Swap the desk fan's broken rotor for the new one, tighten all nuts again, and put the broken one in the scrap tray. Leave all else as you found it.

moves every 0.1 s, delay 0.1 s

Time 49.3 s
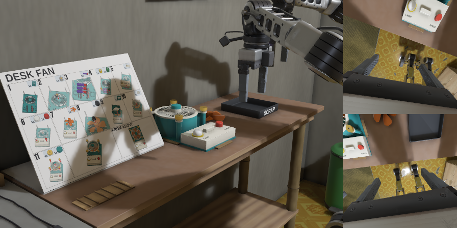C517 R586560592500600500556500583110e646517629 L554570524500600500556500583110e579532458

hold
R500498500 L500498500
R500492500e500492500 L500492500e500492500
R500484500e500483500 L500484500e500484500
R500478500e500479500 L500478500e500479500
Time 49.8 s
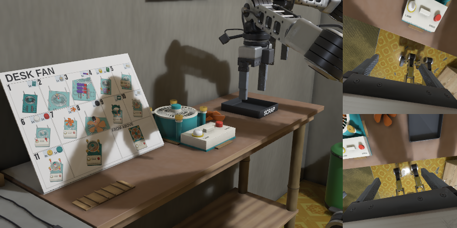C517 R586556592500600500556500583110e646513629 L554566524500600500556500583110e579529459

R500474500e500478499 L500474500e500477501
R500475500e500478499 L500475500e500477501
R500479500e500479500 L500479500e500479500
R500480500e500479500 L500480500e500480500
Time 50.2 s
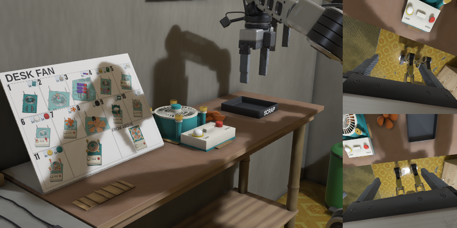C517 R586545592500600500556500583110e646503629 L554555524500600500556500583110e579519459

R500480500e500479500 L500480500e500479500
R500479500e500479500 L500479500e500479500
R500480500e500480500 L500480500e500479500
R500482500e500481501 L500482500e500481500
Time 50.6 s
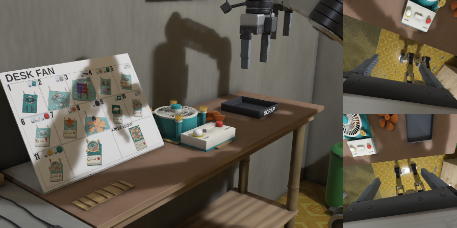C517 R586536592500600500556500583110e647494629 L554546524500600500556500583110e579510459

R500488500e500482502 L500487500e499483499
R500495500
hold
hold
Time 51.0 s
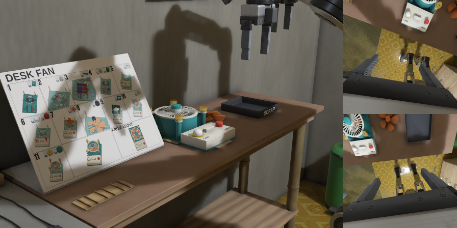C517 R586533592500600500556500583110e646489629 L554543524500600500556500583110e578505458

hold
hold
hold
R500500499499501500500
R499500496497502500500
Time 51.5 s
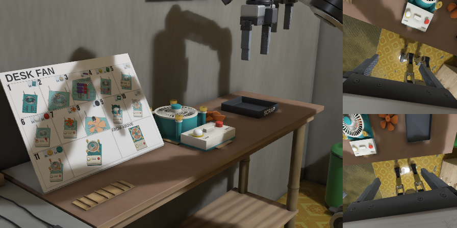C517 R586533592500600500556500583110e647490629 L554543524500600500556500583110e578505458

R499501491493504501500
R498501486489507501500
R498501482485509501500
R498499478482512501500e503506511
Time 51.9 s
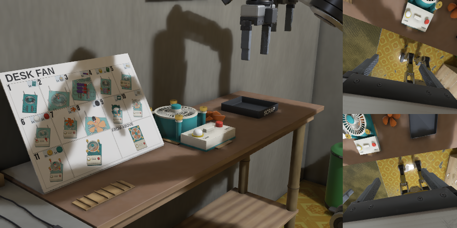C517 R585533587498599487563511577110e647492632 L554543524500600500556500583110e578505458

R498495474478515499500e505506512
R497491471474518497500e504509514
R496485470471521495500e505512516
R495478471467523492500e506514518
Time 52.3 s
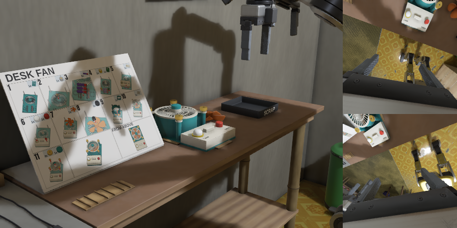C517 R584530575493589454580532551110e649495638 L554543524500600500556500583110e578505458

R494470473464525488500
R493462478461527484500
R490456486458528479500
R487451497455528474500
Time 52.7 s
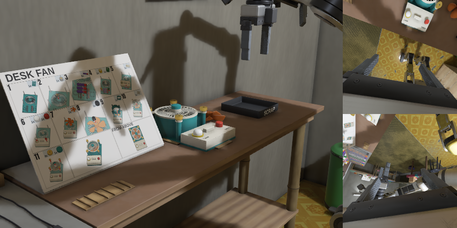C517 R581516565482554418596527497110e652503647 L554543524500600500556500583110e578505458

R484448509453527470500
R480449522451525466500
R477453536448524463500
R475461549446522460500
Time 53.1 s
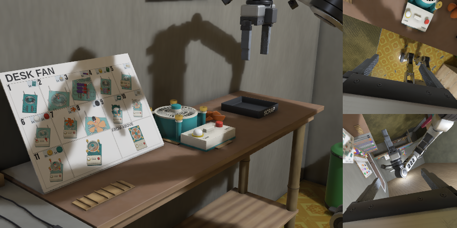C517 R573494571459503409584462461110e658512655 L554543524500600500556500583110e578505458

R475473561444519458500
R476487569442517458500
R479503574441516458500
R483519575441515459500
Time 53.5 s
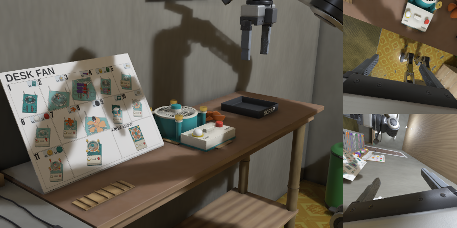C517 R563484598426472439531405506110e667521662 L554543524500600500556500583110e578505458

R489534573441514461500
R496547568442515462500e522521509
R504558561443516463500e526515508
R513565551446517465500e525513506
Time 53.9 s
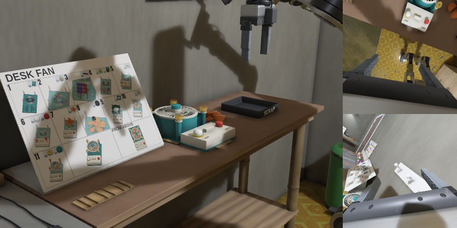C517 R559501629403489479490442581110e678530667 L554543524500600500556500583110e578505458

R521571542450517466500e525515505
R529573532454517466500e522513503
R537571522458518467500e523510502
R542566514463518468500e521508501
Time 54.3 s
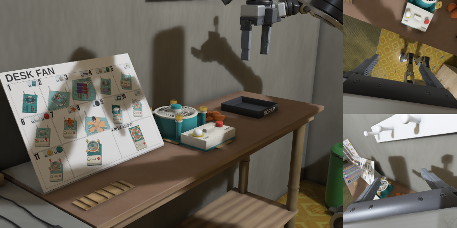C517 R570533646406533498504517599110e689536668 L554543524500600500556500583110e578505458

R546560507467516469500e522507501
R548553501471515471500e521504500 L500500500
R548544497476513473500e518504499
R546536494480511475500e516502499
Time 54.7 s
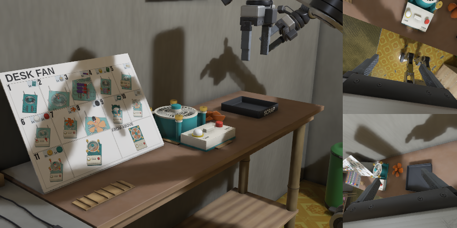C517 R588555649426567495538548579110e696538668 L554543524500600500556500583110e579506459

R543529493483509477500e512503498
R538522492486507480500
R532516492489506484500
R525511494491504487500
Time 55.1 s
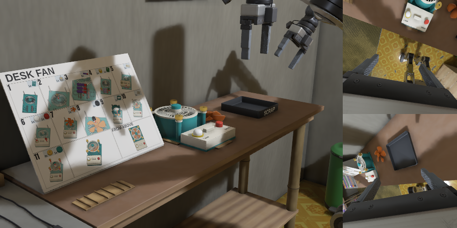C517 R609570645453586482568548556110e704539668 L554543524500600500556500583110e578505458

R518507496494503490500
R511505497496502494500
R505502498
hold
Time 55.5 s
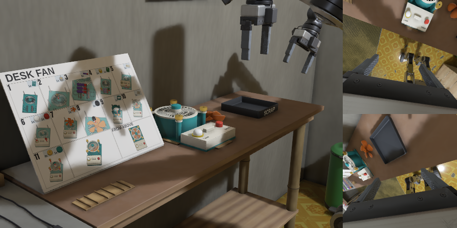C517 R616572643463590476576544549110e706539667 L554543524500600500556500583110e578505458

hold
hold
B500500502
B500500508
B500500516
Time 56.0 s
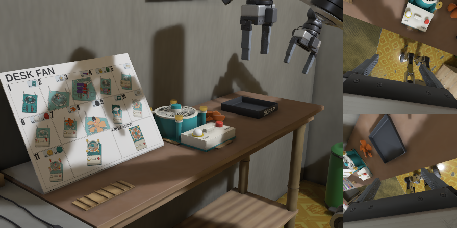C517 R615572643463590476575544550110e705539668 L554543523500600500555500583110e579505457

B500500524
B500500532
L500500499 B500500539
B500500545
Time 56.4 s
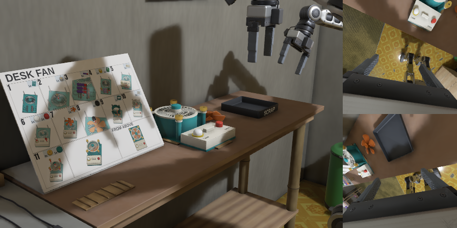C517 R606572637466590473570544556110e692539670 L556543512500600500547500588110e587505449

R499500499 B500500552
B500500558
B500500564
B500500568
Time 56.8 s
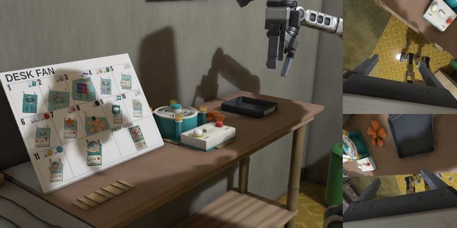C517 R590572624471590467559544568110e669539672 L563543492500600500531500595110e605505435

B500500572
R500500500500499500500 L501500499 B500500576
B500500579
B500500580
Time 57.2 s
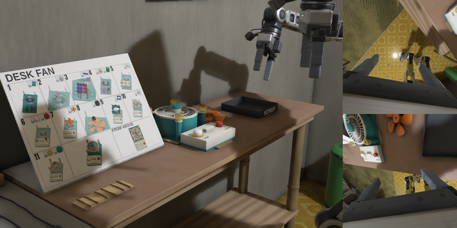C517 R573572602480590461541544580110e639539667 L578543468500600500508500600110e631505422

B500500581
B500500582
B500500581
B500500580
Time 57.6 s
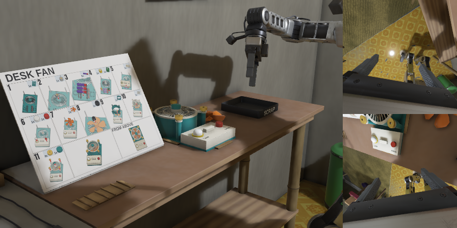C517 R561572576490590457520544588110e609539655 L599543446500600500483500599110e662505416

B500500578
B500500575
B500500572
B500500568
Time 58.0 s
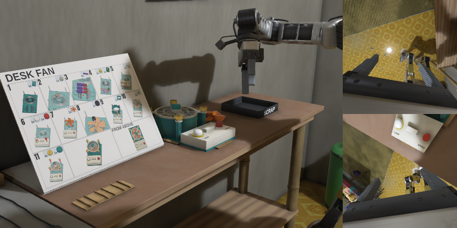C517 R556573549501590456499544590110e584539637 L623543432500600500461500592110e691505417

L499500500 B500500563
B500500557
B500500551
B500500545
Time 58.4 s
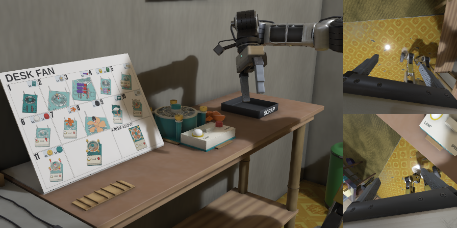C517 R556573528508590457483544588110e568539620 L643543425500600500445500584110e713505422

B500500538
R500500501 B500500530
B500500523
R500500501500501500500 L499500501 B500500515
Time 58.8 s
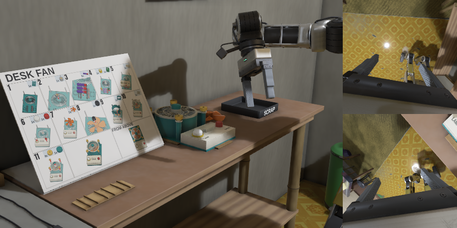C517 R558572517512590458475544586110e562539611 L653543423500600500438500578110e722505426

B500500507
R499500501 L499500500 B505500502
B515500500
B529500500
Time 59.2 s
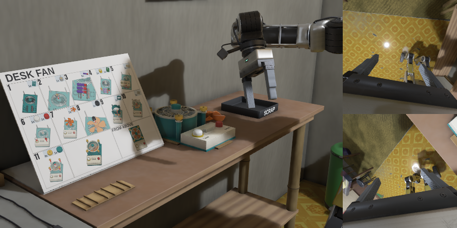C517 R557572514512590458474544586110e558539606 L654543421500600500436500577110e723505426

B541500500
B551500501
B558500501
B561500501
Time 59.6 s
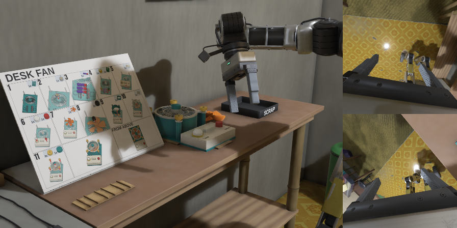C517 R540572500513590458474544586110e542539593 L637543407500600500436500577110e707505412

B561500501
B557500501
B550500500
B541500500
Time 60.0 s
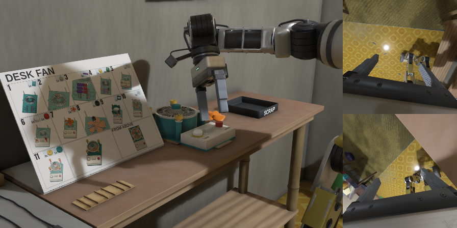C517 R522573485513590458474544586110e526539580 L620543392500600500436500577110e692505399

B530500500
B516500501
B505500499
B500500492
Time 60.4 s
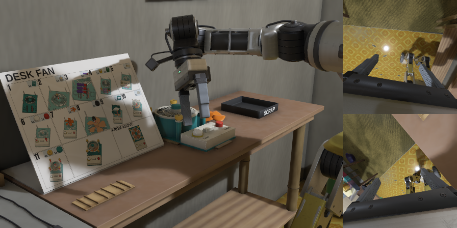C517 R514573478513590458474544586110e516539571 L611543385500600500436500577110e681505390

B502500482
B505500472
L498500500 B507500463
R500500501 B508500455
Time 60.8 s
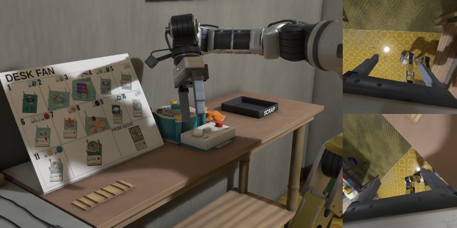C517 R512572484510590458479544588110e518539576 L603543386500600500441500581110e675505387

B509500447
B510499440
B512499434
B513499429
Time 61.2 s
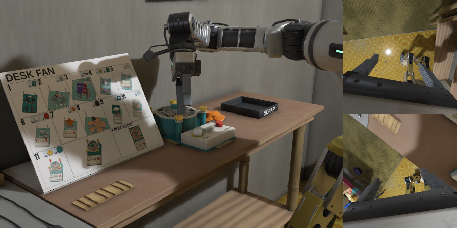C517 R506572505501590456497544590110e532539594 L576543390500600500458500591110e645505377

L499500500 B513499425
R500500501 B513499423
L500500501 B513499421
B513499420
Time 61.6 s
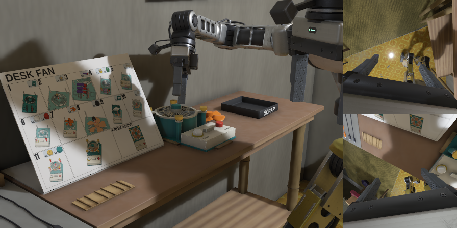C517 R505572531491590457518544588110e551539611 L546543403500600500480500598110e610504374

B513499421
B513499424
B512499427
B511499431
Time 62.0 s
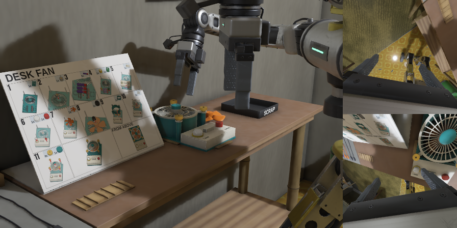C517 R510572556481590460538544581110e574539623 L520543422501600500504500600110e575504379

B510500436
R500500499 B510500443
B509500451
L500500499 B507499459
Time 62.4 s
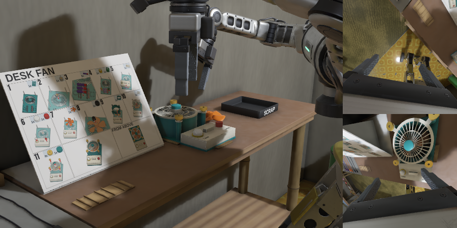C517 R517572572475590464551544574110e589539628 L505543438500600500520500598110e555504385

B505500467
B504500476
R499500499 B502500486
L501500499
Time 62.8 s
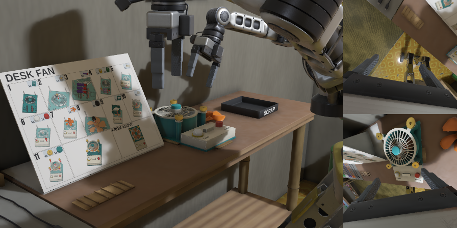C517 R522572581472590466558544569110e600539630 L497543448500600500529500596110e540505393

L501500499
hold
hold
hold
hold
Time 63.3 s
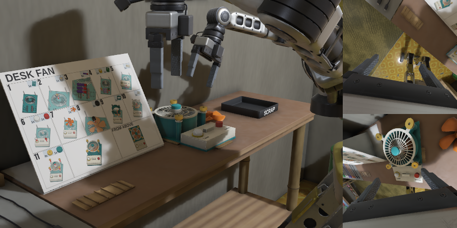C517 R522572581472590466558544569110e600539630 L497543448500600500529500596110e540505393

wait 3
R486506499506500495500
R472512498513500489500
R460516497515500487500
R455517497516501487500
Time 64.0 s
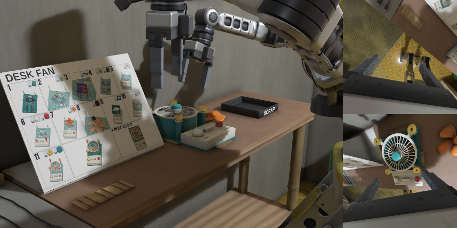C517 R511577580484597480562525574110e581540625 L497543448500600500529500596110e540505393

R458517498516501488500
R463516499515500489500
R470514499509500493500
R475512497
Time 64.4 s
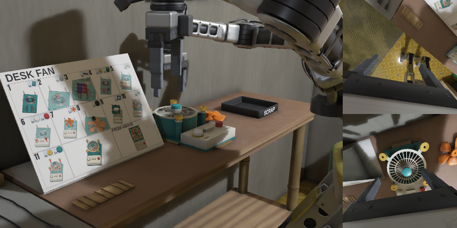C517 R495584579500600499565500576110e559539610 L497543448500600500529500596110e540505393

R483508496
R489503493
R491500491
R491500490e493496492
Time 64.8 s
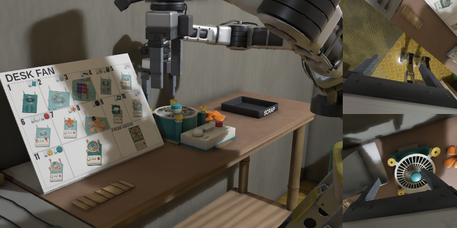C517 R489586576500600500565500576110e554540606 L498543448500600500529500596110e540505393

R492500490
R493500492
R495500495
hold
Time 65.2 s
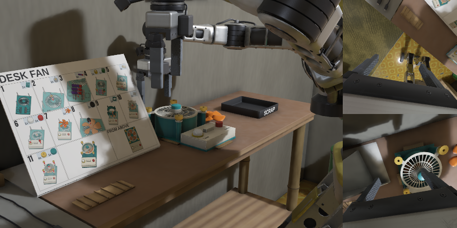C517 R486586573500600500565500576110e552539603 L497543448500600500529500596110e540505393

hold
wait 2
R508501494500514500460
R516501488500530500460
R522502484500541500460
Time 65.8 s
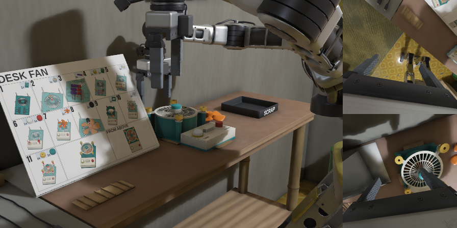C517 R488586571500600500575500566077e553540604 L497543448500600500529500596110e540505393

R525503481500548500464e507503508
R527503479500552500500
R527502479500552500500
R523503483499543499500
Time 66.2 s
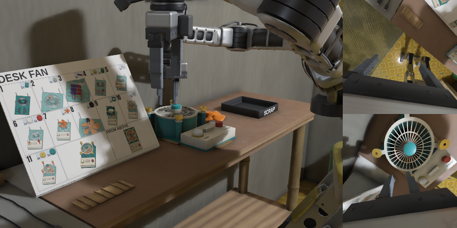C517 R500587563499600501600501499034e556542607 L497543448500600500529500596110e540505393

R516502488499531499500
R508501494500517499500
hold
hold
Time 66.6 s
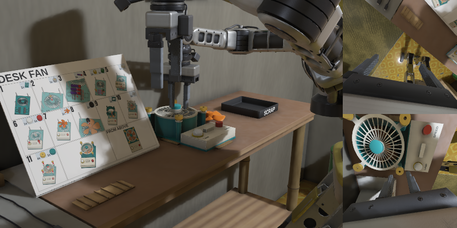C517 R505588558500600500592500462034e557543608 L497543448500600500529500596110e540505393

hold
hold
R500508500
R500516501
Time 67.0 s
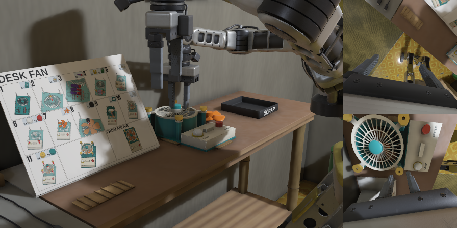C517 R505589558500600500592500461034e557544607 L498543448500600500529500596110e540505393

R500517501
R500514501500500501500
R500512500
R500508500
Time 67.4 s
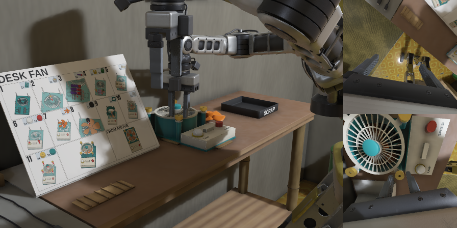C517 R505596559500600500592500462034e558547608 L497543448500600500529500596110e540505393

R500504500
hold
hold
R500500500500500500466
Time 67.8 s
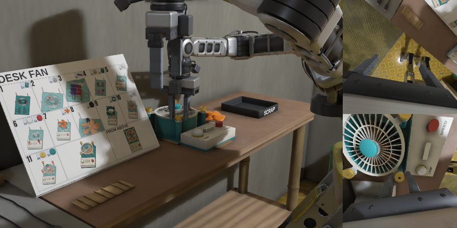C517 R505597559500600500592500461034e558548608 L497543448500600500529500596110e540505393

hold
hold
hold
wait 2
R500500500500478500500
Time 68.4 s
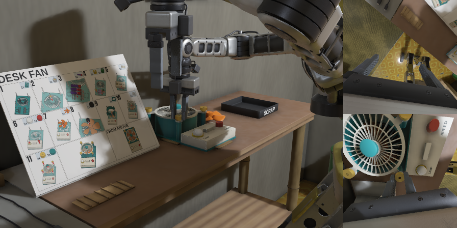C517 R505597559500600500592500462022e558548608 L497543448500600500529500596110e540505393

R500500500500456500500e499493501
R500500500500448500500
R500500500500447500500
R500500500500447500500
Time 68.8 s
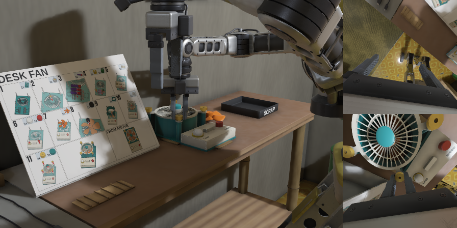C517 R505597558500600500597500523022e558546608 L498543448500600500529500596110e540505393

R499500500500447500500
R499500500500446500500e499494500
R499500500500446500500
R499500500500447500500
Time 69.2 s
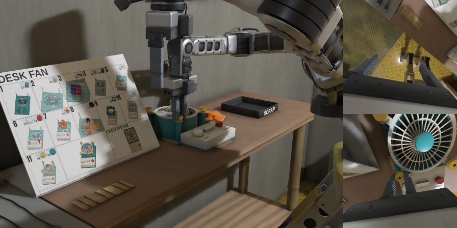C517 R505597559500600500550500587022e558544608 L498543448500600500529500596110e540505393

R499500500500447500500
R499500500500447501500
R499500499500447501500e499494500
R499500499500446500500
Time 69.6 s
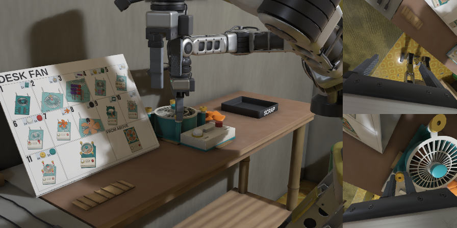C517 R505597559500600500472500596022e558543609 L498543448500600500529500596110e540505393

R500500499500446500500
R500500499500447500500
R500500499500447500500
R500500498500446501500
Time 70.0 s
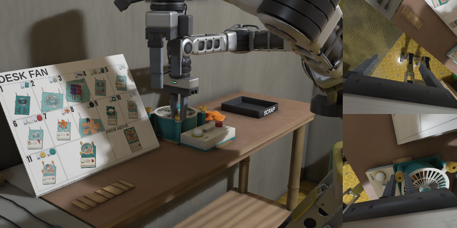C517 R505597559500600500416500555022e558542609 L497543448500600500529500596110e540505393

R500500498500446501500e499494500
R500500498500447500500
R501500498500447500500
R501500498500446500500
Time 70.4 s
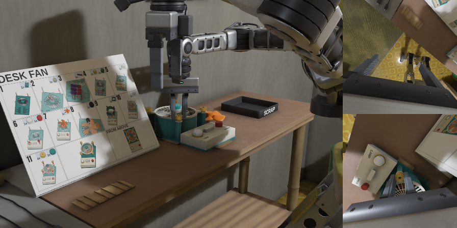C517 R505597559500600500405500468022e557541609 L497543448500600500529500596110e540505393

R501500499500446500500
R501500499500446500500
R501500499500447500500e500497500
R501500499500447500500
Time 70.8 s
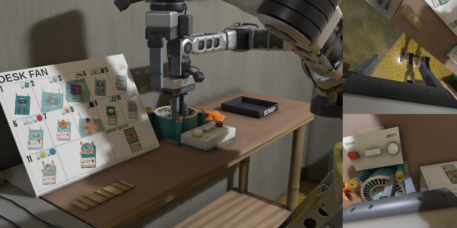C517 R505597559500600500458500409022e557541609 L497543448500600500529500596110e540505393

R501500500500447500500
R501500500500446500500
R501500500500450500512e501497501
R501500500500469500500
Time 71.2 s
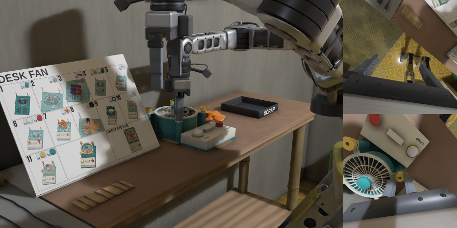C517 R505597558500600500537500407022e557540609 L497543448500600500529500596110e540504392

hold
hold
R500500500500504500500
R500500500500523500500
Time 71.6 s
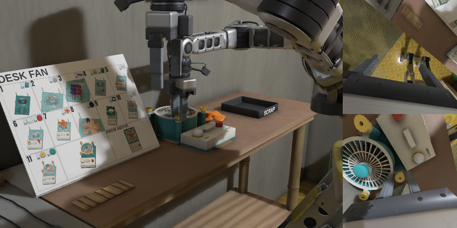C517 R505597558500600500552500415034e557540609 L497543448500600500529500596110e540504392

R500500500500544500500
R500500500500553500500e501501501
R500500500500555500500
R500500500500555500500
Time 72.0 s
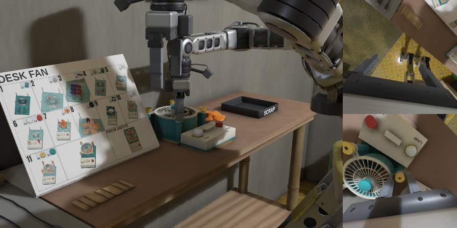C517 R505597558500600500490500400034e557540609 L497543448500600500529500596110e540505392

R500500500500555500500e500501500
R500500500500555500500
R500499500500555500500
R500500500500555500500e500501500
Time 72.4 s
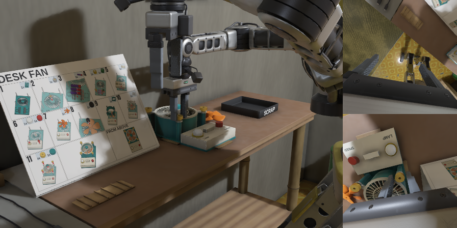C517 R505597559500600500426500433034e558541609 L497543448500600500529500596110e540505392

R500500500500555500500
R500500500500555500500
R500500500499555500500e500501500
R500500500499555500500
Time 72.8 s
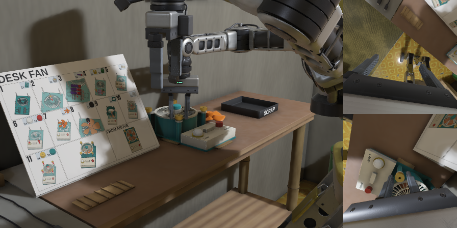C517 R505597559500600500402500520034e558542609 L497543448500600500529500596110e540505393

R500500500500555500500
R500501500500555499500
R500500500500555500500e500500500
R500500500500555500500
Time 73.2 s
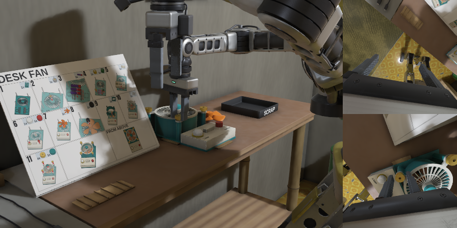C517 R505597559500600500449500586034e558543608 L497543448500600500529500596110e540505393

R500500500500555500500
R500500500499555500500
R500500500499555500500
R500500500500555500500e500500500
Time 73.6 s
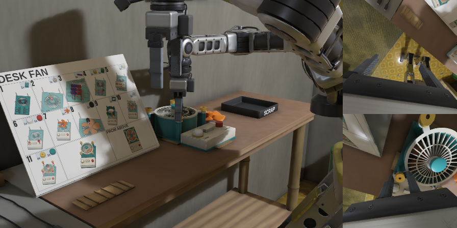C517 R505596559499600500530501595034e558545608 L497543448500600500529500596110e540505393

R500500500500555500500
R500500500500555500500
R500501500500551500500
R500500500500532500500
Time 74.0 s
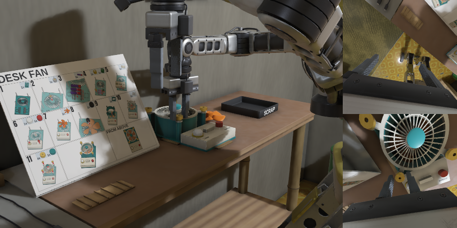C517 R505597559500600500591500542034e558546608 L497543448500600500529500596110e540505393

hold
hold
R500500500500500500466
hold
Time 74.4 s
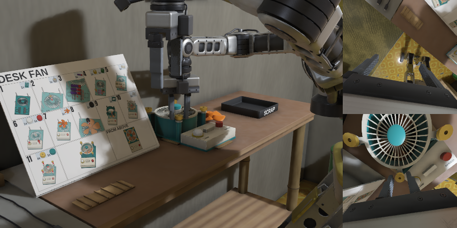C517 R505597559500600500597500525034e558546608 L497543448500600500529500596110e540505393

hold
hold
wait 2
R500500500500476500500
R500500500500453500500e500495501
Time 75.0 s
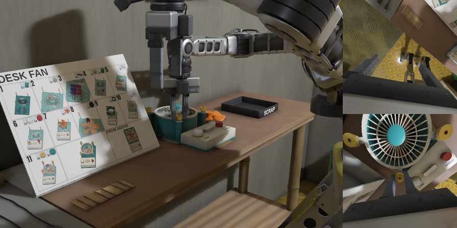C517 R505597559500600500592500538023e558546608 L497543448500600500529500596110e540505393

R500500500500446500500
R500500500500446500500
R500500500500445500500
R500500500500445500500e500494501
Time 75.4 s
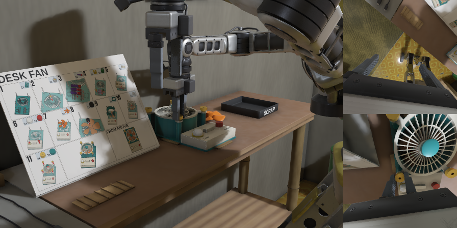C517 R505597559500600500535500594023e558545608 L497543448500600500529500596110e540505393

R500500500500445500500
R500500500500445500500
R500500500500445500500
R500500500500445500500
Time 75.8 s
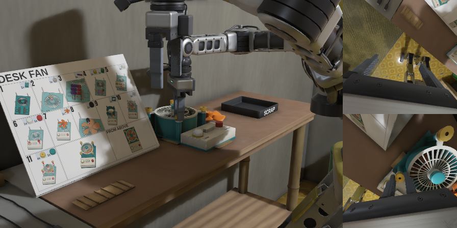C517 R505597559500600500454500589023e558543609 L497543448500600500529500596110e540505393

R500500500500445500500e499494500
R500500500500445500500
R500500500500445500500
R500500500500445501500
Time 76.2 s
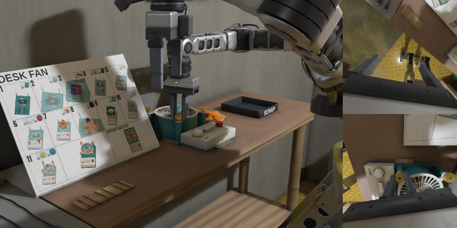C517 R505597559500600500403500525023e558542609 L497543448500600500529500596110e540505393

R500500500500444501500
R500500500500444500500
R500500500501445500500e499494500
R500500500500445501500
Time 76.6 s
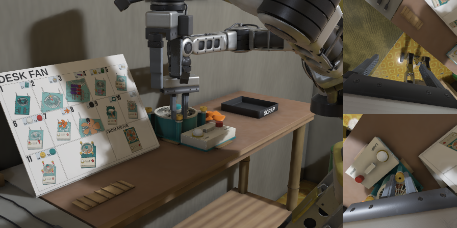C517 R505597559500600500417500445023e557541609 L497543448500600500529500596110e540505393

R500500500500445500500
R500500500500445500500
R500500500500445500500
R500500500500445500500e500497500
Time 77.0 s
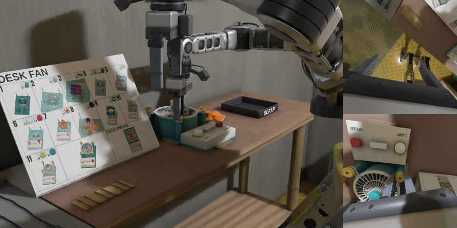C517 R505596559500600500485500401022e557541609 L497543448500600500529500596110e540505393

R500500500500445501500
R500500500500449501512
R500500500500468500500
hold
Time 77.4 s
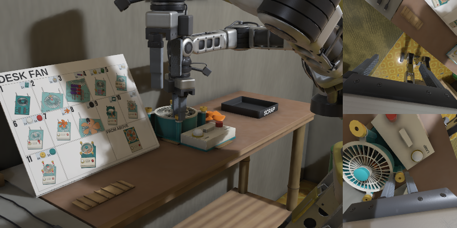C517 R505596559500600500552500414034e557540609 L498543448500600500529500596110e540505393

hold
R500499500500504500500
R500500500500523500500
R500500500500544500500e500499500
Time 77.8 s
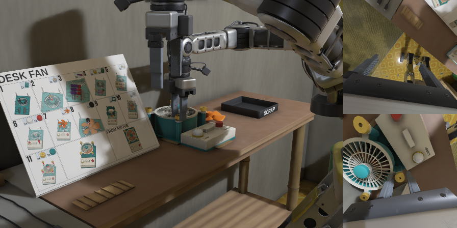C517 R505596559500600500547500412034e557540609 L497543448500600500529500596110e540505393

R500500500500553500500
R500500500500555500500
R500500500500555500500
R500500500500555500500e500500500
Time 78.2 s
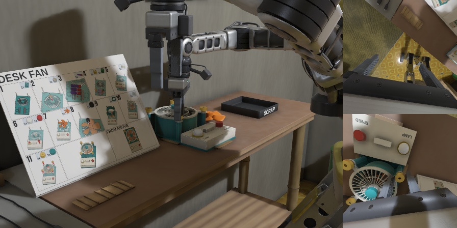C517 R505596558500600500460499408034e558541609 L497543448500600500529500596110e540505392

R500500500500555500500
R500500500500555500500
R500500500500555500500e500501500
R500500500500555500500
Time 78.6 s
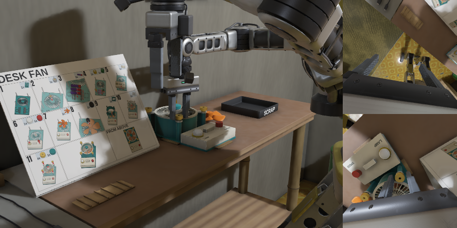C517 R505596559499600500405499469034e558541609 L497543448500600500529500596110e540505392

R500500500500555500500
R500500500499555500500e500501500
R500500500499555500500
R500500500500555499500
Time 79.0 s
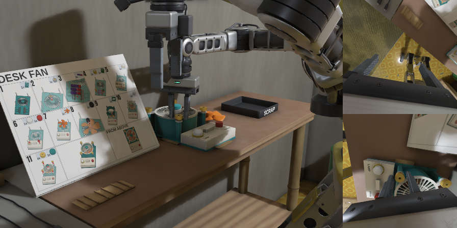C517 R505596559499600500413499549034e558542609 L497543448500600500529500596110e540505393

R500500500500555499500
R500500500500555500500e500501500
R500500500500555500500
R500500500500555500500
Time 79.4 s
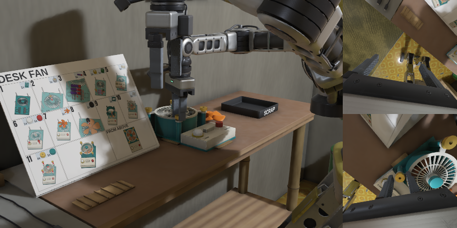C517 R505596559500600500468500595034e558543608 L497543448500600500529500596110e540505393

R500500500500555500500
R500500500500555500500e500500500
R500500500499555500500
R500500500499555500500
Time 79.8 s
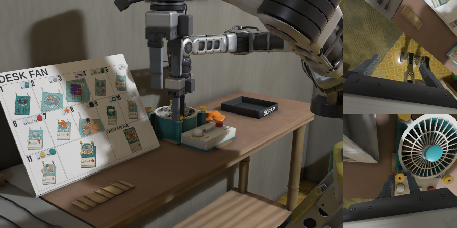C517 R505596558500600500558500582034e558544608 L497543448500600500529500596110e540505393

R500500500500555500500
R500500500500551500500
R500500500500532500500
hold
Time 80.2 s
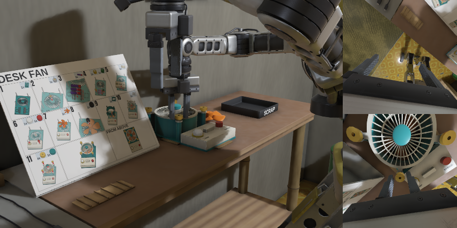C517 R505596559500600500597500526034e558546608 L497543448500600500529500596110e540505393

hold
R500500500500500500466
hold
hold
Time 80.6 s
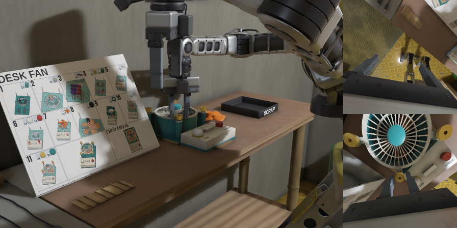C517 R505596559500600500597500525023e558546608 L497543448500600500529500596110e540505393

hold
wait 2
R500500500500477500500e500495501
R500500500500453500500
R500500500500445500500
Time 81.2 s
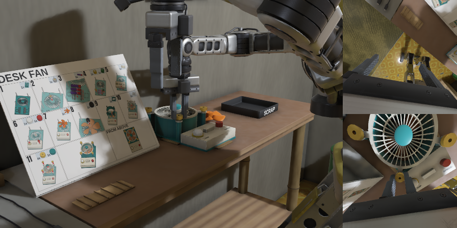C517 R505596559500600500588500547023e558545608 L497543448500600500529500596110e540505393

R500500500500445500500
R500500500500445500500e500494501
R500500500500445500500
R500500500500445500500
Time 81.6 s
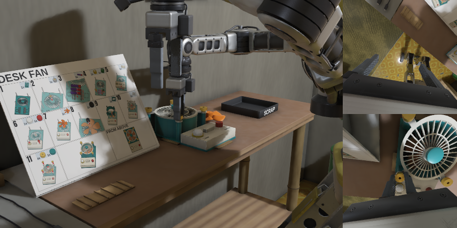C517 R505596559500600500514500599023e558543608 L497543448500600500529500596110e540505393

R500500500500445501500
R500500500500445501500
R500500500500445500500
R500500500501445500500e499494500
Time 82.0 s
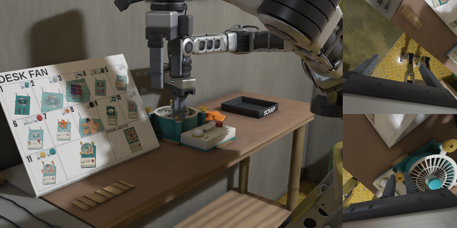C517 R505596559500600499436500577023e558543609 L498543448500600500529500596110e540505393

R500500500501445500500
R500500500500445500500
R500500500500445500500
R500500500500445500500
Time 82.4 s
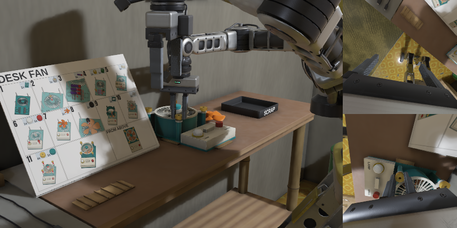C517 R505596559500600500401500514022e558542609 L497543448500600500529500596110e540505393

R500500500500445500500e500497500
R500500500500445501500
R500500500500445501500
R500500500500445500500
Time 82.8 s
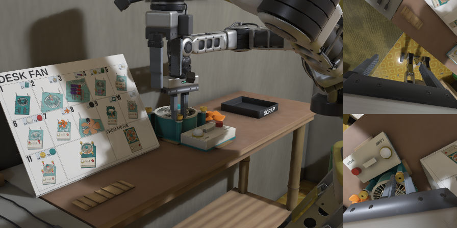C517 R505596559500600500430500429022e558541609 L497543448500600500529500596110e540505392

R500500500500445500500e499494500
R500500500500445501500
R500500500500445501500
R500500500500445500500
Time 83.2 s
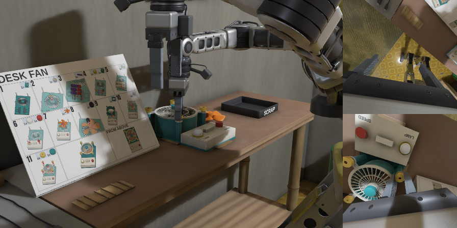C517 R505596559500600500495500400022e557540609 L497543448500600500529500596110e540505393

R500500500500448500512
R500500500500468500500
R500500500500489500500
hold
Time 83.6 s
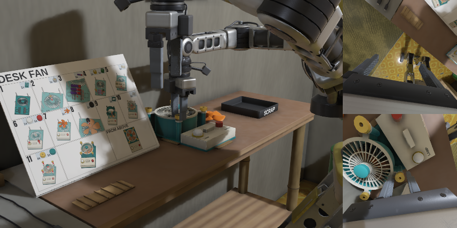C517 R505596559500600500552500415034e557540609 L497543448500600500529500596110e540505393

R500500500500504500500
R500500500500524500500e500498500
R500500500500544500500
R500500500500553500500
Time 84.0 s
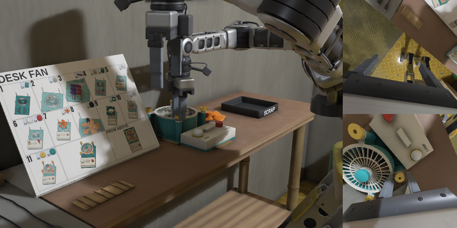C517 R505596559500600500521500402034e557540609 L498543448500600500529500596110e540505393

R500500500500555500500
R500500500500555500500e500500500
R500500500500555500500
R500500500500555500500
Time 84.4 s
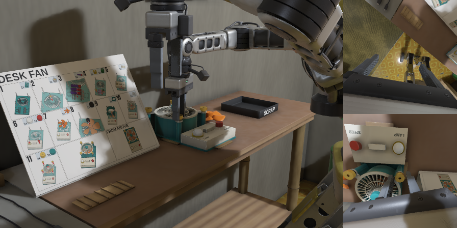C517 R505596558499600500442499419034e558540609 L498543448500600500529500596110e540505392

R500500500500555500500e500501500
R500500500500555500500
R500500500500555500500
R500500500500555500500
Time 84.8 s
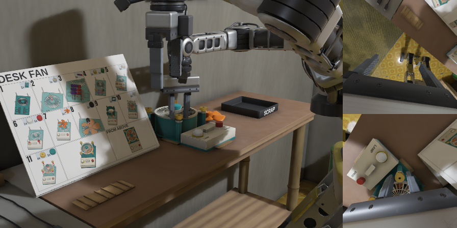C517 R505596559499600500401499489034e558542609 L497543448500600500529500596110e540505392

R500500500499555500500e500501500
R500500500499555500500
R500500500500555500500
R500500500500555499500e499501499
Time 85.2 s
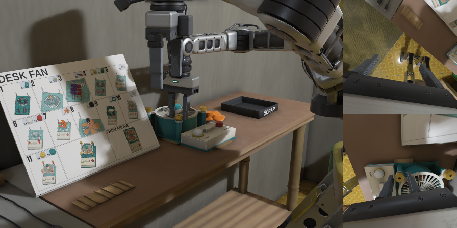C517 R505596559499600500425500566034e558543609 L497543448500600500529500596110e540505393

R500500500500555499500
R500500500500555500500
R500500500500555500500
R500500500500555500500e501500501
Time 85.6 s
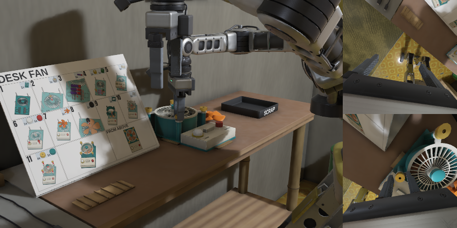C517 R505596558500600500489500599034e557543608 L497543448500600500529500596110e540505393

R500500500500555500500
R500500500500555500500
R500500500499555500500
R500500500500555500500
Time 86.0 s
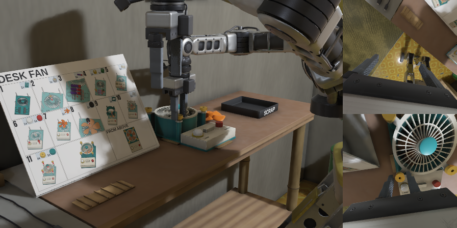C517 R505596558500600500566500575034e557544608 L497543448500600500529500596110e540505393

R500500500500551500500e500500500
R500500500500532501500
hold
hold
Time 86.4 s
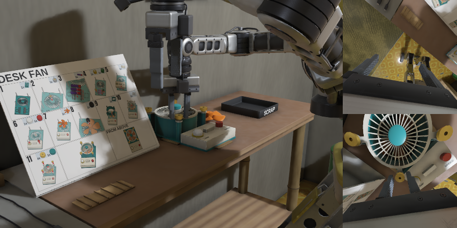C517 R505596559499600500597501525034e558545608 L497543448500600500529500596110e540505393

R500500500500500500466
hold
hold
R500500500
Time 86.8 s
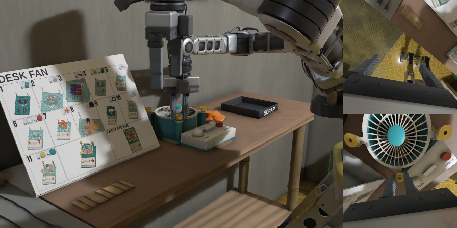C517 R505596559499600500597501525023e558545608 L497543448500600500529500596110e540505393

R500500500500496500500
R500500500500476500500
R500500500500456500500
R500500500500447500500
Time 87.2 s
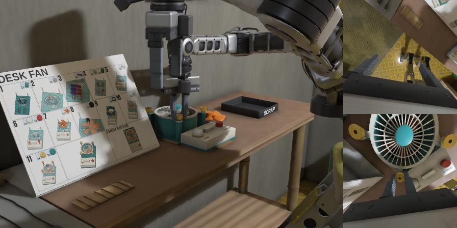C517 R505596559499600500583501556023e558545609 L497543448500600500529500596110e540505393

R500500500500445500500
R500500500501445500500e499494500
R500500500501445500500
R500500500500445500500
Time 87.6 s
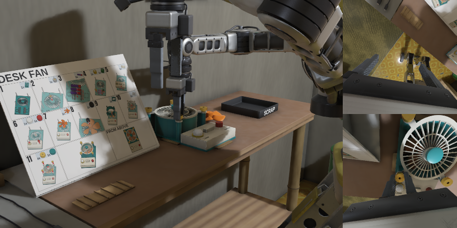C517 R505596559499600500524500597022e558544609 L497543448500600500529500596110e540505393

R500500500500445500500
R500500500500445500500
R500500500500445500500e499494500
R500500500501445500500
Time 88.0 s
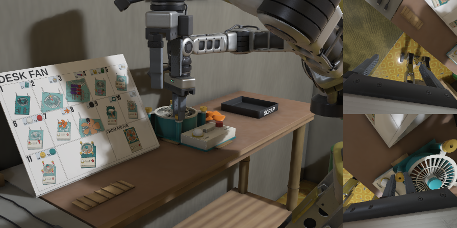C517 R505596559500600499444500583022e558543609 L497543448500600500529500596110e540505393

R500500500501445500500
R500500500500445500500
R500500500500445500500
R500500500500445500500e500497500
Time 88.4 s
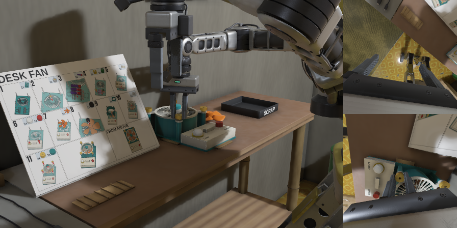C517 R505596558500600500400500504022e557542609 L497543448500600500529500596110e540505393

R500500500500445501500
R500500500500445501500
R500500500500445500500
R500500500500445500500e499495500
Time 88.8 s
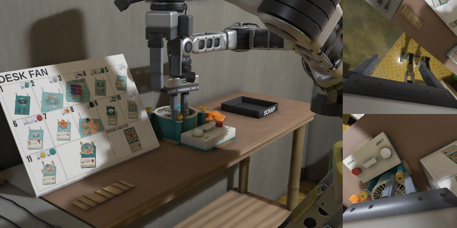C517 R505596559500600500423500436022e558541609 L498543448500600500529500596110e540505392

R500500500500445501500
R500500500500445501500
R500500500500445500500
R500500500500445500500
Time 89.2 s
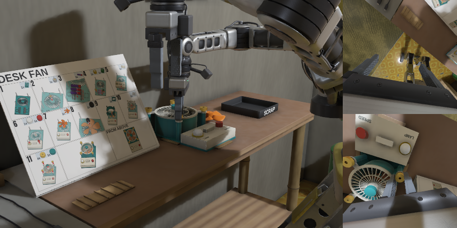C517 R505596559500600500506500400022e557540609 L497543448500600500529500596110e540505393

R500500500500448500500e500497500
R500500500500468501500
R500500500500489501500
hold
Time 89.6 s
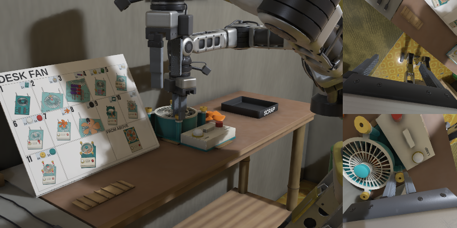C517 R505596559499600500553500415022e558539609 L498543448500600500529500596110e540505393

hold
R500493500
R501485501500503500500
R505481504500516499500
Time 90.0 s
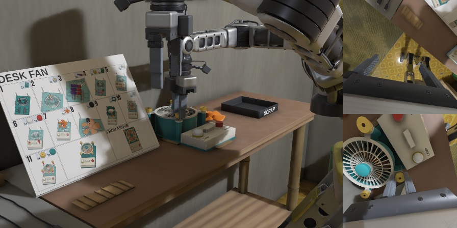C517 R506593559499600500551500414022e558538609 L497543448500600500529500596110e540505393

R512483508500531499500
R524489515500541500500e520493518
R535496522500547500500e531494525
R540500525500550499500
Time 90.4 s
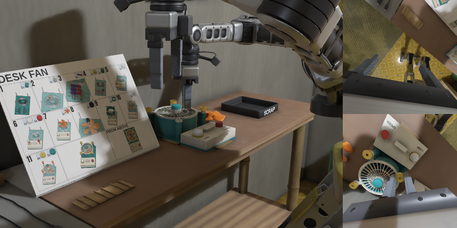C517 R513588564499600500505500400022e562536614 L497543448500600500529500596110e540505393

R540500525500550499500
R540500525500550499500
R539500525500550499500
R539502524500550499500
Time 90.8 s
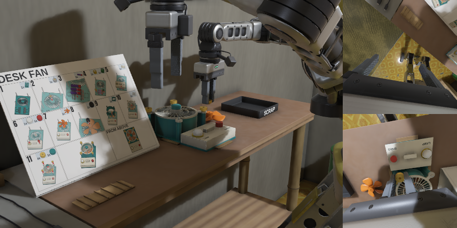C517 R531588575499600500435500424022e580536624 L497543448500600500529500596110e540505393

R537504523500550499500
R531511519500550500500
R523519515500550500500e531502504
R514530509500549499500e518504502
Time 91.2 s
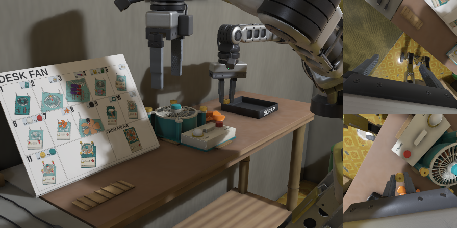C517 R546593585500600500400500500022e603537630 L498543448500600500529500596110e540505393

R507537504500548499500
R503537502500543500500
R500532501500535501500
R500524500500521500500
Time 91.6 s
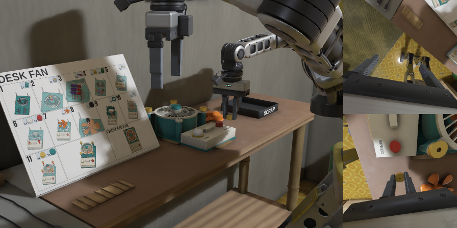C517 R548607586500600500416500555022e604540630 L497543448500600500529500596110e540505393

R500517499
R500512500
R500508500
R500504500
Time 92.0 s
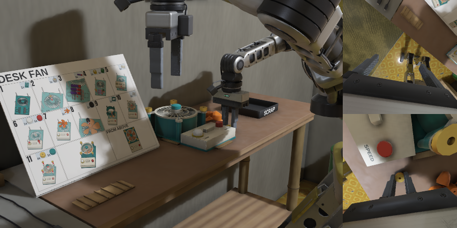C517 R548614586500600500424500565022e603543630 L497543448500600500529500596110e540505393

hold
hold
R500500500500500500511
hold
hold
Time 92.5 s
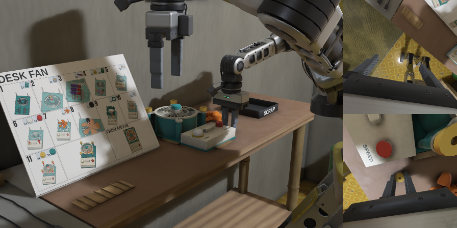C517 R548614586500600500424500565033e603543630 L497543448500600500529500596110e540505393

hold
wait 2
R500496500
R500491500
R500486500
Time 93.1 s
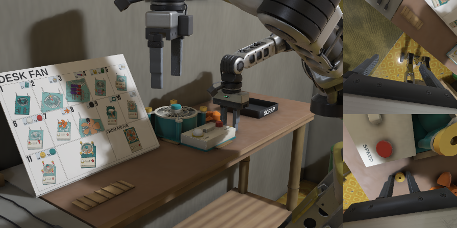C517 R548614586500600500424500565033e603543630 L497543448500600500529500596110e540505393

R500483501500503500500
R500477500500518500500
R500472500500534500500
R498468501500545500500e501488501
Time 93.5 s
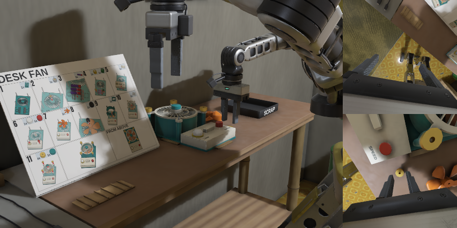C517 R548604586500600500437500578033e605540630 L497543448500600500529500596110e540505393

R496468502500550500500
R491472503500553500500
R485478505500554500500
R478485508500553500500
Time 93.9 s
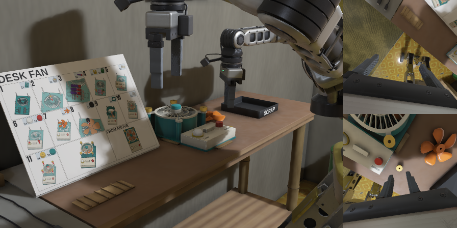C517 R545591587499600500509500600033e603537630 L498543448500600500529500596110e540505393

R472491511500553500500
R468497513500553500500
R465499513500553500500e475499495
R464500513500553500500e476496495
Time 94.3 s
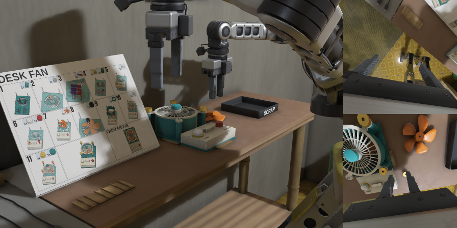C517 R533588592500600500578500563033e593537629 L497543448500600500529500596110e540505393

R464500514500553501500
R465501514500553501500
R465500514500553500500
R464500514500553500500
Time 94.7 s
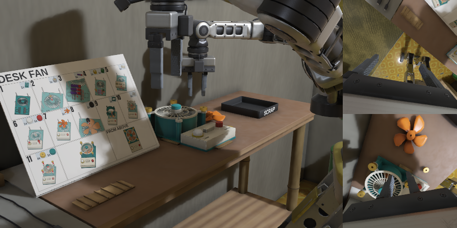C517 R519588597500600500600500497033e585536626 L497543448500600500529500596110e540505393

R465500513501551501500
R472500511501543501500e479497490
R479500508500532501500
R489500505500517501500
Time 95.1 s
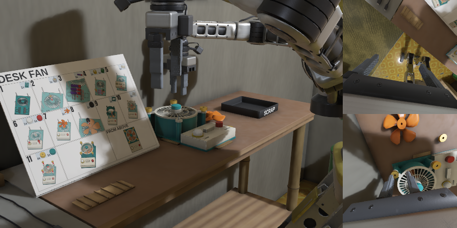C517 R503588603500600500567500426033e572536621 L497543448500600500529500596110e540505393

hold
R500500500
hold
hold
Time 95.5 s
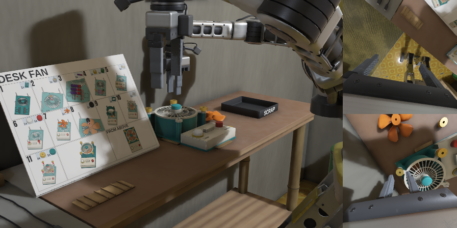C517 R502588604500600500560500420033e572536620 L497543448500600500529500596110e540505393

R500508500
R500516500
R500518500
R500514500
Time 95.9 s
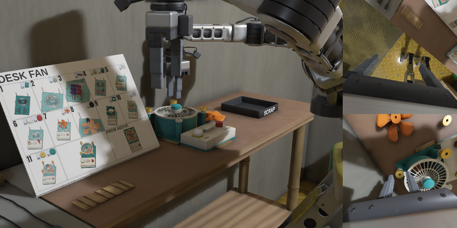C517 R502593604500600500560500420033e572538620 L497543448500600500529500596110e540505393

R500511500
R500508500
R500505500500500499500
hold
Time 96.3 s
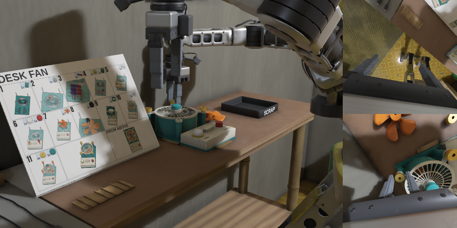C517 R502597604500600500560500420033e572540620 L497543448500600500529500596110e540505393

hold
R500500500500500500467
hold
hold
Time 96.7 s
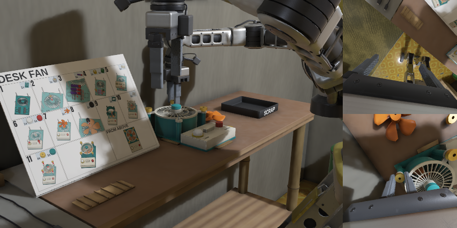C517 R502597604500600500560500420023e572540620 L497543448500600500529500596110e540505393

hold
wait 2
R500500500500479500500
R500500500500457500500
R500500500500449500500e500498500
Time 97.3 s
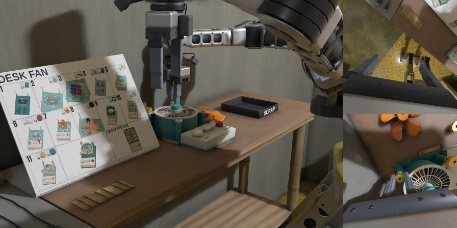C517 R501597604500600500582500442023e572540620 L497543448500600500529500596110e540505393

R500500499500448500500
R500500499500448500500
R500500499500448500500
R500500500500449500500e499498500
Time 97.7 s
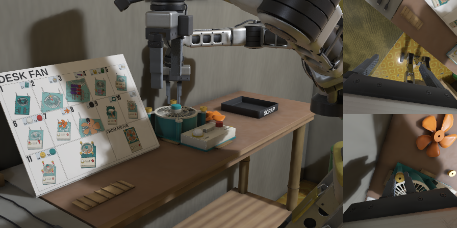C517 R501597604500600500598500517023e572540620 L497543448500600500529500596110e540505393

R500500500500449500500
R500500500500448500500
R500500500500448500500e499497500
R500500500500449500500
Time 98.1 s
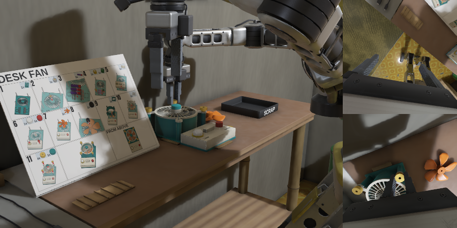C517 R502597604500600500558500582022e572539620 L498543448500600500529500596110e540505393

R500500500500449499500
R500500500500448499500
R500500500500448500500
R500500500500448500500e499496500
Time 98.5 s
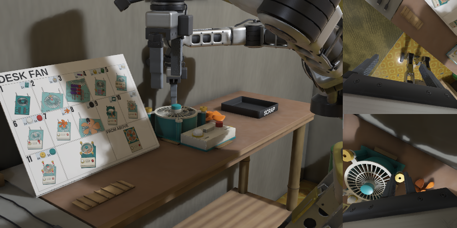C517 R502597604500600500483500599022e572539620 L497543448500600500529500596110e540505393

R500500500500449500500
R500500500500449500500
R500500500500448500500
R500500500500448500500
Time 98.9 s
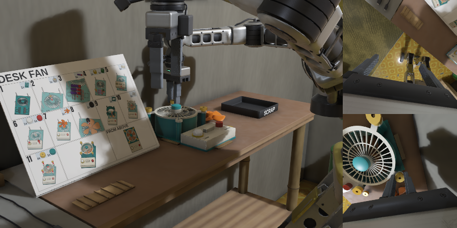C517 R501597604500600500419500558022e572539620 L497543448500600500529500596110e540505393

R500500500500448500500
R500500499500449500500e499496500
R500500499500452499512
R500500499500470499500
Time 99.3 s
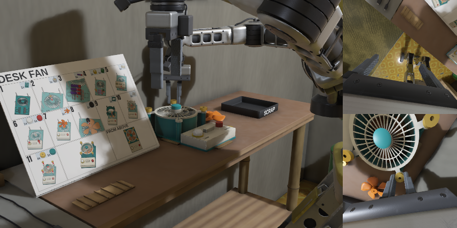C517 R501597604500600500401500486034e571538620 L497543448500600500529500596110e540505393

R500500500500490500500
hold
R500500501500504500500
R500500500500523500500
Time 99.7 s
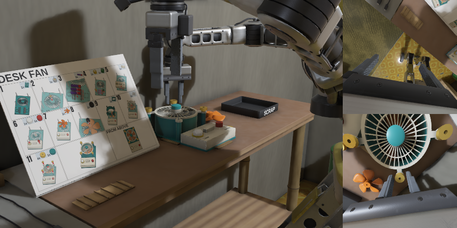C517 R501597604500600500402500479034e571538620 L497543448500600500529500596110e540505393

R500500500500544500500
R500500500500553500500
R500500500500555500500e500499500
R500500500500555500500
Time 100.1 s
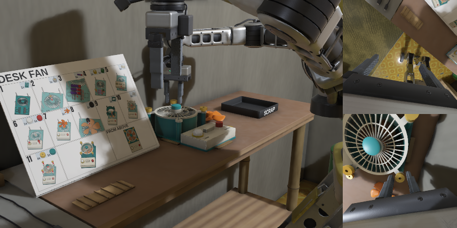C517 R501597604500600500413500550034e572539620 L497543448500600500529500596110e540505393

R500499500500555500500
R500500500500555500500
R500500500501555500500e500499500
R500500500500555500500
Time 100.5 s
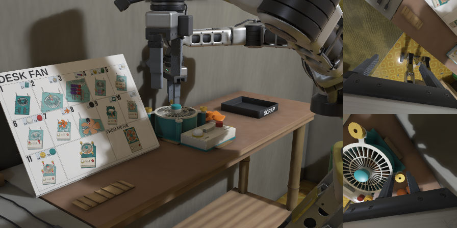C517 R501597604500600500469500595034e572539620 L497543448500600500529500596110e540505392

R500500500500555500500
R500500501500555500500e500500500
R500500500500555500500
R500500500500555500500
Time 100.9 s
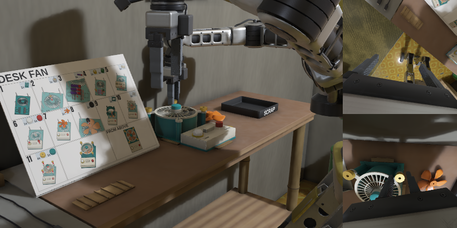C517 R501596604500600500550500587034e572539620 L497543448500600500529500596110e540505393

R500501500500555500500e499498500
R500500500500555500500
R500499500500555501500
R500500500501555500500
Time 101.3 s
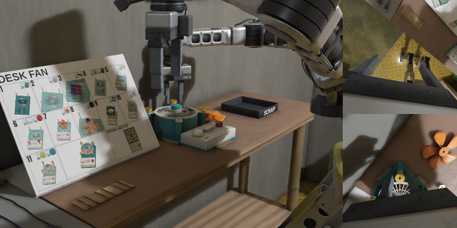C517 R501597604500600500599500511034e572539620 L497543448500600500529500596110e540505393

R500500500500555500500
R500500499500555500500e500499500
R501500500500551500500
R500500500500532500500
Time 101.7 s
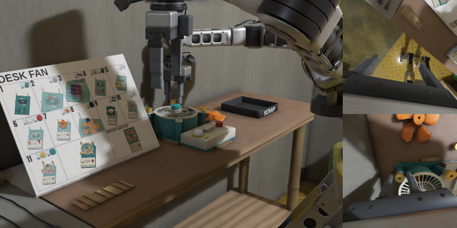C517 R501596604500600500576500435034e572540620 L497543448500600500529500596110e540505393

R500501500500511500500
hold
R500500500500500500466
hold
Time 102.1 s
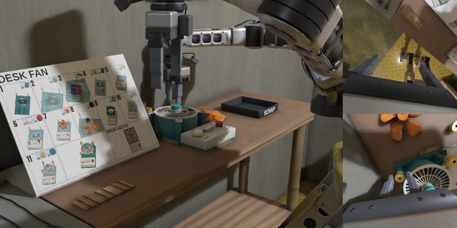C517 R501597604500600500569500428023e572540620 L497543448500600500529500596110e540505393

hold
hold
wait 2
R500500500500476500500
R500500500500453500500
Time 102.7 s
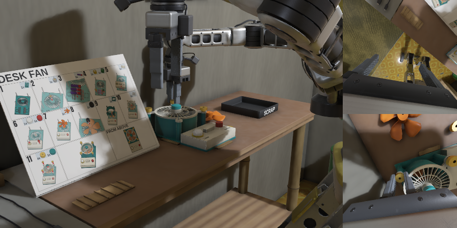C517 R501597604500600500579500438022e572540620 L497543448500600500529500596110e540505393

R500500500500446500500e499496500
R500500500500445500500
R500500500500445500500
R500500500500445500500
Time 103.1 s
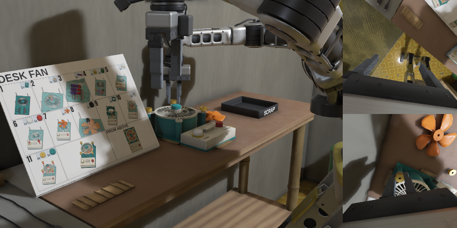C517 R501597604500600500599500517022e572539620 L497543448500600500529500596110e540505393

R500500500500445500500
R500500500500445500500e499496500
R500500500500445500500
R500500500500445500500
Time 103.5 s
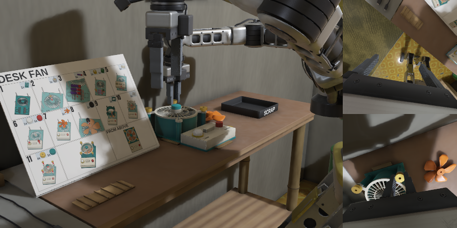C517 R501597604500600500554500584022e572539620 L497543448500600500529500596110e540505393

R500500500500445500500
R500500500500445499500
R500500500500445499500
R500500500500445500500e499496500
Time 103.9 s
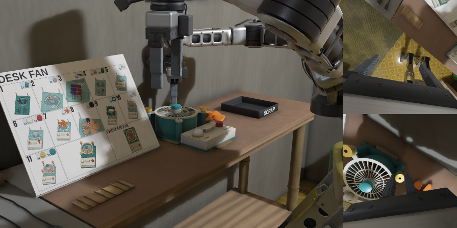C517 R501597604500600500484500599022e572539620 L497543448500600500529500596110e540505393

R500500500500445500500
R500500500500445500500
R500500500500445500500
R500500500500445500500
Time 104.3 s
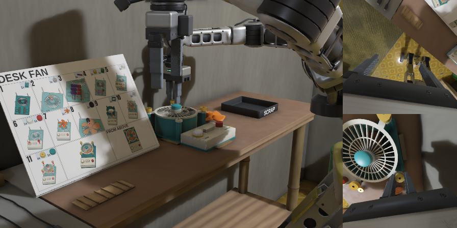C517 R501597604500600500411500545022e572539620 L497543448500600500529500596110e540505393

R500500500500445500500e499496500
R500500500500448500512
R500500500500468500500
R500500500500489500500
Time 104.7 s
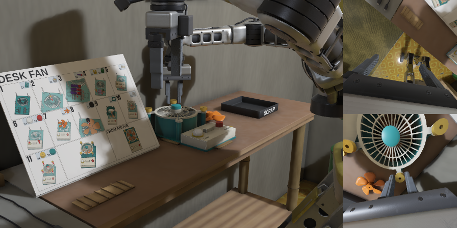C517 R501597604500600500402500478034e572538620 L497543448500600500529500596110e540505393

hold
R500500500500504500500
R500500500500524500500
R500500500500544500500
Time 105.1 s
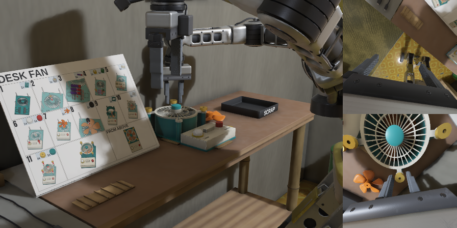C517 R501597604500600500401500483034e572538620 L497543448500600500529500596110e540505393

R500500500500553500500
R500500500500555500500e500499500
R500500500500555500500
R500499500500555500500
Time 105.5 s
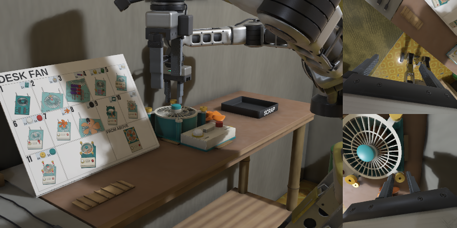C517 R501596604500600500426500567034e572539620 L497543448500600500529500596110e540505393

R500500500500555500500
R500500500500555500500e500498500
R500500500500555500500
R500500500500555500500
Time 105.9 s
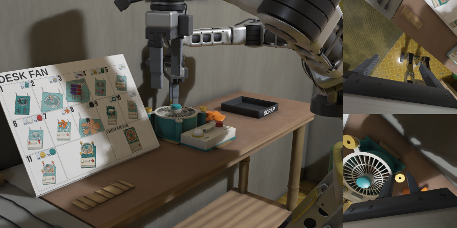C517 R501596604500600500500500600034e572539620 L497543448500600500529500596110e540505393

R500501500500555500500
R500500500500555500500e500499500
R500500500500555500500
R500499500500555501500
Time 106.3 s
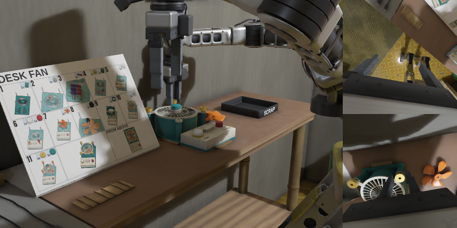C517 R501596604500600500574500567034e571539620 L497543448500600500529500596110e540505393

R500500500500555500500
R500500500500555500500e500499500
R500500500500555500500
R500500500500555500500
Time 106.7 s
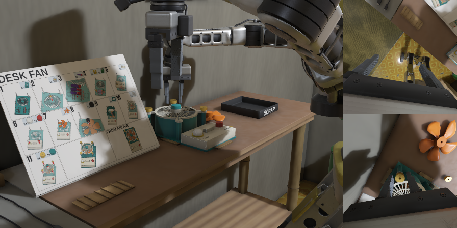C517 R501596604500600500599500490034e572539620 L497543448500600500529500596110e540505393

R500501500500555500500
R500500500500551500500e500500500
R500499500500532500500
hold
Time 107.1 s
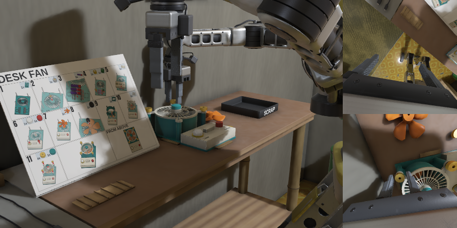C517 R501596604500600500570500429034e572540620 L497543448500600500529500596110e540505393

hold
R500500500500500500466
hold
hold
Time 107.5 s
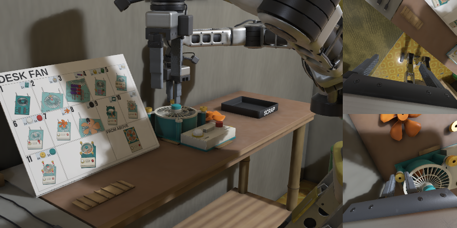C517 R501596604500600500569499428023e572540620 L497543448500600500529500596110e540505392

hold
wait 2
R500500500500477500500
R500500500500453500500
R500500500500445500500e502496501
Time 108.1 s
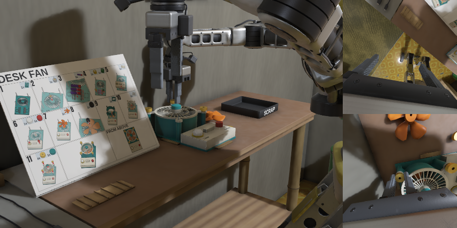C517 R501596604500600500590500456022e572540620 L497543448500600500529500596110e540505392

R500500500500445500500
R500500500500445500500
R500500500500445500500
R500500500500445500500
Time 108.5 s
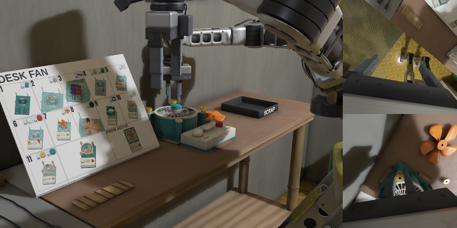C517 R501596604500600500596500527022e572539620 L497543448500600500529500596110e540505393

R500500500500445500500e499496500
R500500500500445500500
R500500500500445500500
R500500500500445500500
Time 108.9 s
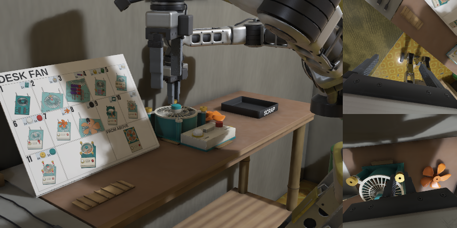C517 R501596604500600500535500594022e572539620 L497543448500600500529500596110e540505393

R500500500500445500500
R500500500500445500500e499497500
R500500500500445499500
R500500500500445499500
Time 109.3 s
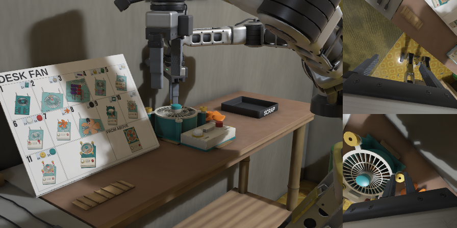C517 R501596604500600500454500589022e572538620 L498543448500600500529500596110e540505393

R500500500500445500500
R500500500500445500500
R500500500500445500500e499496500
R500500500500445500500
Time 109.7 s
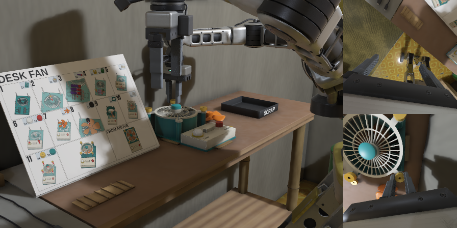C517 R501596604500600500403500526022e572538620 L497543448500600500529500596110e540505393

R500500500500449500512
R500500500500468500500
hold
R500500500500498500500
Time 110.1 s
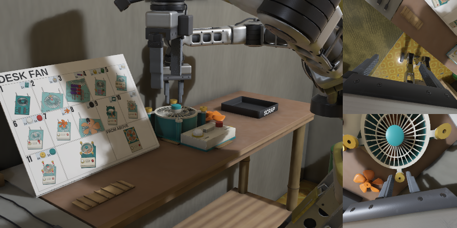C517 R501596604500600500403500477034e572538620 L497543448500600500529500596110e540505393

R500500500500504500500
R500500500500524500500
R500500500500544500500
R500500500500553500500e500498500
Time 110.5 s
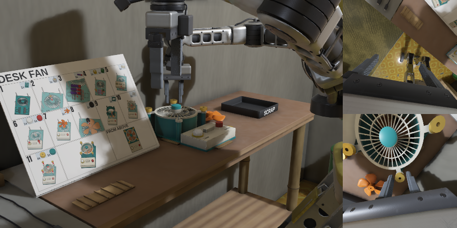C517 R501596604500600500400500501034e572539620 L497543448500600500529500596110e540505393

R500500500500555500500
R500500500500555500500
R500501500500555500500
R500500500500555500500e500499500
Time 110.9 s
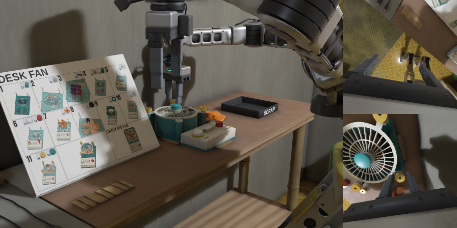C517 R501596604500600500441500581034e572539620 L497543448500600500529500596110e540505393

R500500500500555500500
R500499500500555500500
R500500500500555500500
R500500500500555500500e500500500
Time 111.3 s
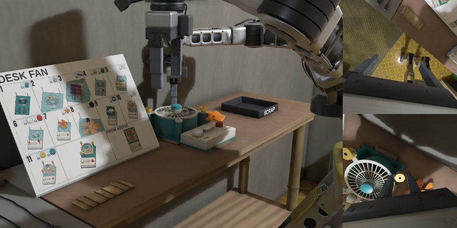C517 R501596604500600500521500598034e572539620 L497543448500600500529500596110e540505393

R500500500500555500500
R500500500500555501500
R500501500500555500500e500499500
R500500500500555500500
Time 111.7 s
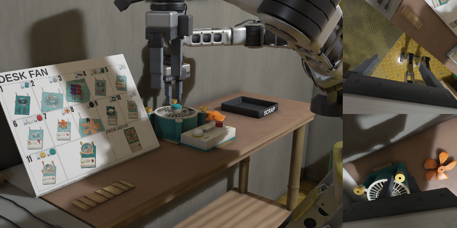C517 R502596604500600500587500550034e572539620 L498543448500600500529500596110e540505392

R500499499500555500500
R501501500500555500500
R500500501500555500500e502498501
R500500500500555500500
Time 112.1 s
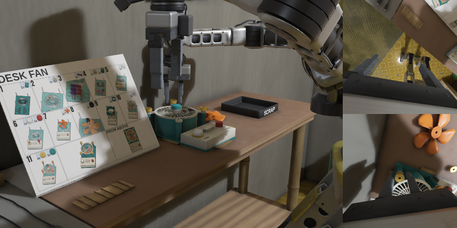C517 R502596604500600500598500479034e572540620 L497543448500600500529500596110e540505392

R500499500500551500500
R500500500500531500500
R500500500501511500500
hold
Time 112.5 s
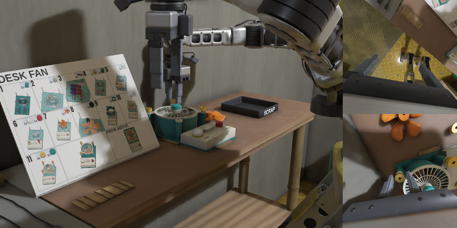C517 R502596604500600500569500428034e572540620 L497543448500600500529500596110e540505393

R500500500500500500466
hold
hold
hold
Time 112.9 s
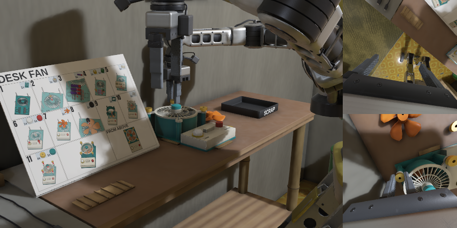C517 R501596604500600500569500428023e572540620 L497543448500600500529500596110e540505393

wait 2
R500500500500476500500
R500500500500453500500
R500500500500446500500e499497500
R500500500500445500500
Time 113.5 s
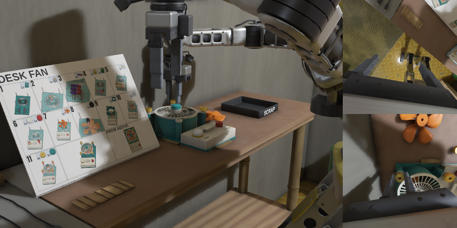C517 R501596604500600500597500475022e572539620 L497543448500600500529500596110e540505393

R500500500500445500500
R500500500500445500500
R500500500500445500500e499497500
R500500500500445499500
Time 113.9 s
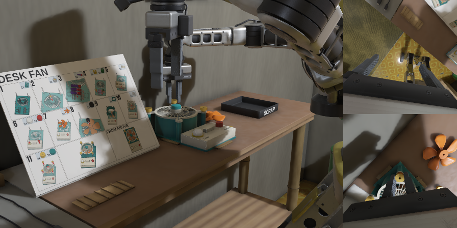C517 R501596604500600500583500555022e572539620 L497543448500600500529500596110e540505393

R500500500500445499500
R500500500500445500500
R500500500500445500500
R500500500500445500500e499496500
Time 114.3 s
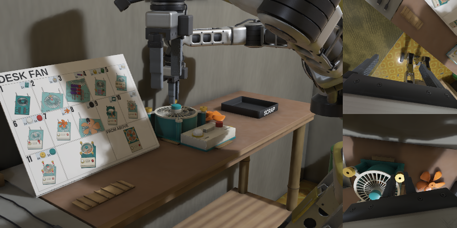C517 R501596604500600500525500597022e572539620 L497543448500600500529500596110e540505393

R500500500500445499500
R500500500500445499500
R500500500500445500500
R500500500500445500500
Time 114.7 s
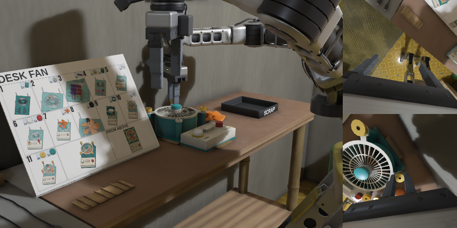C517 R501596604500600500437500578022e572539620 L497543448500600500529500596110e540505393

R500500500500445500500e499496500
R500500500500445500500
R500500500500445500500
R500500500500448500512
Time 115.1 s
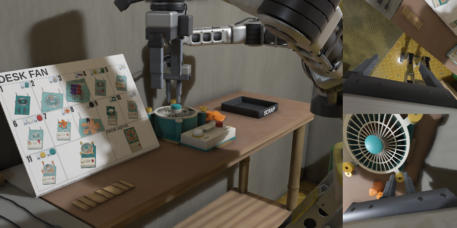C517 R501596604500600500400500505022e572538620 L497543448500600500529500596110e540505393

R500500500500468500500
R500500500500489500500
hold
R500500500500504500500
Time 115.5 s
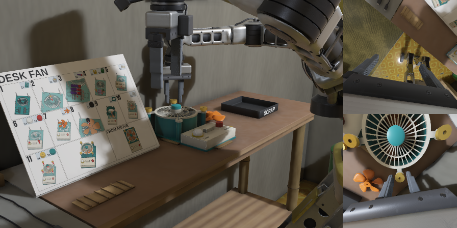C517 R501596604500600500403500476034e572538620 L497543448500600500529500596110e540505393

R500501500500524500500
R500501500500544500500e500498500
R500500500500553500500
R500499500500555500500
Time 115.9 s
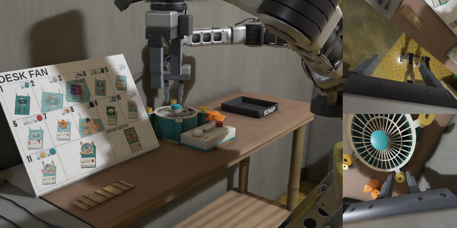C517 R501596604500600500402500521034e572538620 L497543448500600500529500596110e540505393

R500500500500555500500
R500500500500555500500e500500500
R500500500500555500500
R500500500500555500500
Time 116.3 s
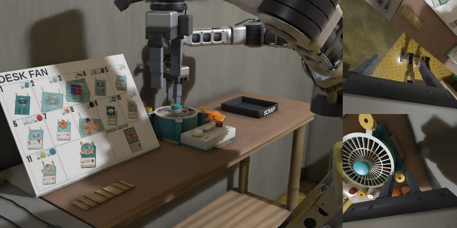C517 R501596604500600500459500591034e572539620 L498543448500600500529500596110e540505392

R500500500500555500500e499498500
R500500500500555500500
R500499500500555500500
R500500500500555500500
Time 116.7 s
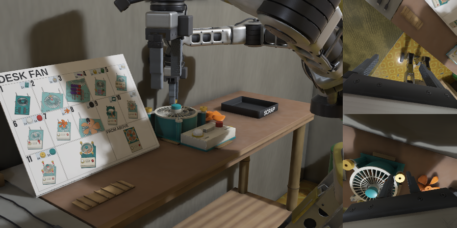C517 R501596604500600500540500591034e572539620 L497543448500600500529500596110e540505393

R500501500500555500500
R500500500500555500500e500499500
R500500500500555500500
R500500500500555500500
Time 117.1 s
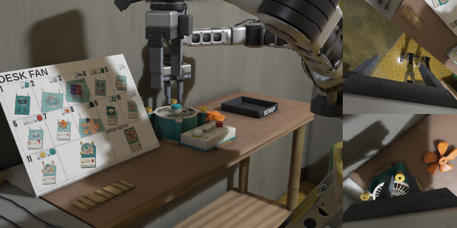C517 R501596604500600500595500531034e572539620 L498543448500600500529500596110e540505393

R500500500500555500500
R500500500501555500500e500499500
R500500500501555500500
R500500500500551501500
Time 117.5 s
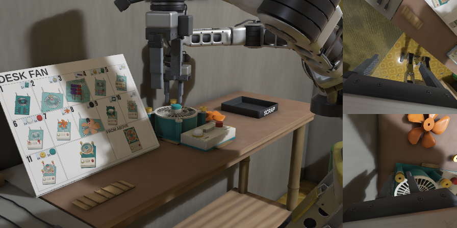C517 R501596604500600500591500460034e571539620 L497543448500600500529500596110e540505393

R501500500500532500500
R500500500500511500500
hold
R500500500500500500466
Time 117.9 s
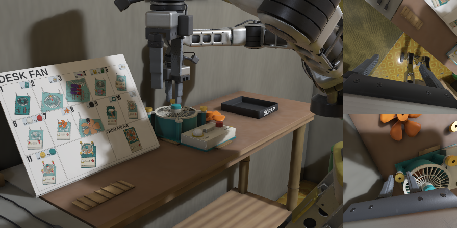C517 R501596604500600500569500428034e572540620 L497543448500600500529500596110e540505393

hold
hold
hold
R500500500500496500500
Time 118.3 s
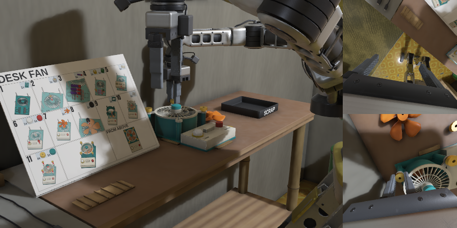C517 R501596604500600500569500428022e572540620 L497543448500600500529500596110e540505393

R500500500500476500500e499496500
R500500500500456500500
R500500500500447500500
R500500500500445500500
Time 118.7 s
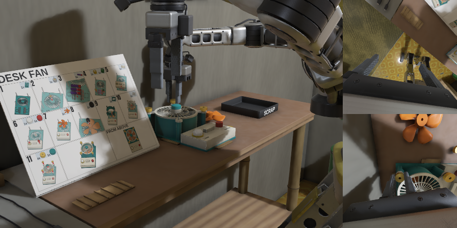C517 R501596604500600500597500475022e572539620 L497543448500600500529500596110e540505393

R500500500500445500500
R500500500500445500500e499497500
R500500500500445500500
R500500500500445499500
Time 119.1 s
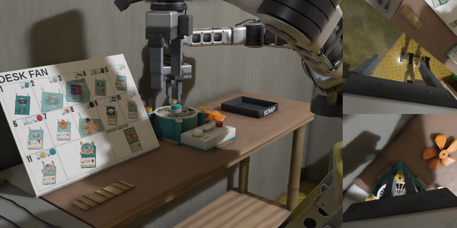C517 R501596604500600500583500555022e572539620 L497543448500600500529500596110e540505393

R500500500500445499500
R500500500500445500500e499496500
R500500500500445500500
R500500500500445500500
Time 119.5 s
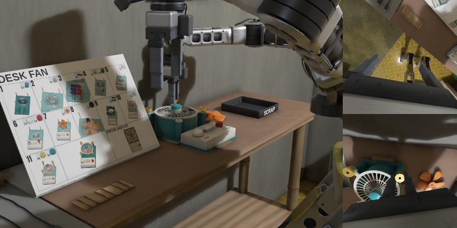C517 R502596604500600500515500599022e572538620 L497543448500600500529500596110e540505393

R500500500500445500500
R500500500500445500500
R500500500500445500500e499497500
R500500500500445500500
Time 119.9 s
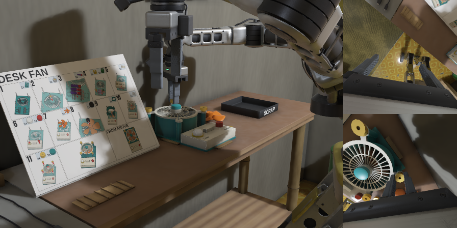C517 R501596604500600500437500578022e572538620 L498543448500600500529500596110e540505393

R500500500500445500500
R500500500500445499500
R500500500500445500500
R500500500500448500500e500498500
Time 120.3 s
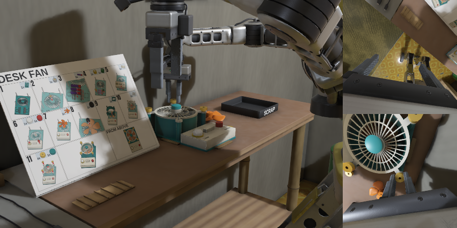C517 R501596604501600500401501516022e572539620 L497543448500600500529500596110e540505393

R500500500500468500500
R500500500500489500500
R500500500
hold
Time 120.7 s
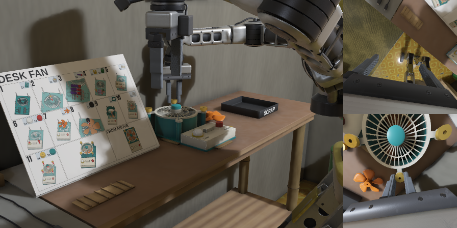C517 R502596604500600500403500476022e572538620 L498543448500600500529500596110e540505392

R500499500
R500493500
R502485500500502500500
R510481503500512500500
R521483507500524500500
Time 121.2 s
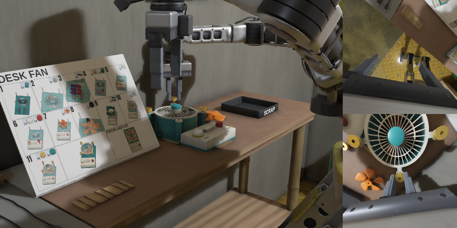C517 R502592604500600500402500480022e573536621 L497543448500600500529500596110e540505392

R532493510500532501500
R538508512500535500500
R526529508500535499500e524506509
R509543503499534499500
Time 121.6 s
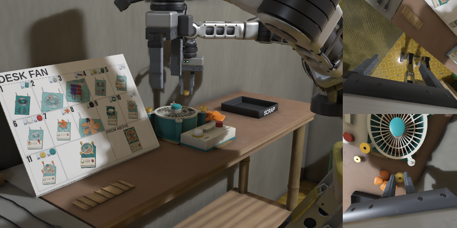C517 R516592608499600500404499528022e586537627 L498543448500600500529500596110e540505393

R501544500500529500500
R500537500500523500500
R500527500500513500500
R499518500
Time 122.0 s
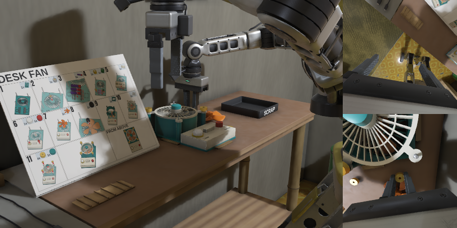C517 R517610609501600500423500563022e585543626 L498543448500600500529500596110e540505393

R500512500
R500508500
R500504500
hold
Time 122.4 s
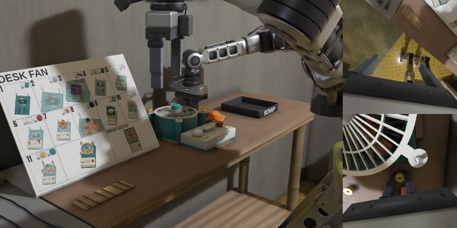C517 R517615608500600500423500564022e585544626 L497543448500600500529500596110e540505393

R500500500500501500500
hold
hold
R500500500500500500511
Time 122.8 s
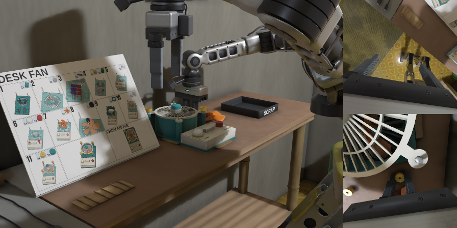C517 R517615608500600500424500565022e585544626 L497543448500600500529500596110e540505393

hold
hold
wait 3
R500496500
R500491500
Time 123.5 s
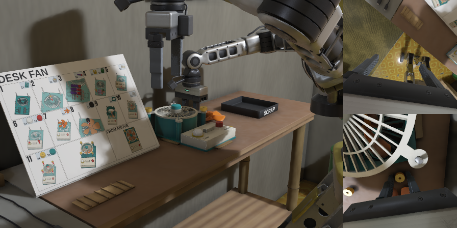C517 R517615608500600500424500565033e585544626 L497543448500600500529500596110e540505393

R500486501
R500483501500503500500
R500480500500518500500
R500477499500534500500e503489502
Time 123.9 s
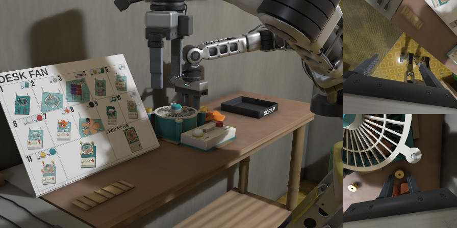C517 R517608609500600500427500569033e586542626 L497543448500600500529500596110e540505393

R500473500500545500500
R500472500500551500500
R501473498500553500500
R501474496500554500500
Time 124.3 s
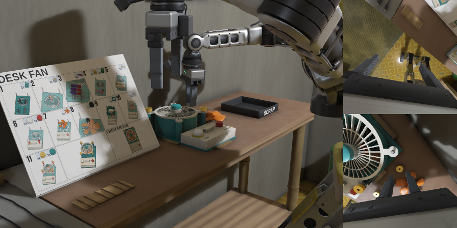C517 R517596608500600500489500599033e587538627 L497543448500600500529500596110e540505393

R503480492500554500500e499493500
R505486486500554500500e502493501
R508493479499554500500e500497500
R509497475499553500500e500500500
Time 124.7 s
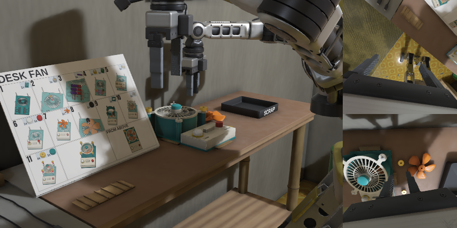C517 R519588604500600500565500576033e587535627 L497543448500600500529500596110e540505393

R510500473500553500500e497500499
R510500472500554500500e497499499
R510500472500554500500
R509500473499551500500
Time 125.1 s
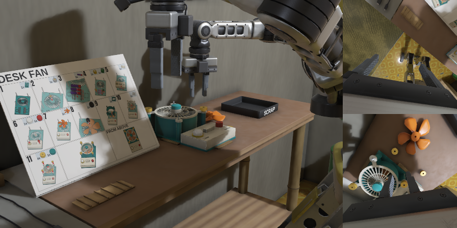C517 R522588593500600501599500516033e586535627 L497543448500600500529500596110e540505393

R507501478499542500500
R505500485500531500500
R503500492500517500500
hold
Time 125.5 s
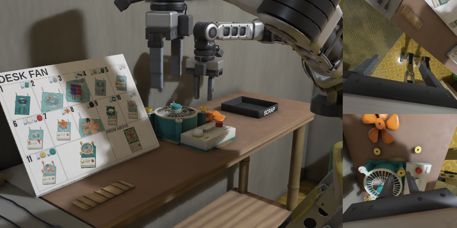C517 R526588584500600500589500454033e584536626 L497543448500600500529500596110e540505393

hold
hold
hold
R500508500
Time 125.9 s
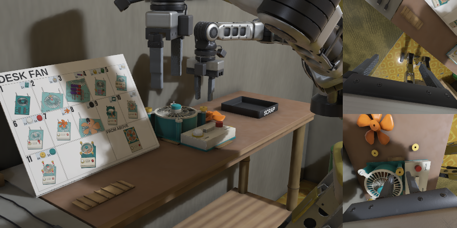C517 R526588583500600500586500450033e584536626 L497543448500600500529500596110e540505393

R500515500
R500517500
R500514500
R500511500
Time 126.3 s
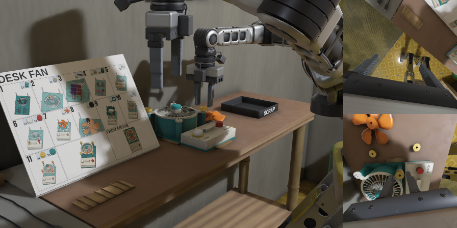C517 R526594583500600500587500450033e584539626 L497543448500600500529500596110e540505393

R500508500
R500504500
hold
hold
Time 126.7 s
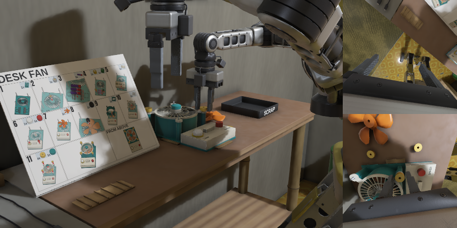C517 R526597583500600500587500450033e584540626 L497543448500600500529500596110e540505393

R500500500500500500467
hold
hold
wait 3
R500500500500477500500e501496501
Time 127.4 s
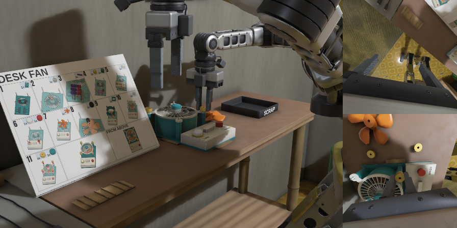C517 R526597583500600500587500450023e584540626 L497543448500600500529500596110e540505393

R500500500500455500500
R500500500500448500500
R500500500500447500500
R500500500500446500500e500498500
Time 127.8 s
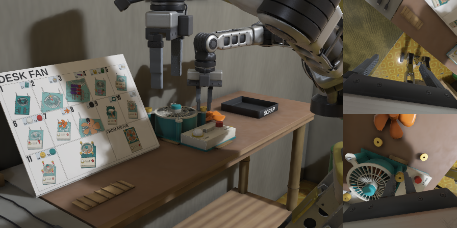C517 R526597583500600500600500501022e584539626 L497543448500600500529500596110e540505393

R500500500500446500500
R500500500500447500500
R500500500500447500500
R500500500500446500500e498497499
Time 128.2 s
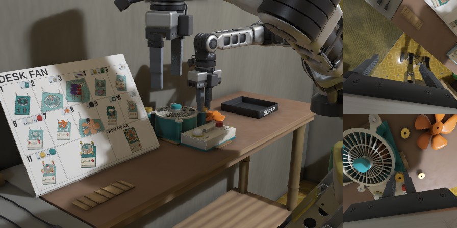C517 R526597583500600500561500580022e584539626 L497543448500600500529500596110e540505393

R500500500500446500500
R500500500500447500500
R500500500500447500500
R500500500500446500500e499496500
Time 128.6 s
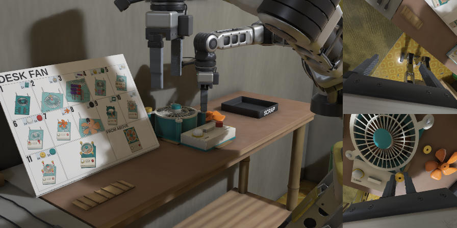C517 R526597583500600500484500599022e584538626 L497543448500600500529500596110e540505392

R500500500500446500500
R500500500500447500500
R500500500500447500500
R500500500500447500500
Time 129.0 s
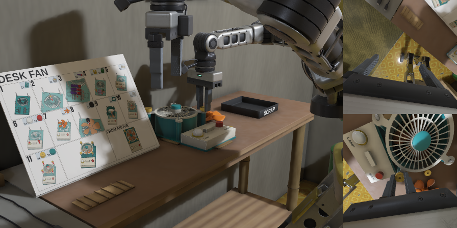C517 R526597583500600500417500556022e584537626 L497543448500600500529500596110e540505393

R500500500500446500500
R500500500500446500500e500498500
R500500500500447501500
R500500500500447501500
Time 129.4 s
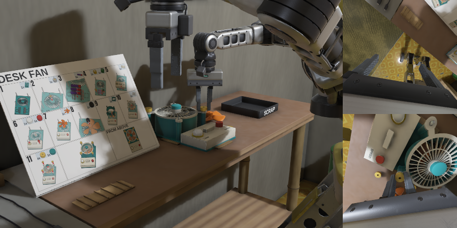C517 R526596583500600500402500478022e584537626 L497543448500600500529500596110e540504392

R500500500500446500500e499496500
R500500500500446500500
R500500500500447500500
R500500500500447500500
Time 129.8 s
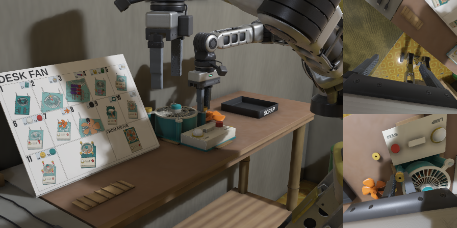C517 R526596583500600500448500414022e584536626 L497543448500600500529500596110e540505393

R500500500500447500500
R500500500500447500500
R500500500500450500512e501497501
R500500500500469500500
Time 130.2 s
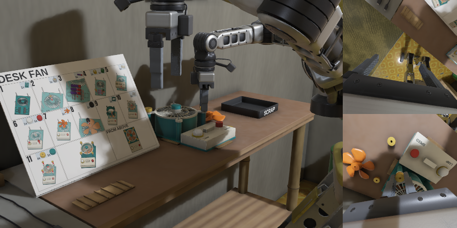C517 R526596583500600500525500403022e584536626 L497543448500600500529500596110e540505393

R500500500500489500500
hold
R500500500500504500500
R500500500500523500500
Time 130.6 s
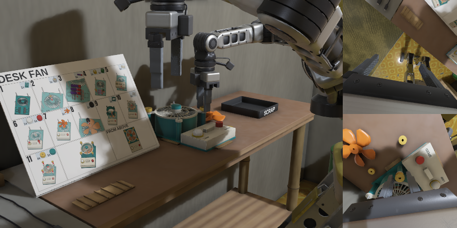C517 R526596583500600500542500409034e584536626 L497543448500600500529500596110e540505393

R500500500500544500500
R500500500500554500500
R500500500500555500500e500499500
R500500500500555500500
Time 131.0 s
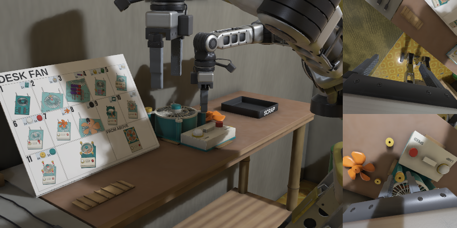C517 R526596583500600500479500402034e584537626 L497543448500600500529500596110e540505393

R500500500500555500500
R500500500500555500500
R500500500500555500500e500500500
R500500500500555500500
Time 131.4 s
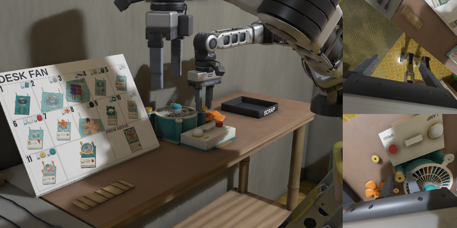C517 R526596583500600500419500441034e584537626 L497543448500600500529500596110e540505393

R500500500500555500500
R500500500500555500500e501499501
R500500500500555500500
R500500500500555500500
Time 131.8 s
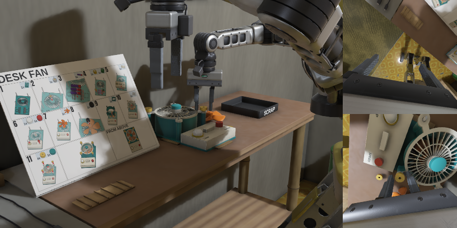C517 R526597583499600500405500531034e584537626 L497543448500600500529500596110e540505393

R500500500500555500500
R500500500500555500500e500500500
R500500500500555500500
R500500500500555500500
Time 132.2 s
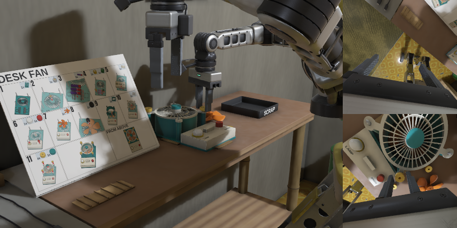C517 R526596583500600500459499591034e584538626 L497543448500600500529500596110e540505393

R500500500499555500500e500499500
R500500500499555500500
R500500500500555500500
R500500500500555500500
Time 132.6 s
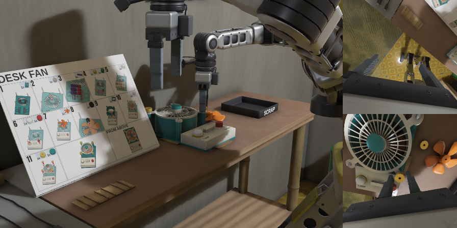C517 R526596583500600500541500591034e584538626 L497543448500600500529500596110e540505393

R500500500500555500500
R500500500500555500500e500499500
R500500500500551500500
R500500500500531500500
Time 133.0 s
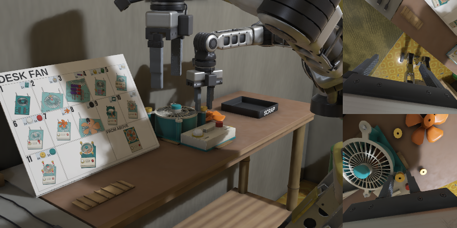C517 R526596583500600500595500532034e584538626 L497543448500600500529500596110e540504392

R500501500500511500500
R500500500
R500500500500500500466
hold
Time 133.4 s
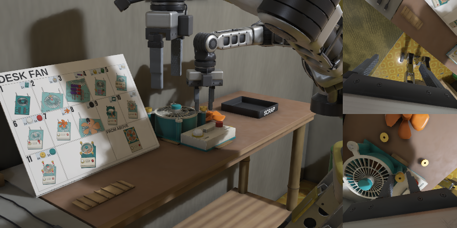C517 R526597583500600500599500514034e584539626 L498543448500600500529500596110e540505392

hold
hold
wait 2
R500500500500476500500
R500500500500453500500
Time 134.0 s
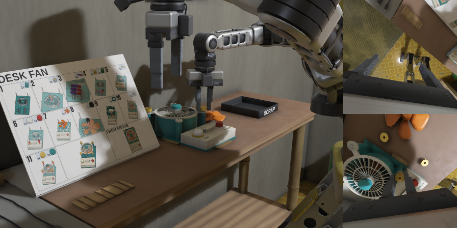C517 R526597583500600500598500518023e584539626 L497543448500600500529500596110e540505392

R500500500500446500500e501497501
R500500500500445500500
R500500500500445500500
R500500500500445500500
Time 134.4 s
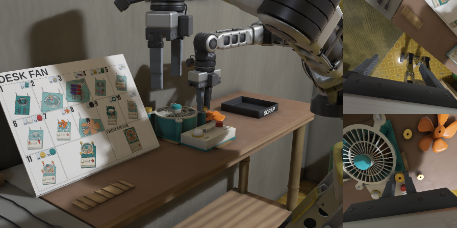C517 R526596583500600500553500585023e584538626 L497543448500600500529500596110e540505393

R500500500500445500500e500498500
R500500500500445500500
R500500500500445500500
R500500500500445500500
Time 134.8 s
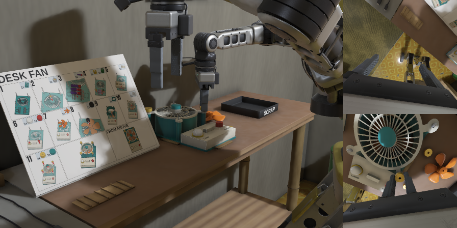C517 R526596583500600500473500596023e584538626 L497543448500600500529500596110e540505393

R500500500500445500500e498496499
R500500500500445500500
R500500500500445500500
R500500500500445500500
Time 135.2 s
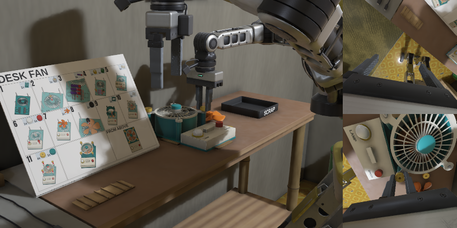C517 R526596583500600500411500545023e584537626 L497543448500600500529500596110e540505392

R500500500500445500500
R500500500500445500500e499496500
R500500500500445500500
R500500500500445500500
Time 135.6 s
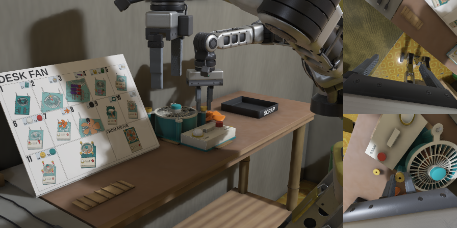C517 R526596583500600500407500464023e584536626 L497543448500600500529500596110e540505393

R500500500500445500500
R500500500500445500500
R500500500500445500500e501497501
R500500500500445501500
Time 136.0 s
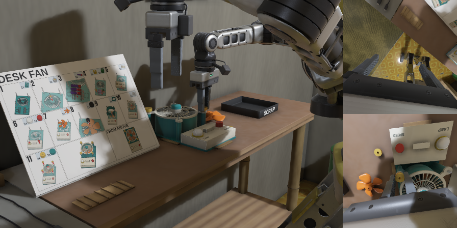C517 R526596583500600500464500407023e584536626 L497543448500600500529500596110e540505393

R500500500500445501500
R500500500500448500511
R500500500500468500500
R500500500500489500500
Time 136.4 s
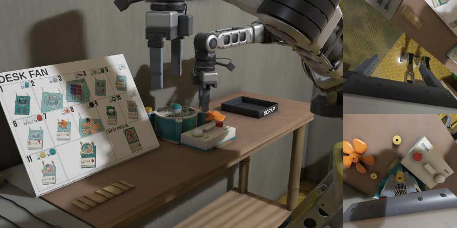C517 R526596583500600500539500408034e584537626 L497543448500600500529500596110e540505393

hold
R500500500500504500500
R500500500500523500500
R500500500500544500500e500499500
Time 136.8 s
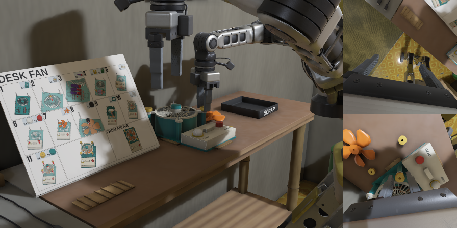C517 R526596583500600500537500407034e584537626 L497543448500600500529500596110e540505393

R500500500500554500500
R500500500500555500500
R500500500500555500500e499498500
R500500500500555500500
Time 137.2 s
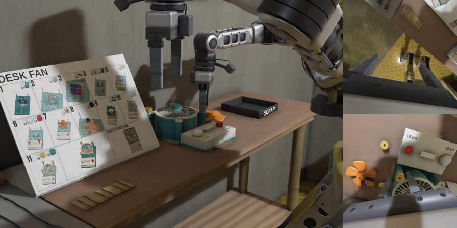C517 R526596583500600500459500409034e584537626 L498543448500600500529500596110e540505393

R500499500500555500500
R500500500500555500500
R500500500500555500500
R500500500500555500500e500499500
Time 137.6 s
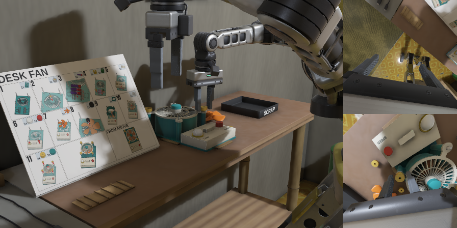C517 R526596583500600500405500469034e584537626 L497543448500600500529500596110e540505393

R500500500500555500500
R500500500500555500500
R500500500500555500500
R500500500500555500500e501499501
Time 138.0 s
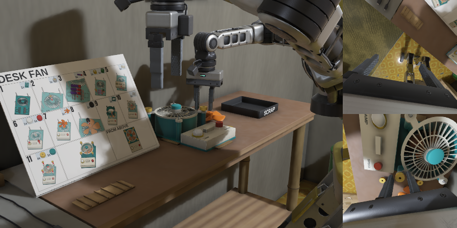C517 R526596583500600500413500550034e584538626 L497543448500600500529500596110e540505393

R500500500500555500500
R500500500499555500500
R500500500499555500500
R500500500500555500500e500500500
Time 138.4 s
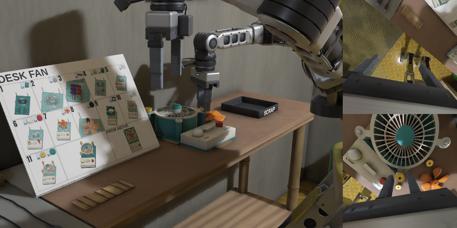C517 R526596583500600500479500598034e584538626 L497543448500600500529500596110e540505393

R500500500500555500500
R500500499500555500500
R500500500500555500500e501499501
R500500500500555500500
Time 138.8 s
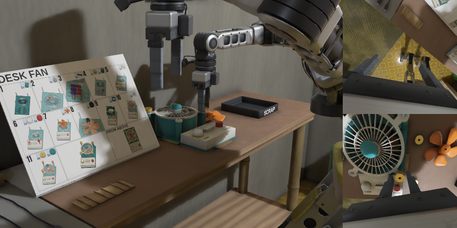C517 R526596583500600500559500581034e584538626 L498543448500600500529500596110e540505393

R500500500500555500500
R500500500500551500500
R500500500500532500500
hold
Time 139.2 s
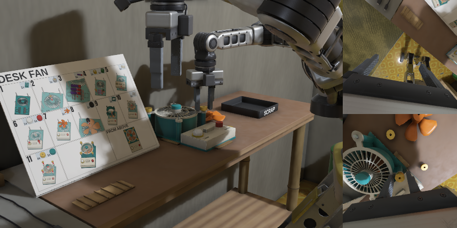C517 R526596583500600500598500518034e584539626 L497543448500600500529500596110e540505393

hold
R500500500500500500466
hold
hold
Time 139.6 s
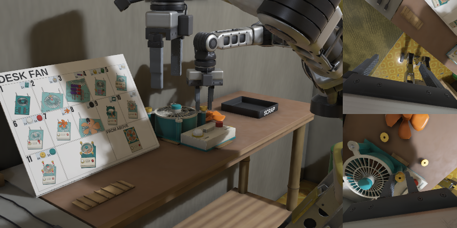C517 R526596583500600500599500513024e584539626 L497543448500600500529500596110e540505393

hold
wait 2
R500500500500476500500e500497500
R500500500500453500500
R500500500500446500500
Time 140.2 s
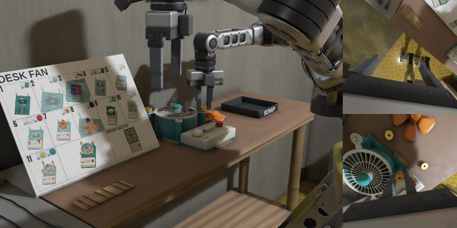C517 R526596583500600500588500547023e584538626 L498543448500600500529500596110e540505393

R500500500500445500500
R500500500500445500500e500498500
R500500500500445500500
R500500500500445500500
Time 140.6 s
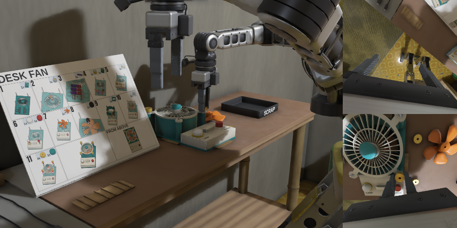C517 R526596583500600500525500597023e584538626 L498543448500600500529500596110e540505392

R500500500500445500500
R500500500500445500500e498497499
R500500500500445500500
R500500500500445500500
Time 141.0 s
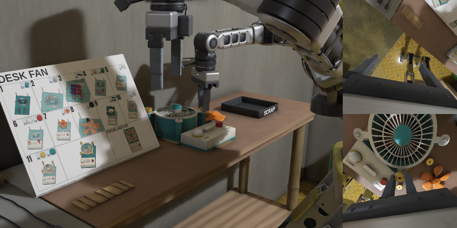C517 R526596583500600500445500584023e584537626 L497543448500600500529500596110e540505393

R500500500500445500500
R500500500500445500500e498497499
R500500500500445500500
R500500500500445500500
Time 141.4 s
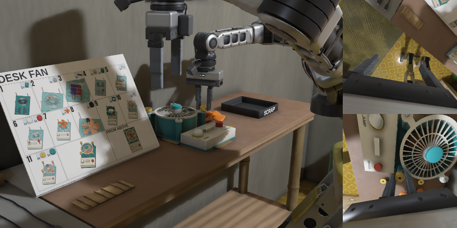C517 R526596583500600500401500515023e584537626 L497543448500600500529500596110e540505393

R500500500501445500500
R500500500501445500500
R500500500500445500500e501497501
R500500500500445500500
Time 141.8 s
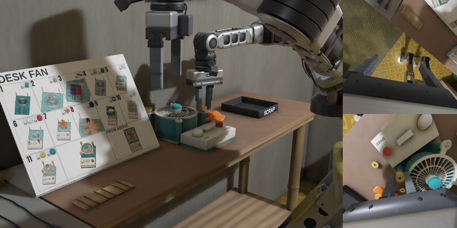C517 R526596583500600500422500437023e584537626 L497543448500600500529500596110e540505393

R500500500500445500500
R500500500500445500500
R500500500500445500500e501497501
R500500500500445500500
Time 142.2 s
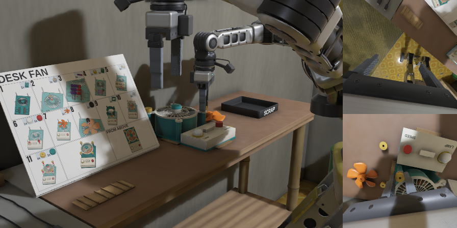C517 R526596583500600500495500400023e584536626 L497543448500600500529500596110e540505393

R500500500500448500510
R500500500500468500500
R500500500500493500500
R500500500500521500500
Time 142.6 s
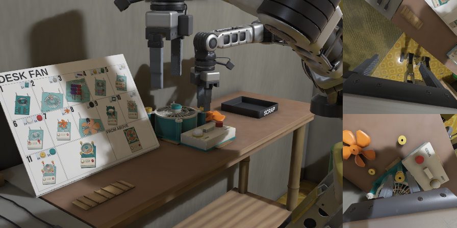C517 R526596583500600500541500409033e584536626 L497543448500600500529500596110e540505393

R500500500500544500500
R500500500500554500500e500499500
R500500500500555500500
R500500500500555500500
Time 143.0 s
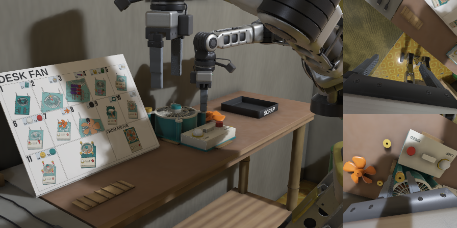C517 R526596583500600500469500405033e584537626 L498543448500600500529500596110e540505392

R500500500500555500500e501499501
R500500500500555500500
R500500500500555500500
R500500500500555500500
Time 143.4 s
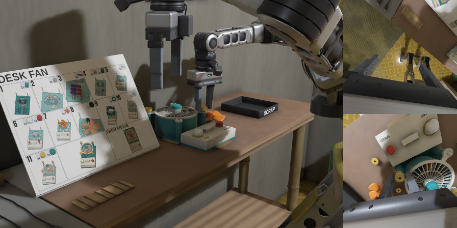C517 R526596583500600500409500460033e584537626 L497543448500600500529500596110e540505393

R500500500500555500500
R500500500500555500500e498498499
R500500500500555500500
R500500500500555500500
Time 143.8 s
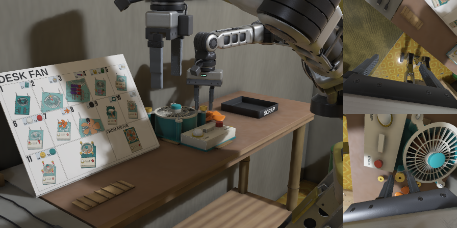C517 R526596583500600500409499541033e584537626 L497543448500600500529500596110e540505393

R500500500500555500500
R500500500500555500500e500500500
R500500500499555500500
R500500500499555500500
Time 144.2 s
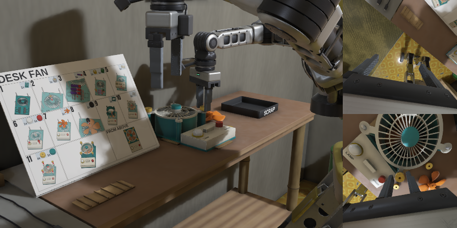C517 R526596583500600500469500595033e584537626 L498543448500600500529500596110e540504392

R500500500500555500500e501500501
R500500500500555500500
R500500500500555500500
R501500500500555500500
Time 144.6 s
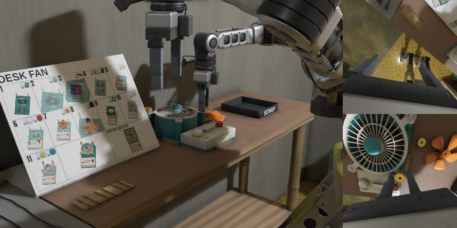C517 R526596583500600500550500587033e584538626 L497543448500600500529500596110e540505393

R500500500500555500500e500499500
R500500500499555500500
R500500500499551500500
R500501500500531500500
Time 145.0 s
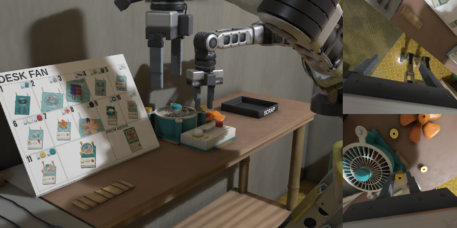C517 R526596583500600500597500523033e584539626 L498543448500600500529500596110e540505392

R500500500500511500500
hold
R500500500500500500466
hold
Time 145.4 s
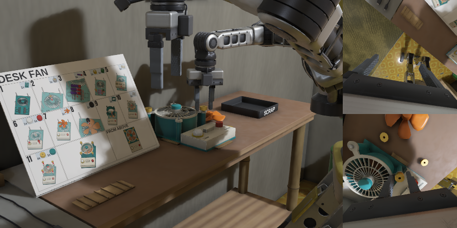C517 R526596583500600500599500514024e584539626 L498543448500600500529500596110e540505392

hold
hold
R500500500500496500500
R500500500500476500500
R500500500500456500500e499495500
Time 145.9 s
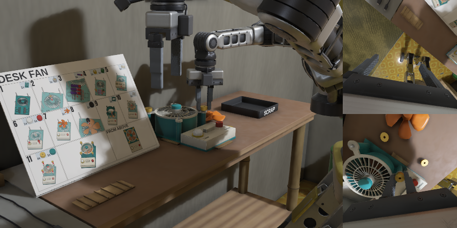C517 R526596583500600500598500521023e584539626 L497543448500600500529500596110e540505392

R500500500500447500500
R500500500500445500500
R500500500500445500500
R500500500500445500500
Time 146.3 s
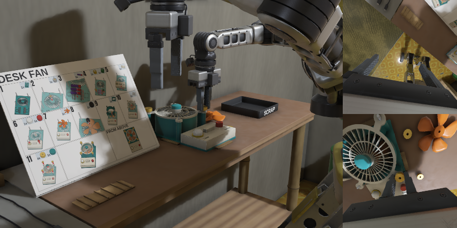C517 R526596583500600500554500584023e584538626 L497543448500600500529500596110e540505393

R500500500500445500500e501497501
R500500500500445501500
R500500500500445500500
R500500500500445500500
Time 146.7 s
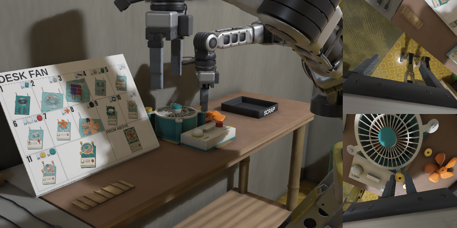C517 R526596583500600500473500596023e584537626 L497543448500600500529500596110e540505393

R500500500500445500500
R500500500500445500500e501497501
R500500500500445500500
R500500500500445500500
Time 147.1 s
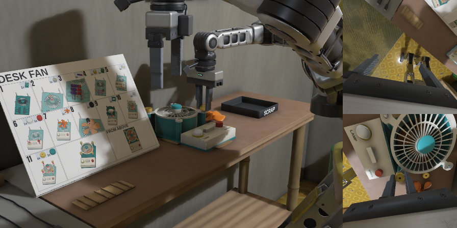C517 R526596583500600500411500545023e584537626 L497543448500600500529500596110e540505393

R500500500500445500500
R500500500500445500500e500498500
R500500500500445500500
R500500500500445500500
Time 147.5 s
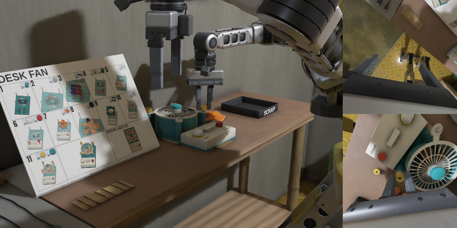C517 R526596583500600500407500464023e584537626 L497543448500600500529500596110e540505393

R500500500500445500500
R500500500500445500500e501497501
R500500500500445500500
R500500500500445500500
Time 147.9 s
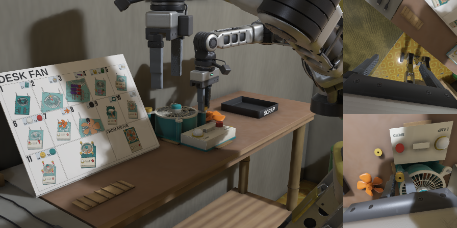C517 R526596583500600500464500407023e584536626 L498543448500600500529500596110e540505393

R500500500500445500500
R500500500500449500500e500499500
R500500500500468500500
hold
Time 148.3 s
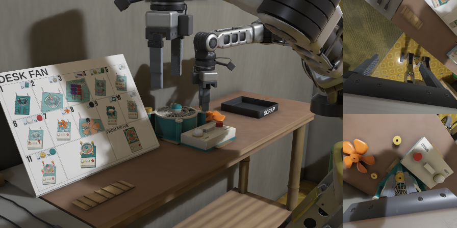C517 R526596583500600500534500406023e584536626 L497543448500600500529500596110e540505393

R500500500500498500500
hold
hold
R500493500
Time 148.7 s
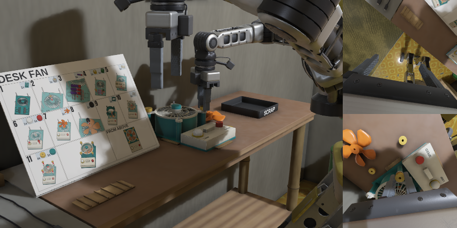C517 R526596583500600500543500410023e584536626 L497543448500600500529500596110e540505392

R500485500500503500500
R502482501500518500500
R505484504499535500500
R511489510500547500500e516494505
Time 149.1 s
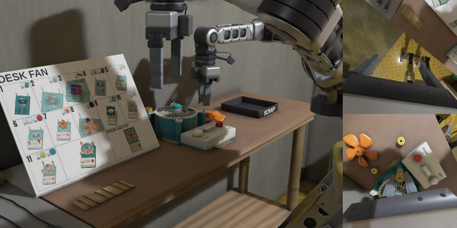C517 R527590583500600500525500403023e586534627 L497543448500600500529500596110e540505392

R518495515500552500500e523494506
R521499518500554500500
R521501518500554500500
R517507514500554499500
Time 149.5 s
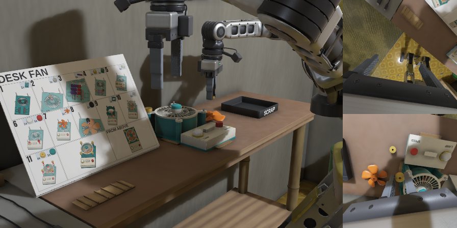C517 R534588590499600500449500414023e597533629 L497543448500600500529500596110e540505393

R512514510500554499500
R506522505500554500500
R502527502500555500500e503505501
R500529500500555500500e499505500
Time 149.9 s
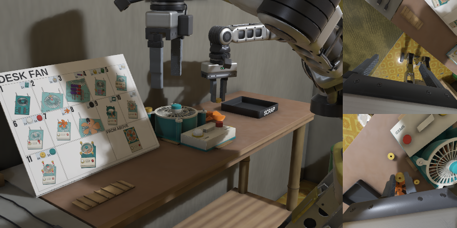C517 R539595594500600500402500479023e601536630 L497543448500600500529500596110e540505393

R499528500500553500500e496507499
R500526500500549500500
R500523500500541500500
R500519500500524500500
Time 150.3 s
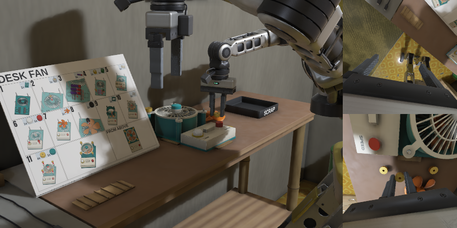C517 R539607594500600500415500553023e600540630 L497543448500600500529500596110e540505393

R500515500500508500500
R500511500
R500508499
R500505500
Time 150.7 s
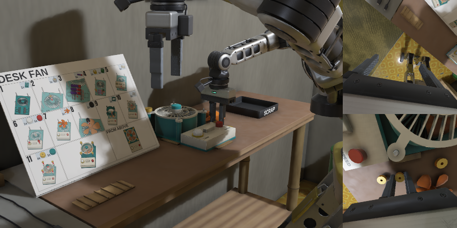C517 R539614594500600500423500564023e599541629 L497543448500600500529500596110e540505393

hold
hold
R500501500500501500500
hold
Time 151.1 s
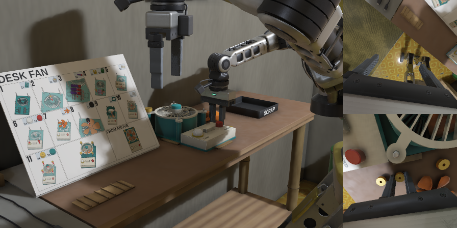C517 R539614594500600500423500564023e599541629 L497543448500600500529500596110e540505393

hold
R500501500500500500511
hold
hold
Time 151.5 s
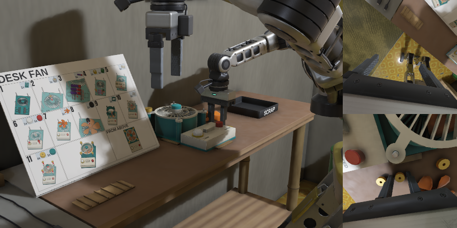C517 R539615594500600500424500565034e599542629 L497543448500600500529500596110e540505393

hold
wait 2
R500495500
R500490500
R500486500
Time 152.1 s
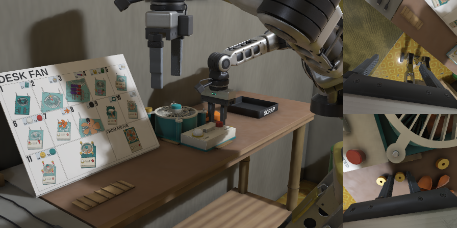C517 R539613594500600500424500565034e599541629 L497543448500600500529500596110e540505393

R500482500500502500500
R500471500500516500500
R499462500500532500500
R492458498500543500500e495487500
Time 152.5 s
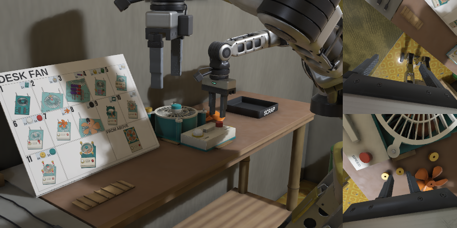C517 R538600594500600500442500581034e601538630 L497543448500600500529500596110e540505393

R483461496500550500500e483487498
R468473492500552500500e468491494 Le500500501
R456487489500552500500e454496488
R448495487500551500500e450498484
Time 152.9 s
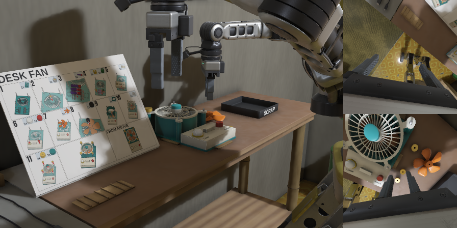C517 R528588591500600500505500600034e593534629 L498543448500600500529500596110e540505392

R446499486499550500500e449500479
R445500486500550500500e451500475
R445501486500550501500e453499471
R445501486500549501500e455500467
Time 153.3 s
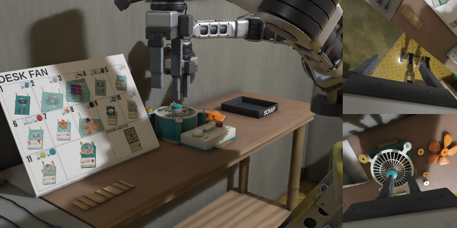C517 R502588584501600500579500561034e566533616 L497543448500600500529500596110e540504393

R447501487500547501500e459499464
R456501489501539501500
R467500492501529501500
R482500496500516501500
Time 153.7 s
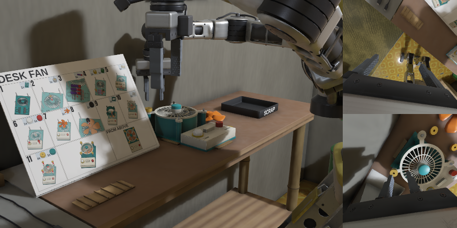C517 R482587579501600500600499507034e551533601 L497543448500600500529500596110e540505393

hold
R500501501500501501500
hold
hold
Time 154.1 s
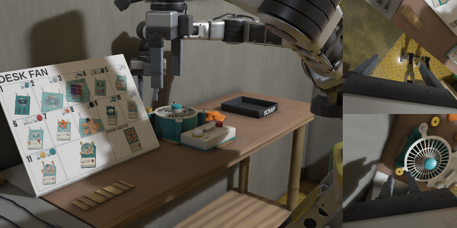C517 R481588579500600500600500502034e550533600 L497543448500600500529500596110e540505393

R499508501
R499516502
R499518502
R500515501
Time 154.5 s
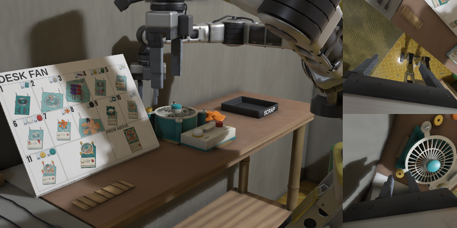C517 R481593580500600500600500502034e550536600 L497543448500600500529500596110e540505393

R500511500
R500509500
R500505500
hold
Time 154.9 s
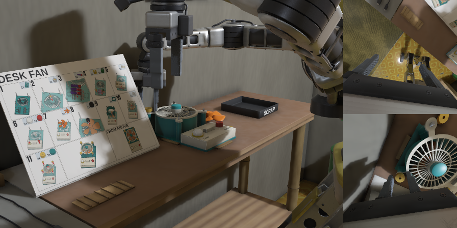C517 R481597580500600500600500502034e550538600 L497543448500600500529500596110e540505393

R500499500500500500465
hold
hold
R500500500
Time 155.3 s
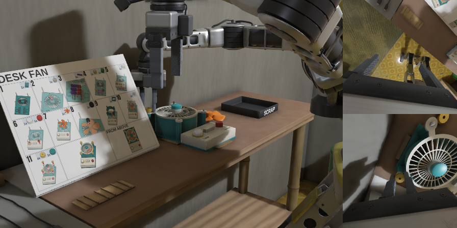C517 R481597580500600500600500502023e550538600 L497543448500600500529500596110e540505393

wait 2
R500500500500477500500
R500500500500454500500e500497500
R500500500500446500500
R500500500500445500500
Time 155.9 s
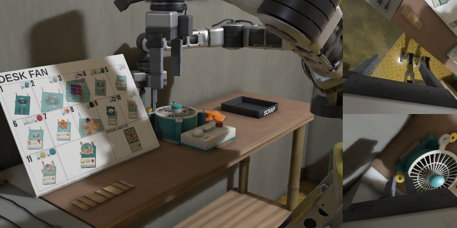C517 R481597580500600500590500544023e550538600 L497543448500600500529500596110e540505393

R500500500500445500500
R500500500500445500500
R501500500500445500500e501496501
R501500500500445500500
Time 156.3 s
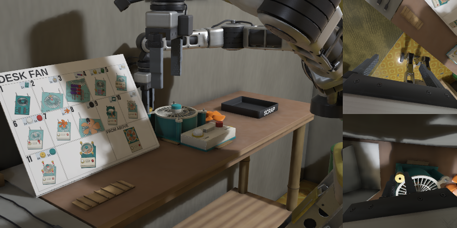C517 R481597579500600500517500599023e550538600 L497543448500600500529500596110e540505393

R501500500500445500500
R500500500500445500500
R500500500500446500500
R500500500500446500500e500498500
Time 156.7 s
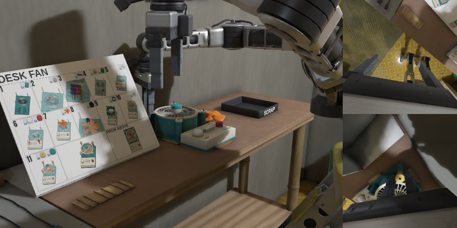C517 R481597579500600500439500579023e550538600 L498543448500600500529500596110e540505393

R500500501500445500500
R500500501500445500500
R500500501500445500500
R500500500500449500510e500499500
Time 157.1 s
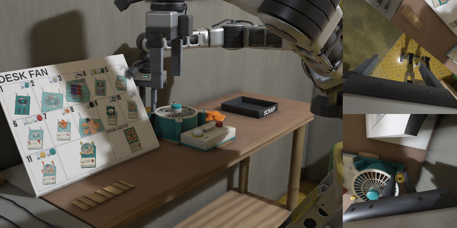C517 R481597579500600500400500508023e550538600 L498543448500600500529500596110e540505393

R500500500500468500500
hold
hold
R500500500500504500500
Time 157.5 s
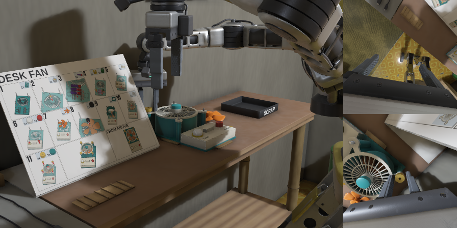C517 R481597580500600500402500480033e550538600 L497543448500600500529500596110e540505393

R500500500500523500500
R500500500500543500500e500498500
R500500500500552500500
R500499500500554500500
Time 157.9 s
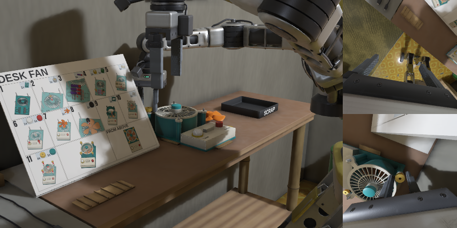C517 R481597580500600500406500533033e550537600 L497543448500600500529500596110e540505393

R500500500500554500500
R500500500500554500500e500497500
R500500500500554500500
R500500500500554501500
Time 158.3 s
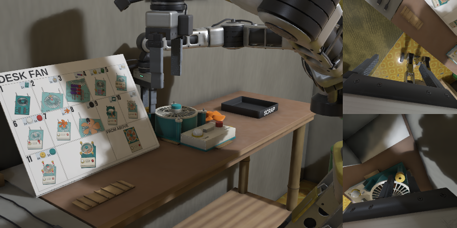C517 R481597580500600500451500587033e550537600 L497543448500600500529500596110e540504393

R500501500500554500500
R500500500500554500500
R500500499500554500500e500497500
R500500500500554500500
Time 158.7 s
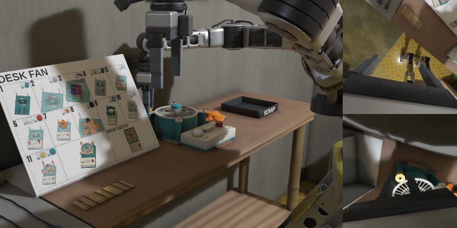C517 R481597579500600500540500592033e550537600 L497543448500600500529500596110e540505393

R500499500499554500500
R500500500499554500500
R500501500500554500500
R500500500500550500500e500499500
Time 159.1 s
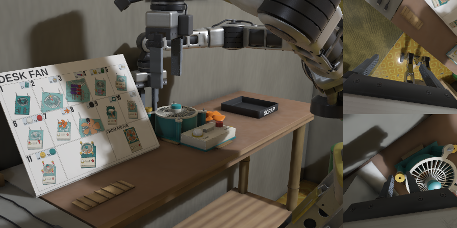C517 R481597580500600500594500533033e550538600 L497543448500600500529500596110e540505393

R500499500500531500500
R500500500500511500500
hold
R500500500500500500466
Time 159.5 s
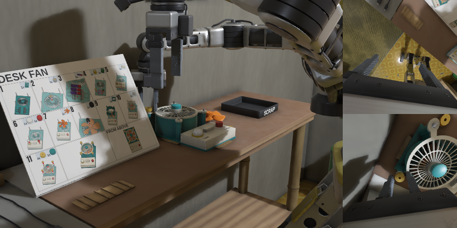C517 R481597579500600500600500506033e550538600 L497543448500600500529500596110e540504392

hold
hold
hold
R500500500500496501500
R500500500500477501500
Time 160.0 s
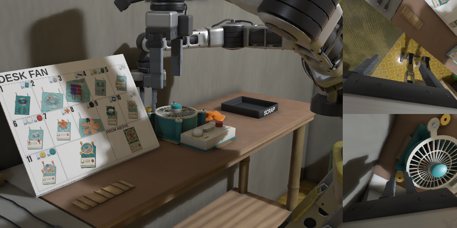C517 R481597579500600500600500506023e550538600 L497543448500600500529500596110e540504393

R500500500500457500500
R500500500500448500500e500498500
R500500500500446500500
R499500500500446500500
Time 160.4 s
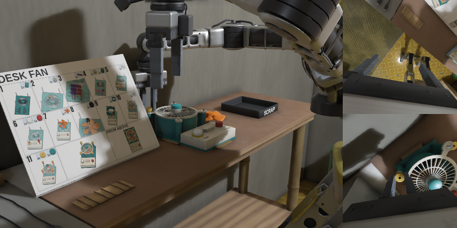C517 R481597580500600500576500565023e550538600 L498543448500600500529500596110e540505393

R499500500500446500500
R499500500500446500500e501499500
R500499500500446500500
R500500500500446500500
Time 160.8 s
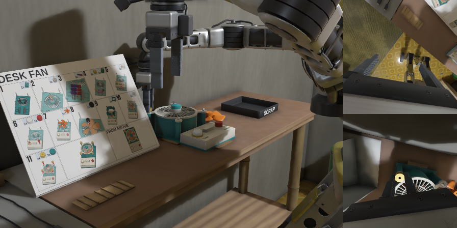C517 R481597580500600500505500600023e550538600 L498543448500600500529500596110e540505393

R500500500500446500500e500499500
R500500500500446500500
R500500499500446500500
R500500499500446500500e500499500
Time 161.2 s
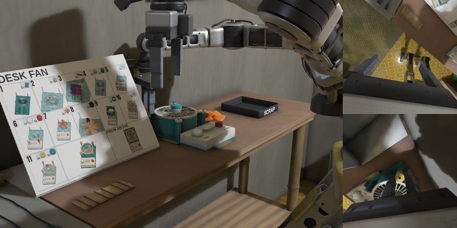C517 R481597580500600500430500572023e550538600 L497543448500600500529500596110e540504392

R500500499500445500500
R500500499500445500500
R500500500500450500510
R500500500500469500500
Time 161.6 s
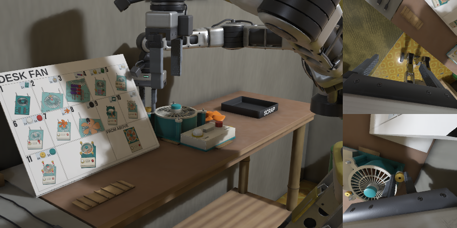C517 R481597579500600500400500498026e550538600 L497543448500600500529500596110e540504393

R501500500500489500500e500495501
hold
R499499501500504500500
R499499501500524500500
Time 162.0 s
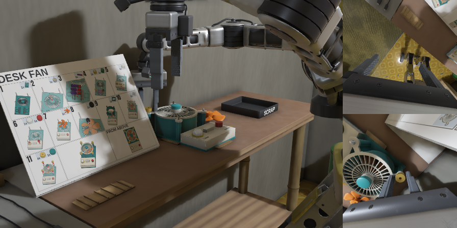C517 R481597579500600500402500480033e550537600 L497543448500600500529500596110e540505393

R500500500500544500500
R500500500500553500500
R500500500500555500500
R500500500500555500500e500499500
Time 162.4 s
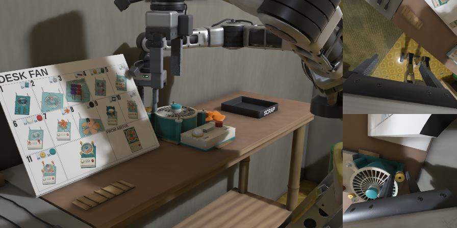C517 R481596580500600500406500534033e550538600 L497543448500600500529500596110e540505393

R500500500500555500500
R500500500500555500500
R500501500500555500500e500499500
R500500500500555500500
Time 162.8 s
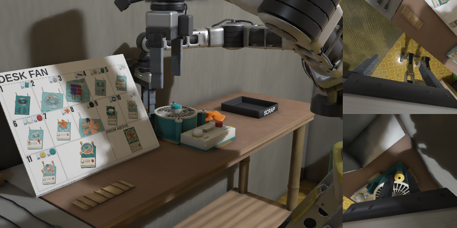C517 R481597580500600500472500596033e550538600 L498543448500600500529500596110e540505393

R500499500500555500500
R500500500500555500500
R500500500500555500500e502500501
R501500500500555500500
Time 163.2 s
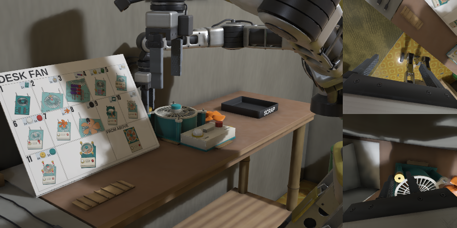C517 R481596580500600500543500590033e550538600 L497543448500600500529500596110e540505393

R500500500500551500500e500498500
R500501500500532500500
hold
hold
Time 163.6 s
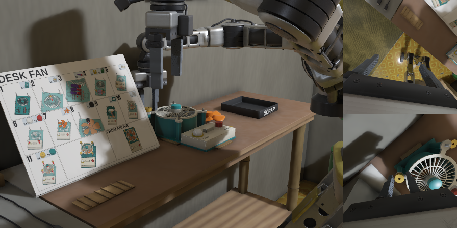C517 R481597580500600500591500541033e550538600 L497543448500600500529500596110e540504393

R500500500500500500466
hold
hold
hold
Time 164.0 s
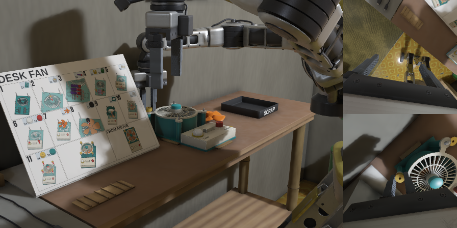C517 R481597580500600500591500541022e550538600 L497543448500600500529500596110e540504393

hold
hold
R500500500500477500500
R500500500500454500500
R500500500500446500500
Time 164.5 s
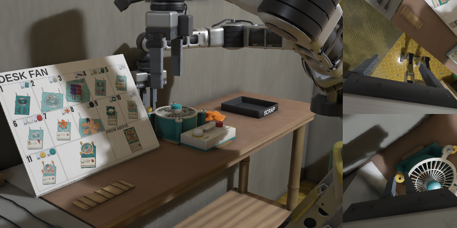C517 R481597580500600500579500561022e550538600 L497543448500600500529500596110e540504393

R500500500500445500500e499497500
R500500500500445500500
R500500500500445500500
R500499500500445500500
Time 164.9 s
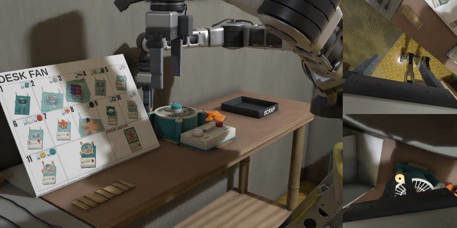C517 R481597579500600500508500600022e550537600 L497543448500600500529500596110e540505393

R500499500500445500500e500498500
R500500500500445500500
R500500500500445500500
R500500500500445500500
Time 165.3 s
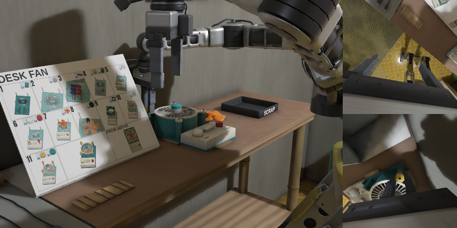C517 R481597579500600500431500573022e550538600 L498543448500600500529500596110e540504393

R500500501500445500500e500499500
R500499501500445500500
R500500501501448500512
R500500500500468500500
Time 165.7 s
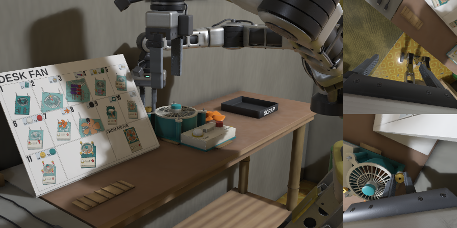C517 R481596580500600500401500489030e550538600 L498543448500600500529500596110e540504392

R500500499500489500500
hold
R500500500500504500500
R500500500500523500500e500498500
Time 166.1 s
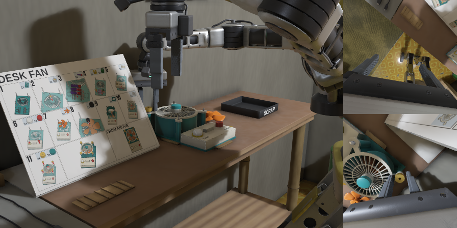C517 R481596580500600500402500482034e550538600 L497543448500600500529500596110e540504392

R500500500500544500500
R500500500500553500500
R500500500500555500500e500499500
R500500500500555500500
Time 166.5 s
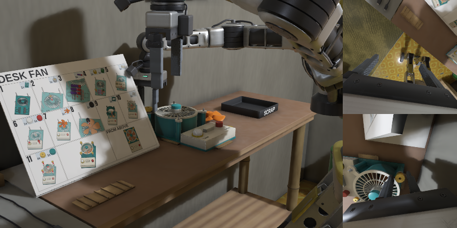C517 R481597580500600500415500553034e550538600 L497543448500600500529500596110e540504392

R500499500500555500500
R500500500500555500500e500497500
R500500500500555500500
R500499500500555501500
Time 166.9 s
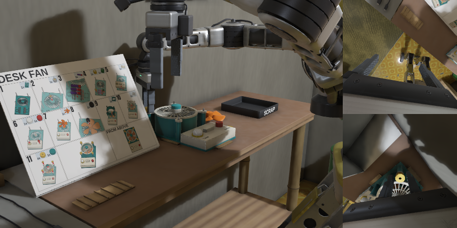C517 R481596580500600500482500598034e550537600 L497543448500600500529500596110e540505393

R500500499499555501500
R500501500499555500500
R500500500500555500500e498497499
R500500500500555500500
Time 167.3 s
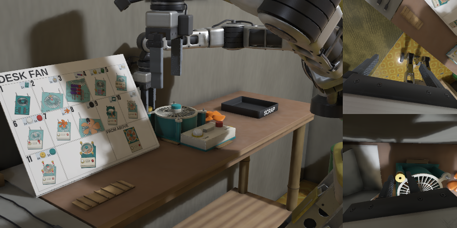C517 R481597580500600500561500579034e550537600 L497543448500600500529500596110e540505393

R500499500500551500500
R500500500500532500500
R500501500500511500500
hold
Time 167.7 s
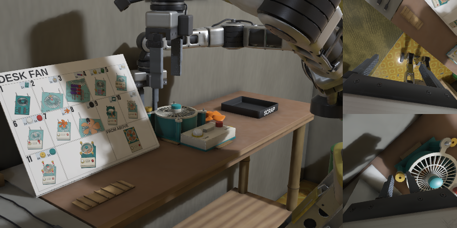C517 R481596579500600500591500541034e550538600 L497543448500600500529500596110e540505393

R500500500500500500466
hold
hold
hold
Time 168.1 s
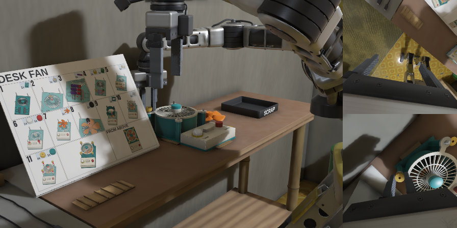C517 R481596580500600500591500540023e550538600 L497543448500600500529500596110e540505393

R500500500500496500500
R500500500500476500500
R500500500500456500500
R500500500500447500500e500498500
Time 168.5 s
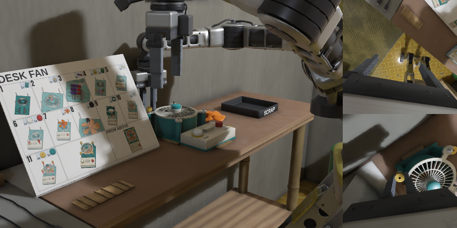C517 R481596580500600500572500569023e550538600 L498543448500600500529500596110e540505393

R500500500500445500500
R500500500500445500500
R500500500500445500500
R500500500500445500500e499498500
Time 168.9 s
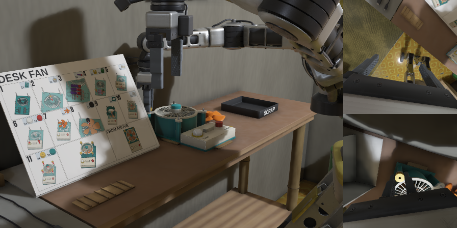C517 R481596580500600500497500600023e550538601 L498543448500600500529500596110e540504392

R500500499500445500500
R500500499500445500500
R500500500500445500500
R500500500501445500500e498496499
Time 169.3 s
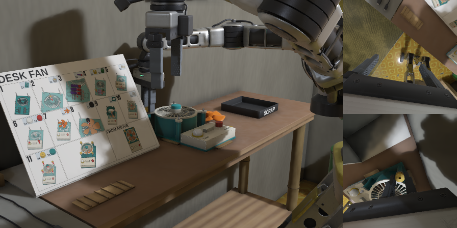C517 R481596580500600500431500573023e550538601 L497543448500600500529500596110e540505393

R500500500501445500500
R500500500500445500500
R500500500500449500510
R500500500500468500500
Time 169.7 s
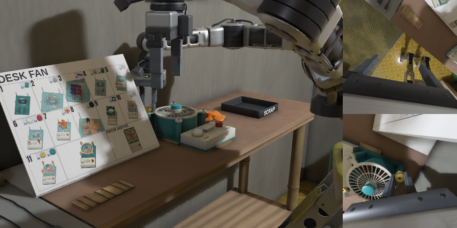C517 R481596580500600500401500490033e550538600 L497543448500600500529500596110e540505393

hold
R500499500500498500500
R500499500500504500500
R500500500500524500500
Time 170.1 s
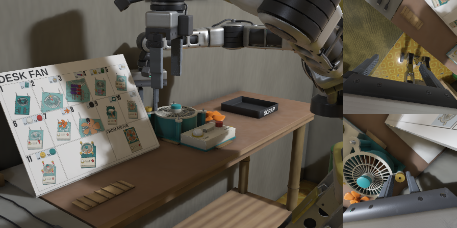C517 R481596579500600500402500482033e550538600 L497543448500600500529500596110e540505393

R500500500500544500500e500499500
R500500500500553500500
R500500500500555500500e500498500
R500501500500555500500
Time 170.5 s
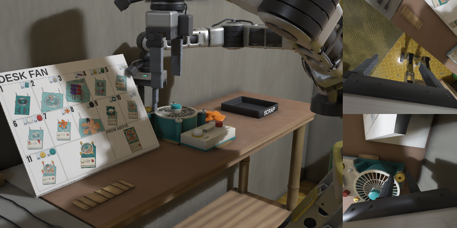C517 R481596579500600500410500544033e550538600 L498543448500600500529500596110e540504393

R500500500500555500500
R500500500500555500500e500498500
R500500500500555500500
R500499500500555500500
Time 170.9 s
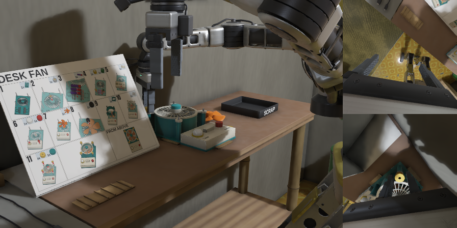C517 R481596580500600500482500598033e550537600 L497543448500600500529500596110e540505393

R500500500500555500500
R500500500500555500500
R500500500500555500500e500497500
R500500500500555500500
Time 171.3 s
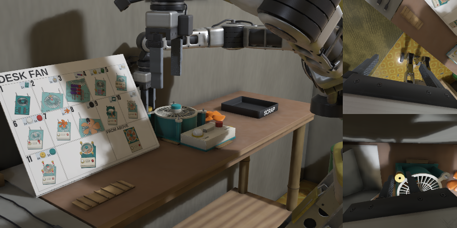C517 R481596580500600500561500579033e550537600 L497543448500600500529500596110e540505393

R500500500500551501500
R500500500500532501500
hold
hold
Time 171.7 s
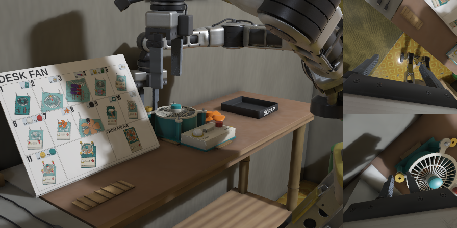C517 R481596580500600501591500541033e550538600 L497543448500600500529500596110e540505393

R500500500499500500466
hold
hold
hold
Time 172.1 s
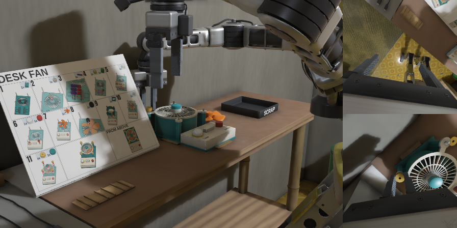C517 R481596580500600500591501541022e550538601 L497543448500600500529500596110e540505393

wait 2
R500500500501477500500
R500500500501453500500
R500500500500445500500e498498499
R500500500500445499500
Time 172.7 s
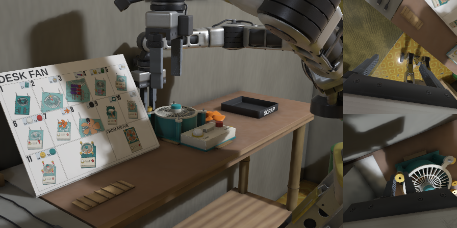C517 R481596580499600500556500583022e550538600 L497543448500600500529500596110e540505393

R500500500500445500500
R500500500500445500500
R500500500501445500500e500497500
R500500500501445500500
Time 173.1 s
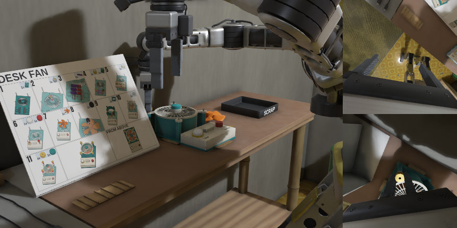C517 R481596579500600500476500597022e550537600 L498543448500600500529500596110e540505393

R500500500501445500500
R500500500500445500500
R500500500500445500500e500497500
R500500500501445500500
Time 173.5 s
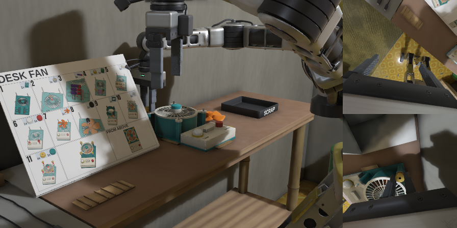C517 R481596579500600500412500548022e550537600 L497543448500600500529500596110e540505393

R500500500501445500500
R500500501500449500512
R500500501500468500500
R500501500500493500500
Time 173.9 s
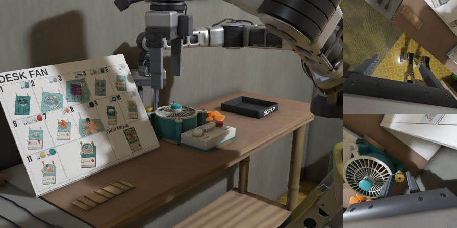C517 R481596580500600500402500481034e550538600 L497543448500600500529500596110e540505393

R500500499500521500500
R500500500500544500500e500498500
R500500500500554500500
R500500500500555500500
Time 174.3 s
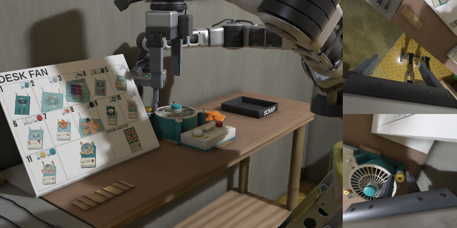C517 R481596579500600500406500534034e550537600 L498543448500600500529500596110e540504393

R500500500500555500500e499498500
R500500500500555500500
R500499500500555500500
R500500500500555500500
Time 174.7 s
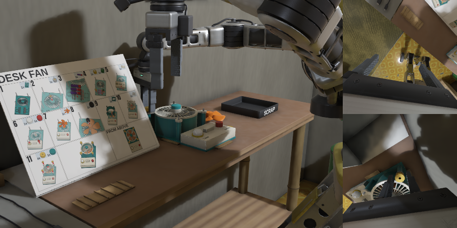C517 R481596579500600500462500593034e550537600 L497543448500600500529500596110e540505393

R500501500500555500500e500498500
R500500500500555500500
R500499500500555500500
R500500500500555500500
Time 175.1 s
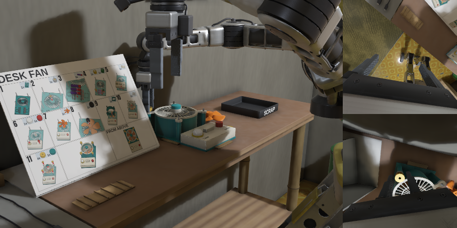C517 R481596580500600500543500590034e550537600 L497543448500600500529500596110e540505393

R500501500500555500500
R500500500500551500500e501500500
R500500500500532501500
R500500500
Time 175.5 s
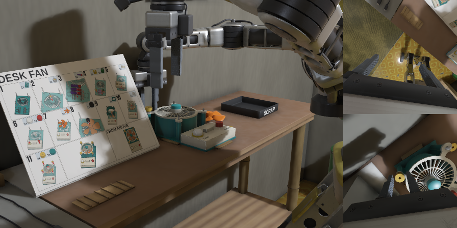C517 R481596579500600500591500542034e550538600 L498543448500600500529500596110e540504392

hold
R500500500500500500466
hold
hold
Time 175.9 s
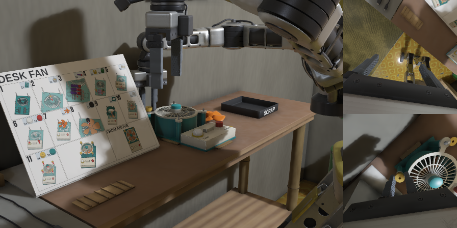C517 R481596580499600500591500540024e550538600 L498543448500600500529500596110e540504392

hold
R500500500500496500500
R500500500500476500500
R500500500500456499500e499497499
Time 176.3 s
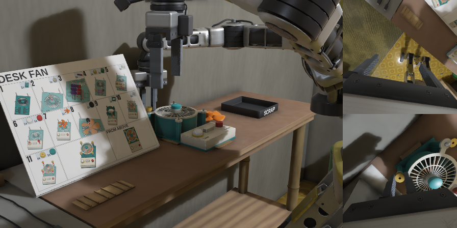C517 R481596580499600500584500554023e550538600 L497543448500600500529500596110e540504392

R500500500500447499500
R500500500500445500500
R500500500500445500500
R500500500500445500500e498497499
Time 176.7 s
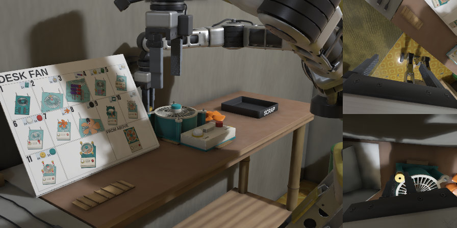C517 R481596580500600500518500598023e550538601 L497543448500600500529500596110e540505393

R500500500501445500500
R500500500501445500500
R500500500500445500500
R500500500500445500500
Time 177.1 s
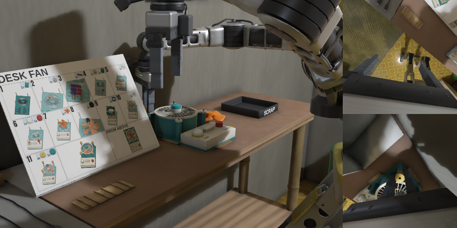C517 R481596579500600500448500585023e550537600 L497543448500600500529500596110e540505393

R500500500501445500500e499499499
R500500500501445500500
R500500500500445500500
R500500500500449500510e499497500
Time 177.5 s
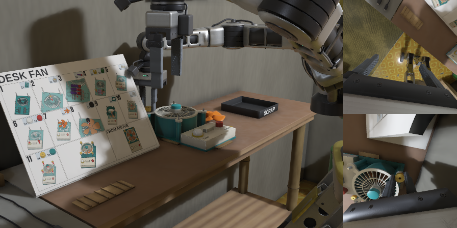C517 R481596579500600500400500508023e550538600 L498543448500600500529500596110e540504392

R500500500500468500500
hold
R500499500500498500500
R500499500500504500500
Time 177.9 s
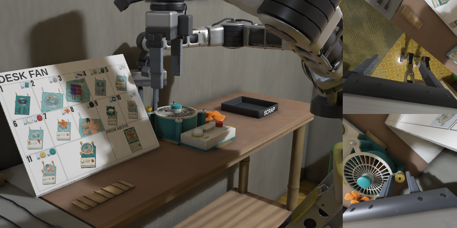C517 R481596579500600500402500479033e550537600 L497543448500600500529500596110e540505393

R499500500500524500500
R500500500500544500500
R500500500500553500500
R500500500500555500500
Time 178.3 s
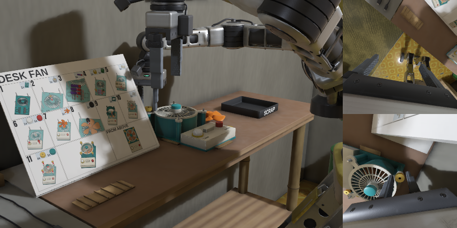C517 R481596579500600500403500524033e550537600 L497543448500600500529500596110e540505393

R500501500500555500500e500499500
R500500500500555500500
R500500500500555500500
R500500500500555500500e500500500
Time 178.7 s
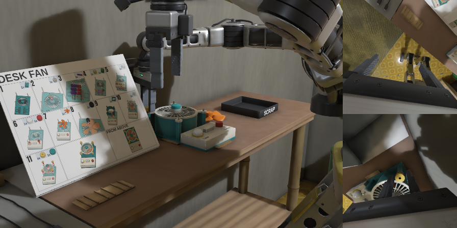C517 R481596579500600500462500593033e550538600 L498543448500600500529500596110e540505393

R500500500500555500500
R500500500500555500500
R500501500500555500500e500499500
R500500500500555500500
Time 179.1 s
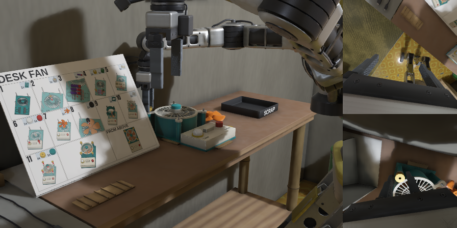C517 R481596580500600500544500590033e550538600 L497543448500600500529500596110e540504392

R500499500500555500500
R500499500500551500500e502497501
R500500500500532500500
hold
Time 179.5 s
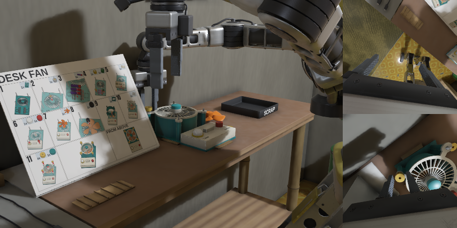C517 R481596580500600500591500542033e550537600 L497543448500600500529500596110e540505393

R500500500
R500501500500500500466
hold
R500500500
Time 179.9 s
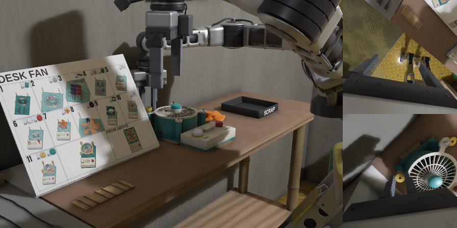C517 R481596580500600500591500540022e550537600 L497543448500600500529500596110e540505393

hold
R500500500500496500500
R500500500500476500500
R500500500500456500500
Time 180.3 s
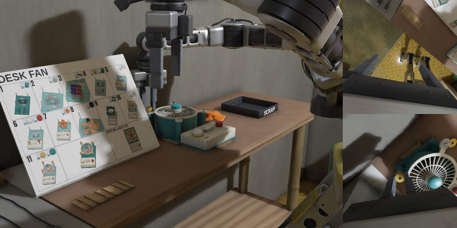C517 R481596580500600500584500554022e550537600 L497543448500600500529500596110e540505393

R500500500500447500500
R500500500500445500500e502500501
R500500500500445500500
R500500500500445500500
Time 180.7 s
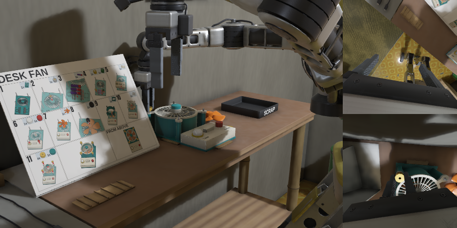C517 R481596579500600500518500598022e550538600 L498543448500600500529500596110e540504392

R500500500500445500500e499499500
R500500500500445500500
R500500500500445500500
R500500500500445500500e500499500
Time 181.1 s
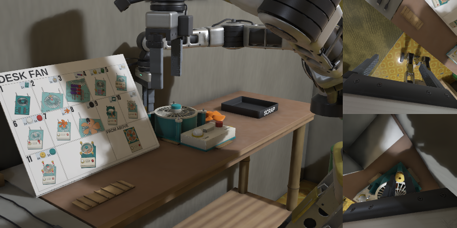C517 R481596579500600500439500579022e550538600 L497543448500600500529500596110e540505393

R500500500501445500500
R500500500501445500500
R500500500500445500500
R500500500500449500500e499497500
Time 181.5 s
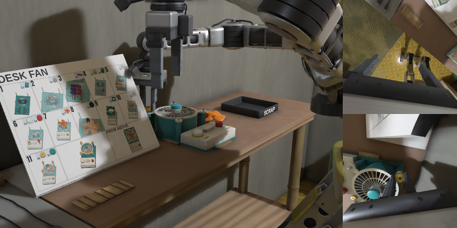C517 R481596579500600500400500508022e550538600 L497543448500600500529500596110e540504392

R500500500500468500500
R500500500
hold
R500500500500500500500
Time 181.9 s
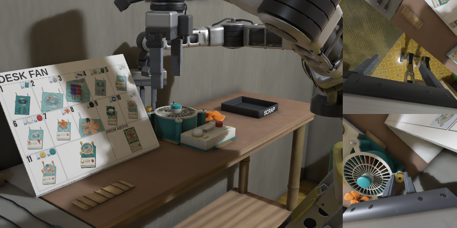C517 R481596579500600500402500480022e550537600 L497543448500600500529500596110e540505393

hold
R500499500
R500492500
R502485502500501500500
R508482510500508500500
R516482521500515500500
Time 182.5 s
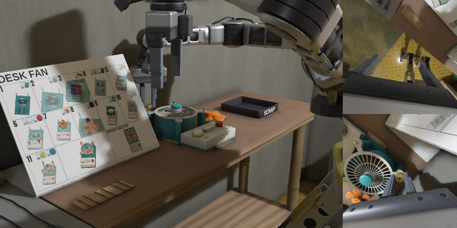C517 R482592580500600500402500482022e552535602 L497543448500600500529500596110e540505393

R525488534500518500500
R532496542500519499500
R534500545500520499500e538499531
R534501545500520500500e539497528
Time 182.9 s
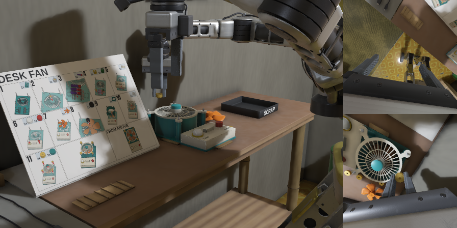C517 R493588596500600500400500510022e565534616 L497543448500600500529500596110e540505393

R534503544500520500500
R532509542500522499500
R524526532500523499500
R515542520500523500500
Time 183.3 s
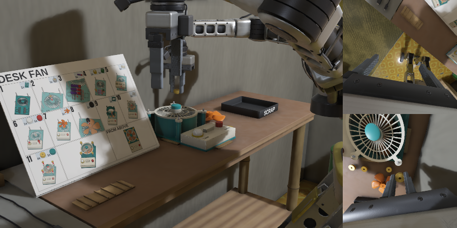C517 R507591615500600500409500541022e580536624 L498543448500600500529500596110e540505393

R507546509500520500500
R502540503500515500500
R500529500500508500500
R500518500e499502499
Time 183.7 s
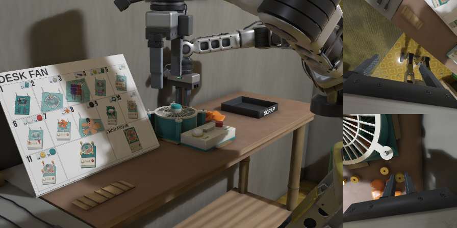C517 R510609618500600500423500564022e581542624 L497543448500600500529500596110e540505393

R500511500e498501499
R500508500
R500505500
hold
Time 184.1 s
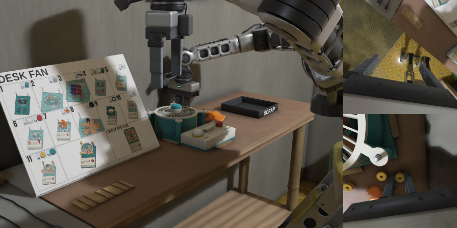C517 R510614618500600500424500565022e580543624 L497543448500600500529500596110e540505393

hold
R500500500500500500511
hold
hold
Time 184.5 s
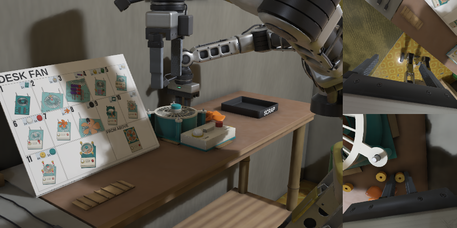C517 R510614618500600500424500564033e580543624 L497543448500600500529500596110e540505393

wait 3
R500496500
R500492500
R500488500
R500484500500503500513
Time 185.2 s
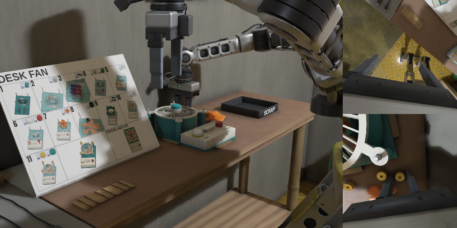C517 R510612618500600500424500564033e581542624 L497543448500600500529500596110e540505393

R500477500500516500500
R499469500500531500500
R499463499500542500500
R500461497500547500500e501484501 Le500501500
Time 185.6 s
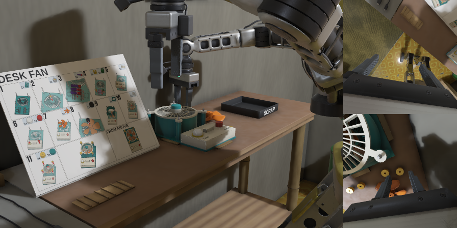C517 R510601618500600500448500586046e582538625 L497543448500600500529500596110e540505393

R499466490500549500500e497484499
R497474482500550500500e495490498
R494485472499551500500e491496496
R493494464499551500500e487497494
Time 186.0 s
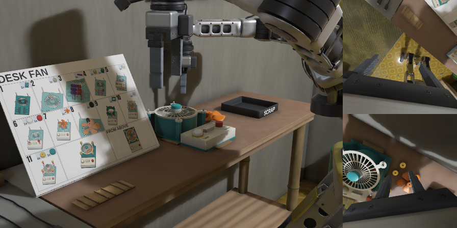C517 R509588614500600501511500599046e581533625 L497543448500600500529500596110e540505393

R492499459500550500500e483499492
R492500457500550500500e480500490
R493500457500549500500e480499489
R493500459499547500500e480499488
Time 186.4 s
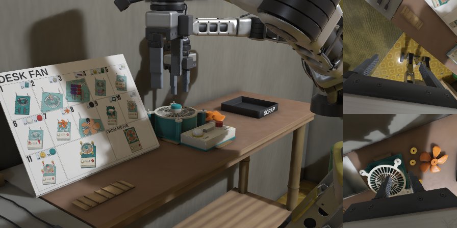C517 R506586597500600501577500564046e574533621 L497543448500600500529500596110e540504393

R494500467499538500500e483499489
R496500477500527500500e488500492
R498500488500515500500e493499495
hold
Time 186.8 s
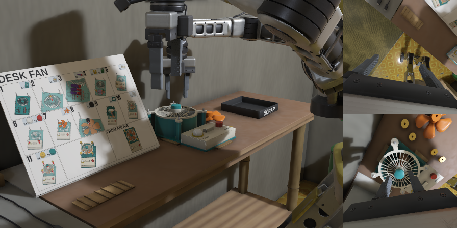C517 R504586582500600501599500513046e567532617 L497543448500600500529500596110e540505393

hold
hold
hold
hold
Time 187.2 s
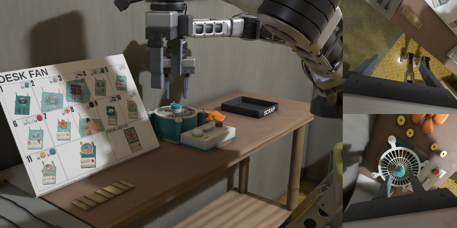C517 R503586581500600500600500508046e566532616 L497543448500600500529500596110e540505393

R500508501
R499515502
R499516501
R500513500
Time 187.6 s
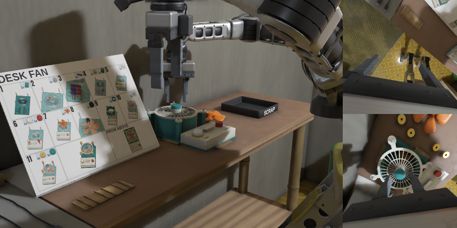C517 R503591582500600500600500508046e566534616 L497543448500600500529500596110e540505393

R500510500500500501500
R500508500
hold
hold
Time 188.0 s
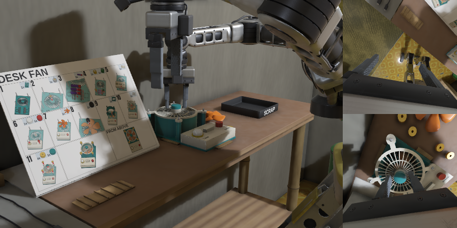C517 R503595582500600500600500508046e566536617 L497543448500600500529500596110e540505393

R500500500500500500460
R500500500500500500460
R500500500500500500462
hold
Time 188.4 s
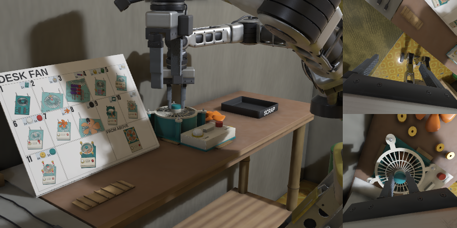C517 R503595582500600500600500508031e566536617 L497543448500600500529500596110e540505393

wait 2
R500495500
R500489500
R500484500
R501481498
R506478491
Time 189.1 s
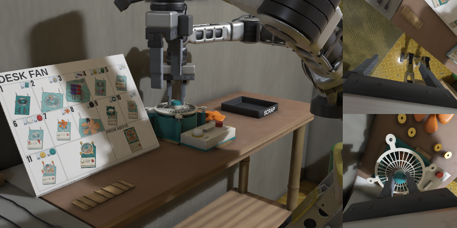C517 R503590582500600500600500508031e567534617 L497543448500600500529500596110e540505393

R513478480
R522486468e499492499
R526495458e496494497
R522500451e487496490
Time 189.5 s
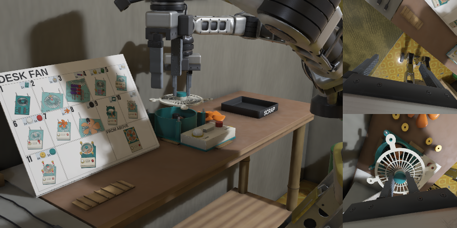C517 R509582573499600500600501508031e567531617 L497543448500600500529500596110e540505393

R513501447e477497481
R499500447
R487500448
R480500449
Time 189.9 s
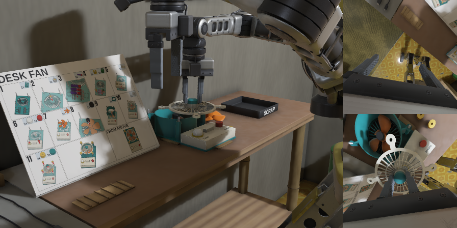C517 R514582548500600501600500508031e553529604 L498543448500600500529500596110e540505393

R477501449
R477506451
R480515455e479506459
R486532469e486514470
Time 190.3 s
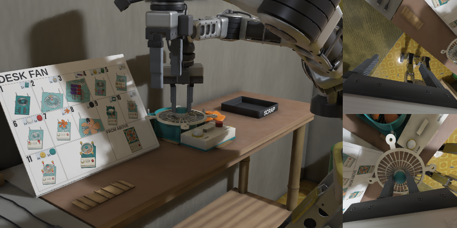C517 R504584526500600501600500508031e541531585 L497543448500600500529500596110e540505393

R492545485e494521485
R497547496
R499541500
R500529500
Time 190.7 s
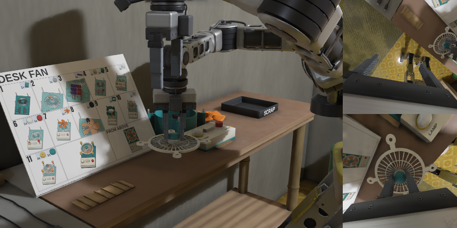C517 R501600520500600501600500508031e539538580 L497543448500600500529500596110e540505393

R500519501
R500512501
R500509500
hold
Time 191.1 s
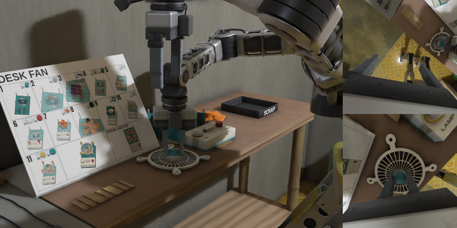C517 R501610520500600500600500508031e540544580 L497543448500600500529500596110e540505393

R500501500
hold
hold
R500500500500500500511
hold
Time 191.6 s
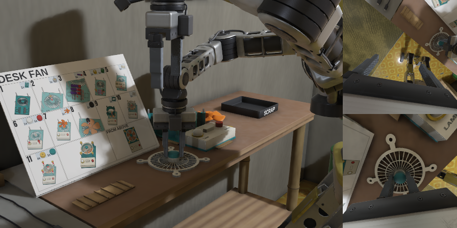C517 R501611520500600500600500508039e540544579 L497543448500600500529500596110e540505393

hold
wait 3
R500496500
R500491500
R500486500
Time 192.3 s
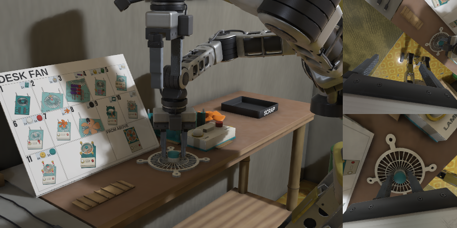C517 R501610520500600500600500508042e540543580 L497543448500600500529500596110e540505393

R500481500500500500492
R500471501500505500500e499483502
R500463504500510499500e501477506
R501461518500514499500
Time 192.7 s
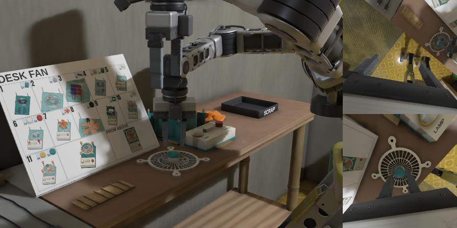C517 R501602520499600500600501505034e540539580 L497543448500600500529500596110e540505393

R501466534500517500500
R501481547500517500500
R502494553500516500500
R502500556500515500500
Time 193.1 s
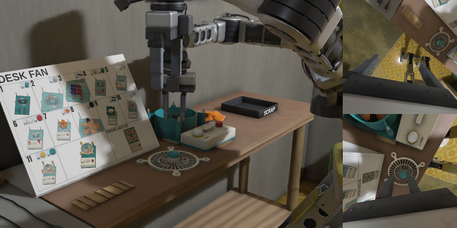C517 R502588533500600500598500482034e544532591 L498543448500600500529500596110e540505393

R502500556500515500500
R502500556500514499500e525498530
R502501556500514499500e527496528
R502501555500514500500
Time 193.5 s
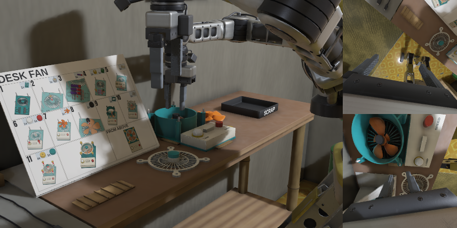C517 R502588561500600500591500458034e558532610 L497543448500600500529500596110e540505393

R502501552500514500500
R501504538501511500500
R501509522501508500500
R500507509
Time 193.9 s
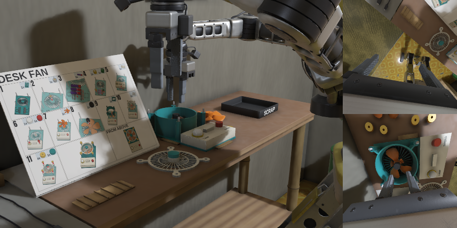C517 R503589580500600500581500442034e566533616 L498543448500600500529500596110e540505393

hold
R500500500500500500500
hold
hold
R500509499
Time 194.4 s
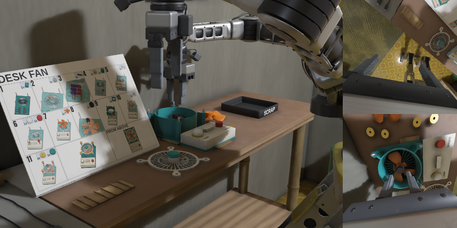C517 R503590582500600500580500440034e567533617 L497543448500600500529500596110e540505393

R500518499
R500520499
R500516499
R500513500
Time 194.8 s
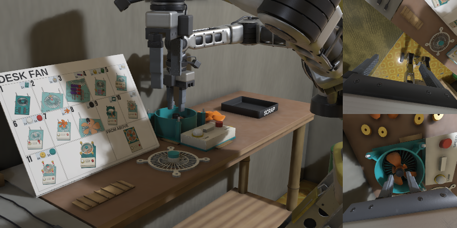C517 R503598581500600500580500440034e566537616 L497543448500600500529500596110e540505393

R500511501
R500509500
R500506500
R500503500
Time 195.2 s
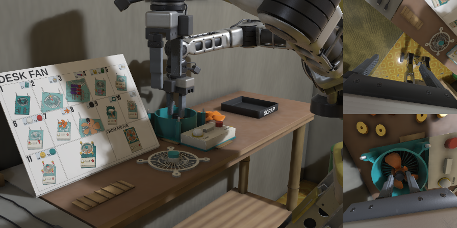C517 R503602581500600500580500440034e566539616 L497543448500600500529500596110e540505393

hold
R500501500500500500466
hold
R500500500
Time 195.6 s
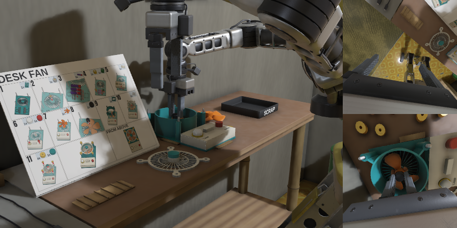C517 R503602581500600500580500440024e566539616 L497543448500600500529500596110e540505393

hold
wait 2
R500500500500478500500e498496499
R500500500500455500500
R500500500500447500500
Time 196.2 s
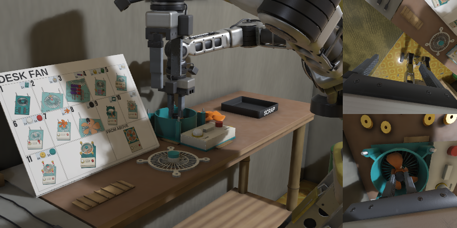C517 R503602581500600500591500459024e566538616 L497543448500600500529500596110e540505393

R500500500500446500500
R500500500500446500500e500498500
R500500500500447500500
R500500500500447500500
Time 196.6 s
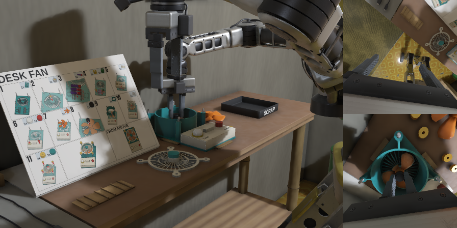C517 R503602581500600500592500538024e566538616 L497543448500600500529500596110e540505393

R500500500500447500500
R500500500500447500500e498497499
R500500500500446500500
R500500500500446500500
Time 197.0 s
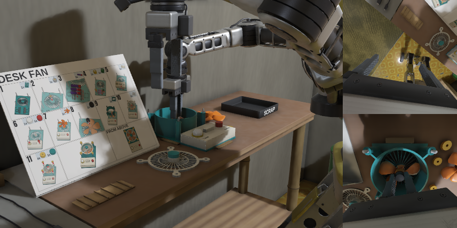C517 R503602581500600500526500597024e566538616 L498543448500600500529500596110e540505393

R500500500500447500500
R500500500500447500500e498497499
R499500499500447500500
R500500499500447500500
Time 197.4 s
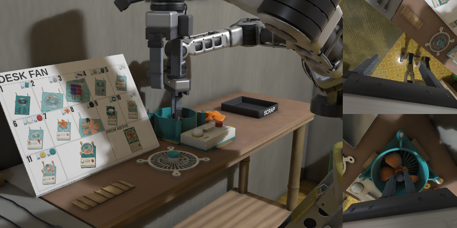C517 R503602581500600500448500586024e566537616 L497543448500600500529500596110e540505393

R500500500500446500500
R500500500500446500500
R500500500500447500500e500498500
R500500500500447500500
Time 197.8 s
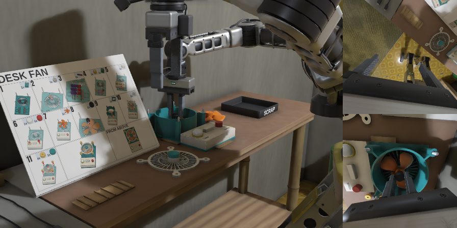C517 R503602581500600500402500521024e566538616 L497543448500600500529500596110e540505393

R500500500500447500500
R500500500500447500500e500499500
R501500500500446500500
R501500500500446500500
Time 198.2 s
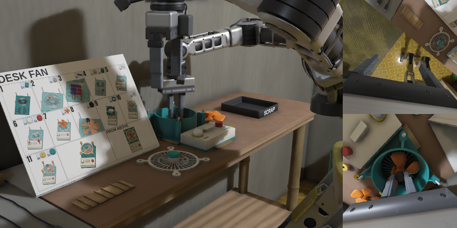C517 R503602581500600500412500453024e566537616 L497543448500600500529500596110e540504392

R501500500500447499500e498498499
R500500500500447499500
R500500500500447500500
R500500500500447500500
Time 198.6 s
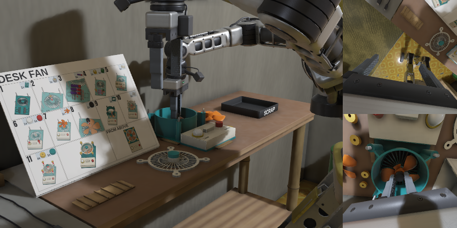C517 R503602581500600500483500401024e566537616 L497543448500600500529500596110e540505393

R500500500500450500510e500498500
R500500500500469500500
R500500500500489500500
hold
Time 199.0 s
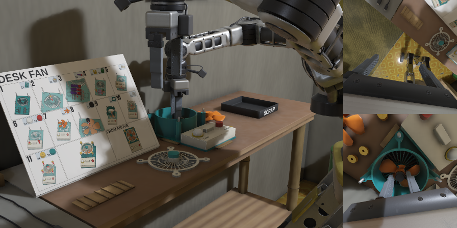C517 R503602581500600500531500405034e566537616 L498543448500600500529500596110e540504393

R500500500500504500500
R500500500500524500500
R500500500500544500500
R500500501500553500500e500500500
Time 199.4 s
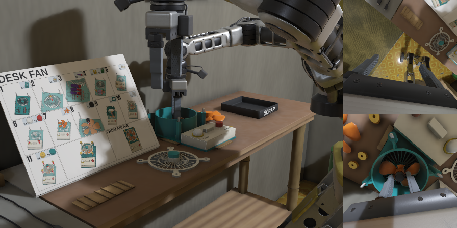C517 R503602581500600500497500400034e566537616 L497543448500600500529500596110e540504392

R500500501500555500500
R500500500500555500500
R500500500500555500500e498499499
R500500500500555500500
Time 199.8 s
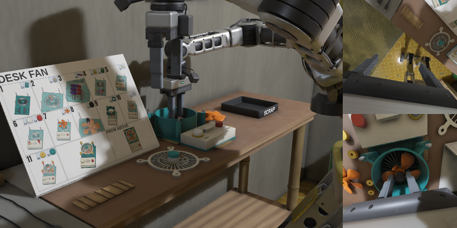C517 R503602581500600500431500427034e566538616 L497543448500600500529500596110e540504392

R500499499500555500500
R500500500500555500500e498499499
R500500500500555500500
R500500500500555500500
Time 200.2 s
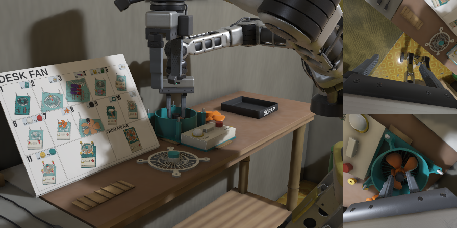C517 R503602581500600500401500513034e566537616 L497543448500600500529500596110e540505393

R501500500500555500500
R500500500500555500500e500500500
R500500500500555500500
R500500500500555500500
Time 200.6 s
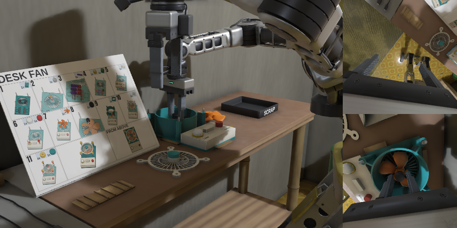C517 R503602581500600500443500582034e566538616 L497543448500600500529500596110e540505393

R500500500500555500500e500499500
R500500500500555500500
R500500500500555500500
R500501500500555500500e500500500
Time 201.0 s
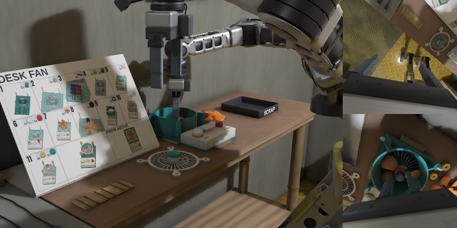C517 R503602581500600500523500597034e566538616 L497543448500600500529500596110e540505393

R500500500500555500500
R500499500500555500500
R500500500500555500500e500500500
R500500500500555500500
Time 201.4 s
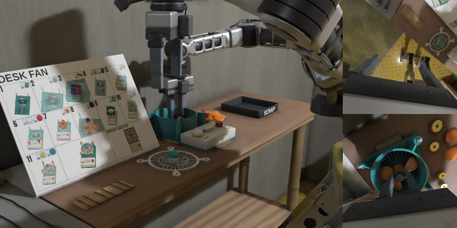C517 R503602581500600500588500548034e566538616 L497543448500600500529500596110e540505393

R500500500500555500500
R500500500500555500500e500500500
R500500500500551500500
R500500500500532501500
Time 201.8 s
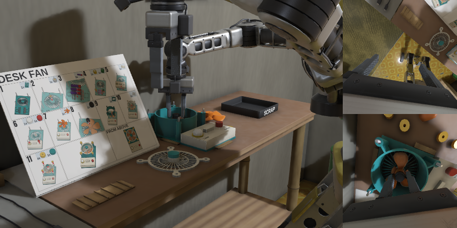C517 R503602581501600500595499469034e566538616 L497543448500600500529500596110e540504393

hold
hold
R500500500500500500466
hold
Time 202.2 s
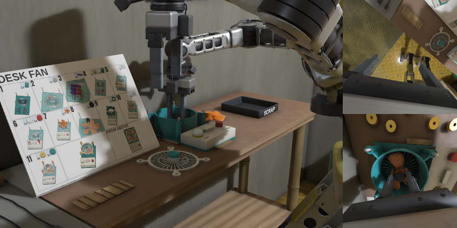C517 R503602581500600500592500460034e566539616 L497543448500600500529500596110e540504392

hold
hold
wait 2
R500500500500476500500
R500500500500453500500e498498499
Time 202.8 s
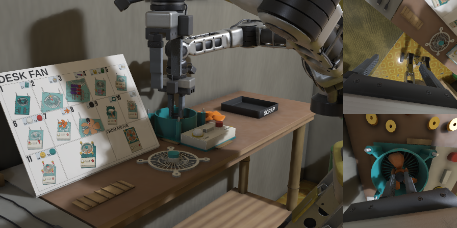C517 R503602581500600500593500464023e566539616 L497543448500600500529500596110e540504392

R500500500500446499500
R500500500500446499500
R500500500500445500500e498498499
R500500500500445500500
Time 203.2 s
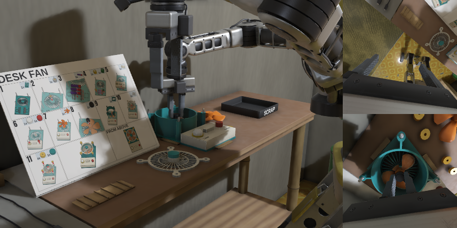C517 R503602581500600500585500553023e566538616 L497543448500600500529500596110e540505393

R500500500500445500500
R500500500500445500500
R500500500500445500500e498496499
R500500500500445500500
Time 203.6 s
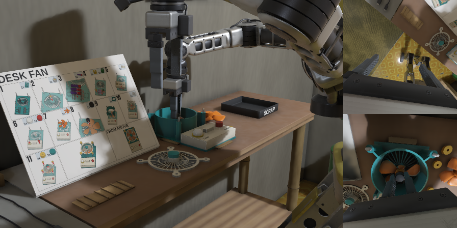C517 R503602581500600500528500596023e566538616 L497543448500600500529500596110e540505393

R500500500500445500500
R500500500500445500500
R500500500500445500500
R500500500500445500500e500498500
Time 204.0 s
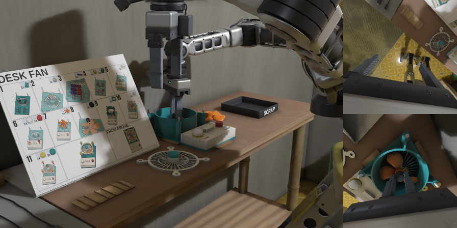C517 R503602581500600500439500579023e566538616 L497543448500600500529500596110e540505393

R500500501500445500500
R500500501500445500500
R500500501500445500500e500499500
R500500500500445500500
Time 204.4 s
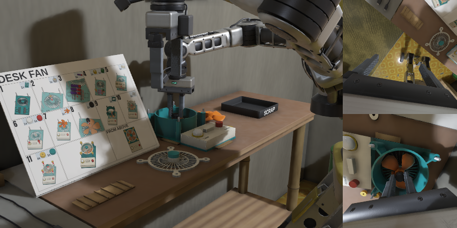C517 R503602581500600500402500518023e566538616 L498543448500600500529500596110e540505393

R500500500500445500500
R500500500500445500500e500499500
R500500500500445500500
R500500500500445500500
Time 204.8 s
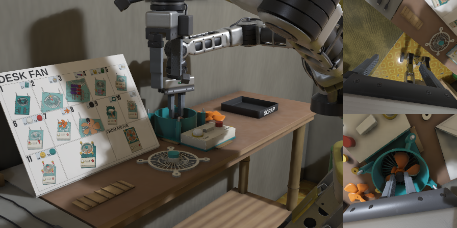C517 R503602581500600500427500431023e566537616 L498543448500600500529500596110e540504392

R500500500500445500500e498498499
R500500500500444500500
R499500500500444500500
R500500500500449500511
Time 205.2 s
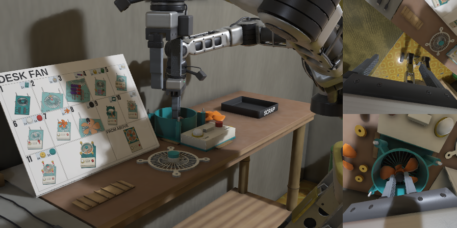C517 R503602581500600500493500400023e566537616 L497543448500600500529500596110e540505392

R500500500500469500500
R500500500500489500500
hold
R500500500500504500500
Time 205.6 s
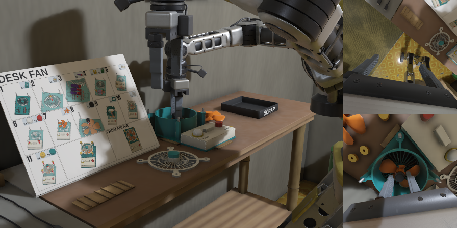C517 R503602581500600500531500405034e566537616 L497543448500600500529500596110e540504392

R500500500500523500500e498497499
R500500500500544500500
R500500500500554500500
R500501500500555500500e500500500
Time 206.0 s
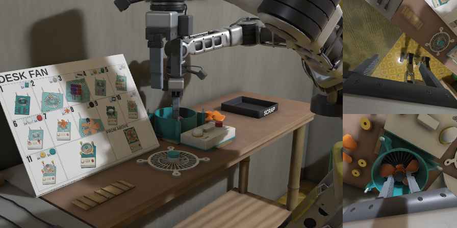C517 R503602581500600500476500403034e566537616 L497543448500600500529500596110e540505393

R500500500500555500500
R500499500500555500500
R500500500500555500500e500499500
R500500500500555500500
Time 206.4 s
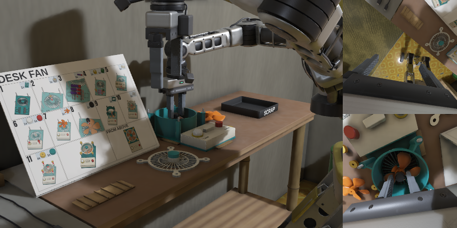C517 R503602581500600500412500452034e566537616 L497543448500600500529500596110e540504393

R500500500500555500500
R500501500500555500500
R500500500500555500500e498498499
R500500500500555500500
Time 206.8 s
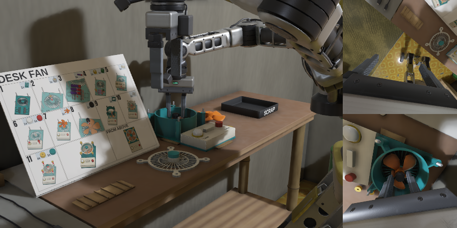C517 R503602581500600500403500523034e566538616 L497543448500600500529500596110e540504392

R500500500500555500500
R500500500500555500500
R500500500500555500500e498498499
R500500500500555500500
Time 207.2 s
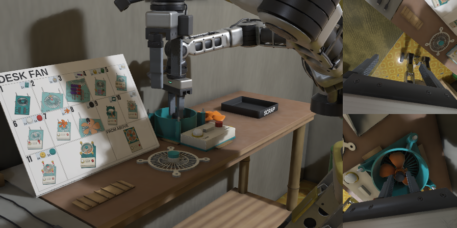C517 R503602581500600500462500592034e566537616 L497543448500600500529500596110e540505393

R500499500500555500500
R501500500500555500500
R500500500500555500500e500500500
R500500500500555500500
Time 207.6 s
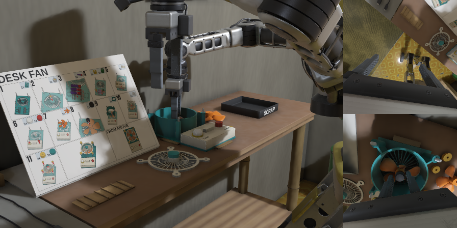C517 R503602581500600500543500590034e566538616 L497543448500600500529500596110e540505393

R500500500500555500500
R500500500500555500500e500500500
R500500500500555500500
R500500500500551500500
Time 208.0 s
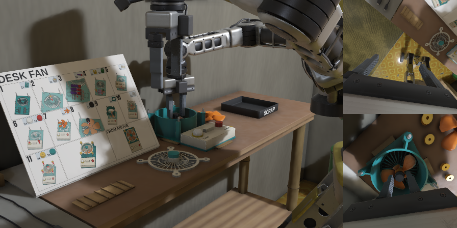C517 R503602581500600500592500539034e566538616 L497543448500600500529500596110e540505393

R500500500500532500500
Re500497500
hold
R500500500500500500466
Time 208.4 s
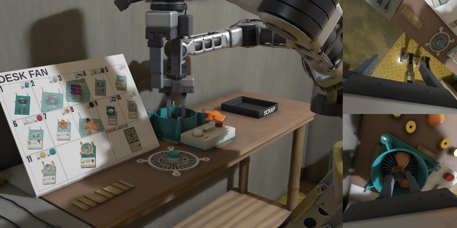C517 R503602581500600500600500501034e566538616 L498543448500600500529500596110e540504392

R500501500
hold
hold
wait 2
R500500500500476500500
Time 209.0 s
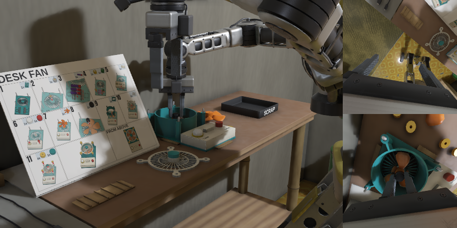C517 R503602581501600500600499501024e566538616 L497543448500600500529500596110e540504392

R500500500500453500500
R500500500500446500500
R500500500500445500500e501497501
R500500500500445500500
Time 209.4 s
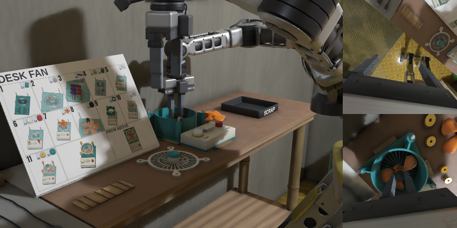C517 R503602581500600500572500570024e566538616 L497543448500600500529500596110e540505393

R500500500500445500500
R500500500499445500500
R500500500499445500500e498498499
R500500500500445500500
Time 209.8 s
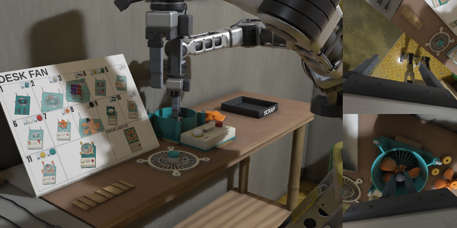C517 R503602581500600500496500600024e566537616 L497543448500600500529500596110e540505393

R500500500500445500500
R500500500500445499500
R500500500500445499500e500498500
R500500500500445500500
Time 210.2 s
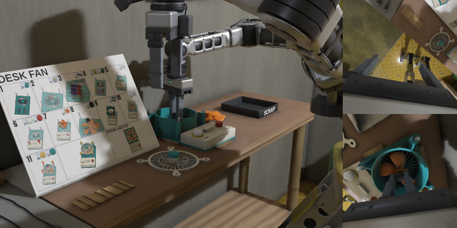C517 R503602581500600500423500564024e566537616 L498543448500600500529500596110e540505393

R500500500500445500500
R500500500500445499500e500498500
R500500500500445499500
R500500499500445499500
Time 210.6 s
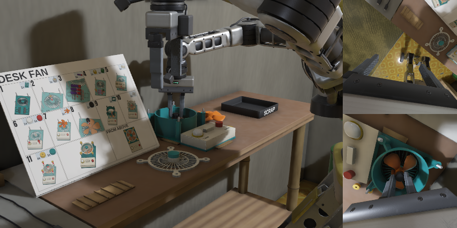C517 R503602581500600500401500486024e566537616 L498543448500600500529500596110e540505393

R500500500500445499500e499500499
R500500500500445499500
R500500500500445499500
R500500500500445500500e498499499
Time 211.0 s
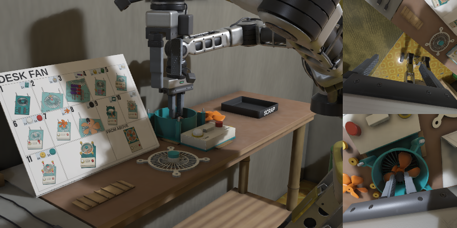C517 R503602581500600500444500417024e566537616 L498543448500600500529500596110e540504392

R500500500500445500500
R500500500500445500500
R500500500500449500510e498497499
R500500500500468500500
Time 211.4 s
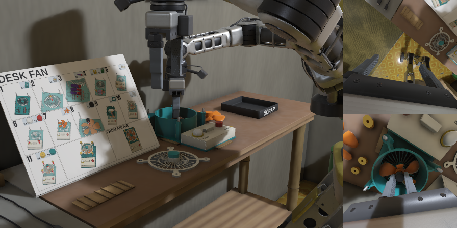C517 R503602581500600500521500402025e566537616 L497543448500600500529500596110e540505393

hold
R500500500500498500500
R500500500500504500500
R500500500500523500500
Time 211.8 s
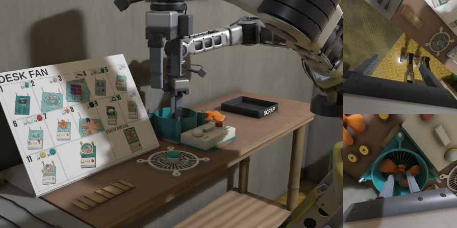C517 R503602581500600500530500405034e566536616 L497543448500600500529500596110e540505393

R500500500500544500500
R500501500500553500500
R500501500501555500500e500498500
R500500500501555500500
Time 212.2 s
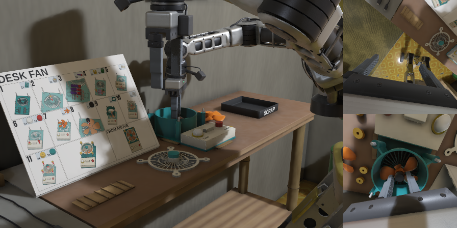C517 R503602581500600500457500410034e566537616 L497543448500600500529500596110e540505393

R500499500500555500500
R500500500500555500500
R500500500500555500500e500499500
R500500500500555500500
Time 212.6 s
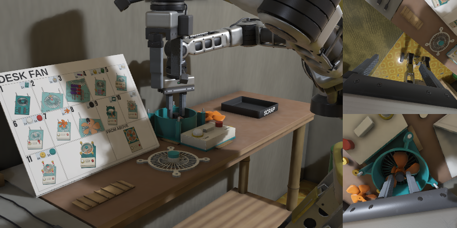C517 R503602581500600500404500471034e566537616 L497543448500600500529500596110e540505393

R500500500500555500500
R500500500500555500500e500500500
R500500500500555500500
R500500500500555500500
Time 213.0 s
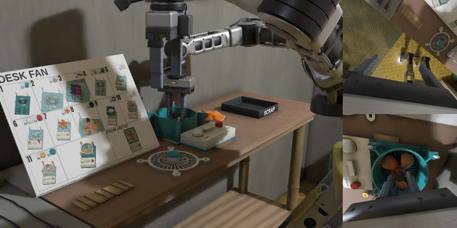C517 R503602581500600500410500543034e566537616 L497543448500600500529500596110e540505393

R500500500500555500500e500500500
R500500500500555500500
R500500500500555500500
R500501500500555500500e501499501
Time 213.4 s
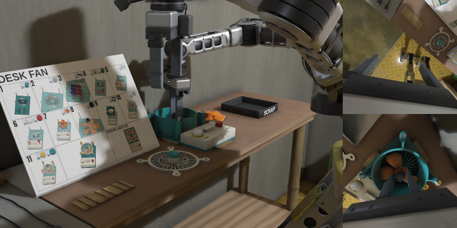C517 R503602581500600500481500598034e566538616 L498543448500600500529500596110e540504392

R500500500500555500500
R500499500500555500500
R500499500500555500500
R501501500500555500500e500500500
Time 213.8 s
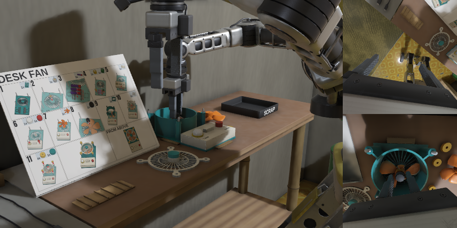C517 R503602581500600500560500580034e566538616 L497543448500600500529500596110e540505393

R500500500500555500500
R500500500500555500500
R500500500500551500500e498499499
R500500500500532500500
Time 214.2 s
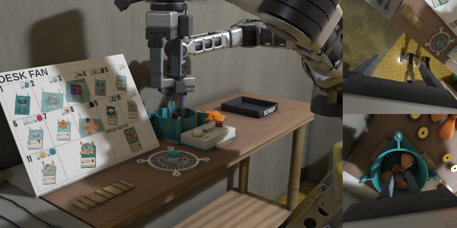C517 R503602581500600500599500511034e566538616 L497543448500600500529500596110e540505393

R500500499500511500500
R500500500
R500500500500500500466
hold
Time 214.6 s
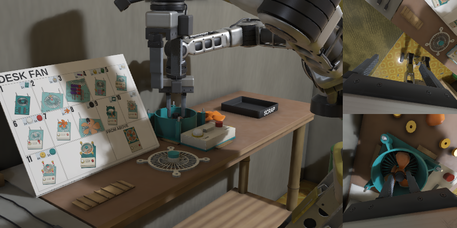C517 R503602581500600500600500501032e566538616 L497543448500600500529500596110e540505393

hold
hold
R500500500500496500500
R500500500500476500500
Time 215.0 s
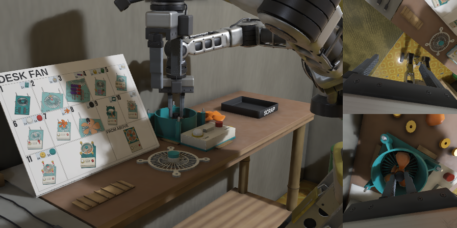C517 R503602581500600500600500503023e566538616 L497543448500600500529500596110e540505393

R500500500500456500500
R500500500500447500500e500498500
R500500500500445500500
R500500500500445500500
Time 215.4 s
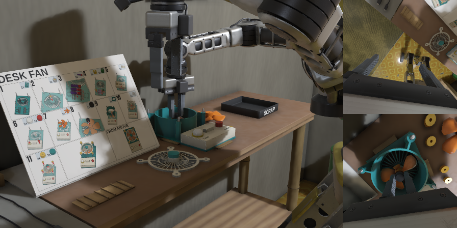C517 R503602581500600500572500570023e566537616 L497543448500600500529500596110e540505393

R500500500500445500500
R500500500500445500500e500498500
R500500500500445500500
R500500500500445500500
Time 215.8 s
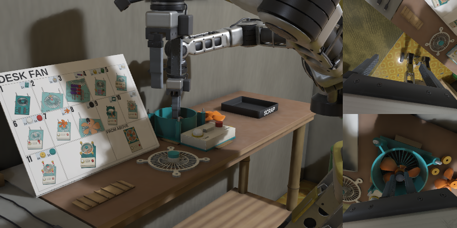C517 R503602581500600500496500600023e566537616 L498543448500600500529500596110e540504392

R500500500500445500500e498498499
R500500500500445500500
R500500500500445500500
R500500499500445499500
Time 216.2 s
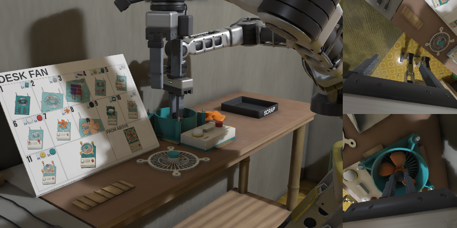C517 R503602581500600500424500564023e566537616 L497543448500600500529500596110e540504392

R500500499500445499500e500498500
R500500499500445500500
R500500500500445500500
R500500500500445499500
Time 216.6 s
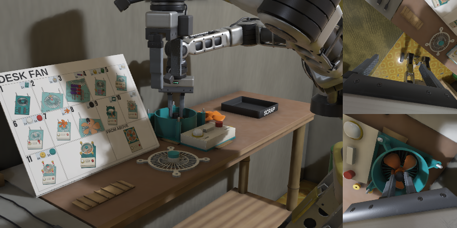C517 R503602581500600500400500497023e566537616 L497543448500600500529500596110e540505393

R500500500500445499500e500497500
R500500500500445500500
R500500500500445500500
R500500500500445500500
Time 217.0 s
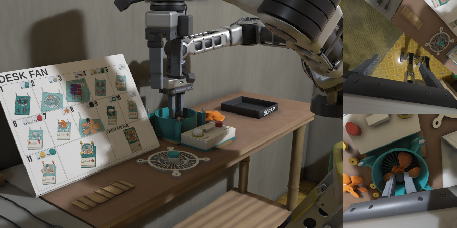C517 R503602581500600501444501417023e566537616 L497543448500600500529500596110e540505393

R500500500499445500500e501498501
R500500500499445500500
R500500500500449500500
R500500500501468500500
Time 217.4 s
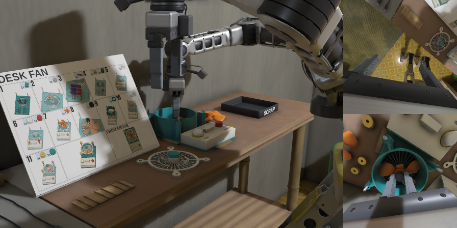C517 R503602581500600500521500402023e566537616 L497543448500600500529500596110e540505393

hold
R500500500500498500500
hold
hold
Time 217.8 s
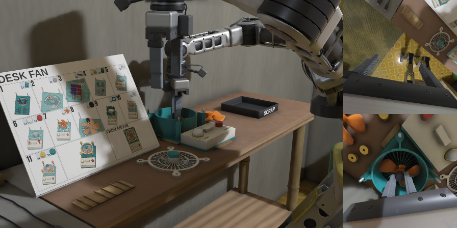C517 R503602581500600500531500405023e566537616 L497543448500600500529500596110e540505393

R500493501
R500484501500503500500
R501476501500517500500e503488502
R504474502500533500500e505485503
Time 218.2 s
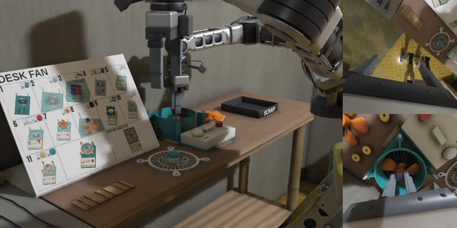C517 R504595582500600500521500402023e566534617 L497543448500600500529500596110e540505393

R512477508500544500500
R521483515500550499500
R528490521500552500500
R534498524500552500500e535499518
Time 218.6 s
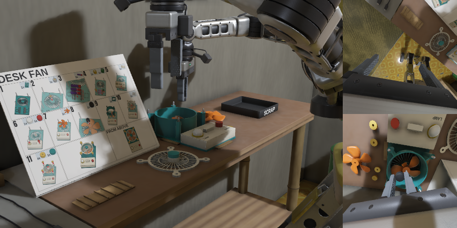C517 R510588586500600500459500409023e572531620 L497543448500600500529500596110e540505393

R535501525500553500500e539498517
R534503524500553500500e539499514
R527511519499552499500
R519519514499552499500
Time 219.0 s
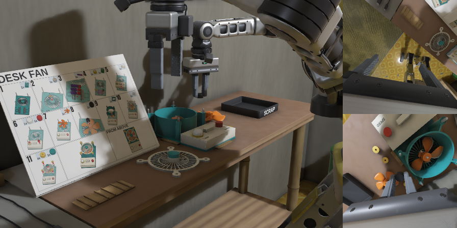C517 R526590598500600500403499475023e591531628 L498543448500600500529500596110e540505393

R511531508500552499500
R504539503501551500500
R501538500500546500500
R500532500500538500500e496507499
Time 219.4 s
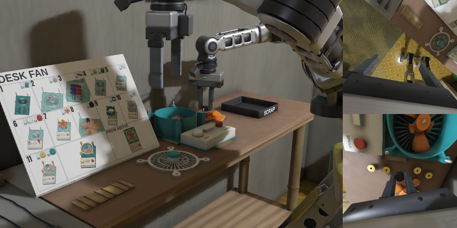C517 R529603600500600500409500541023e594536629 L497543448500600500529500596110e540505393

R500524500500522500500
R500516500
R500512500500501500500
R499508500
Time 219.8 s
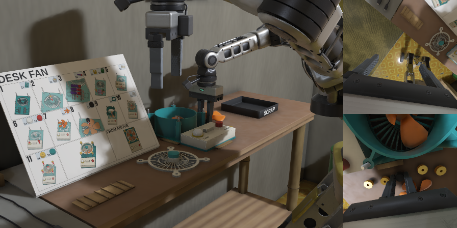C517 R529613600500600500423500564023e592538628 L497543448500600500529500596110e540505393

R500505500
hold
hold
R500500500500500500511
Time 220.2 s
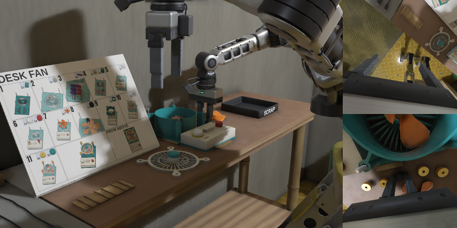C517 R529614600500600500423500564023e592539628 L498543448500600500529500596110e540505393

hold
hold
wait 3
R500496500
R500491500
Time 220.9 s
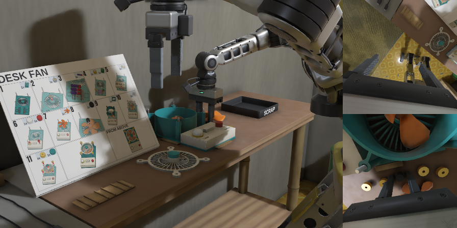C517 R529614600500600500424500564034e592539628 L497543448500600500529500596110e540505393

R500486500
R500482500500500500505
R500472500
R499462499
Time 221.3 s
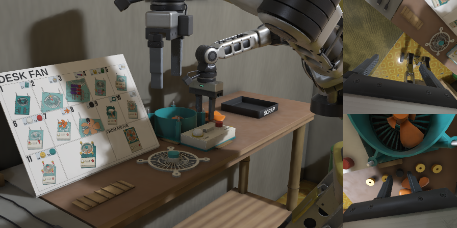C517 R529605600500600500423500564039e593537629 L497543448500600500529500596110e540505393

R494456495
R486457490
R473472481e470486491
R461489472
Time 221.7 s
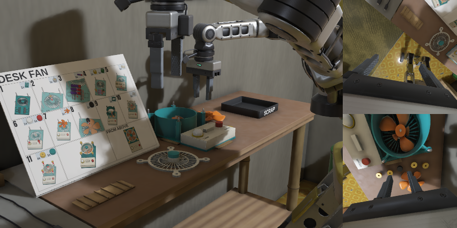C517 R524589596500600500424500564039e591533628 L498543448500600500529500596110e540505393

R456499468
R458504469
R469515478
R482526487
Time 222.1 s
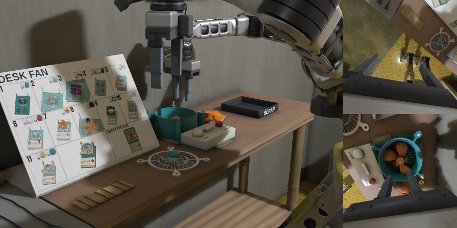C517 R505590582501600500423501564039e568531618 L497543448500600500529500596110e540505393

R492528495
R498524499
R500519500
R500516500
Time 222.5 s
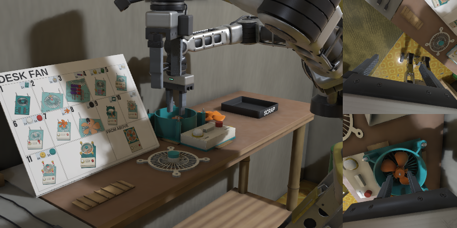C517 R503601581500600500423500564039e566536616 L497543448500600500529500596110e540505393

R500512500
R500509500
R500505500
R500502500
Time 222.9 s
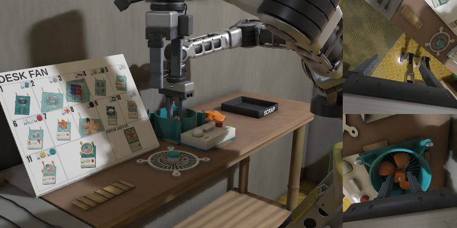C517 R503605581500600500423500564039e565538616 L497543448500600500529500596110e540505393

hold
R500500500500500500460
hold
hold
hold
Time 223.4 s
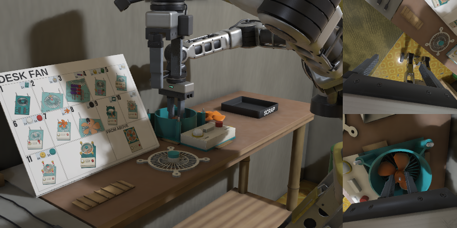C517 R503605581500600500423500564026e565538616 L497543448500600500529500596110e540505393

hold
hold
R500495500e501493501
R500489500
R500483500
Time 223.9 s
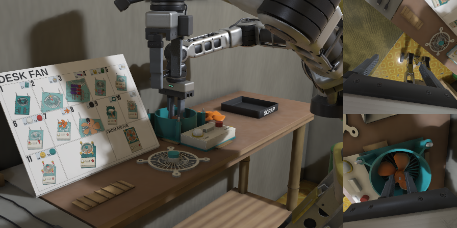C517 R503603581500600500423500564026e565536616 L497543448500600500529500596110e540505393

R501480500
R500476500
R501473502
R507472506
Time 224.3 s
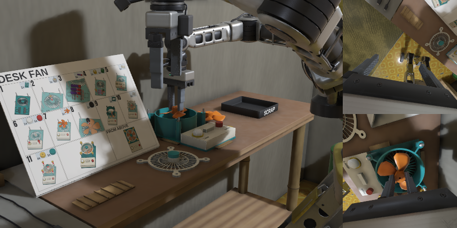C517 R503594581500600500423500564026e566534616 L497543448500600500529500596110e540505393

R514473513
R526484523
R535495531
R540500535e546500521
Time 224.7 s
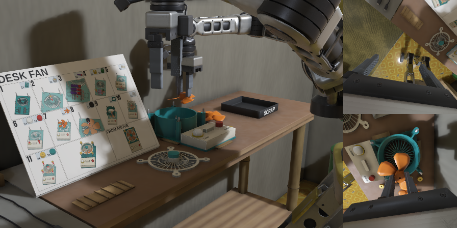C517 R514585591500600500423500564026e578530623 L497543448500600500529500596110e540505393

R540500535e549499518
R540500535
R540500535
R540500535
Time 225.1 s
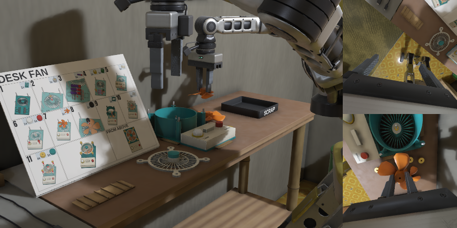C517 R530585604500600500423500564026e595531629 L497543448500600500529500596110e540505393

R539500535
R539500535
R540500535
R540500535
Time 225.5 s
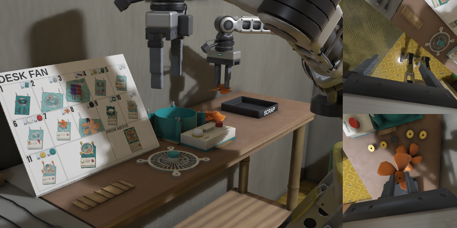C517 R547585620500600500423500564026e616533630 L497543448500600500529500596110e540505393

R540500535
R539500535
R539502534
R536509532e528506488
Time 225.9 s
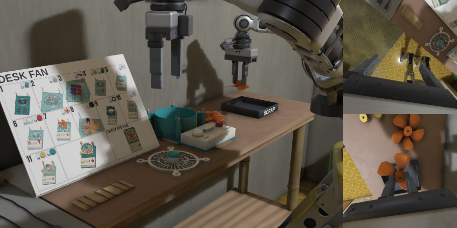C517 R564585635500600500423500564026e634535627 L497543448500600500529500596110e540505393

R531517527e522506489
R518521517e512503494
R507520507e503501498
R502513501
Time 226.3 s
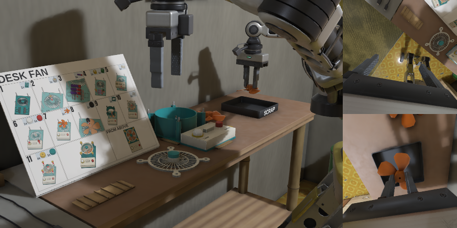C517 R576594645500600500423500564026e644537622 L498543448500600500529500596110e540505393

hold
hold
hold
R499507500
R499515500
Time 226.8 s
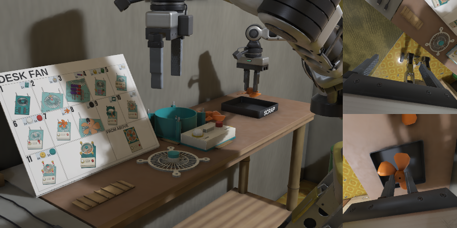C517 R576595645500600500423500564026e644537622 L497543448500600500529500596110e540505393

R500519500
R500520500
R500519500
R500516500
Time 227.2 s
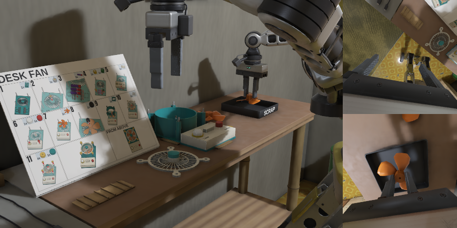C517 R575603645500600500423500564026e643537623 L497543448500600500529500596110e540505393

R500513500
R500512500
R500509500
R500507500
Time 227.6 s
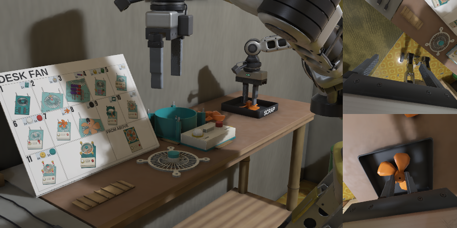C517 R575609645500600500423500564026e642536624 L497543448500600500529500596110e540505393

hold
hold
hold
R500500500500500500515
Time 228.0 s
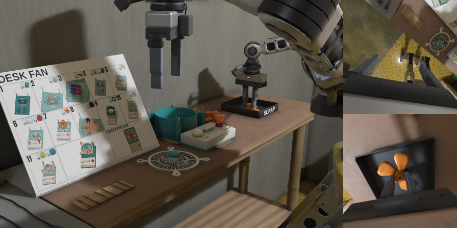C517 R575611645500600500423500564026e641536624 L497543448500600500529500596110e540505393

hold
hold
hold
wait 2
R500494500
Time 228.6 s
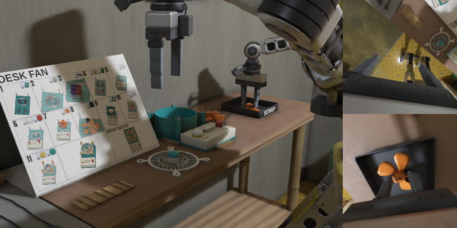C517 R575611645500600500423500564041e641536624 L497543448500600500529500596110e540505393

R500487500
R501481500
R499477499
R492473495
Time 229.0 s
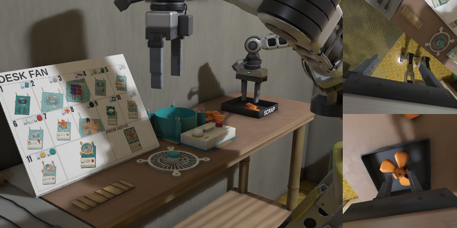C517 R575603645500600500423500564041e643536623 L498543448500600500529500596110e540505393

R483471490
R469481482
R457494475
R452500472
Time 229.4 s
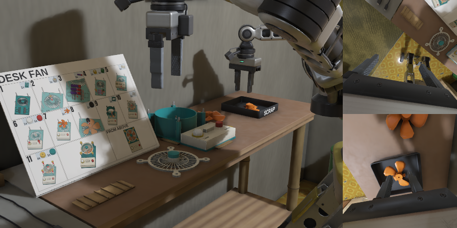C517 R563595638500600500423500564041e634535627 L498543448500600500529500596110e540505393

R451500472
R452500472
R454500473500500501500e454495505 Le500500500
R463500478
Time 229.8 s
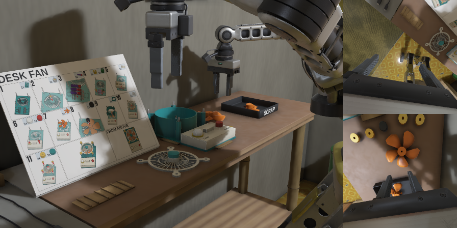C517 R542595625500600500423500564041e613534631 L497543448500600500529500596110e540505393

R473499485
R486500492
hold
R500500500
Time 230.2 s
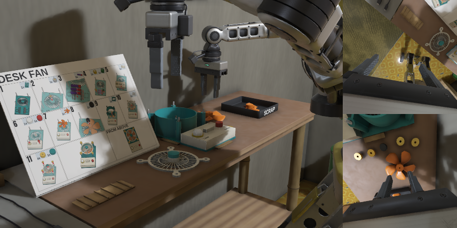C517 R534595621500600500424500564041e606533630 L497543448500600500529500596110e540505393

hold
hold
R500509500
R500518500
R500523500
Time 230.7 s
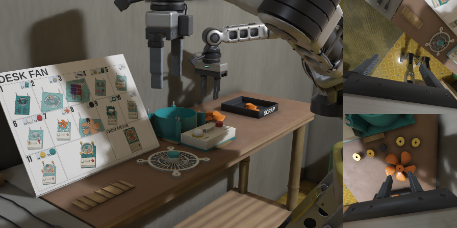C517 R534597621500600500423500564041e606534630 L498543448500600500529500596110e540505393

R499523499
R500520499
R500516500
R500513501
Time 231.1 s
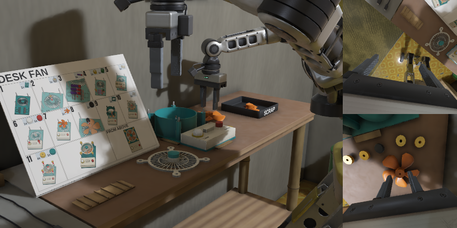C517 R534607621500600500424500564041e604536630 L497543448500600500529500596110e540505393

R500511500
R500509500
R500506500
R500503500
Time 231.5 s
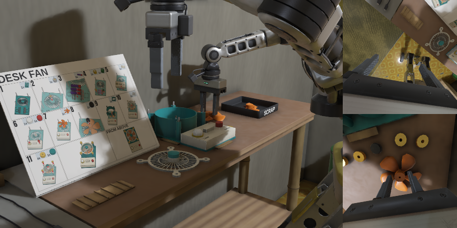C517 R534611621500600500423500564041e603537630 L497543448500600500529500596110e540505393

hold
hold
R500500500500500500460
R500500500500500500460
R500500500500500500467
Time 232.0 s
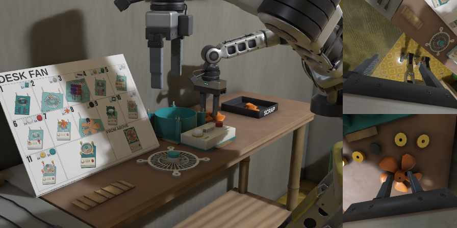C517 R534612621500600500423500564026e603537630 L497543448500600500529500596110e540505393

hold
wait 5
R500495500
R500489500
R500483500
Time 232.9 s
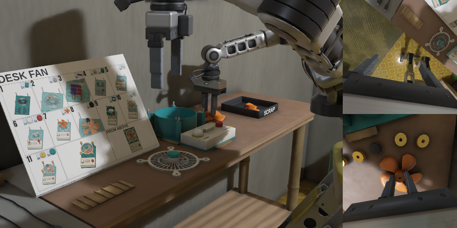C517 R534611621500600500423500564026e603537630 L497543448500600500529500596110e540505393

R500478500
R500469500
R499461498e501488500 Le500500500
R492459489
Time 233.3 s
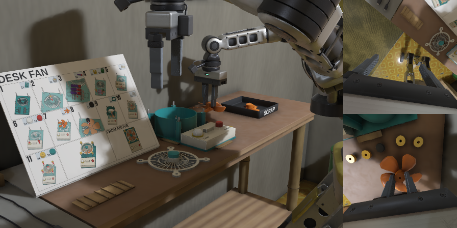C517 R534599621499600500423499564026e605533630 L497543448500600500529500596110e540505393

R483462478
R474476467
R468491459
R465498456
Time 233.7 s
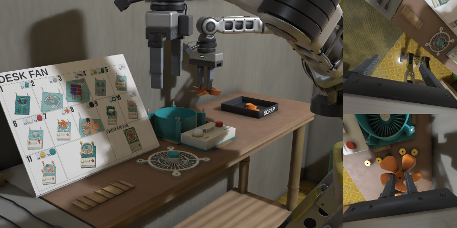C517 R527586612500600500423500564026e597530629 L498543448500600500529500596110e540505393

R465500456e455495485
R466500455e455494481
R467501457e458496479
R473508466e466502481
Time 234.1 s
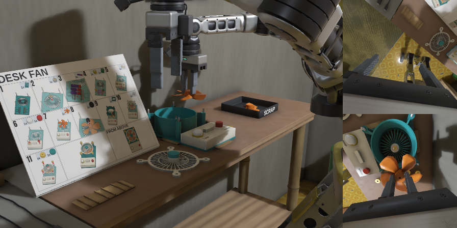C517 R510585590500600500423500564026e573528620 L497543448500600500529500596110e540505393

R481515476e476504485
R490517488
R497515497
R500513500
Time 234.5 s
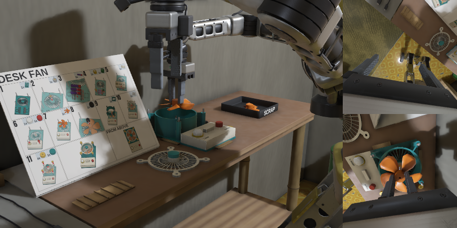C517 R503591581500600500423500564026e566530616 L497543448500600500529500596110e540505393

R501510500
R500505500
hold
hold
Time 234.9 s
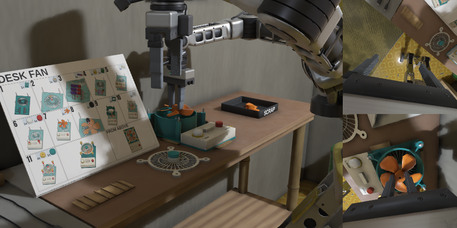C517 R503595581500600500423500564026e566531616 L497543448500600500529500596110e540505393

hold
R500501501
R500503501
R500505501
R500505500
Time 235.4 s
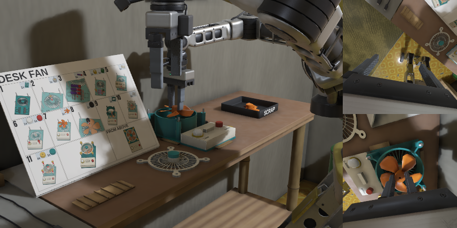C517 R503596581500600500423500564026e566532616 L497543448500600500529500596110e540505393

R500505500
R500505500
R500506500
R500506500
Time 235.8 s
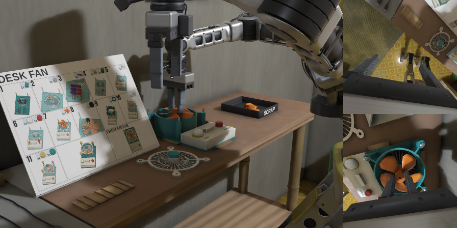C517 R503598581500600500423500564026e566533616 L497543448500600500529500596110e540505393

R500506500
R500505500
R500505500
R500506500
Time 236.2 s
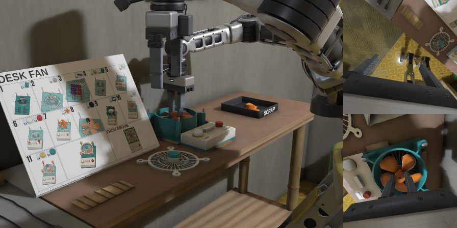C517 R503601581500600500423500564026e566534616 L497543448500600500529500596110e540505393

R500506500
R500505500
R500505500
R500506500
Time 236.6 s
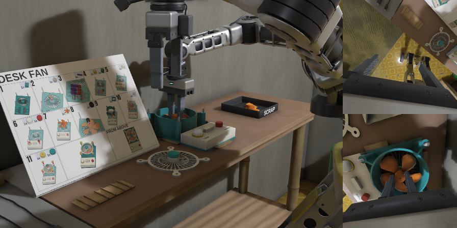C517 R503603581500600500423500564026e565535616 L497543448500600500529500596110e540505393

R500506500
R500505500
R500503500
hold
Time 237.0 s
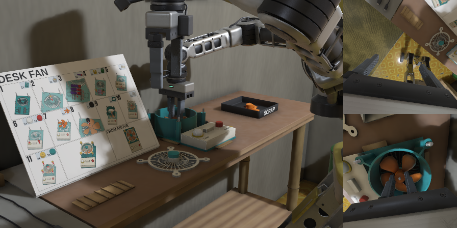C517 R503605581500600500423500564026e565536616 L497543448500600500529500596110e540505393

hold
R500501500500500500512
hold
hold
R500500500
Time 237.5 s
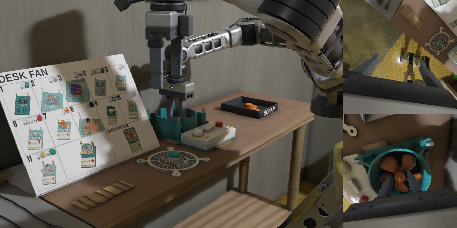C517 R503605581500600500423500564038e565537616 L497543448500600500529500596110e540505393

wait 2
R500496500
R500492500
R500487500
R500483500500500500496
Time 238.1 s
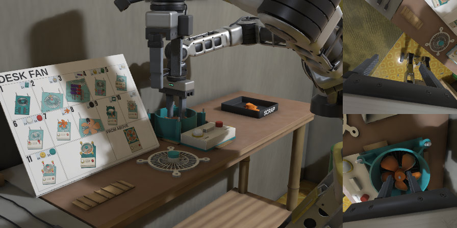C517 R503602581500600500423500564038e566535616 L497543448500600500529500596110e540505393

R502474501
R505467504e508483505
R518472513
R532482523
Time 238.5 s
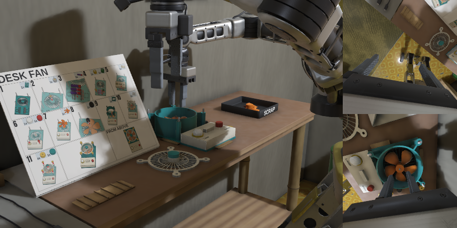C517 R507590584499600500423499564034e570530619 L497543448500600500529500596110e540504393

R540491529
R542499530
R538513527
R531525522
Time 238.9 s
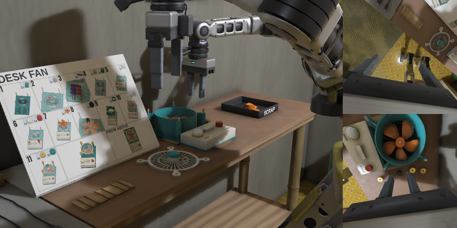C517 R524590596499600500423499564034e590531628 L498543448500600500529500596110e540505392

R518532513
R505533504
R500525500500500499500
R500515500e496501500
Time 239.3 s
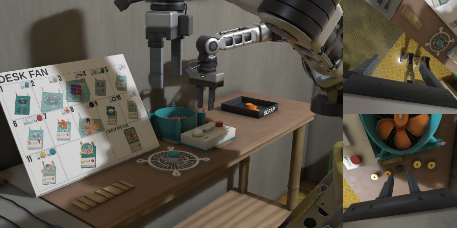C517 R529603600500600500423500564034e594535629 L497543448500600500529500596110e540504392

R500508500
R499505500
R500503500
hold
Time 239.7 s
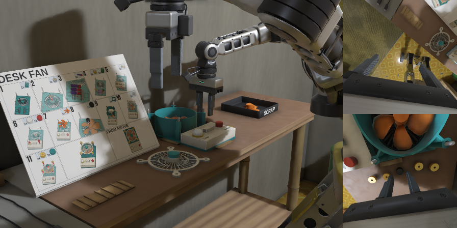C517 R529606600500600500423500564034e593535629 L497543448500600500529500596110e540505393

hold
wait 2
R500508500
R500516500
R500517500
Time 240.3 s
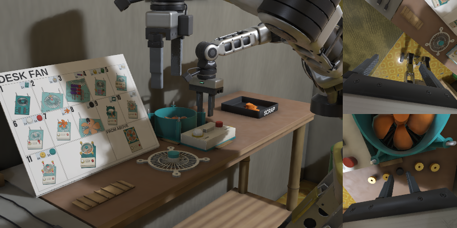C517 R529608600500600500423500564034e592537629 L498543448500600500529500596110e540505393

R500514500
R500511500
R500508500
R500504500
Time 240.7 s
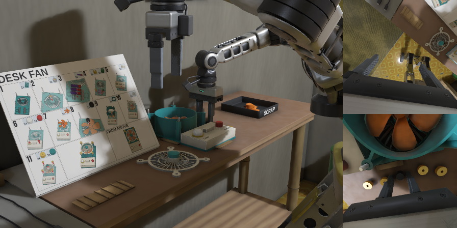C517 R529614600500600500424500564034e592538628 L497543448500600500529500596110e540505393

hold
R500500500
R500500500500500500466
hold
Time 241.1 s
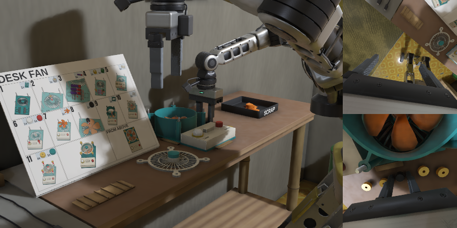C517 R529614600500600500423500564031e592538628 L497543448500600500529500596110e540505393

hold
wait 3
R500497500
R500493500
R500490500
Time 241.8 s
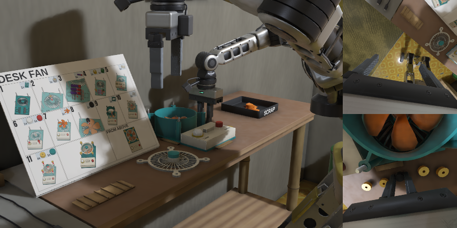C517 R529614600500600500423500564023e592538628 L497543448500600500529500596110e540505393

R500487500500497500500
R499480500500484500500
R499473500500468500500
R500468500500457500500e504487501 Le500500500
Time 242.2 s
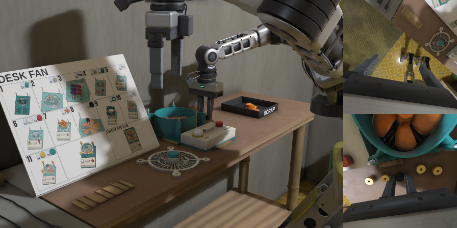C517 R529608600500600500417500556023e593536629 L497543448500600500529500596110e540505393

R500465500500452500500
R497467498500450500500
R492473494500449500500
R484482489500449499500
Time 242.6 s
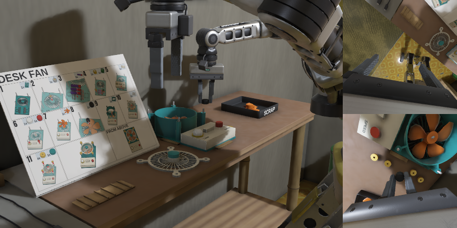C517 R528593599500600500401500489023e594532629 L498543448500600500529500596110e540505393

R477490484500449499500e473493492
R473496480500449500500e468495489
R471499479500449501500e468496487
R470500478500449501500
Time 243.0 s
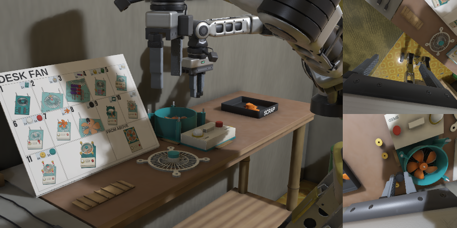C517 R519588593501600500437500423023e583529625 L497543448500600500529500596110e540505393

R469500479500450501500
R473500481500456500500
R479501485500464500500
R488505491500479501500
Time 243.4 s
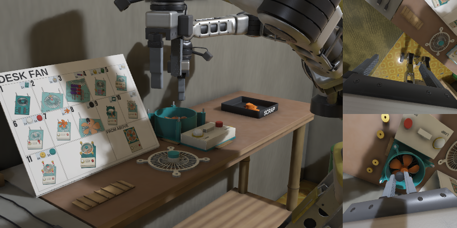C517 R506588584501600500505500400023e569529618 L497543448500600500529500596110e540505393

R496509497
R500509500
R500507500
R500504500500500500500
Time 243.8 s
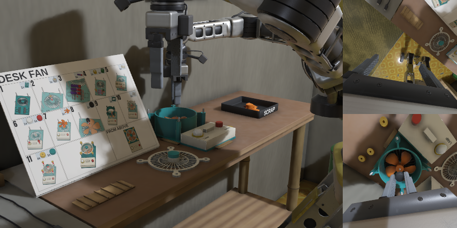C517 R503591581500600500523500403023e566531616 L497543448500600500529500596110e540505393

hold
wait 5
R500501500
R500503501
R500505501
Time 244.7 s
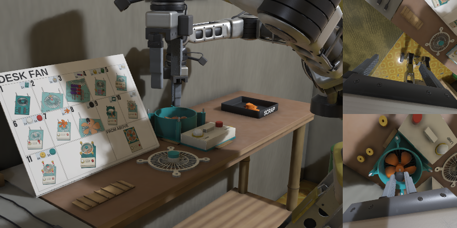C517 R503592581500600500523500403023e566532616 L497543448500600500529500596110e540505393

R500505500
R500505500
R500506500e500500500
R500506500e500499500
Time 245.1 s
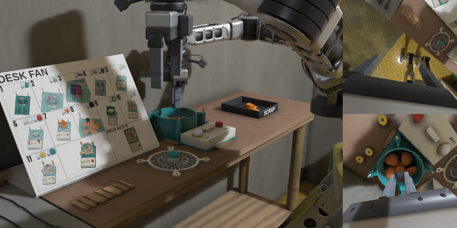C517 R503594581500600500523500403023e566533616 L497543448500600500529500596110e540505393

R500505499
R500506500
R500506500
R500506500
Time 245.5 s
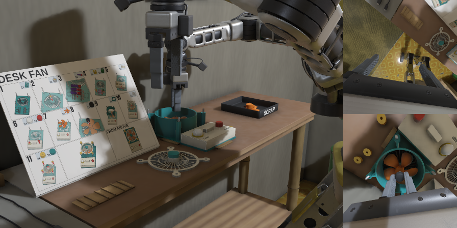C517 R503597581500600500523500403023e566533616 L497543448500600500529500596110e540505393

R500505500
R500505500
R500505500
R500506500
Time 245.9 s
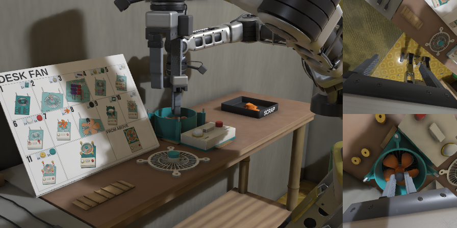C517 R503599581500600500523500403023e566534616 L497543448500600500529500596110e540505393

R500506500
R500506500
R500504500
hold
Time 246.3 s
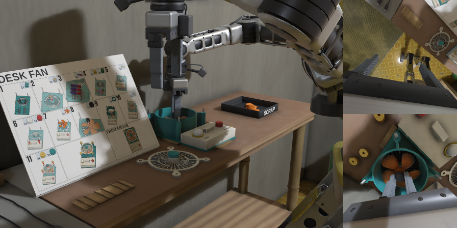C517 R503602581500600500523500403023e565535616 L497543448500600500529500596110e540505393

hold
R500501500500522500500
R500501500500545500500e499498500
R500501500500553500500
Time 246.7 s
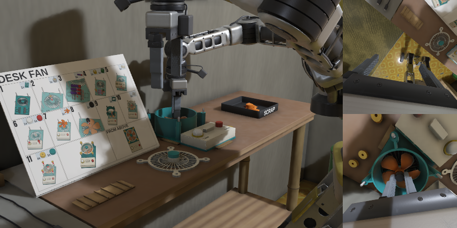C517 R503602581500600500510500401023e566536616 L498543448500600500529500596110e540505393

R500501500500553500500
R500501500500553500500
R500501500500553500500e500500500
R500501500500554500500
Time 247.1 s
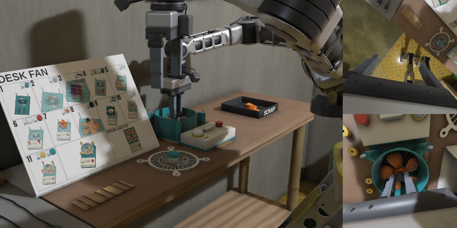C517 R503602581500600500428500430023e566536616 L498543448500600500529500596110e540505393

R500501500500554500500
R500501500500553500500e499498500
R500501499500553500500
R500501499500553500500
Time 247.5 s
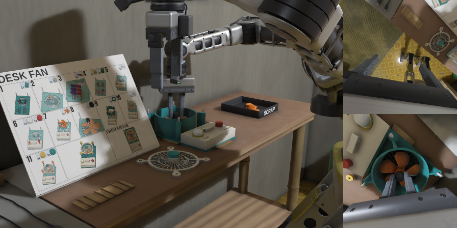C517 R503602581500600500400500504023e566535616 L498543448500600500529500596110e540505393

R499501500500553500500
R500501500500554500500e499497500
R499501500500554500500
R499501500500553500500
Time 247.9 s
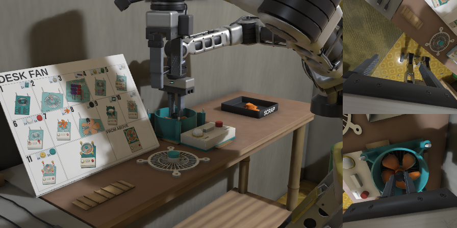C517 R503602581500600500427500569023e565535616 L498543448500600500529500596110e540505393

R499501500500553500500
R500501500500553500500
R500501500500554500500e499497500
R500501500500554500500
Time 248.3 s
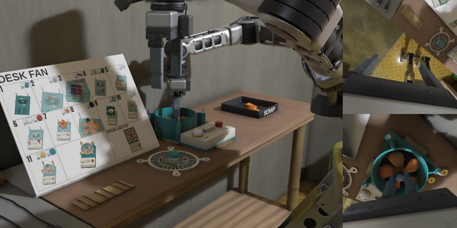C517 R503602581500600500509500600023e565535616 L498543448500600500529500596110e540505393

R500501500500553500500
R500501500500553500500
R500501501500553500500
R500501501500554500500e501498501
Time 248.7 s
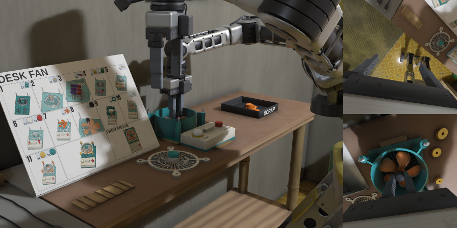C517 R503602581500600500579500562023e566536616 L498543448500600500529500596110e540505393

R500501501500554500500
R500501501500553500500
R500501501500553500500
R500501501500554500500e499498500
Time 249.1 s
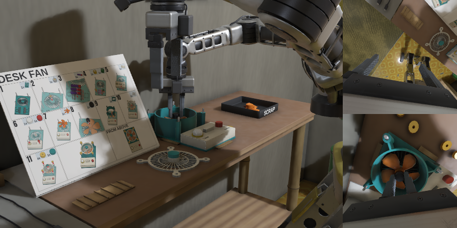C517 R503602581500600500599500486023e566536616 L498543448500600500529500596110e540505393

R500501501500550500510
R500501500500531500500
R500500500500511500500
hold
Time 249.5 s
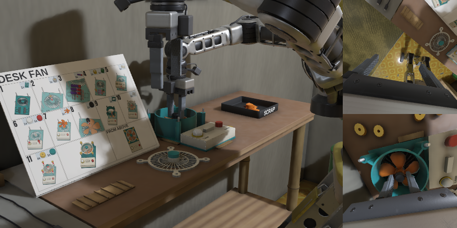C517 R503602581500600500575500433033e566535616 L497543448500600500529500596110e540505393

R500499500500496500500
R500500500500476500500
R500500500500456500500
R500500500500447500500e499498500
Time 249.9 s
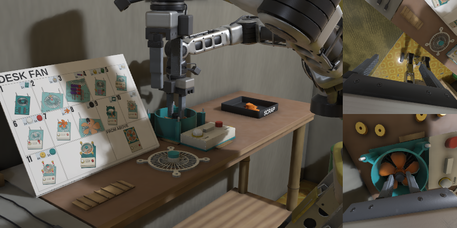C517 R503602581500600500584500445033e566535616 L497543448500600500529500596110e540505393

R500500500500445500500
R500500500500445500500
R500500500500445500500
R500500500500445500500e499498500
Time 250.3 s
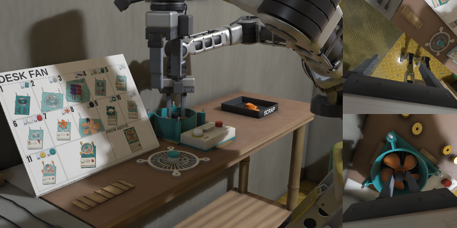C517 R503602581500600500594500534033e566536616 L497543448500600500529500596110e540505393

R500500500500445500500
R500500500500445500500
R500500500500445500500
R500500500500445500500e499497500
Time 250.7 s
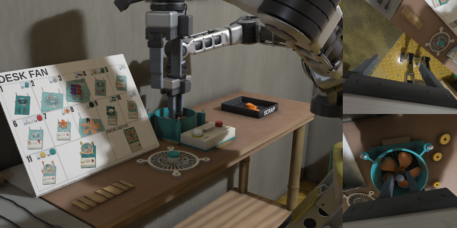C517 R503602581500600500547500588033e566536616 L497543448500600500529500596110e540505393

R500500500500445500500
R500500500500445500500
R500501500500445500500
R500500500500445500500e500500500
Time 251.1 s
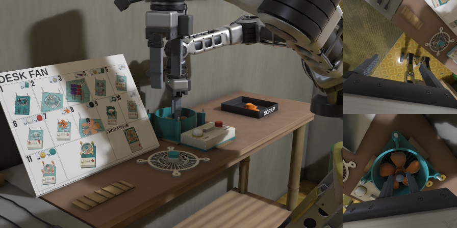C517 R503602581500600500457500590033e566536616 L497543448500600500529500596110e540505393

R500500500500445500500
R500500500500445500500
R500500500500445500500e499497500
R499499500500445501500
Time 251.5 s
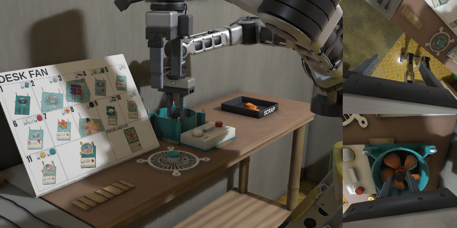C517 R503602581501600500404501528033e565535616 L497543448500600500529500596110e540505393

R500500500500445500500
R501501500500445500500
R500500500500445500500e500500500
R500500500500445500500
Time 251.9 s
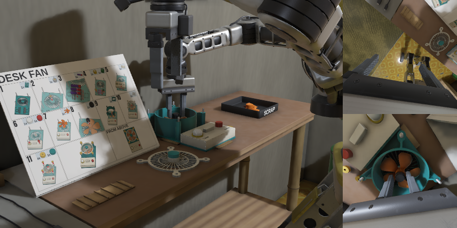C517 R503602581500600500415500448033e566536616 L497543448500600500529500596110e540505393

R499500500500449500500
R500500500500468500500e501497501
hold
hold
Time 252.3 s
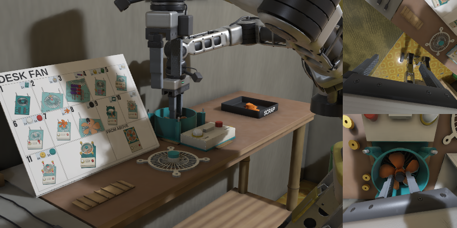C517 R503602581500600500459500409033e565535616 L497543448500600500529500596110e540505393

R500500500500500500466
hold
hold
hold
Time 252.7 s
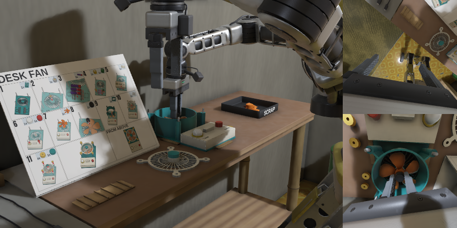C517 R503602581500600500459500409024e565535616 L497543448500600500529500596110e540505393

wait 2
R500501500500523500500
R500501500500547500500
R500501500500555500500
R500501500500555500500e499497500
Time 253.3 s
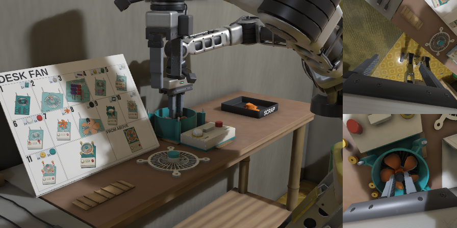C517 R503602581500600500423500436024e565536616 L498543448500600500529500596110e540505393

R500501500500555500500
R500501500500555500500
R500501500500555500500
R500500500500555500500
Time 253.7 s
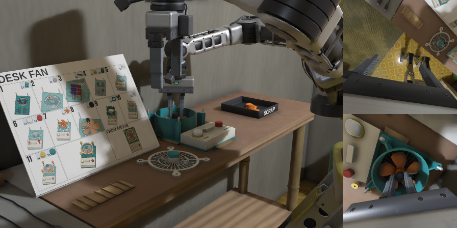C517 R503602581500600500403500524024e566536616 L498543448500600500529500596110e540505393

R500501500500555500500e499497500
R500501500500555500500
R500501500500555500500
R500500500500555500500
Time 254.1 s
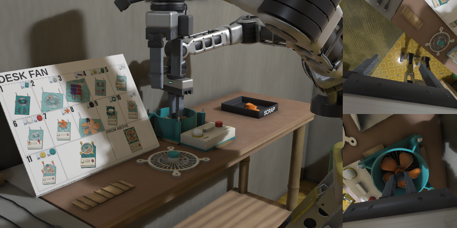C517 R503602581500600500444500583024e565535616 L498543448500600500529500596110e540505393

R500501500500555500500e499498500
R500501500500555500500
R500501500500555500500
R500500500500555500500
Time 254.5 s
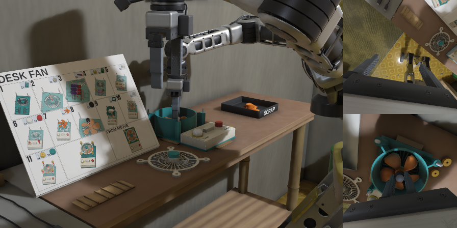C517 R503602581500600500534500594024e565535616 L498543448500600500529500596110e540505393

R500500500500555500500e499498500
R500501500500555500500
R500501500500555500500
R500500500500555500500
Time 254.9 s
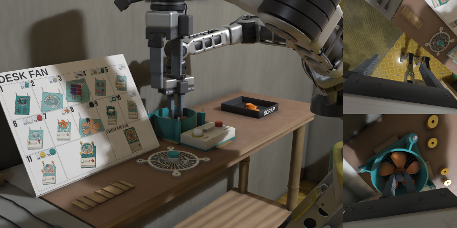C517 R503602581500600500592500538024e565535616 L498543448500600500529500596110e540505393

R500500500500555500500e499498500
R500501500500555500500
R500501500500555500500
R500500500500551500510
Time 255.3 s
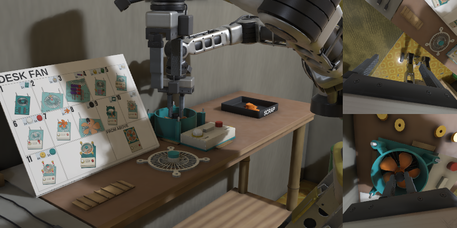C517 R503602581500600500590500457024e565535616 L498543448500600500529500596110e540505393

R500500500500532500500
hold
hold
R500500500500496500500
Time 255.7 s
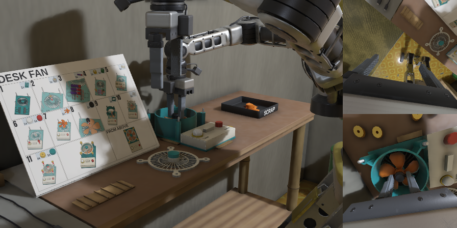C517 R503602581500600500575500434034e565536616 L497543448500600500529500596110e540505393

R500500500500477500500e499496500
R500500500500456500500
R500500499500447500500
R500500500500445500500
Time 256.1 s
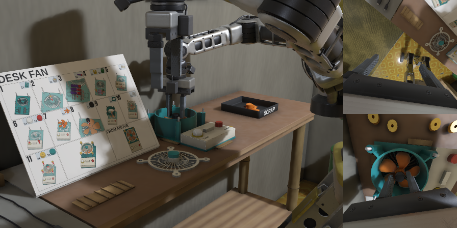C517 R503602581500600500596500472034e565535616 L497543448500600500529500596110e540505393

R500500500500445500500e499498500
R500500500500445500500
R500500500500445500500
R500500500500445500500
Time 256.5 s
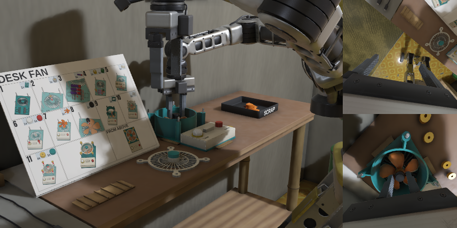C517 R503602581500600500579500561034e566535616 L497543448500600500529500596110e540505393

R500500500500445500500e499498500
R500500500500445500500
R500500500500445500500
R500500501500445499500
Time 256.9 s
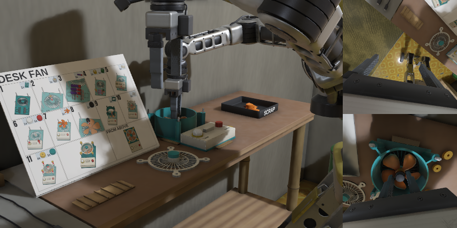C517 R503602581500600500507500600034e566536616 L497543448500600500529500596110e540505393

R500500501500445499500e498498499
R500500499500445500500
R500500499500445501500
R500501500500445500500
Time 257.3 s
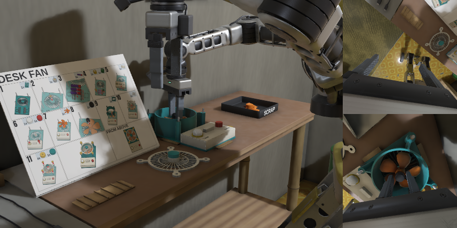C517 R503602581500600500431500572034e566536616 L497543448500600500529500596110e540505393

R500500501500445500500e499497500
R500500500500445500500
R500500500500445500500
R500500500500445500500
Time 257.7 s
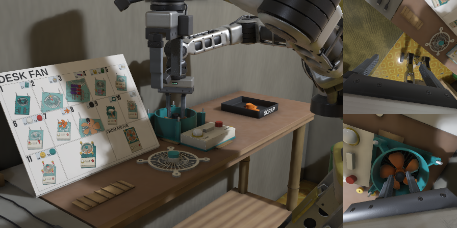C517 R503602581500600500400500497034e565536616 L498543448500600500529500596110e540505393

R500500500500445500500e500500500
R500500500500445500500
R500500500500445501500
R500500500500449500500e499497500
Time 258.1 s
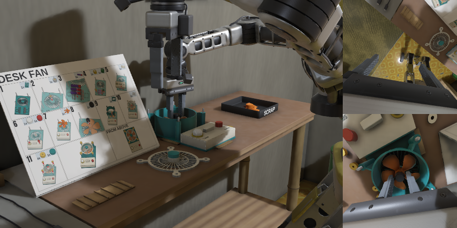C517 R503602581500600500428500431034e565536616 L497543448500600500529500596110e540505393

R500500500500468500500
hold
R500500500
R500500500500500500466
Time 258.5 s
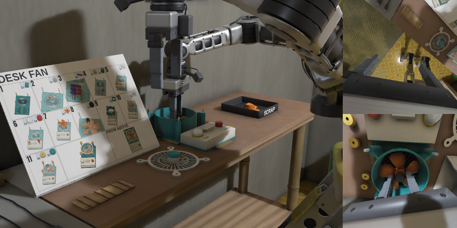C517 R503602581500600500459500409034e565535616 L497543448500600500529500596110e540505393

R500500500
hold
hold
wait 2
R500500500500524500500
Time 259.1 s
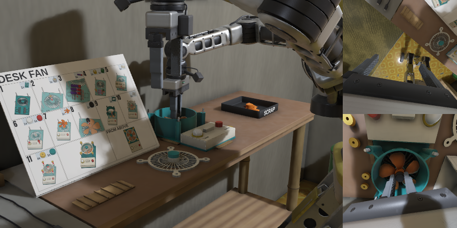C517 R503602581500600500459500409023e565535616 L497543448500600500529500596110e540505393

R500500500500547500500
R500500500500554500500
R500500500500555500500e499497500
R500500500500555500500
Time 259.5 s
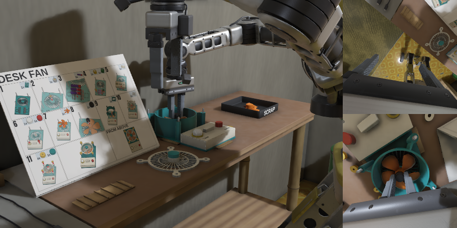C517 R503602581500600500407500462023e565535616 L497543448500600500529500596110e540505393

R500500500500555500500
R500500500500555500500
R500500500500555500500e499498500
R500500500500555500500
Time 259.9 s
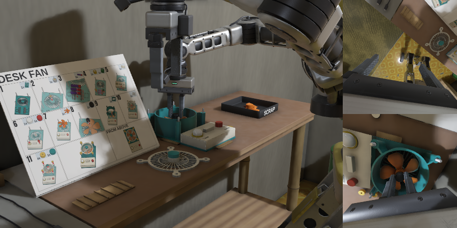C517 R503602581500600500410500543023e565535616 L497543448500600500529500596110e540505393

R500500500500555500500
R500500500500555500500
R500500500500555500500e500500500
R500500500500555500500
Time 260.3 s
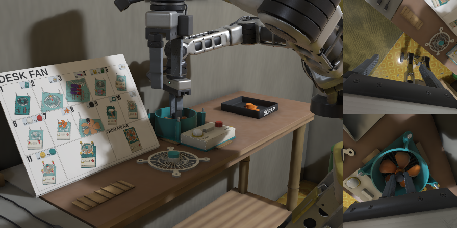C517 R503602581500600500472500596023e566536616 L497543448500600500529500596110e540505393

R500500500500555500500e499497500
R500500500500555500500
R500500500500555500500
R500500500500555500500
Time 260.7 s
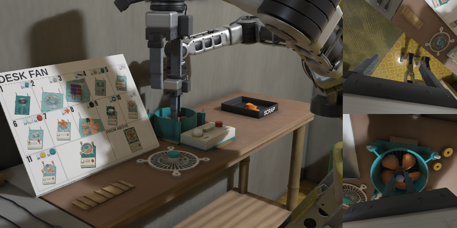C517 R503602581500600500543500590023e565535616 L497543448500600500529500596110e540505393

R500500500500555500500e499498500
R500500500500555500500
R500500500500555500500
R500500500500555500500
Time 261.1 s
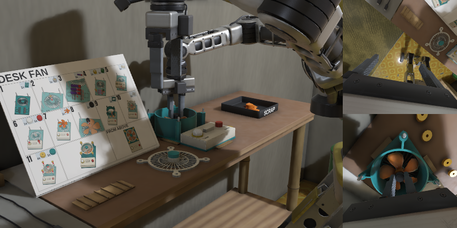C517 R503602581500600500598500518023e565536616 L497543448500600500529500596110e540505393

R500500500500555500500e499497500
R500500500500555500500
R500500500500551500511
R500500500500532500500
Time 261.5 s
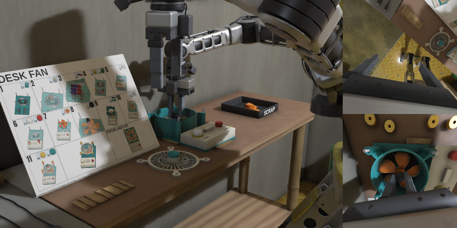C517 R503602581500600500581500441023e565535616 L497543448500600500529500596110e540505393

R500500500500512500500
hold
R500500500500496500500
R500500500500476500500
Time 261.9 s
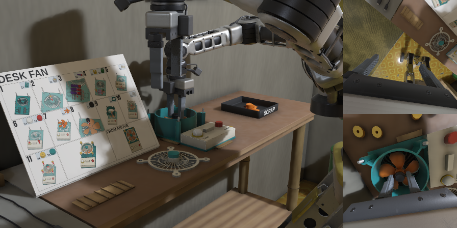C517 R503602581500600500576500435034e565535616 L497543448500600500529500596110e540505393

R500500500500455500500
R500500500500447500500e499497500
R500500500500445500500
R500500500500445500500
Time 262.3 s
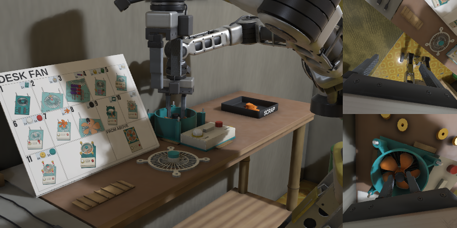C517 R503602581500600500600500503034e565535616 L497543448500600500529500596110e540505393

R500500500500445500500
R500500500500445500500e500500500
R500500500500445500500
R500500500500445500500
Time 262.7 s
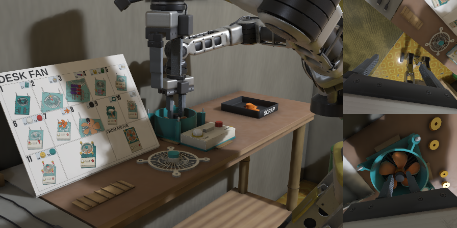C517 R503602581500600500565500576034e566536616 L497543448500600500529500596110e540505393

R500500500500445500500e499497500
R500500500500445500500
R500499500500445500500
R500500500500445500500
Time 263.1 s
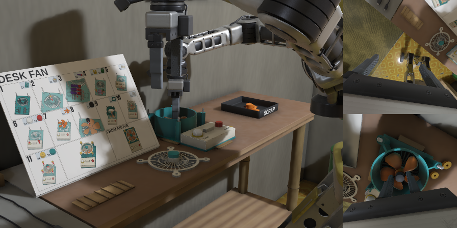C517 R503602581500600500486500599034e566536616 L497543448500600500529500596110e540505393

R500500500500445500500e500500500
R500500500500445500500
R500500500500445500500
R500501500500445500500e498498499
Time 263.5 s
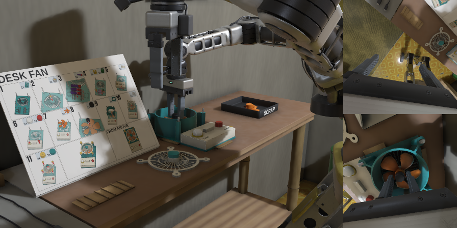C517 R503602581500600500417501556034e566536616 L497543448500600500529500596110e540505393

R500500500500445500500
R500499500500445500500
R500500500500445500500
R500500500500445501500e499497500
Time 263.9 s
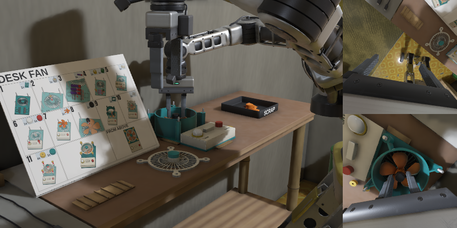C517 R503602581501600500403501476034e565536616 L497543448500600500529500596110e540505393

R500500500500449501500
R500500500500469500500
R500500500500489500500
R500500500
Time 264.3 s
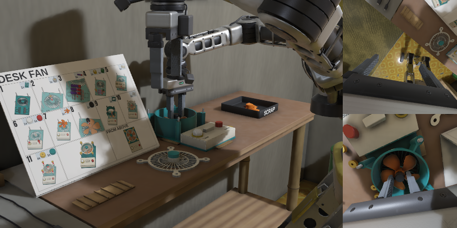C517 R503602581500600500425500434034e565535616 L497543448500600500529500596110e540505393

R500500500500500500466
hold
hold
hold
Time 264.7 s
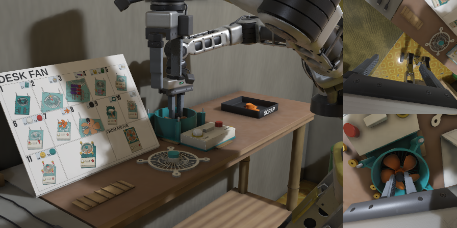C517 R503602581500600500426500433024e565535616 L497543448500600500529500596110e540505393

R500500500500504500500
R500500500500522500500
R500500500500542500500
R500500500500551500500
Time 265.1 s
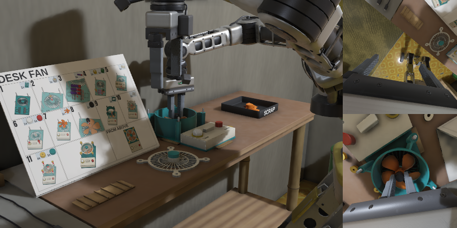C517 R503602581500600500408500461024e566536616 L497543448500600500529500596110e540505393

R500500500500553500500e499497500
R500500500500553500500
R500500500500552500500
R500500500500552500500
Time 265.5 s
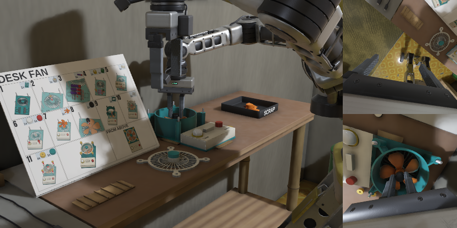C517 R503602581500600500408500539024e566536616 L497543448500600500529500596110e540505393

R500500500500553500500e500499500
R500500500500553500500
R500500500500553500500
R500500500500553500500e499498500
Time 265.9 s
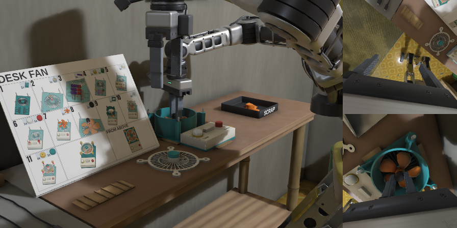C517 R503602581500600500455500589024e566536616 L498543448500600500529500596110e540504393

R500500500500552500500
R500500500500552500500
R500500500500549500500
R500500500500531500500
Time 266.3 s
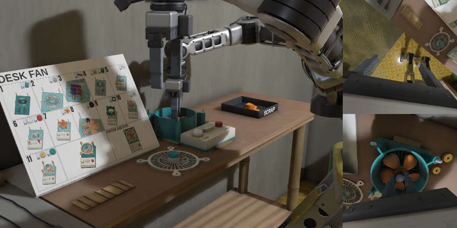C517 R503602581500600500539500592024e565536616 L497543448500600500529500596110e540505393

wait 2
R500500500500500500500
hold
R500500500500501500500
R500500500500508500500
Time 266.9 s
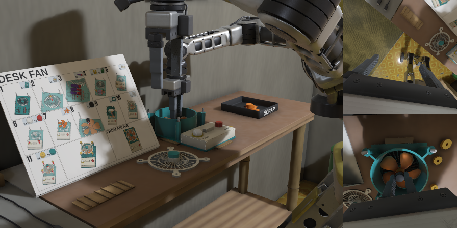C517 R503602581500600500548500587024e565536616 L497543448500600500529500596110e540505393

R500500500500516500500e500498500
R500500500500519500500
R500500500500520500500
R500500500500520500500
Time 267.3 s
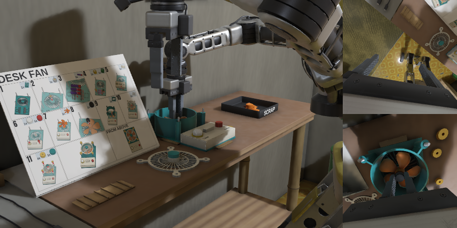C517 R503602581500600500570500571024e565536616 L498543448500600500529500596110e540505393

R500500500500519500500
R500500500500519500500e499497500
R500500500500520500500
R500500500500520500500
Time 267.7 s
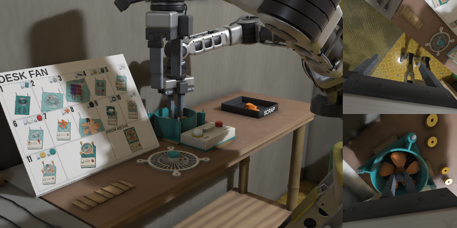C517 R503602581500600500588500548024e565535616 L497543448500600500529500596110e540505393

R500500500500520500500
R500500500500520500500
R500500500500519500500
R500500500500495500500
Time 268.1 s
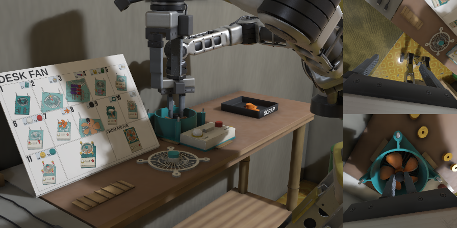C517 R503602581500600500598500521024e565536616 L497543448500600500529500596110e540505393

hold
hold
hold
hold
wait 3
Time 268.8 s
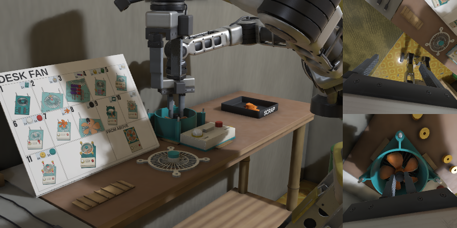C517 R503602581500600500595500531023e565536616 L497543448500600500529500596110e540505393

R500500500500500500510
hold
hold
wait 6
R500500500500500500466
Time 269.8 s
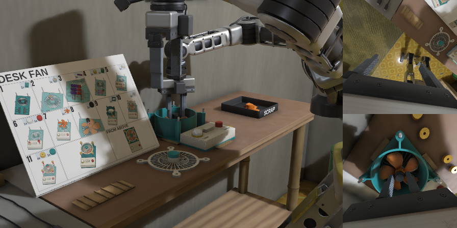C517 R503602581500600500595500531033e565536616 L497543448500600500529500596110e540505393

hold
hold
hold
R500500500500503500500
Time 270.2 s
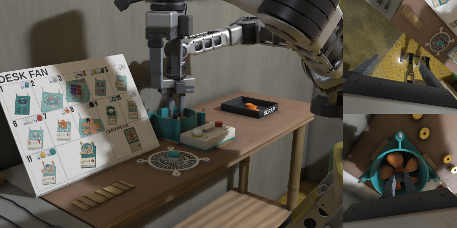C517 R503602581500600500595500531023e565536616 L497543448500600500529500596110e540505393

R500500500500508500500
R500500500500512500500
R500500500500514500500
R500500500500511500500
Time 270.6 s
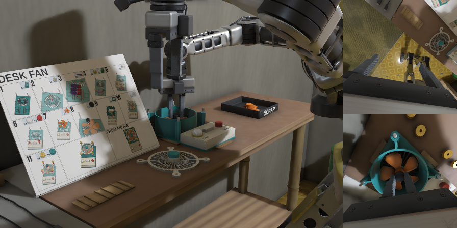C517 R503602581500600500599500517023e565536616 L497543448500600500529500596110e540505393

hold
hold
hold
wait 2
R500500500500509500500
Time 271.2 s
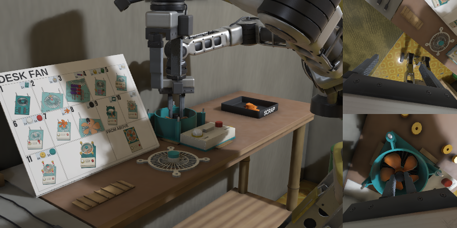C517 R503602581500600500599500512023e565536616 L497543448500600500529500596110e540505393

R500500500500517500500e499496500
R500500500500513500500
R500500500
hold
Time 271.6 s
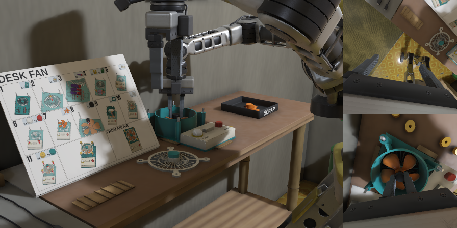C517 R503602581500600500600500497023e565535616 L497543448500600500529500596110e540505393

hold
hold
R500500500500509500500
R500500500500516500500
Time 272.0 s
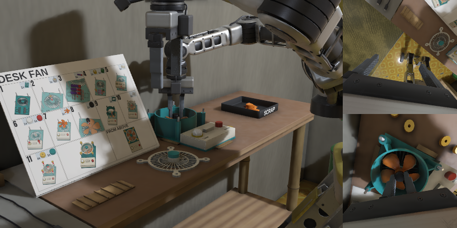C517 R503602581500600500600500491023e565535616 L497543448500600500529500596110e540505393

R500500500500513500500
hold
hold
hold
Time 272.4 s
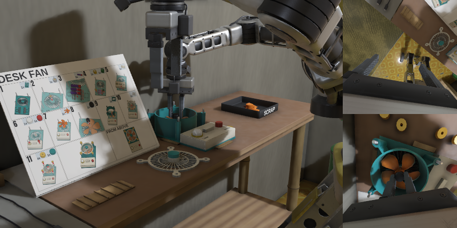C517 R503602581500600500598500480022e565536616 L497543448500600500529500596110e540505393

hold
R500500500500509500500
R500500500500516500500
R499500500500513500500
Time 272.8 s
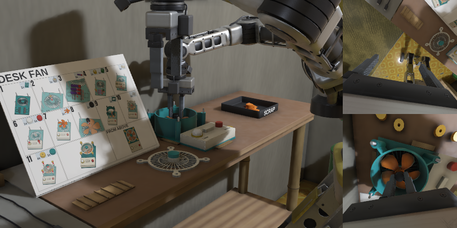C517 R503602581500600500595500470023e565536616 L498543448500600500529500596110e540505393

hold
hold
hold
hold
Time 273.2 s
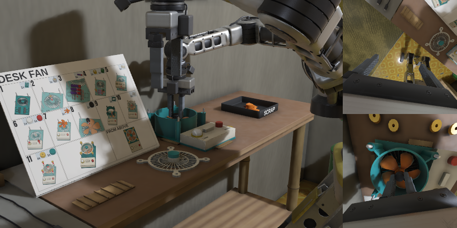C517 R503602581501600500594499465023e565536616 L498543448500600500529500596110e540505393

R499500500500509501500
R499500500500517501500
R499500500500513500500
R500500501500506500500
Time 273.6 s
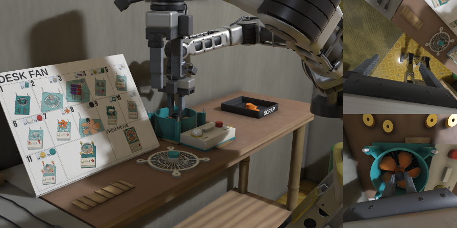C517 R503602581500600500588500452023e565536616 L498543448500600500529500596110e540505393

hold
hold
hold
R500500500500500500511
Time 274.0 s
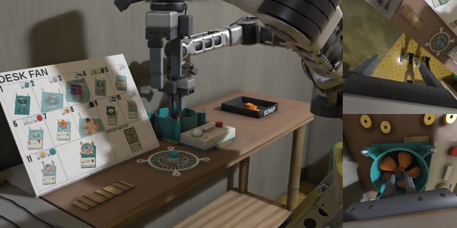C517 R503602581500600500587500450023e566536616 L497543448500600500529500596110e540505393

hold
hold
R500500500
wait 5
R500495500
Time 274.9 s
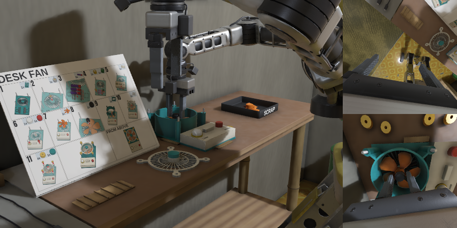C517 R503602581500600500587500450034e566536616 L497543448500600500529500596110e540505393

R500489500
R500483500
R500479499500499500511
R499474493500496500500e498487498
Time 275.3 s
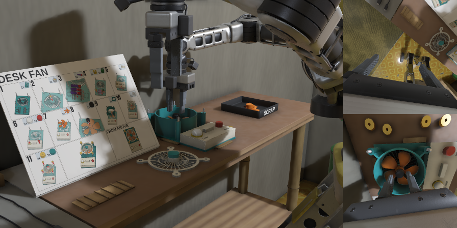C517 R503597581500600500587500451034e566534616 L497543448500600500529500596110e540505393

R499474484500492500500e493485494
R498482468501489500500
R499493455501488500500
R498499450500488500500
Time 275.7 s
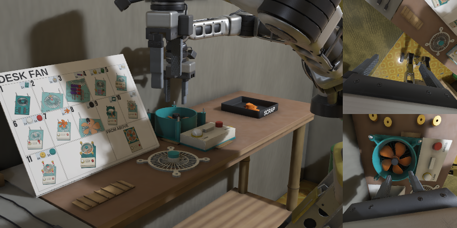C517 R503588568500600501593500464045e560529611 L497543448500600500529500596110e540505393

R498500449499488500500
R498501449500489500500e476497473
R498501449500489500500
R498500449500489500500
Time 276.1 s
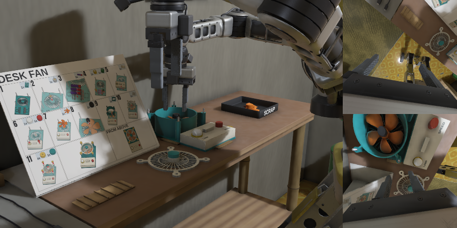C517 R502588549500600501598500479045e552529603 L497543448500600500529500596110e540505393

R498501450499489500500
R498503450499488500500
R498507453500488500500
R499517468500489500500e488506473
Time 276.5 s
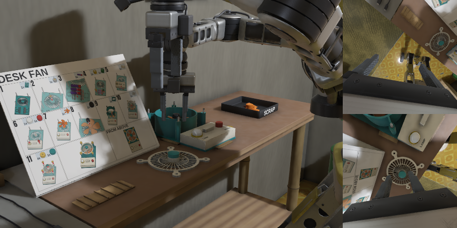C517 R501589524500600501600500499045e541530584 L497543448500600500529500596110e540505393

R500526484500490500500
R500522494
R500514498
R500508500
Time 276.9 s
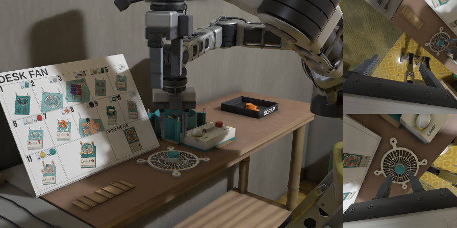C517 R501598519500600501600500508045e539534580 L497543448500600500529500596110e540505393

R500506501
hold
hold
R500500500
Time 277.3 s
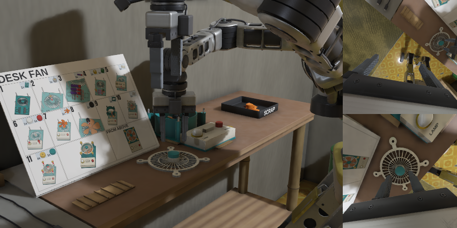C517 R501600520500600501600500508045e539535580 L497543448500600500529500596110e540505393

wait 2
R500508500
R500516499
R500518499
R500516499
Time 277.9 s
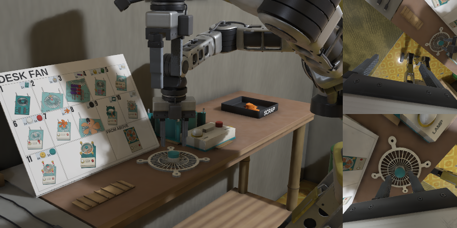C517 R501604519500600501600500508045e539537579 L497543448500600500529500596110e540505393

R500513500
R500511500499500500500
R500509500
R500507500
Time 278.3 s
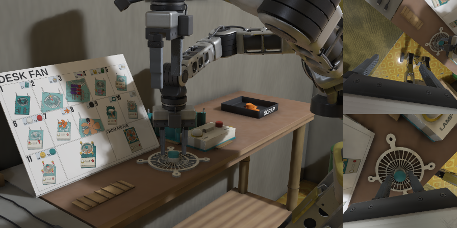C517 R501610519500600500600500508045e539541579 L497543448500600500529500596110e540505393

hold
hold
R500500501500500501460
R500500501500500501460
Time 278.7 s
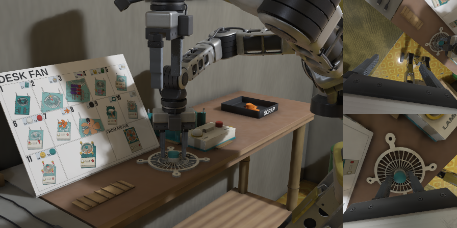C517 R501611519500600500600500508045e539542579 L497543448500600500529500596110e540505393

R500500500500500500460
R500500499500500499490
R500500499500500500490
R500500500500500500490
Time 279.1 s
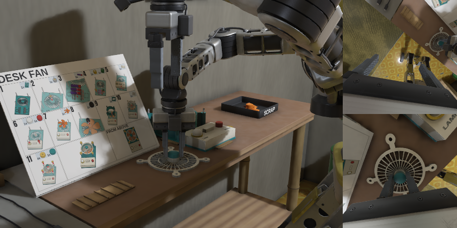C517 R501611519500600500600500508031e539542579 L497543448500600500529500596110e540505393

hold
hold
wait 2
R500493500
R500486500
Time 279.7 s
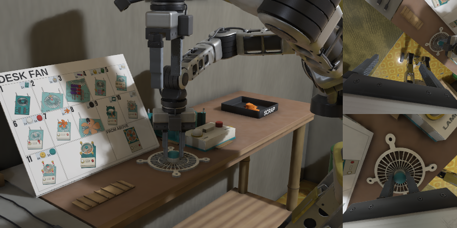C517 R501611519500600500600500508031e539541579 L497543448500600500529500596110e540505393

R500479500e499485501
R500475500
R500469500
R501463502
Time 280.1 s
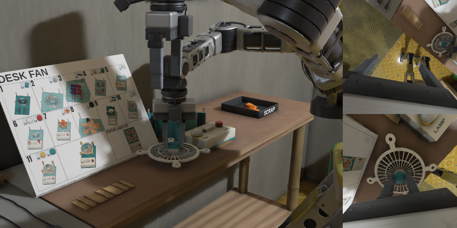C517 R501601519500600500600500508031e539535580 L497543448500600500529500596110e540505393

R504459509
R508459518
R514472531
R518487542e520491538
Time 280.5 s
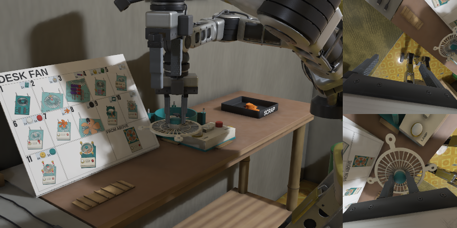C517 R503586523500600500600500508031e542528585 L497543448500600500529500596110e540505393

R520496548e525495541
R521500548e529500541
R519501549e531501537
R514500550
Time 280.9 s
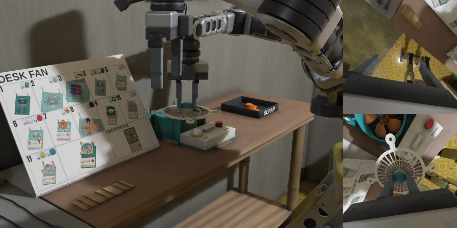C517 R511582543500600499600500508031e553526603 L498543448500600500529500596110e540505393

R503500550501501500500
R491500549
R481500547
R475501544
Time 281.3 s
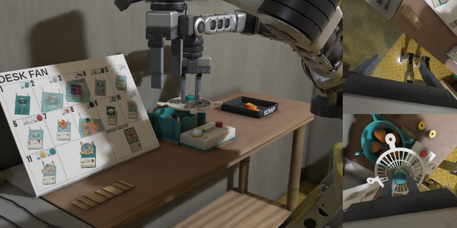C517 R513582565499600500600501507031e565527615 L498543448500600500529500596110e540505393

R478506535
R484512524
R491512512
R497509503
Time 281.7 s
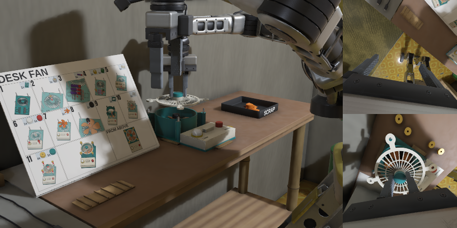C517 R503586581500600500600500507031e566530616 L497543448500600500529500596110e540505393

R500507500500500500500
R500505499
R500503500
hold
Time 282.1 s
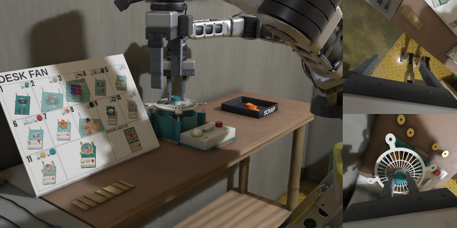C517 R503588581500600500600500507031e566531616 L497543448500600500529500596110e540505393

hold
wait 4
R500501500
R500502500
R500504500
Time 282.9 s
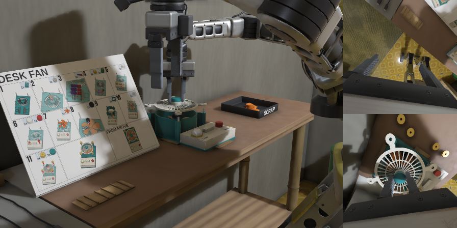C517 R503589581500600500600500507031e566532616 L497543448500600500529500596110e540505393

R500505500
R500506500e500499500
R500506500
R500505500
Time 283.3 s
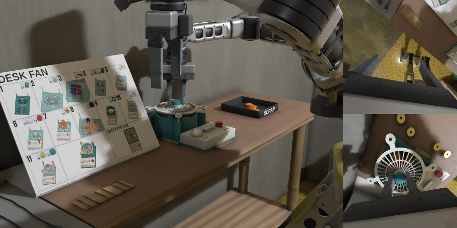C517 R503591581500600500600500507031e566532616 L497543448500600500529500596110e540505393

R500506500
R500507500
R500505500
R500504500
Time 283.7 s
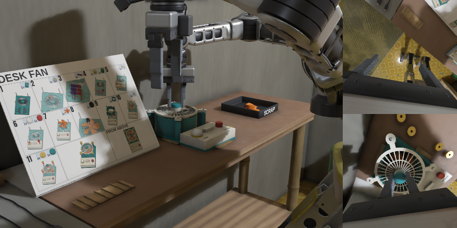C517 R503594581500600500600500507031e566533616 L497543448500600500529500596110e540505393

R500503500
hold
hold
R500500500500500500511
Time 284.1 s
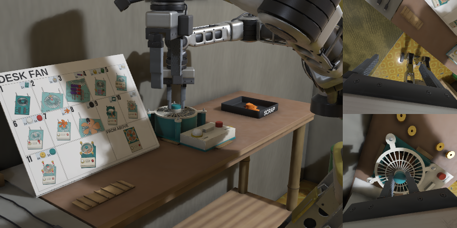C517 R503595581500600500600500507031e566533616 L497543448500600500529500596110e540505393

hold
hold
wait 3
R500496500
R500492500
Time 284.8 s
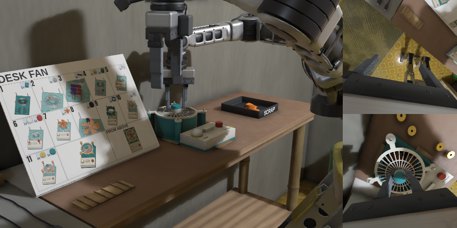C517 R503594581500600500600500507042e566533616 L497543448500600500529500596110e540505393

R500488500
R502486500500498500492
R508488503500485500500
R517492506500471500500
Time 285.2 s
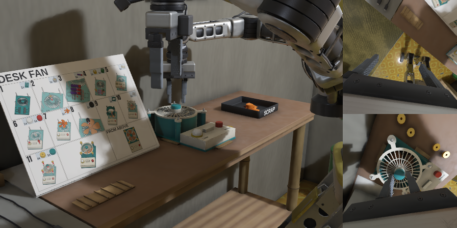C517 R505589582500600500599500517034e568531617 L497543448500600500529500596110e540505393

R526496510500460499500e523498514
R533498512500454499500e529498516
R535500512500452500500e532501516
R536500512500452500500e533501514
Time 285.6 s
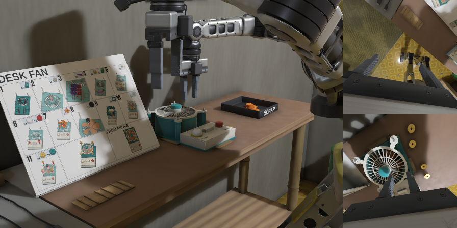C517 R518588587500600500568500574034e580531624 L497543448500600500529500596110e540505393

R536500512500451499500e533501512
R534501512500451499500e533502510
R530506511500451500500
R526511509500452500500
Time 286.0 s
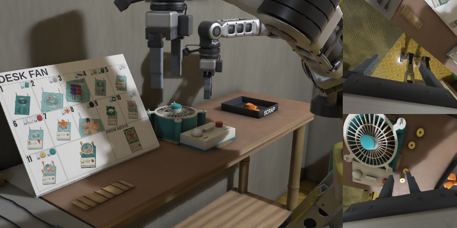C517 R533589592499600500500500600034e595532629 L498543448500600500529500596110e540505393

R518519506500452499500
R511525504500452499500
R505527502500458500500
R502525501500467500500
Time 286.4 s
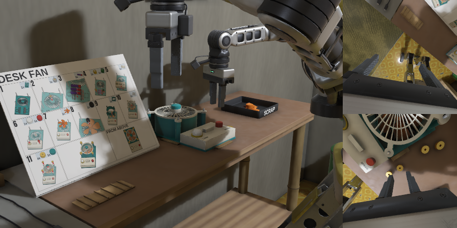C517 R538599594500600500436500577034e601536630 L497543448500600500529500596110e540505393

R500518500500481500500e498502500
R500512500500493500500e498499500
R500508500
R500506500
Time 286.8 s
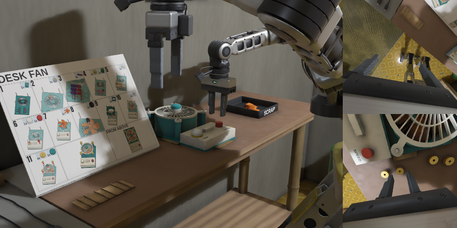C517 R539605594500600500423500564034e600537630 L498543448500600500529500596110e540505393

R500503500
hold
hold
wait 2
R500508500
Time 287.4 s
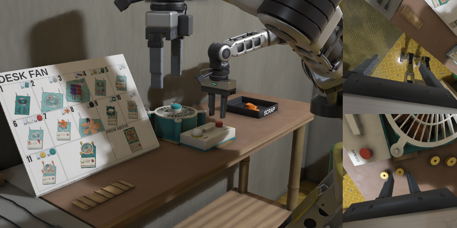C517 R539606594500600500424500564034e600537630 L497543448500600500529500596110e540505393

R500516500
R500517500501500500500
R500513500
R500510500
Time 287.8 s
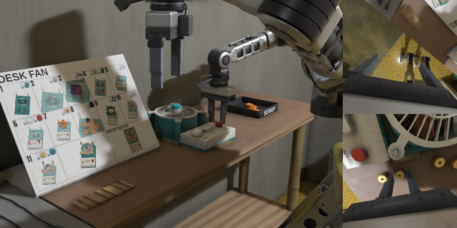C517 R539612594500600501424500564034e598539630 L497543448500600500529500596110e540505393

R500508500
R500505500
hold
hold
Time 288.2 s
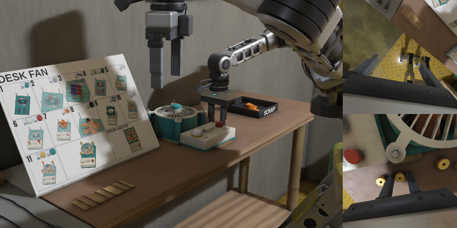C517 R539615594500600501424500565034e598540630 L497543448500600500529500596110e540505393

R500500500500500500466
hold
hold
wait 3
R500496500
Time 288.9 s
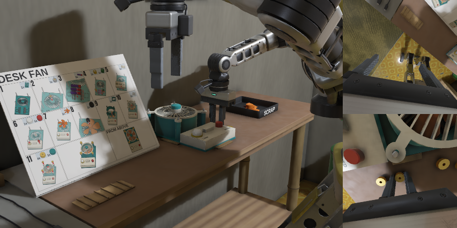C517 R539615594500600501424500565023e598540630 L497543448500600500529500596110e540505393

R500493500
R500490500
R500487500499497500500
R500482500500482500500
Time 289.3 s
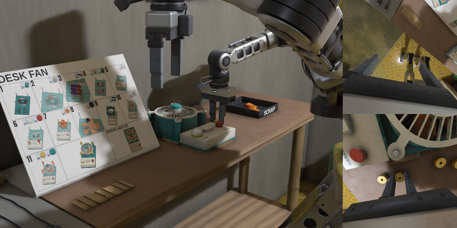C517 R539610594500600500423500563023e599539630 L497543448500600500529500596110e540505393

R500478500500465500500
R500474500500454500500
R499472500500449500500
R500471499500447500500e501489500 Le500499500
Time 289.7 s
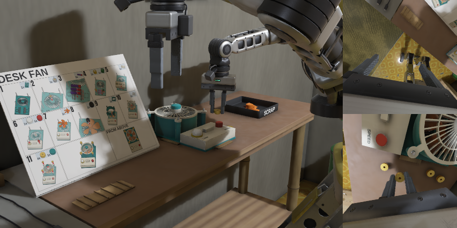C517 R539599594500600500400500504023e601536630 L497543448500600500529500596110e540505393

R500471499500447499500e500489500
R499473499500447500500e499490499
R496476498500446500500
R491483493500446500500
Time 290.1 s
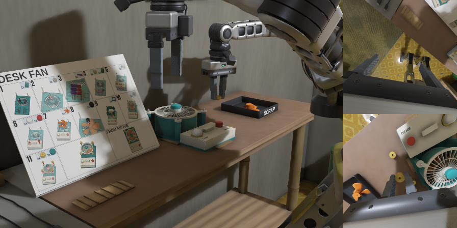C517 R538587593500600500428500430023e600531630 L498543448500600500529500596110e540505393

R485491487500447500500
R480496483500447500500
R479499482500448500500
R481500484500454500500e475498493
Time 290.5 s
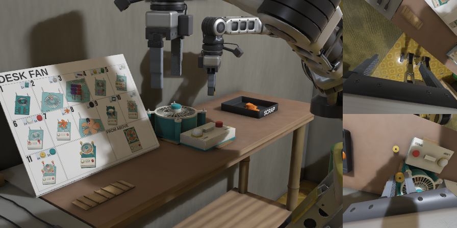C517 R530585587501600500500500400023e589531628 L497543448500600500529500596110e540505393

R484501487500463501500e480496493
R491505492500478501500
R497508497
R500506500500499500500
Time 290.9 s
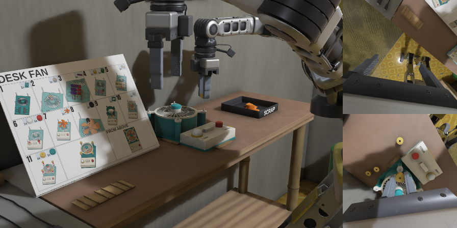C517 R526587583500600500536500407023e584531626 L497543448500600500529500596110e540505393

hold
hold
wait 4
R500501500
R500503501
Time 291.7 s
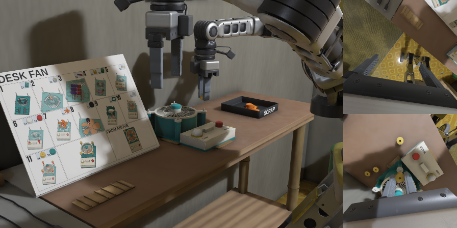C517 R526587583500600500536500407023e584531626 L497543448500600500529500596110e540505393

R501505501
R501505500
R500506500
R500506500
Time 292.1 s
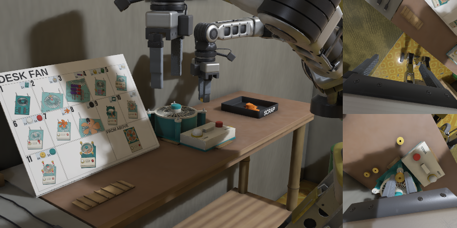C517 R526589583500600500536500407023e584532626 L497543448500600500529500596110e540505393

R500505500
R500505500
R500506500
R500506500
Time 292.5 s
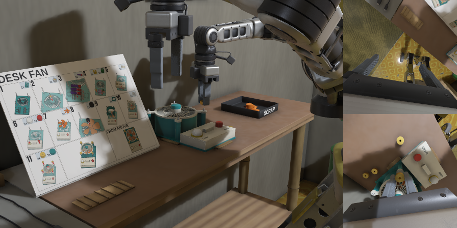C517 R526592583500600500536500407023e584532626 L497543448500600500529500596110e540505393

R500506500
R500505500
R500505500
R500505500
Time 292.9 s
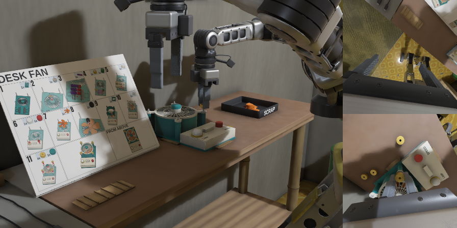C517 R526595583500600500536500407023e584534626 L497543448500600500529500596110e540505393

R500505500
R500504500
hold
hold
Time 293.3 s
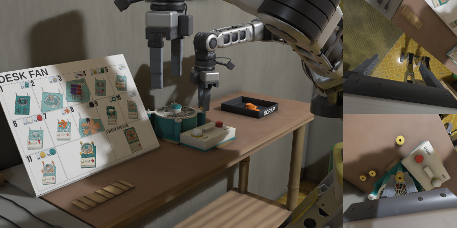C517 R526596583500600500536500407023e584534626 L498543448500600500529500596110e540505393

R500501500500522500500
R500501500500545500500
R500501500500553500500e501499500
R500501500500554500500
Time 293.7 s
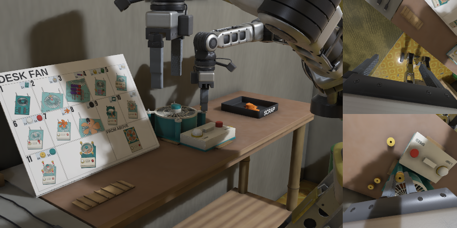C517 R526596583500600500483500401023e584535626 L498543448500600500529500596110e540505393

R500501500500554500500
R500501500500553500500
R500501500500553500500e499499501
R500501500500553500500
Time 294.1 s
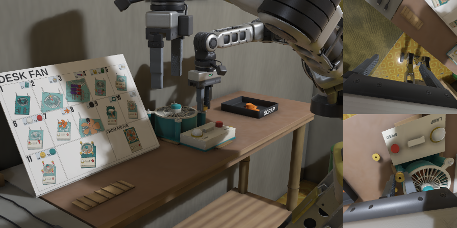C517 R526596583500600500423500436023e584535626 L498543448500600500529500596110e540505393

R500501500500553500500
R500501500500554500500
R500501500500554500500e499499500
R500501500500553500500
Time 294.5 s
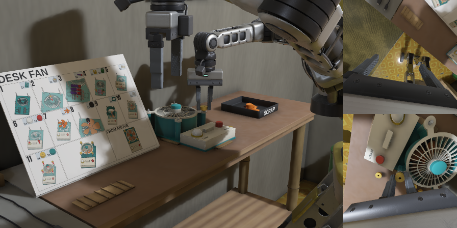C517 R526596583500600500402500522023e584535626 L498543448500600500529500596110e540505393

R500501500500553500500
R500501500500554500500
R500501500500554500500e499499500
R499501500500553500500
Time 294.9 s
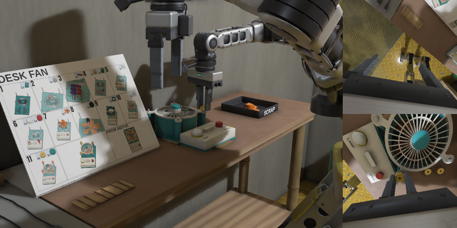C517 R526596583500600500449500586023e584535626 L498543448500600500529500596110e540505393

R499501500500553500500
R500501500500553500500
R500501500500553500500e499499500
R500501500500554500500
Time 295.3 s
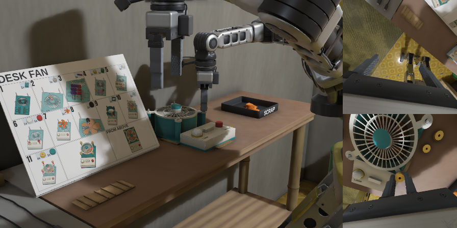C517 R526596583500600500517500599023e584536626 L498543448500600500529500596110e540505393

R499501500500554500500
R499501500500553500500
R499501500500553500500e499499500
R500501500500554500500
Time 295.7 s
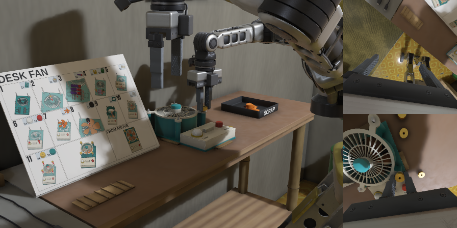C517 R526596583500600500588500547023e584535626 L498543448500600500529500596110e540505393

R500501500500554500500
R500501500500553500500
R500501500500553500500e499498500
R500501500500550500510
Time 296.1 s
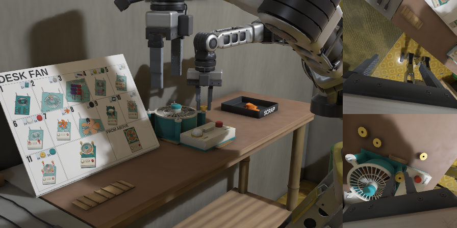C517 R526596583500600500595500468023e584536626 L498543448500600500529500596110e540505393

R500501500500531500500
hold
hold
R499499500500496500500
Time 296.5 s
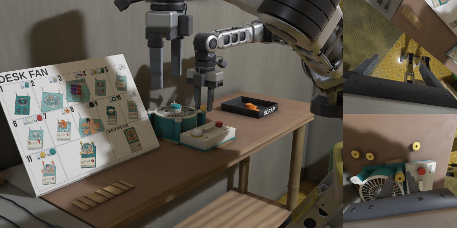C517 R526597583500600500583500444033e584536626 L497543448500600500529500596110e540505393

R499500500500477500500
R500500500500456500500
R501500500500447500500
R500500500500445500500e499497500
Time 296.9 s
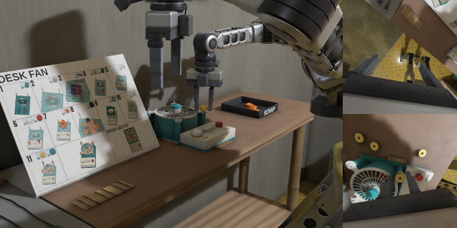C517 R526596583500600500600500495033e584536626 L497543448500600500529500596110e540505393

R500500500500445500500
R500500500500445500500
R500500500500445500500
R500500500500445500500e500498501
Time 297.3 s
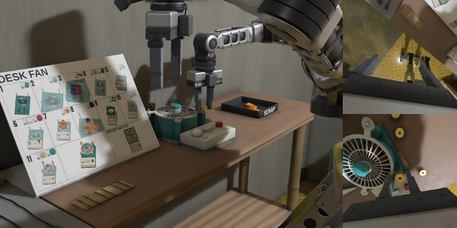C517 R526596583500600500570500571033e584536626 L497543448500600500529500596110e540505393

R500500500500445500500
R500500500500445500500
R500500500500445500500
R500500500500445500500e500498501
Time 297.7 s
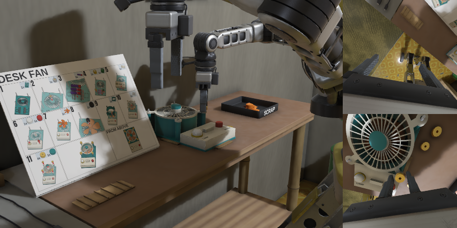C517 R526596583500600500495500600033e584536626 L497543448500600500529500596110e540505393

R500500500500445500500
R500500500500445500500
R500500500500445500500
R500500500500445500500e499498500
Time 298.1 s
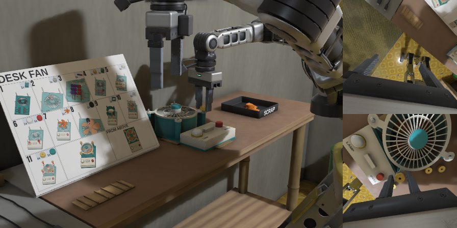C517 R526596583500600500422500563033e584536626 L497543448500600500529500596110e540505393

R500500500500445500500
R500500500500445500500
R500501500500445500500e499499500
R500500500500445500500
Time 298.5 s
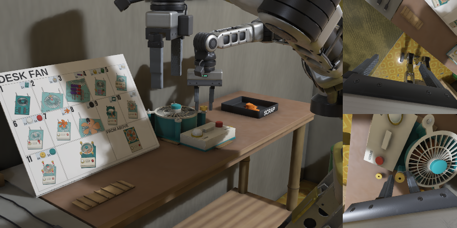C517 R526597583500600500401500484033e584535626 L497543448500600500529500596110e540505393

R500500500500445500500
R500500500500445500500
R500500500500445500500e500498501
R500500500500449501500
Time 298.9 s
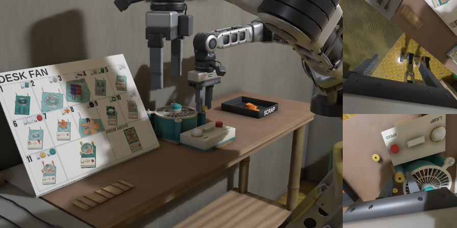C517 R526597583501600500445500416033e584535626 L497543448500600500529500596110e540505393

R500500500500468501500
R500500500500489500500
hold
R500500500500501500466
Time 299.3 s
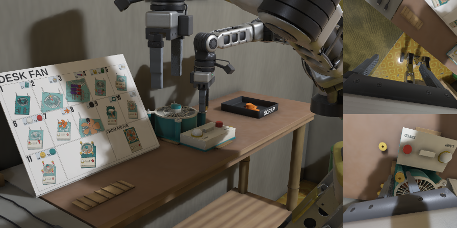C517 R526596583500600500471500404033e584535626 L497543448500600500529500596110e540505393

hold
R500500500500500500500
hold
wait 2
R500500500500523500500
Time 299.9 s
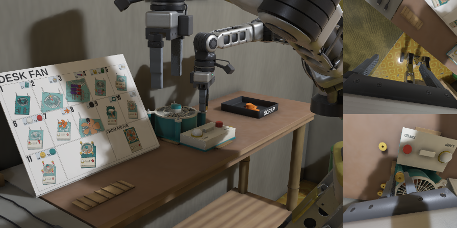C517 R526596583500600500471500404023e584535626 L497543448500600500529500596110e540505393

R500500500500546500500e499499500
R500500500500555500500
R500500500500555500500
R500500500500555500500e499500500
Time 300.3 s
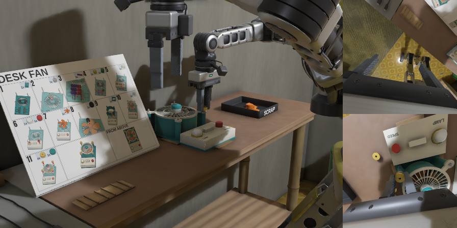C517 R526596583500600500418500442023e584535626 L497543448500600500529500596110e540504393

R500500500500555500500
R500500500500555500500
R500500500500555500500e499499500
R500500500500555500500
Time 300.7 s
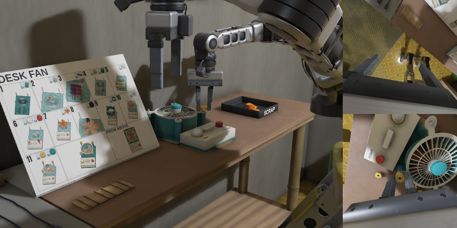C517 R526597583500600500402500521023e584535626 L497543448500600500529500596110e540505393

R499500500500555500500
R499500500500555500500
R499500500500555500500e499499500
R499500500500555500500
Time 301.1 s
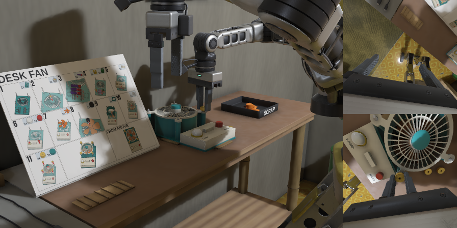C517 R526597583500600500450500587023e584535626 L498543448500600500529500596110e540505393

R499500500500555500500
R499500500500555500500e500499501
R499500500500555500500
R499500500500555500500
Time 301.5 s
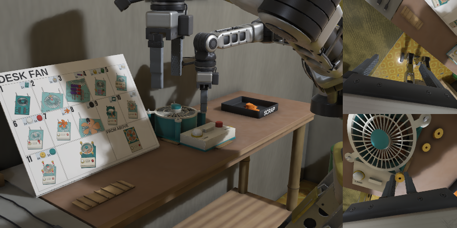C517 R526597583500600500521500598023e584535626 L498543448500600500529500596110e540505393

R499500500500555500500
R499500500500555500500e500498501
R499500500500555500500
R500500500500555500500
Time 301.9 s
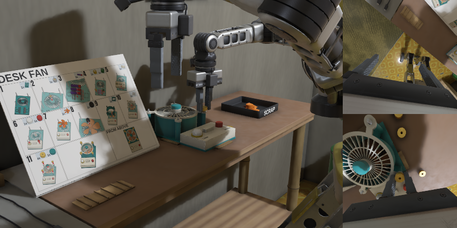C517 R526597583500600500586500550023e584535626 L498543448500600500529500596110e540505393

R500500500500556500500
R500500500500556500500e499498500
R500500500500551500510
R500500500500531500500
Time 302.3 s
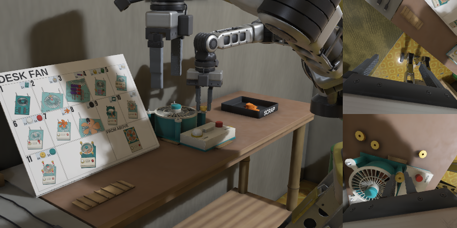C517 R526597583500600500592500460023e584535626 L497543448500600500529500596110e540505393

R500500500500511500500
hold
R500500500500496500500
R500500500500477500500
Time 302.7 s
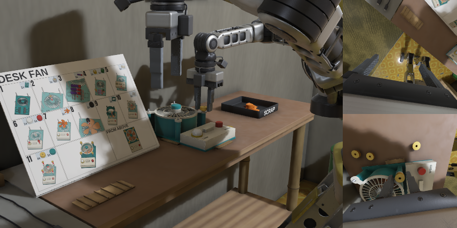C517 R526597583500600500583500444033e584536626 L497543448500600500529500596110e540505393

R500500500500456500500
R500500500500447500500
R500500501500445500500e499498500
R500500501500445500500
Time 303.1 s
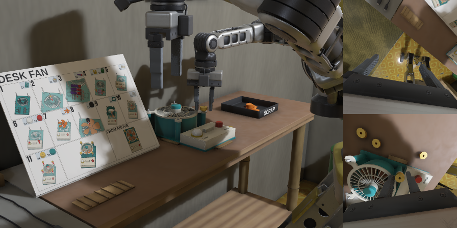C517 R526597583500600500600500505033e584536626 L497543448500600500529500596110e540505393

R500500500500445500500
R500500499500445500500
R500500499500445500500e498497500
R500500500500445500500
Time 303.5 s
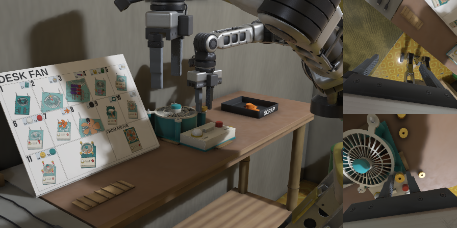C517 R526597583500600500563500578033e584535626 L497543448500600500529500596110e540505393

R500500500500445500500
R500500500500445500500
R500500500500445500500e499499500
R500500500500445500500
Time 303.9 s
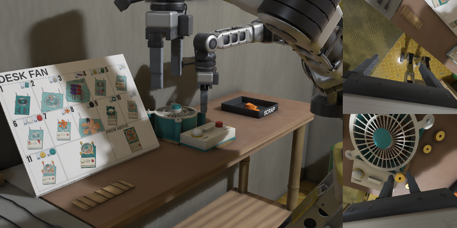C517 R526597583500600500484500599033e584535626 L497543448500600500529500596110e540505393

R500500500500445500500
R500500500500445500500e500499501
R500500500500445500500
R500500500500445500500
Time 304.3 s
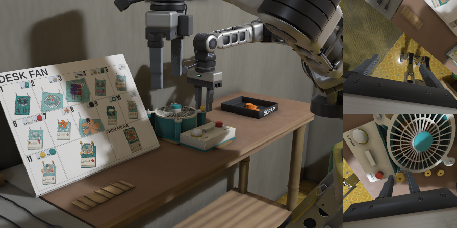C517 R526597583500600500416500555033e584535626 L497543448500600500529500596110e540505393

R500500500500445500500e500499501
R500500500500445501500
R500500500500445501500
R500500500500445500500e499498500
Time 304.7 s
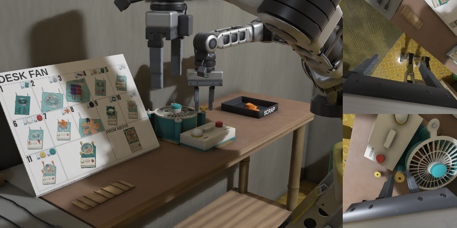C517 R526597583500600500403500474033e584535626 L497543448500600500529500596110e540505393

R500500500500445500500
R500500500500445500500
R500501500500449500500
R500500500500468500500
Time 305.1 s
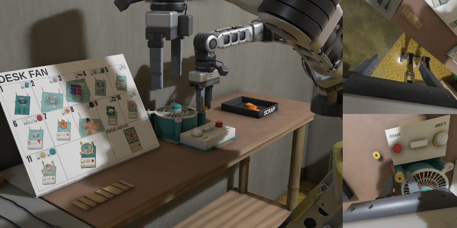C517 R526597583500600500454500411033e584535626 L498543448500600500529500596110e540505393

hold
hold
R500500500500500500466
hold
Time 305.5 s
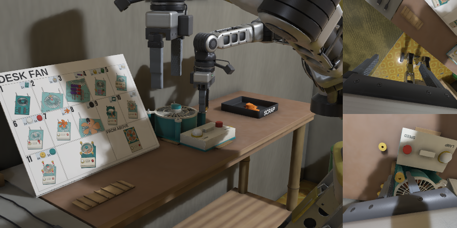C517 R526597583500600500471500404033e584535626 L497543448500600500529500596110e540505393

hold
hold
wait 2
R499500500500523500500e500496500 Le500500501
R499500500500547500500
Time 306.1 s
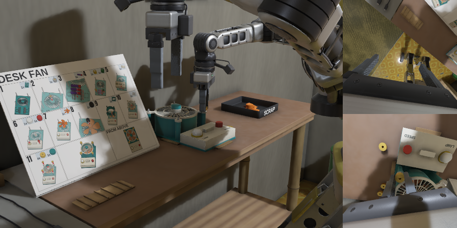C517 R526597583500600500467500406023e584535626 L497543448500600500529500596110e540505393

R500500500500555500500
R500500500500555500500
R500500500500555500500e500500501
R500500500500555500500
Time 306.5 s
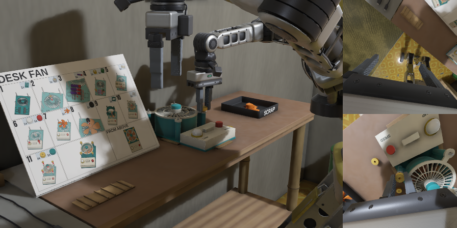C517 R526597583500600500408500460022e584535626 L497543448500600500529500596110e540505393

R500500500500555500500
R500500500500555500500e499500500
R500500500500555500500
R500500500500555500500
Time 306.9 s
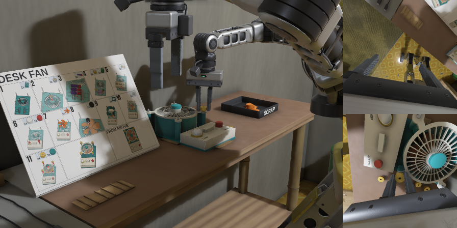C517 R526597583500600500409500541022e584535626 L498543448500600500529500596110e540505393

R500500500500555500500e499499501
R500500500500555500500
R499500500500555500500
R499500500500555500500
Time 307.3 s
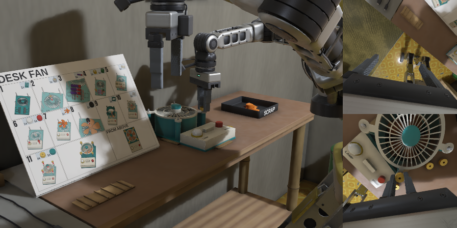C517 R526597583500600500470500595022e584536626 L497543448500600500529500596110e540505393

R499500500500555500500e499499500
R500500500500555500500
R500500500500555500500
R500500500500555500500e499499500
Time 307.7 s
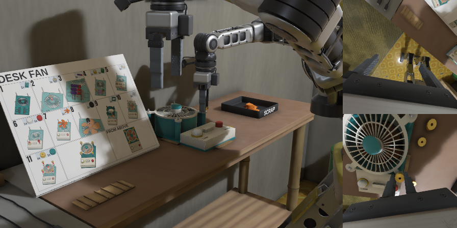C517 R526597583500600500550500587022e584536626 L497543448500600500529500596110e540505393

R499500500500555500500
R499500500500555500500
R500500500500555500500
R500500500500555500500e500497501
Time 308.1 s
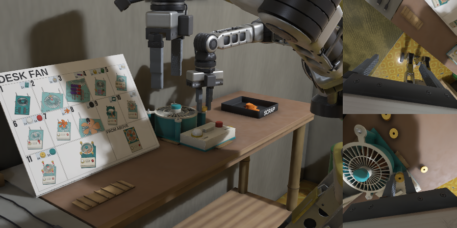C517 R526597583500600500598500521022e584536626 L498543448500600500529500596110e540505393

R500500500500555500500
R500500500500552500512
R500500500500532500500
R500500500500511500500
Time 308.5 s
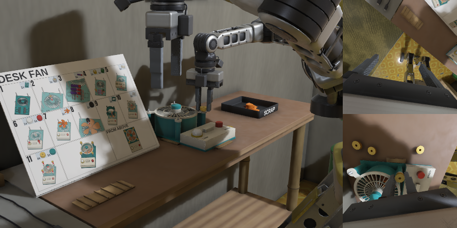C517 R526597583500600500585500447034e584536626 L497543448500600500529500596110e540505393

hold
R500500500500496500500
R500500500500476500500
R500500500500456500500
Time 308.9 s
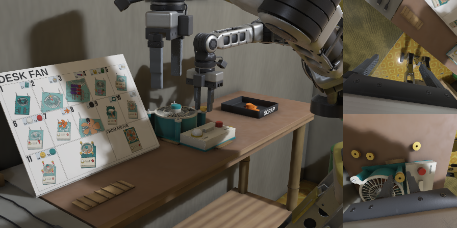C517 R526597583500600500586500449034e584536626 L497543448500600500529500596110e540505393

R500500500500447500500e499497500
R500500500500445500500
R500500500500445500500
R500501500500445500500
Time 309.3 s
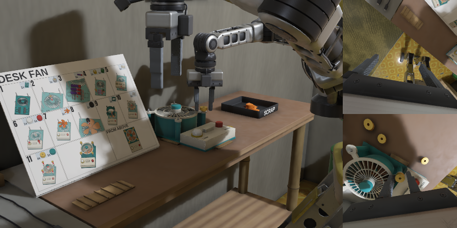C517 R526597583500600500596500526034e584536626 L497543448500600500529500596110e540505393

R500500500500445500500
R500499500500445500500e499497500
R500500500500445500500
R500500500500445500500
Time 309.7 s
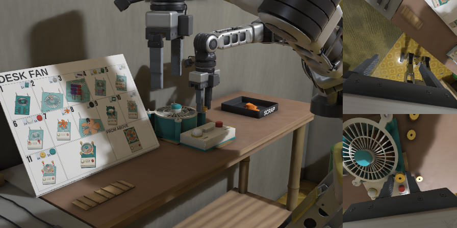C517 R526597583500600500545500589034e584535626 L497543448500600500529500596110e540505393

R500501500500445499500
R500500500500445500500e499498500
R500500500500445500500
R500499500500445500500
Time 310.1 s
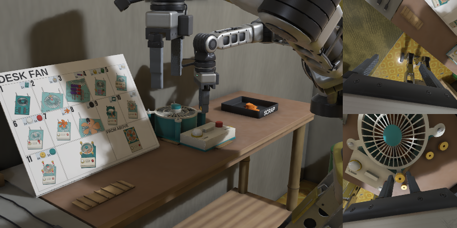C517 R526597583500600500464500593034e584535626 L497543448500600500529500596110e540505393

R500500500500445500500
R500500500500445500500e500498501
R500500500500445500500
R500500500500445500500
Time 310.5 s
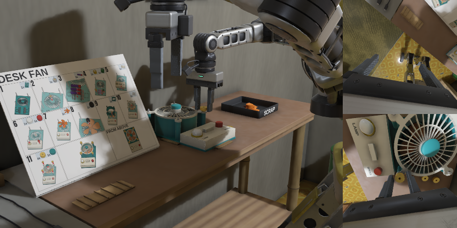C517 R526597583500600500407500536034e584535626 L497543448500600500529500596110e540505393

R500500500500445500500
R500500500500445500500e500498501
R500500500500445500500
R500500500500445500500
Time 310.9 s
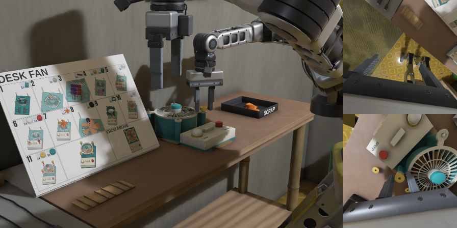C517 R526597583500600500411500455034e583535626 L497543448500600500529500596110e540504393

R500500500500445500500e500499501
R500500500500449500500
R500500500500468500500
hold
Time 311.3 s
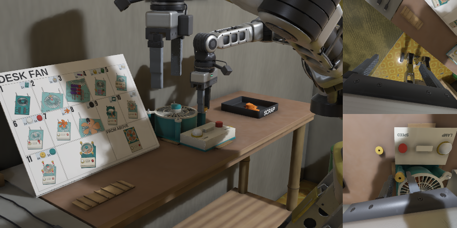C517 R526597583500600500467500406034e583535626 L497543448500600500529500596110e540504393

hold
R500500500500500500466
hold
hold
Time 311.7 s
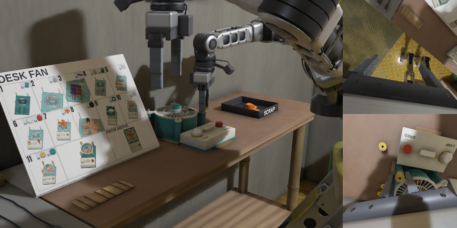C517 R526597583500600500471500404022e583535626 L497543448500600500529500596110e540504393

hold
R500500500500504500500
R500500500500522500500
R500500500500541500500e500499501
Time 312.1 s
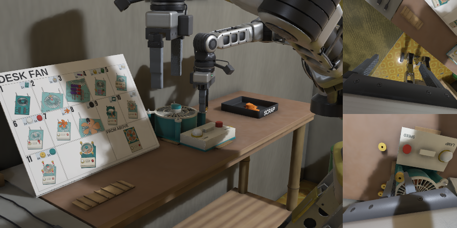C517 R526597583500600500458500409022e583535626 L497543448500600500529500596110e540504393

R500500500500549500500
R500500500500551500500
R500500500500551500500e500499501
R500500500500551500500
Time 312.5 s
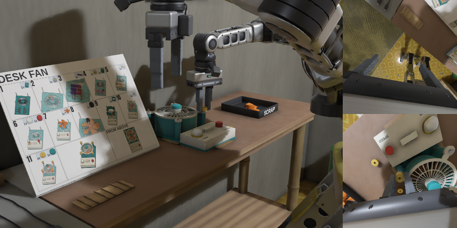C517 R526597583500600500407500463022e584535626 L497543448500600500529500596110e540504393

R500500500500551500500
R500500500500552500500
R500500500500552500500e499499500
R500500500500551500500
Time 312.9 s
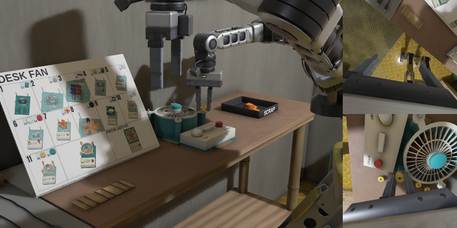C517 R526597583500600500408500540022e584535626 L498543448500600500529500596110e540505393

R499500500500551500500
R499500500501551500500
R499500500501551500500e498499500
R499500500500551500500
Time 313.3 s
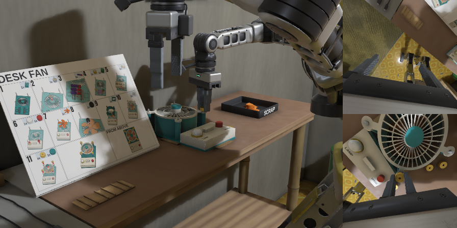C517 R526597583500600500462500593022e584535626 L498543448500600500529500596110e540505393

R499500500500551500500
R499500500500551500500e499499500
R499500500500551500500
R499500500500548500500
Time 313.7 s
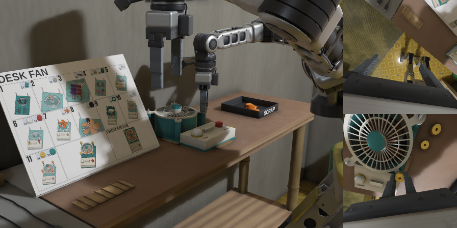C517 R526597583500600500538500593022e584535626 L498543448500600500529500596110e540505393

R499500500500530500500
R499500500500511500500
hold
hold
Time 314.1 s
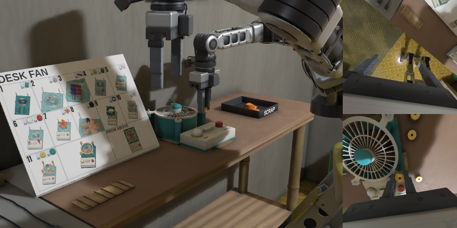C517 R526597583500600500561500579022e584536626 L498543448500600500529500596110e540505393

R499500500500508500500
R499500500500516500500
R499500500500519500500
R499500500500520500500e499497500
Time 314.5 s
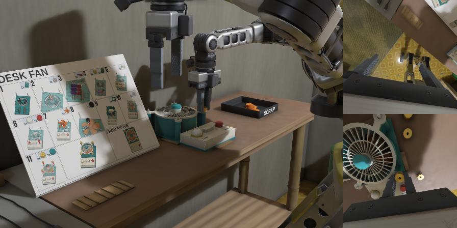C517 R526597583500600500575500566022e584536626 L498543448500600500529500596110e540505393

R499500500500520500500
R499500500500520500500
R500500500500520500500
R500500500500521500500
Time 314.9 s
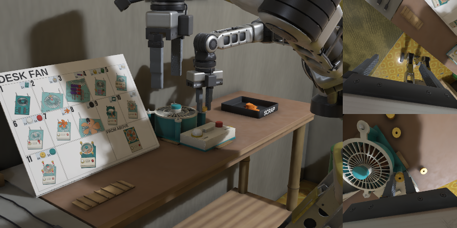C517 R526597583500600500591500541022e584536626 L498543448500600500529500596110e540505393

R500500500500521500500
R499500500500520500500
R499500500500515500500
R500500500500495500500
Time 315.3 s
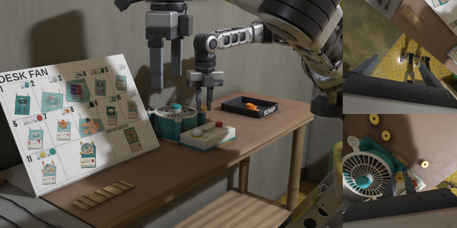C517 R526597583500600500599500516022e584536626 L498543448500600500529500596110e540505393

hold
hold
hold
hold
R501500500500507500500
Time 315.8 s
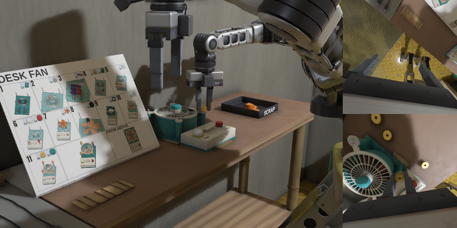C517 R526597583500600500597500523022e584536626 L497543448500600500529500596110e540505393

R501500500500515500500
R500500500500520500500
R500500500500521500500
R500500500500521500500
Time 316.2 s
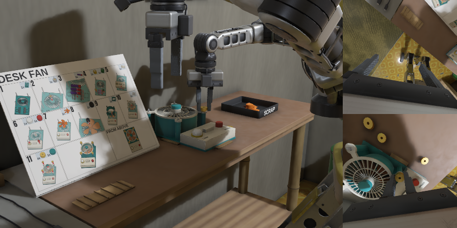C517 R526597583500600500600500503022e584537626 L497543448500600500529500596110e540505393

R500500501500521500500
R500500501500521500500
R500500500500520500500e498497499
R500500500500520500500
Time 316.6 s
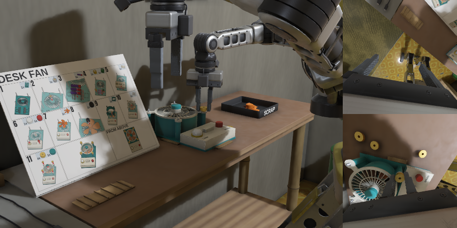C517 R526597583500600500597500474024e584537626 L497543448500600500529500596110e540505393

R500500500500519500510
R500500500500512500500
hold
hold
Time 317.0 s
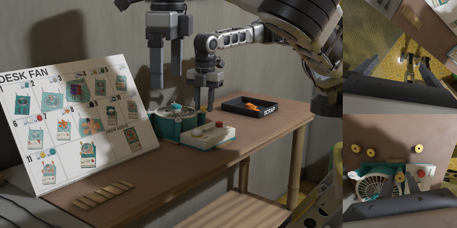C517 R526597583500600500589500454034e584536626 L497543448500600500529500596110e540505393

hold
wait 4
R500496500
R500492500
R500488500
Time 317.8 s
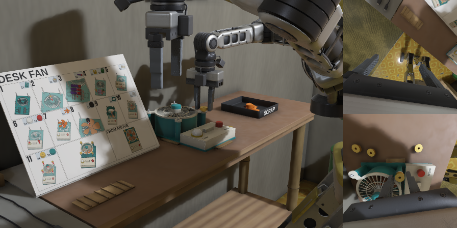C517 R526595583500600500589500454034e584536626 L497543448500600500529500596110e540505393

R500485501500497500500
R498484504500483500500
R496485509500468500500
R492490518500457500500
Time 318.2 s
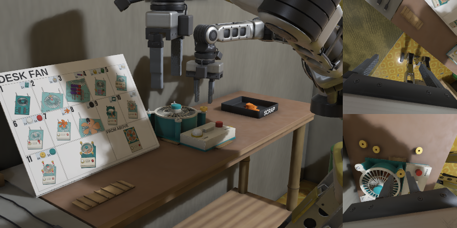C517 R525589585500600500597500478034e585534626 L497543448500600500529500596110e540505393

R487496527500451500500e502496500
R485500531500449500500
R485500531501448500500
R486500531501448500500
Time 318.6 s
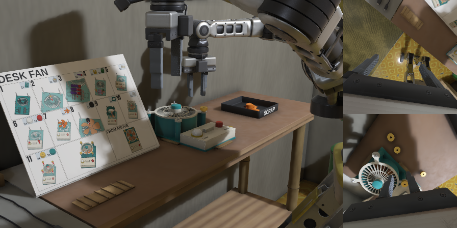C517 R519588598500600500586500551034e585533626 L497543448500600500529500596110e540505393

R486501531500448500500
R486501531500448500500e497500499
R487502530500448500500e496498498
R489507525501448500500e495500498
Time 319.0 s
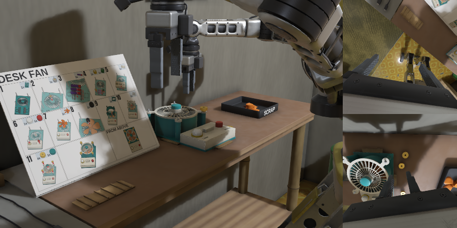C517 R513588611500600499525501597034e584534626 L498543448500600500529500596110e540504393

R491512520501448501500e495505499
R493519514500448501500e496506499
R496524509500449500500
R498526504501455500500
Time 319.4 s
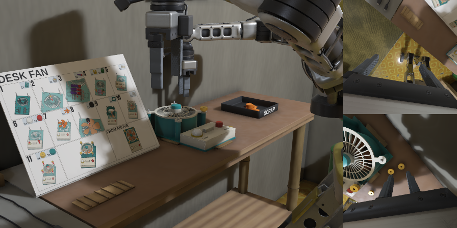C517 R510596618500600499450501586034e582536625 L497543448500600500529500596110e540505393

R499523501501463501500
R500517500500479500500
R500512500500493500500
R500508500
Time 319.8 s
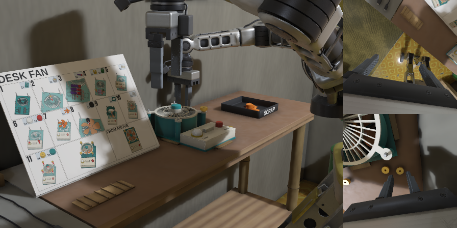C517 R510604618500600500423500564034e581540625 L497543448500600500529500596110e540505393

R501506500
R500504500
hold
hold
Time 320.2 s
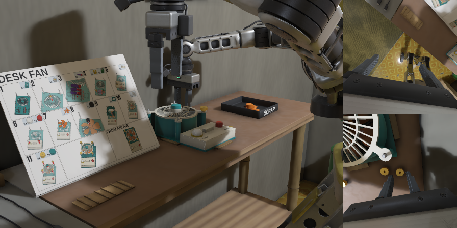C517 R510606618500600500423500564034e581540625 L497543448500600500529500596110e540505393

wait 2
R500507500
R501514500
R501516500
R500514500
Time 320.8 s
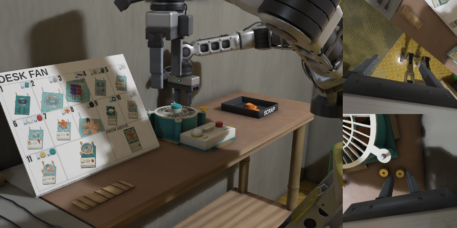C517 R510610618500600500423500564034e581542624 L497543448500600500529500596110e540505393

R500511500
R501508500
R500504501
hold
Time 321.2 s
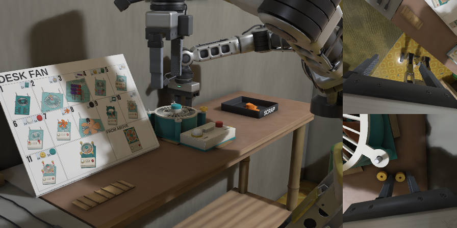C517 R510614618500600500423500564034e580544624 L497543448500600500529500596110e540505393

R500500500
R500500499500500500466
R500500500
hold
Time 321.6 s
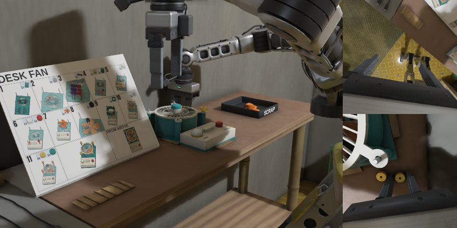C517 R510614618500600500423500564022e580544624 L497543448500600500529500596110e540505393

hold
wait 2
R500497500
R500493500
R500489500
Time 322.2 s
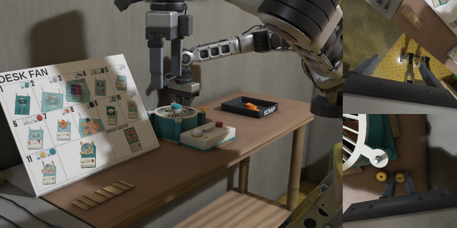C517 R510613618500600500423500564022e581543624 L497543448500600500529500596110e540505393

R500485500500499500500e500492501
R500474500500493500500e502487502
R500461499500486500500e501485502
R498452496500481499500e500482501
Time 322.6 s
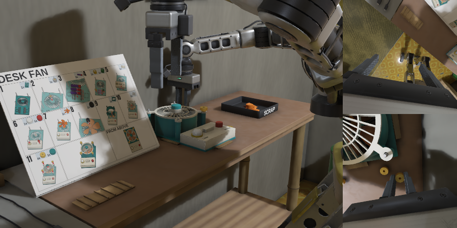C517 R510601618500600500417500555022e582538625 L497543448500600500529500596110e540504393

R493450491500478499500
R482462477500477500500
R472478463500477500500
R467492456500477500500
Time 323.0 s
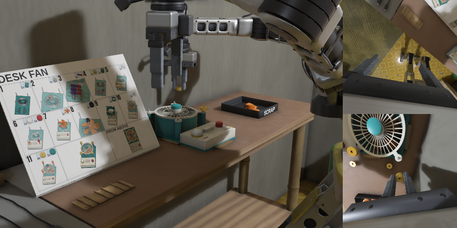C517 R503585608500600500403500524022e574533621 L498543448500600500529500596110e540505393

R465498455500479500500
R465500455500480500500e461497470
R466500455500480500500e463496467
R470500459500482501500
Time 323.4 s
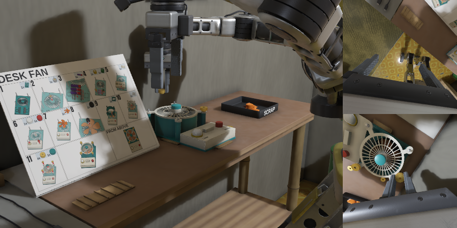C517 R488584588501600500400501492022e557532608 L497543448500600500529500596110e540505393

R476501467500486501500
R486505482500492501500
R495508494
R500507500
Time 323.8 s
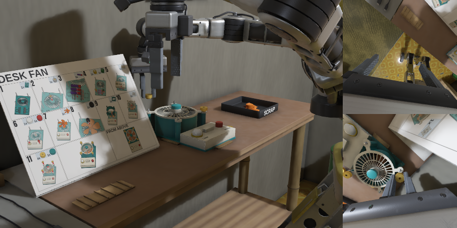C517 R481586579500600500402500478022e550533600 L497543448500600500529500596110e540505393

hold
hold
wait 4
R500501500
R499503501
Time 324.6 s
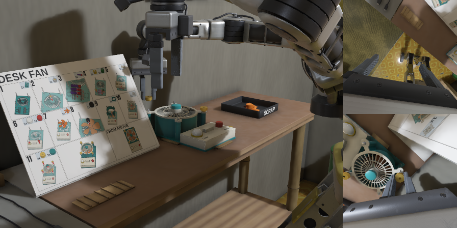C517 R481587579500600500402500478022e550533601 L497543448500600500529500596110e540505393

R499504501
R500505500
R500506500
R500506500
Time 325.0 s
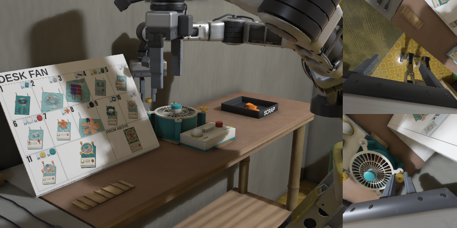C517 R481589580500600500402500478022e550534600 L497543448500600500529500596110e540505393

R500505500
R500505500
R500506500
R500506500
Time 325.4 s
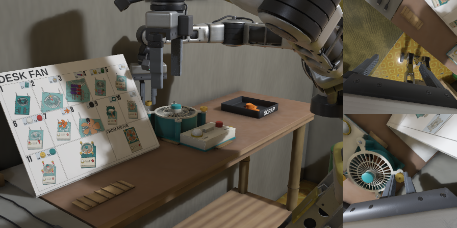C517 R481592580500600500402500478022e550536600 L497543448500600500529500596110e540505393

R500505500
R500505500
R500506500
R500506500
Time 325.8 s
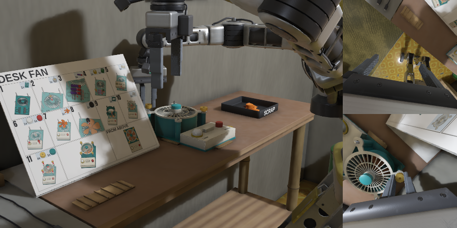C517 R481594580500600500402500478022e550537600 L497543448500600500529500596110e540505393

R500505500
R500504499
hold
hold
R500500500500521500500
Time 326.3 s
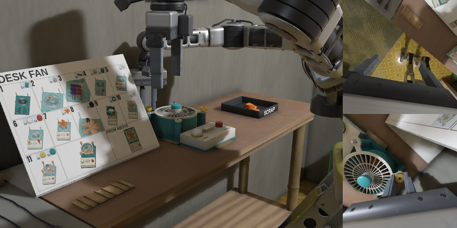C517 R481596580500600500402500478022e550538600 L498543448500600500529500596110e540505393

R500500500500541500500e498499499
R500500500500548500500
R500500499500549500500e500497500
R500500499500549500500
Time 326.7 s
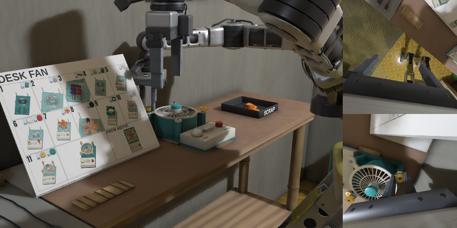C517 R481596580500600500404500527022e550538600 L497543448500600500529500596110e540505393

R500500499500549500500
R500500500500549500500
R501500500500549500500
R501500499500549500500e500499500
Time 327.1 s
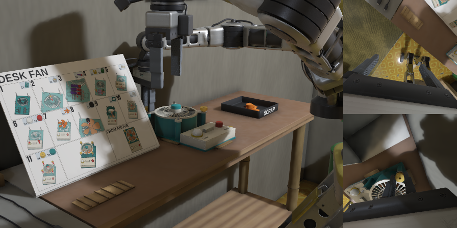C517 R481596580500600500456500590022e550538600 L497543448500600500529500596110e541505393

R501500499500549500500
R501500499500549500500
R501500499500549500500e499500500
R501500499500548500500
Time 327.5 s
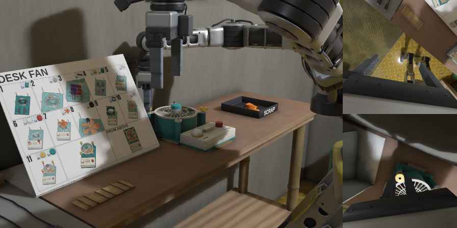C517 R481596580500600500519500598022e550538600 L497543448500600500529500596110e540504393

R501500499500548500500
R501500499500549500500e499497500
R501500498500549500500
R501500498500549500500
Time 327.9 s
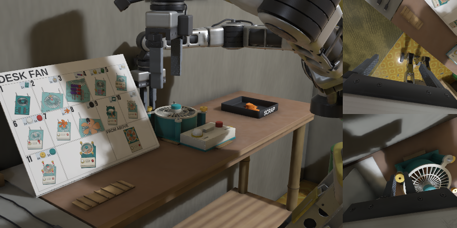C517 R481596580500600500586500552022e550537600 L497543448500600500529500596110e540505393

R500500498499545500512
R500500499499528500500
R500500500500510500500
hold
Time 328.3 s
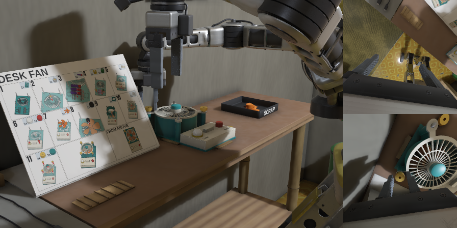C517 R481596579500600500600500502034e550538600 L497543448500600500529500596110e541505393

R500500500500496500500
R500500500500477500500
R500501500500456500500e500497500
R500500500500447500500
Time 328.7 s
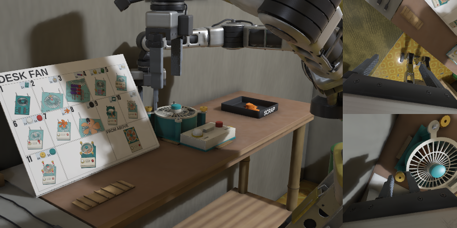C517 R481596579500600500597500525034e550537600 L497543448500600500529500596110e540505393

R500499500500445500500
R500500500500445500500
R500501501500445500500e500499500
R500500500500445500500
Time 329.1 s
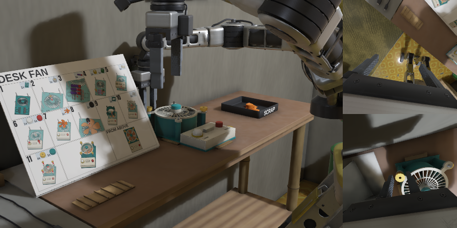C517 R481596579500600500547500588034e550537600 L497543448500600500529500596110e540505393

R500500500500446500500
R501501500500445500500
R500500500500445500500e500499500
R500499500500445500500
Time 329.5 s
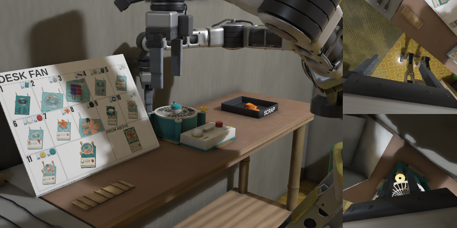C517 R481596579500600500476500597034e550538600 L497543448500600500529500596110e540505393

R499499500500445500500
R500501500500445500500e500498500
R500500500500445500500
R500499500500446500500
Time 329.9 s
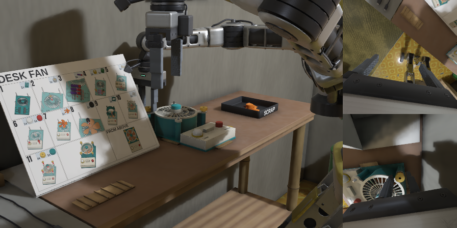C517 R481596579500600500407500538034e550537600 L497543448500600500529500596110e540504393

R500500500500449500500
R500500500500468500500
R500500500500489500500
hold
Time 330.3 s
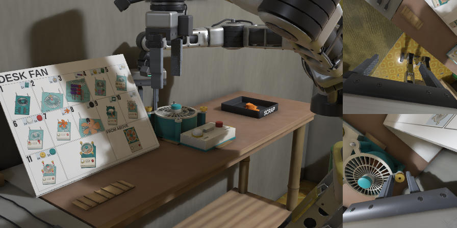C517 R481596579500600500402500480034e550538600 L497543448500600500529500596110e540504393

R500500500500500500466
hold
hold
hold
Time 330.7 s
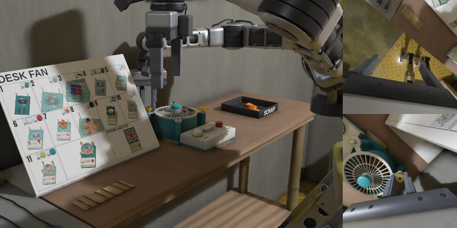C517 R481596579500600500402500479022e550538600 L497543448500600500529500596110e540504393

R500500500500504500500
R500500500500524500500
R500500500500544500500e501497501
R500500500500553500500
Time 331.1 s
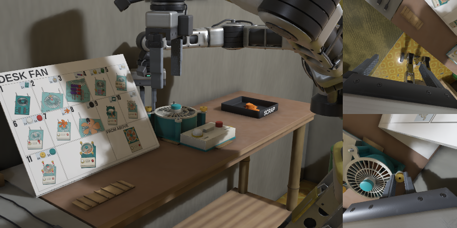C517 R481596579500600500401500514022e550537600 L497543448500600500529500596110e540505393

R500500500500555500500
R500500500500555500500
R500500500500555500500e500499500
R500500500500555500500
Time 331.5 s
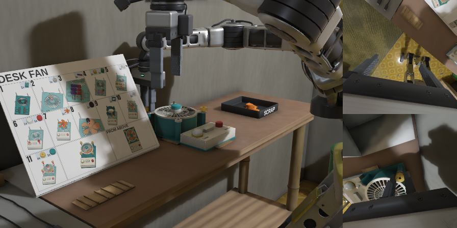C517 R481596580500600500444500583022e550538600 L497543448500600500529500596110e540505393

R501500500500555500500
R501500500500555500500e500498501
R500500500500554500500
R500500500500554500500
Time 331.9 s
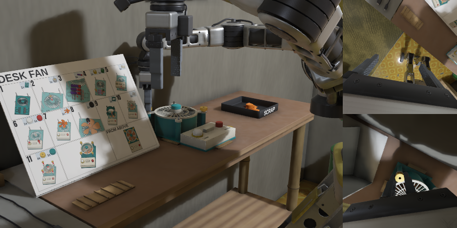C517 R481596580500600500523500597022e550537600 L497543448500600500529500596110e540505393

R500500500500555500500
R500500500500555499500e500498499
R500500500500555500500
R500500499500555500500
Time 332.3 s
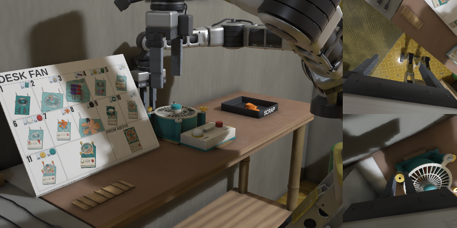C517 R481596580500600500587500549022e550537600 L497543448500600500529500596110e540505393

R500500499500551500512
R500500499500532500500
hold
hold
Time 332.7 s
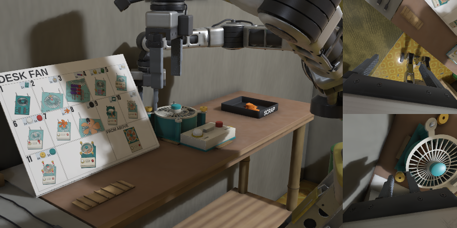C517 R481596579500600500600500501034e550538600 L497543448500600500529500596110e540505393

R500500501500496500500
R500500501500477500500e500498500
R500500500500456500500
R500500500500447500500
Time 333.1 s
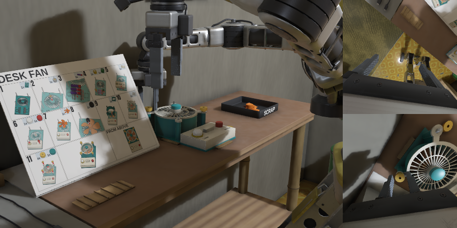C517 R481596580500600500597500525034e550538600 L497543448500600500529500596110e540505393

R500501500500445500500e500499500
R500500500500445500500
R500499500500445500500
R500500500500445500500
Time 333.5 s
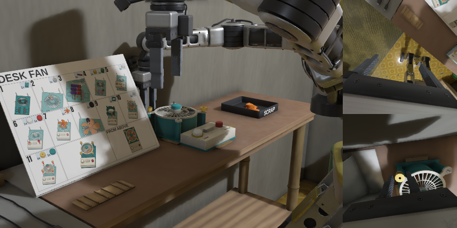C517 R481596579500600500537500593034e550538600 L498543448500600500529500596110e540504393

R500500500500445500500e500499500
R500500500500445500500
R500500500500445500500
R500500500500445500500e500498500
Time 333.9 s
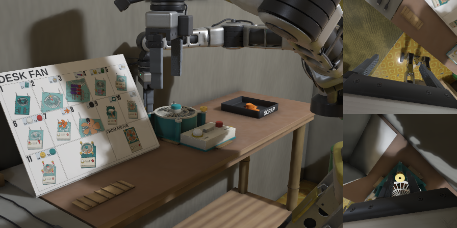C517 R481596579500600500456500590034e550538600 L497543448500600500529500596110e540504393

R500500500500445500500
R500500500500445500500
R500501500500449500500
R500500500500468500500
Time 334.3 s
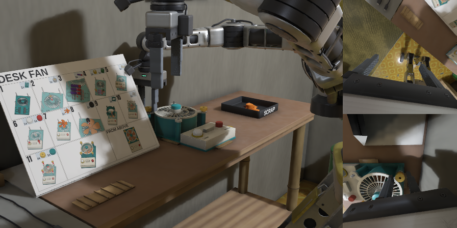C517 R481596579500600500407500538034e550538600 L497543448500600500529500596110e540505393

hold
hold
R500500500500500500466
hold
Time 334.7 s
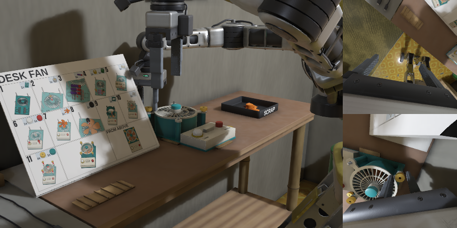C517 R481596579500600500402500520033e550538600 L497543448500600500529500596110e540505393

hold
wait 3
R500500500500524500500e500498500
R500500500500547500500
R500500500500554500500
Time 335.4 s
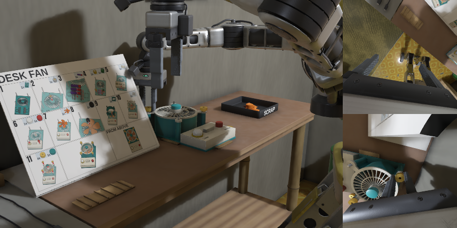C517 R481596579500600500410500543023e550538600 L497543448500600500529500596110e540504393

R500500500500555500500e501498501
R500500500500555500500
R500500500500555500500
R500500500500555500500
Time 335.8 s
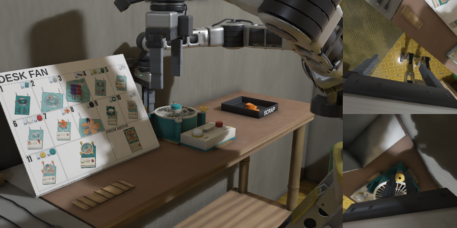C517 R481596580500600500471500596023e550538600 L497543448500600500529500596110e540505393

R500500500500555500500e500499500
R500500500500555500500
R500500500500555500500
R500500500500555499500e499497499
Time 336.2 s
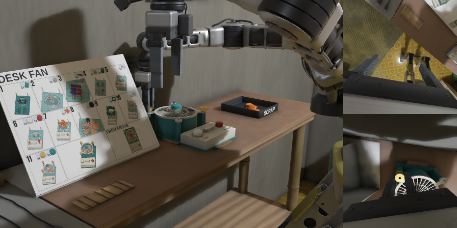C517 R481596580500600500552500586023e550538600 L498543448500600500529500596110e540504392

R500500500500555499500
R500500500500555500500
R500500500500551500510
R500500500500532500500
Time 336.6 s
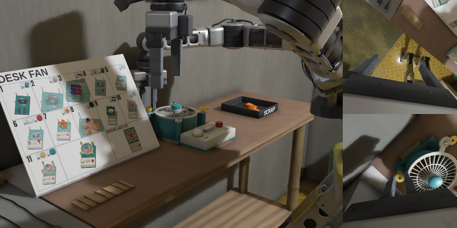C517 R481596580500600500598500520023e550538600 L497543448500600500529500596110e540505393

hold
R500500500500502500500
R500500500500496500500
R500500500500476500500
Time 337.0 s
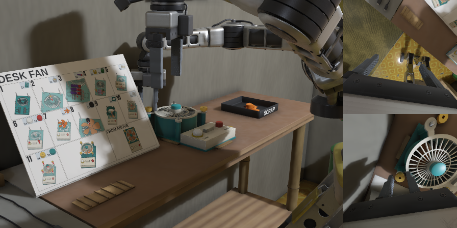C517 R481596580500600500600500501033e550538600 L497543448500600500529500596110e540505393

R500500500500456500500e498496499
R500500500500447500500
R500500500500445500500
R500500500500445500500
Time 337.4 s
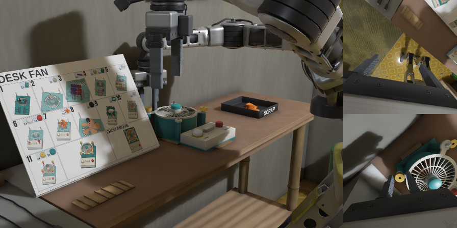C517 R481596579500600500578500562033e550537600 L497543448500600500529500596110e540505393

R500500500500445500500
R500500500500445500500e500497500
R500500500500445500500
R500500500500445500500
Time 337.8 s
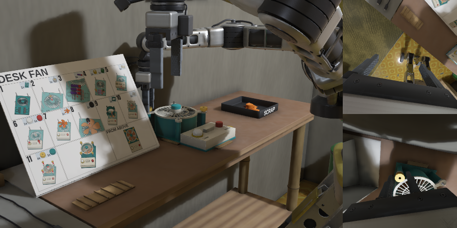C517 R481596580500600500507500600033e550537600 L497543448500600500529500596110e541505393

R500500500500445500500
R500500500500445500500e501500500
R500500500500445500500
R500500500500445500500
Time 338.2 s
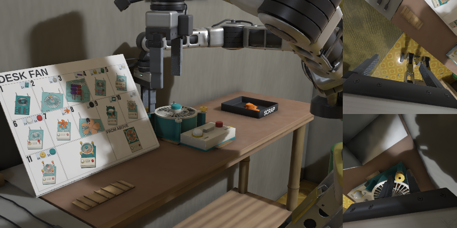C517 R481596580500600500430500572033e550538600 L497543448500600500529500596110e540504393

R500501500500449500500e500499500
R500500500500468500500
hold
hold
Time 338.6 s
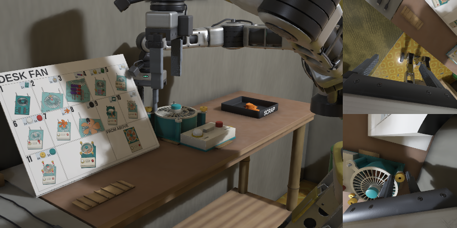C517 R481596580501600500402501521033e550537600 L497543448500600500529500596110e540504393

R500500500500500500466
hold
hold
hold
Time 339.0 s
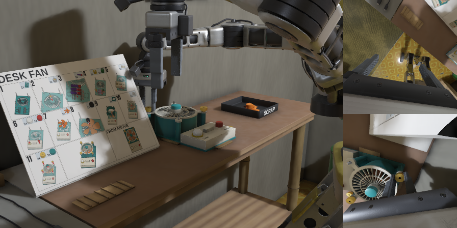C517 R481596580500600500402500520023e550537600 L497543448500600500529500596110e540504393

R500500500500504500500
R500500500500524500500
R500500500500544500500
R500500500500553500500e499497500
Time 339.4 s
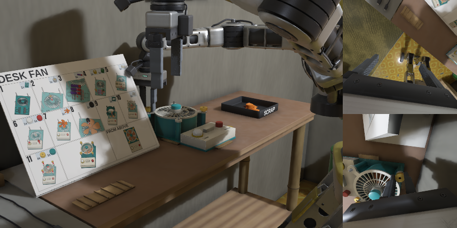C517 R481596580500600500415500552022e550538600 L497543448500600500529500596110e540504393

R500500500500555500500
R500500500500555500500
R500500500500555500500
R500500500500555500500
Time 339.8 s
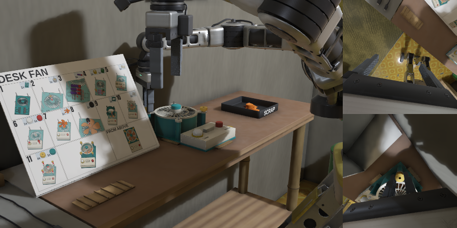C517 R481596580500600500481500598022e550538600 L497543448500600500529500596110e540505393

R500500500500555500500e499497500
R500500500500555500500
R500500500500555500500
R500500500500555500500
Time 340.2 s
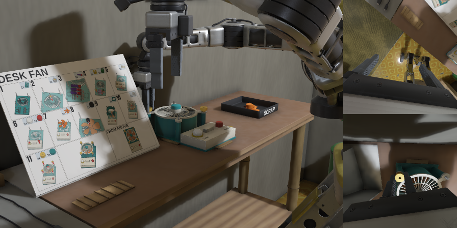C517 R481596579500600500560500580022e550537600 L497543448500600500529500596110e540505393

R500500500500555500500
R500500500500555499500e500497499
R500500500500551499512
R500500500500532500500
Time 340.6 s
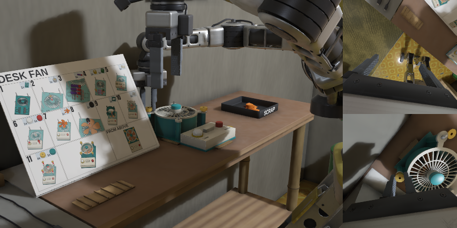C517 R481596580500600499599500511034e550537600 L497543448500600500529500596110e540505393

R500500500500508500500
R500500500500479500500
R500500500500456500500
R500500500500446500500
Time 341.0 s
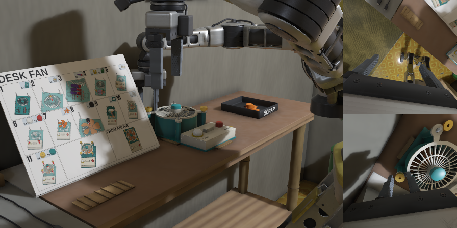C517 R481596580500600499594500534034e550538600 L497543448500600500529500596110e540505393

R500500500500445500500e500497500
R500500500500445500500
R500499500500445500500
R500500500500445500500
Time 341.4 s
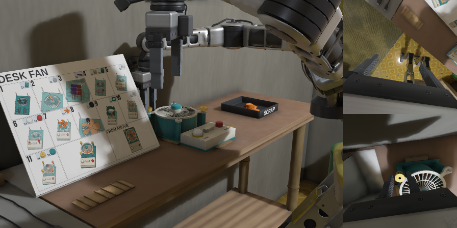C517 R481596580500600500537500593034e550538600 L497543448500600500529500596110e541505393

R500501500500445500500e501500500
R500501500500445500500
R500500500500445500500
R500500500500445500500e500499500
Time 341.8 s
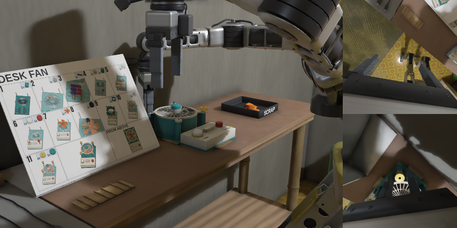C517 R481596580500600500456500590034e550538600 L498543448500600500529500596110e540505393

R500499500500445500500
R500499500500445500500
R500500500500449500500
R500501500500468500500e500498500
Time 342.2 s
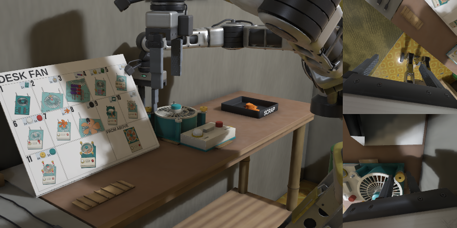C517 R481596580500600500405500530034e550538600 L497543448500600500529500596110e540505393

R500500500500488500500
hold
R500500500500501500466
hold
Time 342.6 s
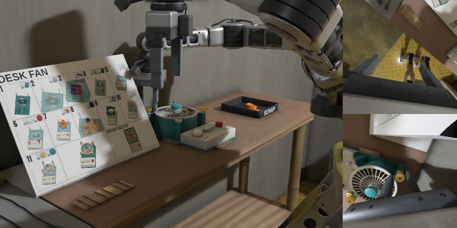C517 R481596580500600500402500520024e550537600 L497543448500600500529500596110e540505393

hold
hold
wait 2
R500501500500523500500
R500501500500546500500
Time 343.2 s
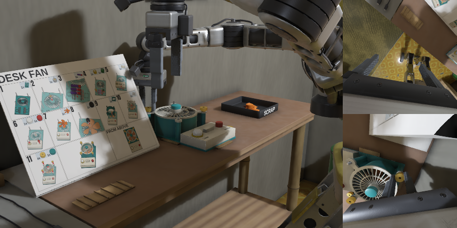C517 R481596580500600500406500534023e550537600 L498543448500600500529500596110e540505393

R500501500500554500500
R500501500500555500500e499498500
R500501500500555500500
R500501500500555500500
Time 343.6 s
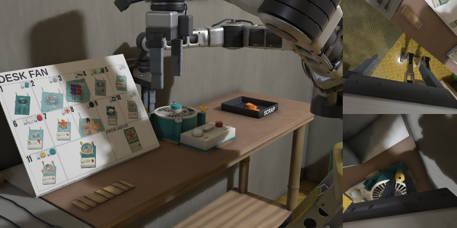C517 R481596580500600500461500592023e550537600 L498543448500600500529500596110e540505393

R500501500500555500500
R500501500500555500500e499497500
R500501500500555500500
R500501500500555500500
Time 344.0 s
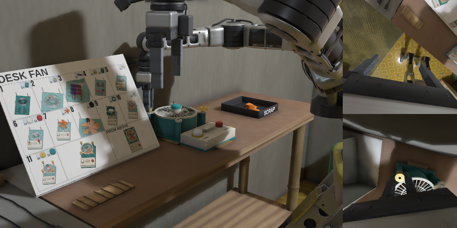C517 R481596579500600500542500591023e550537600 L498543448500600500529500596110e540505393

R500501500500555500500
R500501500500555499500
R500501500500555499500e500500499
R500501500500552500510
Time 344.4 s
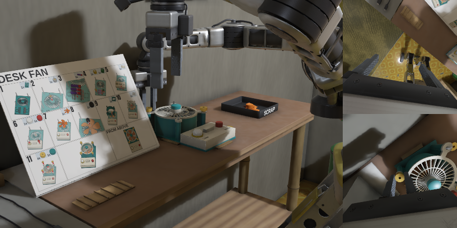C517 R481596579500600499592500539023e550538600 L498543448500600500529500596110e540505393

R500501500501532500500
R500500500500511500500
hold
R500499500500496500500
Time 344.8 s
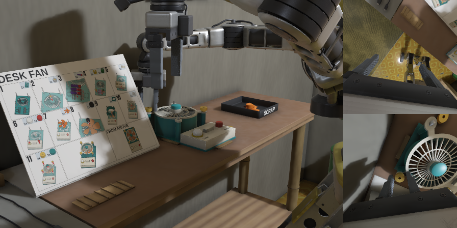C517 R481597579500600500600500501033e550538600 L497543448500600500529500596110e540505393

R500500500500477500500
R500500500500456500500e498498499
R500500501500446500500
R499499500500445500500
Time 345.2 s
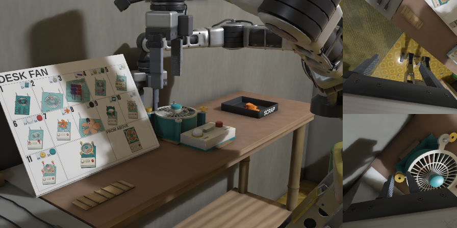C517 R481596580500600500584500554033e550538600 L497543448500600500529500596110e540505393

R500500500500445500500
R500500500500445500500e500497500
R500500500500445500500
R500500500500445500500
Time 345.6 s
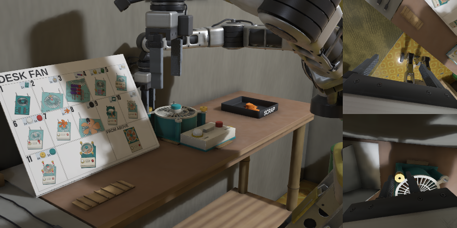C517 R481596580500600500517500599033e550537600 L497543448500600500529500596110e540505393

R500501500500445500500
R500500500500445500500e500498500
R500500500500445500500
R500500500500445500500
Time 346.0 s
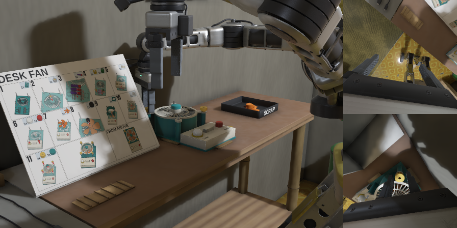C517 R481596580500600500447500585033e550538600 L497543448500600500529500596110e541505393

R500500500500445500500
R500500500500449500500e501499500
R500500499500468500500
R500500500
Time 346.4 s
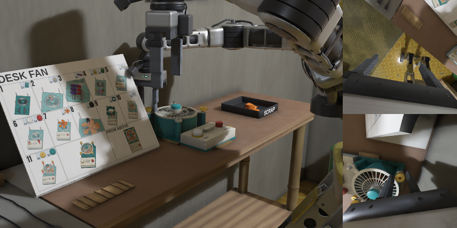C517 R481596580500600500403500524033e550538600 L497543448500600500529500596110e540505393

hold
R500500500500500500466
R500499500
hold
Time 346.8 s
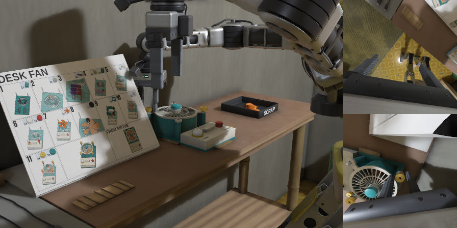C517 R481597580500600500402500520022e550538600 L498543448500600500529500596110e540504392

hold
R500500500500504500500
R500500500500524500500
R500500500500544500500
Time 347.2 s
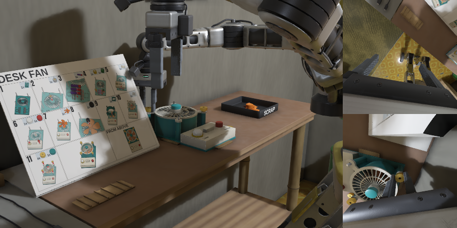C517 R481597580500600500406500535022e550538600 L497543448500600500529500596110e540504393

R500500500500553500500e501498501
R500500500500555500500
R500500500500555500500
R500500500500555500500
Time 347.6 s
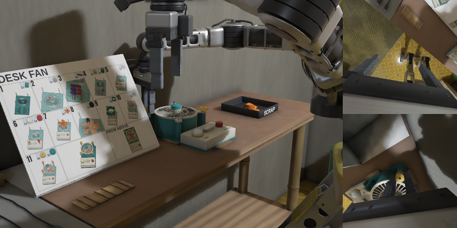C517 R481597580500600500461500592022e550538600 L497543448500600500529500596110e540505393

R500500500500555500500e499496500
R500500500500555500500
R500500500500555500500
R500500500500555500500
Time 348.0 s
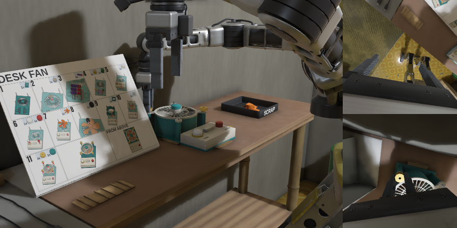C517 R481597580500600500542500591022e550537600 L497543448500600500529500596110e540505393

R500500500500555499500
R500500500500555499500e500499499
R500500500500555500500
R500500500501551500512
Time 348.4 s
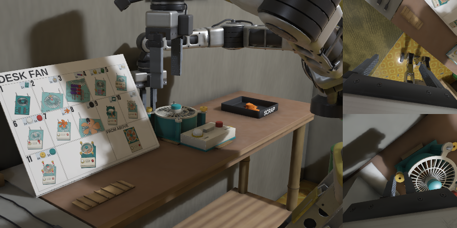C517 R481597580500600499596500529022e550538600 L497543448500600500529500596110e540505393

R500500500501532500500
R500500500500511500500
hold
R500500500500496500500
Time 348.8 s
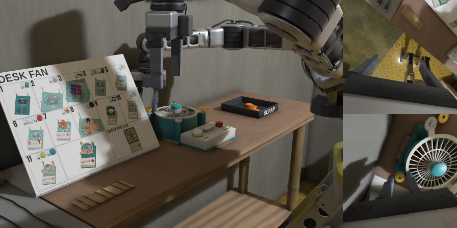C517 R481597580500600500600500501034e550538600 L497543448500600500529500596110e540505393

R500500500500477500500
R500500500500456500500e500496500
R500500500500447500500
R500499500500445500500
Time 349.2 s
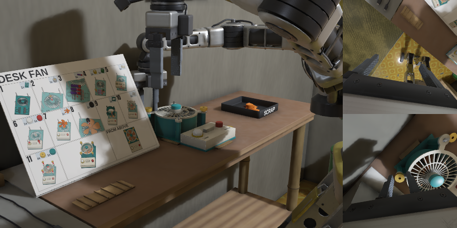C517 R481597580500600500585500553034e550537600 L498543448500600500529500596110e540504393

R500500500500445500500
R500500500500445500500
R500500500500445500500e500498500
R500500500500445500500
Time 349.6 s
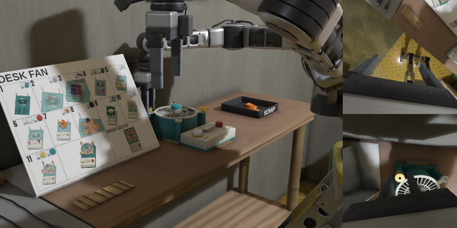C517 R481597579500600500517500599034e550538600 L497543448500600500529500596110e540504393

R500500500500445500500
R500500500500445500500
R500500500500445500500e500498500
R500500500500445500500
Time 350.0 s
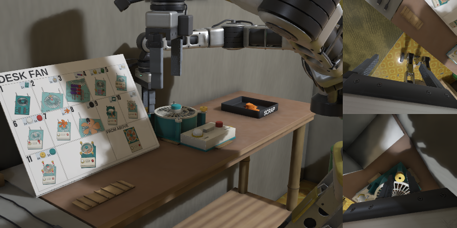C517 R481597579500600500438500579034e550538600 L497543448500600500529500596110e540504393

R500500500500445500500
R500500500500449500500
R500500500500468500500
hold
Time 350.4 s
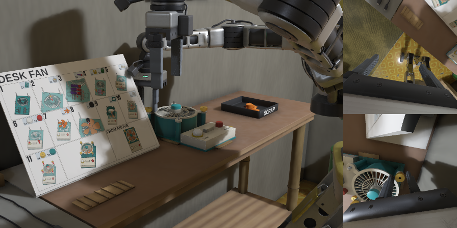C517 R481597580500600500402500521034e550538600 L497543448500600500529500596110e540504393

hold
R500500500500500500466
hold
hold
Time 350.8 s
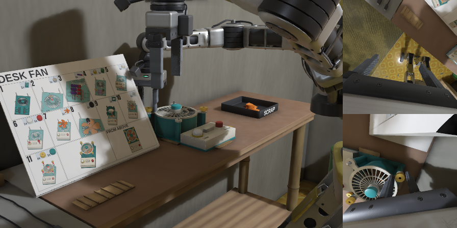C517 R481597580500600500402500520024e550538600 L497543448500600500529500596110e540504393

hold
R500500500500503500500
R500500500500519500500e499496500
R500500500500535500500
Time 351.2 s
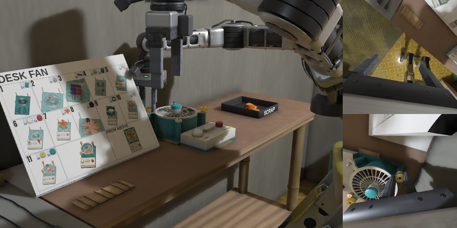C517 R481597580500600500405500532023e550538600 L497543448500600500529500596110e540505393

R500500500500542500500
R500500500500544500500
R500500500500544500500
R500500500500544500500e498499499
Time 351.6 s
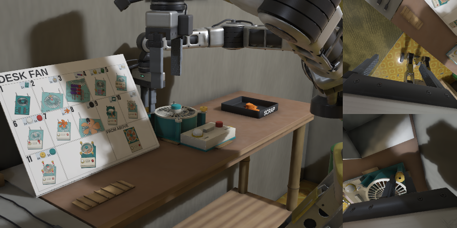C517 R481597580500600500444500583023e550538600 L497543448500600500529500596110e540505393

R500500500500544500500
R500500500500541500500
R500500500500525499500
R500500500500509499500
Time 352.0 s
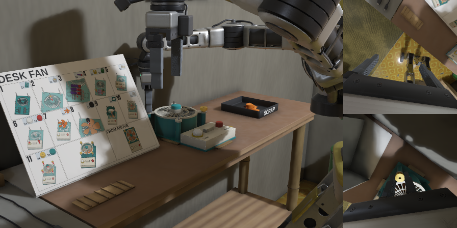C517 R481597580500600500495500600023e550538600 L498543448500600500529500596110e540504393

R500500500500502500500
hold
hold
R500500500500509500500
R500500500500517500500
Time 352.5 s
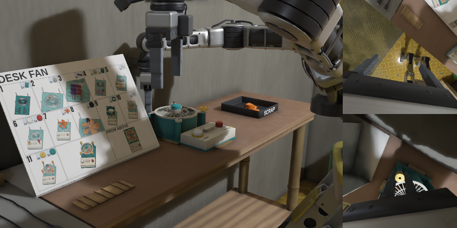C517 R481597580500600500497500600023e550538600 L497543448500600500529500596110e540504393

R500500500500521500500e499496500
R500500500500521500500
R500500500500521500500
R500500500500521500500
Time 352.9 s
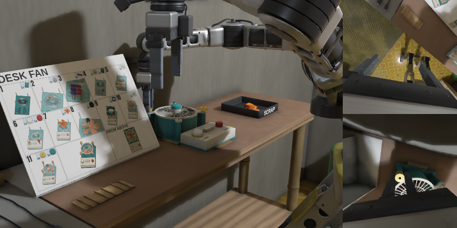C517 R481597580500600500529500596023e550537600 L497543448500600500529500596110e541505393

R500500500500521500500
R500500500500520500500
R500500500500516500500
R500500500500510500500
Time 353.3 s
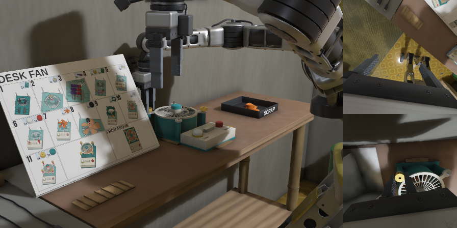C517 R481597580500600500553500585023e550538600 L497543448500600500529500596110e541505393

R500500500500507500500
R500500500500507500500
R500500500500507500500
R500500500500507500500
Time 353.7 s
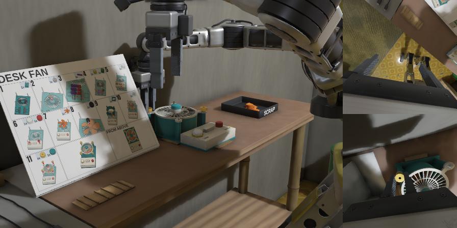C517 R481597580500600500566500575022e550538600 L497543448500600500529500596110e540505393

R500500500500512500500
R500500500500518500500
R500500500500521500500
R500500500500521500500e500498500
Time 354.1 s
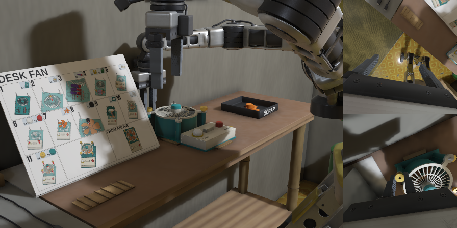C517 R481597579500600500580500560022e550538600 L497543448500600500529500596110e540505393

R500500500500516500500
R500500500500511500500
R500500500500498500500 L500500500
R500500500500494500500
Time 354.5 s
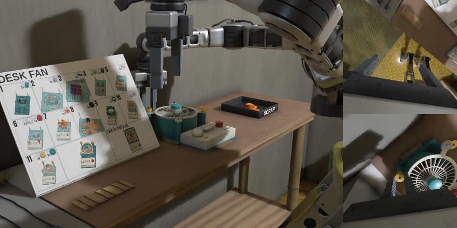C517 R481597579500600500590500545022e550538600 L498543448500600500529500596110e540505393

hold
hold
hold
R500500500500507500500
R500500500500515500500
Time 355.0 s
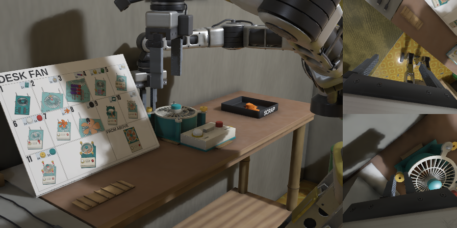C517 R481597580500600500588500547022e550538600 L497543448500600500529500596110e540504393

R500500500500520500500
R500500500500520500512
R500500500500513500500
hold
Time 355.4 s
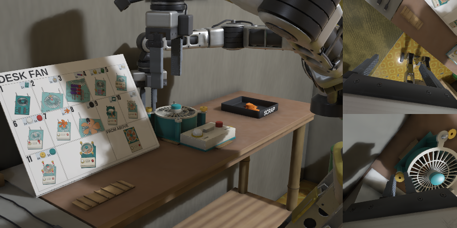C517 R481597579500600500597500524034e550538600 L497543448500600500529500596110e540504393

R500500500500502500500
hold
hold
hold
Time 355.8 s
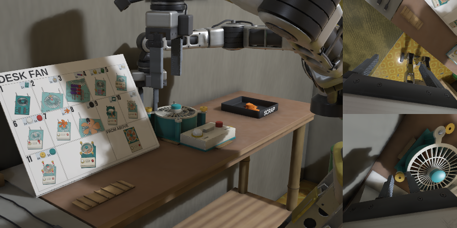C517 R481597579500600500598500521034e550538600 L497543448500600500529500596110e540504393

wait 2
R500496500
R500492500
R500488500
R502485500500497500500
R514484501500484500500e509490513
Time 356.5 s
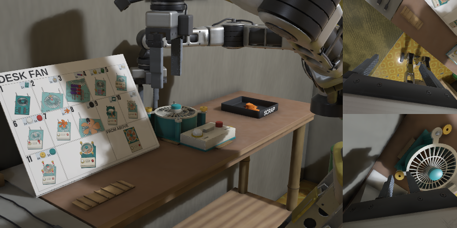C517 R481593579500600500598500521034e550536601 L497543448500600500529500596110e540504393

R528486503500471500500e520491524
R542491505500463500500e532495533
R552497505500458500500e538497535
R557500506500457499500
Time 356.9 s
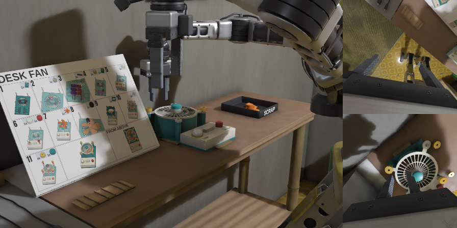C517 R495588581499600500578500562034e563533614 L497543448500600500529500596110e540505393

R557500506500457499500
R557501506500456499500
R557501506500456499500
R557501505500457499500
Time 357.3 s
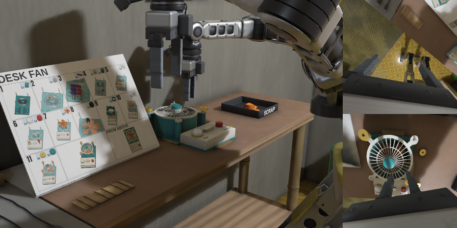C517 R517588583499600500531500595034e577534623 L497543448500600500529500596110e540505393

R557502505500456499500
R552512505500453499500e546501510
R543523505500451499500
R526532503500456499500
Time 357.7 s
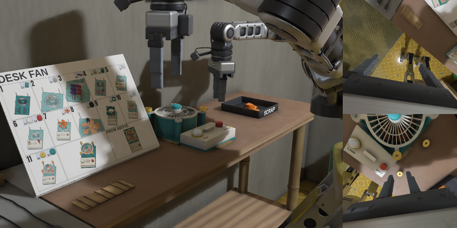C517 R543591586499600500456499590034e603535630 L498543448500600500529500596110e540504393

R511535501500466499500
R503527500500481499500
R501515500
R500508500500499500500
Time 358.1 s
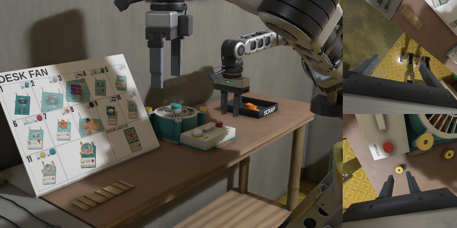C517 R548604586500600500423500564034e604539630 L497543448500600500529500596110e540504393

R500506500
hold
R500501500
hold
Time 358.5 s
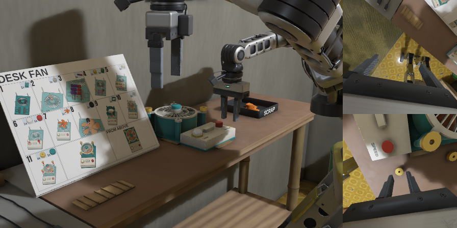C517 R548606586500600500423500564034e604539630 L497543448500600500529500596110e540504393

hold
hold
R500507499
R500515498
R500516499
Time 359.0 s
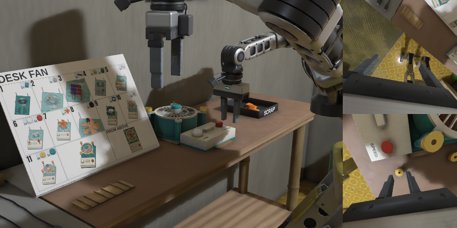C517 R548609586500600500423500564034e604540630 L497543448500600500529500596110e540504393

R500513500
R500510500
R500508500
R500505500
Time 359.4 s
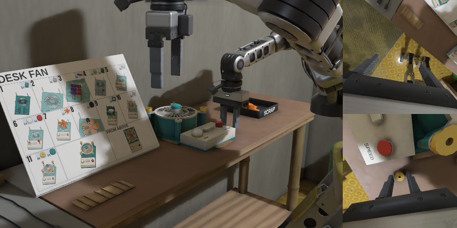C517 R548613586500600500423500564034e603542630 L497543448500600500529500596110e540504393

hold
hold
R500500500500500500466
hold
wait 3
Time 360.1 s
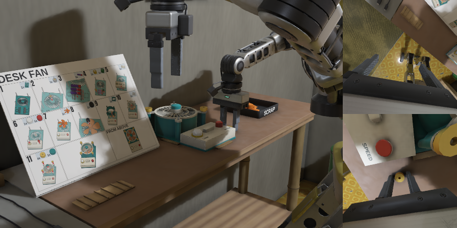C517 R548614586500600500423500564025e603542630 L497543448500600500529500596110e540504393

hold
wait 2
R500496500
R500493500
R500490500
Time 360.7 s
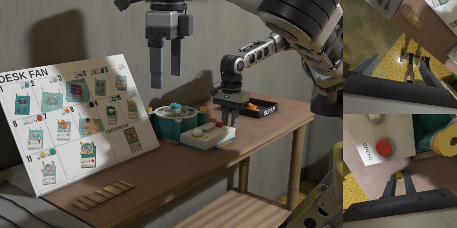C517 R548613586500600500423500564022e603542630 L497543448500600500529500596110e540504393

R500486500500497500500
R500477500500484500500
R500469500500470500500
R499462500500460500500
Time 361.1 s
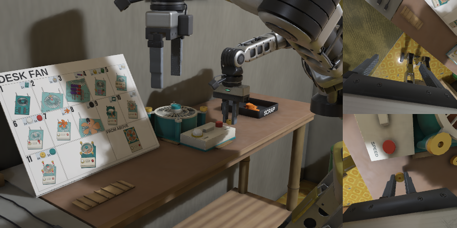C517 R548607586500600500417500555022e604540630 L497543448500600500529500596110e540504393

R497459499500454500500e498486501
R493463495500452499500e489487499
R486471491500451499500e479491497
R477482486500451500500e467493494
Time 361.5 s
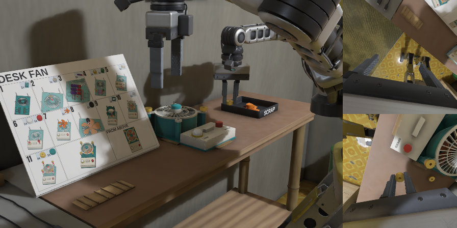C517 R546588584500600500401500483022e600534630 L498543448500600500529500596110e540504393

R469490481500451500500e460494492
R464496478500451501500
R462499476500452501500
R461500475500452500500
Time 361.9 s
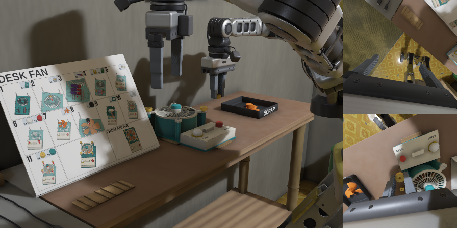C517 R532585576500600500439500420022e581532625 L497543448500600500529500596110e540505393

R461500475500451500500
R461500476500451501500e462498477
R462500477499453501500
R465500479499458501500
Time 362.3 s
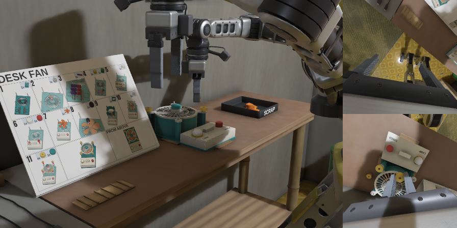C517 R515585565501600500509500400022e564532615 L497543448500600500529500596110e540505393

R472501483500466501500
R484505491500480501500
R495509498
R500507501
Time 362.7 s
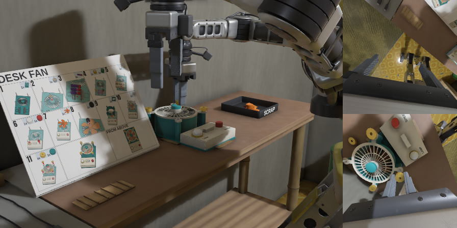C517 R505586559500600500548500412022e557534609 L497543448500600500529500596110e540505393

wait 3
R500500500
hold
hold
R500501500
R499503499
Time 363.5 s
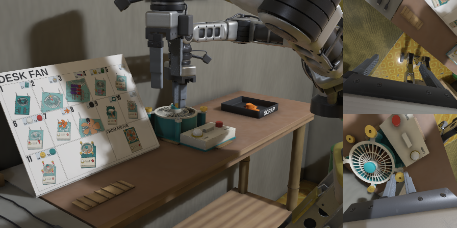C517 R505587559500600500548500412022e558534609 L497543448500600500529500596110e540505393

R499504499500501500500
R500505500
R500506500
R500506500
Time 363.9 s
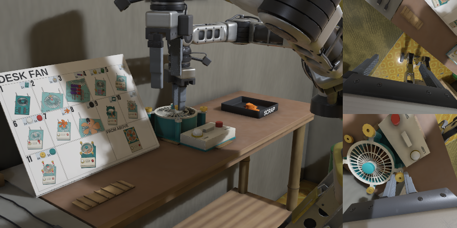C517 R505590559500600500547500412022e557535609 L497543448500600500529500596110e540505393

R500505500
R500505500
R500505500
R500506500501500500500
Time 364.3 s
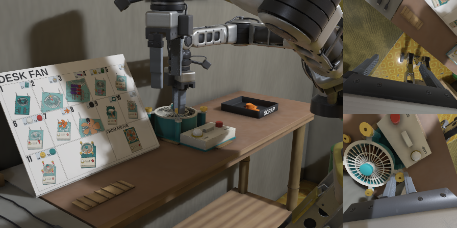C517 R505592559500600500547500412022e557536609 L497543448500600500529500596110e540505393

R500506500
R500506500
R500505500
R500505500
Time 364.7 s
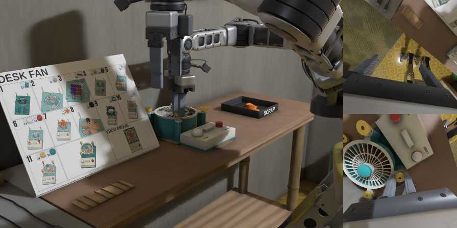C517 R505594559500600501547501412022e557537609 L497543448500600500529500596110e540505393

R500505500
R500504500
hold
hold
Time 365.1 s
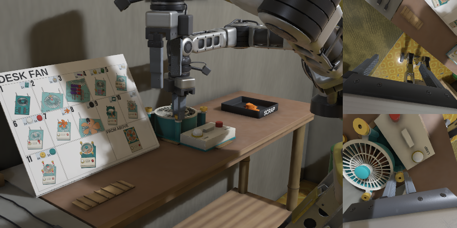C517 R505596559500600501547501412022e557538609 L498543448500600500529500596110e540505393

R500500500500522500500e500498500
R500500500500545500500
R500500500500553500500
R500500500500553500500e500500500
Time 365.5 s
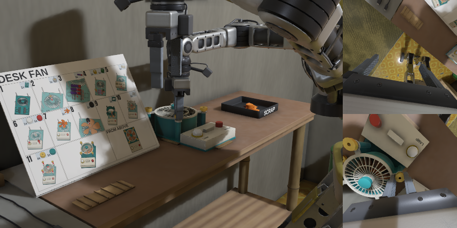C517 R505596559500600500506500400022e557538609 L498543448500600500529500596110e540504393

R500500500500553500500
R500500500500553500500
R500500500500553500500e501500501
R500500500500553500500
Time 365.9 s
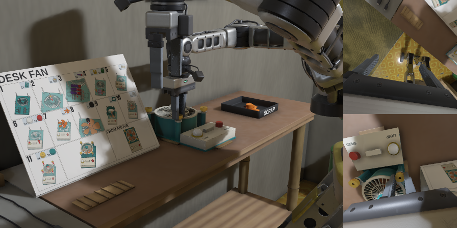C517 R505596559500600500425500434022e557539609 L498543448500600500529500596110e540504393

R500500500500554500500
R500500500500554501500
R500500500501553500500e500500500
R500500500500553500500
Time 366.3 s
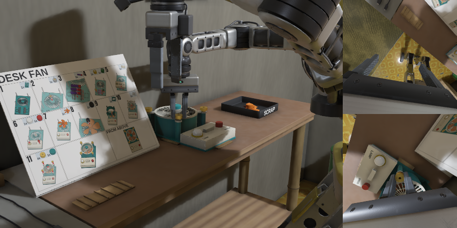C517 R505596559500600500400500509022e557539608 L497543448500600500529500596110e540504393

R500500500500553501500
R500500500500553500500e501499501
R500500500500554500500
R500500500501554500500
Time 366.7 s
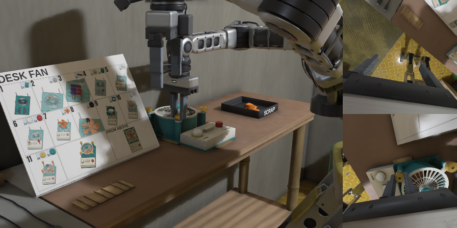C517 R505596559500600500438500578022e557540609 L497543448500600500529500596110e540504393

R500500500500553500500
R500500500500553501500e500500500
R500500500501554500500
R500500500500554500500
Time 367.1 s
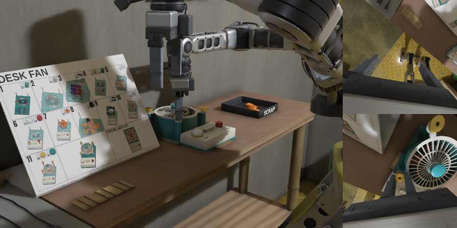C517 R505596559500600500514500599022e557540608 L497543448500600500529500596110e540504393

R500500500500553501500
R500500500501553500500e500500500
R500500500500553500500
R500500500500553500500
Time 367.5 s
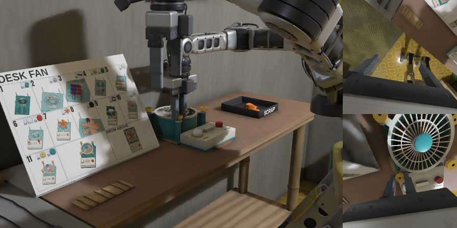C517 R505596559500600500575500566022e557541608 L498543448500600500529500596110e540504393

R500500500500554500500e500501500
R500500500500554500500
R500500500501553500500
R500500500501550500512
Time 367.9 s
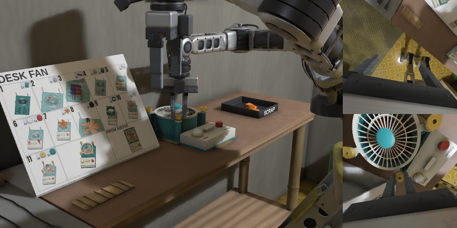C517 R505596559500600500598500481022e557542608 L497543448500600500529500596110e540504393

R500500500500531500500
R500501500500511500500
hold
R500500500500496500500
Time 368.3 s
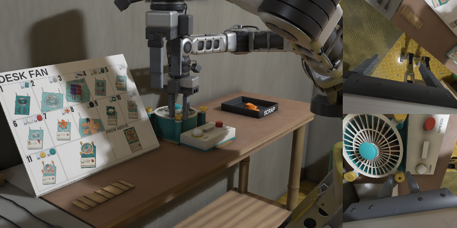C517 R505596559501600500589500454034e557543608 L497543448500600500529500596110e540504393

R500500500500476500500e500494501
R500500500500456500500
R500499500500447500500
R500500500500445500500
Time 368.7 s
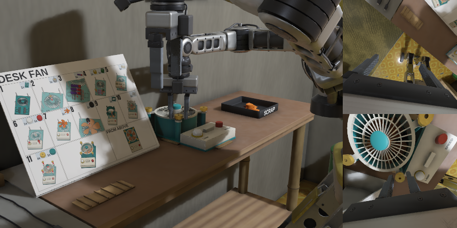C517 R505596559500600500600500508034e557542608 L497543448500600500529500596110e540505393

R500500501500445500500
R500500500500445500500e501497501
R500500500500445499500
R500500500500445499500
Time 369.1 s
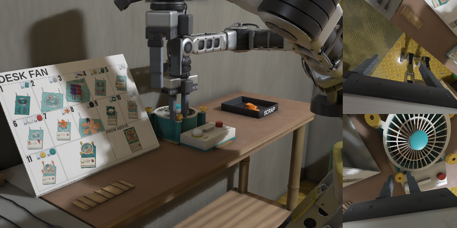C517 R505596559500600501561500579034e557541608 L498543448500600500529500596110e540504393

R500500500500445500500e500496501
R500500500500445500500
R500500500500445500500
R500500500500445499500
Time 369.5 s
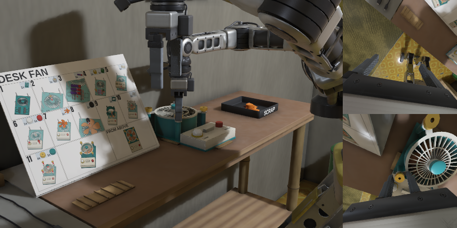C517 R505596559500600500492500600034e557540609 L497543448500600500529500596110e540505393

R500500500500445499500e500497500
R500500500500445500500
R500500500500445500500
R500500500500445500500 L500500500
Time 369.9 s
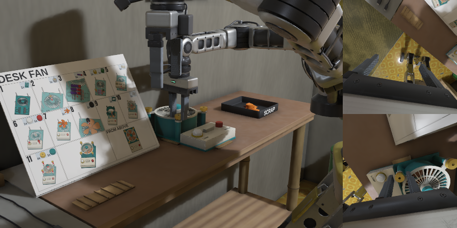C517 R505596559500600500421500561034e557539609 L498543448500600500529500596110e540504393

R500499500500445500500e500497500
R500500500500445500500
R500500500500445500500
R500501500500445500500
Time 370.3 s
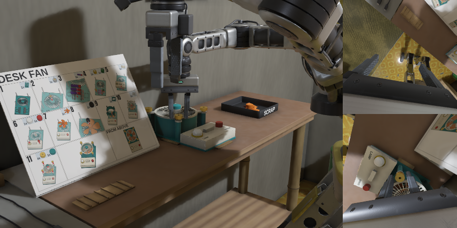C517 R505596559500600500404500472034e557539609 L498543448500600500529500596110e540504392

R500500500500445500500e499495500
R500500500500445500500
R500499500500445499500
R500499500500449499500
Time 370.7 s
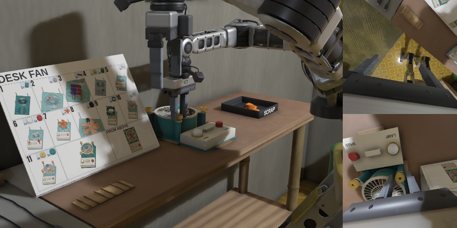C517 R505596559500600500457500410034e557538609 L497543448500600500529500596110e540505393

R500501500500468500500
R500500500
hold
R500500500500500500466
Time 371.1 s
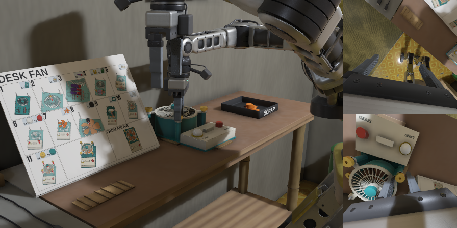C517 R505596559500600500484500401034e557538609 L497543448500600500529500596110e540505393

hold
hold
hold
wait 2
R500500500500524500500
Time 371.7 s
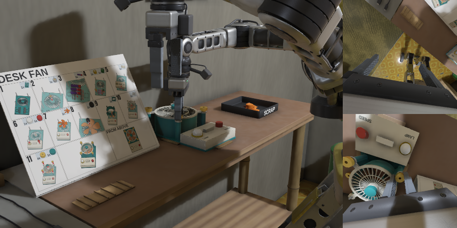C517 R505596559500600500484500401022e557538609 L498543448500600500529500596110e540505393

R500500500500547500500e500497500
R500500500500554500500
R500500500500555500500
R500500500500555500500
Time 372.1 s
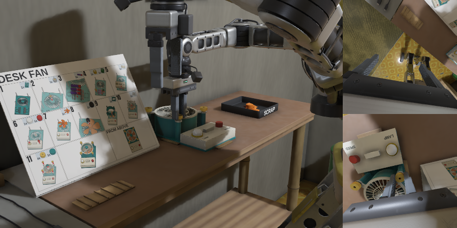C517 R505596559500600500420500440022e557538609 L497543448500600500529500596110e540505393

R500500500500555500500
R500500500500555500500e500500500
R500500500501555500500
R500500500501555500500
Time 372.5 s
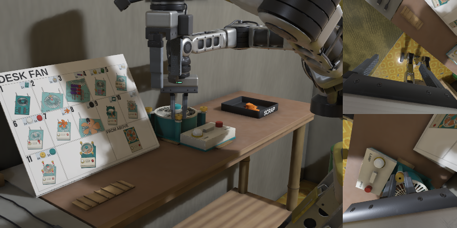C517 R505596559500600500402500519022e557539608 L497543448500600500529500596110e540504393

R500500500500555501500
R500500500500555501500e501500501
R500500500500555500500
R500500500500555500500
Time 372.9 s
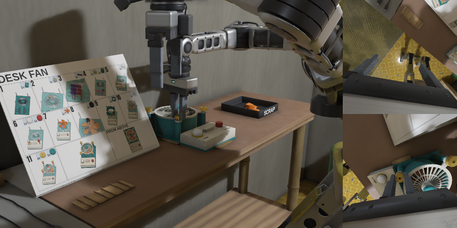C517 R505596559500600500448500586022e557540609 L497543448500600500529500596110e540504393

R500500500500555500500
R501500500500555500500e500499500
R501500500501555500500
R500500500501555500500
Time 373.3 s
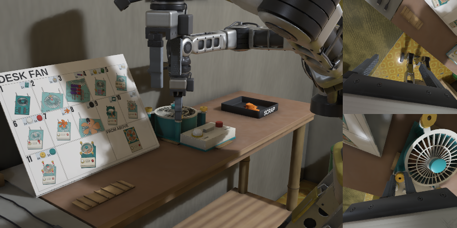C517 R505596559500600500529500596022e557540609 L497543448500600500529500596110e540504393

R500500500500555500500
R500500500500555500500e500502500
R500500500500555500500
R500500500500555500500
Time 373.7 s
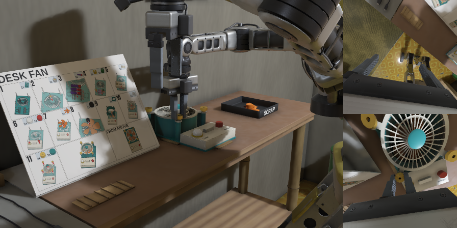C517 R505596559500600500590500543022e557542608 L498543448500600500529500596110e540504393

R500500500500555500500e500500500
R500500500501555500500
R500500500501552500512
R500500500500532500500
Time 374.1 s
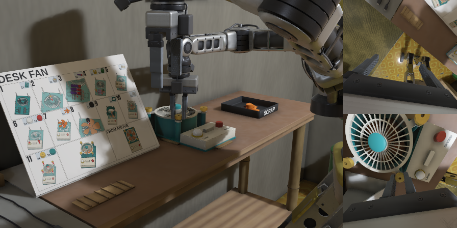C517 R505596559500600500593500464034e557543608 L497543448500600500529500596110e540504393

R500500500500507500500
R500500500500479500500
R500500500500456500500e499494500
R500500500500446500500
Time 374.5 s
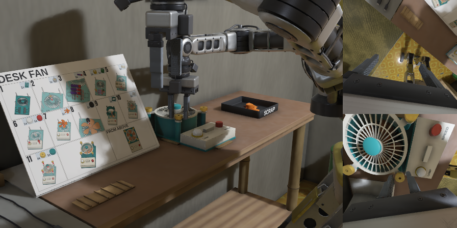C517 R505596559500600500599500487034e557542608 L497543448500600500529500596110e540505393

R500500500500445500500
R500500500500445500500
R500500500500445500500
R500500500500445500500e500497500
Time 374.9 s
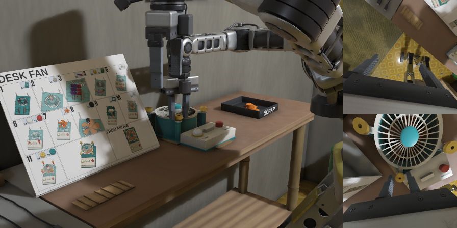C517 R505596559500600500576500565034e557542608 L497543448500600500529500596110e540505393

R500500500500445499500
R500500500500445499500
R500501500500445500500
R500500500500445500500e500495501
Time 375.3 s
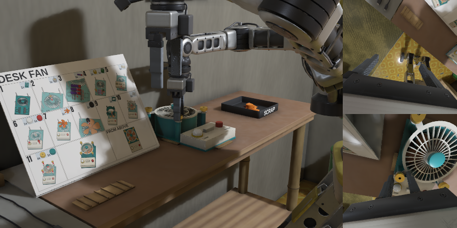C517 R505597559500600501502499600034e557541608 L497543448500600500529500596110e540504393

R500500500500445500500
R500499500500445500500
R500499500500445499500
R500500500500445499500e499497499
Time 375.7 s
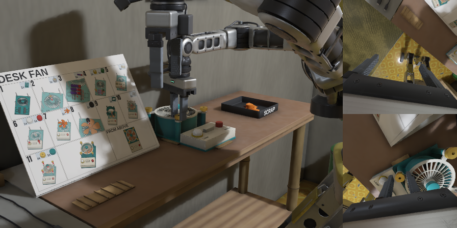C517 R505596559500600500435500576034e557540609 L497543448500600500529500596110e540505393

R500500500500445500500
R500500500500445500500
R500501500500445500500
R500500500500445500500e500498500
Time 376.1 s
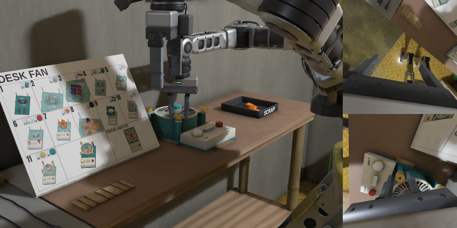C517 R505596559500600500400500503034e557539609 L498543448500600500529500596110e540504393

R500500500500445500500
R500500500500445500500
R500500500500445500500
R500500500500445500500e499495500
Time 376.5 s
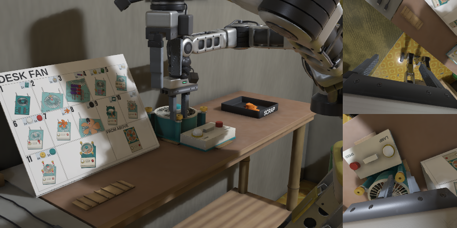C517 R505597559500600500431500428034e557539609 L498543448500600500529500596110e540504393

R500500500500449500500
R500499500500469499500
R500499500500489500500
hold
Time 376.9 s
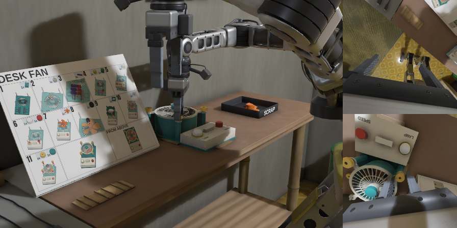C517 R505596559500600500483500401034e557538609 L497543448500600500529500596110e541505393

R500501500500500500466
hold
hold
hold
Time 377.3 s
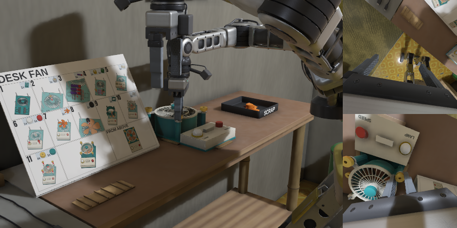C517 R505596559500600500484500401022e557538609 L497543448500600500529500596110e540505393

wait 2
R500500500500524500500
R500500500500547500500
R500500500500554500500
R500500500500555500500e500500500
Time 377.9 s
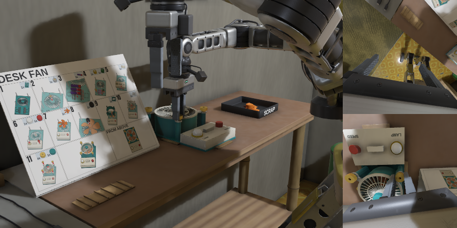C517 R505596559500600500434500425022e557539609 L497543448500600500529500596110e541505393

R500500500500555500500
R500500500500555500500
R500500500500555500500e501499501
R500500500500555500500
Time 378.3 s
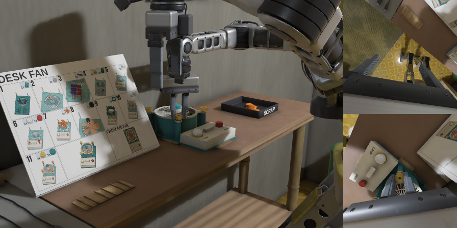C517 R505596559500600500400500498022e557539609 L497543448500600500529500596110e540505393

R500500500500555500500
R500500500500555500500
R500500500501555500500e500500500
R500500500501555500500
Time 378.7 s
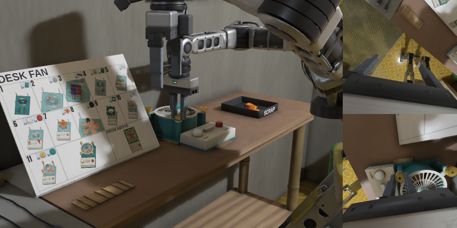C517 R505597559500600500424500565022e557540609 L497543448500600500529500596110e540505393

R500500500501555501500
R500500500500555501500e500500500
R500500500500555500500
R500500500500555500500
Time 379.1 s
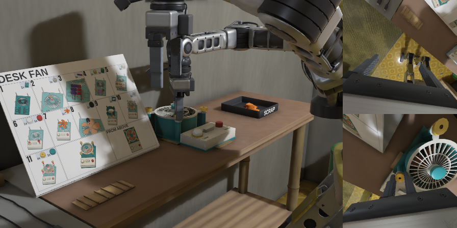C517 R505597559500600500498500600022e557540609 L497543448500600500529500596110e540505393

R500500500500555500500e501499501
R500500500500555500500
R500500500500555500500
R500500500501555500500
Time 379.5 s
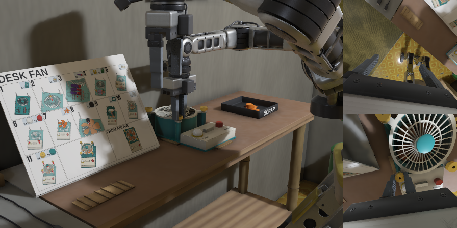C517 R505597559500600500579500561022e557540609 L497543448500600500529500596110e540505393

R500500500501555500500e500501500
R500500500500555500500
R500500500500555500500e500500500
R500500500501552500512
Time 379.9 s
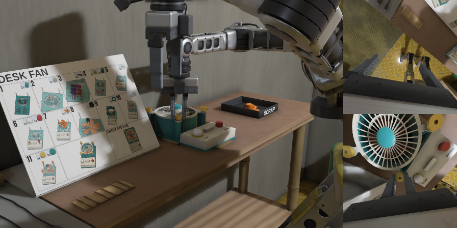C517 R505597559500600500598500482022e557541609 L497543448500600500529500596110e540505393

R500500500501532500500
R500500500500511500500
hold
R500500500500496500500
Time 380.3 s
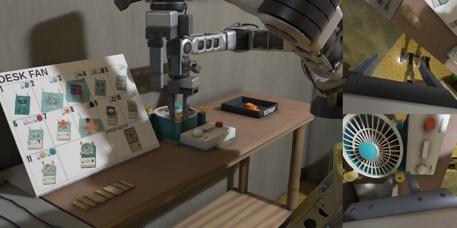C517 R505597559501600500589500455034e557541608 L497543448500600500529500596110e540505393

R500500500500477500500
R500500500500456500500
R500500500500447500500e500497500
R500500500500445500500
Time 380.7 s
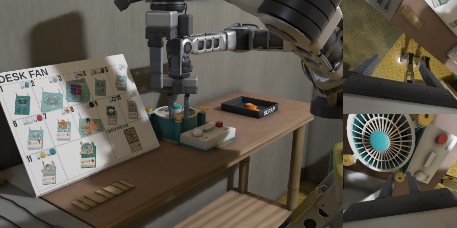C517 R505597559500600501600500508034e557541608 L497543448500600500529500596110e540505393

R500500500500445500500
R500501500500445500500e500496501
R500500500500445500500
R500499500500445499500
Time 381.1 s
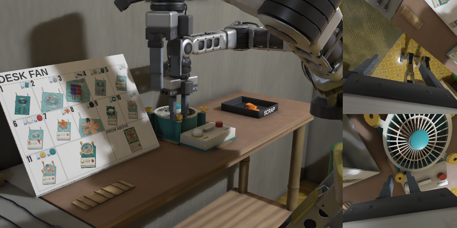C517 R505597559500600501561500579034e557540609 L498543448500600500529500596110e541506393

R500499500500445499500
R500501500500445500500
R500500500500445500500e500497500
R500500500500445500500
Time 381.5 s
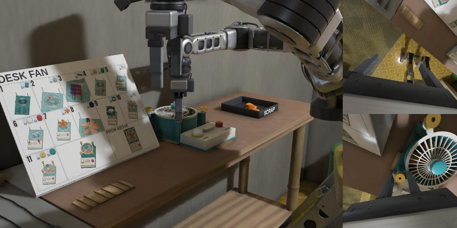C517 R505597559500600500482500598034e557540609 L497543448500600500529500596110e541505393

R500500500500445500500
R500501501500445499500
R500500500500445499500e500498500
R500500499500445500500
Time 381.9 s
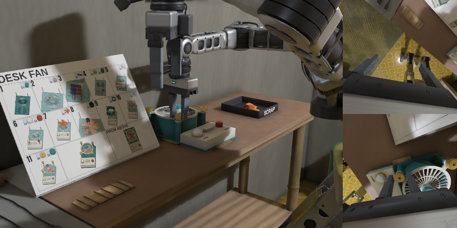C517 R505597559501600500415500553034e557539609 L497543448500600500529500596110e540505393

R500500500500445500500
R500500500500445500500e500498500
R500500500500445500500
R500500500500445500500
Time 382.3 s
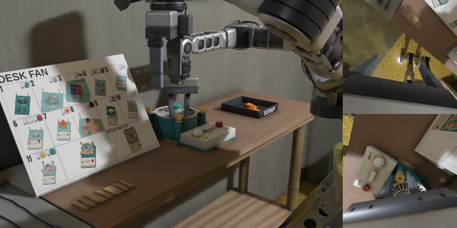C517 R505597559500600500404500472034e557539609 L497543448500600500529500596110e540505393

R500500500500445500500
R500500500500445500500e499495500
R500500500500445500500
R500499500500449500500
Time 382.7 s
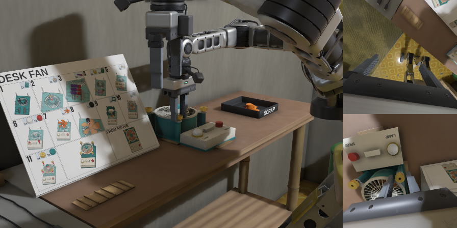C517 R505597559500600501457500410034e557538609 L498543448500600500529500596110e541506393

R500499500500468500500
hold
hold
R500500500500500500466
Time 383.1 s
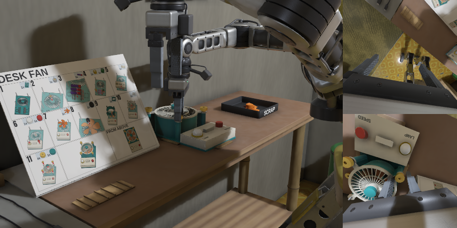C517 R505597559500600500483500401034e557538609 L497543448500600500529500596110e541506393

hold
hold
hold
R500500500500504500500
R500500500500522500500
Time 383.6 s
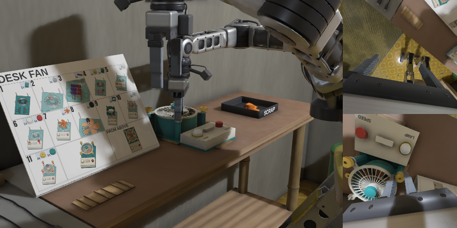C517 R505597559500600501483501401023e557538609 L497543448500600500529500596110e541506393

R500500500500541500500
R500500500500549500500e500498500
R500500500500551500500
R500500500500551500500
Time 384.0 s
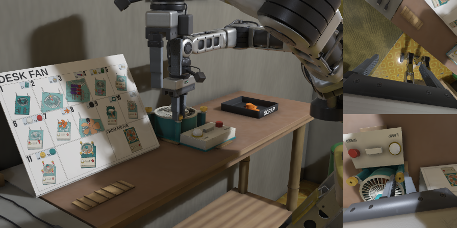C517 R505597559500600500430500428023e557538609 L497543448500600500529500596110e541505393

R500500501500551500500
R500500501500551500500
R500500500500552500500e500498500
R500500500500552500500
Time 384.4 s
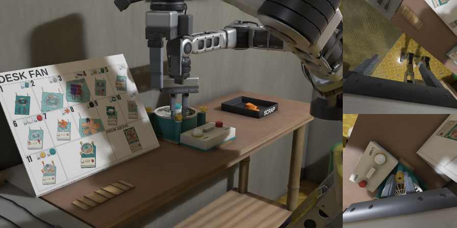C517 R505597559500600500400500498022e557539609 L497543448500600500529500596110e541505393

R500500500500551500500
R500500500500551500500
R500500500500551500500
R500500500501551500500e500499500
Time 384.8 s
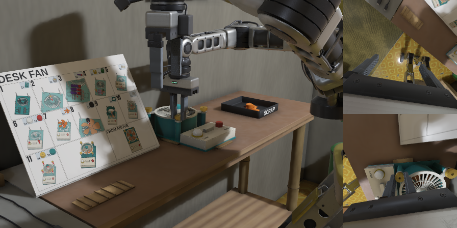C517 R505597559500600500428500569022e557540609 L497543448500600500529500596110e540505393

R500500500501551500500
R500500500500551501500
R500500500500551501500e502500502
R500500500500552500500
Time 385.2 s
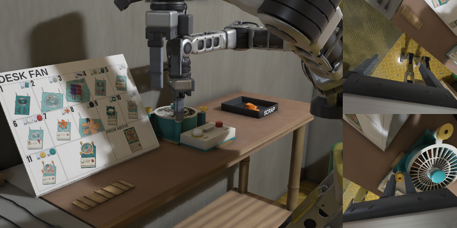C517 R505597559500600500497500600022e557540609 L497543448500600500529500596110e540505393

R500500500500548500500
R500500500500530500500
hold
hold
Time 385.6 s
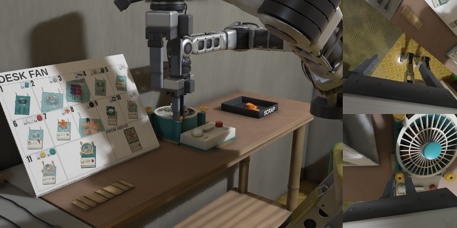C517 R505597559500600500550500586022e557540609 L497543448500600500529500596110e540505393

hold
R500500500500508500500
R500500500500517500500
R500500500500520500500
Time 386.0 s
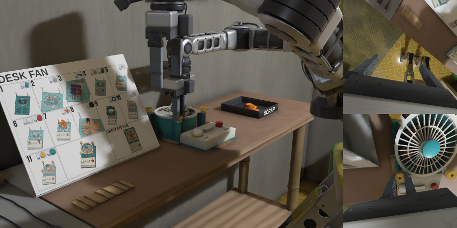C517 R505597559500600500558500582022e557541609 L497543448500600500529500596110e541505393

R500500500500520500500e500498500
R500500501500519500500
R500500501500519500500
R500500501501520500500
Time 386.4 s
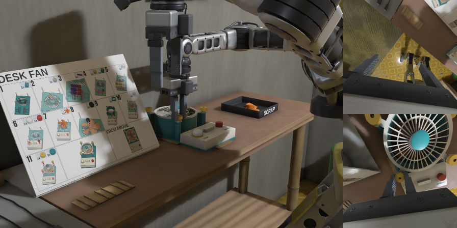C517 R505597559500600500579500561022e557541609 L497543448500600500529500596110e540505393

R500500500501520500500
R500500500500520500500
R500500500500520500500
R500500500500520500500e499496500
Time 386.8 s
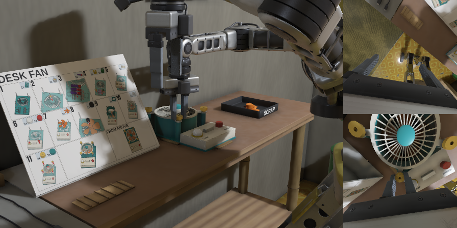C517 R505597559500600500594500534022e557541609 L497543448500600500529500596110e540505393

R500500500500520500500
R500500500500520500500
R500500500500520500500
R500500500500520500500
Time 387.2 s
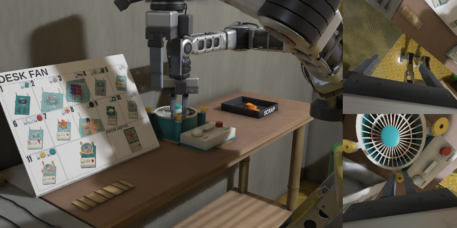C517 R505597559500600500600500505022e557540609 L498543448500600500529500596110e541506393

R500500500500519500500
R500500500500500500500 L500500500
hold
hold
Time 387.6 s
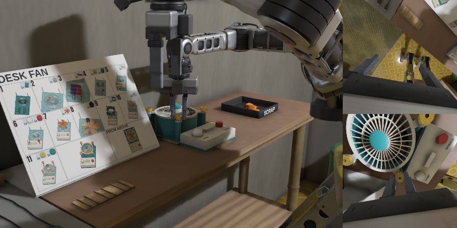C517 R505597559500600500600500493022e557541609 L498543448500600500529500596110e541506393

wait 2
R500500500500500500500
R500500500500507500500
R500500500500515500500
R500500500500519500500
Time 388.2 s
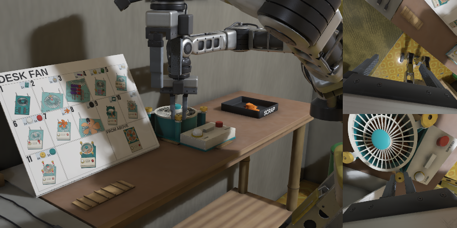C517 R505597559500600500599500490022e557541609 L498543448500600500529500596110e541506393

R500500500500519500512
R500500500500513500500
hold
hold
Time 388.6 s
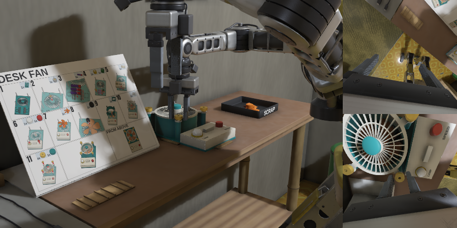C517 R505597559500600500594500466034e557542609 L498543448500600500529500596110e541506393

hold
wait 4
R500496500
R500492500
R500488500
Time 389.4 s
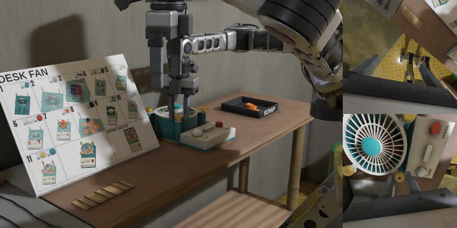C517 R505596559500600500594500466034e557541609 L497543448500600500529500596110e541506393

R500485501500498500500
R501484506500484500500e503489504
R503485514500469500500
R506491526500459500500
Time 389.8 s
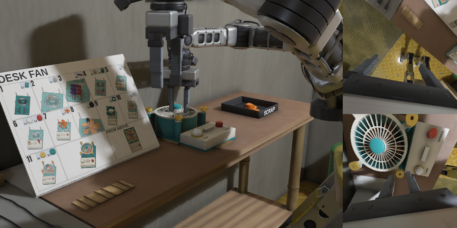C517 R505590560500600500597500476034e558538609 L497543448500600500529500596110e541506393

R509496536500454500500
R510500541500451500500
R509501541500450500500e525500518
R509500541500450499500e524498515
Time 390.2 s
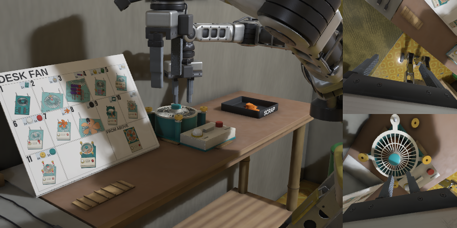C517 R509588576499600500587501550034e570537619 L498543448500600500529500596110e541506393

R509500541500450499500e523499514
R509500541500451500500e524500512
R509501540501451500500e523500511
R509504537501450500500e520501509
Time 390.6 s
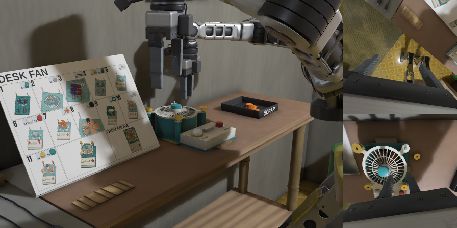C517 R513588595500600499530501596034e580537624 L497543448500600500529500596110e541506393

R507510532500450500500e518502507
R505518524500450500500
R504524516500451500500
R502527508501457500500
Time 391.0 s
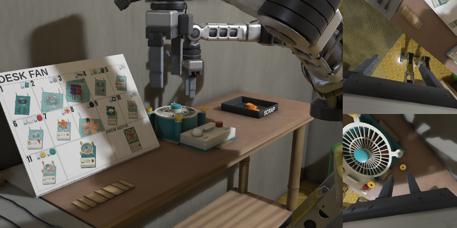C517 R516594607500600499456501590034e586540627 L498543448500600500529500596110e541506393

R500526503501466500500
R500520500500480500500
R500513500
R500509500
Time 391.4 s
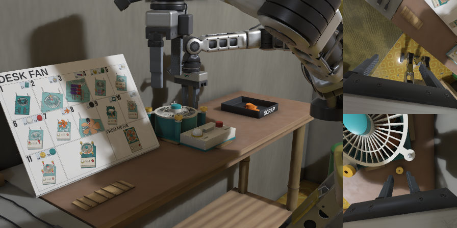C517 R516603608500600500423500564034e586543626 L497543448500600500529500596110e541506393

R500506500
R500503500
hold
hold
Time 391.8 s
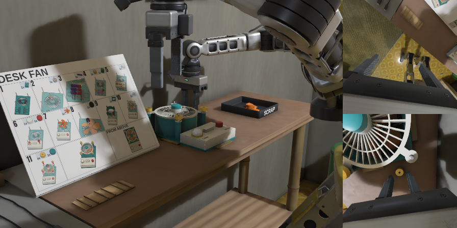C517 R516606608500600500423500564034e586543626 L498543448500600500529500596110e541506393

hold
hold
R501508500e501498500
R501516500
R501517500500499500500
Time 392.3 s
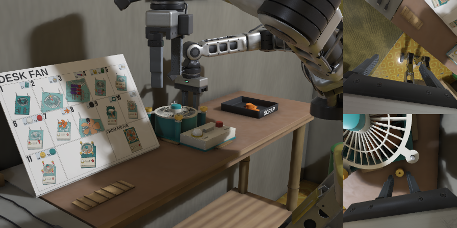C517 R517608609500600500423500564034e586543626 L497542448500600500529500596110e541505393

R500514499
R500510500
R500508500
R500505500
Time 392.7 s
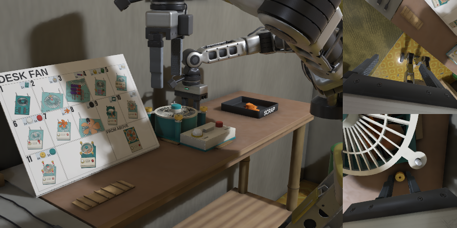C517 R517614608500600500423500563034e585545626 L498543448500600500529500596110e541505393

hold
hold
R500499500500500500466
hold
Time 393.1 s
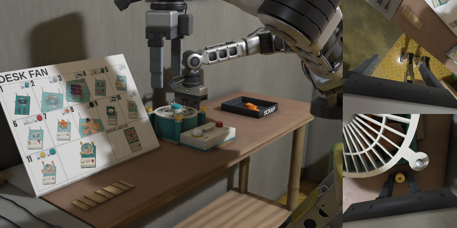C517 R517615608500600500423500564032e585546626 L498543448500600500529500596110e541505393

hold
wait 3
R500497501
R500493501
R500490500
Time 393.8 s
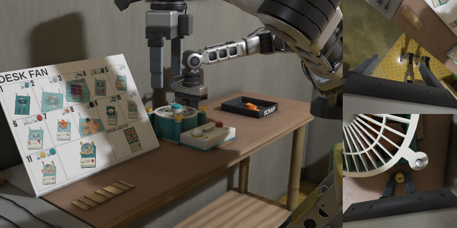C517 R517614609500600500423500564022e585545626 L497543448500600500529500596110e541505393

R500486499500498500500
R500475500500489500500
R500464500500478500500
R500455500500471500500
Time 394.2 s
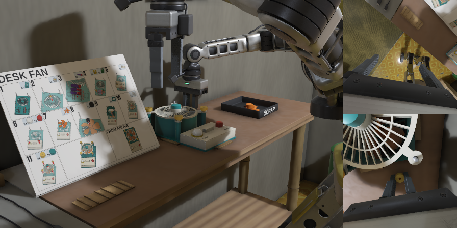C517 R517605609500600500416500554022e586542627 L497543448500600500529500596110e540505393

R498453499500467500500
R485461495500464500500e484485495
R471473492500463500500e470489489
R466487490501468500500e465493484
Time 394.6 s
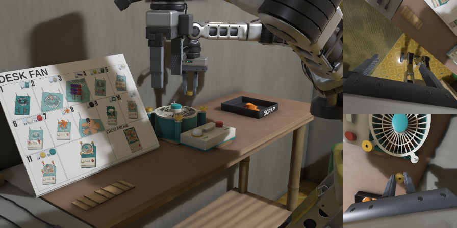C517 R512586607500600500400500505022e580536624 L498542448500600500529500596110e540505393

R469498490501475500500
R481505495500486500500
R494509499
R500506500
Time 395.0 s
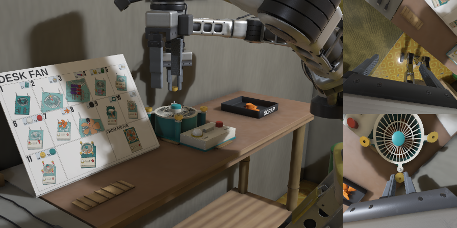C517 R502585604501600500403501475022e572535620 L497543448500600500529500596110e540505393

R500502500
hold
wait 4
R500501500
R501503500
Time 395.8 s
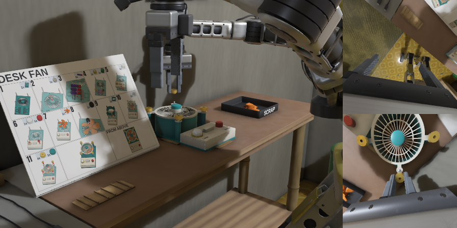C517 R502587604500600500403500475022e572536620 L497543448500600500529500596110e540505393

R501504500
R501505500
R500506500
R500506500
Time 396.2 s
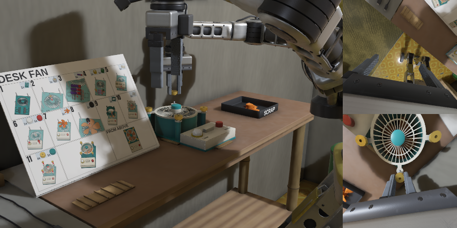C517 R502589604500600500403500475022e572537620 L498543448500600500529500596110e540505393

R500505500
R500505500
R500506500
R500506500
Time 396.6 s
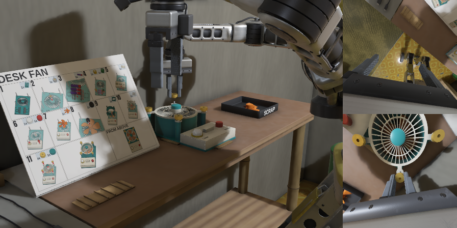C517 R502592604500600500403500475022e572538620 L498543448500600500529500596110e540505393

R500505500
R500505500
R500506500
R500506500
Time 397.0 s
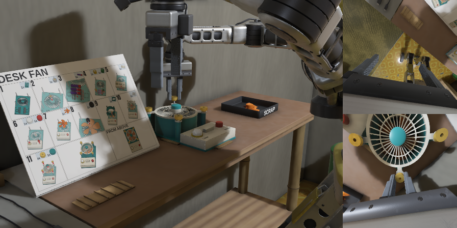C517 R502594604500600500403500475022e572539620 L498543448500600500529500596110e540505393

R500505500
R500503500
hold
hold
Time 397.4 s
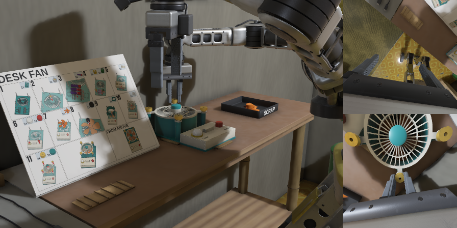C517 R502596604500600500403500475022e572540620 L498543448500600500529500596110e540505393

R500500500500522501500
R500500500500545501500e501499501
R500500500500552500500
R500500500500552500500
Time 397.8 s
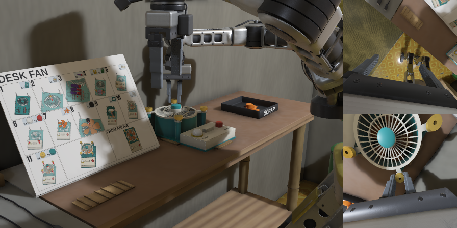C517 R502596604500600500400500508022e572540620 L497543448500600500529500596110e541505393

R500500500500553500500
R500500500500553500500e500498500
R500500500500553500500
R500500500500553500500
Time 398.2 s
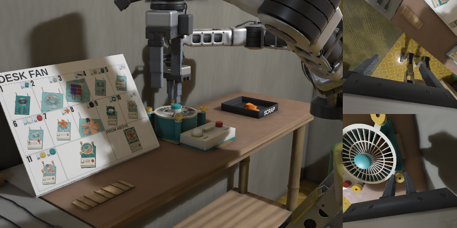C517 R502596604500600500444500583022e572540620 L497543448500600500529500596110e541505393

R500500500500552500500
R500500499500552500500
R500500499500553500500e500498500
R500500499500553500500
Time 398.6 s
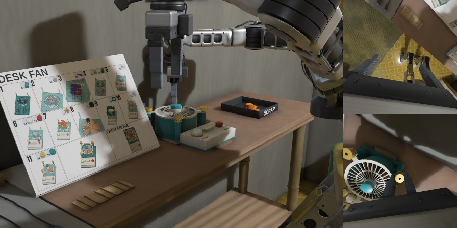C517 R502596604500600500521500598022e572541620 L497543448500600500529500596110e540505393

R500500499500553500500
R500500499500552500500
R500500499500552500500
R500500499500553500500e500499500
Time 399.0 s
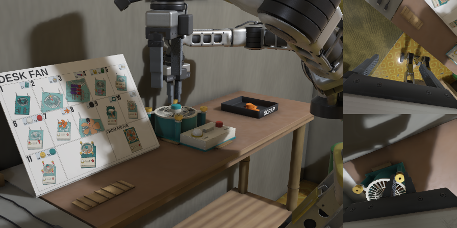C517 R502596604500600500579500562022e572541620 L497543448500600500529500596110e540505393

R500500499500553500500
R500500499500553500500
R500500499500553500500
R500500499500552500500e500500500
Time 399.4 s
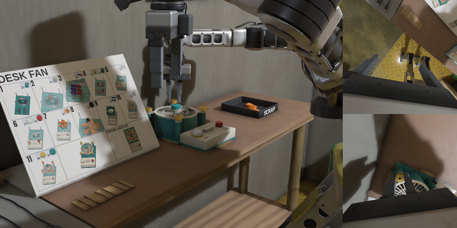C517 R502596604500600500597500476022e572542620 L498543448500600500529500596110e540505393

R500500499500552500500
R500500499500549500512
R500500500500531500500
R500500500500511500500
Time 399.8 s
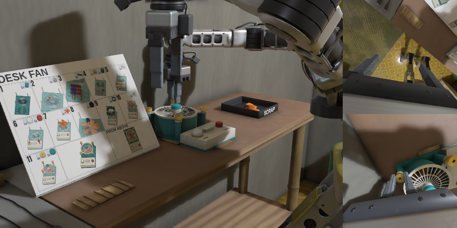C517 R502596604500600500556500417034e572542620 L498543448500600500529500596110e541505393

hold
R500500500500496500500
R500500500500477500500
R500500500500456500500e499497500
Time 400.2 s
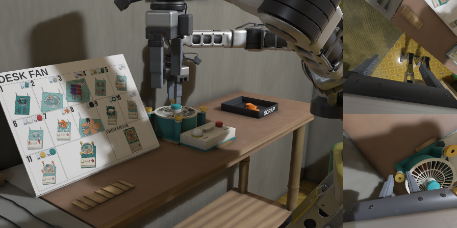C517 R502596604500600500558500419034e572542620 L498543448500600500529500596110e541505393

R500500500500447500500
R500500501500445500500
R500500501500445500500e499496500
R500500500500445500500
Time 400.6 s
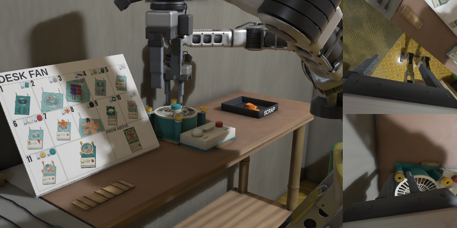C517 R502596604500600500597500475034e572542620 L498543448500600500529500596110e540505393

R499500500500445501500
R500500500500445500500
R500500500500445500500
R500500500500445500500e499496500
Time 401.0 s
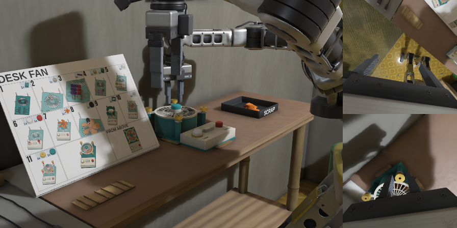C517 R502596604500600500584500555034e572541620 L497543448500600500529500596110e540505393

R500500500500445500500
R500499500500445500500
R500500500500445500500
R500500500501445500500
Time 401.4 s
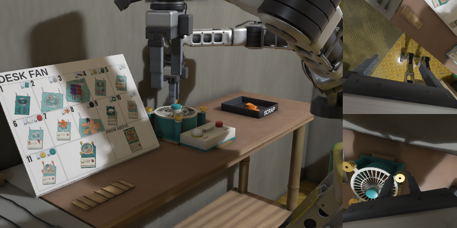C517 R502596604500600500505500600034e572541620 L498543448500600500529500596110e540505393

R500500500501445500500e500498500
R500500500500445500500
R500500500500445500500
R500501500500445500500
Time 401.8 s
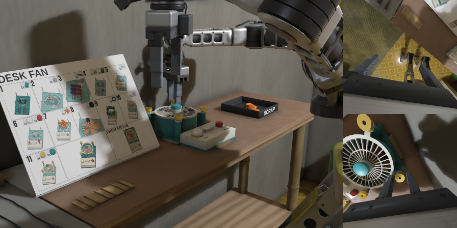C517 R502596604500600500429500571034e572540620 L498543448500600500529500596110e541505393

R500500500500445500500e499497500
R500500500500449500500
R500499500500468500500
hold
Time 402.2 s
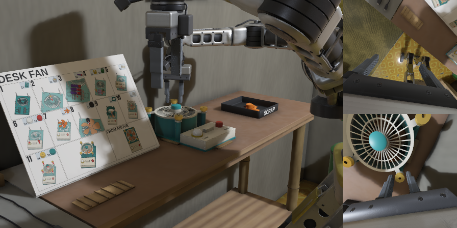C517 R502596604500600500400500508034e572540620 L498543448500600500529500596110e541505393

hold
R500501500501500500466
hold
hold
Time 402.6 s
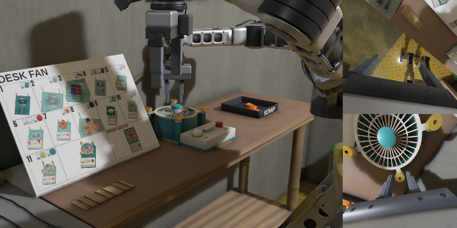C517 R502596604500600501400500497023e572540620 L498543448500600500529500596110e540505393

hold
hold
hold
R500500500499523500500
R500500500499547500500
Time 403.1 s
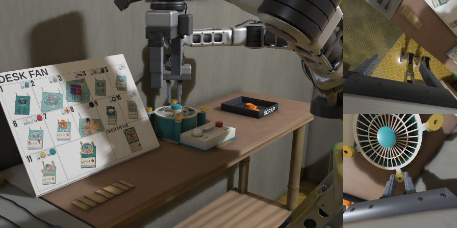C517 R502596604500600500401500511022e572540620 L498543448500600500529500596110e540505393

R500500500500555500500e500499500
R500500500500555500500
R500500500500555500500
R500500500500555500500
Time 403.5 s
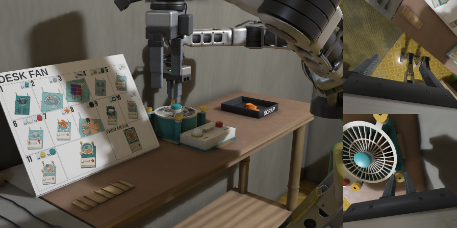C517 R502596604500600500442500581022e572541620 L498543448500600500529500596110e540505393

R500500500500555500500e500499500
R500500500500555500500
R500500500500555500500
R500500500500555500500
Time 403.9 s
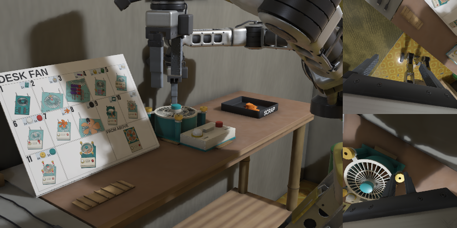C517 R502596604500600500521500598022e572541620 L497543448500600500529500596110e540505393

R500500500500555500500e499498500
R500500500500555500500
R500500500500555500500
R500500500500555500500
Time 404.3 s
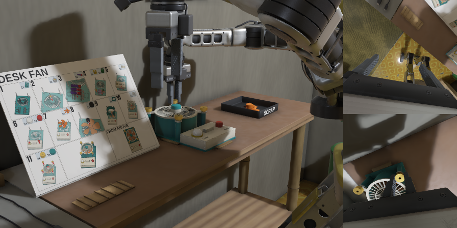C517 R502596604500600500587500550022e572541620 L498543448500600500529500596110e541505393

R500500500500555500500
R500500500500555500500e500499500
R500500500500555500500
R500500500500555500500
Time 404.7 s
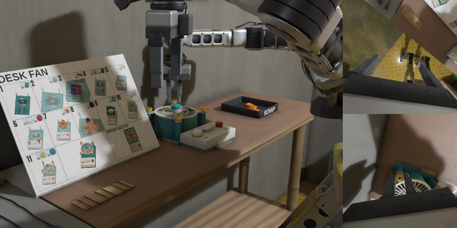C517 R502596604500600500595500469022e572541620 L497543448500600500529500596110e540505393

R500500500500555500500
R500500500500551500512e499498500
R500500500500532500500
R500500500500512500500
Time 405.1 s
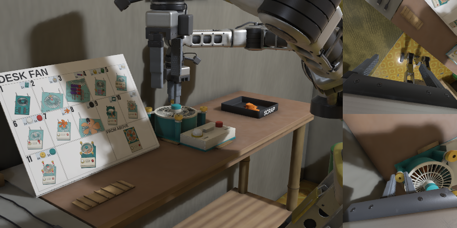C517 R502596604500600500554500416034e572541620 L498543448500600500529500596110e540505393

hold
R500500500500496500500
R500500500500476500500
R500500500501456500500
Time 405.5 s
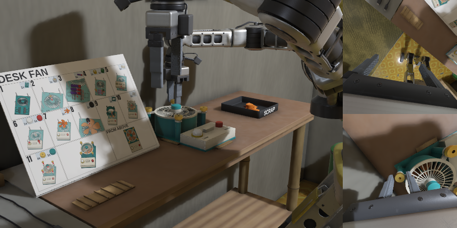C517 R502596604500600500558500419034e572542620 L498543448500600500529500596110e540505393

R500500500501447500500
R500500500500445500500
R500500500500445500500e499498500
R500500500500445500500
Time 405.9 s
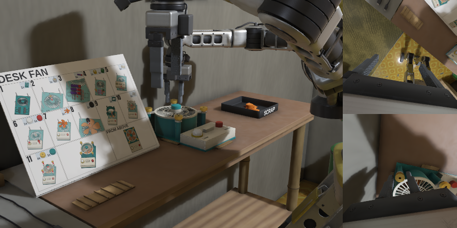C517 R502596604500600500600500495034e572542620 L497543448500600500529500596110e540505393

R500500500500445500500
R500500500500445499500e500496500
R500500500500445499500
R500499500500445500500
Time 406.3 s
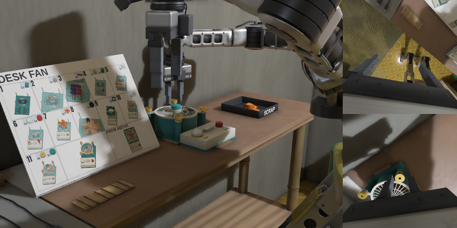C517 R502596604500600500571500571034e572540620 L498543448500600500529500596110e540505393

R500500500500445500500
R500500500500445500500
R500500500500445500500e499496500
R500500500500445500500
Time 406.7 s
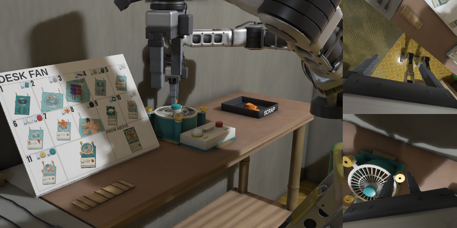C517 R502596604500600500505500600034e572541620 L497543448500600500529500596110e541505393

R500500500500445500500
R500501500501445500500
R500500500501445500500
R500500500500445500500e499497500
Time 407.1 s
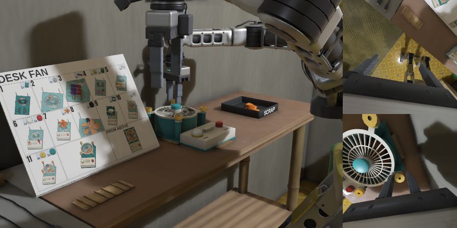C517 R502596604500600500429500571034e572540620 L497543448500600500529500596110e540505393

R500500500500445500500
R500500500500449500500
R500500500500468500500
R500500500500489500500
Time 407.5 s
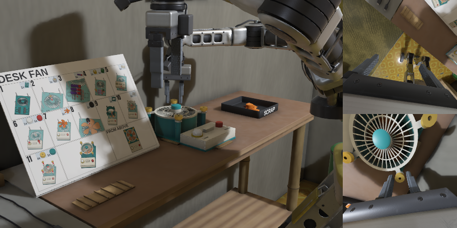C517 R502596604500600500400500499034e572540620 L498543448500600500529500596110e541505393

hold
R500500500500500500466
hold
hold
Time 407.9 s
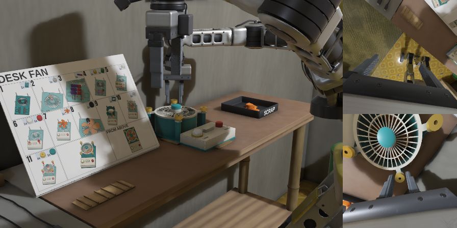C517 R502596604500600500400500497023e572540620 L498543448500600500529500596110e541505393

hold
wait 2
R500500500500523500500
R500500500500547500500
R500500500500555500500e500499500
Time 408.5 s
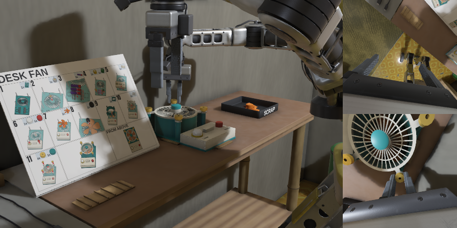C517 R502596604500600500402500522022e572540620 L498543448500600500529500596110e541505393

R500500500500555500500
R500500500500555500500
R500500500500555500500e500500500
R500500500500555500500
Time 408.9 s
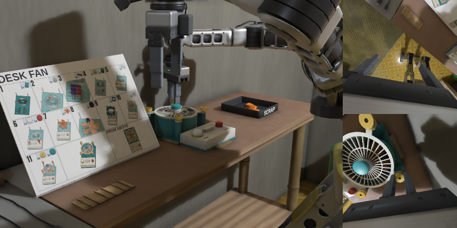C517 R502596604500600500460500592022e572540620 L497543448500600500529500596110e540505393

R500500500500555500500
R500500500500555500500
R500500500500555500500e500499500
R500500500500555500500
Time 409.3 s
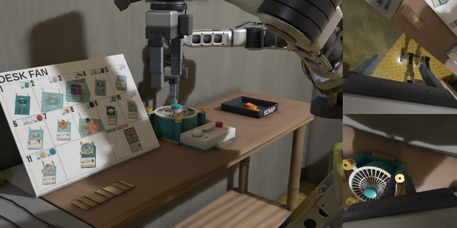C517 R502596604500600500531500595022e572541620 L498543448500600500529500596110e540505393

R500500500500555500500
R500500500500555500500
R500500500500555500500e500500500
R500500500500555500500
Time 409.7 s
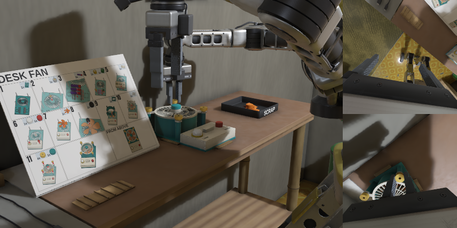C517 R502597604500600500595500531022e572541620 L498543448500600500529500596110e541505393

R500500500500555500500
R500500500500555500500e502498501
R500500500500555500500
R500500500500555500500
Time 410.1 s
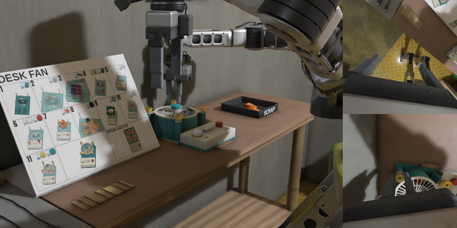C517 R502597604500600500587500450022e572541620 L498543448500600500529500596110e541505393

R500500500500551500512
R500500500500532500500
hold
R500500500500502500500
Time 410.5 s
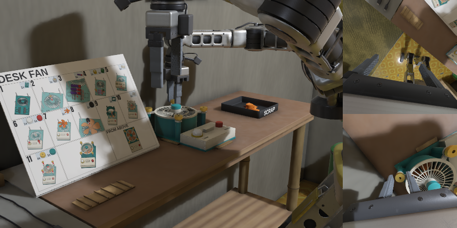C517 R502597604500600500553500415034e572542620 L498543448500600500529500596110e541505393

R500500500500496500500
R500500500500477500500
R500500500500456500500e500498500
R500500500500446500500
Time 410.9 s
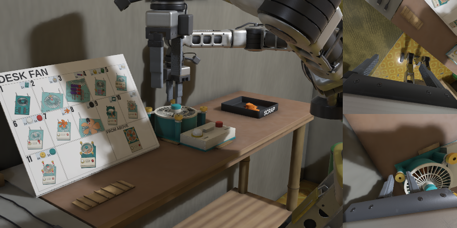C517 R502597604500600500571500430034e572542620 L498543448500600500529500596110e541505393

R500500500500445500500
R500501500500445500500e499497500
R500500500500445500500
R500499500500445500500
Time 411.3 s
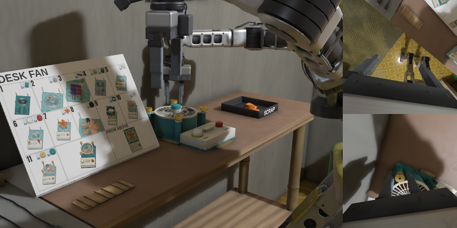C517 R502597604500600500599500516034e572541620 L497543448500600500529500596110e540505393

R500500500500445500500
R500500500500445500500
R500500500500445500500e499496500
R500500500500445500500
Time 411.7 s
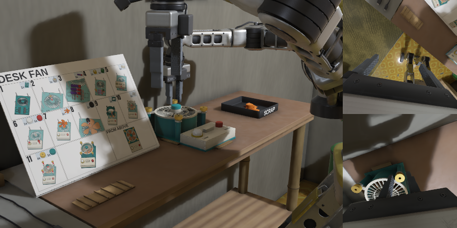C517 R502597604500600500563500578034e572542620 L497543448500600500529500596110e540505393

R500500500500445500500
R500500500500445500500
R500500500500445500500
R500500500500445500500e499496500
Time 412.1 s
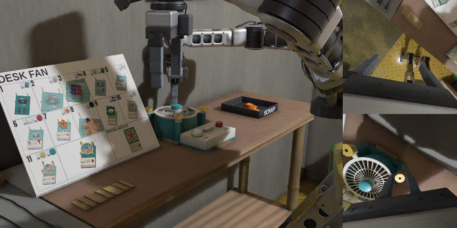C517 R502597604500600500474500596034e572541620 L498543448500600500529500596110e540505393

R500500500500445500500
R500499500500445500500
R500500500501445500500
R500501500501445500500
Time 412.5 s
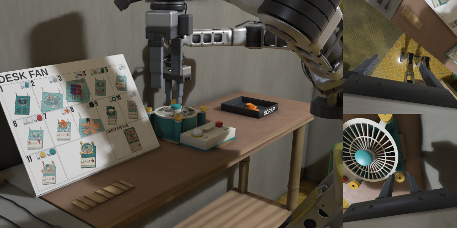C517 R502596604500600500411500545034e572540620 L498543448500600500529500596110e541505393

R500501500500449500500e499496500
R500500500500469500500
R500499500500489500500
hold
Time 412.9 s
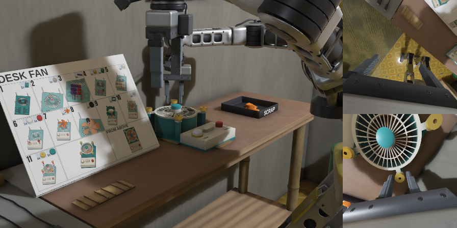C517 R502597604500600500400500497034e572539620 L498543448500600500529500596110e541505393

R500500500500500500466
hold
hold
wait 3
R500500500500524500500
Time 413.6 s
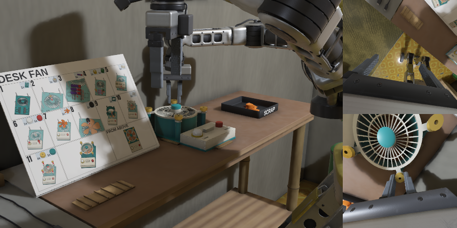C517 R502597604500600500400500497023e572539620 L498543448500600500529500596110e540505393

R500500500500547500500
R500500500500554500500
R500500500500554500500
R500500500500555500500e500499500
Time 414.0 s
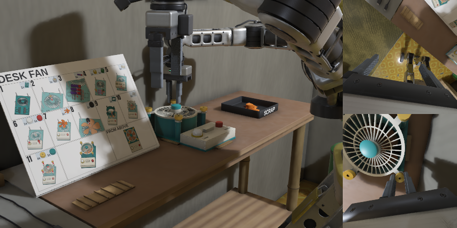C517 R502597604500600500414500550022e572540620 L497543448500600500529500596110e540505393

R500500500500555501500
R500500500500555501500
R500500500500555500500
R500500500500555500500e500499500
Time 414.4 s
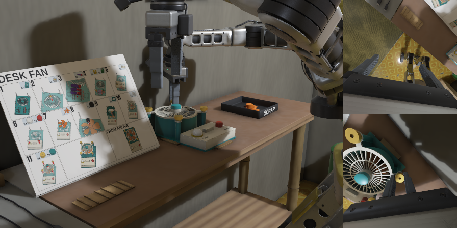C517 R502597604500600500490500599022e572541620 L497543448500600500529500596110e540505393

R500500500500555500500
R500500500500555500500
R500500500500555500500
R500500500500555500500e500499500
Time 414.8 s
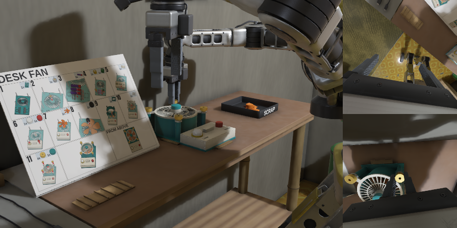C517 R502597604500600500567500574022e572541620 L498543448500600500529500596110e541505393

R500500500500555500500
R500500500500555500500
R500500500500555501500
R500500500500555501500e502500501
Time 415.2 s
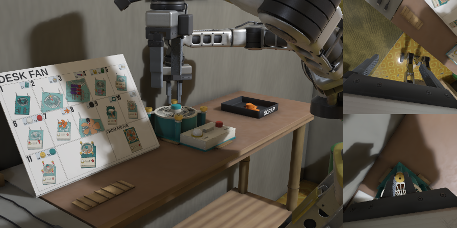C517 R502597604500600500600500500022e572542620 L497543448500600500529500596110e541505393

R500500500500556500500
R500500500500556500500
R500500500500551500512
R500500500500532500500
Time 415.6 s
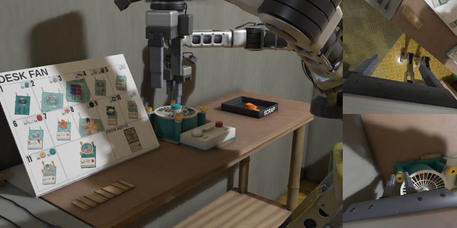C517 R502597604500600500567500426022e572542620 L498543448500600500529500596110e541505393

hold
hold
R500500500500496500500
R500500500500477500500e499496500
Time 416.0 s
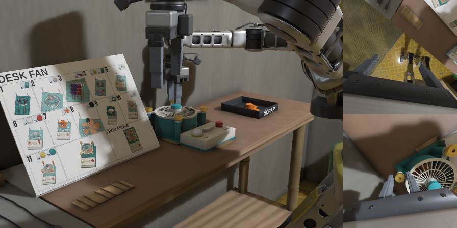C517 R502597604500600500553500415034e572543620 L498543448500600500529500596110e541505393

R500500500500456500500
R500500500500447500500
R500501500500445500500
R500500500500445500500e501496501
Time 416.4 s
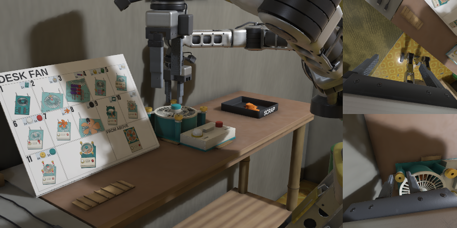C517 R502597604500600500593500464034e572542620 L498543448500600500529500596110e540505393

R500500500500445500500
R500499500500445500500
R500500500500445500500
R500500500500445500500
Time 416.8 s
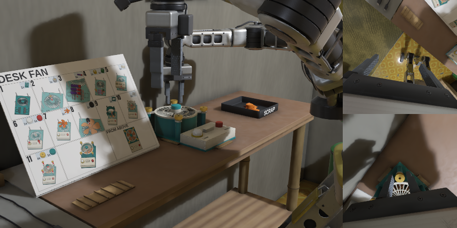C517 R502597604500600500593500536034e572541620 L498543448500600500529500596110e541505393

R500500500500445500500e500498500
R500500500500445500500
R500500500500445500500
R500501500501445500500e499497500
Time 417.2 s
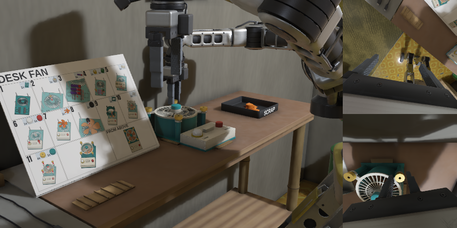C517 R502597604499600500536500593034e572541620 L497543448500600500529500596110e540505393

R500500500501445500500
R500499500500445500500
R500500500500445499500
R500501500500445499500
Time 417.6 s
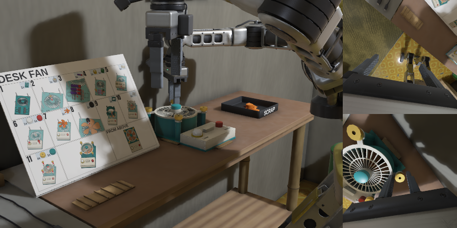C517 R502597604499600500455500589034e572540620 L498543448500600500529500596110e540505393

R500500499500445500500e499496500
R500500500500445500500
R500500501500449500500
R500500500500468500500
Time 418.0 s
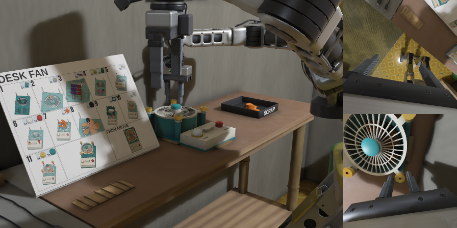C517 R502597604500600500401500517034e572540620 L498543448500600500529500596110e541505393

hold
hold
R500500500500500500466
hold
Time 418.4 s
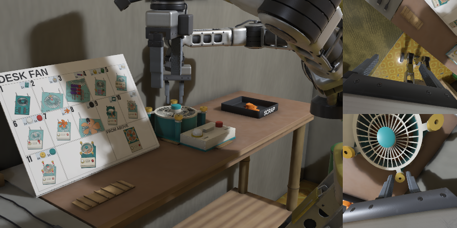C517 R502597604500600500400500498034e572540620 L498543448500600500529500596110e541505393

hold
hold
R500500500500504500500
R500500500500523500500
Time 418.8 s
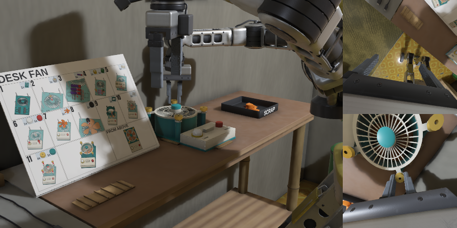C517 R502597604500600500400500498022e572540620 L497543448500600500529500596110e541505393

R500500500500542500500
R500500500500551500500e500500500
R500500500500553500500
R500500500500554500500
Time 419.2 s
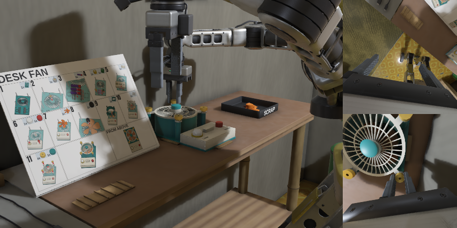C517 R502597604500600500418500557022e572540620 L497543448500600500529500596110e540505393

R500500500500554500500e500500500
R500500500500553500500
R500500500500553500500
R500500500500553500500e502499501
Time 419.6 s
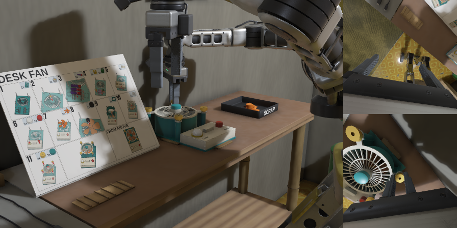C517 R502597604500600500485500599022e572541620 L497543448500600500529500596110e540505393

R500500500500553500500
R500500500500554500500
R500500500500550500500
R500500500500531500500
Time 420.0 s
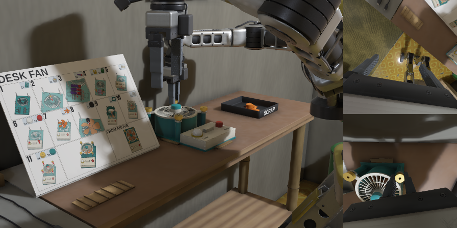C517 R502597604500600500561500579022e572541620 L498543448500600500529500596110e541505393

R500500500500511500500
hold
hold
R500500499500508500500
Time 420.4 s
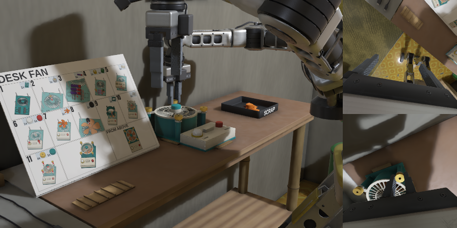C517 R502597604500600500575500567022e572542620 L498543448500600500529500596110e541505393

R500500499500517500500
R500500499500521500500e500497500
R500500500500521500500
R500500500500521500500
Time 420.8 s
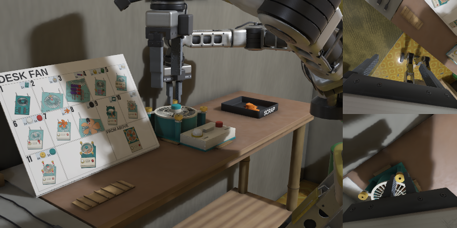C517 R502597604500600500589500546022e572541620 L497542448500600500529500596110e540505393

R500500500500521500500
R500500499500520500500
R500500499500520500500
R500500499500521500500
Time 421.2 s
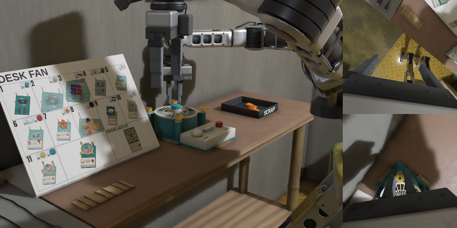C517 R502597604500600500599500516022e572542620 L497543448500600500529500596110e540505393

R500500500500521500500
R500500500500521500500
R500500500500520500500
R500500500500515500500
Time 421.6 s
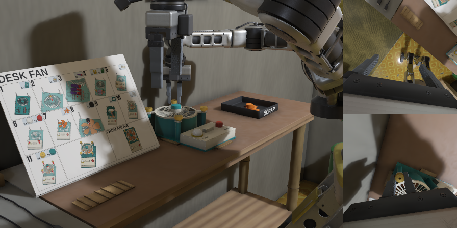C517 R502597604500600500599500485022e572542620 L498543448500600500529500596110e541505393

R500500500500510500500
R500500500500508500500e499496500
R500500500500508500500
R500500500500508500500
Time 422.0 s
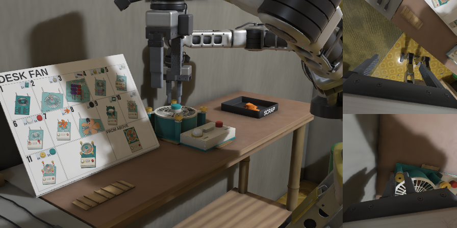C517 R502597604500600500596500471022e572541620 L498543448500600500529500596110e540505393

R500500500500499500500 L500500500
hold
hold
hold
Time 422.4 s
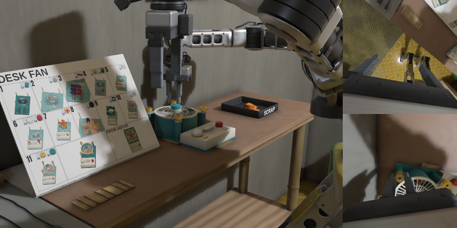C517 R502597604500600500595500470022e572541620 L498543448500600500529500596110e540505393

hold
R500500500500506500500
R500500500500513500500
R500500500500517500500
R500500500500517500500
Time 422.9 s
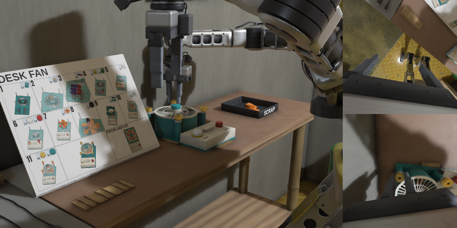C517 R502597604500600500591500460022e572542620 L498543448500600500529500596110e540505393

R500500500500517500500
R500500500500517500512
R500500500500512500500
hold
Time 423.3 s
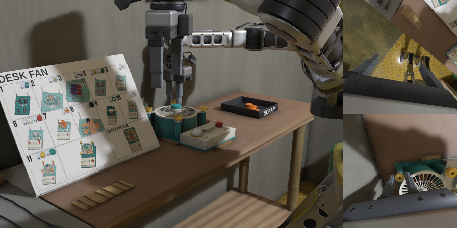C517 R502597604500600500580500440034e572542620 L497543448500600500529500596110e540505393

hold
R500495500
R500489500
R500484500
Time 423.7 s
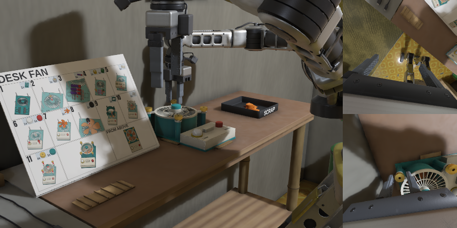C517 R502596604500600500579500438034e572542620 L497543448500600500529500596110e540505393

R500480500500498500540
R500470500500487500540e500484501
R503461497500474500525
R514460488500462500500
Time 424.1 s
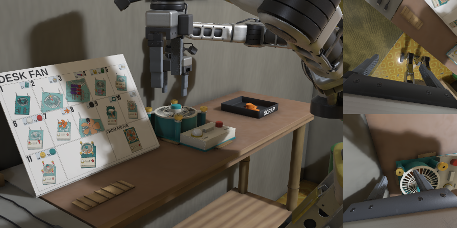C517 R502584604500600500586500450075e572535620 L497543448500600500529500596110e541505393

R526467477500454500500
R536481469500455500500
R541493464500459499500
R543498462500461499500
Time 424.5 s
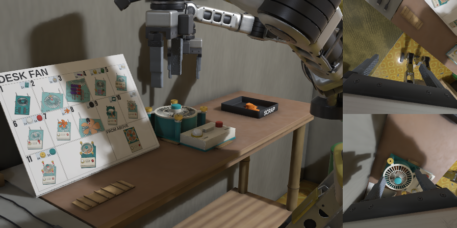C517 R514572593499600500599501513080e579533624 L498543448500600500529500596110e541505393

R543497461500461499500e514496506
R543495462500461499500e511495505
R542494464499463499500
R535495470499470499500
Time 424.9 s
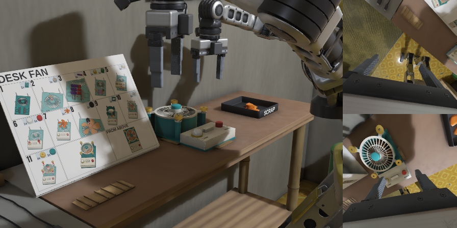C517 R531571579499600501580500560080e583532626 L497542448500600500529500596110e540505393

R525496478500478499500
R513498487500488499500
R504500495
hold
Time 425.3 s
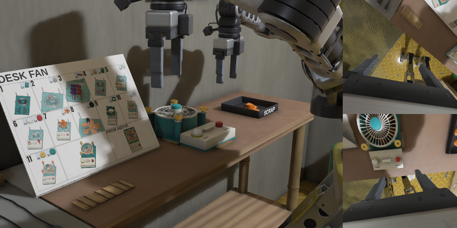C517 R542569569500600501554500584080e583531625 L498543448500600500529500596110e540505393

hold
hold
hold
hold
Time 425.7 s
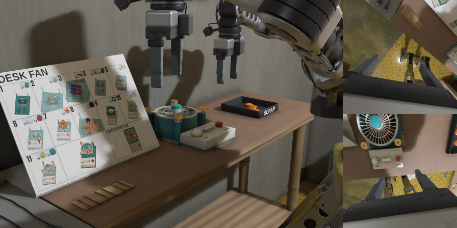C517 R542569569500600500554500584080e583531625 L498543448500600500529500596110e540505393

hold
hold
hold
hold
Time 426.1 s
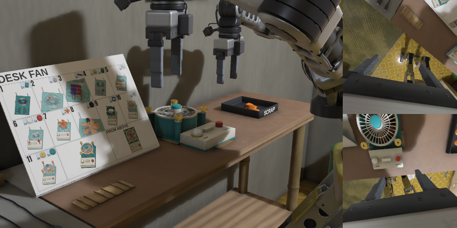C517 R542569569500600500554500584080e583531625 L497543448500600500529500596110e540505393

hold
hold
hold
hold
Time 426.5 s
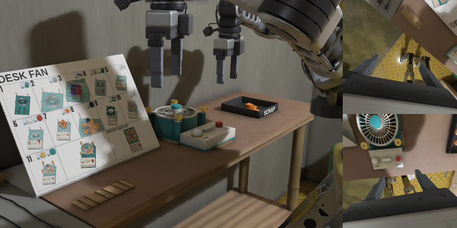C517 R542569569500600500554500584080e583531625 L497543448500600500529500596110e540505393

done
